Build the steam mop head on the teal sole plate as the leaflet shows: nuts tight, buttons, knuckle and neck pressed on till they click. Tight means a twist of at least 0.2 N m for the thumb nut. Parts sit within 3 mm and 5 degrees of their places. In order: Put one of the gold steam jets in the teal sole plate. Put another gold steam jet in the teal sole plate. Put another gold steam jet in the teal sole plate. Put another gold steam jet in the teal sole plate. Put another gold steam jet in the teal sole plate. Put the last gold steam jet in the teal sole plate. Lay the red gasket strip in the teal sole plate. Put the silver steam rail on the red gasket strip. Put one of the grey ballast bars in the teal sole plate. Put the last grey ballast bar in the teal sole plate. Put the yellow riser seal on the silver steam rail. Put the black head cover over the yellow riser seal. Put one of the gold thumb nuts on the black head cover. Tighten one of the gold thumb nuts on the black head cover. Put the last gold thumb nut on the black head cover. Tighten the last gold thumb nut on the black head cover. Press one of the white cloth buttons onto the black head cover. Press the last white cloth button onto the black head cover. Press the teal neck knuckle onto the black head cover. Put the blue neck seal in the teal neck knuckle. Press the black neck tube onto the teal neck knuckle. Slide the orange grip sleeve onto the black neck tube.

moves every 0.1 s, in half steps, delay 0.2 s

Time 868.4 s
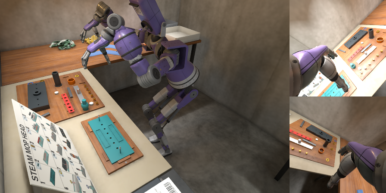C535 R410607567500600500405500470096t515488623i521606624m504606625r487607622e439605633 L443601462500600500595500530096t515512623i521394624m504394625r487393622e507611449

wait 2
R502502496497498497500
R507506489493496495500
R510510484491494492500e502502509
R515514477487492490500e503500510
R521514472483492486500e503508513
R527518464478490480500e503510513
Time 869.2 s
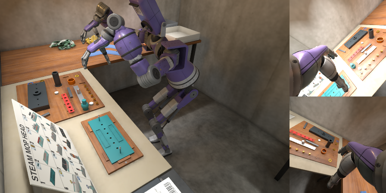C535 R412608564504600495406502466096t515488623i521606624m504606625r487607622e439606634 L443601462500600500595500530096t515512623i521394624m504394625r487393622e507611449

R535516460472488474500e503514513
R543512458467488470500e506514519
R551508455465490464500e506514519
R558502454461492457500e507516520
R562490455457494450500e508516522
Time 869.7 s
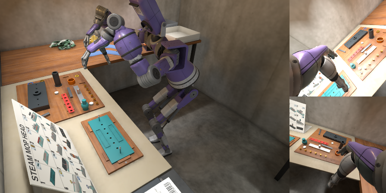C535 R422612553527592473412513455096t515488623i521606624m504606625r487607622e440609638 L443601462500600500595500530096t515512623i521394624m504394625r487393622e507611449

R563478457454496442500e509518523
R560464462452500434500e511520525
R554448470449504425500e513520528
R539434478450510416500e515520530
R518424487452514409500e517518533
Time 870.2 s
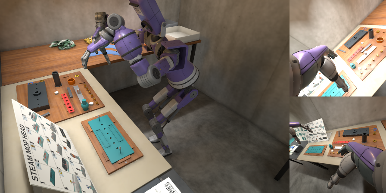C535 R440605540567548444426535442096t515488623i521606624m504606625r487607622e443614645 L443601462500600500595500530096t515512623i521394624m504394625r487393622e507611449

R495416497453518401500e517520530
R464418507455522394500e519520531
R433426520457524387500e519520529
R410442529460526385500e519516526
R395452537463524379500e518510524
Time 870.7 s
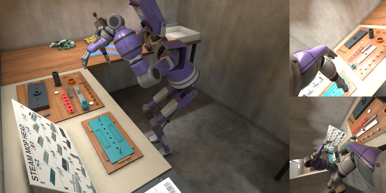C535 R439580538559458431460560430096t515488623i521606624m504606625r487607622e447619652 L443601462500600500595500530096t515512623i521394624m504394625r487393622e507611449

R398464537466514377500e513506518
R408472534466504377500e508500512
R427476525467492381500
R443480519465484378500
R455488512465478378500
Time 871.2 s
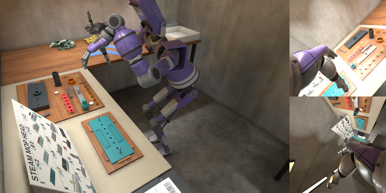C535 R410567548471419449518548414096t515488623i521606624m504606625r487607622e450619656 L443601462500600500595500530096t515512623i521394624m504394625r487393622e507611449

R467502504466474382500
R477514498469476382500
R484530490474480380500
R490546485481488382500e490488485
R494562484491498390500e487496482
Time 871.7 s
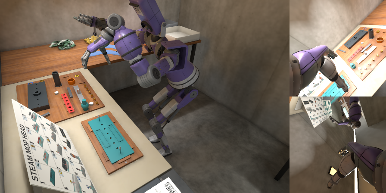C535 R397570550414476454551474418096t515488623i521606624m504606625r487607622e449616655 L443601462500600500595500530096t515512623i521394624m504394625r487393622e507611449

R500570487502506407500e487494482
R505570496509510421500e490492485
R511572509513514426500e492494488
R516574525514518430500e496496493
R520578539517522436500
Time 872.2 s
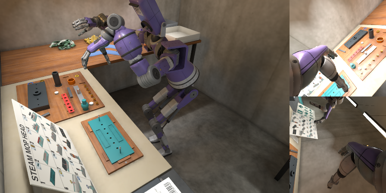C535 R397590547427552457506442419096t515488623i521606624m504606625r487607622e446614650 L443601462500600500595500530096t515512623i521394624m504394625r487393622e507610449

R521580550516524439500
R524574559516526442500
R526566562517524449500
R529560562518524453500e511504517
R531554558516522457500
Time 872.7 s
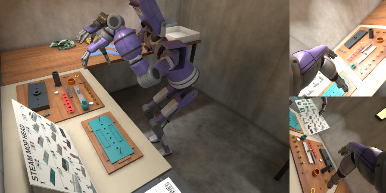C535 R404612560462590479460464416096t515488623i521606624m504606625r487607622e449614655 L443601462500600500595500530096t515512623i521394624m504394625r487393622e507611449

R527542550514520464500
R523532543512518471500
R521526534510514478500
R518520527509510482500
R511512519507508489500
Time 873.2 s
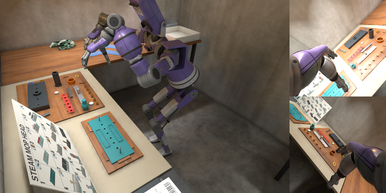C535 R413625575493600496436492423096t515488623i521606624m504606625r487607622e452614659 L443601462500600500595500530096t515512623i521394624m504394625r487393622e507611449

R506506510505504493500
hold
hold
hold
hold
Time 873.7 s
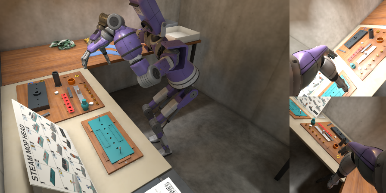C535 R415627579500600500433500426096t515488623i521606624m504606625r487607622e452614659 L443601462500600500595500530096t515512623i521394624m504394625r487393622e507611449

Ri501500500r500489501
Ri502500500m501500500r500458494
Ri502500500m502500500r502437467
Rm502500500r503450448
Rr503477456
Rr501496479
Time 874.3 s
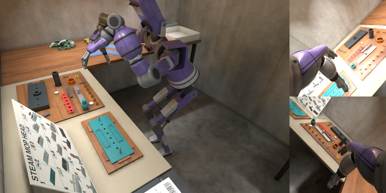C535 R415627579500600500433500426096t515488623i523606624m506606625r489543590e452614659 L443601462500600500595500530096t515512623i521394624m504394625r487393622e507611449

Rr500500492
hold
Rr500501497 L512506495500502500500
L534514487500504500500e547502478
L560524478500506500500e590504463
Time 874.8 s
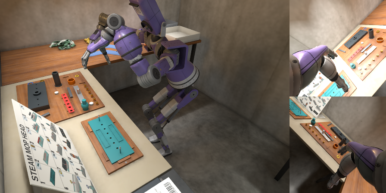C535 R415627579500600500433500426096t515488623i523606624m506606625r490540567e452614659 L443601462500600500595500530096t515512623i521394624m504394625r487393622e508611449

L583534469500508500500e624498461
L594540465502510499500e643506468
L598542464503510500500e649506484
L597544463503510500500
L595544464500510500500
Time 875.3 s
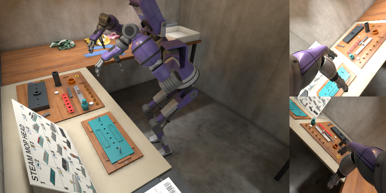C535 R415627579500600500433500426096t515488623i523606624m506606625r490540566e452614659 L465610454500600500597500523096t515512623i521394624m504394625r487393622e541612440

L593546468500512500500
L593550471502512499500e655452560
L592558472502510499500e632462569
L586564472500510500500e608482569
L581570476500510500500e586496564
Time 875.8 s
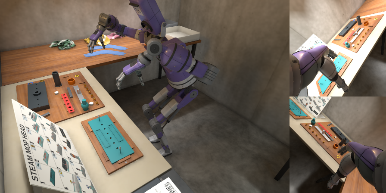C535 R415627579500600500433500426096t515488623i523606624m506606625r490540566e452614659 L490624446500600500599500512096t515512623i521394624m504394625r487393622e583603453

L577576479502510499500e570506558
L572580483e559512555
L568586487500502500500
L560590491500498500500
L556596495
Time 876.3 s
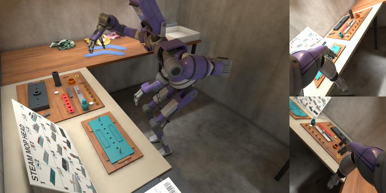C535 R415627579500600500433500426096t515488623i523606624m506606625r490540566e452614659 L511645440500600500600500506096t515512623i521394624m504394625r487393622e602604469

L548600498499496498500
L543600501499496498500e519520526
L538604507500496500500e514524520
L533606508500496500500e513520515
L532602513e509518511
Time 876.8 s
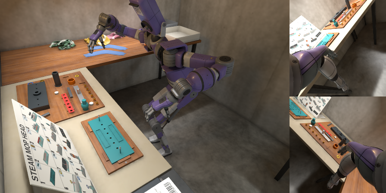C535 R415627579500600500433500426096t515488623i523606624m506606625r490540566e452614659 L523673440500600500600500509096t515512623i521394624m504394625r487393622e609609478

L534604518500496500500e505524509
L537602521500496500500e502522506
L536600524500496500500e499506496
L537596529499492498500e493492485
L544596533499484498500e490490482
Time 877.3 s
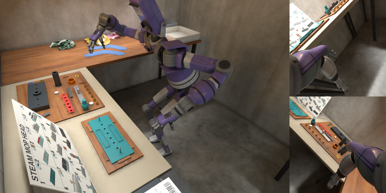C535 R415627579500600500433500426096t515488623i523606624m506606625r490540566e452614659 L532701445499600500599501512096t515512623i521394624m504394625r487393622e610614479

L543588535500480500500e476486465
L538576536501478502500e445468429
L536566530500478500500e425474411
L529550522499482498500e396482399
L524538519499486498500e386498405
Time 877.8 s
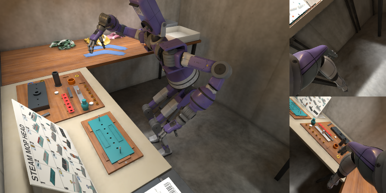C535 R415627579500600500433500426096t515488623i523606624m506606625r490540566e452614659 L543723455499600501595501530096t515512623i521394624m504394625r487393622e600609465

L519534523500488500500e402522431
L518532519500488500500e420534452
L518532519499488498500e429542463
L525544529499484498500
L539564543500476500500
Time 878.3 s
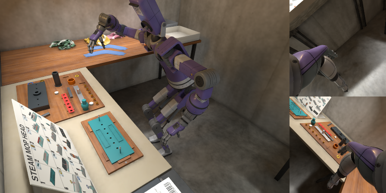C535 R415627579500600500433500426096t515488623i523606624m506606625r490540566e452614659 L549733460500600500591500541096t515512623i521394624m504394625r487393622e575615447

L552576555500472500500e425636501
L555574561499470498500e468630527
L557572567499470498500e499618545
L556570566499470498500e521602556
L547558555499474498500e531574552
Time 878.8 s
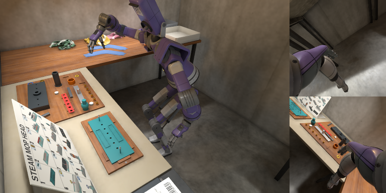C535 R415627579500600500433500426096t515488623i523606624m506606625r490540566e452614659 L562751475499600500578501563096t515512623i521394624m504394625r487393622e561647450

L535542541500480500500e525552542
L521524524502488499500
L508510509
hold
hold
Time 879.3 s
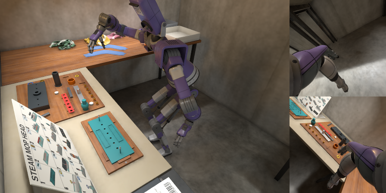C535 R415627579500600500433500426096t515488623i523606624m506606625r490540566e452614659 L571761484500600500567500574096t515512623i521394624m504394625r487393622e566659459

hold
B501502504
B504506515
B508513529
B512519542
B514524554
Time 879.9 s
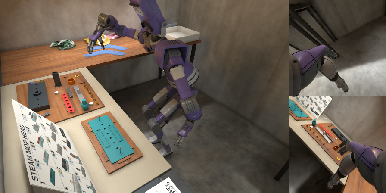C535 R414627570500600500436500423096t515488623i523606624m506606625r490540566e448614652 L574761483500600500564500577096t515512623i521394624m504394625r487393622e570659457

B516528563
B518532570
B519533572
B518532572
B517531570
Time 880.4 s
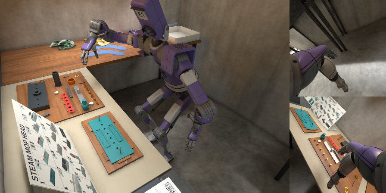C535 R416627520500600500456500410096t515488623i523606624m506606625r490540566e429614608 L591761473500600500544500590096t515512623i521394624m504394625r487393622e593659447

B516528563
B514524555
B511519543
B508513530
B504507515
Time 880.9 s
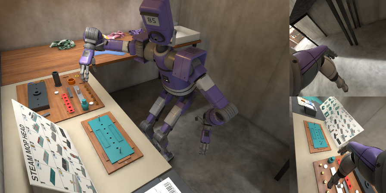C535 R428627476500600501477501403096t515488623i523606624m506606625r490540566e421614565 L609761469500600501523500597096t515512623i521394624m504394625r487393622e617659444

hold
hold
hold
hold
hold
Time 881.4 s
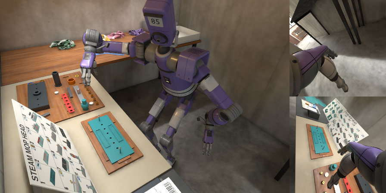C535 R430627472500600500480500402096t515488623i523606624m506606625r490540566e421614560 L611761469500600500520500598096t515512623i521394624m504394625r487393622e620659444

hold
R500504500i501498501
R500518500t500506501i501491501m500494500
R498540501t500511501i500486501m500488500
R500564503t500511501i500488500m500488500
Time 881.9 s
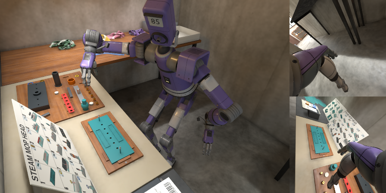C535 R430629471500600500480500402096t515489623i524602625m506605625r490540566e421615560 L611761469500600500520500598096t515512623i521394624m504394625r487393622e620659444

R500584503t500512500i500490500m500488500
R500590503t500512500i500489500m500488500
R500586503t500512500i500488500m500488500
R500566503t500513500i500489500m500488500
R501544502t500511500i500488500m500488500
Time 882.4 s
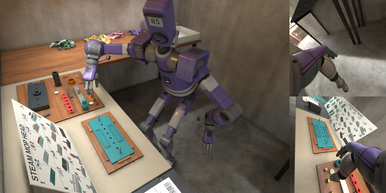C535 R430650472500600500480500402059t515509624i524582626m506584625r490540566e422622567 L611761469500600500520500598096t515512623i521394624m504394625r487393622e620659444

R500524500t500510500i500488500m500488500
R500508500t500509500i500494500m500488500
R500502500t500509500i500494500m500495500
Rt500503500m500496500
Rt500504500m500498500
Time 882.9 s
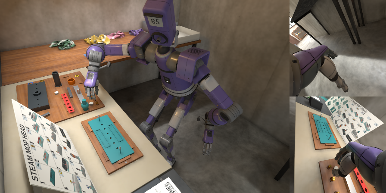C535 R430656472500600500480500402028t515524624i524568626m506567625r490540566e423624568 L611761469500600500520500598096t515512623i521394624m504394625r487393622e620659444

Rt500502499i500498499m500498499
Rt501510497i499495498m500495498r500500498
Rt500501500i500499500m500499500r499500500
Rt500506499i500498500m500497500r500500499
Rt501510498i499496499m500495499r500500497
Rt500498501i500502500m500502500r500500501
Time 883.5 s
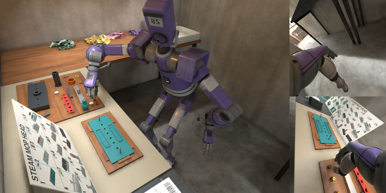C535 R430656472500600500480500402017t516531623i523562625m506563625r490540565e423624568 L611761469500600500520500598096t515512623i521394624m504394625r487393622e620659444

R502504499500494500500t499494502m500504501
R503510497500488500500i501505501
R504514499499482498500
R504516499499478498500
R504516499500476500500e500496503
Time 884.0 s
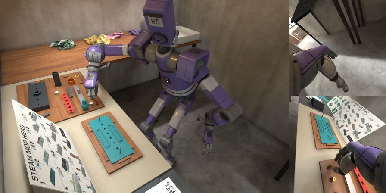C535 R430658472500600500486500401020t515530624i524564625m506565625r490540566e423625569 L611761469500600500520500598096t515512623i521394624m504394625r487393622e620659444

R504518499500478500500e500498500
R504526499500484500500
R504532499500490500500
R502530499
R500522500
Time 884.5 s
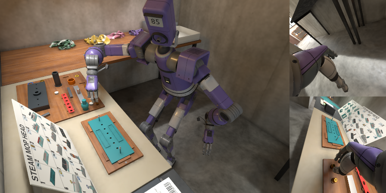C535 R431663471500600500504500400021t515529625i524565625m506565625r490540566e423626569 L611761469500600500520500598096t515512623i521394624m504394625r487393622e620659444

R500512500
hold
hold
R500500500t500504500i500498500m500497500
Rt500506500i500496500m500495500
Rt500506500i500496500m500495500
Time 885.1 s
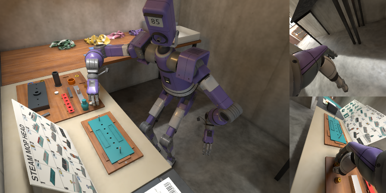C535 R432667471500600500505500400020t515530625i524565625m506564625r490540566e424627569 L611761469500600500520500598096t515512623i521394624m504394625r487393622e620659444

Rt500505500i500496500m500495500
Rt500505500i500496500m500495500
Rt500505500i500496500m500495500
Rt500500499i500495500m500497500
Rt500503499i500499500m500499499
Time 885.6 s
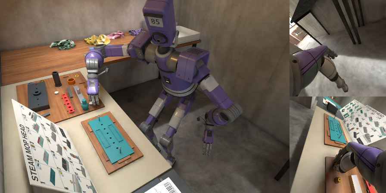C535 R432667471500600500505500400006t515536625i524559625m506557626r490540566e424627569 L611761469500600500520500598096t515512623i521394624m504394625r487393622e620659444

Rt501507497i499499499m500498498r500500498
Rt501508498r500500497
hold
R500498500t500505499i500498499r500500497
R500486500m500497499
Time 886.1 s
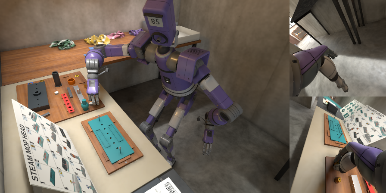C535 R432667471500600500505500400005t515537624i524559625m506557625r490540564e424627569 L611761469500600500520500598096t515512623i521394624m504394625r487393622e620659444

R502474499
R508468491500502500500
R517470480500504500500
R539478459500508500500
R557486441500512500500
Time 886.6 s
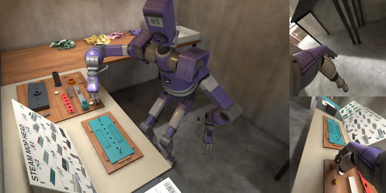C535 R433661469500600500504500400005t515537625i524558625m506557625r490540562e423626566 L611761469500600500520500598096t515512623i521394624m504394625r487393622e620659444

R568492429500514500500r500501499
R573496425500516500500e497510398
R567496422500516500500e505504391
R565496416500516500500
R557498412498518501500
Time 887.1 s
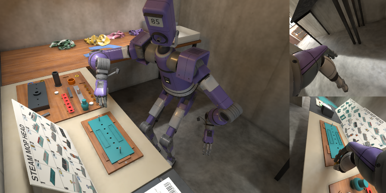C535 R451659451500600500490500400005t515537625i524558625m506557625r490541561e422629541 L611761469500600500520500598096t515512623i521394624m504394625r487393622e620659444

R550498408498518501500
R543500406500518500500
R538498402500520500500
R530498399498520501500e550486405
R524498398498520501500e554482415
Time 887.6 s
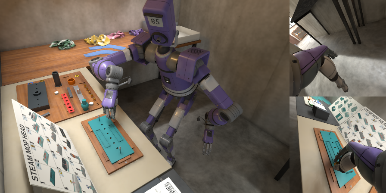C535 R464658425501600501473501404005t515537625i524558625m506557625r490541561e431630511 L611761469500600500520500598096t515512623i521394624m504394625r487393622e620659444

R521500398498520501500e564480414
R520502397498518501500
R517510399498514501500
R515516409497510500500e573482438
R510522434e552476459
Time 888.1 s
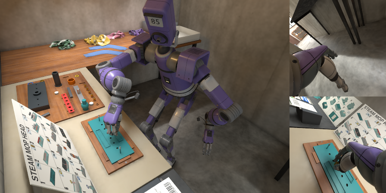C535 R470659398500600501457501410005t515537625i524558625m506557625r490541561e450625488 L611761469500600500520500598096t515512623i521394624m504394625r487393622e620659444

R502524465498502501500e527484482
R498518486e510492494
R498508494497500500500e498496501
Re496494501
hold
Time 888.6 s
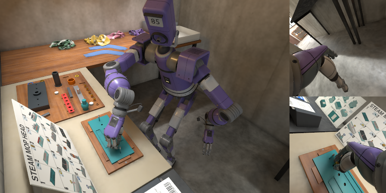C535 R472664388500600500455500411005t515537625i524558625m506557625r490541561e458621481 L611761469500600500520500598096t515512623i521394624m504394625r487393622e620659444

R500500500
hold
hold
R501500502497500503500
R504502505493500504500e485494510
R502502506491500505500e484492509
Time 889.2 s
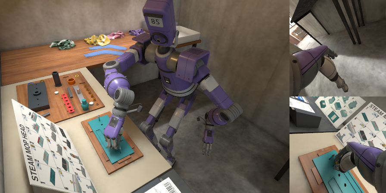C535 R472664388500600499455499411005t515537625i524558625m506557625r490541561e457620482 L611761469500600500520500598096t515512623i521394624m504394625r487393622e620659444

R501502504493500504500
R503506503496500501500
R501508502
R500508500
R500508500
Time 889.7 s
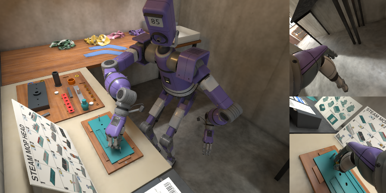C535 R473665389497600493455493411005t515537625i524558625m506557625r490541561e454620484 L611761469500600500520500598096t515512623i521394624m504394625r487393622e620659444

R500506500
R500504500
hold
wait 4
Rt500503500i500499500m500499500
Rt500499500i500499500m500499500
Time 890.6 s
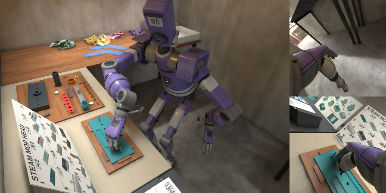C535 R473666389497600493455493411005t515537625i524558625m506557625r490541561e455621484 L611761469500600500520500598096t515512623i521394624m504394625r487393622e620659444

Ri500501500m500501500
Rt500498500i500502500m500502500
Rt500497500i500503500m500503500
Rt500496500i500503500m500503500
Rt500492500i500504500m500504499r500499502
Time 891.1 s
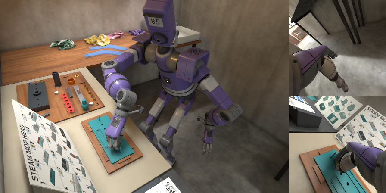C535 R473666389497600493455493411009t515537624i524561625m506560626r490541561e455621484 L611761469500600500520500598096t515512623i521394624m504394625r487393622e620659444

Rt500491500r500499504
Rt500492500i499500500r500499504
Rt500494500r500500503
R500494500t500493500i499500500m500502500
R500478500t499494501i500501500e499478498
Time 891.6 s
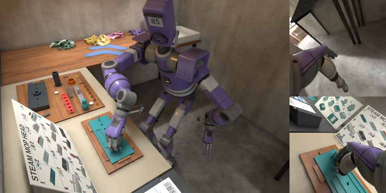C535 R473666389497600494455493411019t515530624i524564625m506563625r490540565e455621484 L611761469500600500520500598096t515512623i521394624m504394625r487393622e620659444

R497460503498502501500t500499501e496472501
R495450507498504501500t500503500e494472502
R488454526500506500500t500504500
R474464556502508499500t500503500
R459474579502516499500
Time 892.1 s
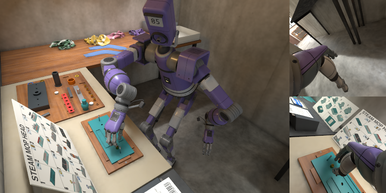C535 R471657391497600493453492412022t515527624i524564625m506565625r490540565e452615485 L612761469500600500520500598096t515512623i521394624m504394625r487393622e620659444

R454484588502526499500
R454490591503532497500e447490555
R454496594503536497500e455490552
R452496595503540497500e457494555
R451498594503540497500e462498554
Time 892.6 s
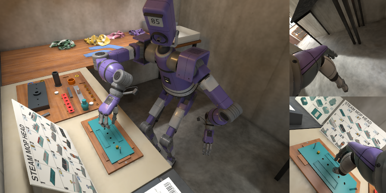C535 R460652414497600494433494426021t515529624i524564625m506565625r490540565e437613500 L611761469500600500520500598096t515512623i521394624m504394625r487393622e620659444

R453498593503538497500
R454498591504538499500
R453496593506538498500e471482556
R454498591505538496500e472460563
R454498591503538497500e476444568
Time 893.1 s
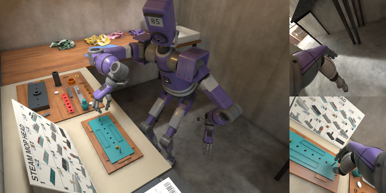C535 R447651440498600497411496454021t515529624i524564625m506565625r490540565e427611515 L611761469500600500520500598096t515512623i521394624m504394625r487393622e620659444

R453498593503538497500e483442567 Le499500498
R452498595503538497500e488442573
R452500595503534497500e491458576
R452504595503526497500e487490587
R452510595503516497500e488510597
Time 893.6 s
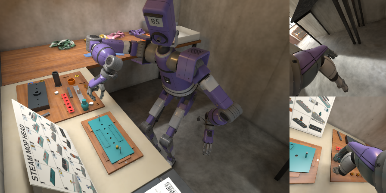C535 R434651465499600499401499486021t515529624i524564625m506565625r490540565e423598535 L611761469500600500520500598096t515512623i521394624m504394625r487393622e620659444

R461516580e493516587
R474522553501504502500
R488524526
R494514508
hold
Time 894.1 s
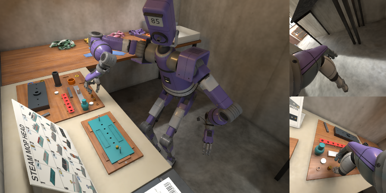C535 R426655483500600499400500494021t515529624i524564625m506565625r490540565e421602553 L611761469500600500520500598096t515512623i521394624m504394625r487393622e620659444

hold
hold
R500500500
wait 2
R502516496
R502532490
R502542490
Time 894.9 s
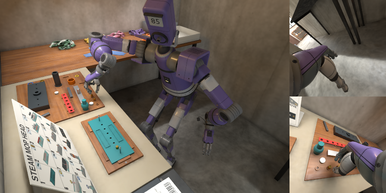C535 R426657483499600500400499494021t515529624i524564625m506565625r490540565e421603553 L611761469500600500520500598096t515512623i521394624m504394625r487393622e620659444

R502544493
R500534497
R500524500
hold
hold
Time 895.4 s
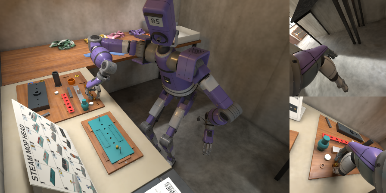C535 R426667481500600500400500495021t515529624i524564625m506565625r490540565e420607550 L611761469500600500520500598096t515512623i521394624m504394625r487393622e620659444

R500500500
Rt500505500i500495500m500496500
hold
Rt500505500i500495500m500496500
Rt500505500i500495500m500496500
Rt500504500i500495500m500496500
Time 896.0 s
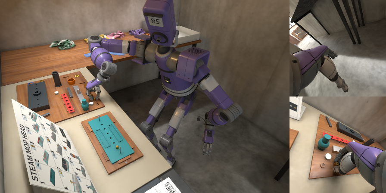C535 R426667481500600500400500494012t515533624i524560625m506561625r490540565e420607550 L611761469500600500520500598096t515512623i521394624m504394625r487393622e620659444

Rt500505500i500494500m500496500
Rt500500499i500499500m500495500
Rt500503499i499498499m500499500
Rt500506498i499497498m500499499r500500499
Rm500500499r500500497
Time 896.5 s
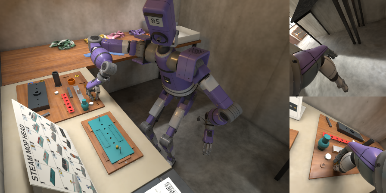C535 R426667481499600500400499495006t515535625i524556626m506557626r490540565e420607550 L611761469500600500520500598096t515512623i521394624m504394625r487393622e620659444

Rm500499499
Rt501505499r500500497
Rm500498499r500501498
hold
hold
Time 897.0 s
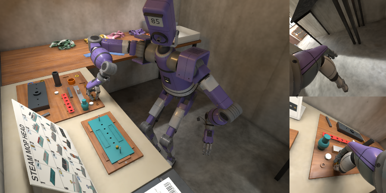C535 R426667481500600500400500494005t515537625i524556625m506558625r490541562e420607550 L611761469500600500520500598096t515512623i521394624m504394625r487393622e620659444

R500486500e500488503
R502472499e504478502
R508468491500498500500
R520470480502494499500
R540476458502488499500
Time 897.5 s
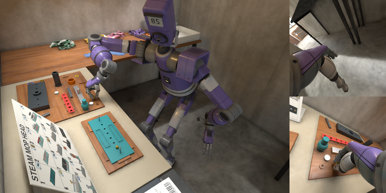C535 R427663480500600500400500494005t515537625i524556625m506558625r490541561e420604550 L611761469500600500520500598096t515512623i521394624m504394625r487393622e620659444

R559486437500482500500
R571492426500478500500e513488410
R573494422499476498500e519486411
R571496419499474498500e524492411
R566500418499474498500e527496417
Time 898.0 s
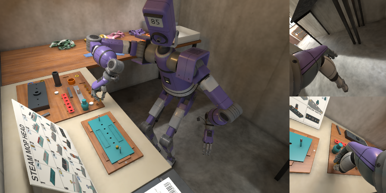C535 R442659464500600500403500477005t515537625i524556625m506558625r490541561e423601531 L611761469500600500520500598096t515512623i521394624m504394625r487393622e620659444

R560500410500474500500e529500420
R552498406500474500500e536498422
R545498404499472498500e534500435
R538498402497470500500e535500442
R530498396497470500500
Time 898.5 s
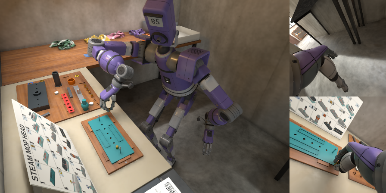C535 R458658440500600501411501454005t515537625i524556625m506558625r490541561e432600509 L611761469500600500520500598096t515512623i521394624m504394625r487393622e620659444

R524498396499470498500
R520500397499470498500
R519502395497472500500
R516508398497478500500e553516445
R515514403498484501500e558518448
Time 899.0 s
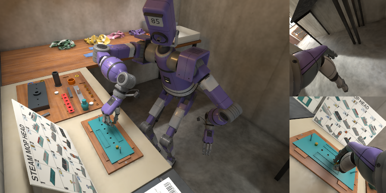C535 R465658412501600501427502432005t515537625i524556625m506558625r490541561e443603493 L611761469500600500520500598096t515512623i521394624m504394625r487393622e620659444

R510520431497490503500e544522463
R505524462e524518482
R500520484497498500500e509514492
R498508494e502512496
Re499508498
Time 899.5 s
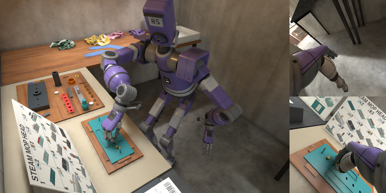C535 R468663396501600501433501426005t515537625i524556625m506558625r490541561e454608484 L611761469500600500520500598096t515512623i521394624m504394625r487393622e620659444

hold
Rt502505499i499497500m500497499
hold
hold
hold
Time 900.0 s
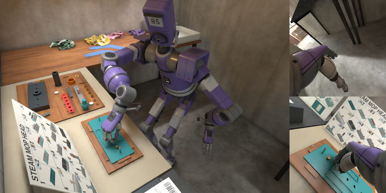C535 R468663396501600500433501425005t516537625i524556626m506558625r490541561e454609484 L611761469500600500520500598096t515512623i521394624m504394625r487393622e620659444

R500500500501500502500
R502502499504500502500e508512494
R502502499504500502500e506518495
R500504500504500502500e506512495
R500504500e505508496
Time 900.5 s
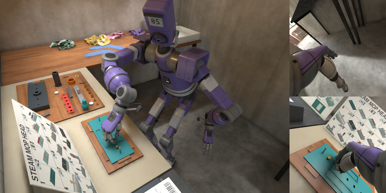C535 R468664396499600502433501425005t516536625i524556626m506557625r490541561e455611483 L611761469500600500520500598096t515512623i521394624m504394625r487393622e620659444

R500506500
R500508500
R500508500
R500506500
R500504500
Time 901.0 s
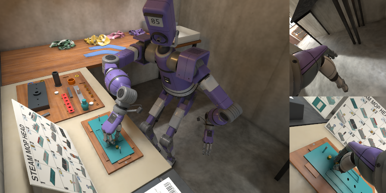C535 R468665396499600503433502425005t516536625i524556626m506557625r490541561e455612483 L611761469500600500520500598096t515512623i521394624m504394625r487393622e620659444

hold
R500502500
hold
Rt500505498m500499499
hold
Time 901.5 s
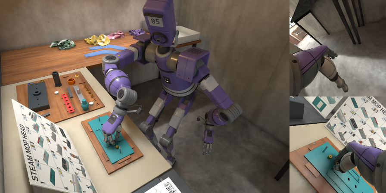C535 R468666396499600503433502425005t516536625i524556626m506557625r490541561e455613483 L611761469500600500520500598096t515512623i521394624m504394625r487393622e620659444

hold
hold
Rt500503499i500498499
Rt500501500i500499500m500499500
Rt500499500i500501500m500501500
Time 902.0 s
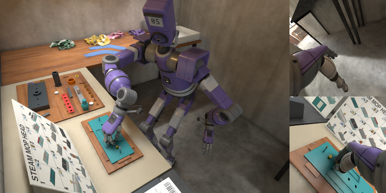C535 R468666396499600503433502425005t515536624i524556626m507558625r490541561e455613483 L611761469500600500520500598096t515512623i521394624m504394625r487393622e620659444

Rt500499500i500502500m500502500
Rt500498500i500502500m500502500
Rt500498500i500503500m500503500
Rt500495500i499506500m500505500r500500501
Rt500496500m500503500r500499503
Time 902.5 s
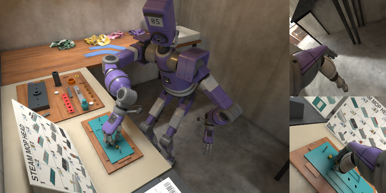C535 R468666396499600503433502425010t515534624i524559626m507560625r490541561e455613483 L611761469500600500520500598096t515512623i521394624m504394625r487393622e620659444

Rt500496500i500503499m500501500r500499504
Rt500496500
R501498502t500494500i500502499m500501500r500500502
R501484502i500502500m500502500
R501468502t500494501
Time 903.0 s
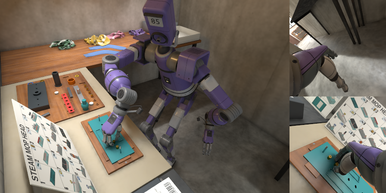C535 R468666396499600503433502425017t515532624i524564625m507563625r490540565e455613483 L611761469500600500520500598096t515512623i521394624m504394625r487393622e620659444

R498456504t500498500
R493450511500502500500t500501500
R479458537t500502500
R466470565500502500500e439478549
R455480586500506500500e426480568
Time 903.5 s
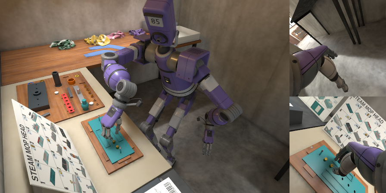C535 R466655399499600503433502426022t515528624i524565625m507565625r490541566e452608486 L612761469500600500520500598096t515512623i521394624m504394625r487393622e620659444

R451488597500508500500e427486575
R449492601500508500500e431490582
R449496601502510499500e439496583
R449498598502510499500e448498584
R449498601500510500500e451502591
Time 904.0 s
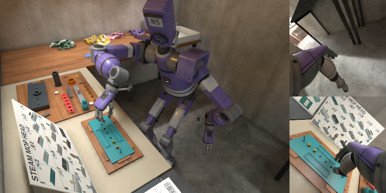C535 R453652424499600502428500431021t515528624i524565625m507565625r490541566e433604506 L611761469500600500520500598096t515512623i521394624m504394625r487393622e620659444

R449498601500510500500e456500597
R451498597500510497500e465500598
R449498598500510497500e472502603
R449498598500510500500e479506605
R451498600500510500500e485508609
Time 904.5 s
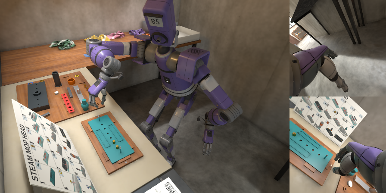C535 R440651451500600500422500437021t515528624i524565625m507565625r490541566e422605533 L611761469500600500520500598096t515512623i521394624m504394625r487393622e620659444

R452500598502510499500e495508609
R449500598502510499500e503510612
R449502598500508500500e513514615
R452508595e523516614
R456514590
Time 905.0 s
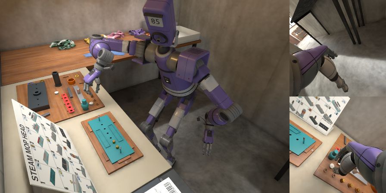C535 R426651478500600499417500444021t515528624i524565625m507565625r490541566e421607563 L611761469500600500520500598096t515512623i521394624m504394625r487393622e620659444

R468520561
R480524535502502499500
R490518516
R497508505
hold
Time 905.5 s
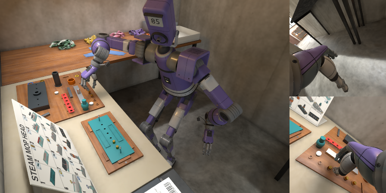C535 R419656492500600500416500445021t515528624i524565625m507565625r490541566e427611581 L611761469500600500520500598096t515512623i521394624m504394625r487393622e620659444

hold
R500500500
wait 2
R502516496
R505532490
R506542492
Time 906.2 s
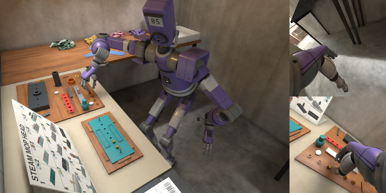C535 R419657492500600500416500446021t515528624i524565625m507565625r490541566e427612581 L611761469500600500520500598096t515512623i521394624m504394625r487393622e620659444

R503544495
R502534496
R502522499
R501512502
hold
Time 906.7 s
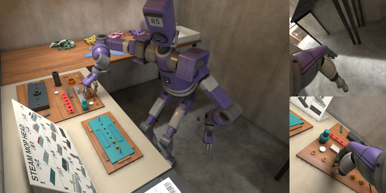C535 R420667491500600500416500446021t515528624i524565625m507565625r490541566e426614579 L611761469500600500520500598096t515512623i521394624m504394625r487393622e620659444

hold
Rt500502500i500497500m500498500
Rt500504500i500495500m500496500
Rt500504500i500495500m500496500
Rt500504500i500495500m500496500
Rt500504500i500495500m500496500
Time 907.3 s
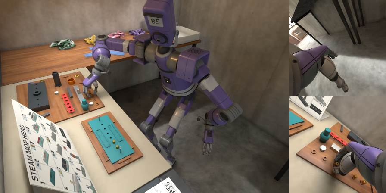C535 R420667491500600500416500446016t515531624i524562625m507562625r490541566e426614579 L611761469500600500520500598096t515512623i521394624m504394625r487393622e620659444

Rt500504500i500495500m500496500
Rt500504500i500494500m500495500
Rt500499500m500495500
Rt500504499i499498499m500499499
Rr500500498
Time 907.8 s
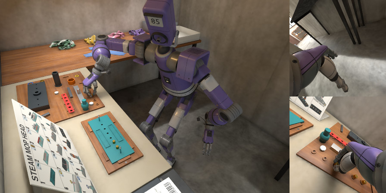C535 R420667491500600500416500446006t515535625i524555626m507557626r490541566e426614579 L611761469500600500520500598096t515512623i521394624m504394625r487393622e620659444

Rt500506498r500500497
hold
Rt501503499m499498499r500500497
hold
hold
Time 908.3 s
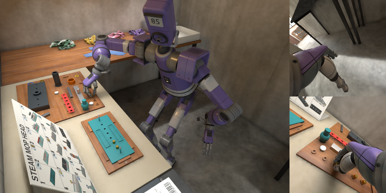C535 R420667491500600500416500446006t515536624i524556626m507558625r490541563e426614579 L611761469500600500520500598096t515512623i521394624m504394625r487393622e620659444

R500486500
R500472497
R508466491500498500500
R522472479
R542478457500496500500e481484440
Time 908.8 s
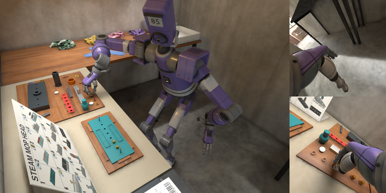C535 R420663490500600500416500446006t515536624i523556626m506558625r490541561e426613579 L611761469500600500520500598096t515512623i521394624m504394625r487393622e620659444

R561486435500494500500e475482411
R572492424500492500500e476484394
R575496421500492500500t499503499r500501499
R572496418500492500500
R568498413500490500500
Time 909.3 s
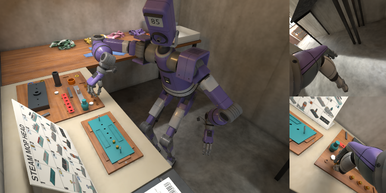C535 R434659476500600500419500441006t515536624i523556626m506558625r490541561e420609556 L611761469500600500520500598096t515512623i521394624m504394625r487393622e620659444

R560498410500490500500e511492386
R555500404500492500500e519490387
R546498403500492500500e527494396
R539498401499490498500e530498409
R533498396497490500500e537500411
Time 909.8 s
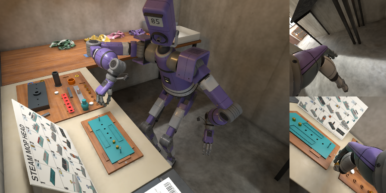C535 R451658451500600501424501435006t515536624i523556626m506558625r490542560e424608524 L611761469500600500520500598096t515512623i521394624m504394625r487393622e620659444

R526500394498490501500e541502415
R523500394500490500500e543502424
R519500392497490500500e547504429
R517506394497492500500e554510428
R515518403497494500500e557516431
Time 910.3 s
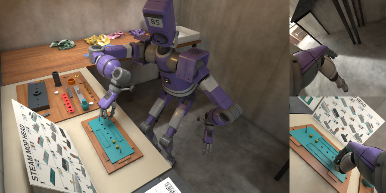C535 R459658422500600501430501428006t515536624i523556626m506558625r490542560e436608501 L611761469500600500520500598096t515512623i521394624m504394625r487393622e620659444

R510522431
R505524462
R500520482498498501500
R498508494
hold
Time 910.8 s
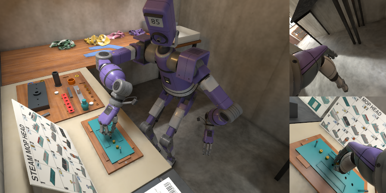C535 R463663404501600501433501426006t515536624i523556626m506558625r490542560e446612490 L611761469500600500520500598096t515512623i521394624m504394625r487393622e620659444

hold
hold
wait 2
R502502499503500503500
R503504497505500503500
R505504496505500503500
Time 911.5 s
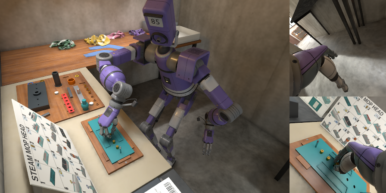C535 R462664403500600500433500425006t515536624i523556626m506558625r490542560e446612490 L611761469500600500520500598096t515512623i521394624m504394625r487393622e620659444

R502506499
R500508500
R500510500
R500508500
hold
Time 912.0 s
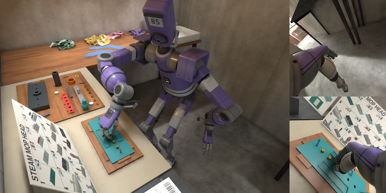C535 R463665403498600503433501425006t515536624i523556626m506558625r490542560e448613489 L611761469500600500520500598096t515512623i521394624m504394625r487393622e620659444

R500502500
hold
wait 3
Rt500501500m500499500
Rt500499500i500499500m500499500
Ri500501500m500501500
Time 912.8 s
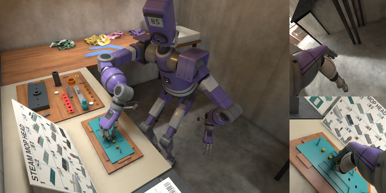C535 R463666403498600503433501425006t515536624i523555626m506558625r490542560e448613489 L611761469500600500520500598096t515512623i521394624m504394625r487393622e620659444

Rt500499500i500502500m500502500
Rt500498500i500503500m500503500
Rt500497500i500504500m500503500
Rt500496500i500505500
Rt500495500
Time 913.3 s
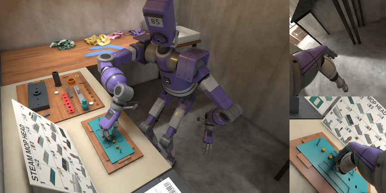C535 R463666403498600503433501425010t514534624i523558625m506561625r490542560e448613489 L611761469500600500520500598096t515512623i521394624m504394625r487393622e620659444

Ri500501500
hold
R500492500t501493501i500504500m500503500r500499502
R500476500t501492501i500504500r500499504
R500466506500502500500t501492501r500499504
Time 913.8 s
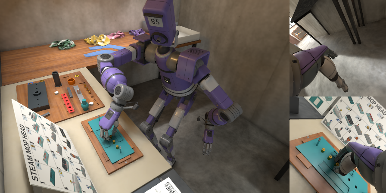C535 R463665403498600503433501425016t514531623i523562625m506562625r490541561e448613489 L611761469500600500520500598096t515512623i521394624m504394625r487393622e620659444

R498464513500504500500t500500501r500500503
R491470536500506500500t500503500r500500502e477478522
R484478568500510500500t500504500e457476545
R478486592500516500500t500503500
R477492606500520500500
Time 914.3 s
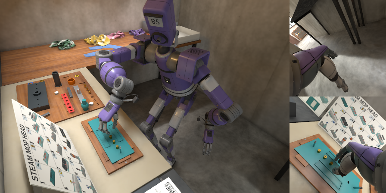C535 R461657411498600503430501429022t515527624i523565625m506564625r490540565e442608494 L611761469500600500520500598096t515512623i521394624m504394625r487393622e620659444

R477494609502524499500
R476496607502524499500e456496566
R473496607500524500500e459490572
R468496608500524500500
R463496608502526499500
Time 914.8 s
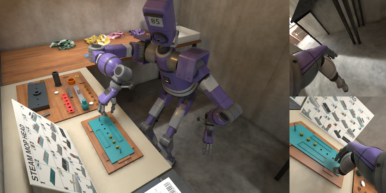C535 R455656440499600501417500445020t515529625i523565625m506564625r490540566e429606513 L611761469500600500520500598096t515512623i521394624m504394625r487393622e620659444

R458498602502526499500
R450498602502526499500e474498590
R447498598502526499500
R440496596500528500500
R436494591500526500500
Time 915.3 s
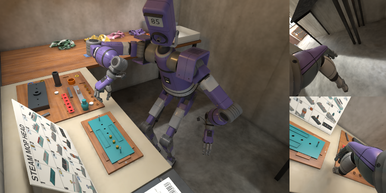C535 R443655467500600501406500466020t515529625i523565625m506564625r490540566e421606536 L611761469500600500520500598096t515512623i521394624m504394625r487393622e620659444

R429496589500526500500
R426498586500528500500e507504599
R426500583500524500500e516504599
R429502581500516500500e522510600
R441506566501510502500e523512580
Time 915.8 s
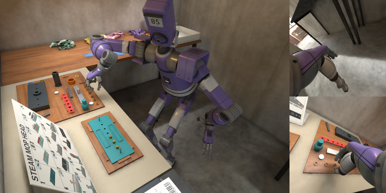C535 R424654491500600500401500490020t515529625i523565625m506564625r490540566e422608565 L611761469500600500520500598096t515512623i521394624m504394625r487393622e620659444

R459510545501506502500
R478512524
R491508511
hold
hold
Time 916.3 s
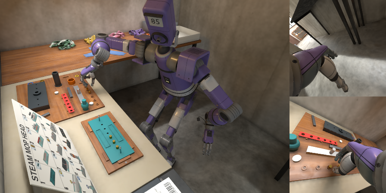C535 R414656502500600500400500495020t515529625i523565625m506564625r490540566e426611578 L611761469500600500520500598096t515512623i521394624m504394625r487393622e620659444

hold
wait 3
R499516496
R499532490
R499542490
R499542493
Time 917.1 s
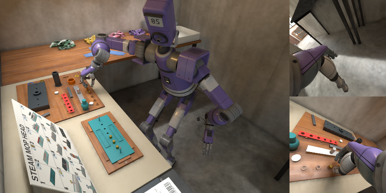C535 R414659501500600500400500495020t515529625i523565625m506564625r490540566e425612577 L611761469500600500520500598096t515512623i521394624m504394625r487393622e620659444

R500534497
R500524500
hold
R500504500
hold
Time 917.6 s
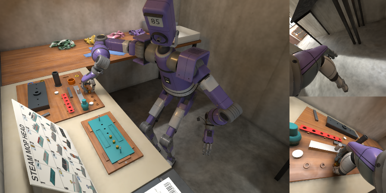C535 R413667500500600500400500495020t515529625i523565625m506564625r490540566e425614576 L611761469500600500520500598096t515512623i521394624m504394625r487393622e620659444

Rt500506500i500495500m501496500
hold
Rt500506500i500495500m500496500
Rt500506500i500495500m500495500
Rt500505500i500495500
Ri500494500m500495500
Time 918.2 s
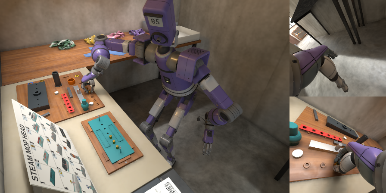C535 R414667500500600500400500495009t515535625i523560625m506560625r490540566e425614576 L611761469500600500520500598096t515512623i521394624m504394625r487393622e620659444

Rt500505498i500498499m500499499
Rt500507498r500500498
Rr500500497
Rt501505498i499498499m500498499
Rr500500497
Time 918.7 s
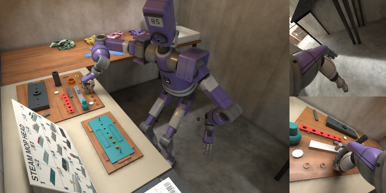C535 R414667500500600500400500495006t515537625i524557626m507559625r490541565e425614576 L611761469500600500520500598096t515512623i521394624m504394625r487393622e620659444

R500492500
R500478500
R503470497500498500500
R509470489500496500500
R525474471500490500500
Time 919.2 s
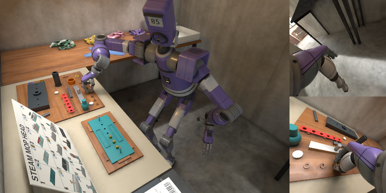C535 R414664500500600500400500495006t515537624i524558625m507559625r490541561e425613576 L611761469500600500520500598096t515512623i521394624m504394625r487393622e620659444

R547478450500484500500e483482449
R562484434500478500500
R567488427500474500500
R569494426502470499500
R567494422502468499500e490490417
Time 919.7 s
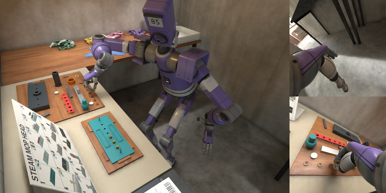C535 R425658488499600500402499481006t515537624i524558625m507559625r490540561e421610562 L611761469500600500520500598096t515512623i521394624m504394625r487393622e620659444

R563494420499468498500e497488419
R559494416499470498500e503492414
R553494411499468498500e507492418
R547494407500466500500e511490423
R542494404500466500500
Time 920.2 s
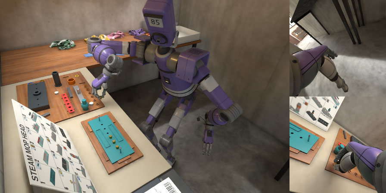C535 R442657467500600500412500453006t515537624i524558625m507559625r490540561e421607538 L611761469500600500520500598096t515512623i521394624m504394625r487393622e620659444

R537496401499466498500
R528496400499464498500
R521494398497464500500
R518496398497464500500e523498444
R518502398497464500500
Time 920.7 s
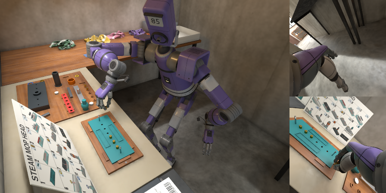C535 R452655440500600501431501427006t515537624i524558625m507559625r490540561e426607519 L611761469500600500520500598096t515512623i521394624m504394625r487393622e620659444

R515510401497470500500
R513522407497480500500
R510534428498488501500
R503538461498492501500
R500530484
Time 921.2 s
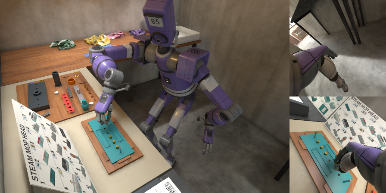C535 R457658414501600501452501412006t515537624i524558625m507559625r490540561e435611502 L611761469500600500520500598096t515512623i521394624m504394625r487393622e620659444

R497516497
R499506498
hold
hold
hold
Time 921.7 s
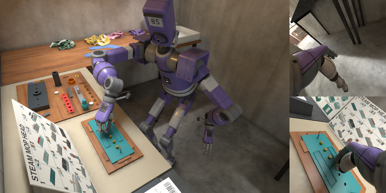C535 R457663411500600501455501411006t515537624i524558625m507559625r490540561e436613501 L611761469500600500520500598096t515512623i521394624m504394625r487393622e620659444

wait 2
R501500502497500503500
R504502505493500504500e495496507
R504504505491500505500
R501502504492500506500
R501506502495500504500
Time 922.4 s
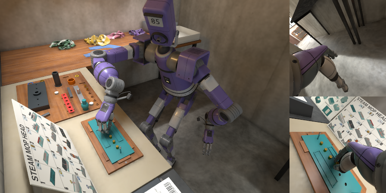C535 R458664411497600496455495411006t515537624i524558625m507559625r490540561e435613502 L611761469500600500520500598096t515512623i521394624m504394625r487393622e620659444

R501508502
R501510502t501504499m499497499r500501500
R500508500
R500506500
R500506500
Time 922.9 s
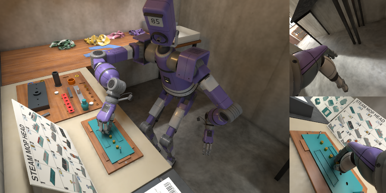C535 R458666411496600494455493411005t516537624i524558625m506558625r490541561e434614503 L611761469500600500520500598096t515512623i521394624m504394625r487393622e620659444

R500504500498500501500
hold
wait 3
Rt500502500i500499500m500499500
Rt499500500i500499500m500499500
Rt500499500i500501500m500501500
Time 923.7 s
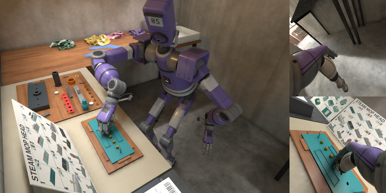C535 R458666411495600493455492411005t516537624i524558625m506558625r490541561e434615503 L611761469500600500520500598096t515512623i521394624m504394625r487393622e620659444

Rt500498500i500502500m500502500
Rt500497500i500503500m500503500
Rt500496500i500503500m500503500
Rt500494500i500503500m500503500
Rt500493501m500501500
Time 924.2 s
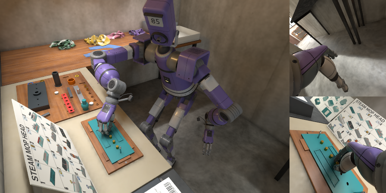C535 R458666411495600493455492411009t516536624i524560626m506560625r490541561e434615503 L611761469500600500520500598096t515512623i521394624m504394625r487393622e620659444

Rt500493501
Rt500493501
R501494502t500490501i500502500m500502500r500499502
R501480502t499490501r500499503
R501460502500498500500t499490501m500502500r500499504
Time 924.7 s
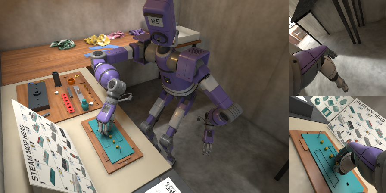C535 R458665411495600493455492411018t515530624i524564626m506563625r490541562e434614503 L611761469500600500520500598096t515512623i521394624m504394625r487393622e620659444

R500442500500496500500t500497500
R492438512502494499500t500503500r500500502e492462515
R479448534502494499500t500505500
R467462560500492500500t500504500
R458478577502488499500
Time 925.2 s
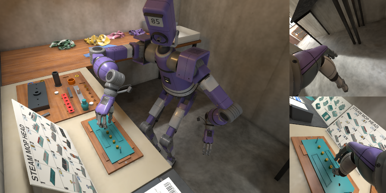C535 R456652415496600494458493409023t515527625i524565626m506564625r490540566e432607507 L611761469500600500520500598096t515512623i521394624m504394625r487393622e620659444

R453490587502482499500e456500600
R450496592503476500500e461500612
R451500591504474499500e471502611
R450502592504474499500
R451506591504474499500
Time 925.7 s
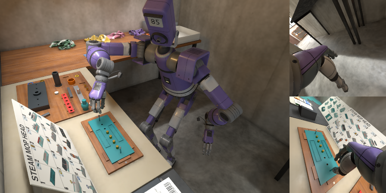C535 R444649438497600494475494403021t515528625i524565626m506564625r490540566e421607534 L611761469500600500520500598096t515512623i521394624m504394625r487393622e620659444

R450506592503472497500
R450506592503472497500
R451506591504474499500
R448504594504474499500
R449504591504474499500
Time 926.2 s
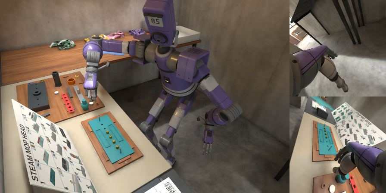C535 R430651463498600496500496400021t515528625i524565626m506564625r490540566e421611563 L611761469500600500520500598096t515512623i521394624m504394625r487393622e620659444

R450506590504474499500
R450506592504472499500
R451506591503474497500
R450506592503480497500
R450508590503486500500
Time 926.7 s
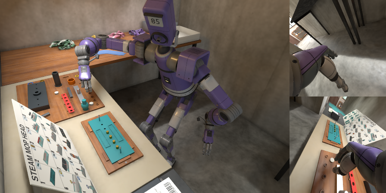C535 R417652488500600499524499403021t515528625i524565626m506564625r490540566e427613582 L611761469500600500520500598096t515512623i521394624m504394625r487393622e620659444

R453512584501492502500
R460514573
R473516549
R485512526
R493508511
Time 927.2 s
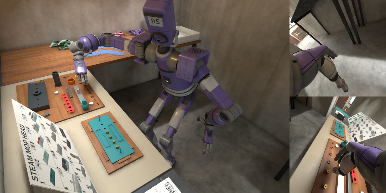C535 R406655509500600499531499405021t515528625i524565626m506564625r490540566e434613593 L611761469500600500520500598096t515512623i521394624m504394625r487393622e620659444

R498502504
hold
R500500500
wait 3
R506516500
R510532502502498499500
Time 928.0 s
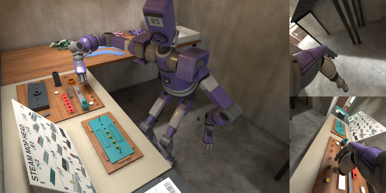C535 R405656510500600500531500405021t515528625i524565626m506564625r490540566e434613594 L611761469500600500520500598096t515512623i521394624m504394625r487393622e620659444

R508542504
R507544502500500500500
R504536502
R501522502
R500510500
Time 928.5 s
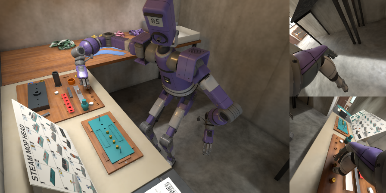C535 R407666511500600500531500405021t515528625i524565626m506564625r490540566e435614595 L611761469500600500520500598096t515512623i521394624m504394625r487393622e620659444

hold
hold
R500500500t500505500i500494500m500495500
hold
Rt500505500i500493500m500495500
Rt500505500i500493500m500495500
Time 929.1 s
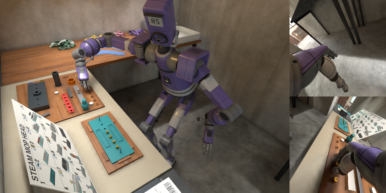C535 R407667511500600500531500405014t515532625i524561626m506561625r490540566e435614595 L611761469500600500520500598096t515512623i521394624m504394625r487393622e620659444

Rt500505500i500493500m500495500
Rt500505500i500493499m500495500
Rt500503499i499497499m500499499
Rt500505498i499497498m500498498r500500498
Rr500500497
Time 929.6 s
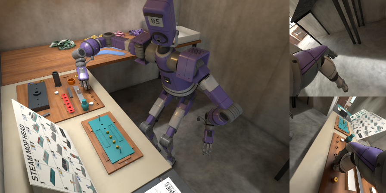C535 R407667511500600500531500405005t515535625i525553626m506556626r490540566e435614595 L611761469500600500520500598096t515512623i521394624m504394625r487393622e620659444

Rt501505498
Rr500500497
hold
hold
R500486500
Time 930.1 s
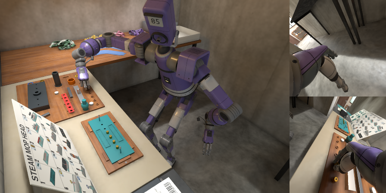C535 R407667511500600500531500405004t515536624i525554625m506557625r490540562e435614595 L611761469500600500520500598096t515512623i521394624m504394625r487393622e620659444

R500470497
R505466488500502500500
R514470473
R526472447500504500500
R538474424500510500500
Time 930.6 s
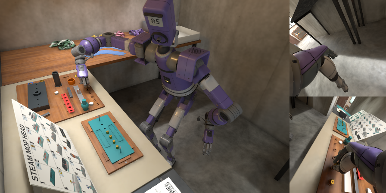C535 R408661508500600500530500405004t515536624i525554625m506557625r490540561e434614594 L611761469500600500520500598096t515512623i521394624m504394625r487393622e620659444

R546476409500518500500
R548478405500524500500
R548480405500528500500
R549482403500528500500e469494427
R551482402497528500500
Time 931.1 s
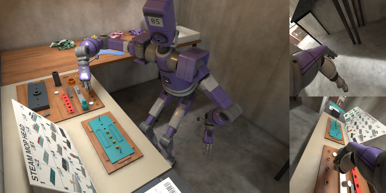C535 R420654484500600501513501401004t515536624i525554625m506557625r490540561e426615580 L611761469500600500520500598096t515512623i521394624m504394625r487393622e620659444

R549482403497530500500
R549482403500530500500
R546482403500528500500e484486398
R548482405500528500500
R548482405498528501500
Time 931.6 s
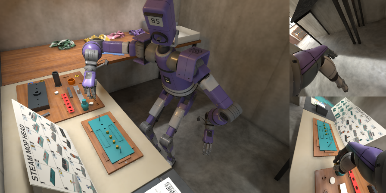C535 R433650457500600500487501401004t515536624i525554625m506557625r490540561e420613554 L611761469500600500520500598096t515512623i521394624m504394625r487393622e620659444

R548486405498528501500
R549494403500528500500
R549508403500522500500e531492388
R546524409498514501500e535500402
R536550425498512501500e533516422
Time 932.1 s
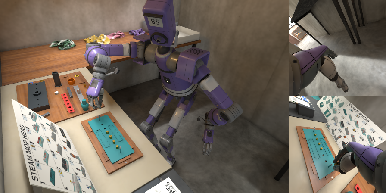C535 R447647431501600501463501407004t515536624i525554625m506557625r490540561e424609522 L611761469500600500520500598096t515512623i521394624m504394625r487393622e620659444

R527572445498510501500e526532447
R515568471499508498500
R505554490499506498500
R499530498
R500512500
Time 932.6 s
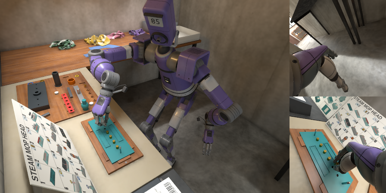C535 R453662418500600500455500411004t515536624i525554625m506557625r490540561e431615509 L611761469500600500520500598096t515512623i521394624m504394625r487393622e620659444

R500504500
hold
hold
hold
hold
R501502502500500503500
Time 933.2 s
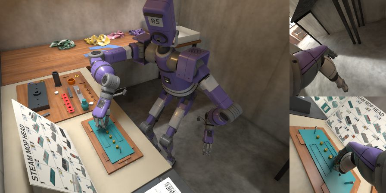C535 R453664418500600500455500411004t515536624i525554625m506557625r490540561e431617509 L611761469500600500520500598096t515512623i521394624m504394625r487393622e620659444

R501502502501500504500
R501504502501500504500
R500508500
R500510500
R500508500
R500506500
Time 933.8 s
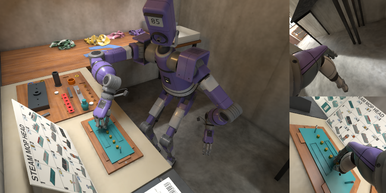C535 R453665419498600500455499411004t515536624i525554625m506557625r490540561e431617509 L611761469500600500520500598096t515512623i521394624m504394625r487393622e620659444

R500504500
hold
hold
hold
hold
hold
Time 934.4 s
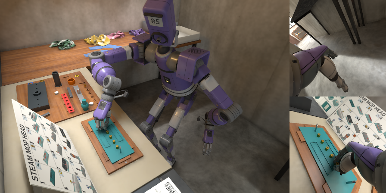C535 R453666419498600500455499411004t515536624i525554625m506557625r490540561e431618509 L611761469500600500520500598096t515512623i521394624m504394625r487393622e620659444

Rt500502500i499499500m500499500
Rt500501500i500499500m500499500
Rt500499500i500501500m500501500
Rt500498500i500502500m500502500
Rt500498500i500503500m500503500
Rt500497500i500503500m500503500
Rt500496500i500507500m500504500r500500502
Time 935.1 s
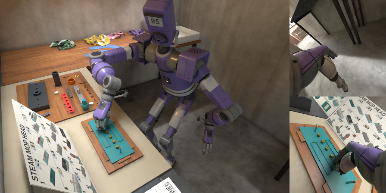C535 R453666419498600500455499411009t515534624i525556626m506559626r490540561e431618509 L611761469500600500520500598096t515512623i521394624m504394625r487393622e620659444

Rr500500503
Rt500496500i499504500r500500504
Rt500496500
R500494500t500494501i499502500m501504500
R500478500t501493501r500500501
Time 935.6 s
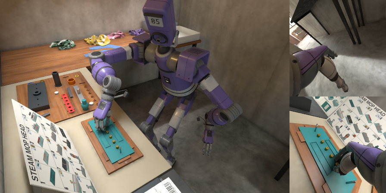C535 R453666418498600500455499411016t515532624i524563626m506562625r490540565e431618509 L611761469500600500520500598096t515512623i521394624m504394625r487393622e620659444

R501458502500498500500t501494501m500502500
R501442502500494500500t501500500e498466501
R493440514500492500500t500503500e492466515
R479450537502492499500e480472541
R465464561502488499500
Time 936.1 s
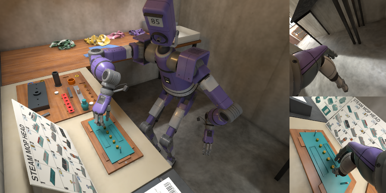C535 R453655420498600500458499409023t516527625i523565626m506565625r490540566e430611510 L611761469500600500520500598096t515512623i521394624m504394625r487393622e620659444

R455480580500482500500
R450490592500476500500
R451496594502470499500
R450502592502466499500
R448504594500464497500e491508613
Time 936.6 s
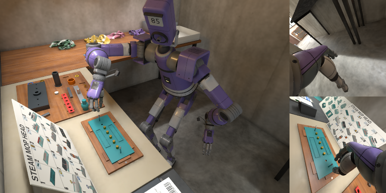C535 R441649441498600500476499403021t515529625i523565626m506565625r490540566e421611535 L611761469500600500520500598096t515512623i521394624m504394625r487393622e620659445

R450504592500464497500e500502608
R450506592502466499500
R450506595502466499500
R450506595502464499500
R448506594502464499500
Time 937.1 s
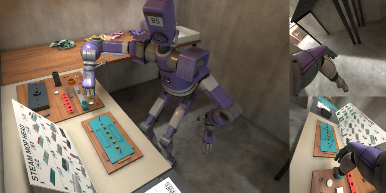C535 R427650466498600499509499400021t515529625i523565626m506565625r490540566e421613564 L611761469500600500520500598096t515512623i521394624m504394625r487393622e620659445

R449506591503466497500
R450504592503466497500
R448506594502464499500
R448506594502466499500
R447508595502470499500
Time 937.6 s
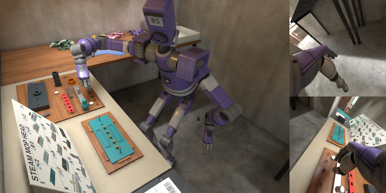C535 R414651491499600499540500408021t515529625i523565626m506565625r490540566e427614581 L611761469500600500520500598096t515512623i521394624m504394625r487393622e620659445

R448510594502480499500
R453512590502490499500
R460514576
R473516549503498500500
R485514526
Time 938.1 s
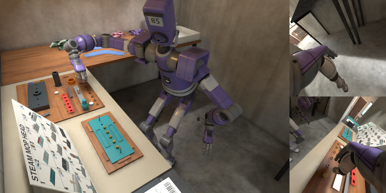C535 R401654515500600499554499416021t515529625i523565626m506565625r490540566e431614590 L611761469500600500520500598096t515512623i521394624m504394625r487393622e620659445

R493508511
R497502505
hold
hold
hold
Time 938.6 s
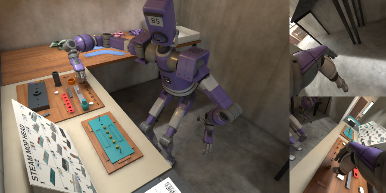C535 R399656519500600500555500416021t515529625i523565626m506565625r490540566e432614590 L611761469500600500520500598096t515512623i521394624m504394625r487393622e620659445

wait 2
R504516502
R510534505
R510542505
R508544504
R504536502
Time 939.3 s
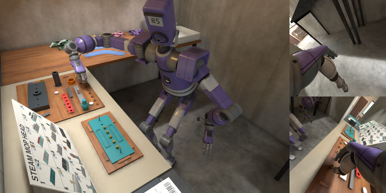C535 R400662520500600500555500416021t515529625i523565626m506565625r490540566e433614592 L611761469500600500520500598096t515512623i521394624m504394625r487393622e620659445

R501524502
hold
R500502500
Rt500503500i500496500m500497500
Rt500506500i500494500m500495500
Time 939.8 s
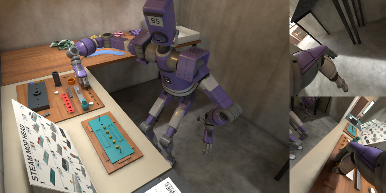C535 R401667520500600500555500416021t515529625i523565626m506565625r490540566e433615592 L611761469500600500520500598096t515512623i521394624m504394625r487393622e620659445

Ri500493500m500495500
Rt499505500i500493500m500495500
Rt499505500i500493500m500495500
Rt500505500i500493500m500495500
Rt500502499i500497499m500499499
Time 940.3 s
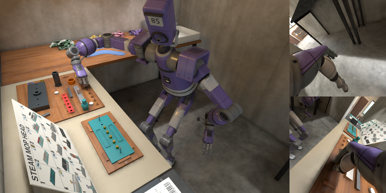C535 R401667520500600500555500416007t515535625i524556626m506558626r490540566e433615592 L611761469500600500520500598096t515512623i521394624m504394625r487393622e620659445

Rt501506498i499497498m500498498r500500499
Rr500500497
hold
Rr500500497
R500498500
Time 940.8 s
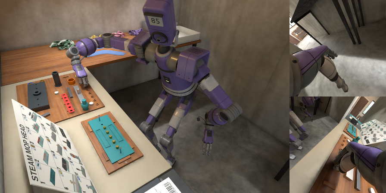C535 R401667520500600500555500416005t515536625i524554626m506558625r490540564e433615592 L611761469500600500520500598096t515512623i521394624m504394625r487393622e620659445

R500486500r500501498
R500472497500502500500
R505466488
R514468473500504500500
R527472445500506500500
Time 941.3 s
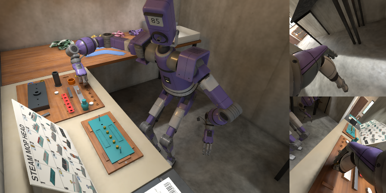C535 R401662519500600500554500416005t515536625i524554626m506558625r490541561e433614592 L611761469500600500520500598096t515512623i521394624m504394625r487393622e620659445

R539474420500512500500
R546476406500522500500
R549478403499532498500e481498471
R549482403497536500500e482494466
R549482403498538501500e478494456
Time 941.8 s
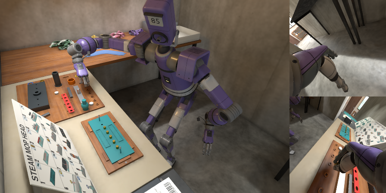C535 R412655498500600501539500408005t515536625i524554626m506558625r490541561e429615585 L611761469500600500520500598096t515512623i521394624m504394625r487393622e620659444

R549482403500538500500
R549482400499538498500
R549484400497538500500
R551482399498540501500
R549482403500538500500
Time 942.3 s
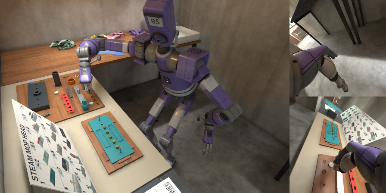C535 R425651471500600500505500400005t515536625i524554626m506558625r490541561e422614569 L611761469500600500520500598096t515512623i521394624m504394625r487393622e620659444

R549484403500538500500e489482394
R549488400498538501500e498480383
R549492400498536501500e507484381
R549506400498530501500e517490381
R547522407498522501500
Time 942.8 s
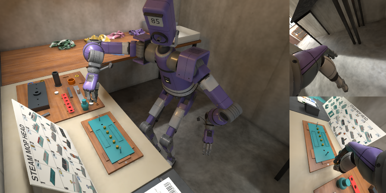C535 R439647445500600500471500404005t515536625i524554626m506558625r490541561e421610539 L611761469500600500520500598096t515512623i521394624m504394625r487393622e620659444

R542548420500516500500
R530572440500514500500
R515568469498510501500
R504554492498506501500
R500532500
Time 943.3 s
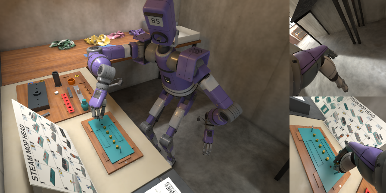C535 R448659426500600500456500410005t515536625i524554626m506558625r490541561e426615517 L611761469500600500520500598096t515512623i521394624m504394625r487393622e620659445

R498514501
hold
hold
hold
hold
hold
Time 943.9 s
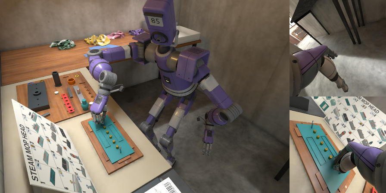C535 R448664426500600500455499411005t515536625i524554626m506558625r490541561e426617517 L611761469500600500520500598096t515512623i521394624m504394625r487393622e620659445

R502500499501502502500
R502502499503502503500
R502502499504500505500e504488489
R502500499504500505500
R502498499504500505500
R502502499504500505500
R502504499
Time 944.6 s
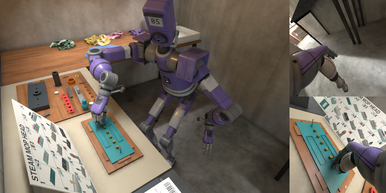C535 R448664426496600502455500411005t515536625i524554626m506558625r490541561e427615515 L611761469500600500520500598096t515512623i521394624m504394625r487393622e620659444

R500506500
R500508500
R500508500
R500506500
R500504500
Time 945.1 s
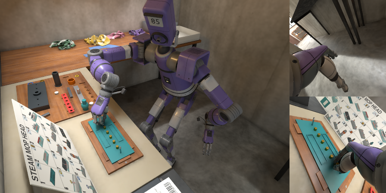C535 R448665426495600504455501411005t515536625i524554626m506558625r490541561e428616514 L611761469500600500520500598096t515512623i521394624m504394625r487393622e620659444

hold
hold
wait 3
Rt500503499i500499500m500499500
Rt500501500i500499500m500499500
Rt500499500i500501500m500501500
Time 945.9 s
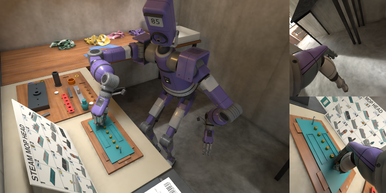C535 R448666426495600504455501411005t515536625i524555626m506558625r490541561e428616514 L611761469500600500520500598096t515512623i521394624m504394625r487393622e620659444

Rt500498500i500502500m500502500
Rt500498500i500503500m500503500
Rt500497500i500503500m500503500
Rt500496500i500508500m500504500r500499502
Ri500506500m500502500r500499503
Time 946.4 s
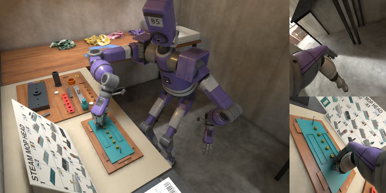C535 R448666426495600504455501411010t515534625i524557626m506561625r490541561e428616514 L611761469500600500520500598096t515512623i521394624m504394625r487393622e620659444

Rr500499504
hold
R500494500t500496500i500505500m500504500r500500502
R500480500t500491500i500512500m500509500
R500458500500502500500i500509500
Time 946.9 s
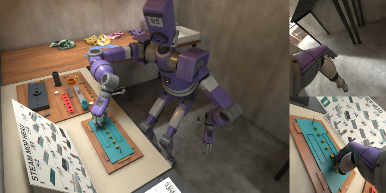C535 R448666426495600504455501411018t515530625i524563626m506563625r490540565e428616514 L611761469500600500520500598096t515512623i521394624m504394625r487393622e620659444

R500436500500504500500
R494428505500508500500
R483430511500508500500e498460510
R462444527499510498500e487470532
R437464543499516498500e479486552
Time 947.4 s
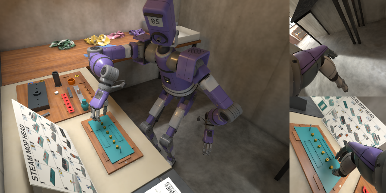C535 R447652427495600504451501413036t515522625i524573626m506572625r490540566e428608515 L611761469500600500520500598096t515512623i521394624m504394625r487393622e620659444

R422484556497520500500e476494565
R419496559497524500500
R417506560497526500500
R416512558497526497500
R414512560496526498500
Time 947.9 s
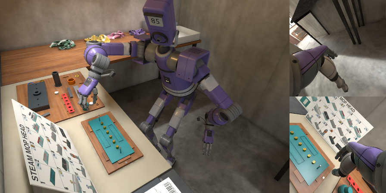C535 R429645439496600502437499423036t515522625i524573626m506572625r490540566e422607531 L611761469500600500520500598096t515512623i521394624m504394625r487393622e620659445

R414514560497526500500e492506559
R419518559497526500500
R419518559497524500500
R420522557499518498500
R423526555500510500500
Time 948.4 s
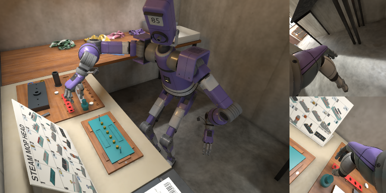C535 R406649456498600499420498441036t515522625i524573626m506572625r490540566e420611548 L611761469500600500520500598096t515512623i521394624m504394625r487393622e619659445

R435530544498506501500
R462530527
R482524513
R494514505
R498504501
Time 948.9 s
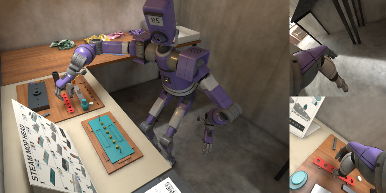C535 R390656467498600498415498447036t515522625i524573626m506572625r490540566e420615556 L611761469500600500520500598096t515512623i521394624m504394625r487393622e619659445

hold
hold
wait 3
R503516495e499498496
R505532490
R505540490
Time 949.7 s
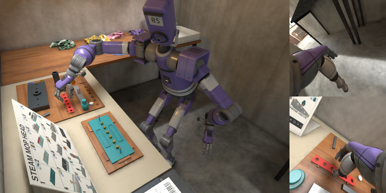C535 R390659467498600498415497447036t515522625i524573626m506572625r490540566e420615556 L611761469500600500520500598096t515512623i521394624m504394625r487393622e619659445

R503542495
R503534497
R502524499
R500512500
hold
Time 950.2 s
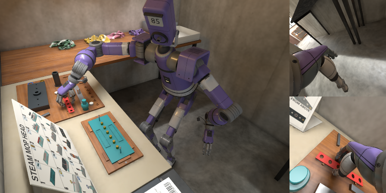C535 R391668465498600498415497447036t515522625i524573626m506572625r490540566e420618555 L611761469500600500520500598096t515512623i521394624m504394625r487393622e620659444

hold
Rt500507500i500494500m500495500
hold
R500502500t500507500i500493500m500495500
Rt500502500m500494500
Rt501508498i499496499m500497499
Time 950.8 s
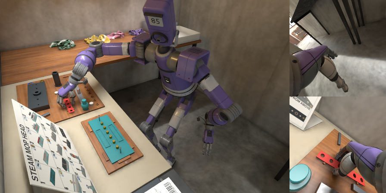C535 R391668465498600498415497447028t515525625i524568626m506568626r490540566e420618555 L611761469500600500520500598096t515512623i521394624m504394625r487393622e620659444

Rt502515496i499494498m500495498r500500497
Rt502521494i499492497m500493496
Rr500500497
Ri499490498m499491497r500500497
R500492500i499490498
R500476500r500500497
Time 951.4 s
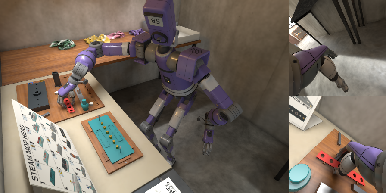C535 R391669465498600498415497447025t515527625i524567625m507567625r490540563e420618555 L611761469500600500520500598096t515512623i521394624m504394625r487393622e620659444

R500456497
R505440496r500501497
R520438480e498472476
R546448458503500500500e498472460
R566458439r500501498
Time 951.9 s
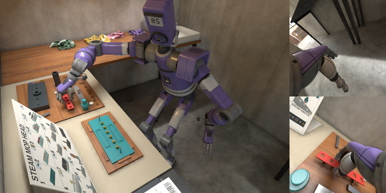C535 R392658465498600498415497447025t515527625i524567626m506567625r490541558e420614554 L611761469500600500520500598096t515512623i521394624m504394625r487393622e620659444

R574470432
R580476430
R581482429501498502500e513484416
R580484427e518482414
R580486427e523486415
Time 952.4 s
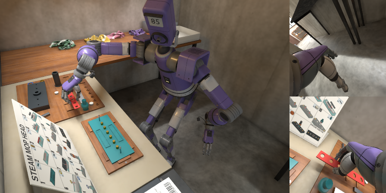C535 R410649448498600499415498447025t515527625i524567626m506567625r490542556e421610534 L611761469500600500520500598096t515512623i521394624m504394625r487393622e620659444

R580488430e528490416
R580486430e535484415
R578486428501498502500
R581490429
R580492430
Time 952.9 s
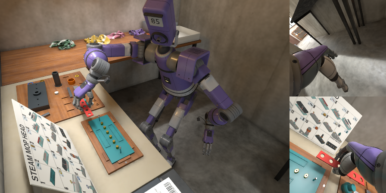C535 R432645429497600500416497446025t515527625i524567626m506567625r490542556e430606511 L611761469500600500520500598096t515512623i521394624m504394625r487393622e620659444

R578494431500500500500
R577506430e567492425
R575520431
R569540439501498502500
R555566453
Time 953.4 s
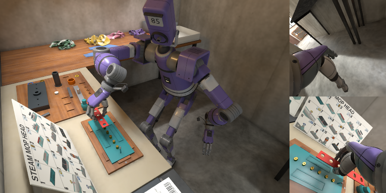C535 R454645409497600501416498446025t515527625i524567626m506567625r490542556e447605490 L611761469500600500520500598096t515512623i521394624m504394625r487393622e620659444

R535572470
R512558487
R503538497
R500518500
R500506500
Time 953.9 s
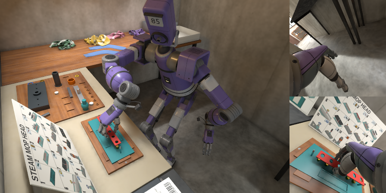C535 R464660400496600502416498445025t515527625i524567626m506567625r490542556e456613483 L611761469500600500520500598096t515512623i521394624m504394625r487393622e620659444

hold
hold
hold
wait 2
R501506502496502501500
R503512500493502501500
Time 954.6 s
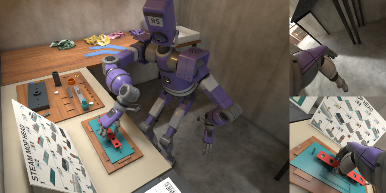C535 R464662400496600502417498445025t515527625i524567626m506567625r490542556e455614483 L611761469500600500520500598096t515512623i521394624m504394625r487393622e620659444

R501512502
R500510500
R500508500
R500508500
R500506500e500496500
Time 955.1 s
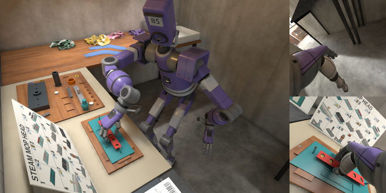C535 R464664400496600499416496446025t515527625i524567626m506567625r490542556e455616483 L611761469500600500520500598096t515512623i521394624m504394625r487393622e620659444

R500504500
R500504500
hold
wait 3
Rt501510498i499495499m500496499r500501500
Rt499500500i500499500m500499500r500500501
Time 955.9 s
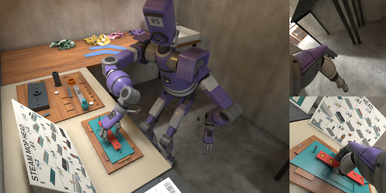C535 R464665400496600499416496446025t515527624i524567626m506567625r490542556e455615483 L611761469500600500520500598096t515512623i521394624m504394625r487393622e620659444

Rt500499500i500501500m500501500r500499500
Rt500498500i500501500m500501500r500499500
Rt500497500i500502500m500502500
Rt500496500i500502499m500502499
Rt500494500i500505499m500504499r500499504
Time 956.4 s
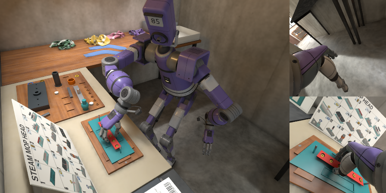C535 R464665400496600499416496446028t515526624i524569626m506570626r490542556e455615483 L611761469500600500520500598096t515512623i521394624m504394625r487393622e620659444

Ri500503499m500502499r500499505
Rm500501500r500499506
Ri499499500r500500506
R500492500t501500500i499500500
R500476500r500500503
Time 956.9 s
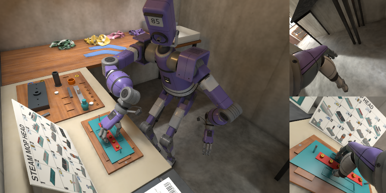C535 R464665400496600499416496446037t515520624i524573625m506572625r490540563e455615483 L611761469500600500520500598096t515512623i521394624m504394625r487393622e620659444

R498462501t500501500
R497454505
R484454521498502501500
R468462546
R452476567e434482556
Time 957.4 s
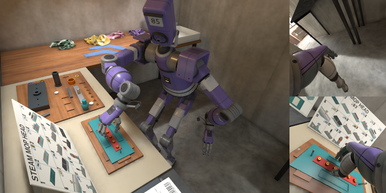C535 R463656402495600498416495446036t515521624i523573625m506572625r490540566e452611485 L612761469500600500520500598096t515512623i521394624m504394625r487393622e620659444

R442482580e428486569
R442488586500502503500e431490577
R440490587
R439494589500502503500
R439496589
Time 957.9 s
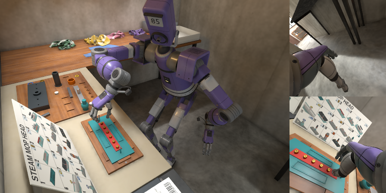C535 R448651423494600497415493447036t515521624i523573625m506572625r490540566e434608504 L611761469500600500520500598096t515512623i521394624m504394625r487393622e620659444

R439496586498502501500e455496593
R439494586
R440494587500502503500
R442496586500502503500
R439496586500502503500
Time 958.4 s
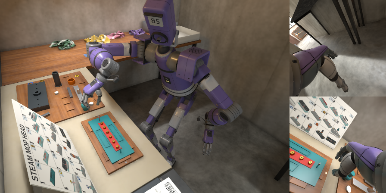C535 R432649447491600495415490448036t515521624i523573625m506572625r490540566e422608530 L611761469500600500520500598096t515512623i521394624m504394625r487393622e620659444

R441494584498502501500e491502604
R439496589498502501500e499500611
R440496587500502503500e507502607
R439496589500502503500e515506605
R440498587498502501500e523506604
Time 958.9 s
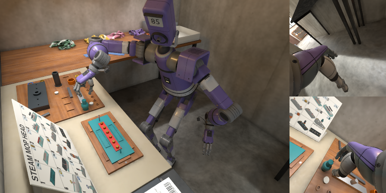C535 R415648470489599494414487450036t515521624i523573625m506572625r490540566e421610559 L611761469500600500520500598096t515512623i521394624m504394625r487393622e620659444

R440502587
R444508582
R452514567
R469522544
R484522521
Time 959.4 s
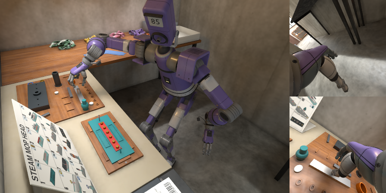C535 R400649492488599493414486451036t515521624i523573625m506572625r490540566e428612584 L611761469500600500520500598096t515512623i521394624m504394625r487393622e620659444

R494512508
R498504501
hold
R500500500
hold
hold
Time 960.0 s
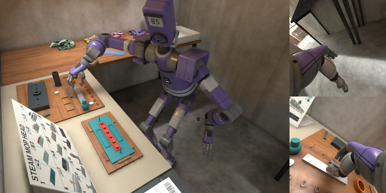C535 R398652495488599493414486451036t515521624i523573625m506572625r490540566e430613587 L611761469500600500520500598096t515512623i521394624m504394625r487393622e620659444

hold
R502514493
R505528488
R505540490
R503544497
R502546499
R500542500
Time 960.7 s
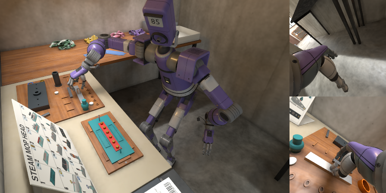C535 R399660493488599493414487451036t515521624i523573625m506572625r490540566e429614585 L611761469500600500520500598096t515512623i521394624m504394625r487393622e620659444

R500534500
R500524500
R500512500
hold
Rt500502500i500498500m500497500
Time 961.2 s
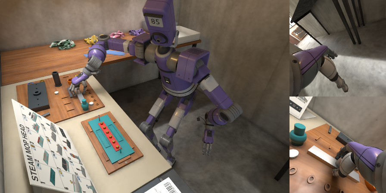C535 R399668493488599493414486451036t515521624i523573625m506572625r490540566e429616585 L611761469500600500520500598096t515512623i521394624m504394625r487393622e620659444

Rt500505500i500496500m500495500
Rm500495500
Rt500504500i500496500m500495500
Rt500504500i500496500m500501500
Rt500499500i500496500
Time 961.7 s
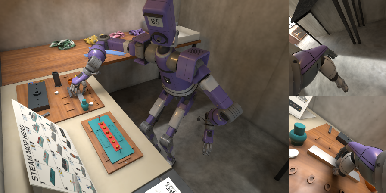C535 R399668493488599493414486451028t515526625i524568625m506569626r490540566e429616585 L611761469500600500520500598096t515512623i521394624m504394625r487393622e620659444

Rt501509498i500497499m500494498r500500499
Rt502520494i499492498m500488496r500500497
Rt503529490i498488496m499485494
Rt503527490m499486495r500500497
Rt503527490i499487496r500500497
hold
R500500500m500485494r500501497
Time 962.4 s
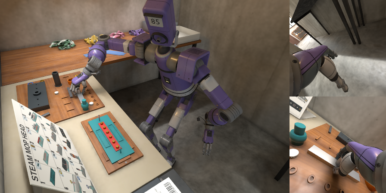C535 R399668493488599493414487451024t515528624i523567625m506567625r490540562e429616585 L611761469500600500520500598096t515512623i521394624m504394625r487393622e620659444

R500498500
R500484500r500501497
R500464500
R500436500
R502412496r500501498
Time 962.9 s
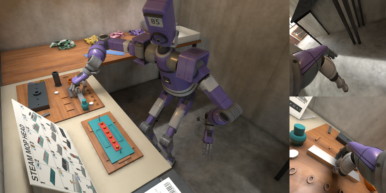C535 R399665493488599493414487451024t515528624i524567625m507567625r490542558e429616585 L611761469500600500520500598096t515512623i521394624m504394625r487393622e620659444

R511404485500498500500e490476485
R521406472e484472466
R535426449e474476441
R550444429e471478420
R556464418e471478407
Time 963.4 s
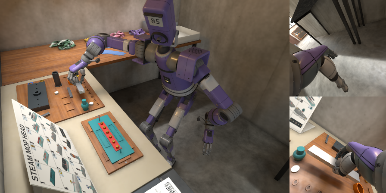C535 R403642487488599493414486450024t515528624i524567625m507567625r490543556e426610578 L611761469500600500520500598096t515512623i521394624m504394625r487393622e620659444

R560474413500498500500e479472397
R561484414
R563488413500498500500
R561492414
R561494414500498500500
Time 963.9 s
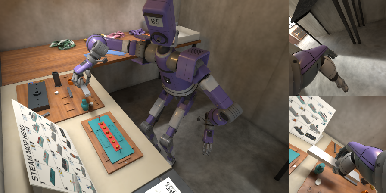C535 R420636464489599493415487449024t515528624i524567625m507567625r490543556e420604551 L611761469500600500520500598096t515512623i521394624m504394625r487393622e620659444

R561492414498496501500e515482401
R561492414e524480401
R561492414e531484400
R563492413500498500500e536488404
R561494414e543490408
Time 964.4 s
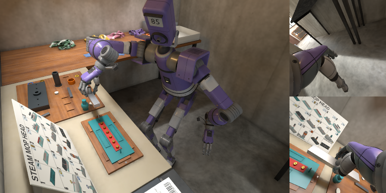C535 R436634441488599493416486448024t515528624i524567625m507567625r490543556e425600523 L611761469500600500520500598096t515512623i521394624m504394625r487393622e620659444

R563500413500498500500e550492410
R561512414e554502415
R558524417497498500500e555510422
R550544429e549520435
R545566438e544532447
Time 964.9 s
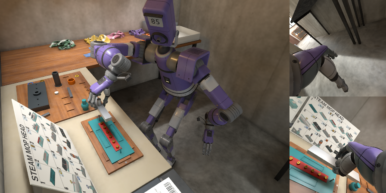C535 R453636417489599493416487447024t515528624i524567625m507567625r490543556e439599499 L611761469500600500520500598096t515512623i521394624m504394625r487393622e620659444

R531584456498498501500e532544460
R518588475e516548479
R508572491e507540489
R503550497e502528496
R498528501e497514503
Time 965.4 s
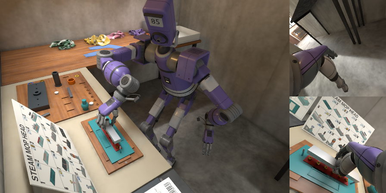C535 R460656407488599493417486446024t516528624i524567625m507567625r490543556e447610489 L611761469500600500520500598096t515512623i521394624m504394625r487393622e620659444

R498510501
hold
hold
hold
hold
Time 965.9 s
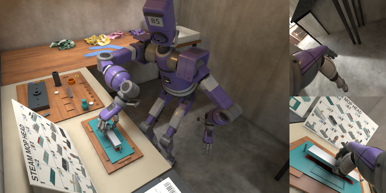C535 R460660407488599492417486446024t515528624i524567625m507567625r490543556e447612489 L611761469500600500520500598096t515512623i521394624m504394625r487393622e620659444

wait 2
R500504500503500497500
R500508503
R501510502502500499500
R500510500
R500510500
R500508500
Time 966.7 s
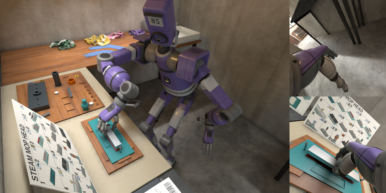C535 R460662407490599494417488446024t516528624i524567625m507567625r490543556e447613489 L611761469500600500520500598096t515512623i521394624m504394625r487393622e620659444

R500506500
R500504500
hold
hold
hold
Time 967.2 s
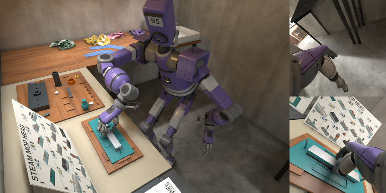C535 R460664407490599494417488446024t516528624i524567625m507567625r490543556e447614489 L611761469500600500520500598096t515512623i521394624m504394625r487393622e620659444

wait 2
R500500500t501514496i499493498m499493497
Rt499500500i500499500m500499500
Rt500499500i500501500m500501500
Rt500499500i500502500m500502500
R501500502t500499500i500502500m500502500
Rt500498500i500503500m500503500
Rt500497500i500503500m500503500
Rt500497500r500499502
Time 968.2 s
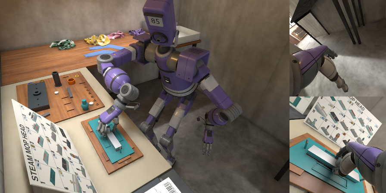C535 R460664407490599494417488446030t515525624i524570625m507570625r490543556e447614489 L611761469500600500520500598096t515512623i521394624m504394625r487393622e620659444

Ri499500500m500501500r500499505
Rr500499506
R500488500r500499506
R500468500r500499505
R500450500i500501500r500499504
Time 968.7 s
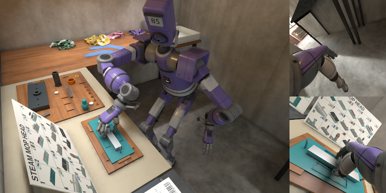C535 R460664407490599494417488446035t515522624i523571625m507572625r490541561e447614489 L611761469500600500520500598096t515512623i521394624m504394625r487393622e620659444

R500438500
R498440501t500505500i500496500m500495500e501462502
R495450504
R484464519
R465478540t500503499i500499500m499498499
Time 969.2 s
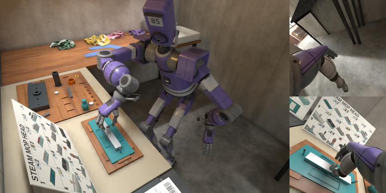C535 R460650407490599494417488446031t515524624i523570625m507570626r490540566e447606490 L611761469500600500520500598096t515512623i521394624m504394625r487393622e620659444

R447488561502500499500t501510498i500496499m499495498r500501498
R437494574502502499500t500501500i501500500m500498500r500500501e439496573
R432498581502502499500t500506499i500497499m500497499r500500499e439494583
R434500580503502497500t499495501i500501501m500502501r500500501
R432500581502504496500
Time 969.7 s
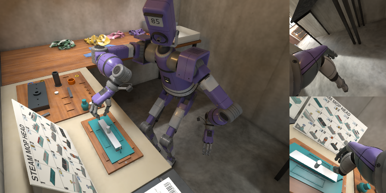C535 R448646422490599494417488446019t516531623i524566625m506565625r490540565e433604506 L611761469500600500520500598096t515512623i521394624m504394625r487393622e620659444

R431500579r500500501
R431502579503502497500e465502592
R434502580503502497500e474500590
R434500580502504499500e480506591
R431502579502504499500e485508594
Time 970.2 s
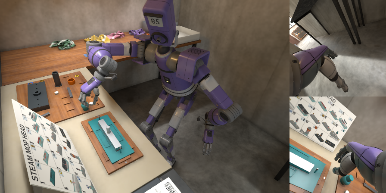C535 R429646444492600495415491448024t515527624i524567626m506566625r490540566e422606531 L611761469500600500520500598096t515512623i521394624m504394625r487393622e620659444

R431502579503502497500e493508590
R432502581503502497500e498506593
R432502581
R433500578500502497500
R431502582500504497500
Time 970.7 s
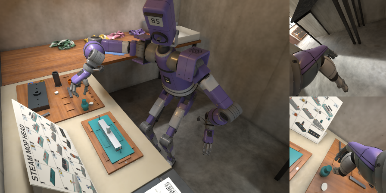C535 R411646466494600497414493450024t515527624i524567626m506566625r490540566e420608557 L611761469500600500520500598096t515512623i521394624m504394625r487393622e620659444

R432504581502504499500
R433504578502502499500
R431508579502502499500
R434518577
R438530576
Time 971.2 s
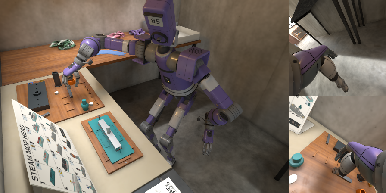C535 R392647487496600498413495452024t515527624i524567626m506566625r490540566e425611577 L611761469500600500520500598096t515512623i521394624m504394625r487393622e620659444

R453536559
R473538533
R489530512
R495516504
R500506500
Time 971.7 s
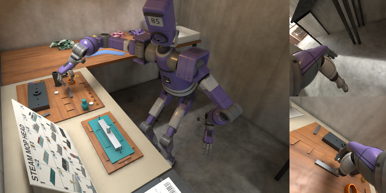C535 R380656502496600498412495452024t515527624i524567626m506566625r490540566e430613586 L611761469500600500520500598096t515512623i521394624m504394625r487393622e620659444

hold
hold
R500500500
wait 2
R502516496
R505532490500500497500
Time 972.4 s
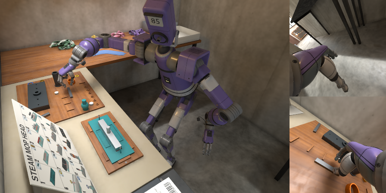C535 R380657502496600498412495452024t515527624i524567626m506566625r490540566e430614586 L611761469500600500520500598096t515512623i521394624m504394625r487393622e620659444

R505542490500498497500
R504542492500498500500
R503536497
R502524499
R500512500
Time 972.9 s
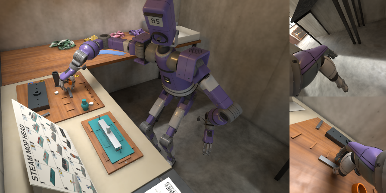C535 R381666500497600498413496451024t515527624i524567626m506566625r490540566e429615585 L611761469500600500520500598096t515512623i521394624m504394625r487393622e620659444

hold
hold
Rt500503500i500497500m500497500
Rt500505500i500494500m500495500
hold
Rt500504500i500494500m500495500
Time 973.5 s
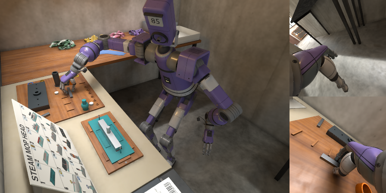C535 R381668500497600498413496451021t515528624i524565626m506565625r490540566e429616585 L611761469500600500520500598096t515512623i521394624m504394625r487393622e620659444

Rt500503500i500499500m500495500
Rt500502499i500497499m500499499
Rt501509497i499495498m500497498r500500498
Rt502515495i499492497m500494496r500500497
Rt502516495i499491497m500493497
Rm500493497r500500497
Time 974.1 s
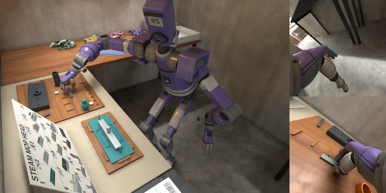C535 R381668500497600498413496451013t515533624i524560625m506561625r490540564e429616585 L611761469500600500520500598096t515512623i521394624m504394625r487393622e620659444

Rr500500497
hold
Rr500500497
R500496500
R500482500r500501497
R500462500498500501500
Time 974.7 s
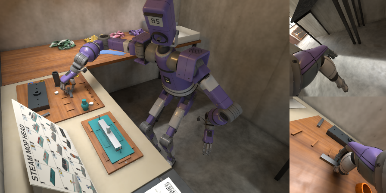C535 R381668500497600498413496451012t515533624i524560625m507560625r490540560e429616585 L611761469500600500520500598096t515512623i521394624m504394625r487393622e620659444

R502436499
R506416495498500504500i498492497r500501499e500480500 Le500502500
R526422475
R548434451498498504500
R565458434497498505500t502516495r500501499
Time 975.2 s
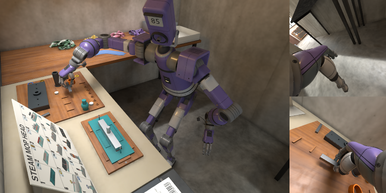C535 R382653499494600497413494452012t515533624i524560625m507560625r490542557e429612584 L611761469500600500520500598096t515512623i521394624m504394625r487393622e620659444

R574470424496498508500
R577484424495498510500e476486441
R579490423494498508500
R579492423494498508500
R580496421493498511500
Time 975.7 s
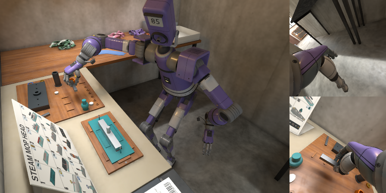C535 R403644479487599492414485450012t515533624i524560625m507560625r490543556e423609570 L611761469500600500520500598096t515512623i521394624m504394625r487393622e620659444

R580498421493498511500
R582496420493498511500e493490396
R580496421493498511500e500490392
R580496421493498511500e508488391
R580498421495496510500
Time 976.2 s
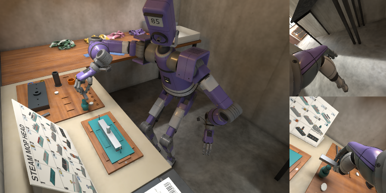C535 R422643459478597487417475450012t515533624i524560625m507560625r490543556e420608544 L611761469500600500520500598096t515512623i521394624m504394625r487393622e619659444

R577494424493498511500
R582496423493498511500e536500388
R582498423493498511500e544492394
R580502421493498511500
R577506424494498508500
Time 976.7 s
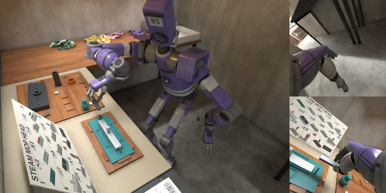C535 R443643438469593481421464450012t515533624i524560625m507560625r490543556e429606513 L611761469500600500520500598096t515512623i521394624m504394625r487393622e620659444

R576520425495498507500e564516412
R572536431497498505500e566516423
R560560441495498504500e558532438
R542574459497498503500e543544458
R523572481498498501500e527542477
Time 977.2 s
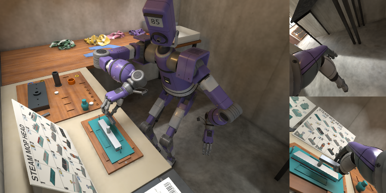C535 R464648417463590476424456451012t515533624i524560625m507560625r490543556e446611490 L611761469500600500520500598096t515512623i521394624m504394625r487393622e620659444

R509550492497498503500
R500530500
hold
hold
R500500500
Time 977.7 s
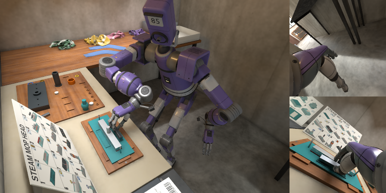C535 R468663413462589475426454451012t515533624i524560625m507560625r490543556e449618487 L611761469500600500520500598096t515512623i521394624m504394625r487393622e619659444

hold
hold
hold
R501498502496500498500
R501500502493500498500
R501500502493498498500
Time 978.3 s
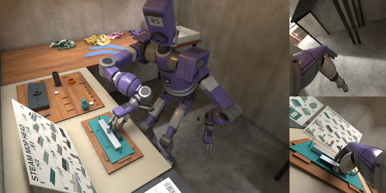C535 R468663413462589474426454451012t515533624i524560625m507560625r490543556e449618488 L611761469500600500520500598096t515512623i521394624m504394625r487393622e620659444

R501500502493498498500
R500502503495498497500
R500504500496500498500
R500504500
R501504502
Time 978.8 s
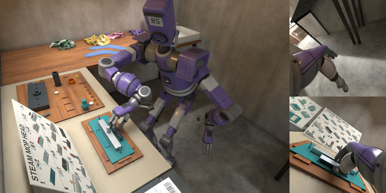C535 R468663413465588469425453453012t515533624i524560625m507560625r490543556e448620489 L611761469500600500520500598096t515512623i521394624m504394625r487393622e620659444

R501504502
hold
R500502500
hold
hold
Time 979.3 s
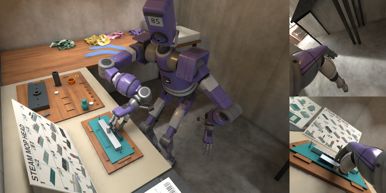C535 R468664413464588468425453454012t515533624i524560625m507560625r490543556e448620489 L611761469500600500520500598096t515512623i521394624m504394625r487393622e620659444

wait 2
Rt501508498i499496499m499497499
Rt500499500i500499500m500499500
Ri500501500m500501500
Rt500498500i500501500m500501500
Ri500502500m500502500
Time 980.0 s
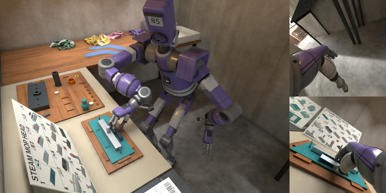C535 R468664413464588468425453454014t515532624i524561626m507561625r490543556e448620489 L611761469500600500520500598096t515512623i521394624m504394625r487393622e620659444

hold
R504494502t500496500i500503499m500503499
R507482505t500495500i500503499
R507464505502502499500t500497500r500499502
R503446503503508497500r500498506e506468492
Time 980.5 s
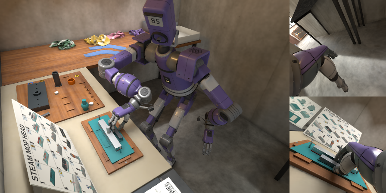C535 R469664414464588468425453454020t515529624i524564625m507565625r490543556e448620489 L611761469500600500520500598096t515512623i521394624m504394625r487393622e620659444

R494440502503514497500i500501501m500501501r500497507e505464493
R480440507502516496500r500498506e500468500
R462454517503520495500r500500504e489468509
R445472525505526493500r500500503e483456517
R440492528506528492500e483456520
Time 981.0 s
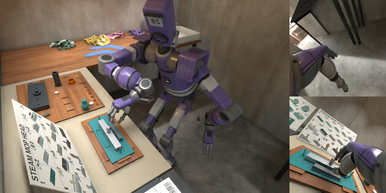C535 R466649416464589474419456461024t515527624i524567626m507567625r490540563e447611489 L611761469500600500520500598096t515512623i521394624m504394625r487393622e620659444

R435498529505526493500r500500501e481456524
R445512525503520495500e484466519
R460516518502512496500e490476516
R479514510e493484511
R493504504500502500500
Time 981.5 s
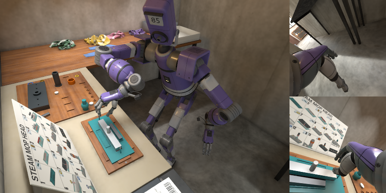C535 R451650423465593485410463478024t515527624i524567626m507567625r490540566e443602494 L611761469500600500520500598096t515512623i521394624m504394625r487393622e620660444

hold
hold
R500500500
B504499500
B515495500
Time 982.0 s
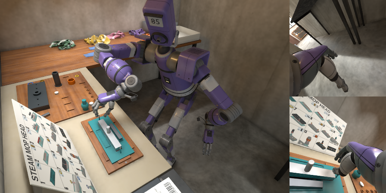C535 R449650424465593486410463479024t515527624i524567626m507567625r490540566e443601494 L611761469500600500520500598096t515512623i521394624m504394625r487393622e620659444

B530490500
B543487499
B549485499
B549485500
B542487500
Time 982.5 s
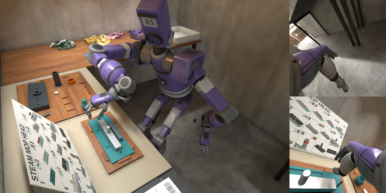C535 R434651415465593486410463479024t515527624i524567626m507567625r490540566e428601485 L596761460500600500520500598096t515512623i521394624m504394625r487393622e604659435

B528492500
B512497500
hold
hold
hold
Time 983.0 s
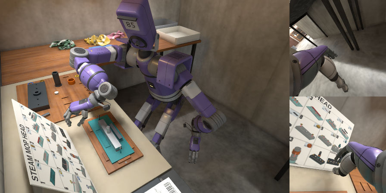C535 R422651407465593486409463479024t515527624i524567626m507567625r490540566e416601478 L584761452500600501520499598096t515512623i521394624m504394625r487393622e593659428

hold
hold
hold
R489490515502504499500
R473478530500510497500e485474523
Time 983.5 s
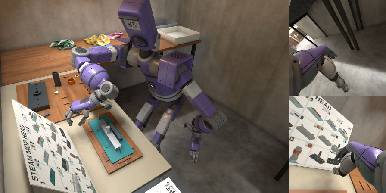C535 R423650408465593486410463479024t515527624i524567626m507567625r490540566e417601478 L585761453500600500520500598096t515512623i521394624m504394625r487393622e593659428

R458466546500518494500e483444538
R447460558502522493500e486424549
R437454561504524492500e484432555
R430452559502526490500e478456558
R425454553502526490500e476476555
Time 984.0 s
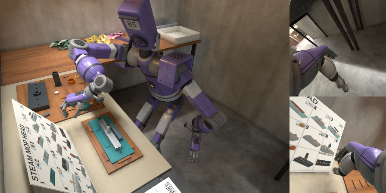C535 R413643419467594491406467491024t515527624i524567626m507567625r490540566e412587489 L585761453500600500520500598096t515512623i521394624m504394625r487393622e593659428

R423456545504526492500e478486548
R425460535502528490500e484492534
R430466525499530490500e493496516
R427470520499534490500e498498507
R429474515499534490500
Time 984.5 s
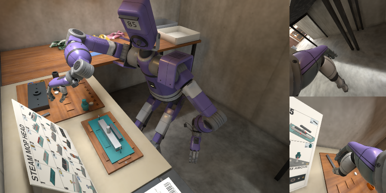C535 R393631432476597500404476515024t515527624i524567626m507567625r490540566e407583500 L585761453500600500520500598096t515512623i521394624m504394625r487393622e593659428

R427480512499532490500
R424492509498532491500
R424516509498530491500
R427542510496528493500
R443570507496526493500
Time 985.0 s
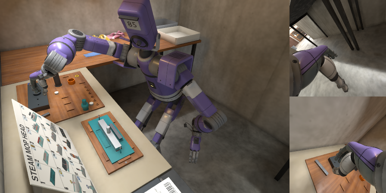C535 R373626436486599505412486545024t515527624i524567626m507567625r490540566e408586497 L585761453500600500520500598096t515512623i521394624m504394625r487393622e593659428

R461588504496524495500e498548476
R479596502496522495500e498550476
R488592502496520495500e499550480
R496574501497516497500e500542484
R499548498497510497500e502526487
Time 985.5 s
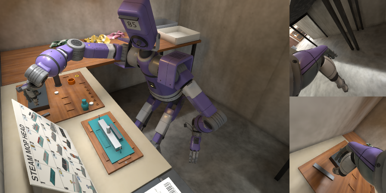C535 R362648437495600504424494564024t515527624i524567626m507567625r490540566e407600490 L585761453500600500520500598096t515512623i521394624m504394625r487393622e593659428

R500524500499506498500
R501510502
R500502500
hold
hold
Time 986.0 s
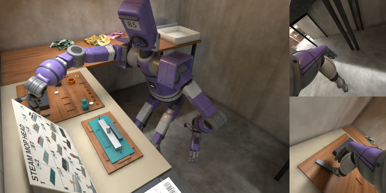C535 R361657437497600503428496570024t515527624i524567626m507567625r490540566e408603489 L585761453500600500520500598096t515512623i521394624m504394625r487393622e593659428

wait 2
R497516497
R494532492500498500500
R492544491
R495542494
R497534497
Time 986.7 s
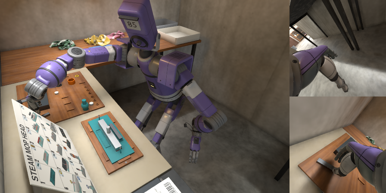C535 R361661436497600503428496569024t515527624i524567626m507567625r490540566e409607487 L585761453500600500520500598096t515512623i521394624m504394625r487393622e593659428

R500524500
R500512500
R500504500
hold
Rt500502501i500496500m500497500
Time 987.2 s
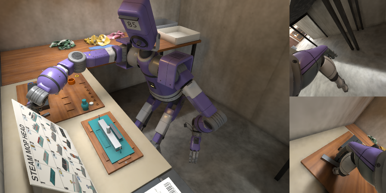C535 R360668436497600503428496569024t515527624i524567626m507567625r490540566e409610486 L585761453500600500520500598096t515512623i521394624m504394625r487393622e593659428

Rt500504501i500494500m500495500
Rt500504500i500494500m500495500
Rt500506500i500494500m500495500
Rt500506500m500494500
Rt500501499i499497499m500499499
Rt501507497i499495498m499497498r500500499
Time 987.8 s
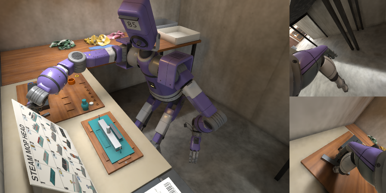C535 R360668436497600503428496569014t515531625i524561626m507561626r490540566e409610486 L585761453500600500520500598096t515512623i521394624m504394625r487393622e593659428

Rt501514495i498492497m499494497r500500497
Rt502519494i498491497m499492497
Rr500500497
Ri499491497r500500497
hold
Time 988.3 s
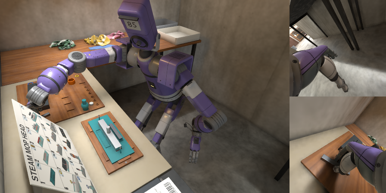C535 R360668436497600503428496569012t515533624i524560626m506560625r490540563e409610486 L585761453500600500520500598096t515512623i521394624m504394625r487393622e593659428

Rr500500497
R500498500
R500484500500498500500r500501497
R500464500499494498500
R498436501497488497500
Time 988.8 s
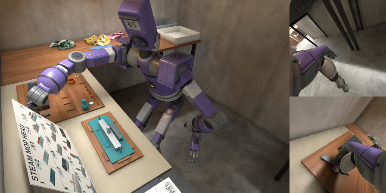C535 R360668436497600503428496569012t515533624i524559626m506560625r490540559e409610486 L585761453500600500520500598096t515512623i521394624m504394625r487393622e593659428

R498412501498482494500r500501499
R500398500496480493500e495440528
R503396500495478494500e495440528
R510394499495478494500r500501499e499444530
R523402499496476493500e502446524
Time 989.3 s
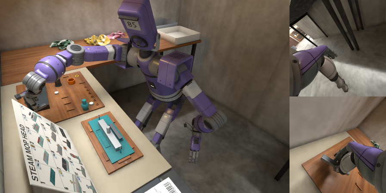C535 R360647435501600500418500558012t515533624i524559626m506560625r490542557e406597493 L585761453500600500520500598096t515512623i521394624m504394625r487393622e593659428

R550422494496474493500
R576446491498474491500
R592476488497470490500
R598502485498468488500
R599522487500466487500e493498516
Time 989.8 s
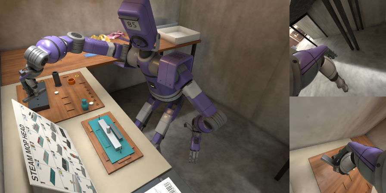C535 R373627434508600498407508536012t515533624i524559626m506560625r490543556e406586501 L585761453500600500520500598096t515512623i521394624m504394625r487393622e593659428

R598530485500466487500e493504511
R595534482497468487500e494510502
R597538478497466487500e498512494
R596540474500466487500
R592540469500466487500
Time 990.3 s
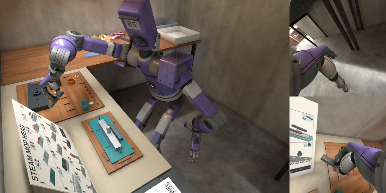C535 R400633430518598500402518505012t515533624i524559626m506560625r490543556e404588503 L585761453500600500520500598096t515512623i521394624m504394625r487393622e593659428

R588540465500468487500
R587542460502468487500
R586544453504466489500e524522445
R583544446504466489500e532518442
R578544444502466487500
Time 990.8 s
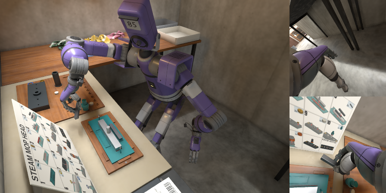C535 R425645421528596509407529475012t515533624i524559626m506560625r490543556e408594492 L585761453500600500520500598096t515512623i521394624m504394625r487393622e593659428

R574544442504468489500
R571546442502474493500
R567546446500482494500
R549540461499490496500
R529530478t501517494i498490496m500492496e523512475
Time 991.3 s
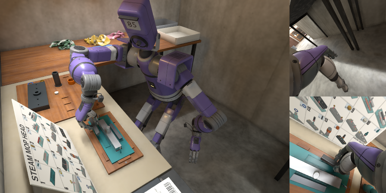C535 R446657406532593520421538452012t515533624i524559626m506560625r490543556e419602476 L585761453500600500520500598096t515512623i521394624m504394625r487393622e593659428

R511516491
R505504496
R502500499500500500500
hold
hold
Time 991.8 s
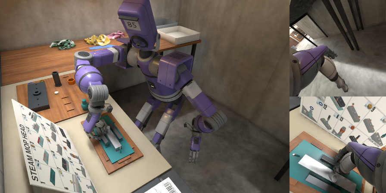C535 R452663401532592521423539450012t514533624i524559625m507560625r490543556e422604472 L585761453500600500520500598096t515512623i521394624m504394625r487393622e593659428

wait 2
R497500500503502500500
R497502500506506500500
R499504498507506499500t503517494i498491497
R499504498506504500500
R499504498503502500500
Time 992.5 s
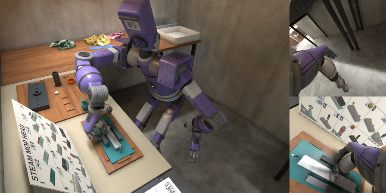C535 R452663401533592523421540453012t514533624i524559625m507560625r490543556e424604471 L585761453500600500520500598096t515512623i521394624m504394625r487393622e593659428

R500504500
R500504500
R500504500
hold
hold
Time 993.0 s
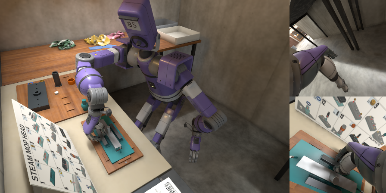C535 R451665401533591524421541454012t515533624i524559625m507560625r490543556e424605471 L585761453500600500520500598096t515512623i521394624m504394625r487393622e593659428

hold
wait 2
Rt501509498i499495499m500496499
Rt499500500i500499500m500499500
Rt500499500i500501500m500501500
Rt500499500i500502500m500502500
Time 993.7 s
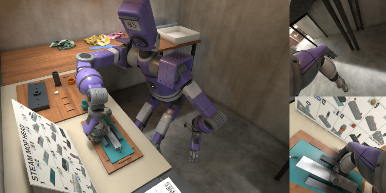C535 R451665401533591524421541454013t514531625i524559626m507560625r490543556e424605471 L585761453500600500520500598096t515512623i521394624m504394625r487393622e593659428

Rt500499500i500503500m500503500
Rt500499500m500503500
Rm500503501
hold
R496492498i500501500m500501500
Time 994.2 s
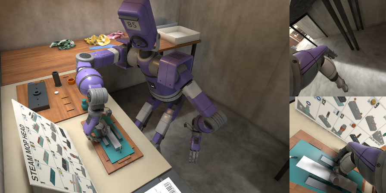C535 R451665401533591524421541454017t514530624i524562626m507563625r490543556e424605471 L585761453500600500520500598096t515512623i521394624m504394625r487393622e593659428

R493478495
R490468498i500502500r500499503
R487468506500498500500r500499505
R470474523498496501500t501500500r500499505
R448482544496492501500i499500500r500499506
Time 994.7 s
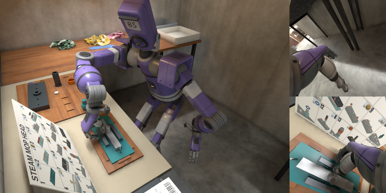C535 R449659401533591524421541454019t514530624i524564626m507564625r490542559e424603471 L585761453500600500520500598096t515512623i521394624m504394625r487393622e593659428

R430488559493486501500r500499505e430488572
R422492566491480502500r500499504e429490584
R419496569491478502500e431500595
R418500570488478502500e436508601
R420498570488478502500e446508606
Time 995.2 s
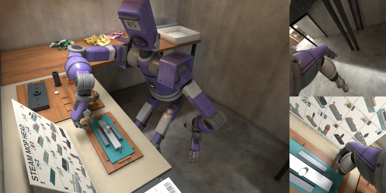C535 R431656417528593522428536440019t515530624i523564626m507564625r490540566e406601492 L585761453500600500520500598096t515512623i521394624m504394625r487393622e593660428

R420498576491478502500e454512610
R426500576491478502500e464516609
R430500578488478502500e474516611
R432500584490480501500e483516616
R433500588492480499500e490516616
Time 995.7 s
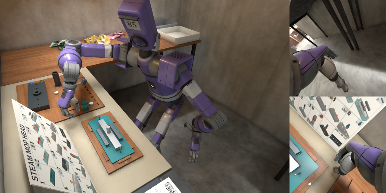C535 R410656437522596517442527423019t515530624i523564626m507564625r490540566e395604521 L585761453500600500520500598096t515512623i521394624m504394625r487393622e593659428

R439500591492480499500e502518617
R443500593490480498500e510518614
R445500596490482498500
R451500597490482498500
R455500598493480498500
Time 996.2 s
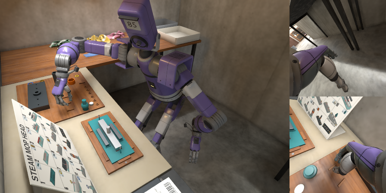C535 R393656462520597511457519412019t515530624i523564626m507564625r490540566e396609553 L585761453500600500520500598096t515512623i521394624m504394625r487393622e593659428

R456500600493480498500
R458500599490482498500
R458500599490482498500
R463500586493484498500
R474500562496488498500
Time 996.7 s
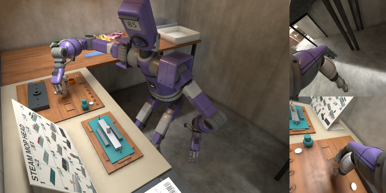C535 R381656488520598506473511404019t515530624i523564626m507564625r490540566e407613576 L585761453500600500520500598096t515512623i521394624m504394625r487393622e593659428

R484500540497492500500
hold
hold
hold
hold
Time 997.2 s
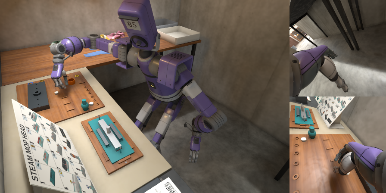C535 R377656498520598505479509403019t515530624i523564626m507564625r490540566e410614581 L585761453500600500520500598096t515512623i521394624m504394625r487393622e593659428

Ri500501500
Rt500495501i500506501m499497498
Rt499483502i498520502m498485486
Rt500469501i498533501m499480469
Rt500466498i494532498m501487460
Rt500474496i494521495m501495466
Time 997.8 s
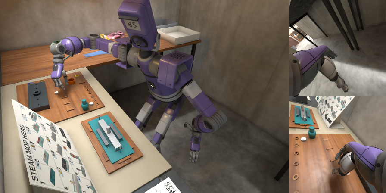C535 R377656497520598505479509403038t514514627i522584628m505549609r490540566e410614581 L585761453500600500520500598096t515512623i521394624m504394625r487393622e593659428

Rt500486497i494509497m501500482
Ri497505498m500499493
hold
Rm500500499
B497500500
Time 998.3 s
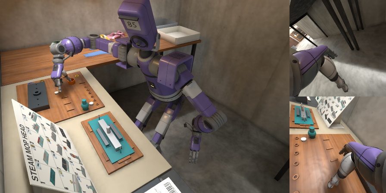C535 R377656497520598505479509403072t515487623i515605624m506543575r490540566e410614581 L585761453500600500520500598096t515512623i521394624m504394625r487393622e593659428

B487499500
B471499499
B456498498
B447497498
B447497499
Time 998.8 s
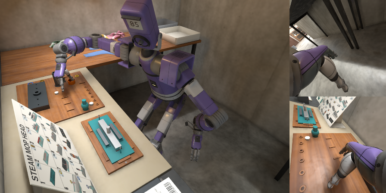C535 R384656506520598505479509403072t515488623i515606624m506544574r490540566e417614590 L591761461500600501521499598096t515512623i521394624m504394625r487393622e600659436

B452498499
R499500498 B465498499
B480499499
hold
hold
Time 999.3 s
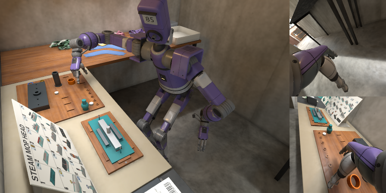C535 R399656525519598504478508403072t515488623i515606624m506544574r490540566e432614608 L606761478500600500521500598096t515512623i521394624m504394625r487393622e613659453

hold
hold
hold
hold
hold
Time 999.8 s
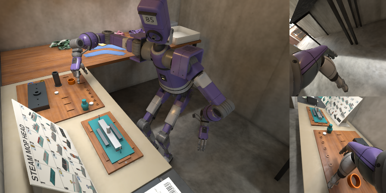C535 R398656524520598505479509403072t515488623i515606624m506544574r490540566e431614607 L605761478500600500521500598096t515512623i521394624m504394625r487393622e613659453

R498482504500498500500t500505502i500490502
R492466512499496498500t500511502i500484501
R476466531496494498500t500512501i500485497
R460480552496492498500t500512500i500489490
R448496568495486497500i500489484
R444512573492480494500i501489487
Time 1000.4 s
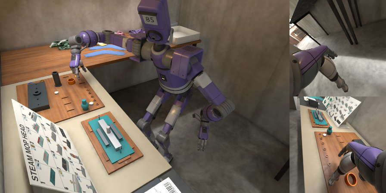C535 R394650529520598503482507402053t515498625i515588623m506544574r490540566e432613608 L605761478500600500521500598096t515512623i521394624m504394625r487393622e613659453

R443520575490478495500t500500497i501491492
R444528573490478495500t501504493i501497498
R447534571493482495500t501511485i500497499
R454540563497488497500t500511484
R468538540500494500500t500510489
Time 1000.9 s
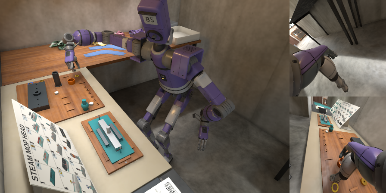C535 R379655548525597499500499400036t516507621i516575608m506544574r490540566e429614604 L605761478500600500521500598096t515512623i521394624m504394625r487393622e613659453

R484530519t499498502i500498500
R494520508501498502500t500502501i501495499m500500498r500500498
Rt500501498i500500501m500500499r500500501
R500502500500500500500t500503497i500498500r500500499
R500500500t501506497i501496498m500500497r500500497
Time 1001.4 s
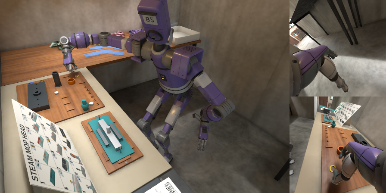C535 R374662556526597500505498400025t516517610i517570607m506544573r490540565e426615600 L605761478500600500521500598096t515512623i521394624m504394625r487393622e613659453

Rt501502499i500502500m500500501r500500501
Rr500500502
hold
hold
hold
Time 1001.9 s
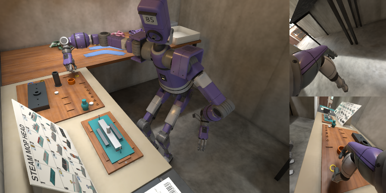C535 R374662556526597499505498400022t517521607i517572608m506544574r490540566e426615600 L605761478500600500521500598096t515512623i521394624m504394625r487393622e613659453

R503516500
R508532501
R508542501
R507542502
R503534500
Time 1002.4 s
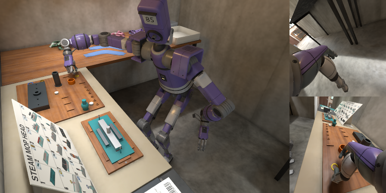C535 R375668556526597500505498400022t517521607i517573608m506544574r490540566e427616601 L605761478500600500521500598096t515512623i521394624m504394625r487393622e613659453

R500522500
R502512499
R500504500
hold
Rt500503500i500497500
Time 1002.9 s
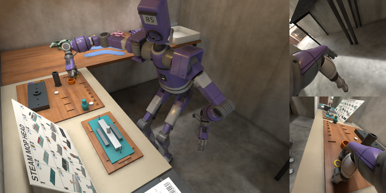C535 R375673556526597499505498400022t517521606i517573608m506544574r490540566e427616601 L605761478500600500521500598096t515512623i521394624m504394625r487393622e613659453

Rt500505500i500495500
hold
Ri500495500
Rt500502500i500495500
Rt500502500i500495500
Rt501503500i501495500
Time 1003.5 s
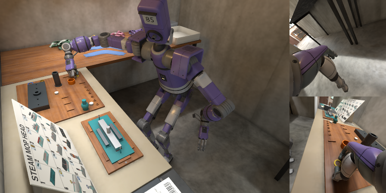C535 R375673556526597500505498400015t517525606i517567608m506544574r490540566e427616601 L605761478500600500521500598096t515512623i521394624m504394625r487393622e613659453

Rt500499500i500499500
Rt500502499i501497498m500500498r500500498
Rm500500497r500500497
Rt500504499i500497499m500500497
Rt500503499m500500497r500500497
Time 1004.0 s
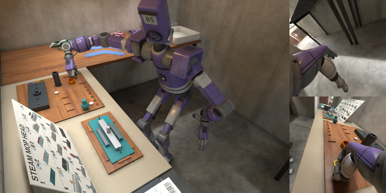C535 R375673556526597499505498400013t517526606i518564608m506544573r490540565e427616601 L605761478500600500521500598096t515512623i521394624m504394625r487393622e613659453

Ri500496499m500500497r500500497
Rm500500497
Rm500500497r500501498
Rr500501498
hold
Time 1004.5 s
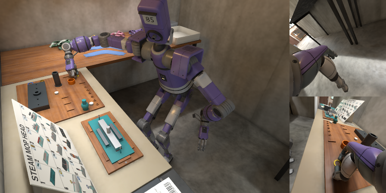C535 R375673556526597499505498400012t517527607i517565608m506544567r490541560e427616601 L605761478500600500521500598096t515512623i521394624m504394625r487393622e613659453

hold
R500494500
R500486500
R500478500
R502474499t500501499i501496499
R505464493m500500501r500500501
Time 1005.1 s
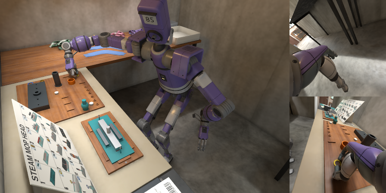C535 R375671556526597499505498400012t517527607i517565608m506544567r490541559e427616601 L605761478500600500521500598096t515512623i521394624m504394625r487393622e613659453

R509456482500502500500
R525460455
R541470428500502500500
R548478412500504500500
R552484406500508500500
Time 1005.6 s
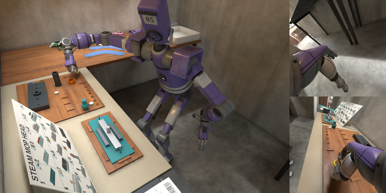C535 R381661547526597499504498400012t517527607i518565609m506544568r490541560e429614604 L605761478500600500521500598096t515512623i521394624m504394625r487393622e613659453

R555488404499510498500
R555490404499512498500
R555492404499512498500i500496498
R553492405499512498500t500502498
R553492405500512500500m500500499r500500499e482494473 Le499500498
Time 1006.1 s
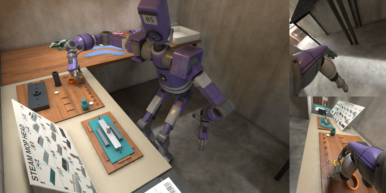C535 R395658521526597498494499400012t517527607i518564609m506544568r490541560e428614603 L605761478500600500521500598096t515512623i521394624m504394625r487393622e613659453

R555492404498512501500
R553490405498512501500
R555496407499512498500
R553494405499512498500
R553492402500512500500
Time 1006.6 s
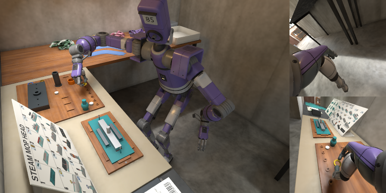C535 R410656495525597495484499401012t517527606i517565609m506544567r490541559e422613592 L605761478500600500521500598096t515512623i521394624m504394625r487393622e613659453

R553492405498512501500e475486430
R556490402498512501500
R553492405500512500500i501495498
R553494405500512500500
R555492404498514501500
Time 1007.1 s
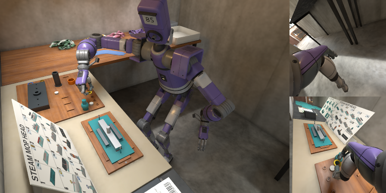C535 R425653469525597492473499404012t517527606i517565609m506544567r490541559e415610571 L605761478500600500521500598096t515512623i521394624m504394625r487393622e613660453

R555490404497514500500t499502499e500482401
R553492405497512500500e507480403
R553492402500512500500
R553494405500512500500
R555492404498512501500
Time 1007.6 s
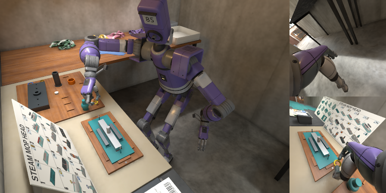C535 R439651442524597489462499407012t517527607i518565609m506544567r490541559e416606543 L605761478500600500521500598096t515512623i521394624m504394625r487393622e613660453

R555496404498510501500e540490395
R553498405498506501500e546490403
R552502406498504501500e553498405
R550508410e557504412
R537520435500502500500
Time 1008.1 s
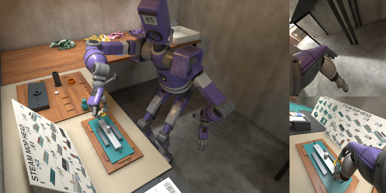C535 R454650416523597487456499410012t517527607i518565609m506544567r490541559e427604516 L605761477500600500521500598096t515512623i521394624m504394625r487393622e613659453

R518524466
R506518485t500501499
R500508494i500496498
Rm500500501r500500501
Ri501496498
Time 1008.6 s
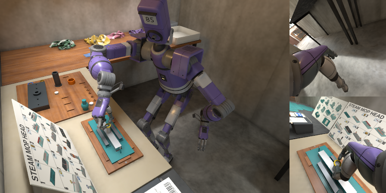C535 R460654407523597487455499411012t517527607i517565609m506544567r490541559e434607506 L605761478500600500521500598096t515512623i521394624m504394625r487393622e613660453

hold
hold
hold
R500500500501500504500
R501502502502500509500
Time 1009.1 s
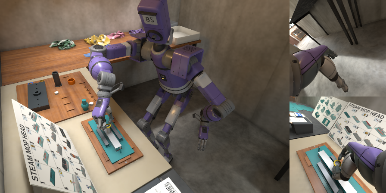C535 R460654407522597487455499411012t517527607i518564608m506544568r490541560e434607506 L605761478500600500521500598096t515512623i521394624m504394625r487393622e613660453

R501502502502500509500
R501504502501500507500
R500506500
R500510500
R500518500
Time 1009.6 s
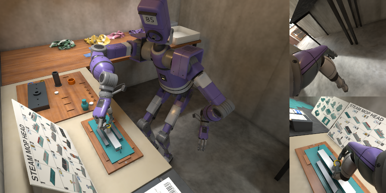C535 R460655407516598488455497411012t517527607i518564608m506544568r490541560e435606505 L605761478500600500521500598096t515512623i521394624m504394625r487393622e613660453

R501524502
R500528500
R500530500
R500524500
R500514500
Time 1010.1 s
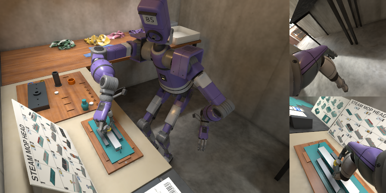C535 R460662407516598488455497411012t517527607i518564608m506544568r490541560e435610505 L605761478500600500521500598096t515512623i521394624m504394625r487393622e613660453

R500510500
hold
hold
hold
R500500500
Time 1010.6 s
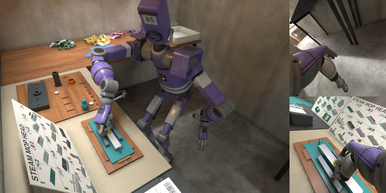C535 R460664407516598488455497411012t517527607i518564608m506544568r490541560e435611505 L605761478500600500521500598096t515512623i521394624m504394625r487393622e613660453

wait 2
Rt500501499i500498499
Rt500499500i500499500
Ri500501500
Rt500498500i500502500
Rt500497500i500505500m500500501r500500501
Rt500496500i499506500m500500504r500499503
Rt500498500m500500505r500499504
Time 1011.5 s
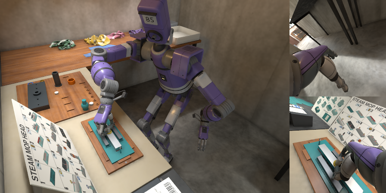C535 R460664407516598488455497411015t517525607i518567608m506544568r490541560e435611505 L605761478500600500521500598096t515512623i521394624m504394625r487393622e613660453

Rm500500504r500499504
R500490500i500501499m500500503r500500503
R500472500i500500499r500500502e502480499
R500460500e503472497
R500460500
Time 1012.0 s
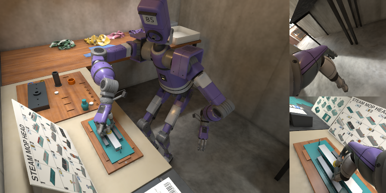C535 R460662407517598488455497411019t517523607i517571608m506543574r490540565e435609505 L605761478500600500521500598096t515512623i521394624m504394625r487393622e613660453

R500472500
R500484500
hold
hold
hold
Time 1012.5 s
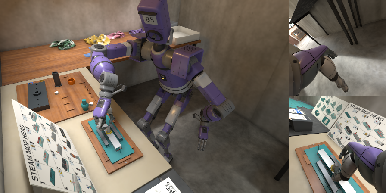C535 R460655407516598488455497411019t517523607i517571607m506544574r490540566e435606505 L605761478500600500521500598096t515512623i521394624m504394625r487393622e613660453

Ri500501502m500500501
Rt501495508i500508511m499501512
Rt502482516i501521517m498514535
Rt499472515i504529513m499537546
Rt500472507i505521505m501557536
Rt498482501i506509501m502548516
Rt498492499i504505499m502527502
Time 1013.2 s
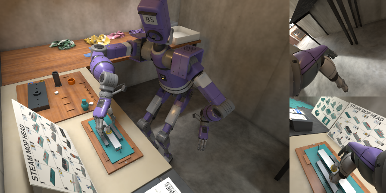C535 R460655407516598488455497411078t517496624i520601625m505578623r490540566e435606505 L605761478500600500521500598096t515512623i521394624m504394625r487393622e613659453

Rm500510499
hold
Rm500502500
hold
R500498500t500507501i501500500m500497500
R493482504501502502500t500513502i500495500m500492500
R483464511t500516501i500491500m500488500
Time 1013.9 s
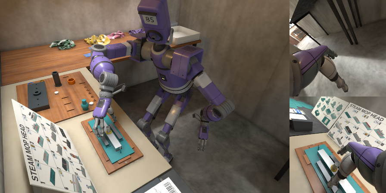C535 R460655407516598488455497411096t515488623i523602626m506606625r490540566e435606505 L605761478500600500521500598096t515512623i521394624m504394625r487393622e613659453

R456460529500502500500t500513500m500488500
R429464547500502500500t500511500m500488500e459482553
R412476557501506502500t500507500i500494499m500488500e458486562
R411486559501508502500t500507500i500491499m500488500e459492566
R410494561504512502500i500490500m500495500e465496561
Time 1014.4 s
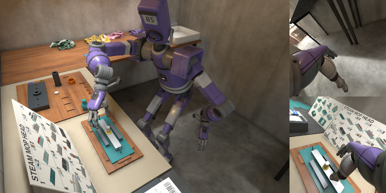C535 R448647414515598488453497412066t515509624i524592626m506589625r490540566e428601516 L605761478500600500521500598096t515512623i521394624m504394625r487393622e613659453

R410496558505514503500i500496500m500496500e471498559
R409502559505516503500t500498500m500499500e474502559
R411502559504518505500t500503500i500498500m500497500r500500499e478498555
R408502562504518505500t500501500i500498500m500499500r500500501e481496555
R407500560504518505500t500502500i500499500m500499500r500500501
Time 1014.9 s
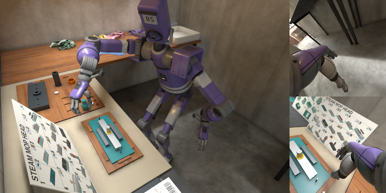C535 R424646430511599490442498418053t515513624i523582626m506580625r490540566e420601532 L605761478500600500521500598096t515512623i521394624m504394625r487393622e613660453

R410500558505516503500i500498500
R409502559505518503500
R408502562505518503500
R410502561504518505500e494498539
R409500559504518505500
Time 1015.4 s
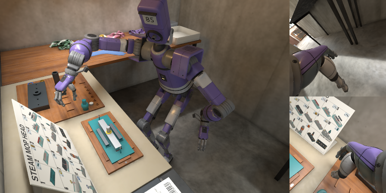C535 R399646447506599492429499429049t515515624i523579626m506579625r490540567e416602545 L605761478500600500521500598096t515512623i521394624m504394625r487393622e613660453

R410500558504516505500
R409502559504518505500
R409502559504518505500
R410502558505516506500e499498511
R411502559505516506500
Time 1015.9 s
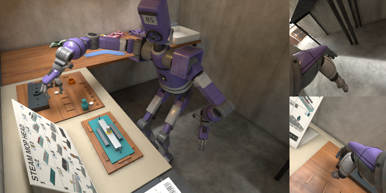C535 R374646463502600495419498442048t515515624i523579626m506579625r490540567e415604553 L605761478500600500521500598096t515512623i521394624m504394625r487393622e613660453

R409500559504516505500
R411504559503512503500
R413506558501506502500
R416508555
R434512543
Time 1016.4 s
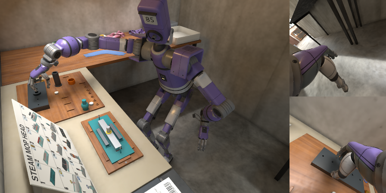C535 R349647479498600498412498452048t515515624i523579626m506579625r490540567e415605553 L605761478500600500521500598096t515512623i521394624m504394625r487393622e613660453

R458514525501502502500
R481510511
R491504505
hold
hold
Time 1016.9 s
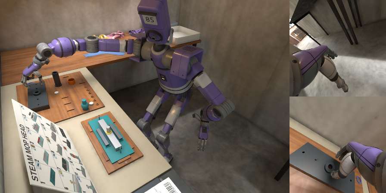C535 R336650488498600499412498453048t515515624i523579626m506579625r490540567e415608549 L605761478500600500521500598096t515512623i521394624m504394625r487393622e613660453

hold
hold
hold
R503516495
R504534489e502506499
R502542490
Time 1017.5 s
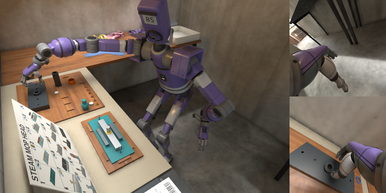C535 R336651487498600499412498453048t515515624i523579626m506579625r490540567e415608549 L605761478500600500521500598096t515512623i521394624m504394625r487393622e613660453

R504540492
R503536497
R500526500
R500512500
hold
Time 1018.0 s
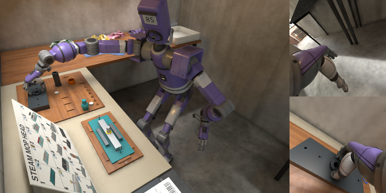C535 R337661486498600499412498453048t515515624i523579626m506579625r490540567e415611548 L605761478500600500521500598096t515512623i521394624m504394625r487393622e613660453

hold
Rt500502500i500497500m500497500
Rt500505500i500495500m500495500
Ri500495500m500495500
Rt500505500i500494500m500495500
Rt500504500i500494500m500499500
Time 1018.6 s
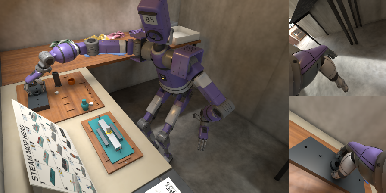C535 R337661486498600499412498453042t515518624i523575626m506575625r490540567e415612548 L605761478500600500521500598096t515512623i521394624m504394625r487393622e613660453

Rt500501500i500499500r500500499
Rt501512498i499494499m500494498r500500498
Rt502523494i499489497m500489496r500500497
Rt502530491i499485496m500485495r500500497
Rr500500497
Rt501526493r500500497
Rt501528492i498485496m499485496r500500497
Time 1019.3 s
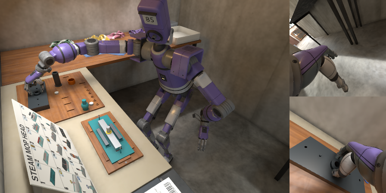C535 R337661486498600499412498453036t516521624i524572625m506572625r490540563e415612548 L605761478500600500521500598096t515512623i521394624m504394625r487393622e613660453

Rt502529491i498484496m499485495r500500497
Rr500501497
Rr500501497
R500492500t500521495i498488498m500489497r500501497
R500476500r500501498
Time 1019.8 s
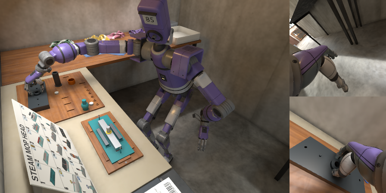C535 R337661486498600499412498453035t516521624i524572625m506572625r490541558e415612548 L605761478500600500521500598096t515512623i521394624m504394625r487393622e613660453

R499448498498498501500t501523494i498488497r500501499
R502424499t502526493i499486497m500487496r500501499
R518416487t503529491i498485496m500486495
R544428471t503530491m500485495r500501500
R566446457e503464516
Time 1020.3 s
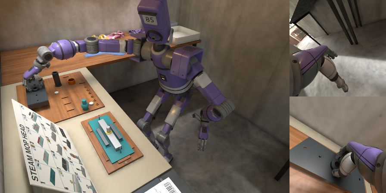C535 R337649485497600498412497453036t515521624i524571626m506572625r490543556e415606548 L605761478500600500521500598096t515512623i521394624m504394625r487393622e613659453

R581466450
R590478445502498499500
R593488440
R591492441499496498500
R593496440e506482482
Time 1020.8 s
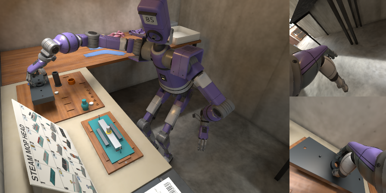C535 R358638473497600499412497452036t515521624i523571626m507572625r490543556e416599551 L605761478500600500521500598096t515512623i521394624m504394625r487393622e613660453

R591498441
R594498438502498499500
R591496441
R593496440500496500500
R590498442e515486453
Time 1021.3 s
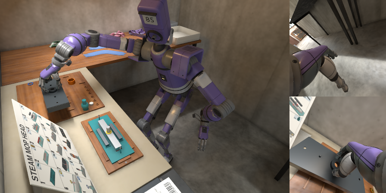C535 R383637456498600499413497450036t515521624i523571626m507572625r490543556e418596543 L605761478500600500521500598096t515512623i521394624m504394625r487393622e613660453

R593498442e520484446
R593496442500498497500e523486444
R593498440500496497500e528488437
R593496440500496500500e532488436
R590496442e537490435
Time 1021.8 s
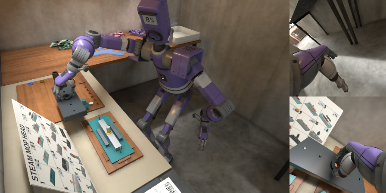C535 R408637440498600498414498448036t515521624i523571626m507572625r490543556e424593528 L605761478500600500521500598096t515512623i521394624m504394625r487393622e613660453

R591496441500498500500t504530491m499485495e542490435
R593496440e550490432
R590496442500498500500
R593498442
R594500441500496500500
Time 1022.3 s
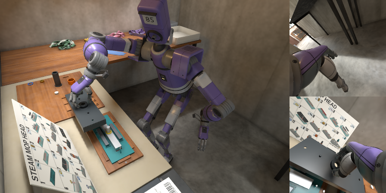C535 R433636424498600499415498447035t516521624i523571626m506572625r490543556e436590510 L605761478500600500521500598096t515512623i521394624m504394625r487393622e613659453

R591502441
R584508447
R563514460
R537522476
R515536490e507530486
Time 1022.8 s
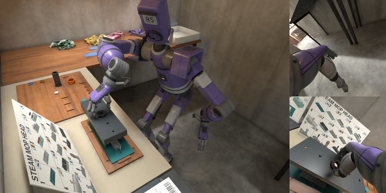C535 R457638409498600499416498445035t516521624i523571626m506572625r490543556e453593494 L605761478500600500521500598096t515512623i521394624m504394625r487393622e613659453

R502542499e489542496
R498540501e486542499
R500530500e493526498
R500514500e499508498
R500504500
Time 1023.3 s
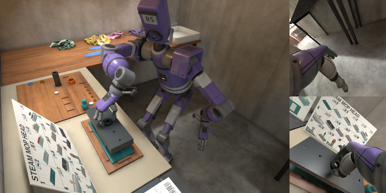C535 R460648407498600499416498445035t516521624i523571626m506572625r490543556e453602492 L605761478500600500521500598096t515512623i521394624m504394625r487393622e613660453

hold
Rt502530490m500486495
hold
hold
hold
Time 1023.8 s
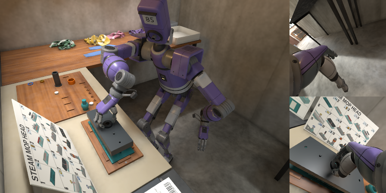C535 R460649407498600499416498445035t516521624i523571626m506572625r490543556e453602492 L605761478500600500521500598096t515512623i521394624m504394625r487393622e613659453

R500502500
R502508499500502500500
R502510499
R500508500
R500508500
R500510500
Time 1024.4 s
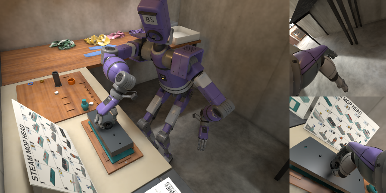C535 R460651407498600499416498446035t516521624i523571626m506572625r490543556e453603491 L605761478500600500521500598096t515512623i521394624m504394625r487393622e613660453

R500510500
R500508500t501530491
R500504500
R501502502
hold
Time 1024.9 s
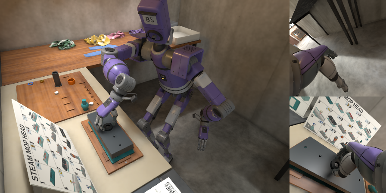C535 R460653407498600499416498446035t515521624i523571626m506572625r490543556e453605491 L605761478500600500521500598096t515512623i521394624m504394625r487393622e613660453

R500500500
hold
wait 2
R500500500501502502500
R500500500501504502500
R500500500500504500500
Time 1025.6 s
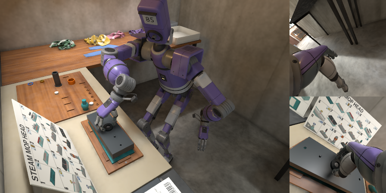C535 R460654407498600499416498446035t515521624i523571626m506572625r490543556e453605491 L605761478500600500521500598096t515512623i521394624m504394625r487393622e613660453

R500502500
R500506500500502500500
R500508500
R500506500e500514497
R500506500e499518498
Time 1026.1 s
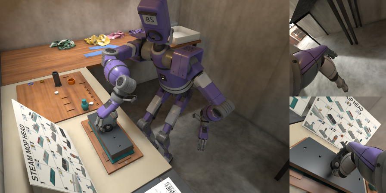C535 R460655407498600499414498448035t515521624i523571626m506572625r490543556e454606491 L605761478500600500521500598096t515512623i521394624m504394625r487393622e613660453

R498506501
hold
R500500500
hold
hold
hold
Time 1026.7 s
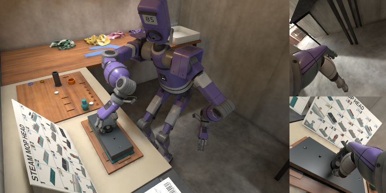C535 R460656407498600499414498448035t515521624i523571626m506572625r490543556e453608491 L605761478500600500521500598096t515512623i521394624m504394625r487393622e613659453

hold
R500502500
R503506500t504530491i499485496
R503508500
R500508500
R500506500
R500504500
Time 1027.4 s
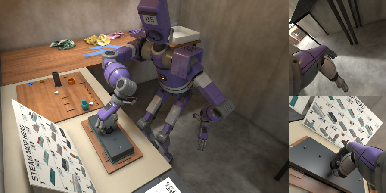C535 R460658407498600499414498448035t515521624i524571626m506572625r490543556e453609490 L605761478500600500521500598096t515512623i521394624m504394625r487393622e613659453

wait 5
R500502500t501516497i499492498m500492498
Rt500499500i500499500m500499500
Ri500501500m500501500
Rt500499500i500502500m500502500
Rt500499500i500502500m500502500
Rt500498500i500503500m500503500
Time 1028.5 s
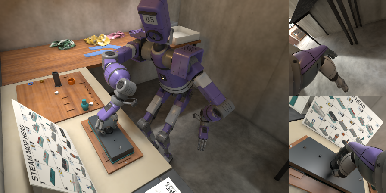C535 R460658407498600499414498448040t515519624i524573626m506574626r490543556e453610490 L605761478500600500521500598096t515512623i521394624m504394625r487393622e613659453

Rt500494500i500505500m500506500r500498504
Rm500504500r500497506
Ri499503500r500497507
Ri499501500m500499500r500499505
R500494500r500500504
R500478500
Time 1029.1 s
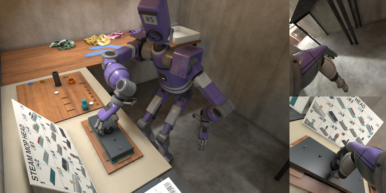C535 R460659407498600499414498448049t515515624i524579626m507579626r490540563e453610490 L605761478500600500521500598096t515512623i521394624m504394625r487393622e613659453

R500464500t500505500i500494500m500494500r500500502
R500458500
R495458504t500505500i500494500m500495500
R488464513t500504500
R472470532t500504500
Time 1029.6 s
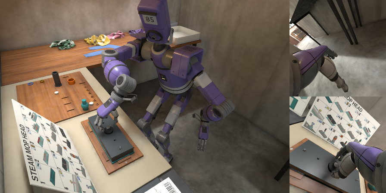C535 R460651407498600499414498448041t515517624i524573626m506573626r490540566e453606491 L605761478500600500521500598096t515512623i521394624m504394625r487393622e613659453

R451476557500498500500t500502499i500498499m500498499e434480548
R436482576500496500500t500508499i500495499m500495499r500500498
R428484582502494499500t500501500i500501500m500499500r500500499
R429488581502492499500i500502500m500501500r500500501
R428488585502490499500r500500501e427498590
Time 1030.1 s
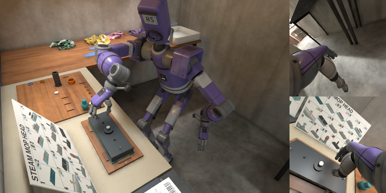C535 R449644420497600499416497447030t515524624i523569625m506569625r490540565e436602505 L605761478500600500521500598096t515512623i521394624m504394625r487393622e613659453

R428490585502490499500e438494597
R428488582502490499500m500501500e447498598
R428490582502488499500e453504603
R429488584502488499500e463504599
R428490585502490499500e470508604
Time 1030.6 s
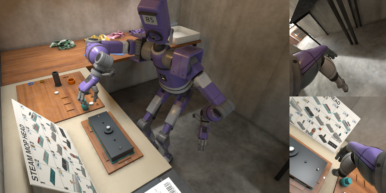C535 R429641442498600499421498439034t515522624i523571625m507571625r490540566e420602531 L605761478500600500521500598096t515512623i521394624m504394625r487393622e613659453

R429490581502490499500e479510599
R428488582502488499500e486510601
R429488584502488499500e493510597
R429490584500490500500e501510594
R426490583500490500500e507506589
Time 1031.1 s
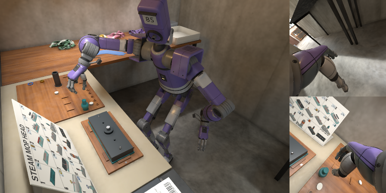C535 R410638465499600499428499430034t515522624i523571625m507571625r490540566e415605559 L605761478500600500521500598096t515512623i521394624m504394625r487393622e613659453

R428490582502490499500
R429488581502490499500
R431490582500488500500
R428490585500488500500
R429490584502490499500
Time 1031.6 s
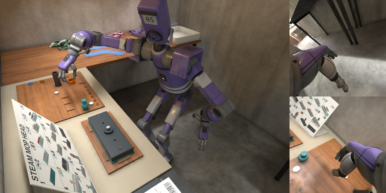C535 R391635487499600500435499424034t515522624i523571625m507572625r490540566e418607580 L605761478500600500521500598096t515512623i521394624m504394625r487393622e613660453

R429490581500490500500
R428490582501490502500
R428488582501490502500
R429490581502488499500
R429494584502488499500e504494505
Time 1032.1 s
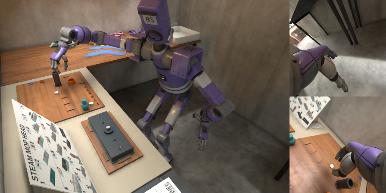C535 R371632510499600500443499418034t515522624i523571625m507572625r490540566e421609590 L605761478500600500521500598096t515512623i521394624m504394625r487393622e613660453

R431500582500490500500e503494500
R428510582501492502500e498494491
R434530574501494502500
R440550569501496502500
R453572556501496502500
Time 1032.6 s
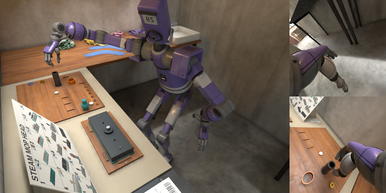C535 R352633532500600500451500413034t515522624i523571625m507572625r490540566e421608589 L605761478500600500521500598096t515512623i521394624m504394625r487393622e613659453

R469588537
R483584520500498500500
R492564509500498500500
R498538501
R500518500
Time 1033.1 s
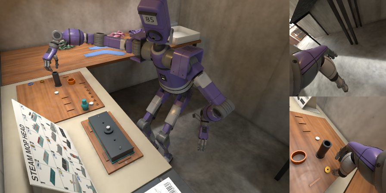C535 R343653543501600500454500411034t515522624i523571625m507572625r490540566e420614588 L605761478500600500521500598096t515512623i521394624m504394625r487393622e613659453

R500506500
hold
hold
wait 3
R506518498
R509534495
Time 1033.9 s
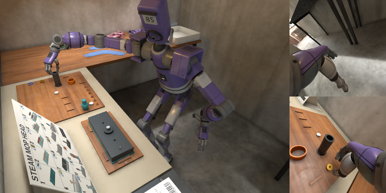C535 R342657543500600500454500411034t515522624i523571625m507572625r490540566e420614588 L605761478500600500521500598096t515512623i521394624m504394625r487393622e613659453

R510544497
R507544496
R504538499
R502524499
R500512500
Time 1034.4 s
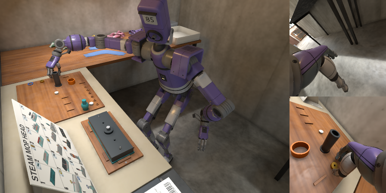C535 R344666542500600500454500411034t515522624i523571625m507572625r490540566e421617591 L605761478500600500521500598096t515512623i521394624m504394625r487393622e613659453

R500504500
hold
Rt500502500i500498500m500498500
Rt500504500i500496500m500495500
Rt500504500
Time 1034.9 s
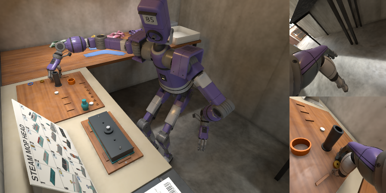C535 R344669542500600500454500411034t515522624i523571625m507571625r490540566e421618591 L605761478500600500521500598096t515512623i521394624m504394625r487393622e613659453

Rt500504500i500496500m500495500
Rt499504500i500496500m500495500
Ri500496500m500495500
Rt500499500i500496500m500501500
Ri500496500m500501500
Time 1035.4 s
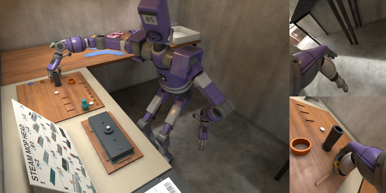C535 R344669542500600500454500411022t515527624i524565625m507565626r490540566e421618591 L605761478500600500521500598096t515512623i521394624m504394625r487393622e613659453

Ri500498500
Rt500506499i500500499m500496499
Rt500508499r500500497
R500498500t500506499
R500484500t500505499i499498500r500500497
R500466500t500506499i499497500m499496499r500500497
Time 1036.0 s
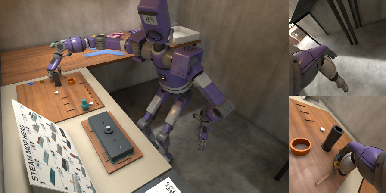C535 R344669542500600500454500411021t515528624i524564625m507564625r490540564e421618591 L605761478500600500521500598096t515512623i521394624m504394625r487393622e613659453

R500440500
R500418500t500507498i500497499m500495498r500500497e497476497
R500406497r500501497e495470491
R506404492i500497499e495472488
R521416475t501508498r500501498e499478496
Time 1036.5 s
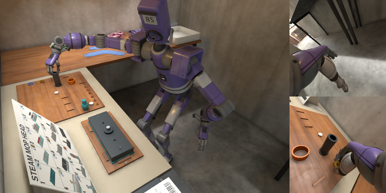C535 R344654542500600500454500411020t515528624i523563625m506564625r490540560e421613590 L605761478500600500521500598096t515512623i521394624m504394625r487393622e613660453

R536432456t501509498i499497499r500501498
R552464438t501510498i499496499m499495498
R561488427r500501499
R565510422500498500500m500494498r500501499
R562522424
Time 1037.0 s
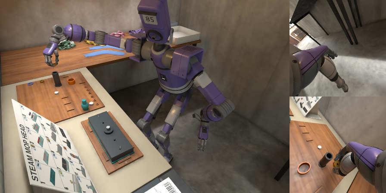C535 R354637531500600500454500411020t515528624i523563625m506564625r490542557e422610592 L605761478500600500521500598096t515512623i521394624m504394625r487393622e613659453

R563530423
R564534424
R561534427
R558532430e491500484
R546524446e491498484
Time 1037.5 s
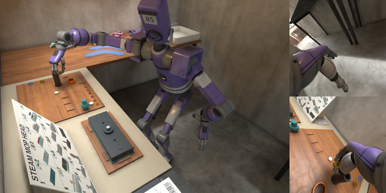C535 R371644511500600501455500411020t515528624i523563625m507564625r490543556e421612591 L605761478500600500521500598096t515512623i521394624m504394625r487393622e613659453

R530514464e494500487
R516508481e496500493
hold
hold
hold
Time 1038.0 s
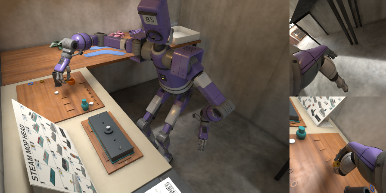C535 R380648500500600500455500411020t515528624i523563625m507564625r490543556e420612589 L605761477500600500521500598096t515512623i521394624m504394625r487393622e613659453

B502501503
B504502513
B508504528
R502500499 B512507542
B515509555
B517511563
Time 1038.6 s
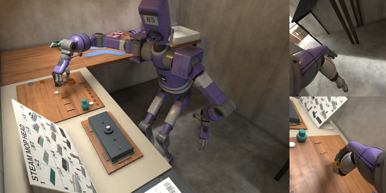C535 R381648489500600500460500408020t515528624i523563625m507564625r490543556e416612576 L608761479500600500515500599096t515512623i521394624m504394625r487393622e619659455

B519512570
B520513572
B520513572
B519512568
B517510561
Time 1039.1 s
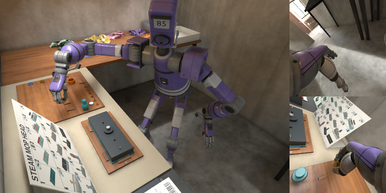C535 R399648438500600500485500401020t515528624i523563625m507564625r490543556e410612530 L620761485500600500490500600096t515512623i521394624m504394625r487393622e637659465

B514508552
B510506539
B507505526
B503502512
hold
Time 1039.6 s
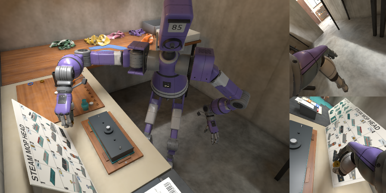C535 R420648403500600500504500400020t515528624i523563625m507564625r490543556e413612499 L628761493500600500471500596096t515512623i521394624m504394625r487393622e647659475

hold
hold
hold
R522502492
R545502482
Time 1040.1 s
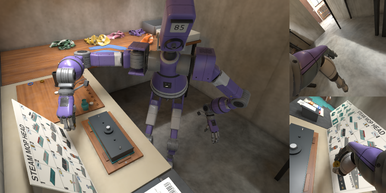C535 R421648402500600500505500400020t515528624i523563625m507564625r490543556e413612499 L629761493500600500470500595096t515512623i521394624m504394625r487393622e648659476

R572504470
R591506462
R601506459
R603506460e518494432
R600506463e521490435
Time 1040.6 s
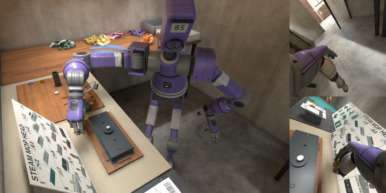C535 R439650395500600500505500400020t515528624i523563625m507564625r490543556e415612488 L629761493500600500470500595096t515512623i521394624m504394625r487393622e648659476

R603508460
R598510461
R592514464
R569516473
R544516484
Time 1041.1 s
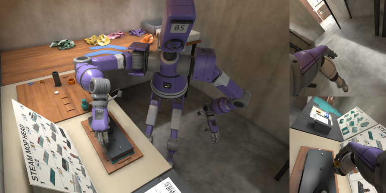C535 R466652384500600500505500400020t515528624i523563625m507564625r490543556e423612469 L629761493500600500470500595096t515512623i521394624m504394625r487393622e648660476

R520510493
hold
R500500500t500510498
R500500500
hold
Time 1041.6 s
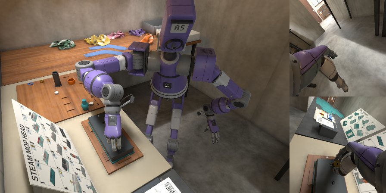C535 R474655381500600500505500400020t515528624i523563625m507564625r490543556e426613464 L629761493500600500470500595096t515512623i521394624m504394625r487393622e648660476

hold
hold
R511500501
R520502502503500500500e508494488
R514504501e505494493
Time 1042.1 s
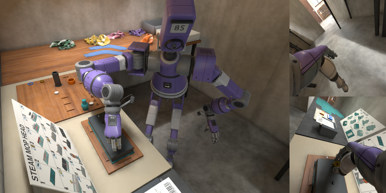C535 R475655381500600500505500400020t515528625i523563625m507564625r490543556e426613464 L629761493500600500470500595096t515512623i521394624m504394625r487393622e648660476

R506506500e502496499
R500510500e500502500
R500512500
R500508500
R500504500
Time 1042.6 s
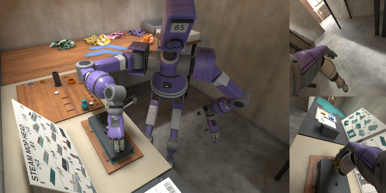C535 R477657381500600501505501400020t515528625i523563625m507564625r490543556e427612463 L629761493500600500470500595096t515512623i521394624m504394625r487393622e648660476

hold
hold
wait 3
R500502500500504500500t500505499i500498500m500497499
R500502500497510500500t499500500i500499500m500499500
R500502500497524500500t500501500
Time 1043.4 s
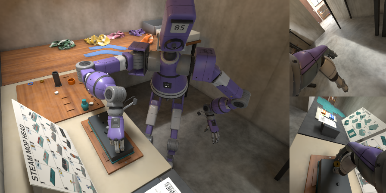C535 R477657381500600501504501400020t515528625i524563625m507564625r490543556e427613463 L629761493500600500470500595096t515512623i521394624m504394625r487393622e648660476

R498502501500542500500m500499500
R500502500501572502500i500499500
R502502499501596502500e547488444
R502500499500608500500
R500500500501610502500i499498499m500498499e572494431
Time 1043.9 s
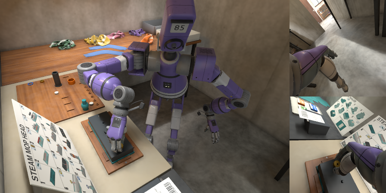C535 R477658381501600501453501412022t514527625i524563625m507564626r490543556e433612455 L629761493500600500470500595096t515512623i521394624m504394625r487393622e648659476

R501502502501610502500t501503499e581470434
R503500500503612503500t502503499e589446441
R502498499503610503500t502503499m500497499e592438451
R500498500501612502500e596446458 Le497496500
R500498500500610503500t501505499i500499500m499497499r500497510e597460465
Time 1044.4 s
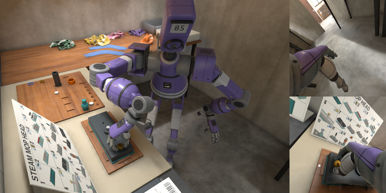C535 R477658381501600501400501495021t515528624i523563625m507565626r490543556e454603440 L629761493500600500470500595096t515512623i521394624m504394625r487393622e648659476

R500496500500606503500t501510498i500497499m499495498r500498508e585494470
R502494499500580500500t501515496i499494498m499493497r500499503
R502498499500554500500t501515496i499493498r500500497e539510488 Le501500502
R500498500500526500500t501513496r500500497
Rt501512497i499494499r500500497
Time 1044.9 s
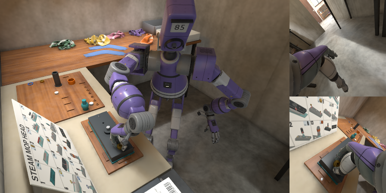C535 R477658381500600500431500572019t514529624i524563625m506564625r490541561e473600433 L629761493500600500470500595096t515512623i521394624m504394625r487393622e648659476

Rt501511497r500501497
Rm500494498
Rt501508498i499496498m500495498
R500498500500496500500t500503499i500499499m500498499r500500501
R500500500500492500500t500499500i500501500m500501500
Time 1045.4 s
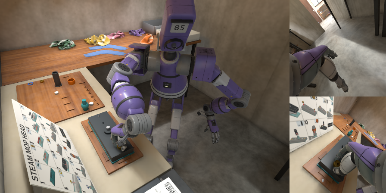C535 R477658381500600500431500573019t514529624i524564625m506564625r490541558e474601433 L629761493500600500470500595096t515512623i521394624m504394625r487393622e648659476

R501500502500480500500t500499500i500501500m500501500r500499501
R500500500500464500500t500498500i500502500m500502500
R500500500500434500500t500498500i500502500m500502500e465466517
R500500500500406500500t500495500i500505500m500505500r500500501
R500498500499394498500t500496500r500500504e434456537
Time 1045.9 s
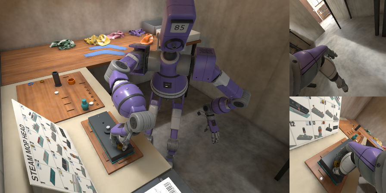C535 R477658381500600500412500548025t514527624i524566625m506567626r490541559e469596435 L629761493500600500470500595096t515512623i521394624m504394625r487393622e648659476

R500498500499392498500r500500505
R500500500500390500500t501499500r500500505e425468551
R501500502500390500500t501500500
R501500502500392497500r500500502e423486560
R500502503500392497500
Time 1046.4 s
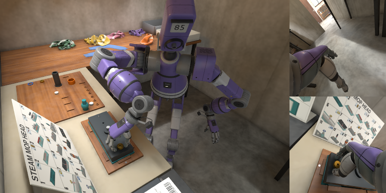C535 R477658381499600500413500450033t515523624i524570625m506571626r490540565e450587447 L629761493500600500470500595096t515512623i521394624m504394625r487393622e648659476

R500502503500392497500
R498500501500390497500e422542563
R497500500499400498500
R497502500499408498500
R499500498500414497500
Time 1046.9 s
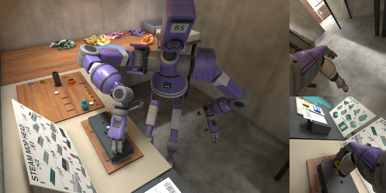C535 R477658382500600500495500400032t515523624i524570625m506571626r490540566e431593463 L629761493500600500470500595096t515512623i521394624m504394625r487393622e648660476

R497500497500422497500
R497500497500426497500
R499502498502420499500e497560484
R498502501502414499500
R498502501500406500500
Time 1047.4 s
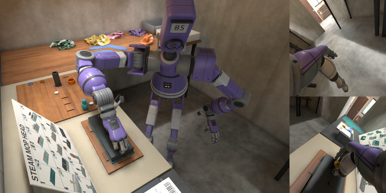C535 R477658381500600500565500424032t515523624i524570625m506571626r490540566e427603464 L629761493500600500470500595096t515512623i521394624m504394625r487393622e648660476

R499500498499398498500
R502502499500392500500e570518425
R502502499500388500500
R502500499500398500500
R501502502501422502500
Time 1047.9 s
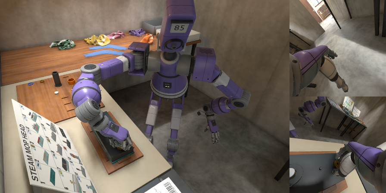C535 R477658381501600499600500509032t515523624i524570625m506571626r490540566e441612447 L629761493500600500470500595096t515512623i521394624m504394625r487393622e648659476

R501500502503450503500t500503500i500497500m500495500
R500498500503474503500t500504500i500496500m500494500
R499500498501490504500t500504500i500496500
R497500500500498503500t500504500i500496500m500497499
R500500500498504501500t500501500i499500500
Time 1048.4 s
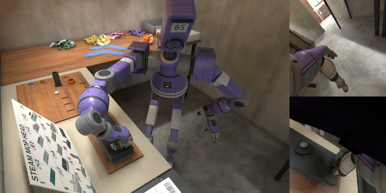C535 R477658381501600500587499549025t515526624i524567625m506566626r490540566e457612437 L629761493500600500470500595096t515512623i521394624m504394625r487393622e648659476

R500500500500510500500t501511497i499495499m500494498r500500499
R500500500501522502500t502524492i498490497m500488496r500500497
R500500500501542502500t503529488i498486495m500485493e446496532
R501500502500562500500t503526490i499488496m500487494r500500497
R501500502500584500500t503525491m499487495r500500497
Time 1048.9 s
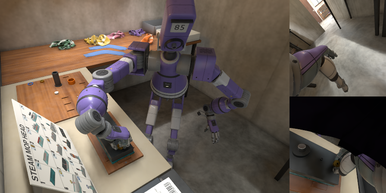C535 R477658381500600500594500533018t515530624i523564625m506563625r490541563e450612441 L629761493500600500470500595096t515512623i521394624m504394625r487393622e648659476

R500498500500600500500t503523492i499490497m499489496e410492582
R500498503499608498500t503520494i498492498m499490497r500500497
R501500502499604498500t502517495i498494498m500492497e440474572
R501500502499596498500t502514496i499495498m500493497r500501497e460458555
R500500500499588498500t502511497i499496499m500494498
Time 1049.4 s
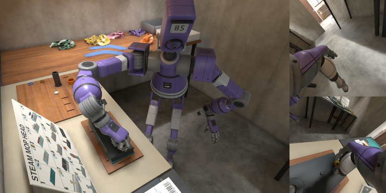C535 R477658381499600501585501448018t514529624i524563625m506563625r490541559e429609460 L629761493500600500470500595096t515512623i521394624m504394625r487393622e648660476

R502500499500582500500t503510498i499497500m500495498r500501498e492450525
R503500500500580500500t503509498r500501499
R503500500500580500500t503510498r500501499e506480498
R502500499500588503500t503509498i500497499r500501499e511500482
R502500499500598503500t503508498i500498499m500495498
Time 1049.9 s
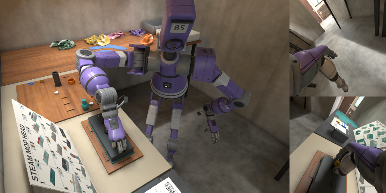C535 R477658382501600501524501403020t514529624i523564625m506563625r490542556e427598465 L629761493500600500470500595096t515512623i521394624m504394625r487393622e648659476

R502500499498602501500t503507498
R502500499498608501500e559478440
R503500497500606503500t503509498i499496499m499494498
R503500497503606503500t503513497i499495499m499493498e579484433
R500500497503606503500t503515496i499493498m500492497
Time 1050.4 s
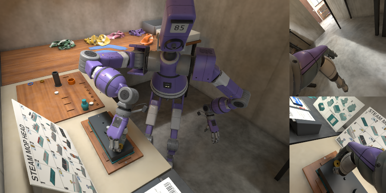C535 R477658382501600500435501424020t515529624i524564625m506563625r490543556e439596453 L629761493500600500470500595096t515512623i521394624m504394625r487393622e648660476

R500498497501608504500i499494498m500492497e583506440
R502500499501610504500t503514496e589498448
R502500499501606502500t502513497i499495499e593488455
R500498497501606502500t502512497m500493498e585502464
R500498497500608503500
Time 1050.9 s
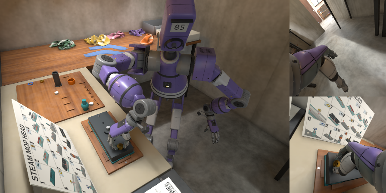C535 R477658382501600500401501513019t515529624i523564625m506563625r490543556e460594438 L629761493500600500470500595096t515512623i521394624m504394625r487393622e648659476

R500498497500586503500t502511497i500496499m500494498
R502500499501560502500t503509498
R500500500500532500500t502507498i500497499m500495498
Rt502506499
Rt501505499i499498499r500500501
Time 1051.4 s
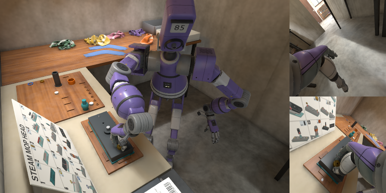C535 R477658381500600500431500572019t516529624i524564625m506563625r490543556e473601433 L629761493500600500470500595096t515512623i521394624m504394625r487393622e648659476

Rr500500502
Rm500496499r500500501
R502500499500498500500t501502500i500499500m500498500
R502500499500494500500t500499500i501500500m500501500r500500499e503492500
R500500500500484500500i500501500e497482503
R500500500500470500500t500498500i500502500m500502500r500500499
R499500498500440500500t500497500i500502500m500502500
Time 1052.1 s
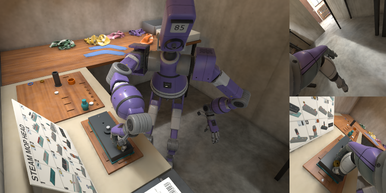C535 R477658381500600500429500570022t515528625i524565625m506564626r490543557e473599433 L629761493500600500470500595096t515512623i521394624m504394625r487393622e648659476

R499500498500408500500t500495500i500504500m500505500
R500498500500394500500t500497500m500506499r500498505
R501498502500392500500m500504500r500499505e434456543
R501500502499392498500r500499505
R501500502499390498500r500499505
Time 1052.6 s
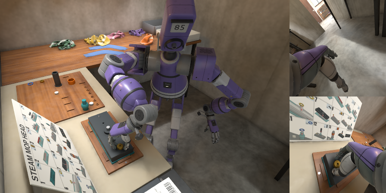C535 R477658381500600500400500504032t515523625i524570625m506570625r490541558e459590440 L629761493500600500470500595096t515512623i521394624m504394625r487393622e648659476

R500500503502390499500r500499505e419492559
R498500501502392499500e424496562
R500500500500392497500
R500500500500392497500e421538564
R498502501499400498500
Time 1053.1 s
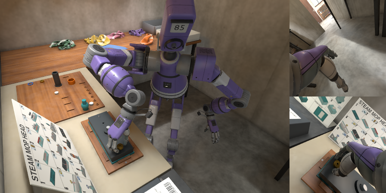C535 R477658381500600501446501416032t515523625i524570625m506571626r490540565e438588456 L629761493500600500470500595096t515512623i521394624m504394625r487393622e648659476

R497502500499406498500
R497500500500414497500
R496500498500420497500
R497500497500424497500
R499502498500422497500e494560487
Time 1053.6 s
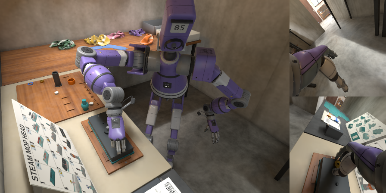C535 R477658382499600500532501405032t515523625i524570625m506571626r490540566e427597466 L629761493500600500470500595096t515512623i521394624m504394625r487393622e648659476

R497502500502414499500
R497502500502408499500
R500500500499400498500
R500502500499392498500
R502502499500390500500e588508415
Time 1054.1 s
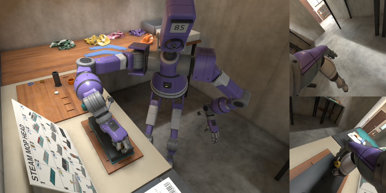C535 R477658382500600500590500456032t515523625i524570625m506571626r490540566e431610457 L629761493500600500470500595096t515512623i521394624m504394625r487393622e648659476

R502500499501394502500
R502498499501418502500
R501500502501446502500t500503500i500498500m500496500
R498500501500470503500t500505500i500495500m500494500
R499500498500488503500t500505500m500494499
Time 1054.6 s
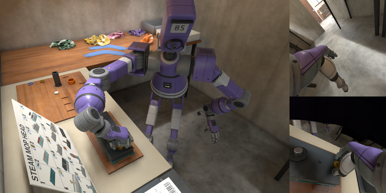C535 R477658381502600500591498541032t515523625i524570625m506571626r490540566e454612439 L629761493500600500470500595096t515512623i521394624m504394625r487393622e648659476

R500500500t499500500i500496500
R500500500500502503500t500508498i499498499m500497498r500500499
R500500500500510503500t501519494i499494498m500493497r500500497
R500500500501518502500t502527490i498490496m500489495
R500500500500538500500t503527490i499489496m500488495r500500497
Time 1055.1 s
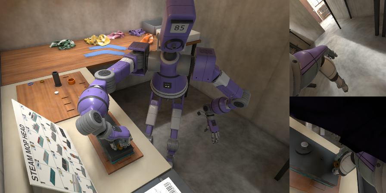C535 R477658381500600500588500548022t515527624i523564625m506564624r490540565e455612438 L629761493500600500470500595096t515512623i521394624m504394625r487393622e648660476

R500500500500558500500r500500497e429496547
R501500502500580500500t503527490i498488496m499487495
R500500500500598500500t503526491i498489497r500500497
R500500500499606498500t503524492i498490497m499488496e418484583
R500500500499606498500t502521493i498491498m500490497r500501497
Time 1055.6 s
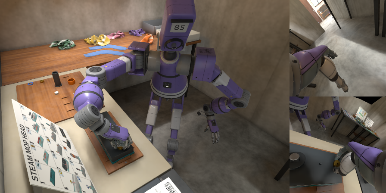C535 R477658381499600501600501498019t515530624i524563624m506563624r490541560e437612451 L629761493500600500470500595096t515512623i521394624m504394625r487393622e648659476

R501500502499596498500t501519494i498492498m500491497e457462557
R501500502499588498500t501516495i499493498m500493497r500501498
R500500500500582500500t501513496i499495498m500494497r500501499
R500500500500580500500t501512497m500495498r500501499e500456513
R502500499500582500500i499495499m500493498r500501499e507468499
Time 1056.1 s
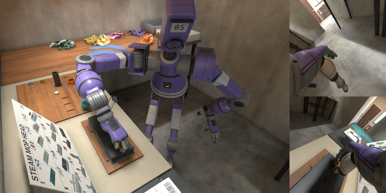C535 R477658382500600500561500420019t515529624i523564625m506564625r490542557e426602465 L629761493500600500470500595096t515512623i521394624m504394625r487393622e648659476

R502500499501586502500t502515496i499494499m499491497e511494485
R499500498500596503500t503516495i499493498m499490496
R499500498500602503500
R499500498500606503500t503514496i499494498m500491497e556482439
R499500498500606503500
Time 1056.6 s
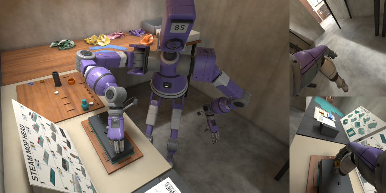C535 R477658382501600501483501402019t515530624i523564625m506565625r490543556e431598460 L629761493500600500470500595096t515512623i521394624m504394625r487393622e648659476

R499500498501606504500e577486433
R499500498503610503500e585488433
R499500498503610503500
R499500498503608503500e587500448
R498500501503608503500e592492454
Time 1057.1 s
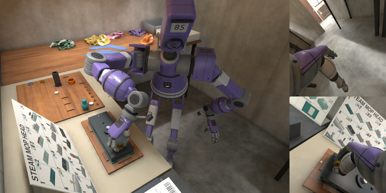C535 R477658381502600500408501460019t516529624i523564625m506564625r490543556e450595444 L629761493500600500470500595096t515512623i521394624m504394625r487393622e648659476

R500500500503608503500e590496463
R500498500501608502500
R500498500500590503500
R500500500501560502500
R500500500500534500500t500514496e523512493
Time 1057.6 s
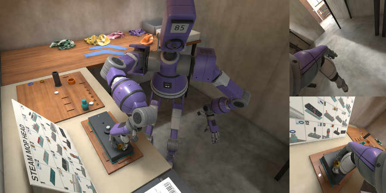C535 R477658381501600500417500556019t516529624i523564625m506564625r490543556e471599434 L629761493500600500470500595096t515512623i521394624m504394625r487393622e648659476

hold
R500498500500502500500i500495499
hold
Rt500513497
R500500500498498501500t500506498i499498499m500496498
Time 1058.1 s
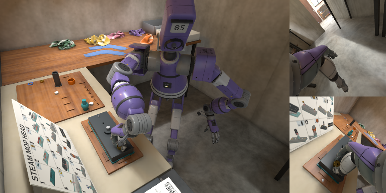C535 R477658381501600500431500573020t515529624i524564625m506564625r490543556e474600433 L629761493500600500470500595096t515512623i521394624m504394625r487393622e648659476

R500500500498496501500t500499500i499500500m500499500
R500500500500486500500i499501500m500501500
R500500500500472500500t500499500i500502500m500502500
R500500500500446500500t500498500i500502500m500503500
R500500500500414500500t500497500i500503500m500503500
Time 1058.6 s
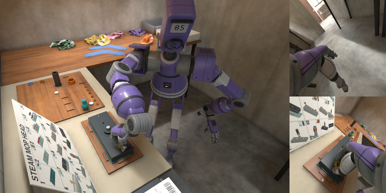C535 R477658381500600500424500565023t516527624i523566625m506566625r490543556e472599433 L629761493500600500470500595096t515512623i521394624m504394625r487393622e648659476

R500498500500396500500t500497500m500503500e440452535
R500498500499390498500i500502500m500503500r500498505
R501500502502390499500t500498500i500502500r500499505e428464548
R501500502502390499500r500500506
R501500502499392498500r500499506e422488556
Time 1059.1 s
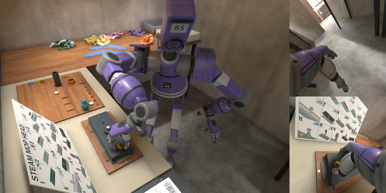C535 R477658381500600500403500477031t515524624i523569625m506570625r490541559e456588443 L629761493500600500470500595096t515512623i521394624m504394625r487393622e648660476

R501500502499390498500
R498500501500392497500r500499503e424506565
R498502501500392497500e424534562
R498500501499398498500
R497500500499406498500
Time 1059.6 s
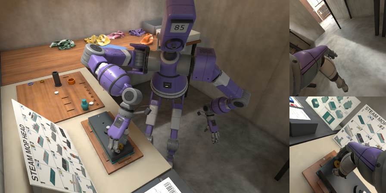C535 R477658381500600501460501408032t515523624i523570625m506571625r490540565e435590459 L629761493500600500470500595096t515512623i521394624m504394625r487393622e648659476

R499500498500412497500
R499502498500416497500
R497500497500422497500
R497500497500424497500e494558490
R497502500502418499500
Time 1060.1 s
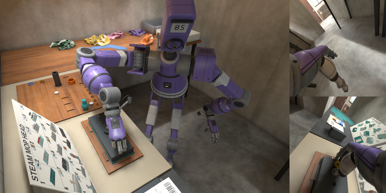C535 R477658382499600500543500410032t515523624i523570625m506571625r490540566e427599465 L629761493500600500470500595096t515512623i521394624m504394625r487393622e648659476

R498502501502410499500
R500500500499402498500
R500502500499392498500
R499502498500390500500e584512416
R502500499501392502500
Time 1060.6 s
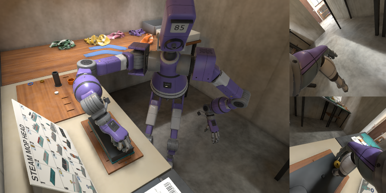C535 R477658382500600500596500471032t515523624i523570625m506571625r490540566e434612454 L629761493500600500470500595096t515512623i521394624m504394625r487393622e648659476

R503498500501412502500
R503500500501440502500t500501500m500499500
R498500501500468503500t500505500i500496500m500495500
R498500501500486503500
Rt500504500m500495500
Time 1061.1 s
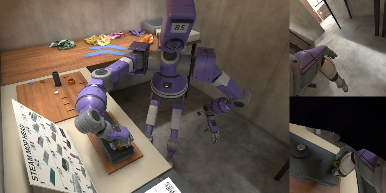C535 R477658381502600500588499547031t515523624i523570625m506570625r490540566e455612438 L629761493500600500470500595096t515512623i521394624m504394625r487393622e648659476

R502502499501502502500t500501500m500499500
R502502499501508502500t500508498i500498499m500497498
R500500500501516502500t502521493i499491497m500491496r500500497
R498500501501534502500t503533486i498485495m499486493
R500500500500554500500m499486494r500500497e433496541
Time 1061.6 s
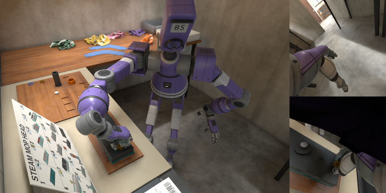C535 R477658381500600500589500546021t515528624i523565624m506564624r490540566e454612439 L629761493500600500470500595096t515512623i521394624m504394625r487393622e648659476

R501498502500576500500t504531487i498486496m499486494r500500497
R501498502500594500500t504529488
R501498502499606498500t503527489i499488496m500488495r500500497e414488584
R500500500499606498500t503524491i499489496m501490496r500501497
R502500499499598498500t502521493i499491497m501492497e454466560
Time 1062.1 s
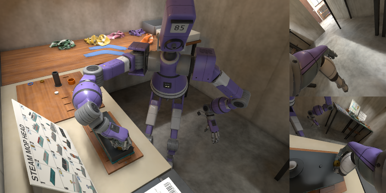C535 R477658382499600501598501482017t515530623i523564624m505563624r490541561e433611455 L629761493500600500470500595096t515512623i521394624m504394625r487393622e648659476

R502498499499588498500t502518494i499493498m501493498r500501498e475452542
R501498502500584500500t502516495i499494498m500494498r500501498
R502500499500580500500t502515496i499495499
R502500499498580501500t502514496r500501499
R502500499498586501500m500494498e509490489
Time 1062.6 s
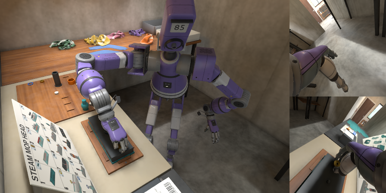C535 R477658382500600501551501414019t515530624i524564624m506564625r490542557e427600465 L629761493500600500470500595096t515512623i521394624m504394625r487393622e648659476

R502500499501594502500
R500500497501602502500t503514496
R500500497500604503500
R500500497500608503500
R500500497500608503500e574490432
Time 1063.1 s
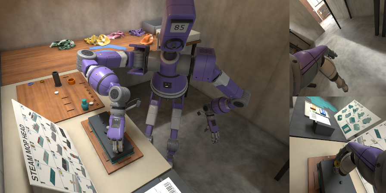C535 R477658382501600501468501405019t515530624i524564625m506564625r490543556e434597457 L629761493500600500470500595096t515512623i521394624m504394625r487393622e648659476

R499500498501608502500e582486436
R499498498503610503500
R499500498503608503500e584506445
R500500500503608503500e592494451
R500500500501606502500e591488462
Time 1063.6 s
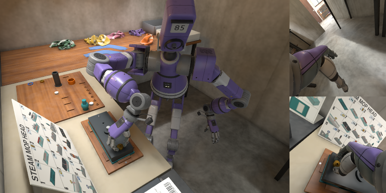C535 R477658381501600500403501476019t515529624i524564625m506564625r490543556e454595441 L629761493500600500470500595096t515512623i521394624m504394625r487393622e648659476

R500498500501610502500
R500498500501596502500
R500500500501566502500
R500498500500540500500
hold
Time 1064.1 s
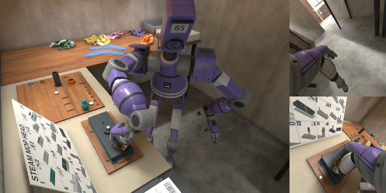C535 R477658381500600500423500564019t515529624i524564625m506564625r490543556e472600433 L629761493500600500470500595096t515512623i521394624m504394625r487393622e648659476

R500500500500504500500
Re506496498
hold
hold
Rt503513496
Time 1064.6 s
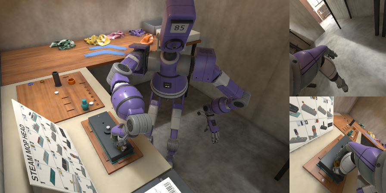C535 R477658381500600500431500573019t515530624i524564625m506564625r490543556e474601433 L629761493500600500470500595096t515512623i521394624m504394625r487393622e648659476

Rt502508498i499497499m500497499
R500498500500496500500t500501500i500499500m500499500
R500498500500488500500t499499500i500501500m500501500
R500500500500476500500t500499500i500501500m500502500
R500500500500452500500t500498500i500502500m500502500
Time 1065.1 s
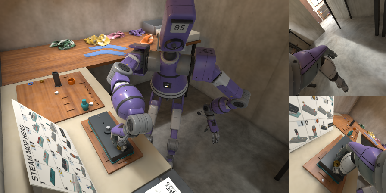C535 R477658381500600500430500571021t516528624i524565625m506564625r490543556e473600433 L629761493500600500470500595096t515512623i521394624m504394625r487393622e648659476

R500500500499422498500t500498500i500503500m500503500e454458523
R500500500499400498500t500497500i500503500m500504500
R498498501500392500500t500497500
R501500502500392500500r500498505e431464545
R501500502502388499500i500501500r500499505
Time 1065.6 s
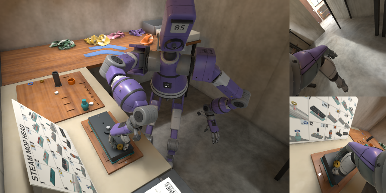C535 R477658381500600500401500513028t515525624i524568625m506569625r490543556e460591440 L629761493500600500470500595096t515512623i521394624m504394625r487393622e648659476

R501500502502390499500i500501500r500499505e422484556
R500500500499392498500i500501500r500499505
R500502500499392498500t500499500r500499505e421506564
R500502503500392497500e422530563
R500500503500396497500
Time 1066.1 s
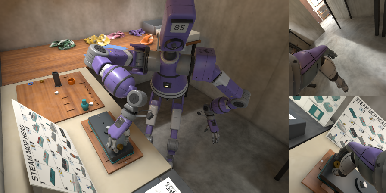C535 R477658381500600500439500421031t515524624i524570625m506570625r490541564e440588455 L629761493500600500470500595096t515512623i521394624m504394625r487393622e648659476

R497500500500404497500
R496500498500410497500
R497502500500416497500
R499500498499422498500
R499500498499422498500e492558491
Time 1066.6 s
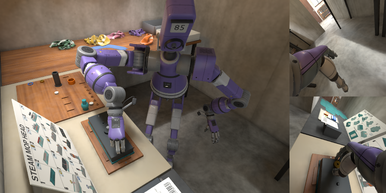C535 R477658382500600501526501403032t515523624i524570625m506570625r490541566e427596465 L629761493500600500470500595096t515512623i521394624m504394625r487393622e648659476

R499502498502420499500
R497504500502412499500
R499500498502404499500
R500500500500396500500
R502500499499390498500
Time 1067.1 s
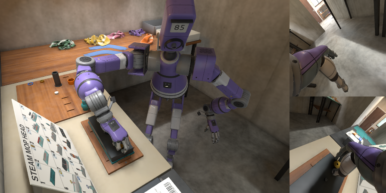C535 R477658382500600500586500450032t515523624i524570625m506570625r490541566e430609458 L629761493500600500470500595096t515512623i521394624m504394625r487393622e648659476

R502502499500388500500e601504415
R503502500501406502500
R500498500501436502500
R498500501501460502500t500504500i500496500m500495500
R498500501501482504500
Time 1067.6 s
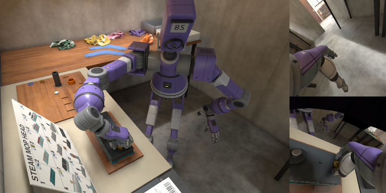C535 R477658381502600500592499538032t515523624i524570625m506570625r490541566e453612439 L629761493500600500470500595096t515512623i521394624m504394625r487393622e648659476

Rt500504500i500496500m500495500
Rt499500500i500501500m500501500
R499500498500506500500t500510498i499497499m500497499r500500499
R500500500500514500500t502522493i499491497m499491496r500500497
R500500500500530500500t504533487i498484495m499485493
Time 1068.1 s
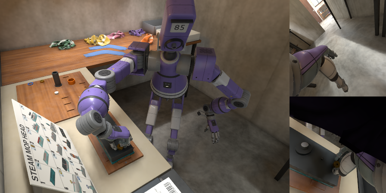C535 R477658382500600500587500549025t515526624i524567625m506566625r490541566e456612438 L629761493500600500470500595096t515512623i521394624m504394625r487393622e648659476

R501500502500550500500t503527490i499489497m499487495r500500497e434496540
R501500502500572500500t503526490i498489497m500488495r500500497
R501500502500592500500
R500500500500604500500r500500497
R500500500500606500500t503522492i499491497m500490496e431478577
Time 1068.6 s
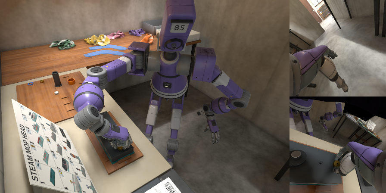C535 R477658382500600500600500505018t515530623i523563624m506563624r490541561e438611450 L629761493500600500470500595096t515512623i521394624m504394625r487393622e648659476

R502500499499602498500t503519494i499492498m500492497r500501497
R502500499499592498500t502517494i499493498m500493497e469454547 Le500500500
R502500499500584500500t502515495i499495498m500494497r500501498
R500500500500580500500t502514496m500495498r500501498
R500500500498580501500t502513496i499496499
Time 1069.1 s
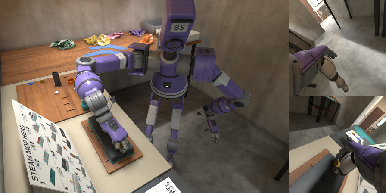C535 R477658382500600501565501424019t515530624i524563625m506564624r490542557e427602465 L629761493500600500470500595096t515512623i521394624m504394625r487393622e648659476

R502500499498584501500t503517495i499494499m500493498r500501499e508486494
R502500499500592500500t503519494i499492498m500491497
R500500497500600500500t504520493i499491497m500490496
R500500497501606502500t504518494
R500500497501608502500t504521493i498490497m500488496
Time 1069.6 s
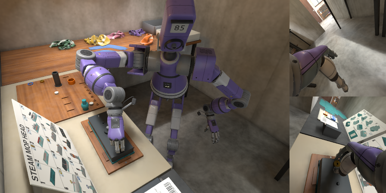C535 R477658382501600500491500400018t514530623i524564625m506564624r490543556e430597461 L629761493500600500470500595096t515512623i521394624m504394625r487393622e648660476

R499500498501608502500e571492432
R499500498501606502500t503520494m499490497e581486434
R499500498503606503500t503518494i498492498m499491497
R500500500503610503500t503517495i499494498m500493497e586504443
R501500502503610500500t503515496i499494499m500494498e589496451
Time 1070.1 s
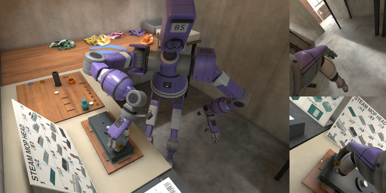C535 R477658381501600499412501452018t515529624i524563624m506563625r490543556e448595445 L629761493500600500470500595096t515512623i521394624m504394625r487393622e648659476

R500500500503608500500t503513497i499495499e590492461
R500500500501608502500m500494498e585506464
R500500500501598502500t502511497i499496499m500495499
R500500500501574502500t502510498i499496499m500496499
R501500502500546500500t502509498i499497499
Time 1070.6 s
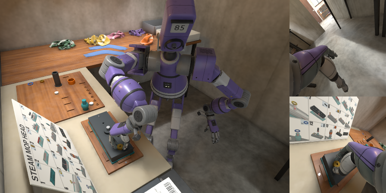C535 R477658381500600500413500549019t515529624i523563625m506564625r490543556e470597434 L629761493500600500470500595096t515512623i521394624m504394625r487393622e648659476

R501500502500520500500t502507498m500496498
R500500500500506500500
Ri500497499m500497499
Rt502509498m500496499r500500501
R500500500500498500500t501507498m500497499
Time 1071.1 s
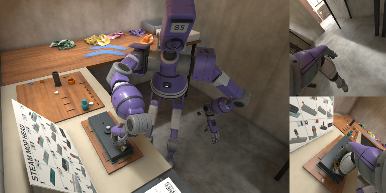C535 R477658381500600500432500573020t515528624i523564625m506564625r490543556e474601433 L629761493500600500470500595096t515512623i521394624m504394625r487393622e648659476

R500500500500496500500t500501500i499499500m500499500r500500499
R500500500500490500500t500499500i499501500m500501500r500500499
R500500500500478500500t500498500i499502500m500502500
R500500500500458500500t500498500i500502500m500502500
R500500500500428500500t500497500i500502500m500503500e460462521
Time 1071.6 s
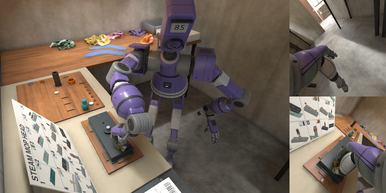C535 R477658381500600500425500566023t516527624i523565625m506565625r490543555e472599433 L629761493500600500470500595096t515512623i521394624m504394625r487393622e648659476

R500500500500402500500t500497500i500503500m500503500
R500498500500392500500i500503500m500504500r500499502e436454539
R500498500500390497500r500499505
R501500502500392497500i501502500r500499506e426472549
R501502502500392500500r500499505
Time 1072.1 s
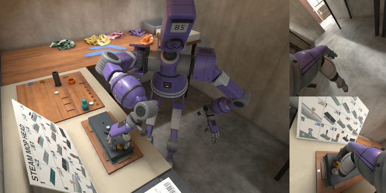C535 R477658381500600500401500485031t515523624i523569625m506570625r490542557e457589442 L629761493500600500470500595096t515512623i521394624m504394625r487393622e648659476

R501500502500392500500r500499505e423496557
R500500500500392497500r500499504e421504564
R498500501500390497500r500499503
R498500501499392498500e425544561
R498500501499400498500r500500501
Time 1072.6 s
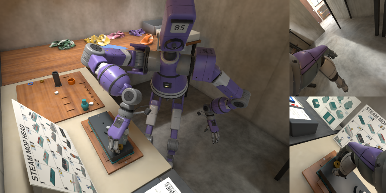C535 R477658381500600501461501408032t515523624i524570625m506570626r490540565e437588457 L629761493500600500470500595096t515512623i521394624m504394625r487393622e648659476

R497502500500410497500
R499500498500414497500
R497500497500422497500
R499500498500426497500
R497502500502420499500e501558483 Le500500500
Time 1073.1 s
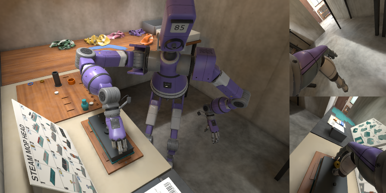C535 R477658382499600500544500410032t515523624i524570625m506570626r490540566e427598465 L629761493500600500470500595096t515512623i521394624m504394625r487393622e648659476

R497502500502414499500
R497502500502404499500
R502500499499398498500
R502502499499392498500e573516422
R500502500500390500500
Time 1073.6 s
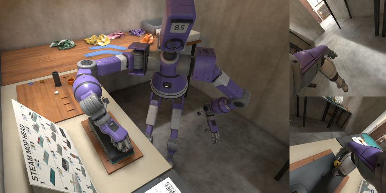C535 R477658382500600500596500473032t515523624i524570625m506570626r490540566e433611455 L629761493500600500470500595096t515512623i521394624m504394625r487393622e648659476

R502498499500400500500
R503500500501430502500
R501500502501456504500t500505500i500496500m500495500
R498500501501478504500
Ri500496500m500495500
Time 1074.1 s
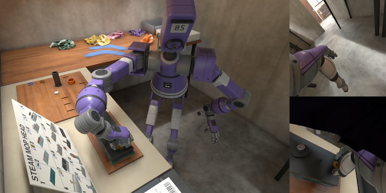C535 R477658382502600500588498547030t515524624i524570625m506569626r490540566e455612438 L629761493500600500470500595096t515512623i521394624m504394625r487393622e648659476

R499502498500500503500t500501500i500501500m500499500
R499502498500504503500t500509498i499497499m500496498r500500499
R500500500498512501500t502520494i499492498m500492496r500500497
R500500500500526500500t503528489i498487496m500488494
R501498502500546500500t503526490r500500497e440496535
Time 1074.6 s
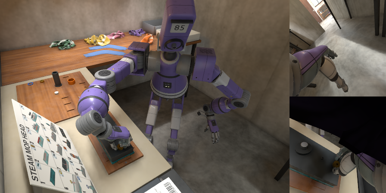C535 R477658381500600500589500546020t515529624i523565625m506564625r490540565e454612439 L629761493500600500470500595096t515512623i521394624m504394625r487393622e648659476

R501498502500568500500t503526490i498488496m499487495r500500497
R501498502500588500500t503528489i498487496m499486495
R501498502500600500500t503526490i499488496m499487495r500500497e416490577
R501498502499608498500t502524492i499490497m500489496
R501498502499602498500t502521493i499491498m500490497r500501497e445472568
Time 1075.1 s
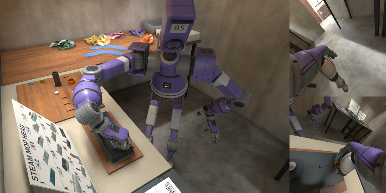C535 R477658381499600501598501480018t515530624i523564624m506563624r490540560e435611453 L629761493500600500470500595096t515512623i521394624m504394625r487393622e648660476

R501498502499592498500t502518494i499493498m500492497e465456551
R502500499499586498500t502514496i499494499m500493498r500501498
R502500499499582498500t501512497i499496499m500494498r500501498e496452519
R501500502500580500500t501511497
R501500502501582502500t502510497i499497499m499495498r500501499e508486494
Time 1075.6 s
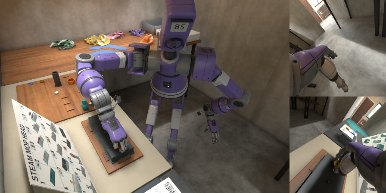C535 R477658381500600500549500413019t515529624i524564625m507564625r490542557e426601465 L629761493500600500470500595096t515512623i521394624m504394625r487393622e648659476

R502500499500590503500t502509498m499495498
R500500497498600501500t503510498m500494498
R500500497500606503500t502513496i499494498m500493497
R500500497500608503500t502515496m500492497
R500500497500608503500i499493498m500491497e571488432
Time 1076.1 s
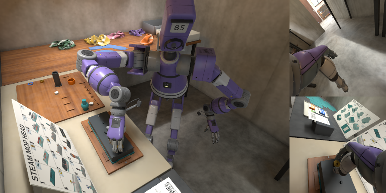C535 R477658382501600501466501406020t515529624i523564625m506564625r490543556e432597459 L629761493500600500470500595096t515512623i521394624m504394625r487393622e648659476

R500498497500610503500t502516495i499493498e582482433
R499498498500608503500
R499498498503606503500e581506444
R500500500503606503500m499492497e588494452
R500500500503610503500t502515496i499494499e593490458
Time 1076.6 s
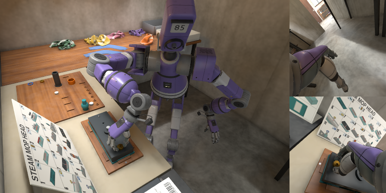C535 R477658381501600500403501477019t515529624i523564625m506563625r490543556e452595443 L629761493500600500470500595096t515512623i521394624m504394625r487393622e648660476

R499498498501608502500m500493498e585506462
R499498498500602503500
R500498500500578503500t501514496
R500500500500552500500t501512497i499495499m500494498
R500500500500524500500t501510498i499496499m500495498
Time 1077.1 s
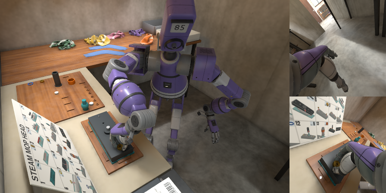C535 R477658381500600500427500568019t516529624i524564625m506563625r490543556e472599433 L629761493500600500470500595096t515512623i521394624m504394625r487393622e648659476

Rt501507498i500497499m500497498
Rt500505499i500499499m500498499r500500501
Rt500504499r500499502
Rt500503500
R500500500500498500500t500501500i500499500m500499500r500500499
R500502500500492500500t500500499i500500501m500501500
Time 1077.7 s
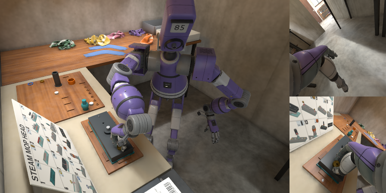C535 R477658381500600500431500573021t516528624i524565625m507564625r490542557e473601433 L629761493500600500470500595096t515512623i521394624m504394625r487393622e648659476

R500502500500480500500t500499500i500501501e490486506
R500502500500464500500t500498500i500502500m500502500
R500500500500434500500t500497500i500503499m500503499
R499500498499406498500t500496500i500504500m500505500r500500502e445456528
R500498500499394498500r500499505
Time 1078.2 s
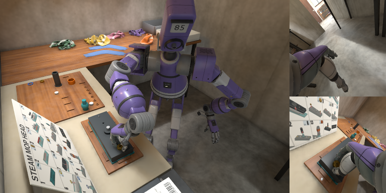C535 R477658381500600500417500556025t516526625i524566626m507566625r490542556e469597435 L629761493500600500470500595096t515512623i521394624m504394625r487393622e648659476

R501498502500390500500i500502500r500499505e433456544
R501500502500392500500r500499506
R501500502502392499500r500499505
R500500500500392497500r500499504e420490560
R498500501500392497500
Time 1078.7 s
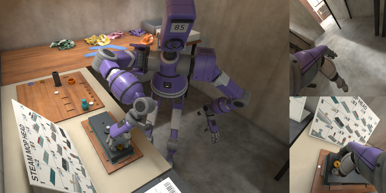C535 R477658381500600500409500460032t515523624i524570625m507570625r490541563e450588447 L629761493500600500470500595096t515512623i521394624m504394625r487393622e648659476

R501500502500390497500r500500501
R500500500499394498500r500500501e425540561
R497500500499402498500
R496502501500412497500
R497502500500418497500
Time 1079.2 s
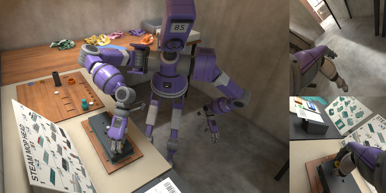C535 R477658382499600501487500401032t515523624i524570625m507570625r490540566e431593462 L629761493500600500470500595096t515512623i521394624m504394625r487393622e648659476

R499500498500422497500
R499500498500424497500
R497500497500422497500e497562487 Le500502500
R499502498500414500500e508580472
R498504501500406500500
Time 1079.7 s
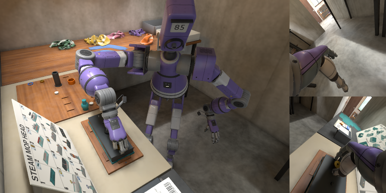C535 R477658382500600500558500419032t515523624i524570625m507570625r490540566e427604464 L629761493500600500470500595096t515512623i521394624m504394625r487393622e648659476

R499502498502398499500
R500500497502392499500
R502502499500390500500
R501500502500394500500e603490421
R501500502500420500500
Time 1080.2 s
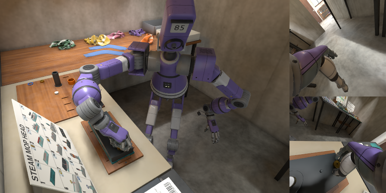C535 R477658381501600500600499497032t515523624i524570625m507570625r490540566e441614447 L629761493500600500470500595096t515512623i521394624m504394625r487393622e648659476

R500498500500450503500t499504500i500497500m500496500
R500500500501474504500t499505500i500496500m500495500
Rt500505500i500496500m500495500
Rt500502500i500496500m500496500
Rt501510497i499497499m499496498r500500499
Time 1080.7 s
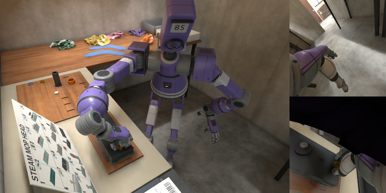C535 R477658382501600500587499549026t515526625i524567625m507566625r490540566e456613438 L629761493500600500470500595096t515512623i521394624m504394625r487393622e648659476

R500500500500508500500t502519494i499493498m499493497r500500497
R500500500500520500500t502522493i499493498m499492496
R500498500500540500500t502521493i499492498m500491496r500500497
R500498500500560500500t502523492i498491497m500490496r500500497e426498549
R501498502500578500500t502522492
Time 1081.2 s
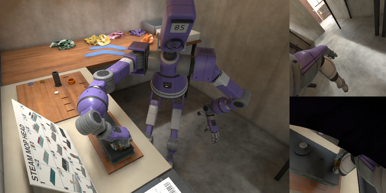C535 R477659381500600500592500539019t515530624i524563625m506563624r490540563e450613441 L629761493500600500470500595096t515512623i521394624m504394625r487393622e648659476

R501498502500590500500i498489497m500489496r500500497
R500498500500594500500t502521493i499491497e426492573
R500498500500594500500t502519494m500490497r500501497
R500500500499594498500t502517495i499493498m500492497e454474557
R500500500499590498500t502515496i499495499m500493498r500501498
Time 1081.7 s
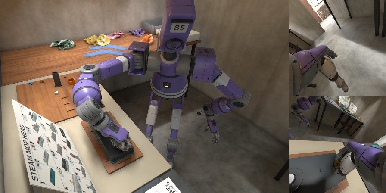C535 R477658381499600501593501463018t514530624i524563625m506563625r490540559e430611458 L629761493500600500470500595096t515512623i521394624m504394625r487393622e648660476

R500500500500586500500t502514497r500501498
R500500500500582500500t502511497i499496499m499495498
R500500500500584500500t503510497i499497499r500501499
R500500500501586502500t503508498i499498499m500496498e511488485
R499500498500588503500t503506498m500495498
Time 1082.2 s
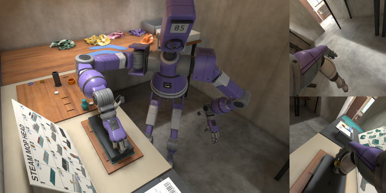C535 R477658382501600501537500407019t513530624i524563625m506564625r490542556e426603466 L629761493500600500470500595096t515512623i521394624m504394625r487393622e648660476

R500500497500592503500t503509498i499495499m500493498
R499500498500586503500t503512497i499494498m500492497e539486454
R499500498500562503500t503516496i499492498m500490497
R499500498500538503500t504515496i499493498
R497500500501518502500m499491497
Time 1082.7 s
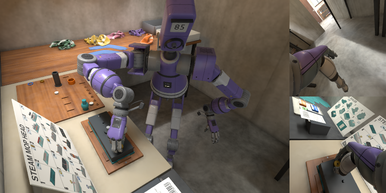C535 R477658381501600500462500408019t514530624i524563625m506565625r490543556e433600457 L629761493500600500470500595096t515512623i521394624m504394625r487393622e648660476

Rt505513496i499495498m499493497
Rt504511497i499496499m500494498
Rt504510498i499497499
Rt505519494i498492498m500489496r500500501
Rt506531487i497485495m499483492
Rt507536483i497483493m499481490
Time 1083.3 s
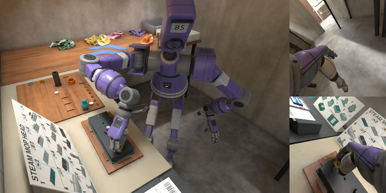C535 R477658381500600500451500413019t514529624i524563625m507564625r490543556e434600455 L629761493500600500470500595096t515512623i521394624m504394625r487393622e648659476

Rt507537483i497482493m499480491
Rr500500499
hold
R500500500500508500500
R500500500500524500500
R500500500500534500500
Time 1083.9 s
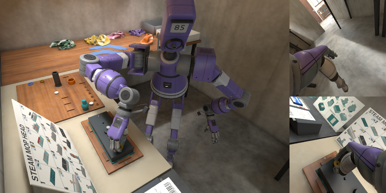C535 R477658381500600500450500413018t515530624i524562625m508563625r490543556e435600455 L629761493500600500470500595096t515512623i521394624m504394625r487393622e648659476

R500500500500536500500e524490479
R500500500500536500500
R500500500501538502500
R500500500501538502500t510537483m497480490r500501500
R500500500500536500500
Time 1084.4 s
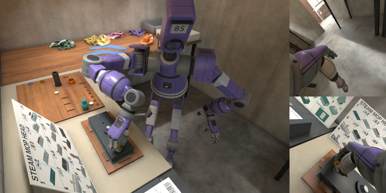C535 R477658381500600500427500432017t512530624i524562625m508564626r490543556e441599449 L629761493500600500470500595096t515512623i521394624m504394625r487393622e648660475

R498500501500528500500
R498500501500514500500t512537482m498479489
hold
hold
Rt507520494i498491497m498489496
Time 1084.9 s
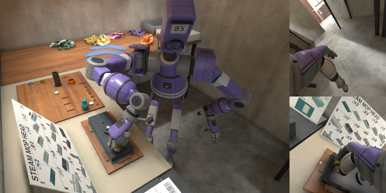C535 R477658381500600500413500450017t512530624i524561624m508564625r490543556e445600446 L629761493500600500470500595096t515512623i521394624m504394625r487393622e648660475

Rt499500500i499500500m499500500
Rt500499500i500501500m499501500
Rt500499500i500502500m500501500
Rt501499500i500502500m500502500
Rt501498500i500502500m500502500
Rt502495500i500506500m500504500r500498504
Rt503496500m499503499r500497506
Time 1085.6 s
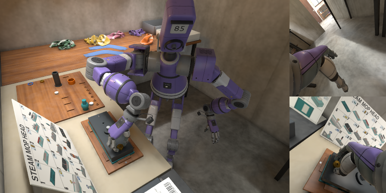C535 R477658381500600500413500451023t511527624i524565625m508567626r490543556e445600446 L629761493500600500470500595096t515512623i521394624m504394625r487393622e648660475

Rt502498500i499503500r500497507
Rt502500500m499500500r500499506
Rt501501500
R500500497
Rt500505500i500497501m500495500r500500501
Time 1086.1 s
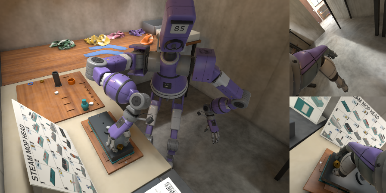C535 R477658381500600500413500451031t514523624i523570625m506570625r490540564e445600446 L629761493500600500470500595096t515512623i521394624m504394625r487393622e648660475

Rm500494500r500500501
Rt500505500i500496500m500494500
Rt500499500i500494500m500494500
Ri500494500m500499500
Ri500494500m500500499
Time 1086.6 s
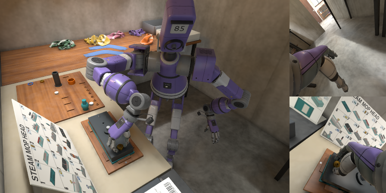C535 R477658381500600500413500451023t515527625i523566626m506565626r490540566e445600446 L629761493500600500470500595096t515512623i521394624m504394625r487393622e648660475

R500500500t500502499i500498499m500497498
Rt502517496i499492497m499490496r500500499
Rt503528491i498487495m499484494r500500497
Rt503528490i498486495
R500498500500510500500r500500497
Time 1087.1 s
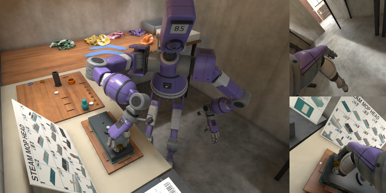C535 R477658381500600500413500451018t515528624i524561625m506563625r490540565e445600446 L629761493500600500470500595096t515512623i521394624m504394625r487393622e648660475

R500498500500524500500m500484493r500500497
R500500500500534500500
R498500501500536500500t504530488i497487495m499482492r500500497
R500500503500538500500t505533486i497486494m498480490e528492484
R500500503501538502500t508537483i496484493m497478489r500501497e534480484
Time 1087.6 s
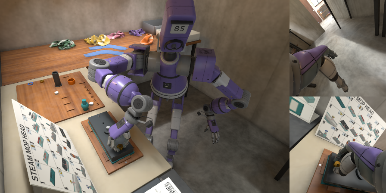C535 R477658381500600500404500471017t512529624i524559625m508564626r490540560e449601443 L629761493500600500470500595096t515512623i521394624m504394625r487393622e648660475

R500500503501538502500e534484484
R500498503500538500500i496485494r500501498e532486486
R498498501500538500500t512535484i497482493m506482491r500501498e532484488
R498498501500538500500e534486487
R498498501500530500500i496481492r500501499
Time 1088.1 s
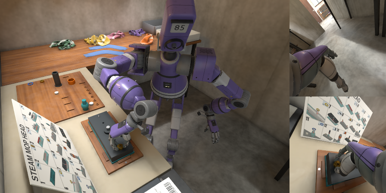C535 R477658381500600500400500505014t509531623i525560625m501560625r490542557e458597439 L629761493500600500470500595096t515512623i521394624m504394625r487393622e648660476

hold
R500498497500504500500
Rt513535484i493480491m498481490
hold
Rt507519494i497489496m499491496
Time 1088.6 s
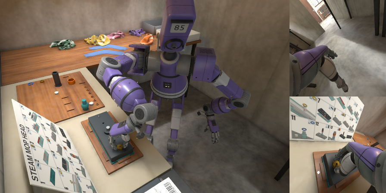C535 R476658381500600500402500519015t510530623i526561625m507561625r490543556e461596438 L629761493500600500470500595096t515512623i521394624m504394625r487393622e648660476

Rt501500500i501499500m502500500
Rt500499500i501500500m502502500
Rt500499500i501501500m502502500
Rt501499500i501501500m501502500
R502500499t501498500i501502500m501502500
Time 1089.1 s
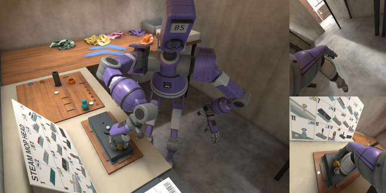C535 R476658381500600500402500519020t509528624i526563626m507563626r490543556e461596437 L629761493500600500470500595096t515512623i521394624m504394625r487393622e648660476

Rt503492500i500509499m500508499r500499504
Rt504493500i498508499m499509499r500498506
Rt504496501i498505500r500498508
Ri498501500m499501500
R500494500t501501500r500500504e503488503
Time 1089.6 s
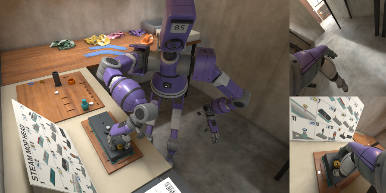C535 R477658381500600500402500518036t513521624i525572625m507573625r490541562e461596437 L629761493500600500470500595096t515512623i521394624m504394625r487393622e648660476

R500480500t501501500r500500502e511468504
R498470501500498500500e506466508
R496466501500496500500e498474510
R480472504502490499500
R458478509502484499500
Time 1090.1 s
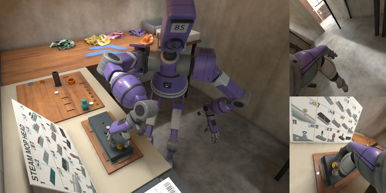C535 R476653381500600500401500517035t515522624i524571625m506572625r490540565e462590439 L629761493500600500470500595096t515512623i521394624m504394625r487393622e648660476

R436488517500480500500
R422492522500474500500
R417494523500470500500
R420496523500470500500
R432498518500474500500
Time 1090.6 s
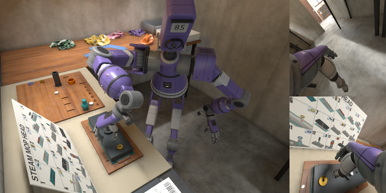C535 R459649386500600500400500495034t515522624i524571625m506572625r490540565e446587450 L629761493500600500470500595096t515512623i521394624m504394625r487393622e648659476

R446500514500480500500
R470500507500488500500
R488500502
R498500501
hold
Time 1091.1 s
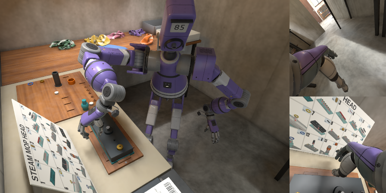C535 R447649389500600500402500480034t515522624i524571625m506572625r490540565e436588459 L629761493500600500470500595096t515512623i521394624m504394625r487393622e648659476

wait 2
B500500499
B499498492
B497495479
B495491465
B493488452
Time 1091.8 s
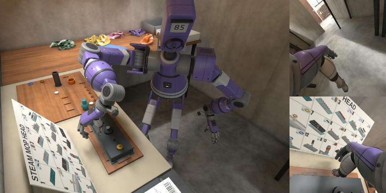C535 R445649391500600501402500482034t515522624i524571625m506572625r490540565e433588463 L628761492500600500472500596096t515512623i521394624m504394625r487393622e646659473

B491486441
B490485432
B490484429
B489483426
B489483428
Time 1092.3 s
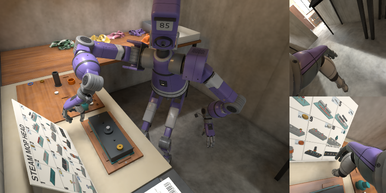C535 R415649420500600500400500502034t515522624i524571625m506572625r490540565e418588495 L615761481500600500492500600096t515512623i521394624m504394625r487393622e627659458

B490485435
B492487443
B493489452
B495492466
B497496480
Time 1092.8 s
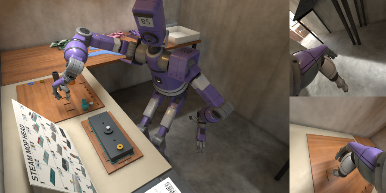C535 R388649462500600500404500527034t515522624i524571625m506572625r490540565e410588532 L598761472500600500517500599096t515512623i521394624m504394625r487393622e605659447

hold
hold
hold
hold
hold
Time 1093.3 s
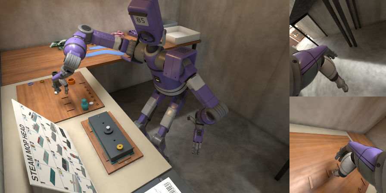C535 R385649470500600500405500532034t515522624i524571625m506572625r490540565e409588537 L594761470500600500522500598096t515512623i521394624m504394625r487393622e602659446

hold
R482502510500492500500
R461502525500484500500
R439504539500474500500
R421504549500466500500e483534580
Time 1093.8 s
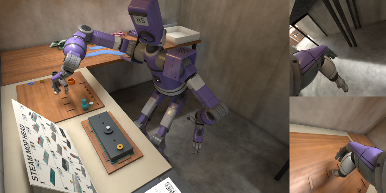C535 R382649472500600501404500528034t515522624i524571625m506572625r490540565e408589541 L594761470500600500522500598096t515512623i521394624m504394625r487393622e602659446

R415504554500464500500e488536581
R413506555498464501500e495528578
R416506555498464501500e500526571
R416506558498464501500e502524561
R418506561499462498500e505520556
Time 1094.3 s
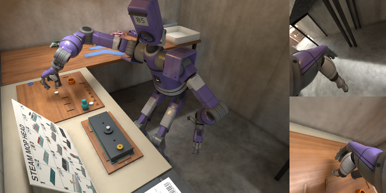C535 R361650486500600501400500497034t515522624i524571625m506572625r490540566e406597561 L594761470500600500522500598096t515512623i521394624m504394625r487393622e601659446

R419504566500462500500
R428506566498462501500
R435506566498462501500
R440504569498462501500
R446504569500462500500
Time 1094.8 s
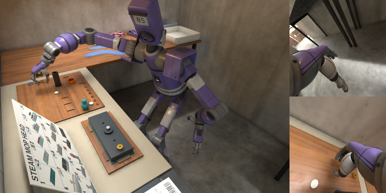C535 R340652502501600500407501463034t515522624i524571625m506572625r490540566e407603573 L594761470500600500522500598096t515512623i521394624m504394625r487393622e601659446

R453506571500464500500
R458508575498464501500
R459510579500466503500
R461512575501472502500
R471516556500482500500
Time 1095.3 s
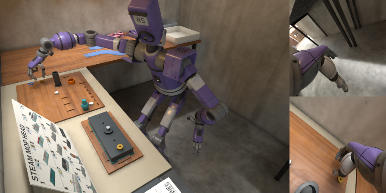C535 R326653522500600500425500434034t515522624i524571625m506572625r490540566e407607575 L594761470500600500522500598096t515512623i521394624m504394625r487393622e601659446

R481518537
R488512520501498502500
R495506510
R498502501
hold
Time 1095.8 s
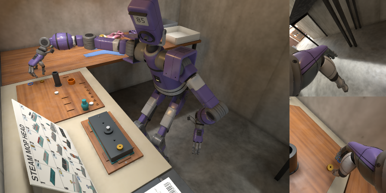C535 R320657534500600500433500426034t515522624i524571625m506572625r490540566e406610570 L594761470500600500522500598096t515512623i521394624m504394625r487393622e601659446

hold
hold
hold
R505516496
R509532492
R508542494e501508510
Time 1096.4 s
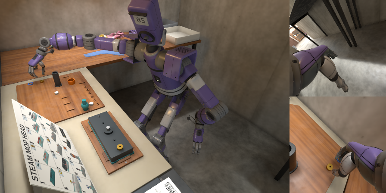C535 R320658533500600500433500426034t515522624i524571625m506572625r490540566e406610571 L594761470500600500522500598096t515512623i521394624m504394625r487393622e601659446

R505542496
R503536497
R500524500
R500512500
hold
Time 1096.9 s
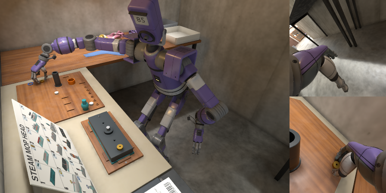C535 R322668532500600500433500426034t515522624i524571625m506572625r490540566e406613572 L594761470500600500522500598096t515512623i521394624m504394625r487393622e601659446

hold
Rt500502500i500498500m500498500
Rt500505500i500496500m500496500
Ri500496500m500496500
Rt500504500i500496500m500496500
Rt500504500i500495500m500496500
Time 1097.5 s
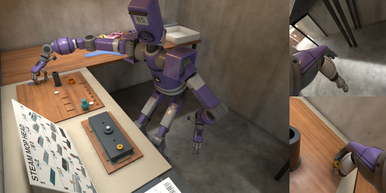C535 R322669532500600500433500426027t515526624i524568625m506568625r490540566e406613572 L594761470500600500522500598096t515512623i521394624m504394625r487393622e601659446

Rt500504500m500496500
Rt500501500i500495500m500496500
Rt500503499i499499499m500499499
Rt501507498i499498499m500498499r500500499
Rt501512497i499497499m500497499r500500497
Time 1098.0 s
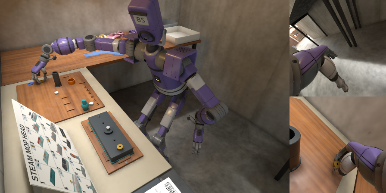C535 R322668532500600500433500426022t515527625i524563625m506565625r490540566e406613572 L594761470500600500522500598096t515512623i521394624m504394625r487393622e601659446

Rt501510498
Ri499495499m500495499r500500497
Rm500495498r500500497
hold
Rt500509498r500500497
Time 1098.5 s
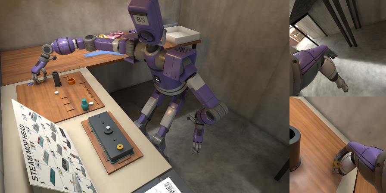C535 R322668532500600500433500426020t515529624i523564625m506565625r490540561e406613572 L594761470500600500522500598096t515512623i521394624m504394625r487393622e601659446

R500496500
R500482500r500501497
R500464500t500508498i500496499m500497499
R503448495t500506498i500497499
R511438485r500501499
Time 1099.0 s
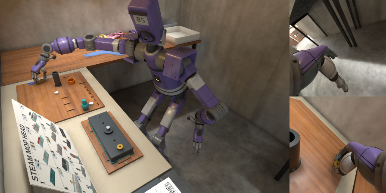C535 R322665532500600500433500426020t515529624i524564625m506565625r490541557e406612573 L594761470500600500522500598096t515512623i521394624m504394625r487393622e601659446

R531444463502498499500r500501500
R553456439
R564472424e512482529 Le502500499
R569480418t500508498i499496499e507486518
R571488416t500509498m500496499r500501499e504490507
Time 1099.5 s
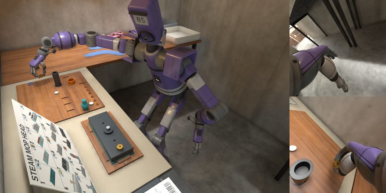C535 R332652520500600501433500425020t515529624i524564625m506565625r490542557e409607579 L594761470500600500522500598096t515512623i521394624m504394625r487393622e601659446

R569492418m500496498e502490499
R572494418t500509498e499490493
R574494417i500495499m500495498e494488481
R576494417e495486478
R577494421e494484474
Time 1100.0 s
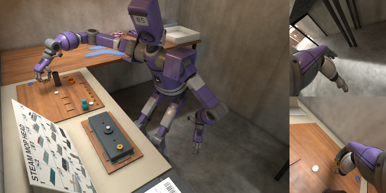C535 R351650498500600501434500425020t515529624i524564625m506565625r490543556e409604578 L594761470500600500522500598096t515512623i521394624m504394625r487393622e602659446

R579494426
R581494426
R582496430
R587496432e495478457
R591496434e496474449
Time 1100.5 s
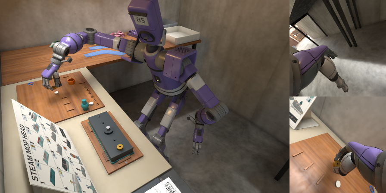C535 R373648477500600500434500425020t515529624i524563625m506565625r490543556e407600569 L594761470500600500522500598096t515512623i521394624m504394625r487393622e602659446

R590492437e497476447
R593494440e499478443
R593496442e502476438
R591496444
R596494443
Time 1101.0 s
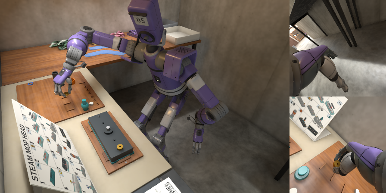C535 R398647461500600500434500425020t515529624i524563625m506565625r490543556e406593554 L594761470500600500522500598096t515512623i521394624m504394625r487393622e602659446

R596496443
R594498444e520476418
R596500443e527474414
R594504444e530482414
R591516447e534494411
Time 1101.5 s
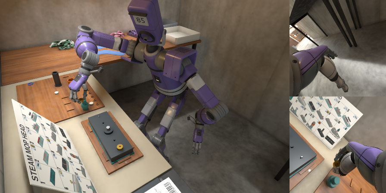C535 R423646445500600500434500425020t515529624i524563625m506565625r490543556e411587533 L594761470500600500522500598096t515512623i521394624m504394625r487393622e602659446

R584528450e534500419
R555536466e522514442
R524534485e509514471
R507524496t501508498i499497499m500496499e502512487
R503510500t501506499m500497499
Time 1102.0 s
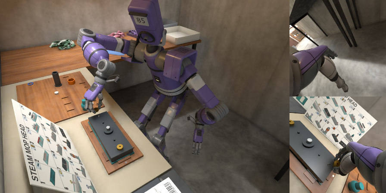C535 R441653435500600501434500425020t515529624i524563625m506565625r490543556e417588516 L594761470500600500522500598096t515512623i521394624m504394625r487393622e602659446

Rr500499501
R500500500
hold
hold
hold
R506500492503502500500t501507498
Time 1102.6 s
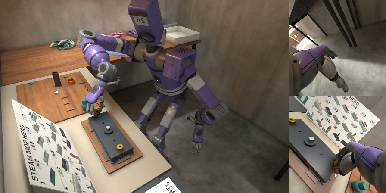C535 R442655435500600500434500425020t515529624i524564625m506565625r490542557e417589515 L594761470500600500522500598096t515512623i521394624m504394625r487393622e602659446

R514500486t501508498
R514502488501500502500
R506504495501500502500i499496499r500501499
R502506499
R502508499
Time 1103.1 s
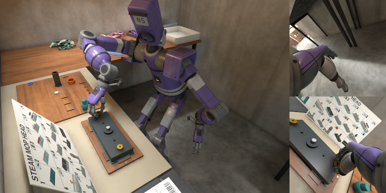C535 R444655432500600502433501426020t516529624i524564625m506565625r490543557e419589512 L594761470500600500522500598096t515512623i521394624m504394625r487393622e602659446

R500508500t500508498
R500508500m500496499
R500508500
hold
R500502500
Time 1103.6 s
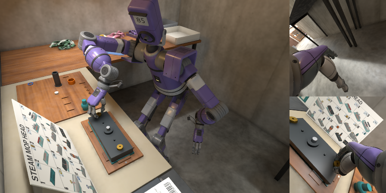C535 R444657432500600502433501426020t515529624i524564625m506565625r490543556e419591511 L594761470500600500522500598096t515512623i521394624m504394625r487393622e602659446

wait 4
R500502500497504500500t500510498i499495499
R500502500497510500500m500495498
R498502501497524500500t501511497
R499502498500542500500e522494471
R499502498500562500500t501509498m499496499
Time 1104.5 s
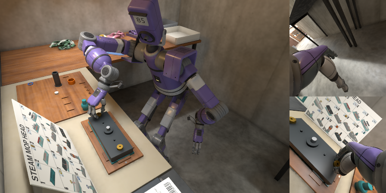C535 R444658432500600500429500430020t515529624i524563625m506565625r490543556e420591510 L594761470500600500522500598096t515512623i521394624m504394625r487393622e602659446

R499502498500576500500i500496499
R500502500501584502500t501509498e550508442
R500502500501588502500m500497499
R500500500501586502500t501508498i499497499
R500500500500584500500
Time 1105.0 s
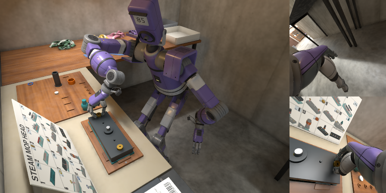C535 R444658432500600500401500488020t515529624i524563625m506564625r490543556e431592496 L594761470500600500522500598096t515512623i521394624m504394625r487393622e602659446

R500502500500586500500t501507498e539546456
R500502500501584502500
R500502500501568502500t501508498e538520470 Le499500498
R500500500500546500500t501511497i499496498m500496498e530500483
R501500502500524500500t501512497i499495498m500495498
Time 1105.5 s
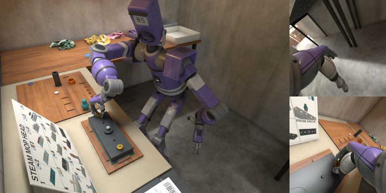C535 R443658432500600500421500561020t515529624i524564625m506565625r490543556e442601486 L594761470500600500522500598096t515512623i521394624m504394625r487393622e601659446

R500500500500508500500t501513497i499494499m500494498
R500500500t501516495i499492498m500493497
Rt501517495m500492497
Rt501512497i499494498m500494498
R500502500500496500500t500504499i499498499m500498499
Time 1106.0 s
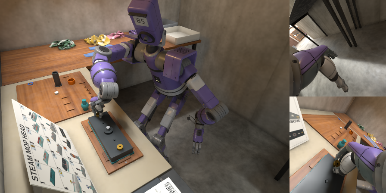C535 R443658432500600500432500573019t515530624i524563625m506564625r490543556e444601484 L594761470500600500522500598096t515512623i521394624m504394625r487393622e602660445

R500502500500492500500t500499500i500501500m500501500
R501502502500480500500t500498500i500502500m500502500
R500502500500464500500t500498500i500502500m500502500e478498514
R500500500500436500500t500498500i500502500m500503500
R500500500500408500500t500496500i500504500m500504500e454462542
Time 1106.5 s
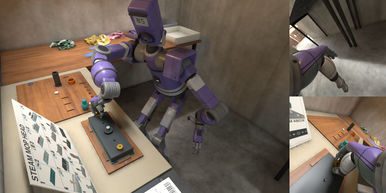C535 R444658432500600500421500562023t515527624i524566625m506566625r490543556e442600486 L594761470500600500522500598096t515512623i521394624m504394625r487393622e602660445

R500498500499394498500i500504500r500499501
R498500501499392498500r500498505
R498502501500394500500r500497507
R500500500500394500500i499501500r500498506
R500498500500394497500r500499505e440498577
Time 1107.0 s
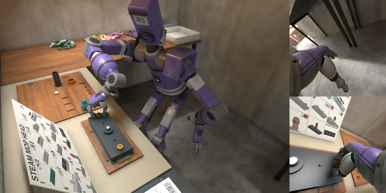C535 R444658432499600500407500463031t515524624i524570625m506570625r490540562e427593500 L594761470500600500522500598096t515512623i521394624m504394625r487393622e601659446

R501498502500394497500
R501500502499392498500r500500502e450514577
R498500501499394498500
R497500500500406497500
R496500498500412497500
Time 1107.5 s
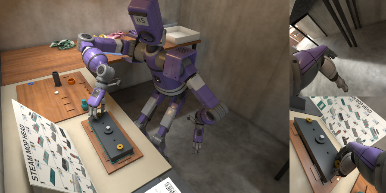C535 R444658433499600501471500404032t515524624i523571625m506570625r490540566e413595520 L594761470500600500522500598096t515512623i521394624m504394625r487393622e601659446

R497500497500418497500
R499500498500420497500
R499500498500422497500e495564491
R497500500499414498500e504580473
R497502500499404498500
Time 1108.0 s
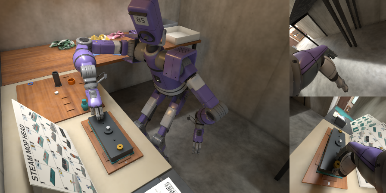C535 R444658432499600501547501412032t515524624i523571625m506570625r490540566e409606523 L594761470500600500522500598096t515512623i521394624m504394625r487393622e601659446

R499502498500398500500
R502500499500394500500
R503500500502408499500
R500500500502434499500i500501500e545486438
R500500500501464502500t500504500i500496500m500496500
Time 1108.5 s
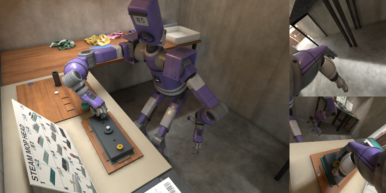C535 R444658432501600500598499483032t515523624i523571625m506570625r490540566e419617505 L594761470500600500522500598096t515512623i521394624m504394625r487393622e601659446

R500498500500482503500
Rt500504500
R499500498501500502500t500499500i500496500m500496500
R500500500501506502500t500504499i500499500m500499500
R500500500501514502500t501517495i499494498m500494497r500501498
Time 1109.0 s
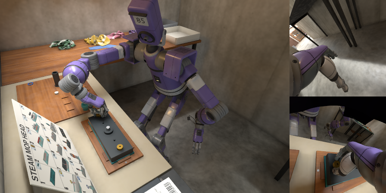C535 R444658432501600500600499500025t515526624i523566625m506566625r490540566e423615501 L594761470500600500522500598096t515512623i521394624m504394625r487393622e601660445

R498500501500530500500t503531489i498487496m500488495r500500497
R501500502500550500500t504535485i498484494m499485493r500500497
R503500500500572500500m499485494r500500497e456492563
R502500499500590500500t505532486i498485495r500500497
R502500499498596501500t504529488i498487496m500487495r500500497
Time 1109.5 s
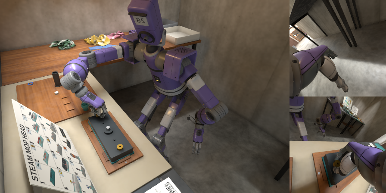C535 R443658432500600501593501463017t514530623i523563624m505563624r490540562e415615510 L594761470500600500522500598096t515512623i521394624m504394625r487393622e601659446

R502500499498596501500t504525491i499489497m500489496r500500497e472462560
R502500499499590498500t503520493i499492497m500492497r500501497
R502500499499586498500t502517495i499493498m501494498
R502500499499584498500t502513497i499495499m501495499r500501498
R502500499500586500500t502512497i499496499m500496499r500501499
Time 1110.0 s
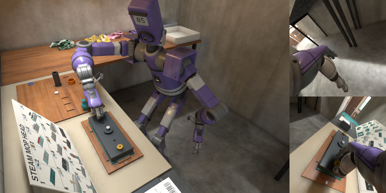C535 R443658432499600500533501406018t515530624i524563624m506563624r490541557e409605524 L594761470500600500522500598096t515512623i521394624m504394625r487393622e601659446

R502500499500588500500t502511497
R502500499500592500500t503510497i499496499r499501499
R500500497500602500500
R500500497501606502500t503511497
R500500497501604502500t503513497i499495499m500494498e552490419
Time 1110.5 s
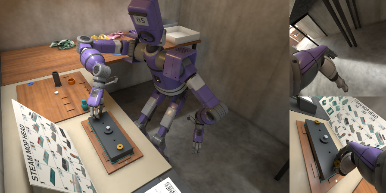C535 R444658432501600500451500413019t515530624i524564625m506564625r489543556e414598517 L594761470500600500522500598096t515512623i521394624m504394625r487393622e601659446

R499500498501604502500t503514496i499494498
R499500498501606502500t503516495i499493498m500493497e562504421
R500500500503604500500t503515496m500494498e563508429
R500500500503604500500e569492436
R500500500503606500500
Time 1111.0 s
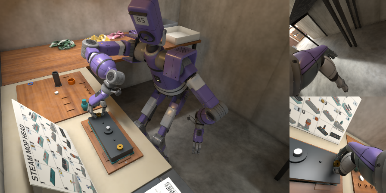C535 R443658432501600499401501490019t515529624i523563625m506563625r489543556e428598497 L594761470500600500522500598096t515512623i521394624m504394625r487393622e601659446

R500498500503606500500t502514496i499495499
R501500502503590500500t502513497e553522458 Le500502500
R501500502503566500500m500495498e545504470
R503500500503540500500t503512497i499495499
R501500502t502511497
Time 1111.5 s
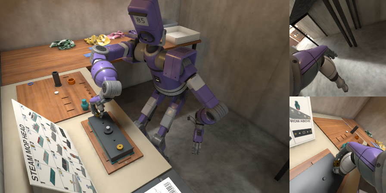C535 R443658432500600500427500568019t515529624i523564625m506564625r489543556e443601485 L594761470500600500522500598096t515512623i521394624m504394625r487393622e601659446

R501500502t502509498i499496499m500496499
R501500502500500500500t501508498
Rt501507498i500497499m500497499
Rr501500501
Rt500504499i500498499m500499499
R500500500500496500500t499500500i499500500m500500501r499500500
R500500500500486500500t500499500i499501500m500501500r499500499
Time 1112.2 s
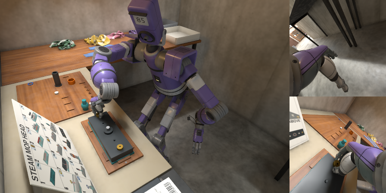C535 R443658432500600500432499573020t516529624i524564625m506564625r490543556e444601484 L594761470500600500522500598096t515512623i521394624m504394625r487393622e601659446

R501500502500474500500t500498500i499502500m500502500
R500500500499450498500t500498500i500502500m500502500e467496520
R499498498499420498500t500497500i500503500m500503500e458474533
R500500500500400500500t500496500i500504500m500504500r501499504e452458546
R501500502500394500500r501499505e446460557
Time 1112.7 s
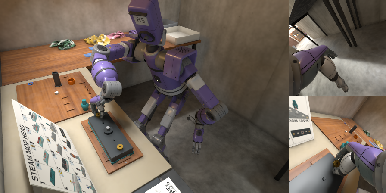C535 R443658432500600500413500550025t516526624i523567625m506566625r489543555e438598489 L594761470500600500522500598096t515512623i521394624m504394625r487393622e601659446

R501500502500394497500r501499505
R498500501502394499500r500499506
R500500500499394498500i501500500r500499505
R500500500499396498500r500499504
R500500500499394498500e445514578
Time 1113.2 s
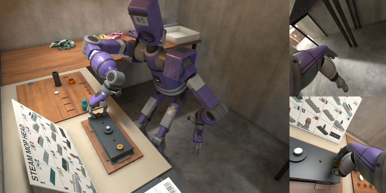C535 R444658432500600501411500454032t515523624i523571625m506570625r490541563e422593506 L594761470500600500522500598096t515512623i521394624m504394625r487393622e601660446

R498500501500394497500
R498500501500400497500e465518561
R497500500499408498500
R499500498499416498500
R499500498500420497500
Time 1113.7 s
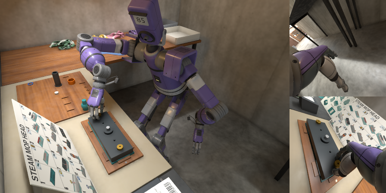C535 R444658433499600501489501401032t515523624i524571625m506570625r490540566e411597523 L594761470500600500522500598096t515512623i521394624m504394625r487393622e601660446

R497500497500422497500e492560496
R497500497500418497500e499582480
R497502500500408497500
R498502501502402499500
R500502500500396500500
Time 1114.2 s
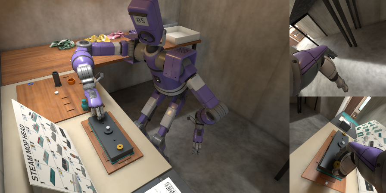C535 R444658432500600500561501421032t515523624i524571625m506570625r490540566e410612520 L594761470500600500522500598096t515512623i521394624m504394625r487393622e601659446

R502500499500400500500
R502500499500420500500
R500500500500448500500t500504500i500497500m501497500e535486452
R498500501501474502500t500505500i500495500m501495500
R500500500501490502500t499505500i500495500m500495500
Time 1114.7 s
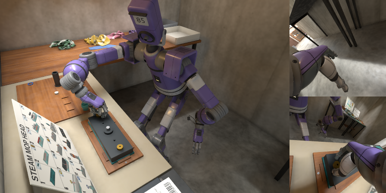C535 R444658432501600500600499492032t515523624i524571625m506570625r490540566e421616502 L594761470500600500522500598096t515512623i521394624m504394625r487393622e601660445

R500502500501498502500t499500500i500498500m500499500
R500502500501502502500t500510498i499497499m500497499r500500499
R500500500501510502500t502520493i498492497m500492496r500500497
R502500499500520500500t503528490i498488496m499488495
R502498499500540500500t502525491i499490497r500500497
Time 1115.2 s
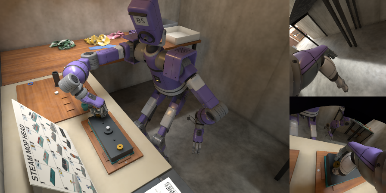C535 R443658433500600500600500498022t515527624i524564625m507565625r490540565e422615501 L594761470500600500522500598096t515512623i521394624m504394625r487393622e601660445

R502498499500562500500t502526491i499489497m499487495r500500497e460496558
R502498499498582501500t501522493i499492498m500489496
R502498499498596501500t500516495i499495499m500492497r500500497
R502500499500596500500r500501497e468466567
R502500499499594498500t500515496i499496499m499493498
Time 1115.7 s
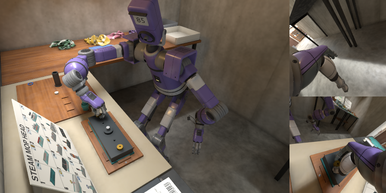C535 R443658433499600501585501448018t516530624i524562624m506564625r490540560e412613517 L594761470500600500522500598096t515512623i521394624m504394625r487393622e601659446

R500500500499588498500t500514496r500501498
R500500500499584498500t500513497i499497499m500494498r500501498
R499500498500586500500t501511497
R499500498500588500500t501510497r500501499
R499500498500592500500t501509497
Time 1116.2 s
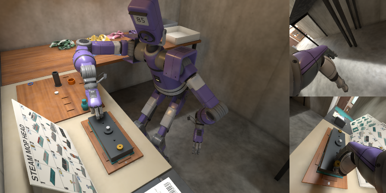C535 R444658433500600501519501402019t515530624i523563625m506565625r490542556e410601524 L594761470500600500522500598096t515512623i521394624m504394625r487393622e601659446

R499500498500596500500r500501500
R499500498500602500500t500510497
R500500500500604500500t500514496i499494498m499492496e544486428
R500500500501604502500t501516495i499493498m499491496
R498498501501604502500
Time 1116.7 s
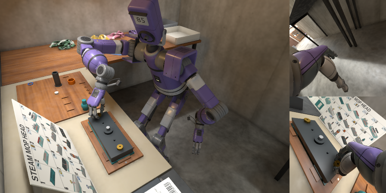C535 R444658432501600500435501424020t515529624i523564625m507565625r490543556e417597511 L594761470500600500522500598096t515512623i521394624m504394625r487393622e601659446

R498498501501604502500t501518495i499493498m500490497e560508428
R500500503501602502500t501518494m500490496e563498436
R501498502501602502500t501519494i499492498m500489496e567490443
R500498500501602502500t501518495i499493498m499490496e560520447
R500498500501598502500t500516495e554530452
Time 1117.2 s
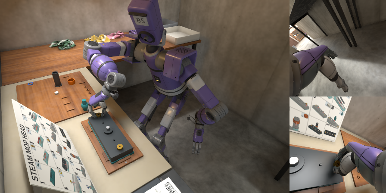C535 R443658432501600500401501511019t515530624i524563625m506565625r490543556e434597492 L594761470500600500522500598096t515512623i521394624m504394625r487393622e601659446

R501500502501578502500t500514496i499494498m500491497e547510468 Le500500500
R501498502500550500500t500513497i499495499e534494479
R503498500500524500500t500511497m500492497
R503498500500508500500i499496499
Rt499508498m499494498
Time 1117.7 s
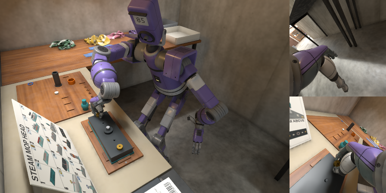C535 R443658432500600501432499573019t515530624i524563625m507565625r490543556e444601484 L594761470500600500522500598096t515512623i521394624m504394625r487393622e601659446

Rt499506498i499497499m500495498
Rt499504499i499498499m500496499
R501500502499494498500t500502500i500499500m500499500
R501500502499490498500t501500500i501500500m499500500
R503500500500478500500t500499500i500501500m500501500
R502500499500462500500t499499500i500502500m500502500e478500514
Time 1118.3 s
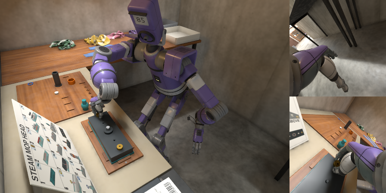C535 R443658432500600500431500573021t516528625i524564625m507566626r490543556e444600485 L594761470500600500522500598096t515512623i521394624m504394625r487393622e601659446

R500500500499434498500t499498500i499502500m500503500
R499500498499408498500t500495500i499504500m500505500r500499501e452462543
R500498500500394500500t500496500m500503500r500499505
R500500503500392500500i500503500r500497506
R498500501499394498500m500500499r500498507
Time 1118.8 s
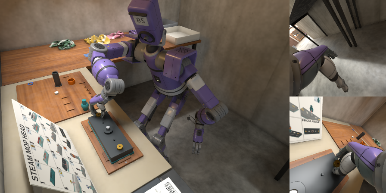C535 R443658432500600500403500523029t515525625i524568626m506570626r490542557e434595493 L594761470500600500522500598096t515512623i521394624m504394625r487393622e601660445

R500500500500394497500r500499505
R500500500500394497500e438498579
R500500500499394498500r500500502
R500500500499394498500e448516578
R498502501500396497500
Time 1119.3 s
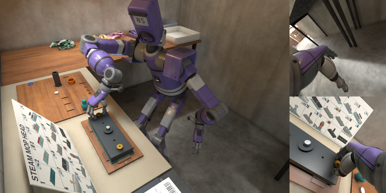C535 R444658432500600501429500430032t515523625i524570626m506571625r490540565e417593512 L594761470500600500522500598096t515512623i521394624m504394625r487393622e601660446

R497500500500402497500e468520556
R497498500497412497500
R497500497497416497500
R497500497500420497500
R497500497500420497500e495568488
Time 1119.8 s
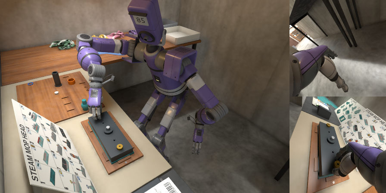C535 R444658433499600500511500401032t515523625i524570626m506571625r490540566e410600524 L594761470500600500522500598096t515512623i521394624m504394625r487393622e601659446

R497500500500416497500e504582473
R498502501500404500500
R500502500500396500500
R502502499500394500500
R502500499500410500500
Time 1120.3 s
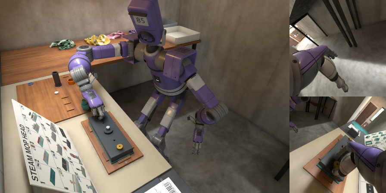C535 R443658433500600500581500441032t515523625i524570626m506571625r490540566e413616514 L594761470500600500522500598096t515512623i521394624m504394625r487393622e601659445

R500500500500436500500t500501500i500499500e542486441
R500500500501462502500t500506500i500494500m500496500
R499498498501482502500
R500500500t500505500i500495500m500496500
R500500500501502502500t500501499i500499499
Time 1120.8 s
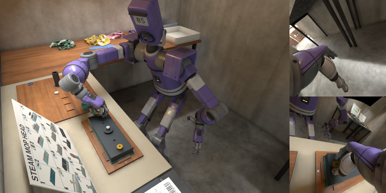C535 R444658432501600500600499499027t515526625i524567626m506569625r490540566e422615501 L594761470500600500522500598096t515512623i521394624m504394625r487393622e601660446

R500500500501508502500t500508498i499497499m500498499r500500499
R500500500500514500500t501516495i499493498m500495498r500500497
R500500500500530500500t502523493i498490497m500492497
R503500500500548500500t502524492i498489497m500492497r500500497e467500544
R503500500500570500500i498489496r500500497
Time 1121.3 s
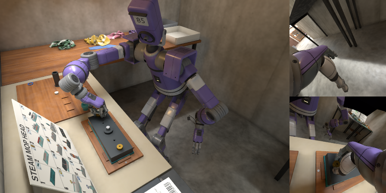C535 R443658432500600500600500492020t515529624i524563625m506564624r490540564e420615504 L594761470500600500522500598096t515512623i521394624m504394625r487393622e601660445

R502500499500590500500t503523492i499490497e454484576
R502500499500598500500t504522493m499495498r500500497
R502500499500594500500t504520494i499492498
R502500499499590498500t504517495i498493498m500497499r500501497
R502500499499588498500t504515495i498494498e493448529
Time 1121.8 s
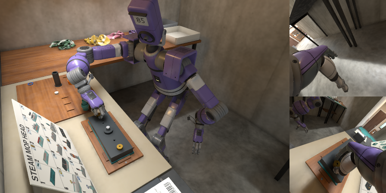C535 R443658433499600501568501427018t514530624i524563625m506563624r490540560e410610521 L594761470500600500522500598096t515512623i521394624m504394625r487393622e601660446

R502500499500584500500t504513496m500498499r500501498
R503500497500586500500i499494498r500501499e506474492
R503500497500588500500r500501499
R502500499500592500500t504516496i499493498m500496499r500501499
R502500496500598503500t504518495i499492498m500495499r500501499e533474440
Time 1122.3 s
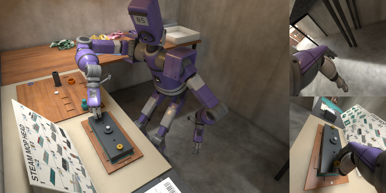C535 R444658433501600501494501400019t514529624i523563625m506564624r490542557e410601523 L594761470500600500522500598096t515512623i521394624m504394625r487393622e601660445

R502500496501602502500t505518494i499491497m500494498
R500500497501606502500
R500500497501604502500t505516495i498492497m500495498e556496421
R500498497503606503500t505515496i498493498m500496499
R500498497503604503500e564508427
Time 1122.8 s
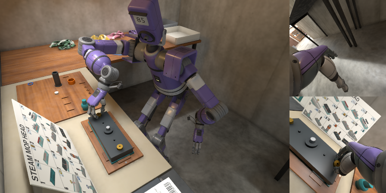C535 R444658432501600499416501445018t514530624i524563625m506564624r490543556e421597505 L594761470500600500522500598096t515512623i521394624m504394625r487393622e601659446

R502500499503606500500i499492498e572490434
R502498499503606500500
R502498499501606502500
R500500500503592500500t503513496e553526458
R501500502503566500500t503512496e544508471
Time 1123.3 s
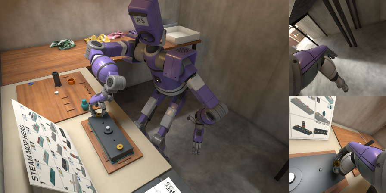C535 R443658432500600499408500538019t515530624i524564625m506565624r490543556e438600489 L594761470500600500522500598096t515512623i521394624m504394625r487393622e601660445

R501498502503540500500m500496498
Rt503512497i499492498
hold
R501498502500500500500
Rt502515496i498490497m500495499
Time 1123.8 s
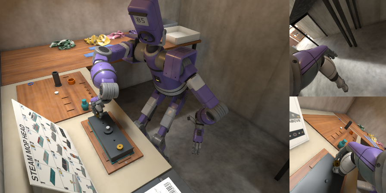C535 R443658432500600500432499573019t516530624i524564625m506564624r490543556e444601484 L594761470500600500522500598096t515512623i521394624m504394625r487393622e601660446

hold
Rt501507498i499495498m500498499
R500500500500496500500t500499500i501500500m500500499
R500500500500486500500i500501500m500501500
R500500500500474500500t500499500i500502500m500502500
R500500500499450498500t500498500i500502500m500503500e467496520
R500500500499420498500t500497500i500503500m500503500e454476536
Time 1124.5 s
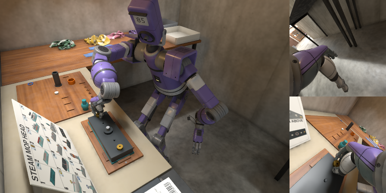C535 R443658432500600500422499562023t516528624i525566625m506566624r490543556e443600485 L594761470500600500522500598096t515512623i521394624m504394625r487393622e601659446

R500500500499400498500t500496500i500503500m500504500e452456546
R501500502500394500500i500503500r500499502
R501498502500394500500t499498500i499502500m500501501r500499505
R500500500502392499500m500500501r500497506
R500500500502394499500m500500501r500498506
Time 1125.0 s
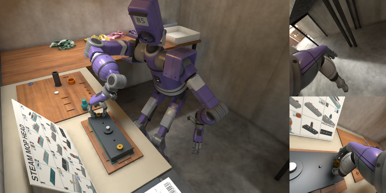C535 R444658432500600500402500482031t516524624i525570625m506570624r490542558e429593498 L594761470500600500522500598096t515512623i521394624m504394625r487393622e601660445

R500500500499392498500r500499505e438504581
R498500501499394498500m500501500
R498500501500396497500r500500502
R500502500500400497500e464520562
R497500500499408498500r500500501
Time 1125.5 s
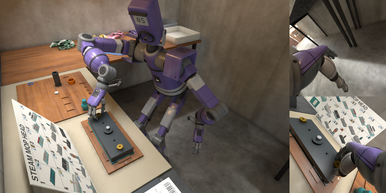C535 R444658432499600501462501408032t515524624i524570625m506571625r490540565e414595518 L594761470500600500522500598096t515512623i521394624m504394625r487393622e601660446

R497500500500416497500
R499500498500420497500
R499500498500420497500e492556499
R499500498500418497500e499582480
R497502500500408497500
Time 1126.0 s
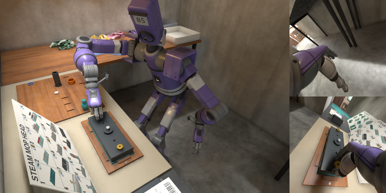C535 R444658432499600500540501408032t515523624i524570625m506571625r490540566e409604524 L594761470500600500522500598096t515512623i521394624m504394625r487393622e601659446

R497504500502400499500
R500500500500394500500
R502500499500398500500
R502500499500422500500
R502500499500450500500t500503500i500497500m500497500e535484452
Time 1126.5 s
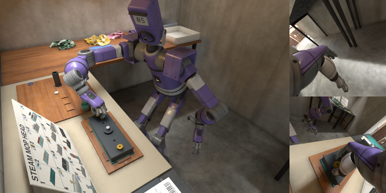C535 R443658432500600500597500476032t515523624i524570625m506571625r490540566e417617507 L594761470500600500522500598096t515512623i521394624m504394625r487393622e601659446

R500500500501472502500t500505500i500495500m500495500
Ri500495500m500495500
R500500500t499501500i500498500m500498500
Rt500510498i499497499m500497499r500500499
R500500500500508500500t501522493i499492497m500492496r500500497
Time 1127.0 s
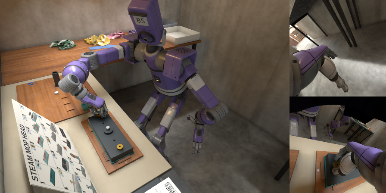C535 R443658432500600500600500499025t516526625i524565625m506566625r490540566e422615501 L594761470500600500522500598096t515512623i521394624m504394625r487393622e601660445

R500500500500522500500t503530489i498487496m500488495
R502500499500542500500t502524491i499490497m500491496r500500497
R502498499498560501500t502525491i499489497m499489496r500500497
R502500499498580501500t502524491e454488570
R502500499500596500500t501522492i498490497r500500497
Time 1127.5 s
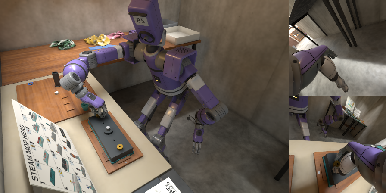C535 R443658433500600500596500471018t516530624i524563625m506564624r490540562e417615509 L594761470500600500522500598096t515512623i521394624m504394625r487393622e601660445

R502500499500596500500t501520494i498492498m500491497
R502500499499594498500t500516495i498494498m500493497r500501497
R499500498499588498500t500515496m500494498e490448535
R499500498499584498500t500513496i499496498m500495498r500501498
R499500498500584500500i499496499r500501498e503472500
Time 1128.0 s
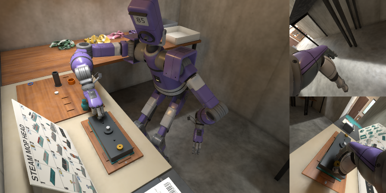C535 R444658432499600500540501408019t516529624i523563625m506564624r490541558e409606524 L594761470500600500522500598096t515512623i521394624m504394625r487393622e601659446

R500500500500588500500
R499500498500590500500t501515496i499493499m500492498r500501499
R499500498500596500500i499492498m500491497r500501500e527476451
R499500498500600500500t502516495
R499500498500606500500t501514496m499492497e546480427
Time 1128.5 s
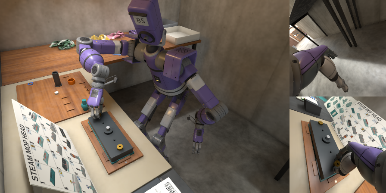C535 R444658432500600500460500408019t515530624i524563625m506565625r490542556e413599518 L594761470500600500522500598096t515512623i521394624m504394625r487393622e601660445

R500500500501604502500t501513496i499494498m499493497
R500500500501604502500t501512497m500494498
R498500501501604502500t501511497i499495498e558510430
R500500503501602502500e565498434
R501500502501602502500t500511497e569490442
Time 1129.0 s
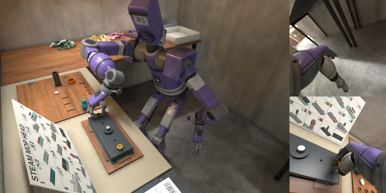C535 R443658432501600500402501482019t516529624i524563625m506565625r490543556e427598499 L594761470500600500522500598096t515512623i521394624m504394625r487393622e601660446

R500498500501604502500
R500498500501596502500t500513496
R501500502500578500500e544516468
R501498502498552501500
R501498502498526501500e516496491
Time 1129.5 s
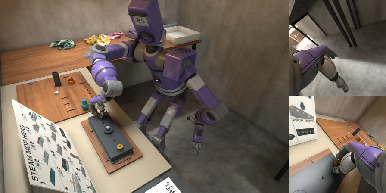C535 R443658432500600501424500565019t516530624i524564625m507565625r490543556e442601486 L594761470500600500522500598096t515512623i521394624m504394625r487393622e601659445

Ri499493498m499492497
hold
hold
R500498500500494500500t500507498i499497499m500496498
R500498500500490500500t499500500i500501500m501500500
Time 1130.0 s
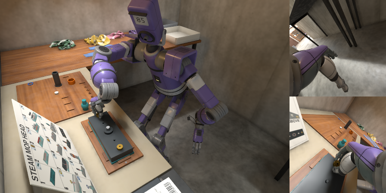C535 R443658432500600500433500574019t516530624i524563625m506565625r490543556e444600484 L594761470500600500522500598096t515512623i521394624m504394625r487393622e601659446

R501500502500480500500t500499500m500501500
R501500502499462498500t500499500i500502500m500502500e473500515
R500498500499432498500t500498500i500502500m500503500
R499498498500408500500t500497500i500502500m500503500e454464542
R499498498500396500500t499496500i500503500m500503500r500500501
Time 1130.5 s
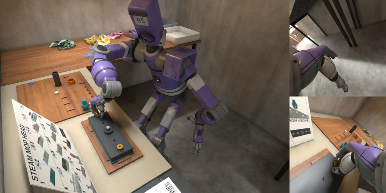C535 R444658432500600500413500550024t517528624i524566625m506567625r490543556e439599488 L594761470500600500522500598096t515512623i521394624m504394625r487393622e601660445

R500502500502394499500r500498505
R500502500500392497500t499498500i499502500r500499505
R501500502499394498500r500499505
R500498503499392498500r500499505e438498579
R500498500499392498500r500499504
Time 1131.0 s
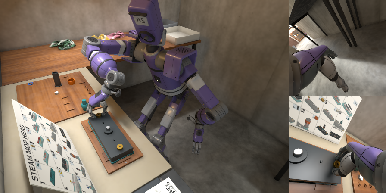C535 R444658432500600501411500454031t516524624i524570625m506570625r490541561e423593504 L594761470500600500522500598096t515512623i521394624m504394625r487393622e601660446

R500500500500394497500i500501500r500499503e450514577
R498502501500396497500
R497500500499402498500r500500501e470518554
R497498500497412497500
R499498498499420496500
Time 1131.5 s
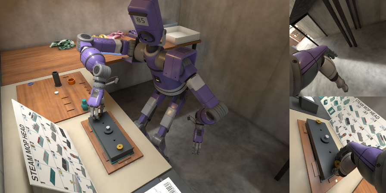C535 R444658433499600501497501400032t516523624i523571625m506570625r490540566e412597522 L594761470500600500522500598096t515512623i521394624m504394625r487393622e601660446

R497500497500420497500
R497500497500420497500e496570485
R497500500499414498500e504584468
R498502501500404500500
R500502500500398500500
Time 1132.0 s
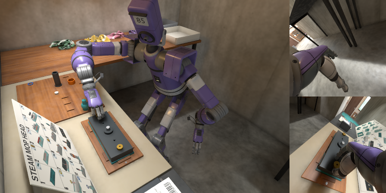C535 R444658432500600500561500421032t515523624i523571625m506570625r490540566e410611521 L594761470500600500522500598096t515512623i521394624m504394625r487393622e601660445

R502502499500394500500
R500500500500408500500
R500500500500436500500i500501500e542488438
R500500500501462502500t499505500i500497500m500496500
R499500498501482502500
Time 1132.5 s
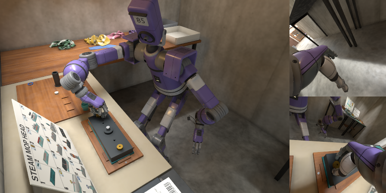C535 R444658432501600499600499492032t515523624i523571625m506570625r490540566e420616503 L594761470500600500522500598096t515512623i521394624m504394625r487393622e601660445

Ri500496500m500496500
R500500500501500502500t500499500i500496500m500496500
R500500500501506502500
R500500500501514502500t500502499i500501500m500501500
R500500500500530500500t501517496i499496499m500495498r500500498e476496531
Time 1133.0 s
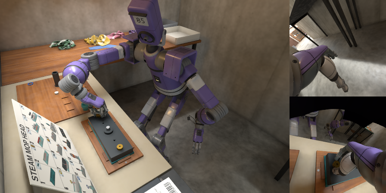C535 R444658432500600500600500498024t515526625i523565625m506564625r490540566e422615501 L594761470500600500522500598096t515512623i521394624m504394625r487393622e601660445

R500500500498550501500t503527491i499490497m499489495r500500497
R501500502500572500500t504532488i498486496m499487494r500500497
R503498500500592500500t504531487i498487495m499486494r500500497
R503498500500596500500t504529489i498488496m500487495r500500497e461474575
R503498500497594500500t504526491i499489497m500489496r500500497
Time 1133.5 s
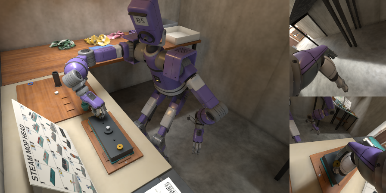C535 R443658432499600501585501447018t514530624i523564625m505563624r490540563e413614515 L594761470500600500522500598096t515512623i521394624m504394625r487393622e601660445

R503498500497590500500t503522493i499492498m500491497r500500497
R503500500499584498500t503518494i499494498m500493497r500501497e495448525
R502500499500584500500t502514496i499496499m500495498r500501497e501458507
R502500499500586500500t502511497i500497499m500496498
R503500497498588501500t502509497r500501498
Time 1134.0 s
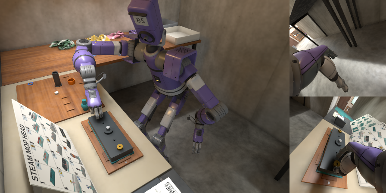C535 R443658433500600501518501402019t514530624i523565625m506564625r490541558e409603525 L594761470500600500522500598096t515512623i521394624m504394625r487393622e601659446

R503500497500592503500
R502500496501598502500t503513497i499495499m500493498r500502499e532478442
R500498497501602502500t504517495i499494498m500492497
R500498497500606503500t504520494i499492498m500490497
R500498497500606503500t504519494m500491497e556496421
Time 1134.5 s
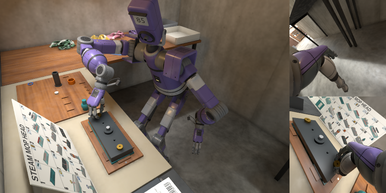C535 R444658433501600501436501423019t514530624i524564625m506564625r490543556e416598513 L594761470500600500522500598096t515512623i521394624m504394625r487393622e601659446

R500498497500604503500t504518495i499493498
R500498497503604503500t504516495i499494498m500492497e564508427
R500500497504606502500t503515495i499495498m500493497e574490432
R500498497501604502500t503514496m500494497
R500498497500602503500t503513497i499496499m500494498
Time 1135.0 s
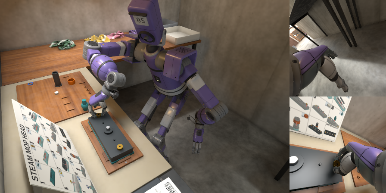C535 R444658432501600500401501511019t514530624i524564625m506563625r490543556e432597494 L594761470500600500522500598096t515512623i521394624m504394625r487393622e601660445

R500498500501592502500i499495499e555524456
R500498500503568500500t503515496i499494499m500492497e547504468
R500498500501540502500
Rt502513496m500493497
R500498500500504500500t501511497i499495499m500494498
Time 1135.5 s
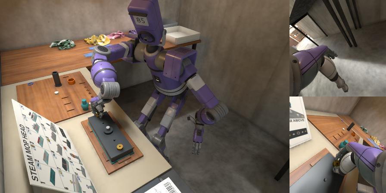C535 R444658432500600500431500572019t515530624i524565625m506564625r490543556e444601485 L594761470500600500522500598096t515512623i521394624m504394625r487393622e601659446

Rt501510497m500495498
Rt501509497i499496498
R500498500500498500500t501505499i499498499m500497499
R500498500500494500500t500501500i500499500m500499500
R500498500500486500500t500499500i500501500m500501500
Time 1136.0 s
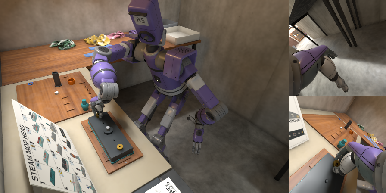C535 R443658432500600500432500573020t515530624i524565625m506564625r490543556e444601485 L594761470500600500522500598096t515512623i521394624m504394625r487393622e601659446

R500500500500474500500t500499500i500502500m500502500
R500500500500450500500t500498500i500502500m500502500e468496522
R500500500500420500500t500497500i500503500m500503500e459476532
R500500500500400500500t500495500i500503500m500505500r500498504e452458546
R501500502500394500500r500497506
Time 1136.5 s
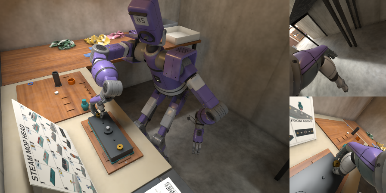C535 R443658432500600500409500541026t515527624i524568625m506567625r490543556e438598489 L594761470500600500522500598096t515512623i521394624m504394625r487393622e601660446

R501500502500394497500t500498500m500502500r500497507
R498500501500392497500r500499506
R498500501500394500500r500500504
R500500500499396498500e443502578
R500500500500394497500r500500501
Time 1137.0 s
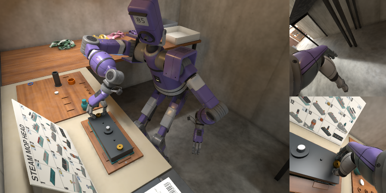C535 R444658432499600501417500445032t515523624i524570625m506571625r490540565e422593506 L594761470500600500522500598096t515512623i521394624m504394625r487393622e601660446

R498500501500394497500r500500501
R498500501499398498500e464520562
R497500500499408498500
R499500498500418497500
R499500498500420497500
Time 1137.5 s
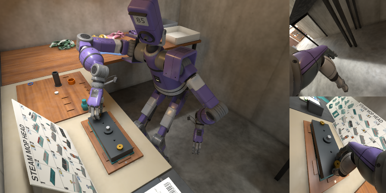C535 R444658433499600501497501400032t515523624i524570625m506571625r490540566e411597523 L594761470500600500522500598096t515512623i521394624m504394625r487393622e601660446

R499500498500420497500e492556499
R499500498500418497500e499582480
R497502500500410497500
R497504500502402499500
R500500500500396500500
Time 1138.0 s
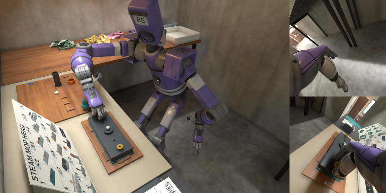C535 R444658433500600500568500427032t515523624i524570625m506571625r490540566e410613520 L594761470500600500522500598096t515512623i521394624m504394625r487393622e601659446

R502500499500396500500
R502500499500420500500
R502500499500448500500t500504500i500497500m500496500e537486451
R500500500501474502500t500505500i500496500m500495500
R498500501501490502500t500505500i500496500m500495500
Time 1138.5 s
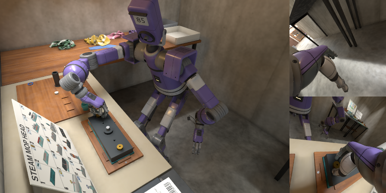C535 R444658432501600500600499496031t515524624i524570625m506570625r490540566e421616502 L594761470500600500522500598096t515512623i521394624m504394625r487393622e601660446

R500500500501498502500t500499500i500496500m500496500
R500500500501502502500t500510497i499497499m500496498r500500499
R500500500501510502500t502521493i499492497m500492496r500500497
R500500500500520500500t501519494i499494498m500494497
R503500500500540500500t502521493i499494498m500492496r500500497
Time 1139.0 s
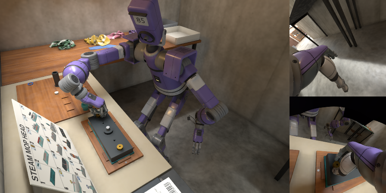C535 R443658432500600501600500497020t515528624i523563624m506564624r490540565e422615501 L594761470500600500522500598096t515512623i521394624m504394625r487393622e601660445

R503500500498560501500t502523493i499493498m499490496r500500497e458496556
R500500500498582501500t502523492i499492498
R500498500500594500500t502524492i499491498m499489496r500500497
R502500499499598498500t503525491i498490497m500488495e466468571
R502500499499592498500t503524492r500501497
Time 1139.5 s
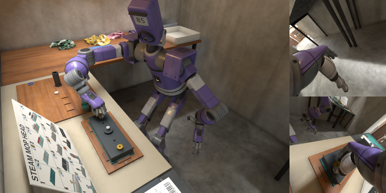C535 R443658433499600501580501440018t515530624i524563624m505564624r490540560e412613517 L594761470500600500522500598096t515512623i521394624m504394625r487393622e601660446

R502500499499588498500t503521493i499492497m500490496
R502500499500584500500t503518494i499493498m500491497r500501498
R500500500500584500500t503517495i499494498m500492497r500501498
R502500499500588500500t503516495m500492497
R500500500500592500500t503515496i499495499r500501499
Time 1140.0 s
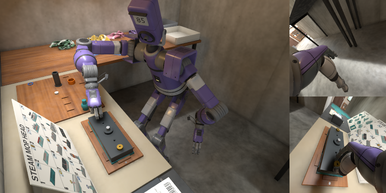C535 R444658432500600500511500401019t514530624i524563624m506564625r490542557e410602524 L594761470500600500522500598096t515512623i521394624m504394625r487393622e601660446

R500500500500596500500t503514496m500492497
R500500497500602500500
R500500497501606502500t502513496m500493497e546486424
R499500498501608502500
R500500500501606502500t502512497m500493498
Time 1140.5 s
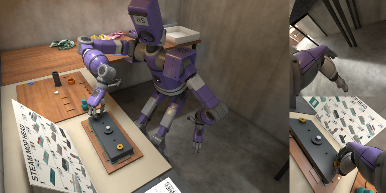C535 R444658432501600500429500429019t515530624i524563625m506564625r490543556e417598511 L594761470500600500522500598096t515512623i521394624m504394625r487393622e601660446

R500500500503604500500m500494498e561504427
R500500500504604502500t503513496e568496432
R500500500504606502500e573494435
R500498500503606500500
R501498502501600502500
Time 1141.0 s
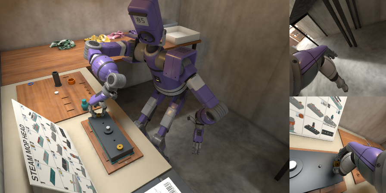C535 R443658432500600500402500520019t515529624i524563625m506564625r490543556e434597492 L594761470500600500522500598096t515512623i521394624m504394625r487393622e601659446

R501500502501578502500e545518467 Le500502500
R501500502500552500500e533498480
R501498502500526500500
Rt502512497i499495498
Rt501509498i499496499m500495499
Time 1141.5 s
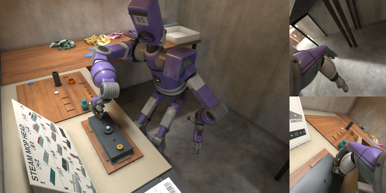C535 R443658432500600500432500573019t516529624i524563625m506564625r490543556e444600485 L594761470500600500522500598096t515512623i521394624m504394625r487393622e601659446

R500498500500500500500
Rt501511497m500495498
hold
Rt501508498i499497499m500497498
R500500500500498500500t500502500i500499500m500499500
R500502500500492500500t500499500i500501500m500500501
R501502502500480500500t500499500i500501500m500501500
R501502502500464500500t500498500i500502500m500502500e475504514
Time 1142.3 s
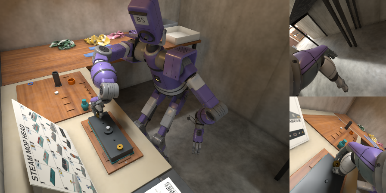C535 R443658432500600500430499571022t516528624i524565625m506565625r490543556e444600485 L594761470500600500522500598096t515512623i521394624m504394625r487393622e601659446

R500502500499436498500t500498500i500502500m500503500
R499500498499408498500t500496500i500504500m500504500e456464537
R500498500500396500500t500497500i500503500
R501500502502394499500m500503500r500498505
R500500500502394499500t499499500i500501500r500499505
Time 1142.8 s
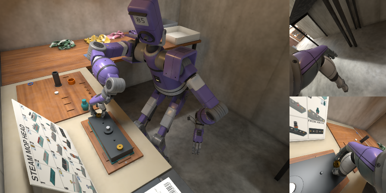C535 R443658432500600500401500512030t516524624i524569625m506569625r490543556e433595493 L594761470500600500522500598096t515512623i521394624m504394625r487393622e601660445

R500500500499394498500i500501500m500501500r500499505
R501500502499394498500r500499506e440496577
R500500503500394497500
R498500501500394497500e451512575
R498500501499394498500
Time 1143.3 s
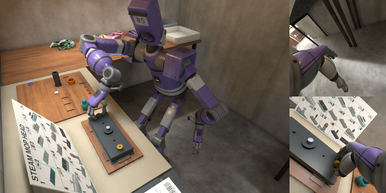C535 R444658432500600501436500423032t515523624i524570625m506571625r490540564e417594512 L594761470500600500522500598096t515512623i521394624m504394625r487393622e601660445

R500500500499404498500r500500501
R497500500500414497500
R496500498500420497500
R497500497500420497500
R500500497500422497500e495570488
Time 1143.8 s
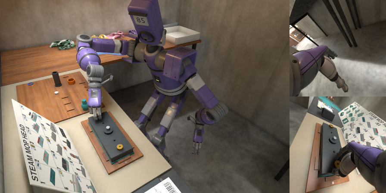C535 R444658433499600501519501402032t515523624i524570625m506571625r490540566e410600524 L594761470500600500522500598096t515512623i521394624m504394625r487393622e601660446

R499502498500412497500e504582473
R497502500502404499500
R500500500500396500500
R500500500499394498500
R500502500499410498500
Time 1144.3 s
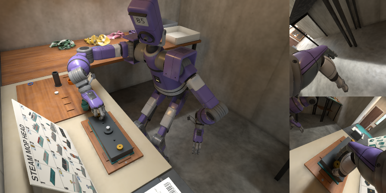C535 R443658432500600500586501449032t515523624i524570625m506571625r490540566e413615514 L594761470500600500522500598096t515512623i521394624m504394625r487393622e601660445

R502500499500436500500m500499500e543488440
R500500500503462503500t500505500i500495500m500495500
R500500500503482503500
Ri500495500m500495500
Rt500501500i499500500m500499500
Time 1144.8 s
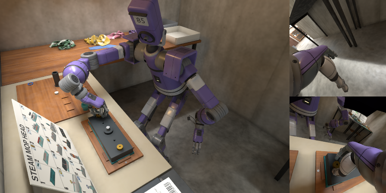C535 R444658432501600500600499500026t515526624i524567625m506567626r490540566e423615501 L594761470500600500522500598096t515512623i521394624m504394625r487393622e601660445

R500500500500506500500t501510497i499496499m500496498r500500499
R500500500500514500500t502521493i499492497m500492496r500500497
R500500500500530500500t503527490i499488496m499489495
R503498500500550500500t503526490i499489496m499489495r500500497e465496548
R503498500498574501500t502523492i499490497m500489496r500500497
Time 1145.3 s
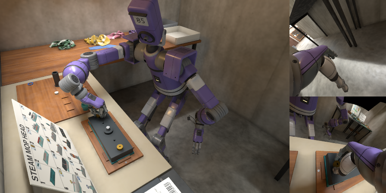C535 R443659432500600501599500488019t515530623i523563624m506564624r490540564e420616504 L594761470500600500522500598096t515512623i521394624m504394625r487393622e601660445

R500498500500592503500t502518494i499492498m500492497
R500498500500598500500t502520494m500491497r500500497e461472575
R502498499499596498500e474450559
R502498499499592498500t502519494m500492497r500501497
R502500499499586498500t502516495i498493498m500493497e498442523
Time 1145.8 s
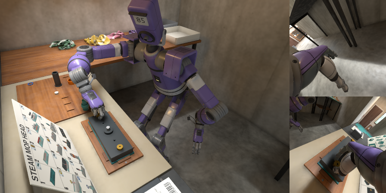C535 R443659432499600501560501420019t515529624i524563625m506563624r490540559e410609521 L594761470500600500522500598096t515512623i521394624m504394625r487393622e601660445

R500500500500582500500t503514496i498495499m500494498r500501498e504454507
R500500500500586500500t504513497i499496499r500501498e502498493
R499500498500592500500t505509498i499497499m499494498e506526476 Le500502500
R496500498500590500500t503507499i500498500r500501499
R499500498498570501500t504508498i499497499
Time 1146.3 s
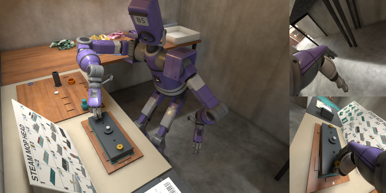C535 R444658433500600501484501401019t514530624i524563625m507566625r490542556e410603522 L594761470500600500522500598096t515512623i521394624m504394625r487393622e601660445

R500500500498546501500t505510498i499496499
R500500500501522502500t504509497m500495498
Rt502507498i499498499
Rt502509498i499496499m500494498
R500500500500500500500t503516496i499493498m500491497r500500501
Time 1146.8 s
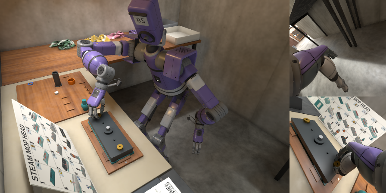C535 R444658432500600500450500413020t516529624i523563625m506565625r490543556e413603516 L594761470500600500522500598096t515512623i521394624m504394625r487393622e601660445

Rt504528489i498486495m500485494
Rt505533485i498484494m499483492
Rt503525490i498488496m499487494r500501499
Rt503524491
Rt503527489i498487495m501486494
R499500498500506500500t504531487i498485494m501485493
R500500500500520500500m500484493
R500500500500532500500t503524491i498489496m499488495
R500500500500536500500t503526490i498488496m499487494
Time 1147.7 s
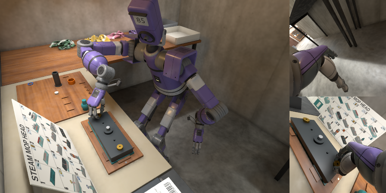C535 R444658432500600500447500415018t516530624i524562625m507564625r490544555e414603515 L594761470500600500522500598096t515512623i521394624m504394625r487393622e601660445

R500500500500536500500t506529488i497487495m499485493e518490472
R497500500500538500500t508532485i497485494m499482492
R497500500501538502500t509534484i497484494m499481491
R498498501501536502500
R498498501500530500500
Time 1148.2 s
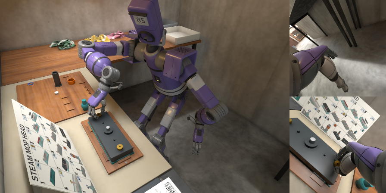C535 R444659432500600500422500437017t512531623i524562624m505564625r490544555e418602508 L594761470500600500522500598096t515512623i521394624m504394625r487393622e601660445

R498500501500518500500
hold
hold
Rt507521492i498490496m501488495
Rt501504499i500498499m500498499
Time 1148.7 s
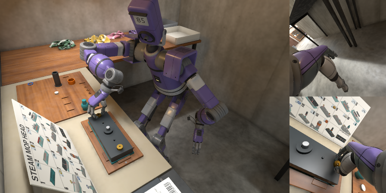C535 R444658432500600500413500451017t511531623i524562624m504564625r490544555e420602505 L594761470500600500522500598096t515512623i521394624m504394625r487393622e601660445

R498498501t500499500i500501500m500501500
Rt500499500i500502500m499501500
Rt500499500i499502500m500502500
R500500500t500498500i499502500m500502500
Rt500497500i500503500m500503500
Ri500503500m500501500
Rt501497500i500502500r500499501
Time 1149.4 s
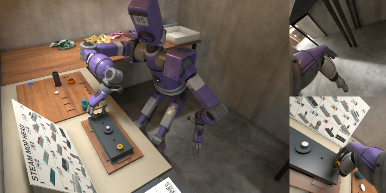C535 R444658432500600500412500452025t511527624i524566625m504568625r490544555e420602505 L594761470500600500522500598096t515512623i521394624m504394625r487393622e601660445

R500500497t502498500m501500500r500498505
Rt504504501i499498501m502497500r500497510
Rt503504501m502496501r500498509
Rt502504500i500497500m501496500
Rt501500500i500495500m501495500
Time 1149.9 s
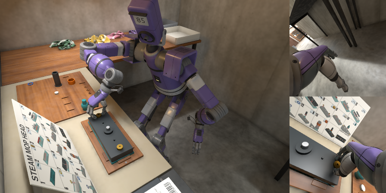C535 R444658432500600500412500452024t514527624i524567625m506566625r490540564e420602504 L594761470500600500522500598096t515512623i521394624m504394625r487393622e601660445

Ri500495500m500500499
Ri500496500
Rt501505499i500499499m500496499
Rt502520494i499492497m500489496r500500498
R500500500500504500500t503529489i498487495m499485494r500500497
R500500500500518500500t502527490
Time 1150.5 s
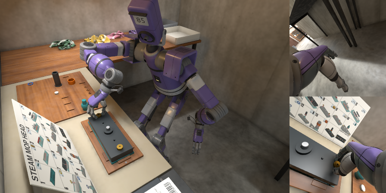C535 R444658432500600500412500452021t515528624i524563625m506565625r490540566e420602505 L594761470500600500522500598096t515512623i521394624m504394625r487393622e601660445

R500500500500530500500m499485494r500500497
R498500501500534500500r500500497e521498475
R498500501500534500500t504529489i497488496m500483493
R500500503501532502500t506533486i497487495m500481491r500500497
R500500503501534502500t507536483i497486494m499479490e520496480
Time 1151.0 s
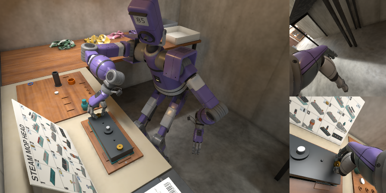C535 R444658431500600500404500471017t513530624i524559624m506564625r490540561e424603500 L594761470500600500522500598096t515512623i521394624m504394625r487393622e601660445

R498500504500534500500t508536483r500501497e522490479
R498500504500534500500t510535484e524482482
R498498504500536500500m502478490r500501498e526480481
R498498504502530499500e524482482
R498498504502516499500
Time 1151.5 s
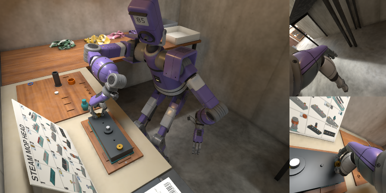C535 R444658431500600500400500501015t509531623i524558624m502564625r490541557e431600494 L594761470500600500522500598096t515512623i521394624m504394625r487393622e601660446

Rt513535484m503478489r499501499
hold
R498500504500502500500
Rt507523492i497490497m496486494
Rt499505499i499497499m495497499
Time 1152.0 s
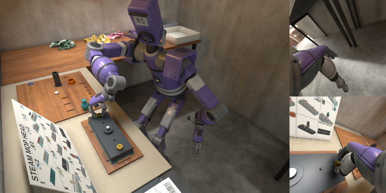C535 R443658432500600500401500512017t512530624i525561624m511564625r489543556e432599493 L594761470500600500522500598096t515512623i521394624m504394625r487393622e601660445

Rt497500499i500499499m497501500
Rt499499499i500500499m499502500
Ri500501500m500503500
Rt500499500i500502500m500503500
Rt502493501i500508501m500506500r501499503
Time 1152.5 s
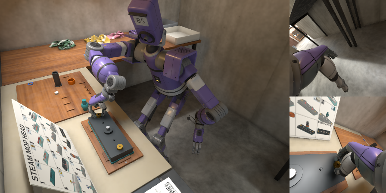C535 R443658432500600500401500512022t509528623i525562624m507567626r489543556e432599493 L594761470500600500522500598096t515512623i521394624m504394625r487393622e601660445

Rt504493501i500510501m499504500r501499505
Rt504495501i499507501r500500506
Rt503499500r500499506
R500494500t502502500i499499500m500498499r500499505e504488499
R500480500e507472502
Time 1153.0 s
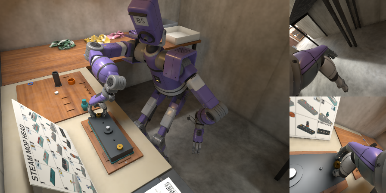C535 R443658432500600500401500512035t513521624i524572626m506572626r490542562e432599493 L594761470500600500522500598096t515512623i521394624m504394625r487393622e601660445

R500468503500502500500e507466505
R496464508r500500501e502468509
R488468523501506502500t501500500e493468519
R476474549501512502500e480458538
R466482574501516502500e465466551
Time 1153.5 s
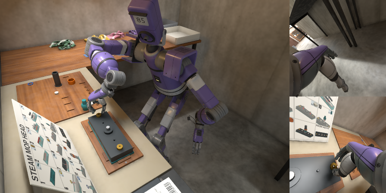C535 R442651434500600500401500514032t515523624i524570625m506570625r490541566e432591496 L594761470500600500522500598096t515512623i521394624m504394625r487393622e601660445

R457488586501522502500e461468559
R454494594501526502500e465464564
R455498593501528502500e465474567
R455506593501526502500e462490566
R459522587503520500500e461506562
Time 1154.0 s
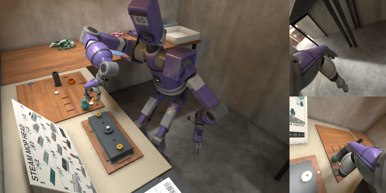C535 R431648457498600500406498534032t515523624i524570625m506570625r490541566e423581512 L594761470500600500522500598096t515512623i521394624m504394625r487393622e601660445

R466534571503512500500e467512551
R480540541501508502500
R493532516
R498520504
hold
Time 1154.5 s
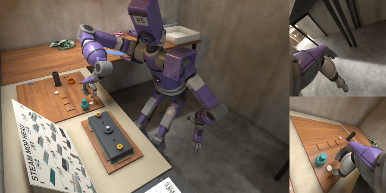C535 R424656472497600501411497545032t515523624i524570625m506570625r490541566e416584522 L594761470500600500522500598096t515512623i521394624m504394625r487393622e601660445

R500502500
hold
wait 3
R499516496500502500500
R496532493
R496542493
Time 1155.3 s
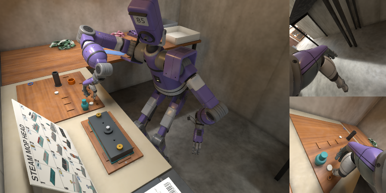C535 R424657472497600501411497545032t515523624i524570625m506570625r490541566e415586522 L594761470500600500522500598096t515512623i521394624m504394625r487393622e601660445

R498544494
R497534497
R499522498
R500512500
hold
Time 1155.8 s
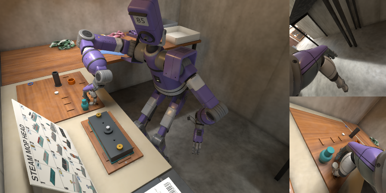C535 R423667471497600501411497546032t515523624i524570625m506570625r490541566e415591518 L594761470500600500522500598096t515512623i521394624m504394625r487393622e601660445

hold
Rt500502500i500497500m500498500
Rt500504500i500495500m500496500
Ri500495500m500496500
Rt500504500i500495500m500496500
Rt500503500i500495500m500496500
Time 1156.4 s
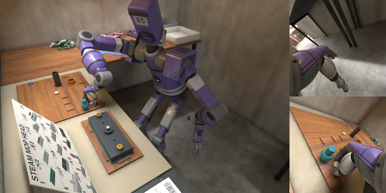C535 R423668471497600501411497546026t515526624i524567625m506568625r490541566e415592518 L594761470500600500522500598096t515512623i521394624m504394625r487393622e601660445

Rt500503500i500495500m500496500
Rt500503500i500494500m500496500
Rt500499500i500499500m500501500
Rt500507498i499497498m500498499r500500499
Rt501514496i499494497m500495497r500500497
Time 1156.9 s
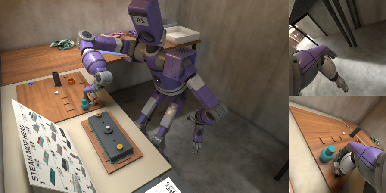C535 R423668471497600501411497546019t515528625i524561626m506563625r490541566e415592518 L594761470500600500522500598096t515512623i521394624m504394625r487393622e601660445

Rt502518495i499492497m500492497
Rt502516495r500500497
Ri498491498r500500497
hold
Ri498491497r500500497
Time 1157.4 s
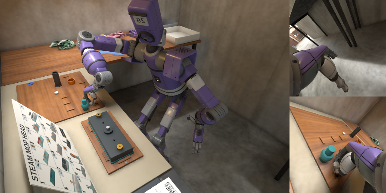C535 R423668471497600501411497546016t515531624i524561625m507563625r490541562e415592518 L594761470500600500522500598096t515512623i521394624m504394625r487393622e601660445

R500498500
R500482500500498500500r500501497
R500462500500494500500
R500434500500490500500e505458522
R500408500502486499500m499493497r500501498e509446529
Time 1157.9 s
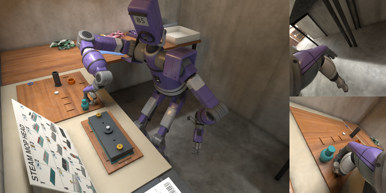C535 R423666471497600501410497544016t515530624i524561625m507562625r490541558e415590520 L594761470500600500522500598096t515512623i521394624m504394625r487393622e601660445

R505394496502484499500e512444532
R508394488500482500500e516448525
R518402469500482500500e525454502
R530414449500482500500e533462477
R540428430500476500500e539470459
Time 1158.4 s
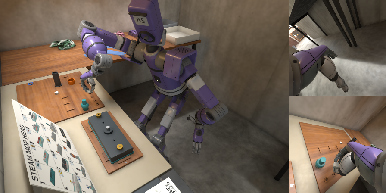C535 R424640469497600501405497531016t515530624i524561625m506562625r490543556e419575526 L594761470500600500522500598096t515512623i521394624m504394625r487393622e601660445

R547440416500468500500e542476451
R550456413500464500500e543486448
R553464408500462500500e546490446
R553470408499462498500e544496447
R553472405497462500500e547500447
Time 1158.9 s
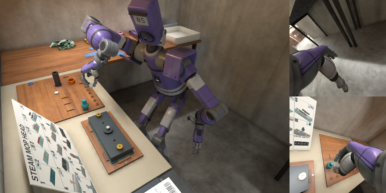C535 R436623448498600501400498504016t515530624i524561625m506562625r490543556e431570512 L594761470500600500522500598096t515512623i521394624m504394625r487393622e601660445

R553476405497462500500e550504447
R553476405497462500500
R555478404497460500500
R555484404498460501500e546542437
R552502406498466501500e546554437
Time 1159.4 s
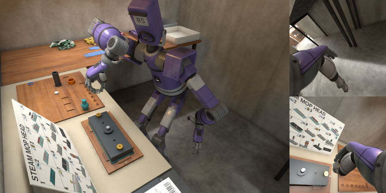C535 R451616422498600500405498469016t515530624i524561625m506562625r490543556e445571497 L594761470500600500522500598096t515512623i521394624m504394625r487393622e601660445

R549524409499470498500
R545552420497472500500
R537580435497476500500
R523598457497478500500e498568473
R512608474497480500500e477566485
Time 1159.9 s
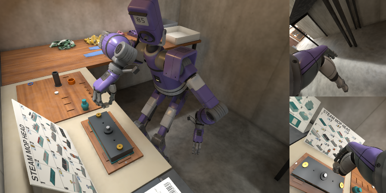C535 R464622399498600500419498442016t515530624i524561625m506562625r490543556e458585483 L594761470500600500522500598096t515512623i521394624m504394625r487393622e601660445

R504614489497480500500e461566497
R500608497497482500500e459570498
R498586501499484498500
R500554500500490500500
R500530500500494500500e492528499
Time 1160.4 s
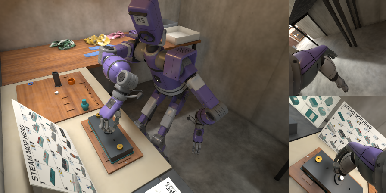C535 R467650395498600499430498428016t515530624i524561625m506562625r490543556e450603481 L594761470500600500522500598096t515512623i521394624m504394625r487393622e601659446

R500512500e493524501
R498504501
hold
hold
hold
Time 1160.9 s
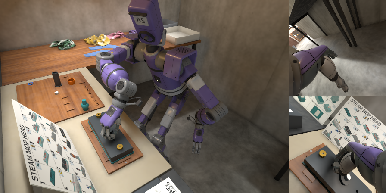C535 R467655395499600498433498425016t515530624i524561625m506562625r490543556e448607481 L594761470500600500522500598096t515512623i521394624m504394625r487393622e601660445

hold
R508500494499500498500
R512500487497500497500
R509504489
R505506496
R502506499t500515496r500501500
R500508500
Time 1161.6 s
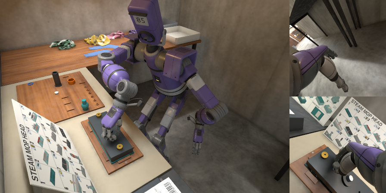C535 R469656393500600497433498426016t515530624i524561625m506562625r490543556e450608480 L594761470500600500522500598096t515512623i521394624m504394625r487393622e601660445

R500510500
R500510500
R500508500
R500508500
R500508500
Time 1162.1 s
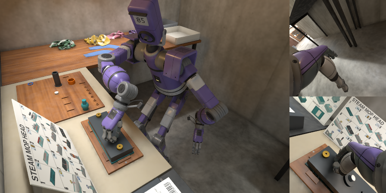C535 R469658393500600497433498426016t514530624i524560625m506562624r490543556e450609480 L594761470500600500522500598096t515512623i521394624m504394625r487393622e601660445

R500508500
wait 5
R498504501t502512497i499494498m500496499
R498500501t501509498i499495499m500497500
R500498500t501507498i499496499m500498500
R500498500t501506499
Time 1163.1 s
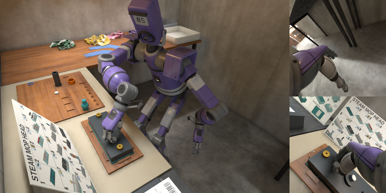C535 R469658393500600497433498426017t515530624i524561625m506562625r490543556e450609480 L594761470500600500522500598096t515512623i521394624m504394625r487393622e601660445

R500498500t501505499i499496499m500498499r500499501
R500496500t500504499r500499502
Ri500497499m500499499
Rt500504499r500499502
Rr500499502
Rt500503499r500499502
Rr500500502
hold
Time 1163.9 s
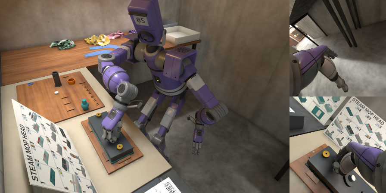C535 R469658393500600497433498426018t515529624i524561625m506563625r490541560e450609480 L594761470500600500522500598096t515512623i521394624m504394625r487393622e601660445

Ri499498499r500500501
Rt501504499
Rt501503500m500499500
Rt500501500i500499500
Rt500499500i501500500m500501500
Rt500499500i500501500
Rt500498500i500502500m500502500
Rt500497500i500503500m500503500
Rt500497500i500504500m500504500
Ri500505500r500499502
Rr500499504
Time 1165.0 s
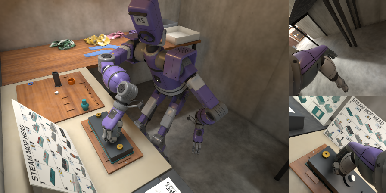C535 R469657393500600497433498426026t515525624i524565625m506567625r490541561e450609480 L594761470500600500522500598096t515512623i521394624m504394625r487393622e601660445

Rr500499504
R500498500t500499500i500502500m500502500r500500503
R500484500
R498468501r500500501
R495456504
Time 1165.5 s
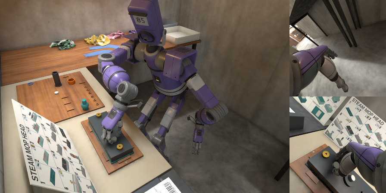C535 R469656393500600497433498426030t515524624i524570625m506570625r490540565e450609480 L594761470500600500522500598096t515512623i521394624m504394625r487393622e601660445

R489454512
R469464531
R447478552e428480542
R431490567e414484557
R423496573
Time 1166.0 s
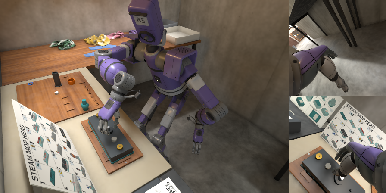C535 R462646399500600497433497426031t515524624i524570625m506570625r490540566e442603485 L594761470500600500522500598096t515512623i521394624m504394625r487393622e601660445

R420500576
R423504576
R423504576e433498578
R424504575503500500500
R423504573
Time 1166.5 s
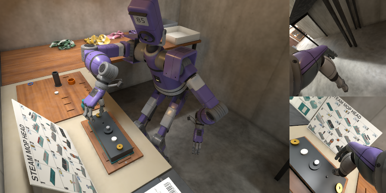C535 R439646421500600497433497426031t515524624i524570625m506570625r490540566e420603505 L594761470500600500522500598096t515512623i521394624m504394625r487393622e601660445

R423506573
R424506575e458506590
R424504575e465504592
R424504575e473504591
R423506576
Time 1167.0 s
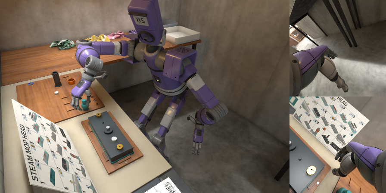C535 R421647439499600497433497425031t515524624i524570625m506570625r490540566e407605529 L594761470500600500522500598096t515512623i521394624m504394625r487393622e601660445

R421504574
R423504573501500502500
R426506573
R426504573e502506580
R423504576e508504580
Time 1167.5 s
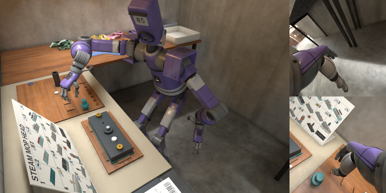C535 R400649460499600498433498425031t515524624i524570625m506570625r490540566e404608554 L594761470500600500522500598096t515512623i521394624m504394625r487393622e601660445

R423504576e511506575
R421504574
R424506575
R424506575
R423510573
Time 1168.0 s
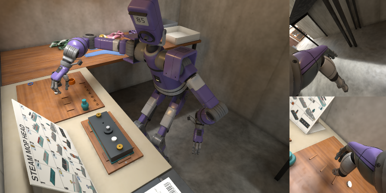C535 R379650480499600498433498425031t515524624i524570625m506570625r490540566e407610574 L594761470500600500522500598096t515512623i521394624m504394625r487393622e601660445

R425516572
R431520567
R450524550
R475526526
R488518510
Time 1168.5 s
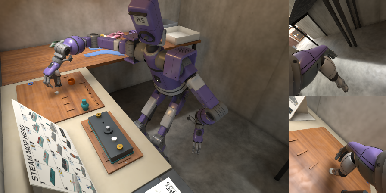C535 R361654498499600498433498425031t515524624i524570625m506570625r490540566e410613584 L594761470500600500522500598096t515512623i521394624m504394625r487393622e601660445

R495508504
hold
hold
hold
hold
hold
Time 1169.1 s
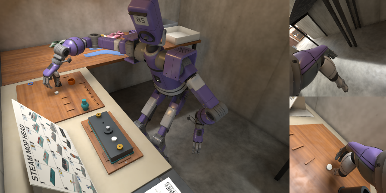C535 R359657499499600498433498426031t515524624i524570625m506570625r490540566e411613585 L594761470500600500522500598096t515512623i521394624m504394625r487393622e601660445

hold
R503516495
R506534492
R506544492
R505544493e499502498
R502536496
R500522500
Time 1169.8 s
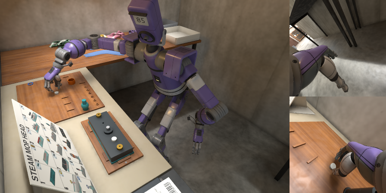C535 R360665498499600498433498426031t515524624i524570625m506570625r490540566e410615584 L594761470500600500522500598096t515512623i521394624m504394625r487393622e601660445

R501512502
hold
R500502500
Rt500503500i500497500m500497500
Rt500505500i500495500m500495500
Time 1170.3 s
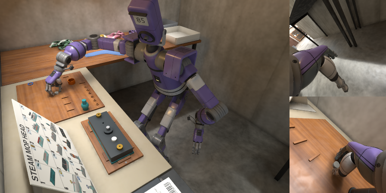C535 R361669498499600498433498426031t515524624i524570625m506570625r490540566e410615584 L594761470500600500522500598096t515512623i521394624m504394625r487393622e601660445

Ri500495500
Rt500504500i500494500m500495500
Rt500504500i500494500m500495500
Rt500504500i500494500m500495500
Rt500502499i499498499m500499499
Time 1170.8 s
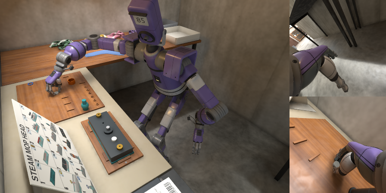C535 R361669498499600498433498426019t515529625i524563626m506564625r490540566e410615584 L594761470500600500522500598096t515512623i521394624m504394625r487393622e601660445

Rt501509497i499496498m500497498r500500499
R500500500t502516495i498494497m500495497r500500497
Rt502518494i499492497m500493497
Rt502516495r500500497
R500496500r500500497
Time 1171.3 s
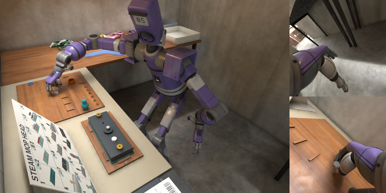C535 R361668498499600498433498426016t515531624i524562625m506563625r490540563e410615584 L594761470500600500522500598096t515512623i521394624m504394625r487393622e601660445

R500484500
R500472497r500500497
R508468488
R521472472501500502500r500501497
R534474447
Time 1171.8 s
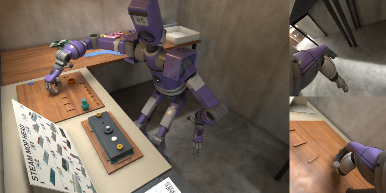C535 R361664496499600498433498426016t515531624i524561625m506563625r490540559e410614583 L594761470500600500522500598096t515512623i521394624m504394625r487393622e601660445

R550476426
R557480415i498492498r500501499e481490443
R558482414e481488435
R563482413e483490430
R565486416t501515495r500501499e487492432
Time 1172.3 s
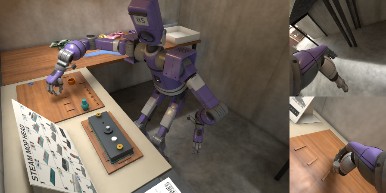C535 R374658478498600499433498426016t515531624i524562625m506563625r490542557e406612571 L594761470500600500522500598096t515512623i521394624m504394625r487393622e601659445

R566486420e490492430
R569486423e495488429
R575486428e498490426
R580484430e502488425
R583488435e507490421
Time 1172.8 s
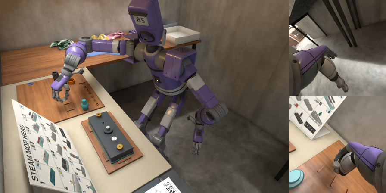C535 R393653456498600498433498426016t515531624i524562625m506563625r490543556e404609551 L594761470500600500522500598096t515512623i521394624m504394625r487393622e601659445

R585484436e511486423
R589488441e515490422
R588488446e519486426
R592488448e523486425
R592490448e529488423
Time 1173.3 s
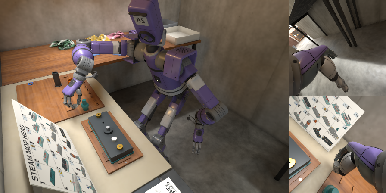C535 R416650440498600499433498426016t515531624i524562625m506563625r490543556e407606530 L594761470500600500522500598096t515512623i521394624m504394625r487393622e601660445

R594494450e536488419
R591496452
R587510455
R579522457
R552530472
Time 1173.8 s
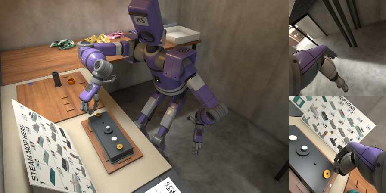C535 R444650425498600499433498426016t515531624i524562625m506563625r490543556e417604509 L594761470500600500522500598096t515512623i521394624m504394625r487393622e601660445

R524532488
R507522496
R503510500
hold
hold
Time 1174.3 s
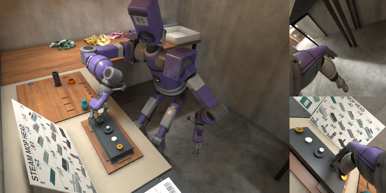C535 R449655422498600499433498426016t515531624i524562625m506563625r490543556e421608503 L594761470500600500522500598096t515512623i521394624m504394625r487393622e601660445

Rt500515496i498491497
hold
hold
R506500495497500497500e502496499
R511502491493500495500
R510504494495500497500
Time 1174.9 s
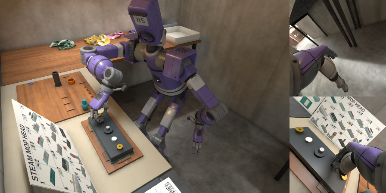C535 R449655422499600498433498426016t514531624i524561625m506563625r490543556e421607503 L594761470500600500522500598096t515512623i521394624m504394625r487393622e601660445

R507506496496500498500
R503506497
R502508499
R500510500
R500512500
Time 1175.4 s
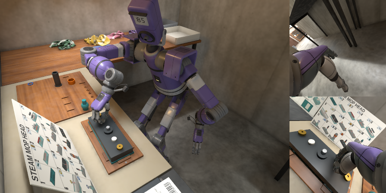C535 R451657421501600494433496426016t514531624i524561625m506563625r490543556e421609503 L594761470500600500522500598096t515512623i521394624m504394625r487393622e601660446

R500512500
R500508500
R498508501
R498510501
hold
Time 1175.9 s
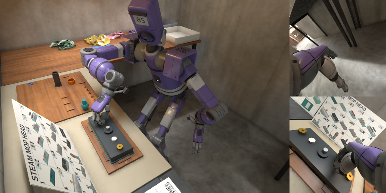C535 R451659421501600494433496426016t514531624i524561625m506563625r490543556e421610503 L594761470500600500522500598096t515512623i521394624m504394625r487393622e601660446

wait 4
R500506500t502511497i499494498m500495498
R500502500t502509498i499495499m500496499
R498500501t502507498i500496499m500497499
R500498500t501505499i500497499
R500496500t501504499m500498499r500500501
R500496500r500499502
Rt501504499i499498499
Rt500503499r500499502
Rr500500502
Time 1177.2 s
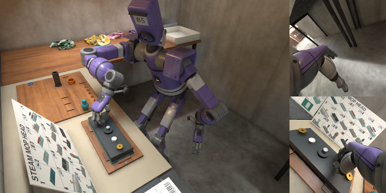C535 R451658421501600495433496426018t515530624i524562625m506563625r490542558e421610502 L594761470500600500522500598096t515512623i521394624m504394625r487393622e601660445

Rm500498500r500500502
hold
Rr500499501
Rr500499501
R500498500
Rt501502500i500498500m500499499
Rt500501500i500499500m500499500
Rt500499500i500501500m500501500
Ri500502500m500502500
Rt500498500i500502500m500502500
Rt500497500i500503500m500503500
Rt500497500i500504500m500504500r500500501
Ri500504500r500500503
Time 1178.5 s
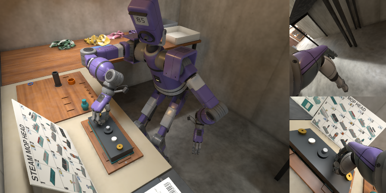C535 R451658421501600494433496426022t515527624i524564625m506565626r490541561e421610502 L594761470500600500522500598096t515512623i521394624m504394625r487393622e601660445

Rr500499504
Ri499501500
R500498500t500498500i499502500m500502500r500500502
R500484500t500497500i500503500
R498468501m500502500r500500501
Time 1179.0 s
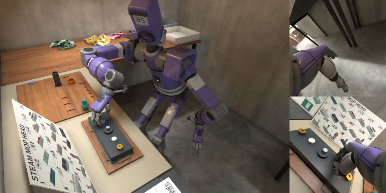C535 R451658421501600494433496426029t515525624i524568625m506569626r490540565e421610502 L594761470500600500522500598096t515512623i521394624m504394625r487393622e601660445

R492464509r500500501
R481468521e484476524
R461474544503500500500e468478548
R441478566e458488567
R430482578504500499500e453492584
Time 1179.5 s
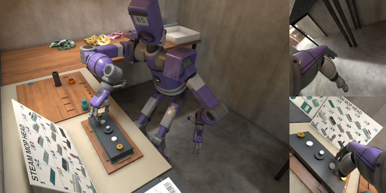C535 R448650424501600494433496426034t514522624i524571625m506571626r490540566e418605508 L594761470500600500522500598096t515512623i521394624m504394625r487393622e601660445

R428488582506500500500
R428490582506500500500
R429492581506500500500
R429494581e476500599
R434500574503500500500
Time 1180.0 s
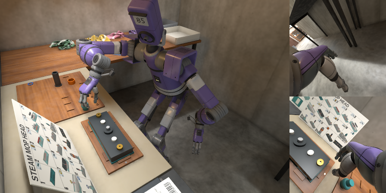C535 R429646445500600498433499426034t514522624i524571625m506571626r490540566e406605533 L594761470500600500522500598096t515512623i521394624m504394625r487393622e601660445

R448506557
R469510534
R485508516
hold
R498502501
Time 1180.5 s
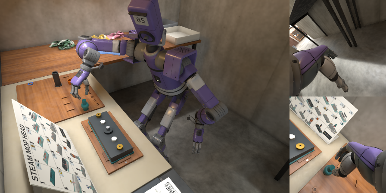C535 R416647461500600499433500426034t514522624i524571625m506571626r490540566e404606550 L594761470500600500522500598096t515512623i521394624m504394625r487393622e601660445

hold
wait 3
R507514496
R513530494
R509542495
R503542497
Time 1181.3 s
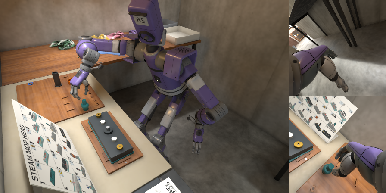C535 R416650461500600500433500426034t514522624i524571625m506571626r490540566e404608549 L594761470500600500522500598096t515512623i521394624m504394625r487393622e601660445

R502534499
R501524502e500506500
R500512500e500500500
Re500498500
R500500500
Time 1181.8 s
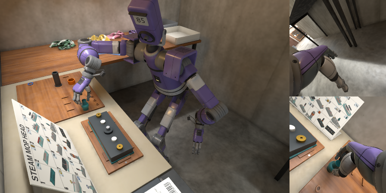C535 R417659460500600500433500426034t514522624i524571625m506571626r490540566e404611549 L594761470500600500522500598096t515512623i521394624m504394625r487393622e601660445

Rt501503500i500497500m500496500
Rt501505500i500495500m500494500
Ri500494500m500494500
Rt500504500i500494500m500494500
Rt500504500i500494500m500494500
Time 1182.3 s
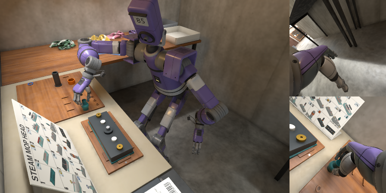C535 R417659460500600500433500426027t515526624i524568626m506567626r490540566e404611549 L594761470500600500522500598096t515512623i521394624m504394625r487393622e601660445

Ri500494500m500494500
Rt500499500i500494500m500499499
Rt500504499i499498499m500497498
Rt501513497i498496498m500494497r500500498
Rt501517496i498495498m500493498r500500497
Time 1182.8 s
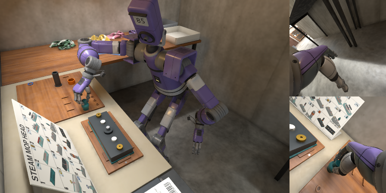C535 R417659460500600500433500426019t515527625i525560626m506561626r490540566e404611549 L594761470500600500522500598096t515512623i521394624m504394625r487393622e601660445

Rt501515496i499494498
Ri499493498m499493497r500500497
Rt501514496m499492497r500500497
Rt501515496
Rr500500497
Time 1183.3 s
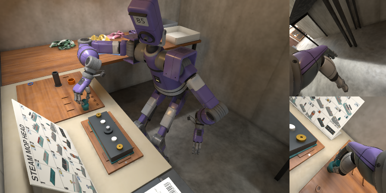C535 R417659460500600500433500426016t515530624i524561625m506561625r490540562e404611549 L594761470500600500522500598096t515512623i521394624m504394625r487393622e601660445

R500498500t501516495i499492497
R500486500m500492497r500501497
R500470500t501517495
R502452499r500501498
R506442492r500501499
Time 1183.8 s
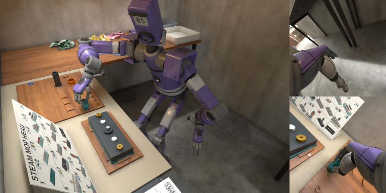C535 R417657460500600500433500426016t515530624i524560625m506561626r490541558e404610549 L594761470500600500522500598096t515512623i521394624m504394625r487393622e601660445

R521446472r500501499
R538454449r500501499e513466432
R552466432e518466414
R559476424
R560486423
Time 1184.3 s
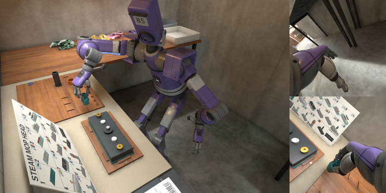C535 R423643452500600500433500426016t515530624i524560625m506561626r490543556e406602536 L594761470500600500522500598096t515512623i521394624m504394625r487393622e601660445

R560490423500500500500
R563492420t501518494m500491496
R562494421e548486417
R563494420i498491497m500490496e555484419
R560494423t501519494
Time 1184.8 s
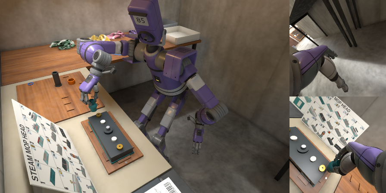C535 R440640431500600501433501426016t515530624i524560625m506561626r490543556e417599511 L594761470500600500522500598096t515512623i521394624m504394625r487393622e601660445

R559498424
R552504432
R540506448
R524508469
R510508487
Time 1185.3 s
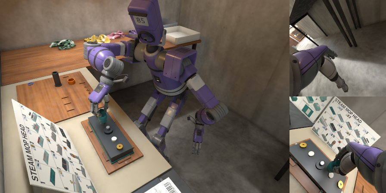C535 R455640411500600501433501426016t515530624i524561625m507561626r490543556e432599493 L594761470500600500522500598096t515512623i521394624m504394625r487393622e601660445

hold
hold
R500500500
hold
hold
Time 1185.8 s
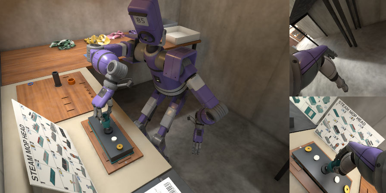C535 R458641408500600500433500426016t515530624i524561625m507561626r490543556e434599491 L594761470500600500522500598096t515512623i521394624m504394625r487393622e601660445

hold
R509500495501500504500
R515500490502500506500
R513502491502500506500
R506506495
R502512499e502502499
R502518499e498504501
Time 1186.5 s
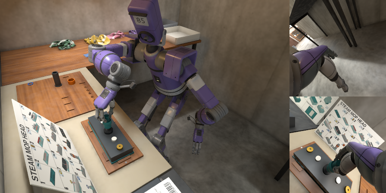C535 R460641407496600501433499426016t515530624i524561625m507561626r490543556e437599489 L594761470500600500522500598096t515512623i521394624m504394625r487393622e601660445

R500518500e497502503
R500514500e497504503
R500510500
R500508500
R500510500
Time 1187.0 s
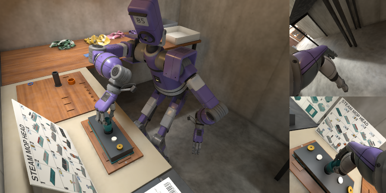C535 R460645407496600501433498426016t515530624i524560625m507561626r490543556e437600489 L594761470500600500522500598096t515512623i521394624m504394625r487393622e601660445

R500510500
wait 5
R500506500t501515495i499494498m499492496
R500502500t500512496i499495498m499493497
R500500500t500510497i499496499m499494498
R500498500t500509498i499497500m500495499
R500496500t500508498
R500496500t500507498i500497499m500496498
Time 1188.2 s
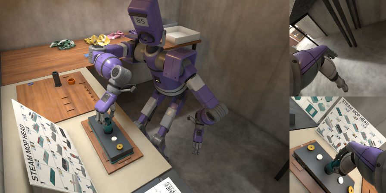C535 R460645407496600501433499426017t515529624i524561625m506561626r490543556e437600489 L594761470500600500522500598096t515512623i521394624m504394625r487393622e601660445

Rr500500501
Rt500506498i500498499m500496498r500500502
Rt500506499
Rr500499502
hold
Rm500497499
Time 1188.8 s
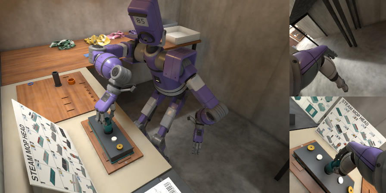C535 R460645407496600501433499426017t515528624i524561625m506561626r490543558e437600489 L594761470500600500522500598096t515512623i521394624m504394625r487393622e601660445

hold
Rr500500501
Rt500504499i499499500m500497499
Rt500501500i500499500m500499500r499500500
Rt500499500i500501500m500501500r500500499
Rt500499500m500501500
Rt500498500i500502500m500502500
Rt500498500i500503500m500503500
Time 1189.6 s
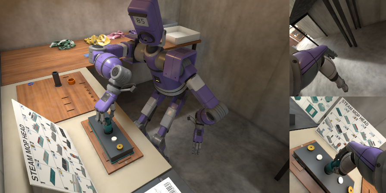C535 R460645407496600501433499426020t515527625i524562626m506563626r490542559e437600489 L594761470500600500522500598096t515512623i521394624m504394625r487393622e601660445

Rt500495500i500507500m500507500r500500501
Rt500497500m500506499r500499504
Rt500499500r500499505
Ri499501500r500499505
R500498500r500499504
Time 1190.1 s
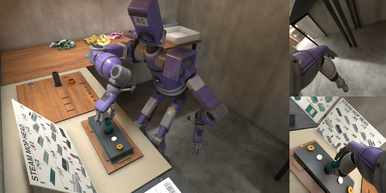C535 R460645407496600501433499426031t515523625i524569626m506570625r490541562e437600489 L594761470500600500522500598096t515512623i521394624m504394625r487393622e601660445

R500488500m500499500
R500476500
R500470500
R500472500
R500484500
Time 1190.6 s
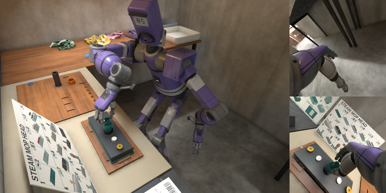C535 R460640407496600501433499426030t515524625i523569626m506569625r490540566e438598489 L594761470500600500522500598096t515512623i521394624m504394625r487393622e601660445

hold
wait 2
Rt500497501i500505501m500496498
Rt500486502i498517502m499483486
Rt500473500i496527500m499476469
Rt500470498i492529497m500480460
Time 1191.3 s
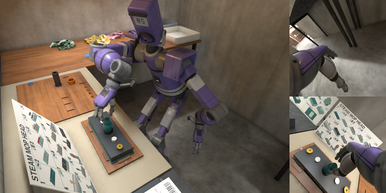C535 R460638407496600501433499426035t515519626i523576627m506562621r490540566e438597489 L594761470500600500522500598096t515512623i521394624m504394625r487393622e601660445

Rt500478496i494519496m501493469
Rm501498484
Rt500496499i499502499m500499494
Rm500500495
hold
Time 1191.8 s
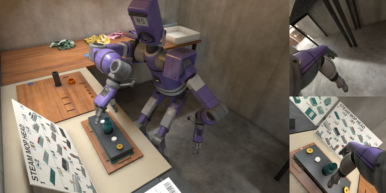C535 R460638407496600501433499426068t515489623i516602625m506543578r490540566e438597489 L594761470500600500522500598096t515512623i521394624m504394625r487393622e601660445

hold
R483502514499504498500t500510502i499495501
R462504532497508500500t500515502i499489501
R438508547496514498500t500515499i499490500e447502542
R424510559496516498500t500510495i500494499e435500560
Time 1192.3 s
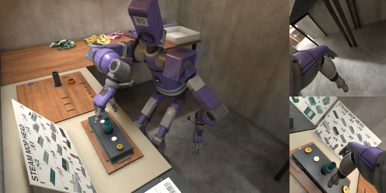C535 R456639410497600500431498428058t515496625i515596627m506544575r490540566e434598492 L594761470500600500522500598096t515512623i521394624m504394625r487393622e601660445

R417512565496518498500t500509489i500493491
R415512567496518498500t501511484i501490484
R415512567496518498500t500506490i501490483
R413510568496518498500t500505492i500498492e450508577
R415512567496518498500t500502498i500499498e457508576
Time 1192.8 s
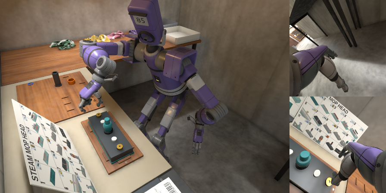C535 R434642427498600496420496440032t516514610i516579611m506544575r490540566e417600510 L594761470500600500522500598096t515512623i521394624m504394625r487393622e601660445

R415510567496518498500t500503499i500498501m500500498r500501499e462510576
R415512567496520498500t500501499i500498498m500500499r500501500e466512581
R415512567496520498500t500501500i500499500e472512579
R413512568496518498500t500501500i500499500m500500498r500500498e478514579
R415510567496518498500t500500499i500499499m500500501r500500501e484514577
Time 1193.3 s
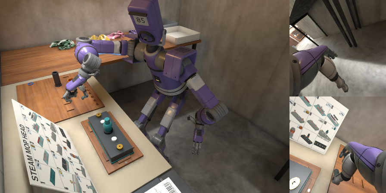C535 R411645445499600491411495455028t516517607i516577608m506544573r490541565e407603532 L594761470500600500522500598096t515512623i521394624m504394625r487393622e601660445

R416512568496518498500t501503499i501496498m500500499r500500499e488514576
R415512570496518498500t500500499i500500499m500500502r500500502e492514575
R415512567496518498500e496514569
R415510567494520500500e501514562
R413510568494520500500e503512566
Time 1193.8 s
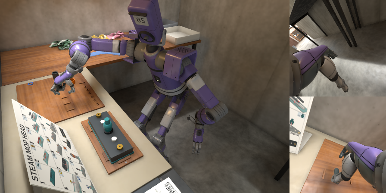C535 R387648463499599487404495471026t516518606i516576607m506544574r490541566e404607552 L594761470500600500522500598096t515512623i521394624m504394625r487393622e601660445

R415510567494518500500
R416514568496518498500
R413512568496518498500
R417512565494518500500
R415512567494520500500
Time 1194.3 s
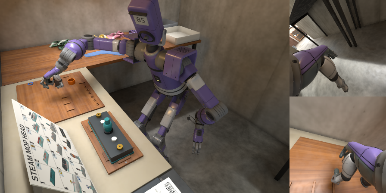C535 R364651482498598483401496488027t516518606i516576607m506544574r490541566e405610567 L594761470500600500522500598096t515512623i521394624m504394625r487393622e601660446

R416512568494520500500e505502525
R415512567494518500500e507500523
R415510567494518500500e503502513
R418510567497518500500e501506504
R415512570496520501500e499506498
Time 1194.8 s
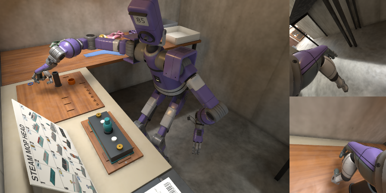C535 R341654499496597478400497506027t516518606i516576607m506544574r490541566e407612574 L594761470500600500522500598096t515512623i521394624m504394625r487393622e601660445

R415512567494518500500e498504491
R415512567496514501500e493504482
R418514564498508501500e494508474
R418514564498506501500e490508461
R423518557e489506444
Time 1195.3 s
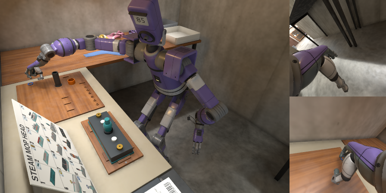C535 R318657518494597475402499520027t516518606i516576607m506544574r490541566e406613570 L594761470500600500522500598096t515512623i521394624m504394625r487393622e601660446

R441518542
R464518525
R482512513
R493506504
hold
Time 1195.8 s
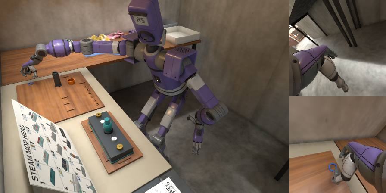C535 R304662528493597475402499521027t516518606i516576607m506544574r490541566e404615557 L594761470500600500522500598096t515512623i521394624m504394625r487393622e601660445

R499500498
hold
hold
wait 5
R499516493
R497534487
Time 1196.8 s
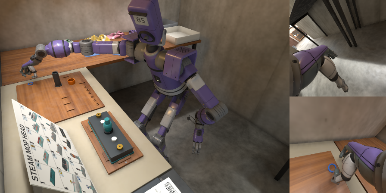C535 R304662528493597475402498521027t516518606i516576607m506544574r490541566e404615557 L594761470500600500522500598096t515512623i521394624m504394625r487393622e601660445

R497544487
R498544491
R499536496
R499524498
R500512500
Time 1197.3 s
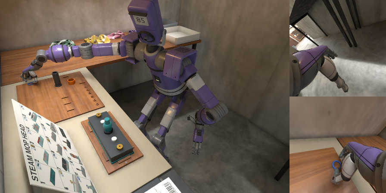C535 R303672526493597475402498521027t516518606i516576607m506544574r490541566e404620549 L594761470500600500522500598096t515512623i521394624m504394625r487393622e601660445

R500504500
Rt500502500i500497500
Rt501504500i501495500
hold
Rt501504500i501495500
Ri500495500
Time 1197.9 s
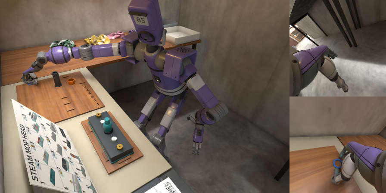C535 R303673526493597475402498521022t517520606i517572607m506544574r490541566e404621549 L594761470500600500522500598096t515512623i521394624m504394625r487393622e601660445

Ri500495500
Rt499497500i500495500
Rt499499500i500499500
Rt499502500i500498499m500500499r500500498
Rt500504500m500500497r500500497
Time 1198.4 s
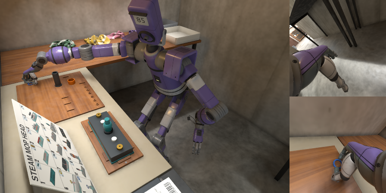C535 R303673526493597475402498521019t517521606i517566608m506544574r490541566e404621549 L594761470500600500522500598096t515512623i521394624m504394625r487393622e601660446

Ri500498499
Ri501496499m500500497r500500497
Ri501496499m500500497r500500497
Rm500500497
Rm500500497r500501497
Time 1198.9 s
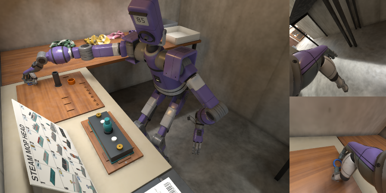C535 R303673526493597475402498521017t517523607i517568608m506544571r490541562e404621549 L594761470500600500522500598096t515512623i521394624m504394625r487393622e601660446

hold
hold
R499494498
R499486498
R500478500t499501499m500500499
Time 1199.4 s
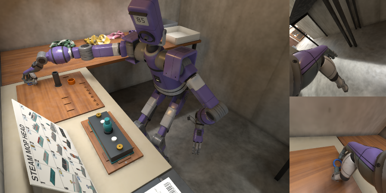C535 R303673526493597475402498521017t517523607i518568608m506544567r490542559e404621549 L594761470500600500522500598096t515512623i521394624m504394625r487393622e601660445

R503474500i500497499
R509472492m500500501r500500501
R521470482500498500500m500500501
R544474468
R563478454500498500500
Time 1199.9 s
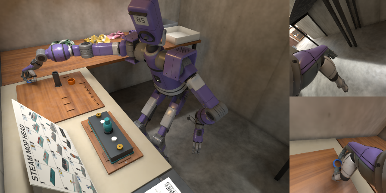C535 R305667524493597475402498521017t517523607i517568608m506544567r490542559e404617557 L594761470500600500522500598096t515512623i521394624m504394625r487393622e601660446

R576480444499494498500e511482559
R582480436499488498500e506482542
R587482432499482498500i501496499
R587484432500480497500
R587482432500480497500i501496498m500500499
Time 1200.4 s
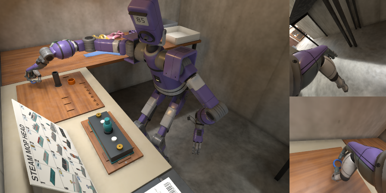C535 R323661510494597475401497515017t517523607i517568608m506544568r490542560e406614572 L594761470500600500522500598096t515512623i521394624m504394625r487393622e601660445

R590484429500478497500r500500499
R587484432499478498500
R585484433499478498500e499490496
R587484432500478497500e497490487
R587484429502478499500e493488477
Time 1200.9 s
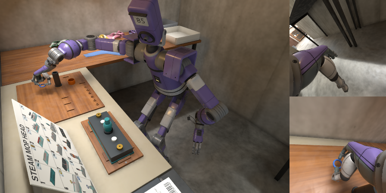C535 R347657492499597474400498496017t517523607i518567608m506544567r490542559e407613574 L594761470500600500522500598096t515512623i521394624m504394625r487393622e601660445

R585486430502478499500i500497499
R585484433499480498500
R585484433499480498500m500500501r500500501
R587484432500478500500
R587484432502478499500e494488455
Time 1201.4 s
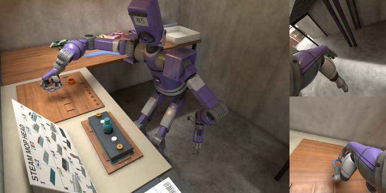C535 R371652474504597474403498477017t517523607i517568608m506544567r490542559e405611566 L594761470500600500522500598096t515512623i521394624m504394625r487393622e601660445

R585484433500480497500e494486447
R587484432499480498500e496488443
R585486433500480500500e499488440
R585482433500478500500
R585484433500478500500
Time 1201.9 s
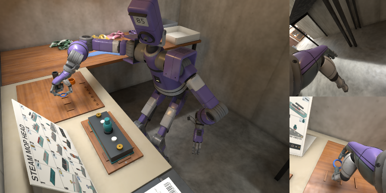C535 R395648456509597476409498458017t517523607i517568608m506544568r490542560e404608551 L594761470500600500522500598096t515512623i521394624m504394625r487393622e601660445

R587486432500480500500
R585484433499480498500e511486430
R585484433499480498500e517482430
R585482433500480500500e522484427
R587482432500478500500e526486423
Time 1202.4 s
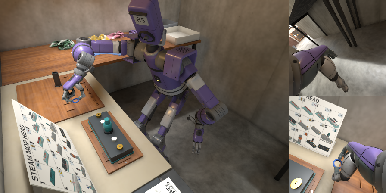C535 R418644438514597478419499441017t517523607i517568608m506544568r490542560e407604532 L594761470500600500522500598096t515512623i521394624m504394625r487393622e601660445

R585486433500480500500e532490426
R587484432499484498500e538490424
R587486432499488498500e543490424
R588492433498492501500e550492423
R583500437498496501500e556492427
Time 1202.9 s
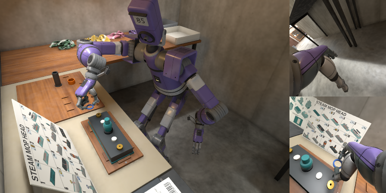C535 R442639419518597481431499428017t517523607i517568608m506544568r490542560e416601511 L594761470500600500522500598096t515512623i521394624m504394625r487393622e601660445

R564510451
R541518468499498498500
R517518486
R505508496
R502502499
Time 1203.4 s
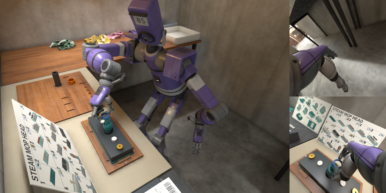C535 R459641406519597482433499426017t517523607i517568608m506544568r490542560e426601498 L594761470500600500522500598096t515512623i521394624m504394625r487393622e601660445

hold
hold
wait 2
R503502503497500497500
R503504503496500495500
R503506503496500495500
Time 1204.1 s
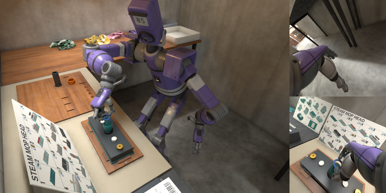C535 R459642406519596481433499426017t517523607i517568608m506544568r490542560e426602498 L594761470500600500522500598096t515512623i521394624m504394625r487393622e601660445

R501508502499500496500
R500510500
R500512500499500498500
R500520500
R498526501
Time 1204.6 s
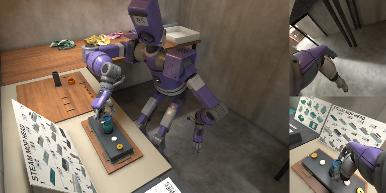C535 R460644406522595480433500426017t517523607i517568608m506544568r490542560e425604499 L594761470500600500522500598096t515512623i521394624m504394625r487393622e601660445

R500522500
R500514500
R500510500
hold
R500502500
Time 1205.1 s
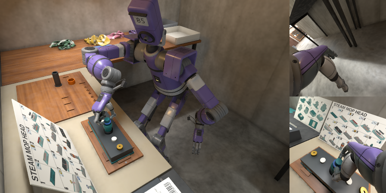C535 R460649406523595479433499426017t517523607i517568608m506544568r490542560e424607499 L594761470500600500522500598096t515512623i521394624m504394625r487393622e601660445

hold
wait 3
Ri500499500
Rt500499500i500499500
Ri500501500
Rt500498500i500502500
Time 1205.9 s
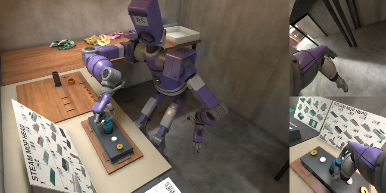C535 R460649407523595479433500426017t517523607i517568608m506544567r490542560e424607499 L594761470500600500522500598096t515512623i521394624m504394625r487393622e601660445

Rt500497500i500503500
Rt500497500i500504500
Ri499504500
hold
hold
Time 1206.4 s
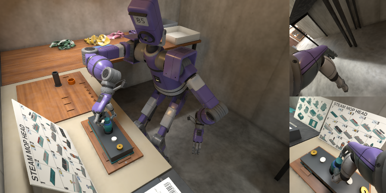C535 R460649407523595479433500426023t517519607i517572608m506544567r490542560e424607499 L594761470500600500522500598096t515512623i521394624m504394625r487393622e601660445

hold
R500494500
R500482500
R500472500i500501500m500500501r500500501
R500470500m500500504r500499503
R500476500m500500505r500499504e503480500
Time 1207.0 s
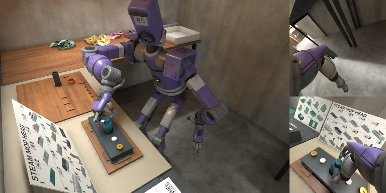C535 R460646407523595479433500426024t517519607i516574608m506544568r490542560e424606499 L594761470500600500522500598096t515512623i521394624m504394625r487393622e601660445

R500488500m500500504r500499504
Rm500500503
Rr500500502
hold
Rt500500501i500501502m500500501r500500501
Rt500496508i500508510m499501512
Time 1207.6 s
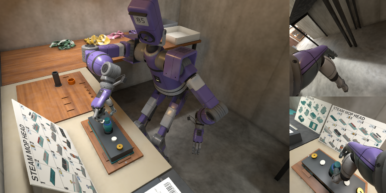C535 R460643407523595479433500426025t517519607i516574608m506544574r490541566e425603499 L594761470500600500522500598096t515512623i521394624m504394625r487393622e601660445

Rt502486515i501519516m499514535
Rt499475515i505526513m499537546
Rt499474508i507520505m501557536
Rt499484502i505510500m501548516
Rt499494499i503503499m501528502
Rt499498499m501510499
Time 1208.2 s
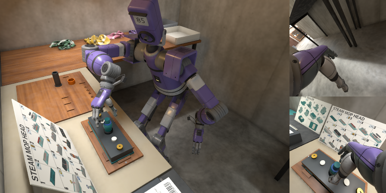C535 R460643407523595479433500426089t516492624i522603625m505588625r490540566e425603499 L594761470500600500522500598096t515512623i521394624m504394625r487393622e601660445

Ri501500500
hold
Rm500501500
hold
R497488503t499511501i500494500m500494500
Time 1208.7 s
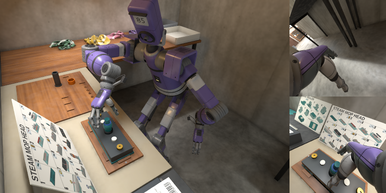C535 R460643407523595479433500426096t516488623i524604625m507606625r490540566e425603499 L594761470500600500522500598096t515512623i521394624m504394625r487393622e601660445

R489470509t499517501i500489500m500488500
R474460528501498502500t500517501i500488500m500488500
R452462554t500514500i500488500m500488500
R435472571501496502500t500507500i500487500m500488500e450486574
R427482578503496503500t500506500i500489500m500488500
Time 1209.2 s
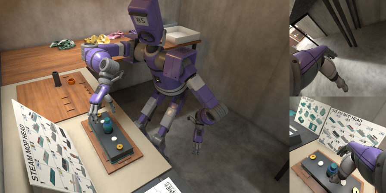C535 R456637411522595480434499425073t515505624i524592625m507594625r490540566e420601506 L594761470500600500522500598096t515512623i521394624m504394625r487393622e601660445

R427492580503492503500t500505500i500495500m500495500
R427500580504488505500i500498500m500495500
R428500579505488506500t500503500i500498500m500499500r500500499e465506595
R425500579505488506500t500501500i500499500m500498500r500499500e474502593
R427500580505486506500t500502500i500498500m500499500r500500499
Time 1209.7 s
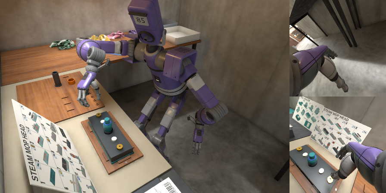C535 R436633432520596483439498421052t515514624i523580625m507581625r490540566e408601530 L594761470500600500522500598096t515512623i521394624m504394625r487393622e601660445

R427502580505486506500t500500501i501500500r500500501
R428502579505488506500t500499500i500501500m500499500
R427500578504488507500t500499500i500501500
R427502580504486507500
R427502580506486508500e508506580 Le499500498
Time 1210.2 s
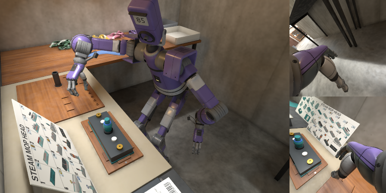C535 R414634456515598489450497413050t515514624i524579625m506580625r490540566e404605555 L594761470500600500522500598096t515512623i521394624m504394625r487393622e601660445

R427502578506486508500
R427500578504486507500
R427502580504486507500
R425502582505488506500
R427502580505488506500
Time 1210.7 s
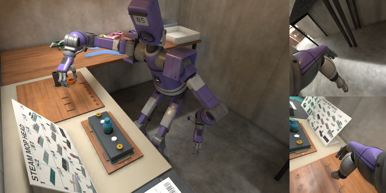C535 R396634476509599493461498408050t515514624i524579625m506580625r490540566e407608575 L594761470500600500522500598096t515512623i521394624m504394625r487393622e601660445

R427502580504486507500
R428502579504486507500
R425502582505486509500
R428502579505488506500
R428502579504492505500e507494515 Le499500498
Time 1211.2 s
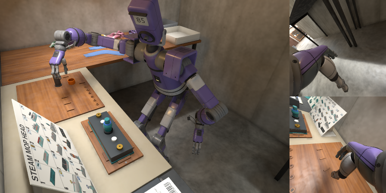C535 R375635498504600498473499404050t515514624i524579625m506580625r490540566e411610586 L594761470500600500522500598096t515512623i521394624m504394625r487393622e601660445

R428504576503494503500
R428506576
R439514565501498502500
R461514544
R478512524
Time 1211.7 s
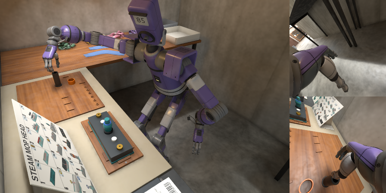C535 R356636519501600500479500402050t515514624i524579625m506580625r490540566e412610587 L594761470500600500522500598096t515512623i521394624m504394625r487393622e601660445

R492506509
R497502503
hold
hold
hold
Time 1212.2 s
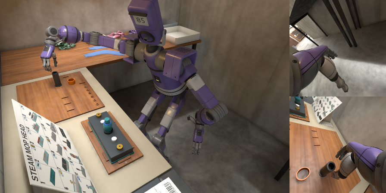C535 R351638524500600500479500402050t515514624i524579625m506580625r490540566e412610587 L594761470500600500522500598096t515512623i521394624m504394625r487393622e601660445

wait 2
R506518498
R510534494
R507544496
R504544499
R502536499
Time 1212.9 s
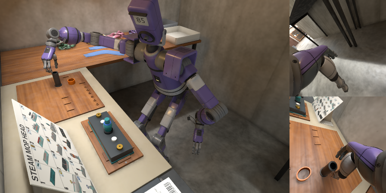C535 R353643523500600500480500402050t515514624i524579625m506580625r490540566e413612589 L594761470500600500522500598096t515512623i521394624m504394625r487393622e601660445

R500524500
R500514500
hold
hold
Rt500503500i500497500m500497500
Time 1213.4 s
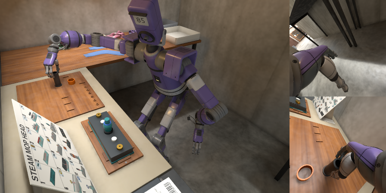C535 R353650523500600500479500402050t515514624i524579625m506580625r490540566e414613590 L594761470500600500522500598096t515512623i521394624m504394625r487393622e601660445

Rt500505500i500495500m500495500
Rt500505500i500495500m500495500
Rt500504500i500495500m500495500
Rt500504500i500495500m500495500
Rt500504500i500495500m500495500
Rt500504500i500495500m500495500
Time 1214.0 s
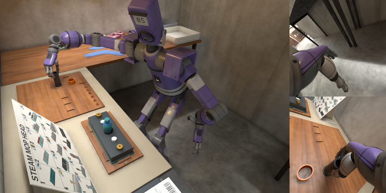C535 R353650523500600500479500402038t515520624i524573625m506573625r490540566e414613590 L594761470500600500522500598096t515512623i521394624m504394625r487393622e601660445

Rt500499500i500495500m500499500
Rt500504499i500499499m500498499
Rt501513497i499496499m500495498r500500498
Rt502522495i499493498m500491497r500500497
Ri499491498r500500497
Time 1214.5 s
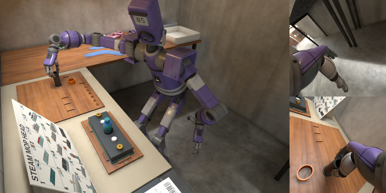C535 R353650523500600500479500402034t515520624i524569625m506570625r490540566e414613590 L594761470500600500522500598096t515512623i521394624m504394625r487393622e601660445

Ri499490498m499490497r500500497
R500496500t501520495i498489497r500500497
R500484500m499489497r500500497
R502470499t501521494r500500497
R512466487r500501497
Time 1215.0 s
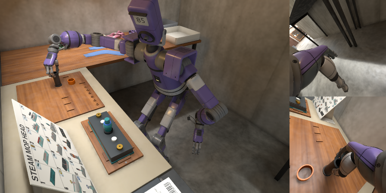C535 R353649523500600500479500402031t515523624i524569625m506569625r490540561e413613590 L594761470500600500522500598096t515512623i521394624m504394625r487393622e601660445

R525468471t502522494m500489496
R547468450i499489497r500501498
R561470433
R570470422e494490490
R572474421r500501499e491488484 Le500498500
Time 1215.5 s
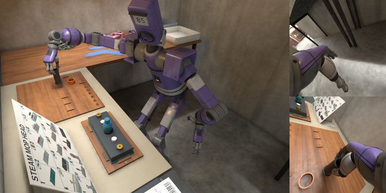C535 R361641515500600500479500402030t515523624i524568625m505569625r490541558e413612589 L594761470500600500522500598096t515512623i521394624m504394625r487393622e601660445

R575476418500500500500e490490472
R573476420e486490465
R570476422
R571478419
R574478417
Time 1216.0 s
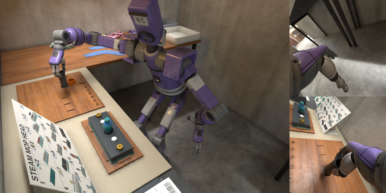C535 R380634494500600501479501402030t515523624i524568625m505569625r490542556e409608581 L594761470500600500522500598096t515512623i521394624m504394625r487393622e601660445

R573476420
R572476421e487476435
R572478421e490470432
R573476420
R573476420
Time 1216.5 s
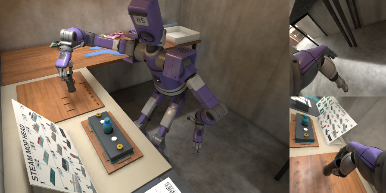C535 R400628472500600500479500402030t515523624i524568625m505569625r490542556e405603564 L594761470500600500522500598096t515512623i521394624m504394625r487393622e601660445

R572478421
R572478421
R572476421e516468413
R573476420e523466410
R572476421e528470413
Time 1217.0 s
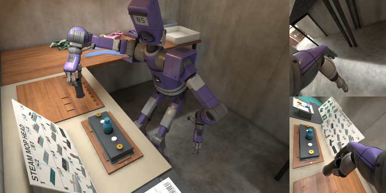C535 R420622450500600501479501402030t515523624i524568625m505569625r490542556e407596540 L594761470500600500522500598096t515512623i521394624m504394625r487393622e601660445

R570476422e534474413
R572478421e543474411
R573480420e550474413
R573482420e556476418
R572486421e562480421
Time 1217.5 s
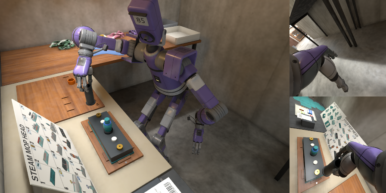C535 R440615428500600501479501402030t515523624i524568625m505569625r490542556e417588516 L594761470500600500522500598096t515512623i521394624m504394625r487393622e601660445

R570500422
R564510430
R544524453
R519530476
R505524493
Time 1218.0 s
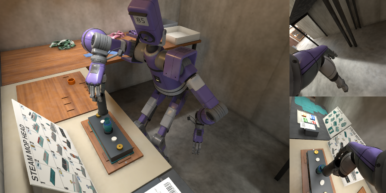C535 R458615408500600501480501402030t515523624i524568625m505569625r490542556e433587497 L594761470500600500522500598096t515512623i521394624m504394625r487393622e601660445

R502510499
hold
R500500500
hold
hold
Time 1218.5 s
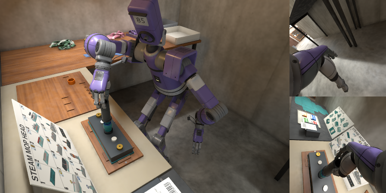C535 R460619406500600500479500402030t515523624i524568625m505569625r490542556e433588496 L594761470500600500522500598096t515512623i521394624m504394625r487393622e601660445

hold
R501498502498500501500
R503498503497500503500
R501506504
R500514503t501522494i497488497m501490496r500501499
R500520500
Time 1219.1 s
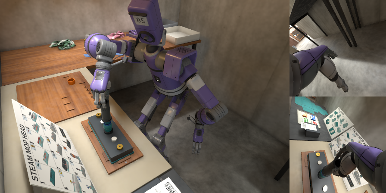C535 R460619407499600499479498402030t515523624i524568625m505569625r490542556e432588497 L594761470500600500522500598096t515512623i521394624m504394625r487393622e601660445

R502520499
R500518500
R500514500
R500510500
R500508500
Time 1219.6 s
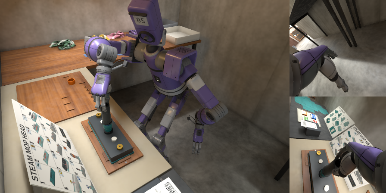C535 R460624407499600499479498402030t515523624i523568625m506569625r490543555e431591497 L594761470500600500522500598096t515512623i521394624m504394625r487393622e601660445

R499510498
R497510500
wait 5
R499506498t500517496i499491498m501493498
R499502498t500513497i499493498m501494498e503492500
R498500501t500510498i499495499m501496499
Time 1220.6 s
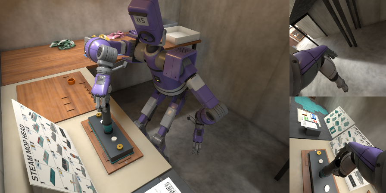C535 R460624407499600498479498402030t515523624i523568625m506568625r490543555e431591497 L594761470500600500522500598096t515512623i521394624m504394625r487393622e601660445

R498498501t500508499m500497499
R500496500t499507499i499496499
R500496500t499506499i499497499m500497499r500499501
R500496500t500505499m500498499r500499502
Rr500499503
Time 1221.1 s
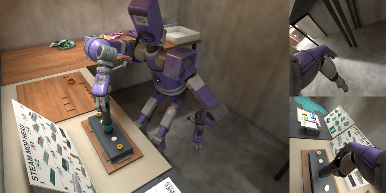C535 R460624407499600499479499402032t514522624i524569625m506569625r490543556e431590497 L594761470500600500522500598096t515512623i521394624m504394625r487393622e601660445

Ri499497500
Rt500504500i499498500m501498500r500499502
hold
Rr500499502
Rt500504499
Rm500498499
Rt500503499
Rt500501500i500499500m500499500
Rt500500501i500501500m500501500
Rt500499500i500502500m500502500
Rt500498500i500502500m500503500
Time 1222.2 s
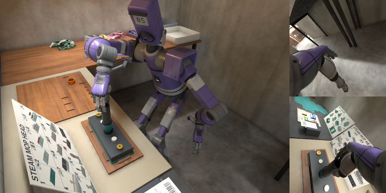C535 R460624407499600499479499402034t515520625i523570626m507570626r490541561e431590497 L594761470500600500522500598096t515512623i521394624m504394625r487393622e601660445

Rt500497500i500503500m500503500
Rt500495500i500506500m500506500
Rt500497500r500499503
Rr500499504
Rr500500504
R500498500t501501500
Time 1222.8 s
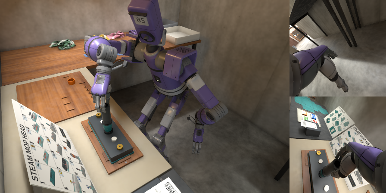C535 R460624407499600499479499402046t514516625i523577626m507577626r490540562e431590497 L594761470500600500522500598096t515512623i521394624m504394625r487393622e601660445

R500486500
R500470500t500499500i500502500m500502500r500500501
R500462500t500494500i500506500m500506500
R498460501
R490470513
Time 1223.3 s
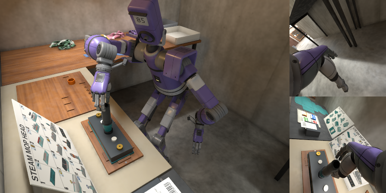C535 R460619407499600499479499402048t515516625i523578626m507579626r490541566e432588497 L594761470500600500522500598096t515512623i521394624m504394625r487393622e601660445

R479484531
R462500554500500497500
R449512572499500496500e436510570
R439520583499500493500e431516585
R439522586499500490500
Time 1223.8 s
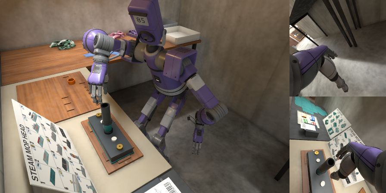C535 R454615415500600498479498402058t515510625i523583626m507583626r490541566e423587507 L594761470500600500522500598096t515512623i521394624m504394625r487393622e601660445

R439524586498500488500
R437526587498500488500
R437524587500500487500e458538602
R437526587500500487500e467534604
R439526586500500487500e478534600
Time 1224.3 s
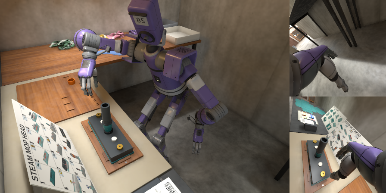C535 R437621438509600496479498402058t515510625i523583626m507583626r490541566e408597534 L594761470500600500522500598096t515512623i521394624m504394625r487393622e601660445

R437526587500500487500e486534604
R438526584498500488500
R438526584498500488500
R439526586498500488500
R439526586500500487500
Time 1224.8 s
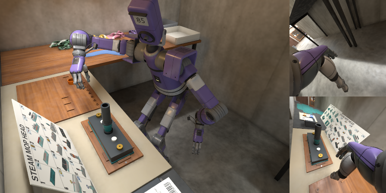C535 R421628462520598493479498402058t515510625i523583626m507583626r490541566e405606562 L594761470500600500522500598096t515512623i521394624m504394625r487393622e601660445

R439526586500500487500
R437526587497500487500
R438524584498500488500
R436526586498500488500
R439526586498500488500
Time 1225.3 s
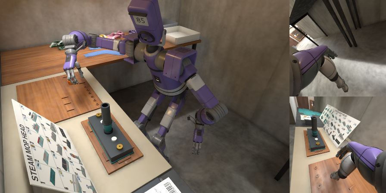C535 R405635485531595491478498402058t515510625i523583626m507583626r490541566e410612584 L594761470500600500522500598096t515512623i521394624m504394625r487393622e601660445

R437526587498500488500
R437526587498500488500
R439528586498500488500
R441528582499500490500
R441530582500500494500
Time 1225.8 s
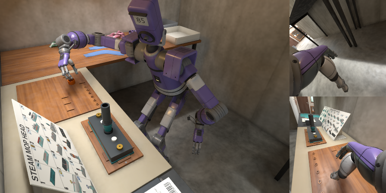C535 R388642508541590489478498402058t515510625i523583626m507583626r490541566e417613595 L594761470500600500522500598096t515512623i521394624m504394625r487393622e601660445

R442536580500498497500
R450540574
R464538554
R479534531
R491522511
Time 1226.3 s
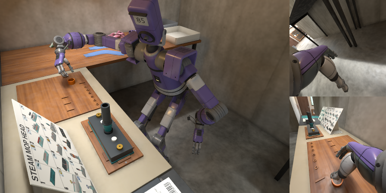C535 R373651529545588488479498402058t515510625i523583626m507583626r490541566e417615596 L594761470500600500522500598096t515512623i521394624m504394625r487393622e601660445

R497510503
hold
hold
hold
hold
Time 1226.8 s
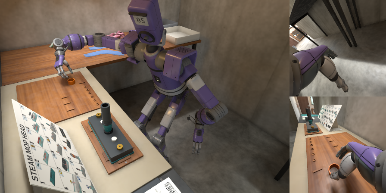C535 R371655532545589489479498402058t515510625i523583626m507583626r490541566e417615596 L594761470500600500522500598096t515512623i521394624m504394625r487393622e601660445

hold
R506516498
R510532497
R509542498
R504544499
R502536499
R500522500
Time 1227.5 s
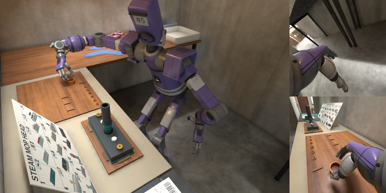C535 R373662531545589489479498402058t515510625i523583626m507583626r490541566e417616596 L594761470500600500522500598096t515512623i521394624m504394625r487393622e601660445

R500510500
R500504500
hold
Rt500503500i500498500m500497500
Rt500505500i500495500m500495500
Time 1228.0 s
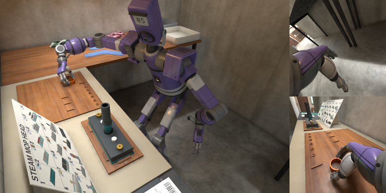C535 R373666531545589489479498402058t515510625i523583626m507583626r490541566e417616596 L594761470500600500522500598096t515512623i521394624m504394625r487393622e601660445

Rm500495500
Rt500504500i500495500m500495500
Rt500504500i500495500m500494500
Rt500504500i500495500m500494500
Rt500505500i500494500m500494500
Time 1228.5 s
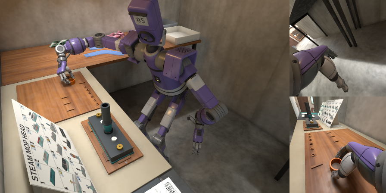C535 R373666531545589489479498402045t515516625i523576626m507576626r490541566e417616596 L594761470500600500522500598096t515512623i521394624m504394625r487393622e601660445

Rt500503499i500499499m500499499
Rt500509498i500497499m499497498r500500499
Rt501515497i500495499m499495498r500500497
Rt501515497i499493499m500493498
Rt501515498i499492499m500492498r500500497
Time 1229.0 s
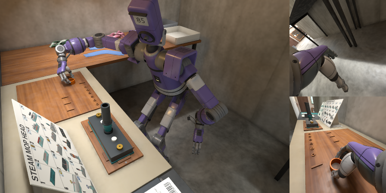C535 R373666531545589489479498402041t515518624i524574625m506574625r490541565e417616596 L594761470500600500522500598096t515512623i521394624m504394625r487393622e601660445

Rm500491498r500500497
hold
Rm500492498r500500497
R500498500
R500484500t501515497r500501497
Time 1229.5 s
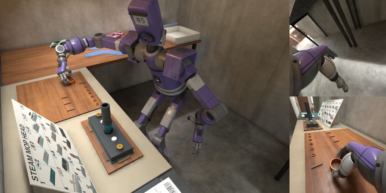C535 R373666531545589489479498402040t515518625i524573625m506573625r490541560e417616596 L594761470500600500522500598096t515512623i521394624m504394625r487393622e601660445

R503470497
R510464487
R519462470r500501498
R536460446
R550458426499500498500
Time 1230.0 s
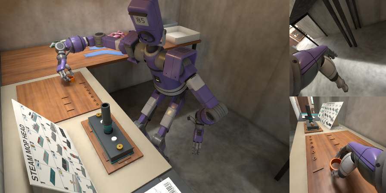C535 R375659528545589489479499402040t515518624i524573625m506573625r490542557e418615597 L594761470500600500522500598096t515512623i521394624m504394625r487393622e601660445

R558460417
R557462415
R557462415
R557462415
R558464417
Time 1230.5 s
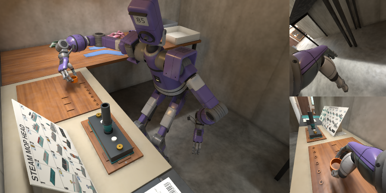C535 R392647504545588489479498402040t515518624i524573625m506573625r490542556e416615594 L594761470500600500522500598096t515512623i521394624m504394625r487393622e601660445

R558464417e476498460
R558464414e476494453
R558462414
R558464414
R557464415
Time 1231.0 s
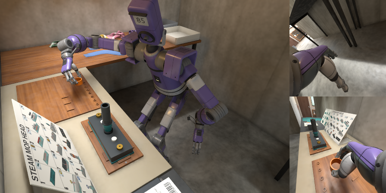C535 R406638483545588489479498402040t515518624i524573625m506573625r490542556e409615581 L594761470500600500522500598096t515512623i521394624m504394625r487393622e601660445

R558462414
R560462413500500500500
R558466417e487480417
R558464414e493474417
R557464415
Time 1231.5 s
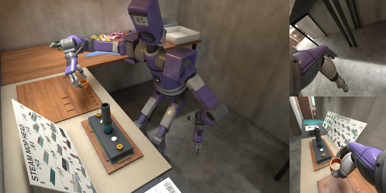C535 R422628460546588489479499402040t515518624i524573625m506573625r490542556e404612560 L594761470500600500522500598096t515512623i521394624m504394625r487393622e601660445

R558464414
R558464414
R558464417
R561462414e523466410
R558464414e533464412
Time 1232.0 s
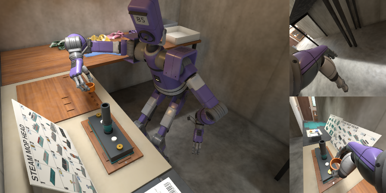C535 R438618437546588489479499402040t515518624i524573625m506573625r490542556e406606534 L594761470500600500522500598096t515512623i521394624m504394625r487393622e601660446

R557468415e538468418
R558474414e547468413
R557486415
R553500424
R535514449
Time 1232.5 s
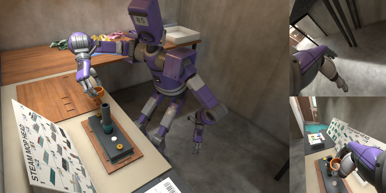C535 R454611414546588489479499402040t515518624i524573625m506573625r490542556e417597511 L594761470500600500522500598096t515512623i521394624m504394625r487393622e601660445

R515526474
R501522492
R502512499
hold
R500500500t500515497r500501500
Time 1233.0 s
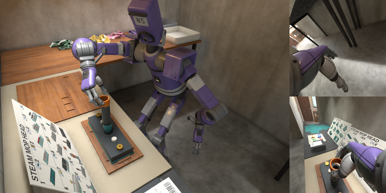C535 R459615407546588489479499402040t515518624i524573625m506573625r490542556e422599504 L594761470500600500522500598096t515512623i521394624m504394625r487393622e601660445

hold
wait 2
R501502502500500503500
R501504502501500507500
R501506502
R503510500
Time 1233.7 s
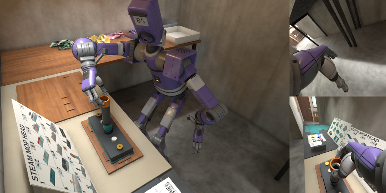C535 R459616407544589489479498402040t515518624i524573625m506573625r490543556e422598504 L594761470500600500522500598096t515512623i521394624m504394625r487393622e601660445

R500516500
R500520500
R500530500
R500542500e491514505
R500546500
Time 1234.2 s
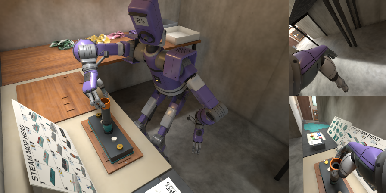C535 R459620407543590489479498402040t515518624i524573625m506573625r490543556e421601505 L594761470500600500522500598096t515512623i521394624m504394625r487393622e601660445

R498546501
R500546500
R500546500
R500542500
R500538500
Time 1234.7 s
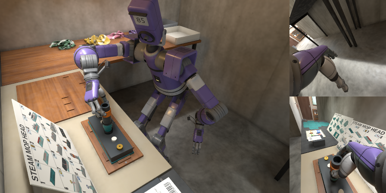C535 R459632407543590489479498402040t515518624i524573625m506573625r490543556e419607506 L594761470500600500522500598096t515512623i521394624m504394625r487393622e601660445

R500528500
R500518500
R498508501
R500504500
hold
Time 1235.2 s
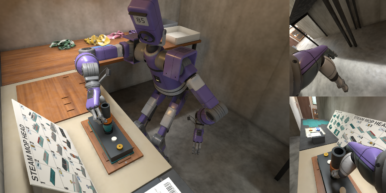C535 R459640407543590489479498402040t515518624i524573625m506573625r490543556e418611506 L594761470500600500522500598096t515512623i521394624m504394625r487393622e601660445

hold
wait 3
Rt500508499i499496499m500496499
Rt501500500i500499500m500499500
Rt500499500i500501500m500501500
Rt500499500i500502500m500502500
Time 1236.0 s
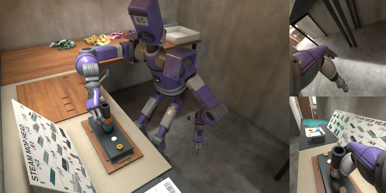C535 R459640407543590489479498402042t515517624i524573625m506574625r490543556e418611506 L594761470500600500522500598096t515512623i521394624m504394625r487393622e601660445

Rt500499500i500503500m500503500
Rt500498500i500503500m500503500
Rt500496500i500506500m500505500r500498504
Rt500497500r500497506
Rm500503500r500497507
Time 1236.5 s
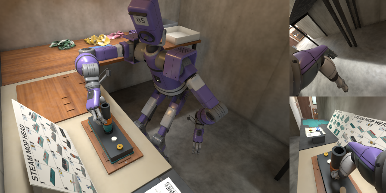C535 R459640407543590489479498402049t515514624i524578625m506578625r490543556e418611506 L594761470500600500522500598096t515512623i521394624m504394625r487393622e601660445

Rr500499506
R498488501r500500504
R498466501
R500446500r500500501e504464499
R502434499r500500501
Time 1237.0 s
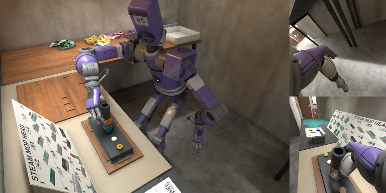C535 R459637407543590489479498402054t515512624i524581625m506581625r490540565e418609506 L594761470500600500522500598096t515512623i521394624m504394625r487393622e601660445

R500428500
R500428500
R501434502
R504446507
R512456529
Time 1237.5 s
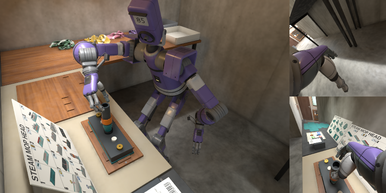C535 R459619407543590489479498402054t515512624i524581625m506581625r490540566e421599505 L594761470500600500522500598096t515512623i521394624m504394625r487393622e601660445

R525468560e477480541
R534476584e470478554
R540482597e468480564
R540490600
R540492600
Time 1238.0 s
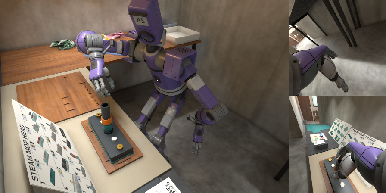C535 R466610424543590488479497402054t515512624i524581625m506581625r490540566e415593516 L594761470500600500522500598096t515512623i521394624m504394625r487393622e601660445

R534498584
R525508557
R515510530
R506508513
hold
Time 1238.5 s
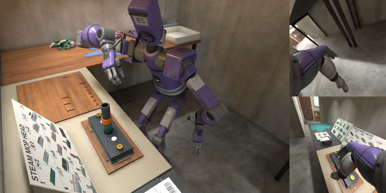C535 R474610443543590488479497402054t515512624i524581625m506581625r490540566e411593527 L594761470500600500522500598096t515512623i521394624m504394625r487393622e601660445

hold
hold
hold
hold
hold
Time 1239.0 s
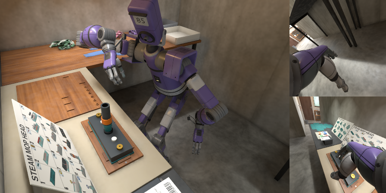C535 R474611443543590489479498402054t515512624i524581625m506581625r490540566e411593527 L594761470500600500522500598096t515512623i521394624m504394625r487393622e601660445

hold
hold
hold
hold
hold
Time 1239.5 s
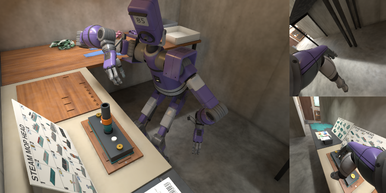C535 R474611443543590489479498402054t515512624i524581625m506581625r490540566e411593527 L594761470500600500522500598096t515512623i521394624m504394625r487393622e601660445

done
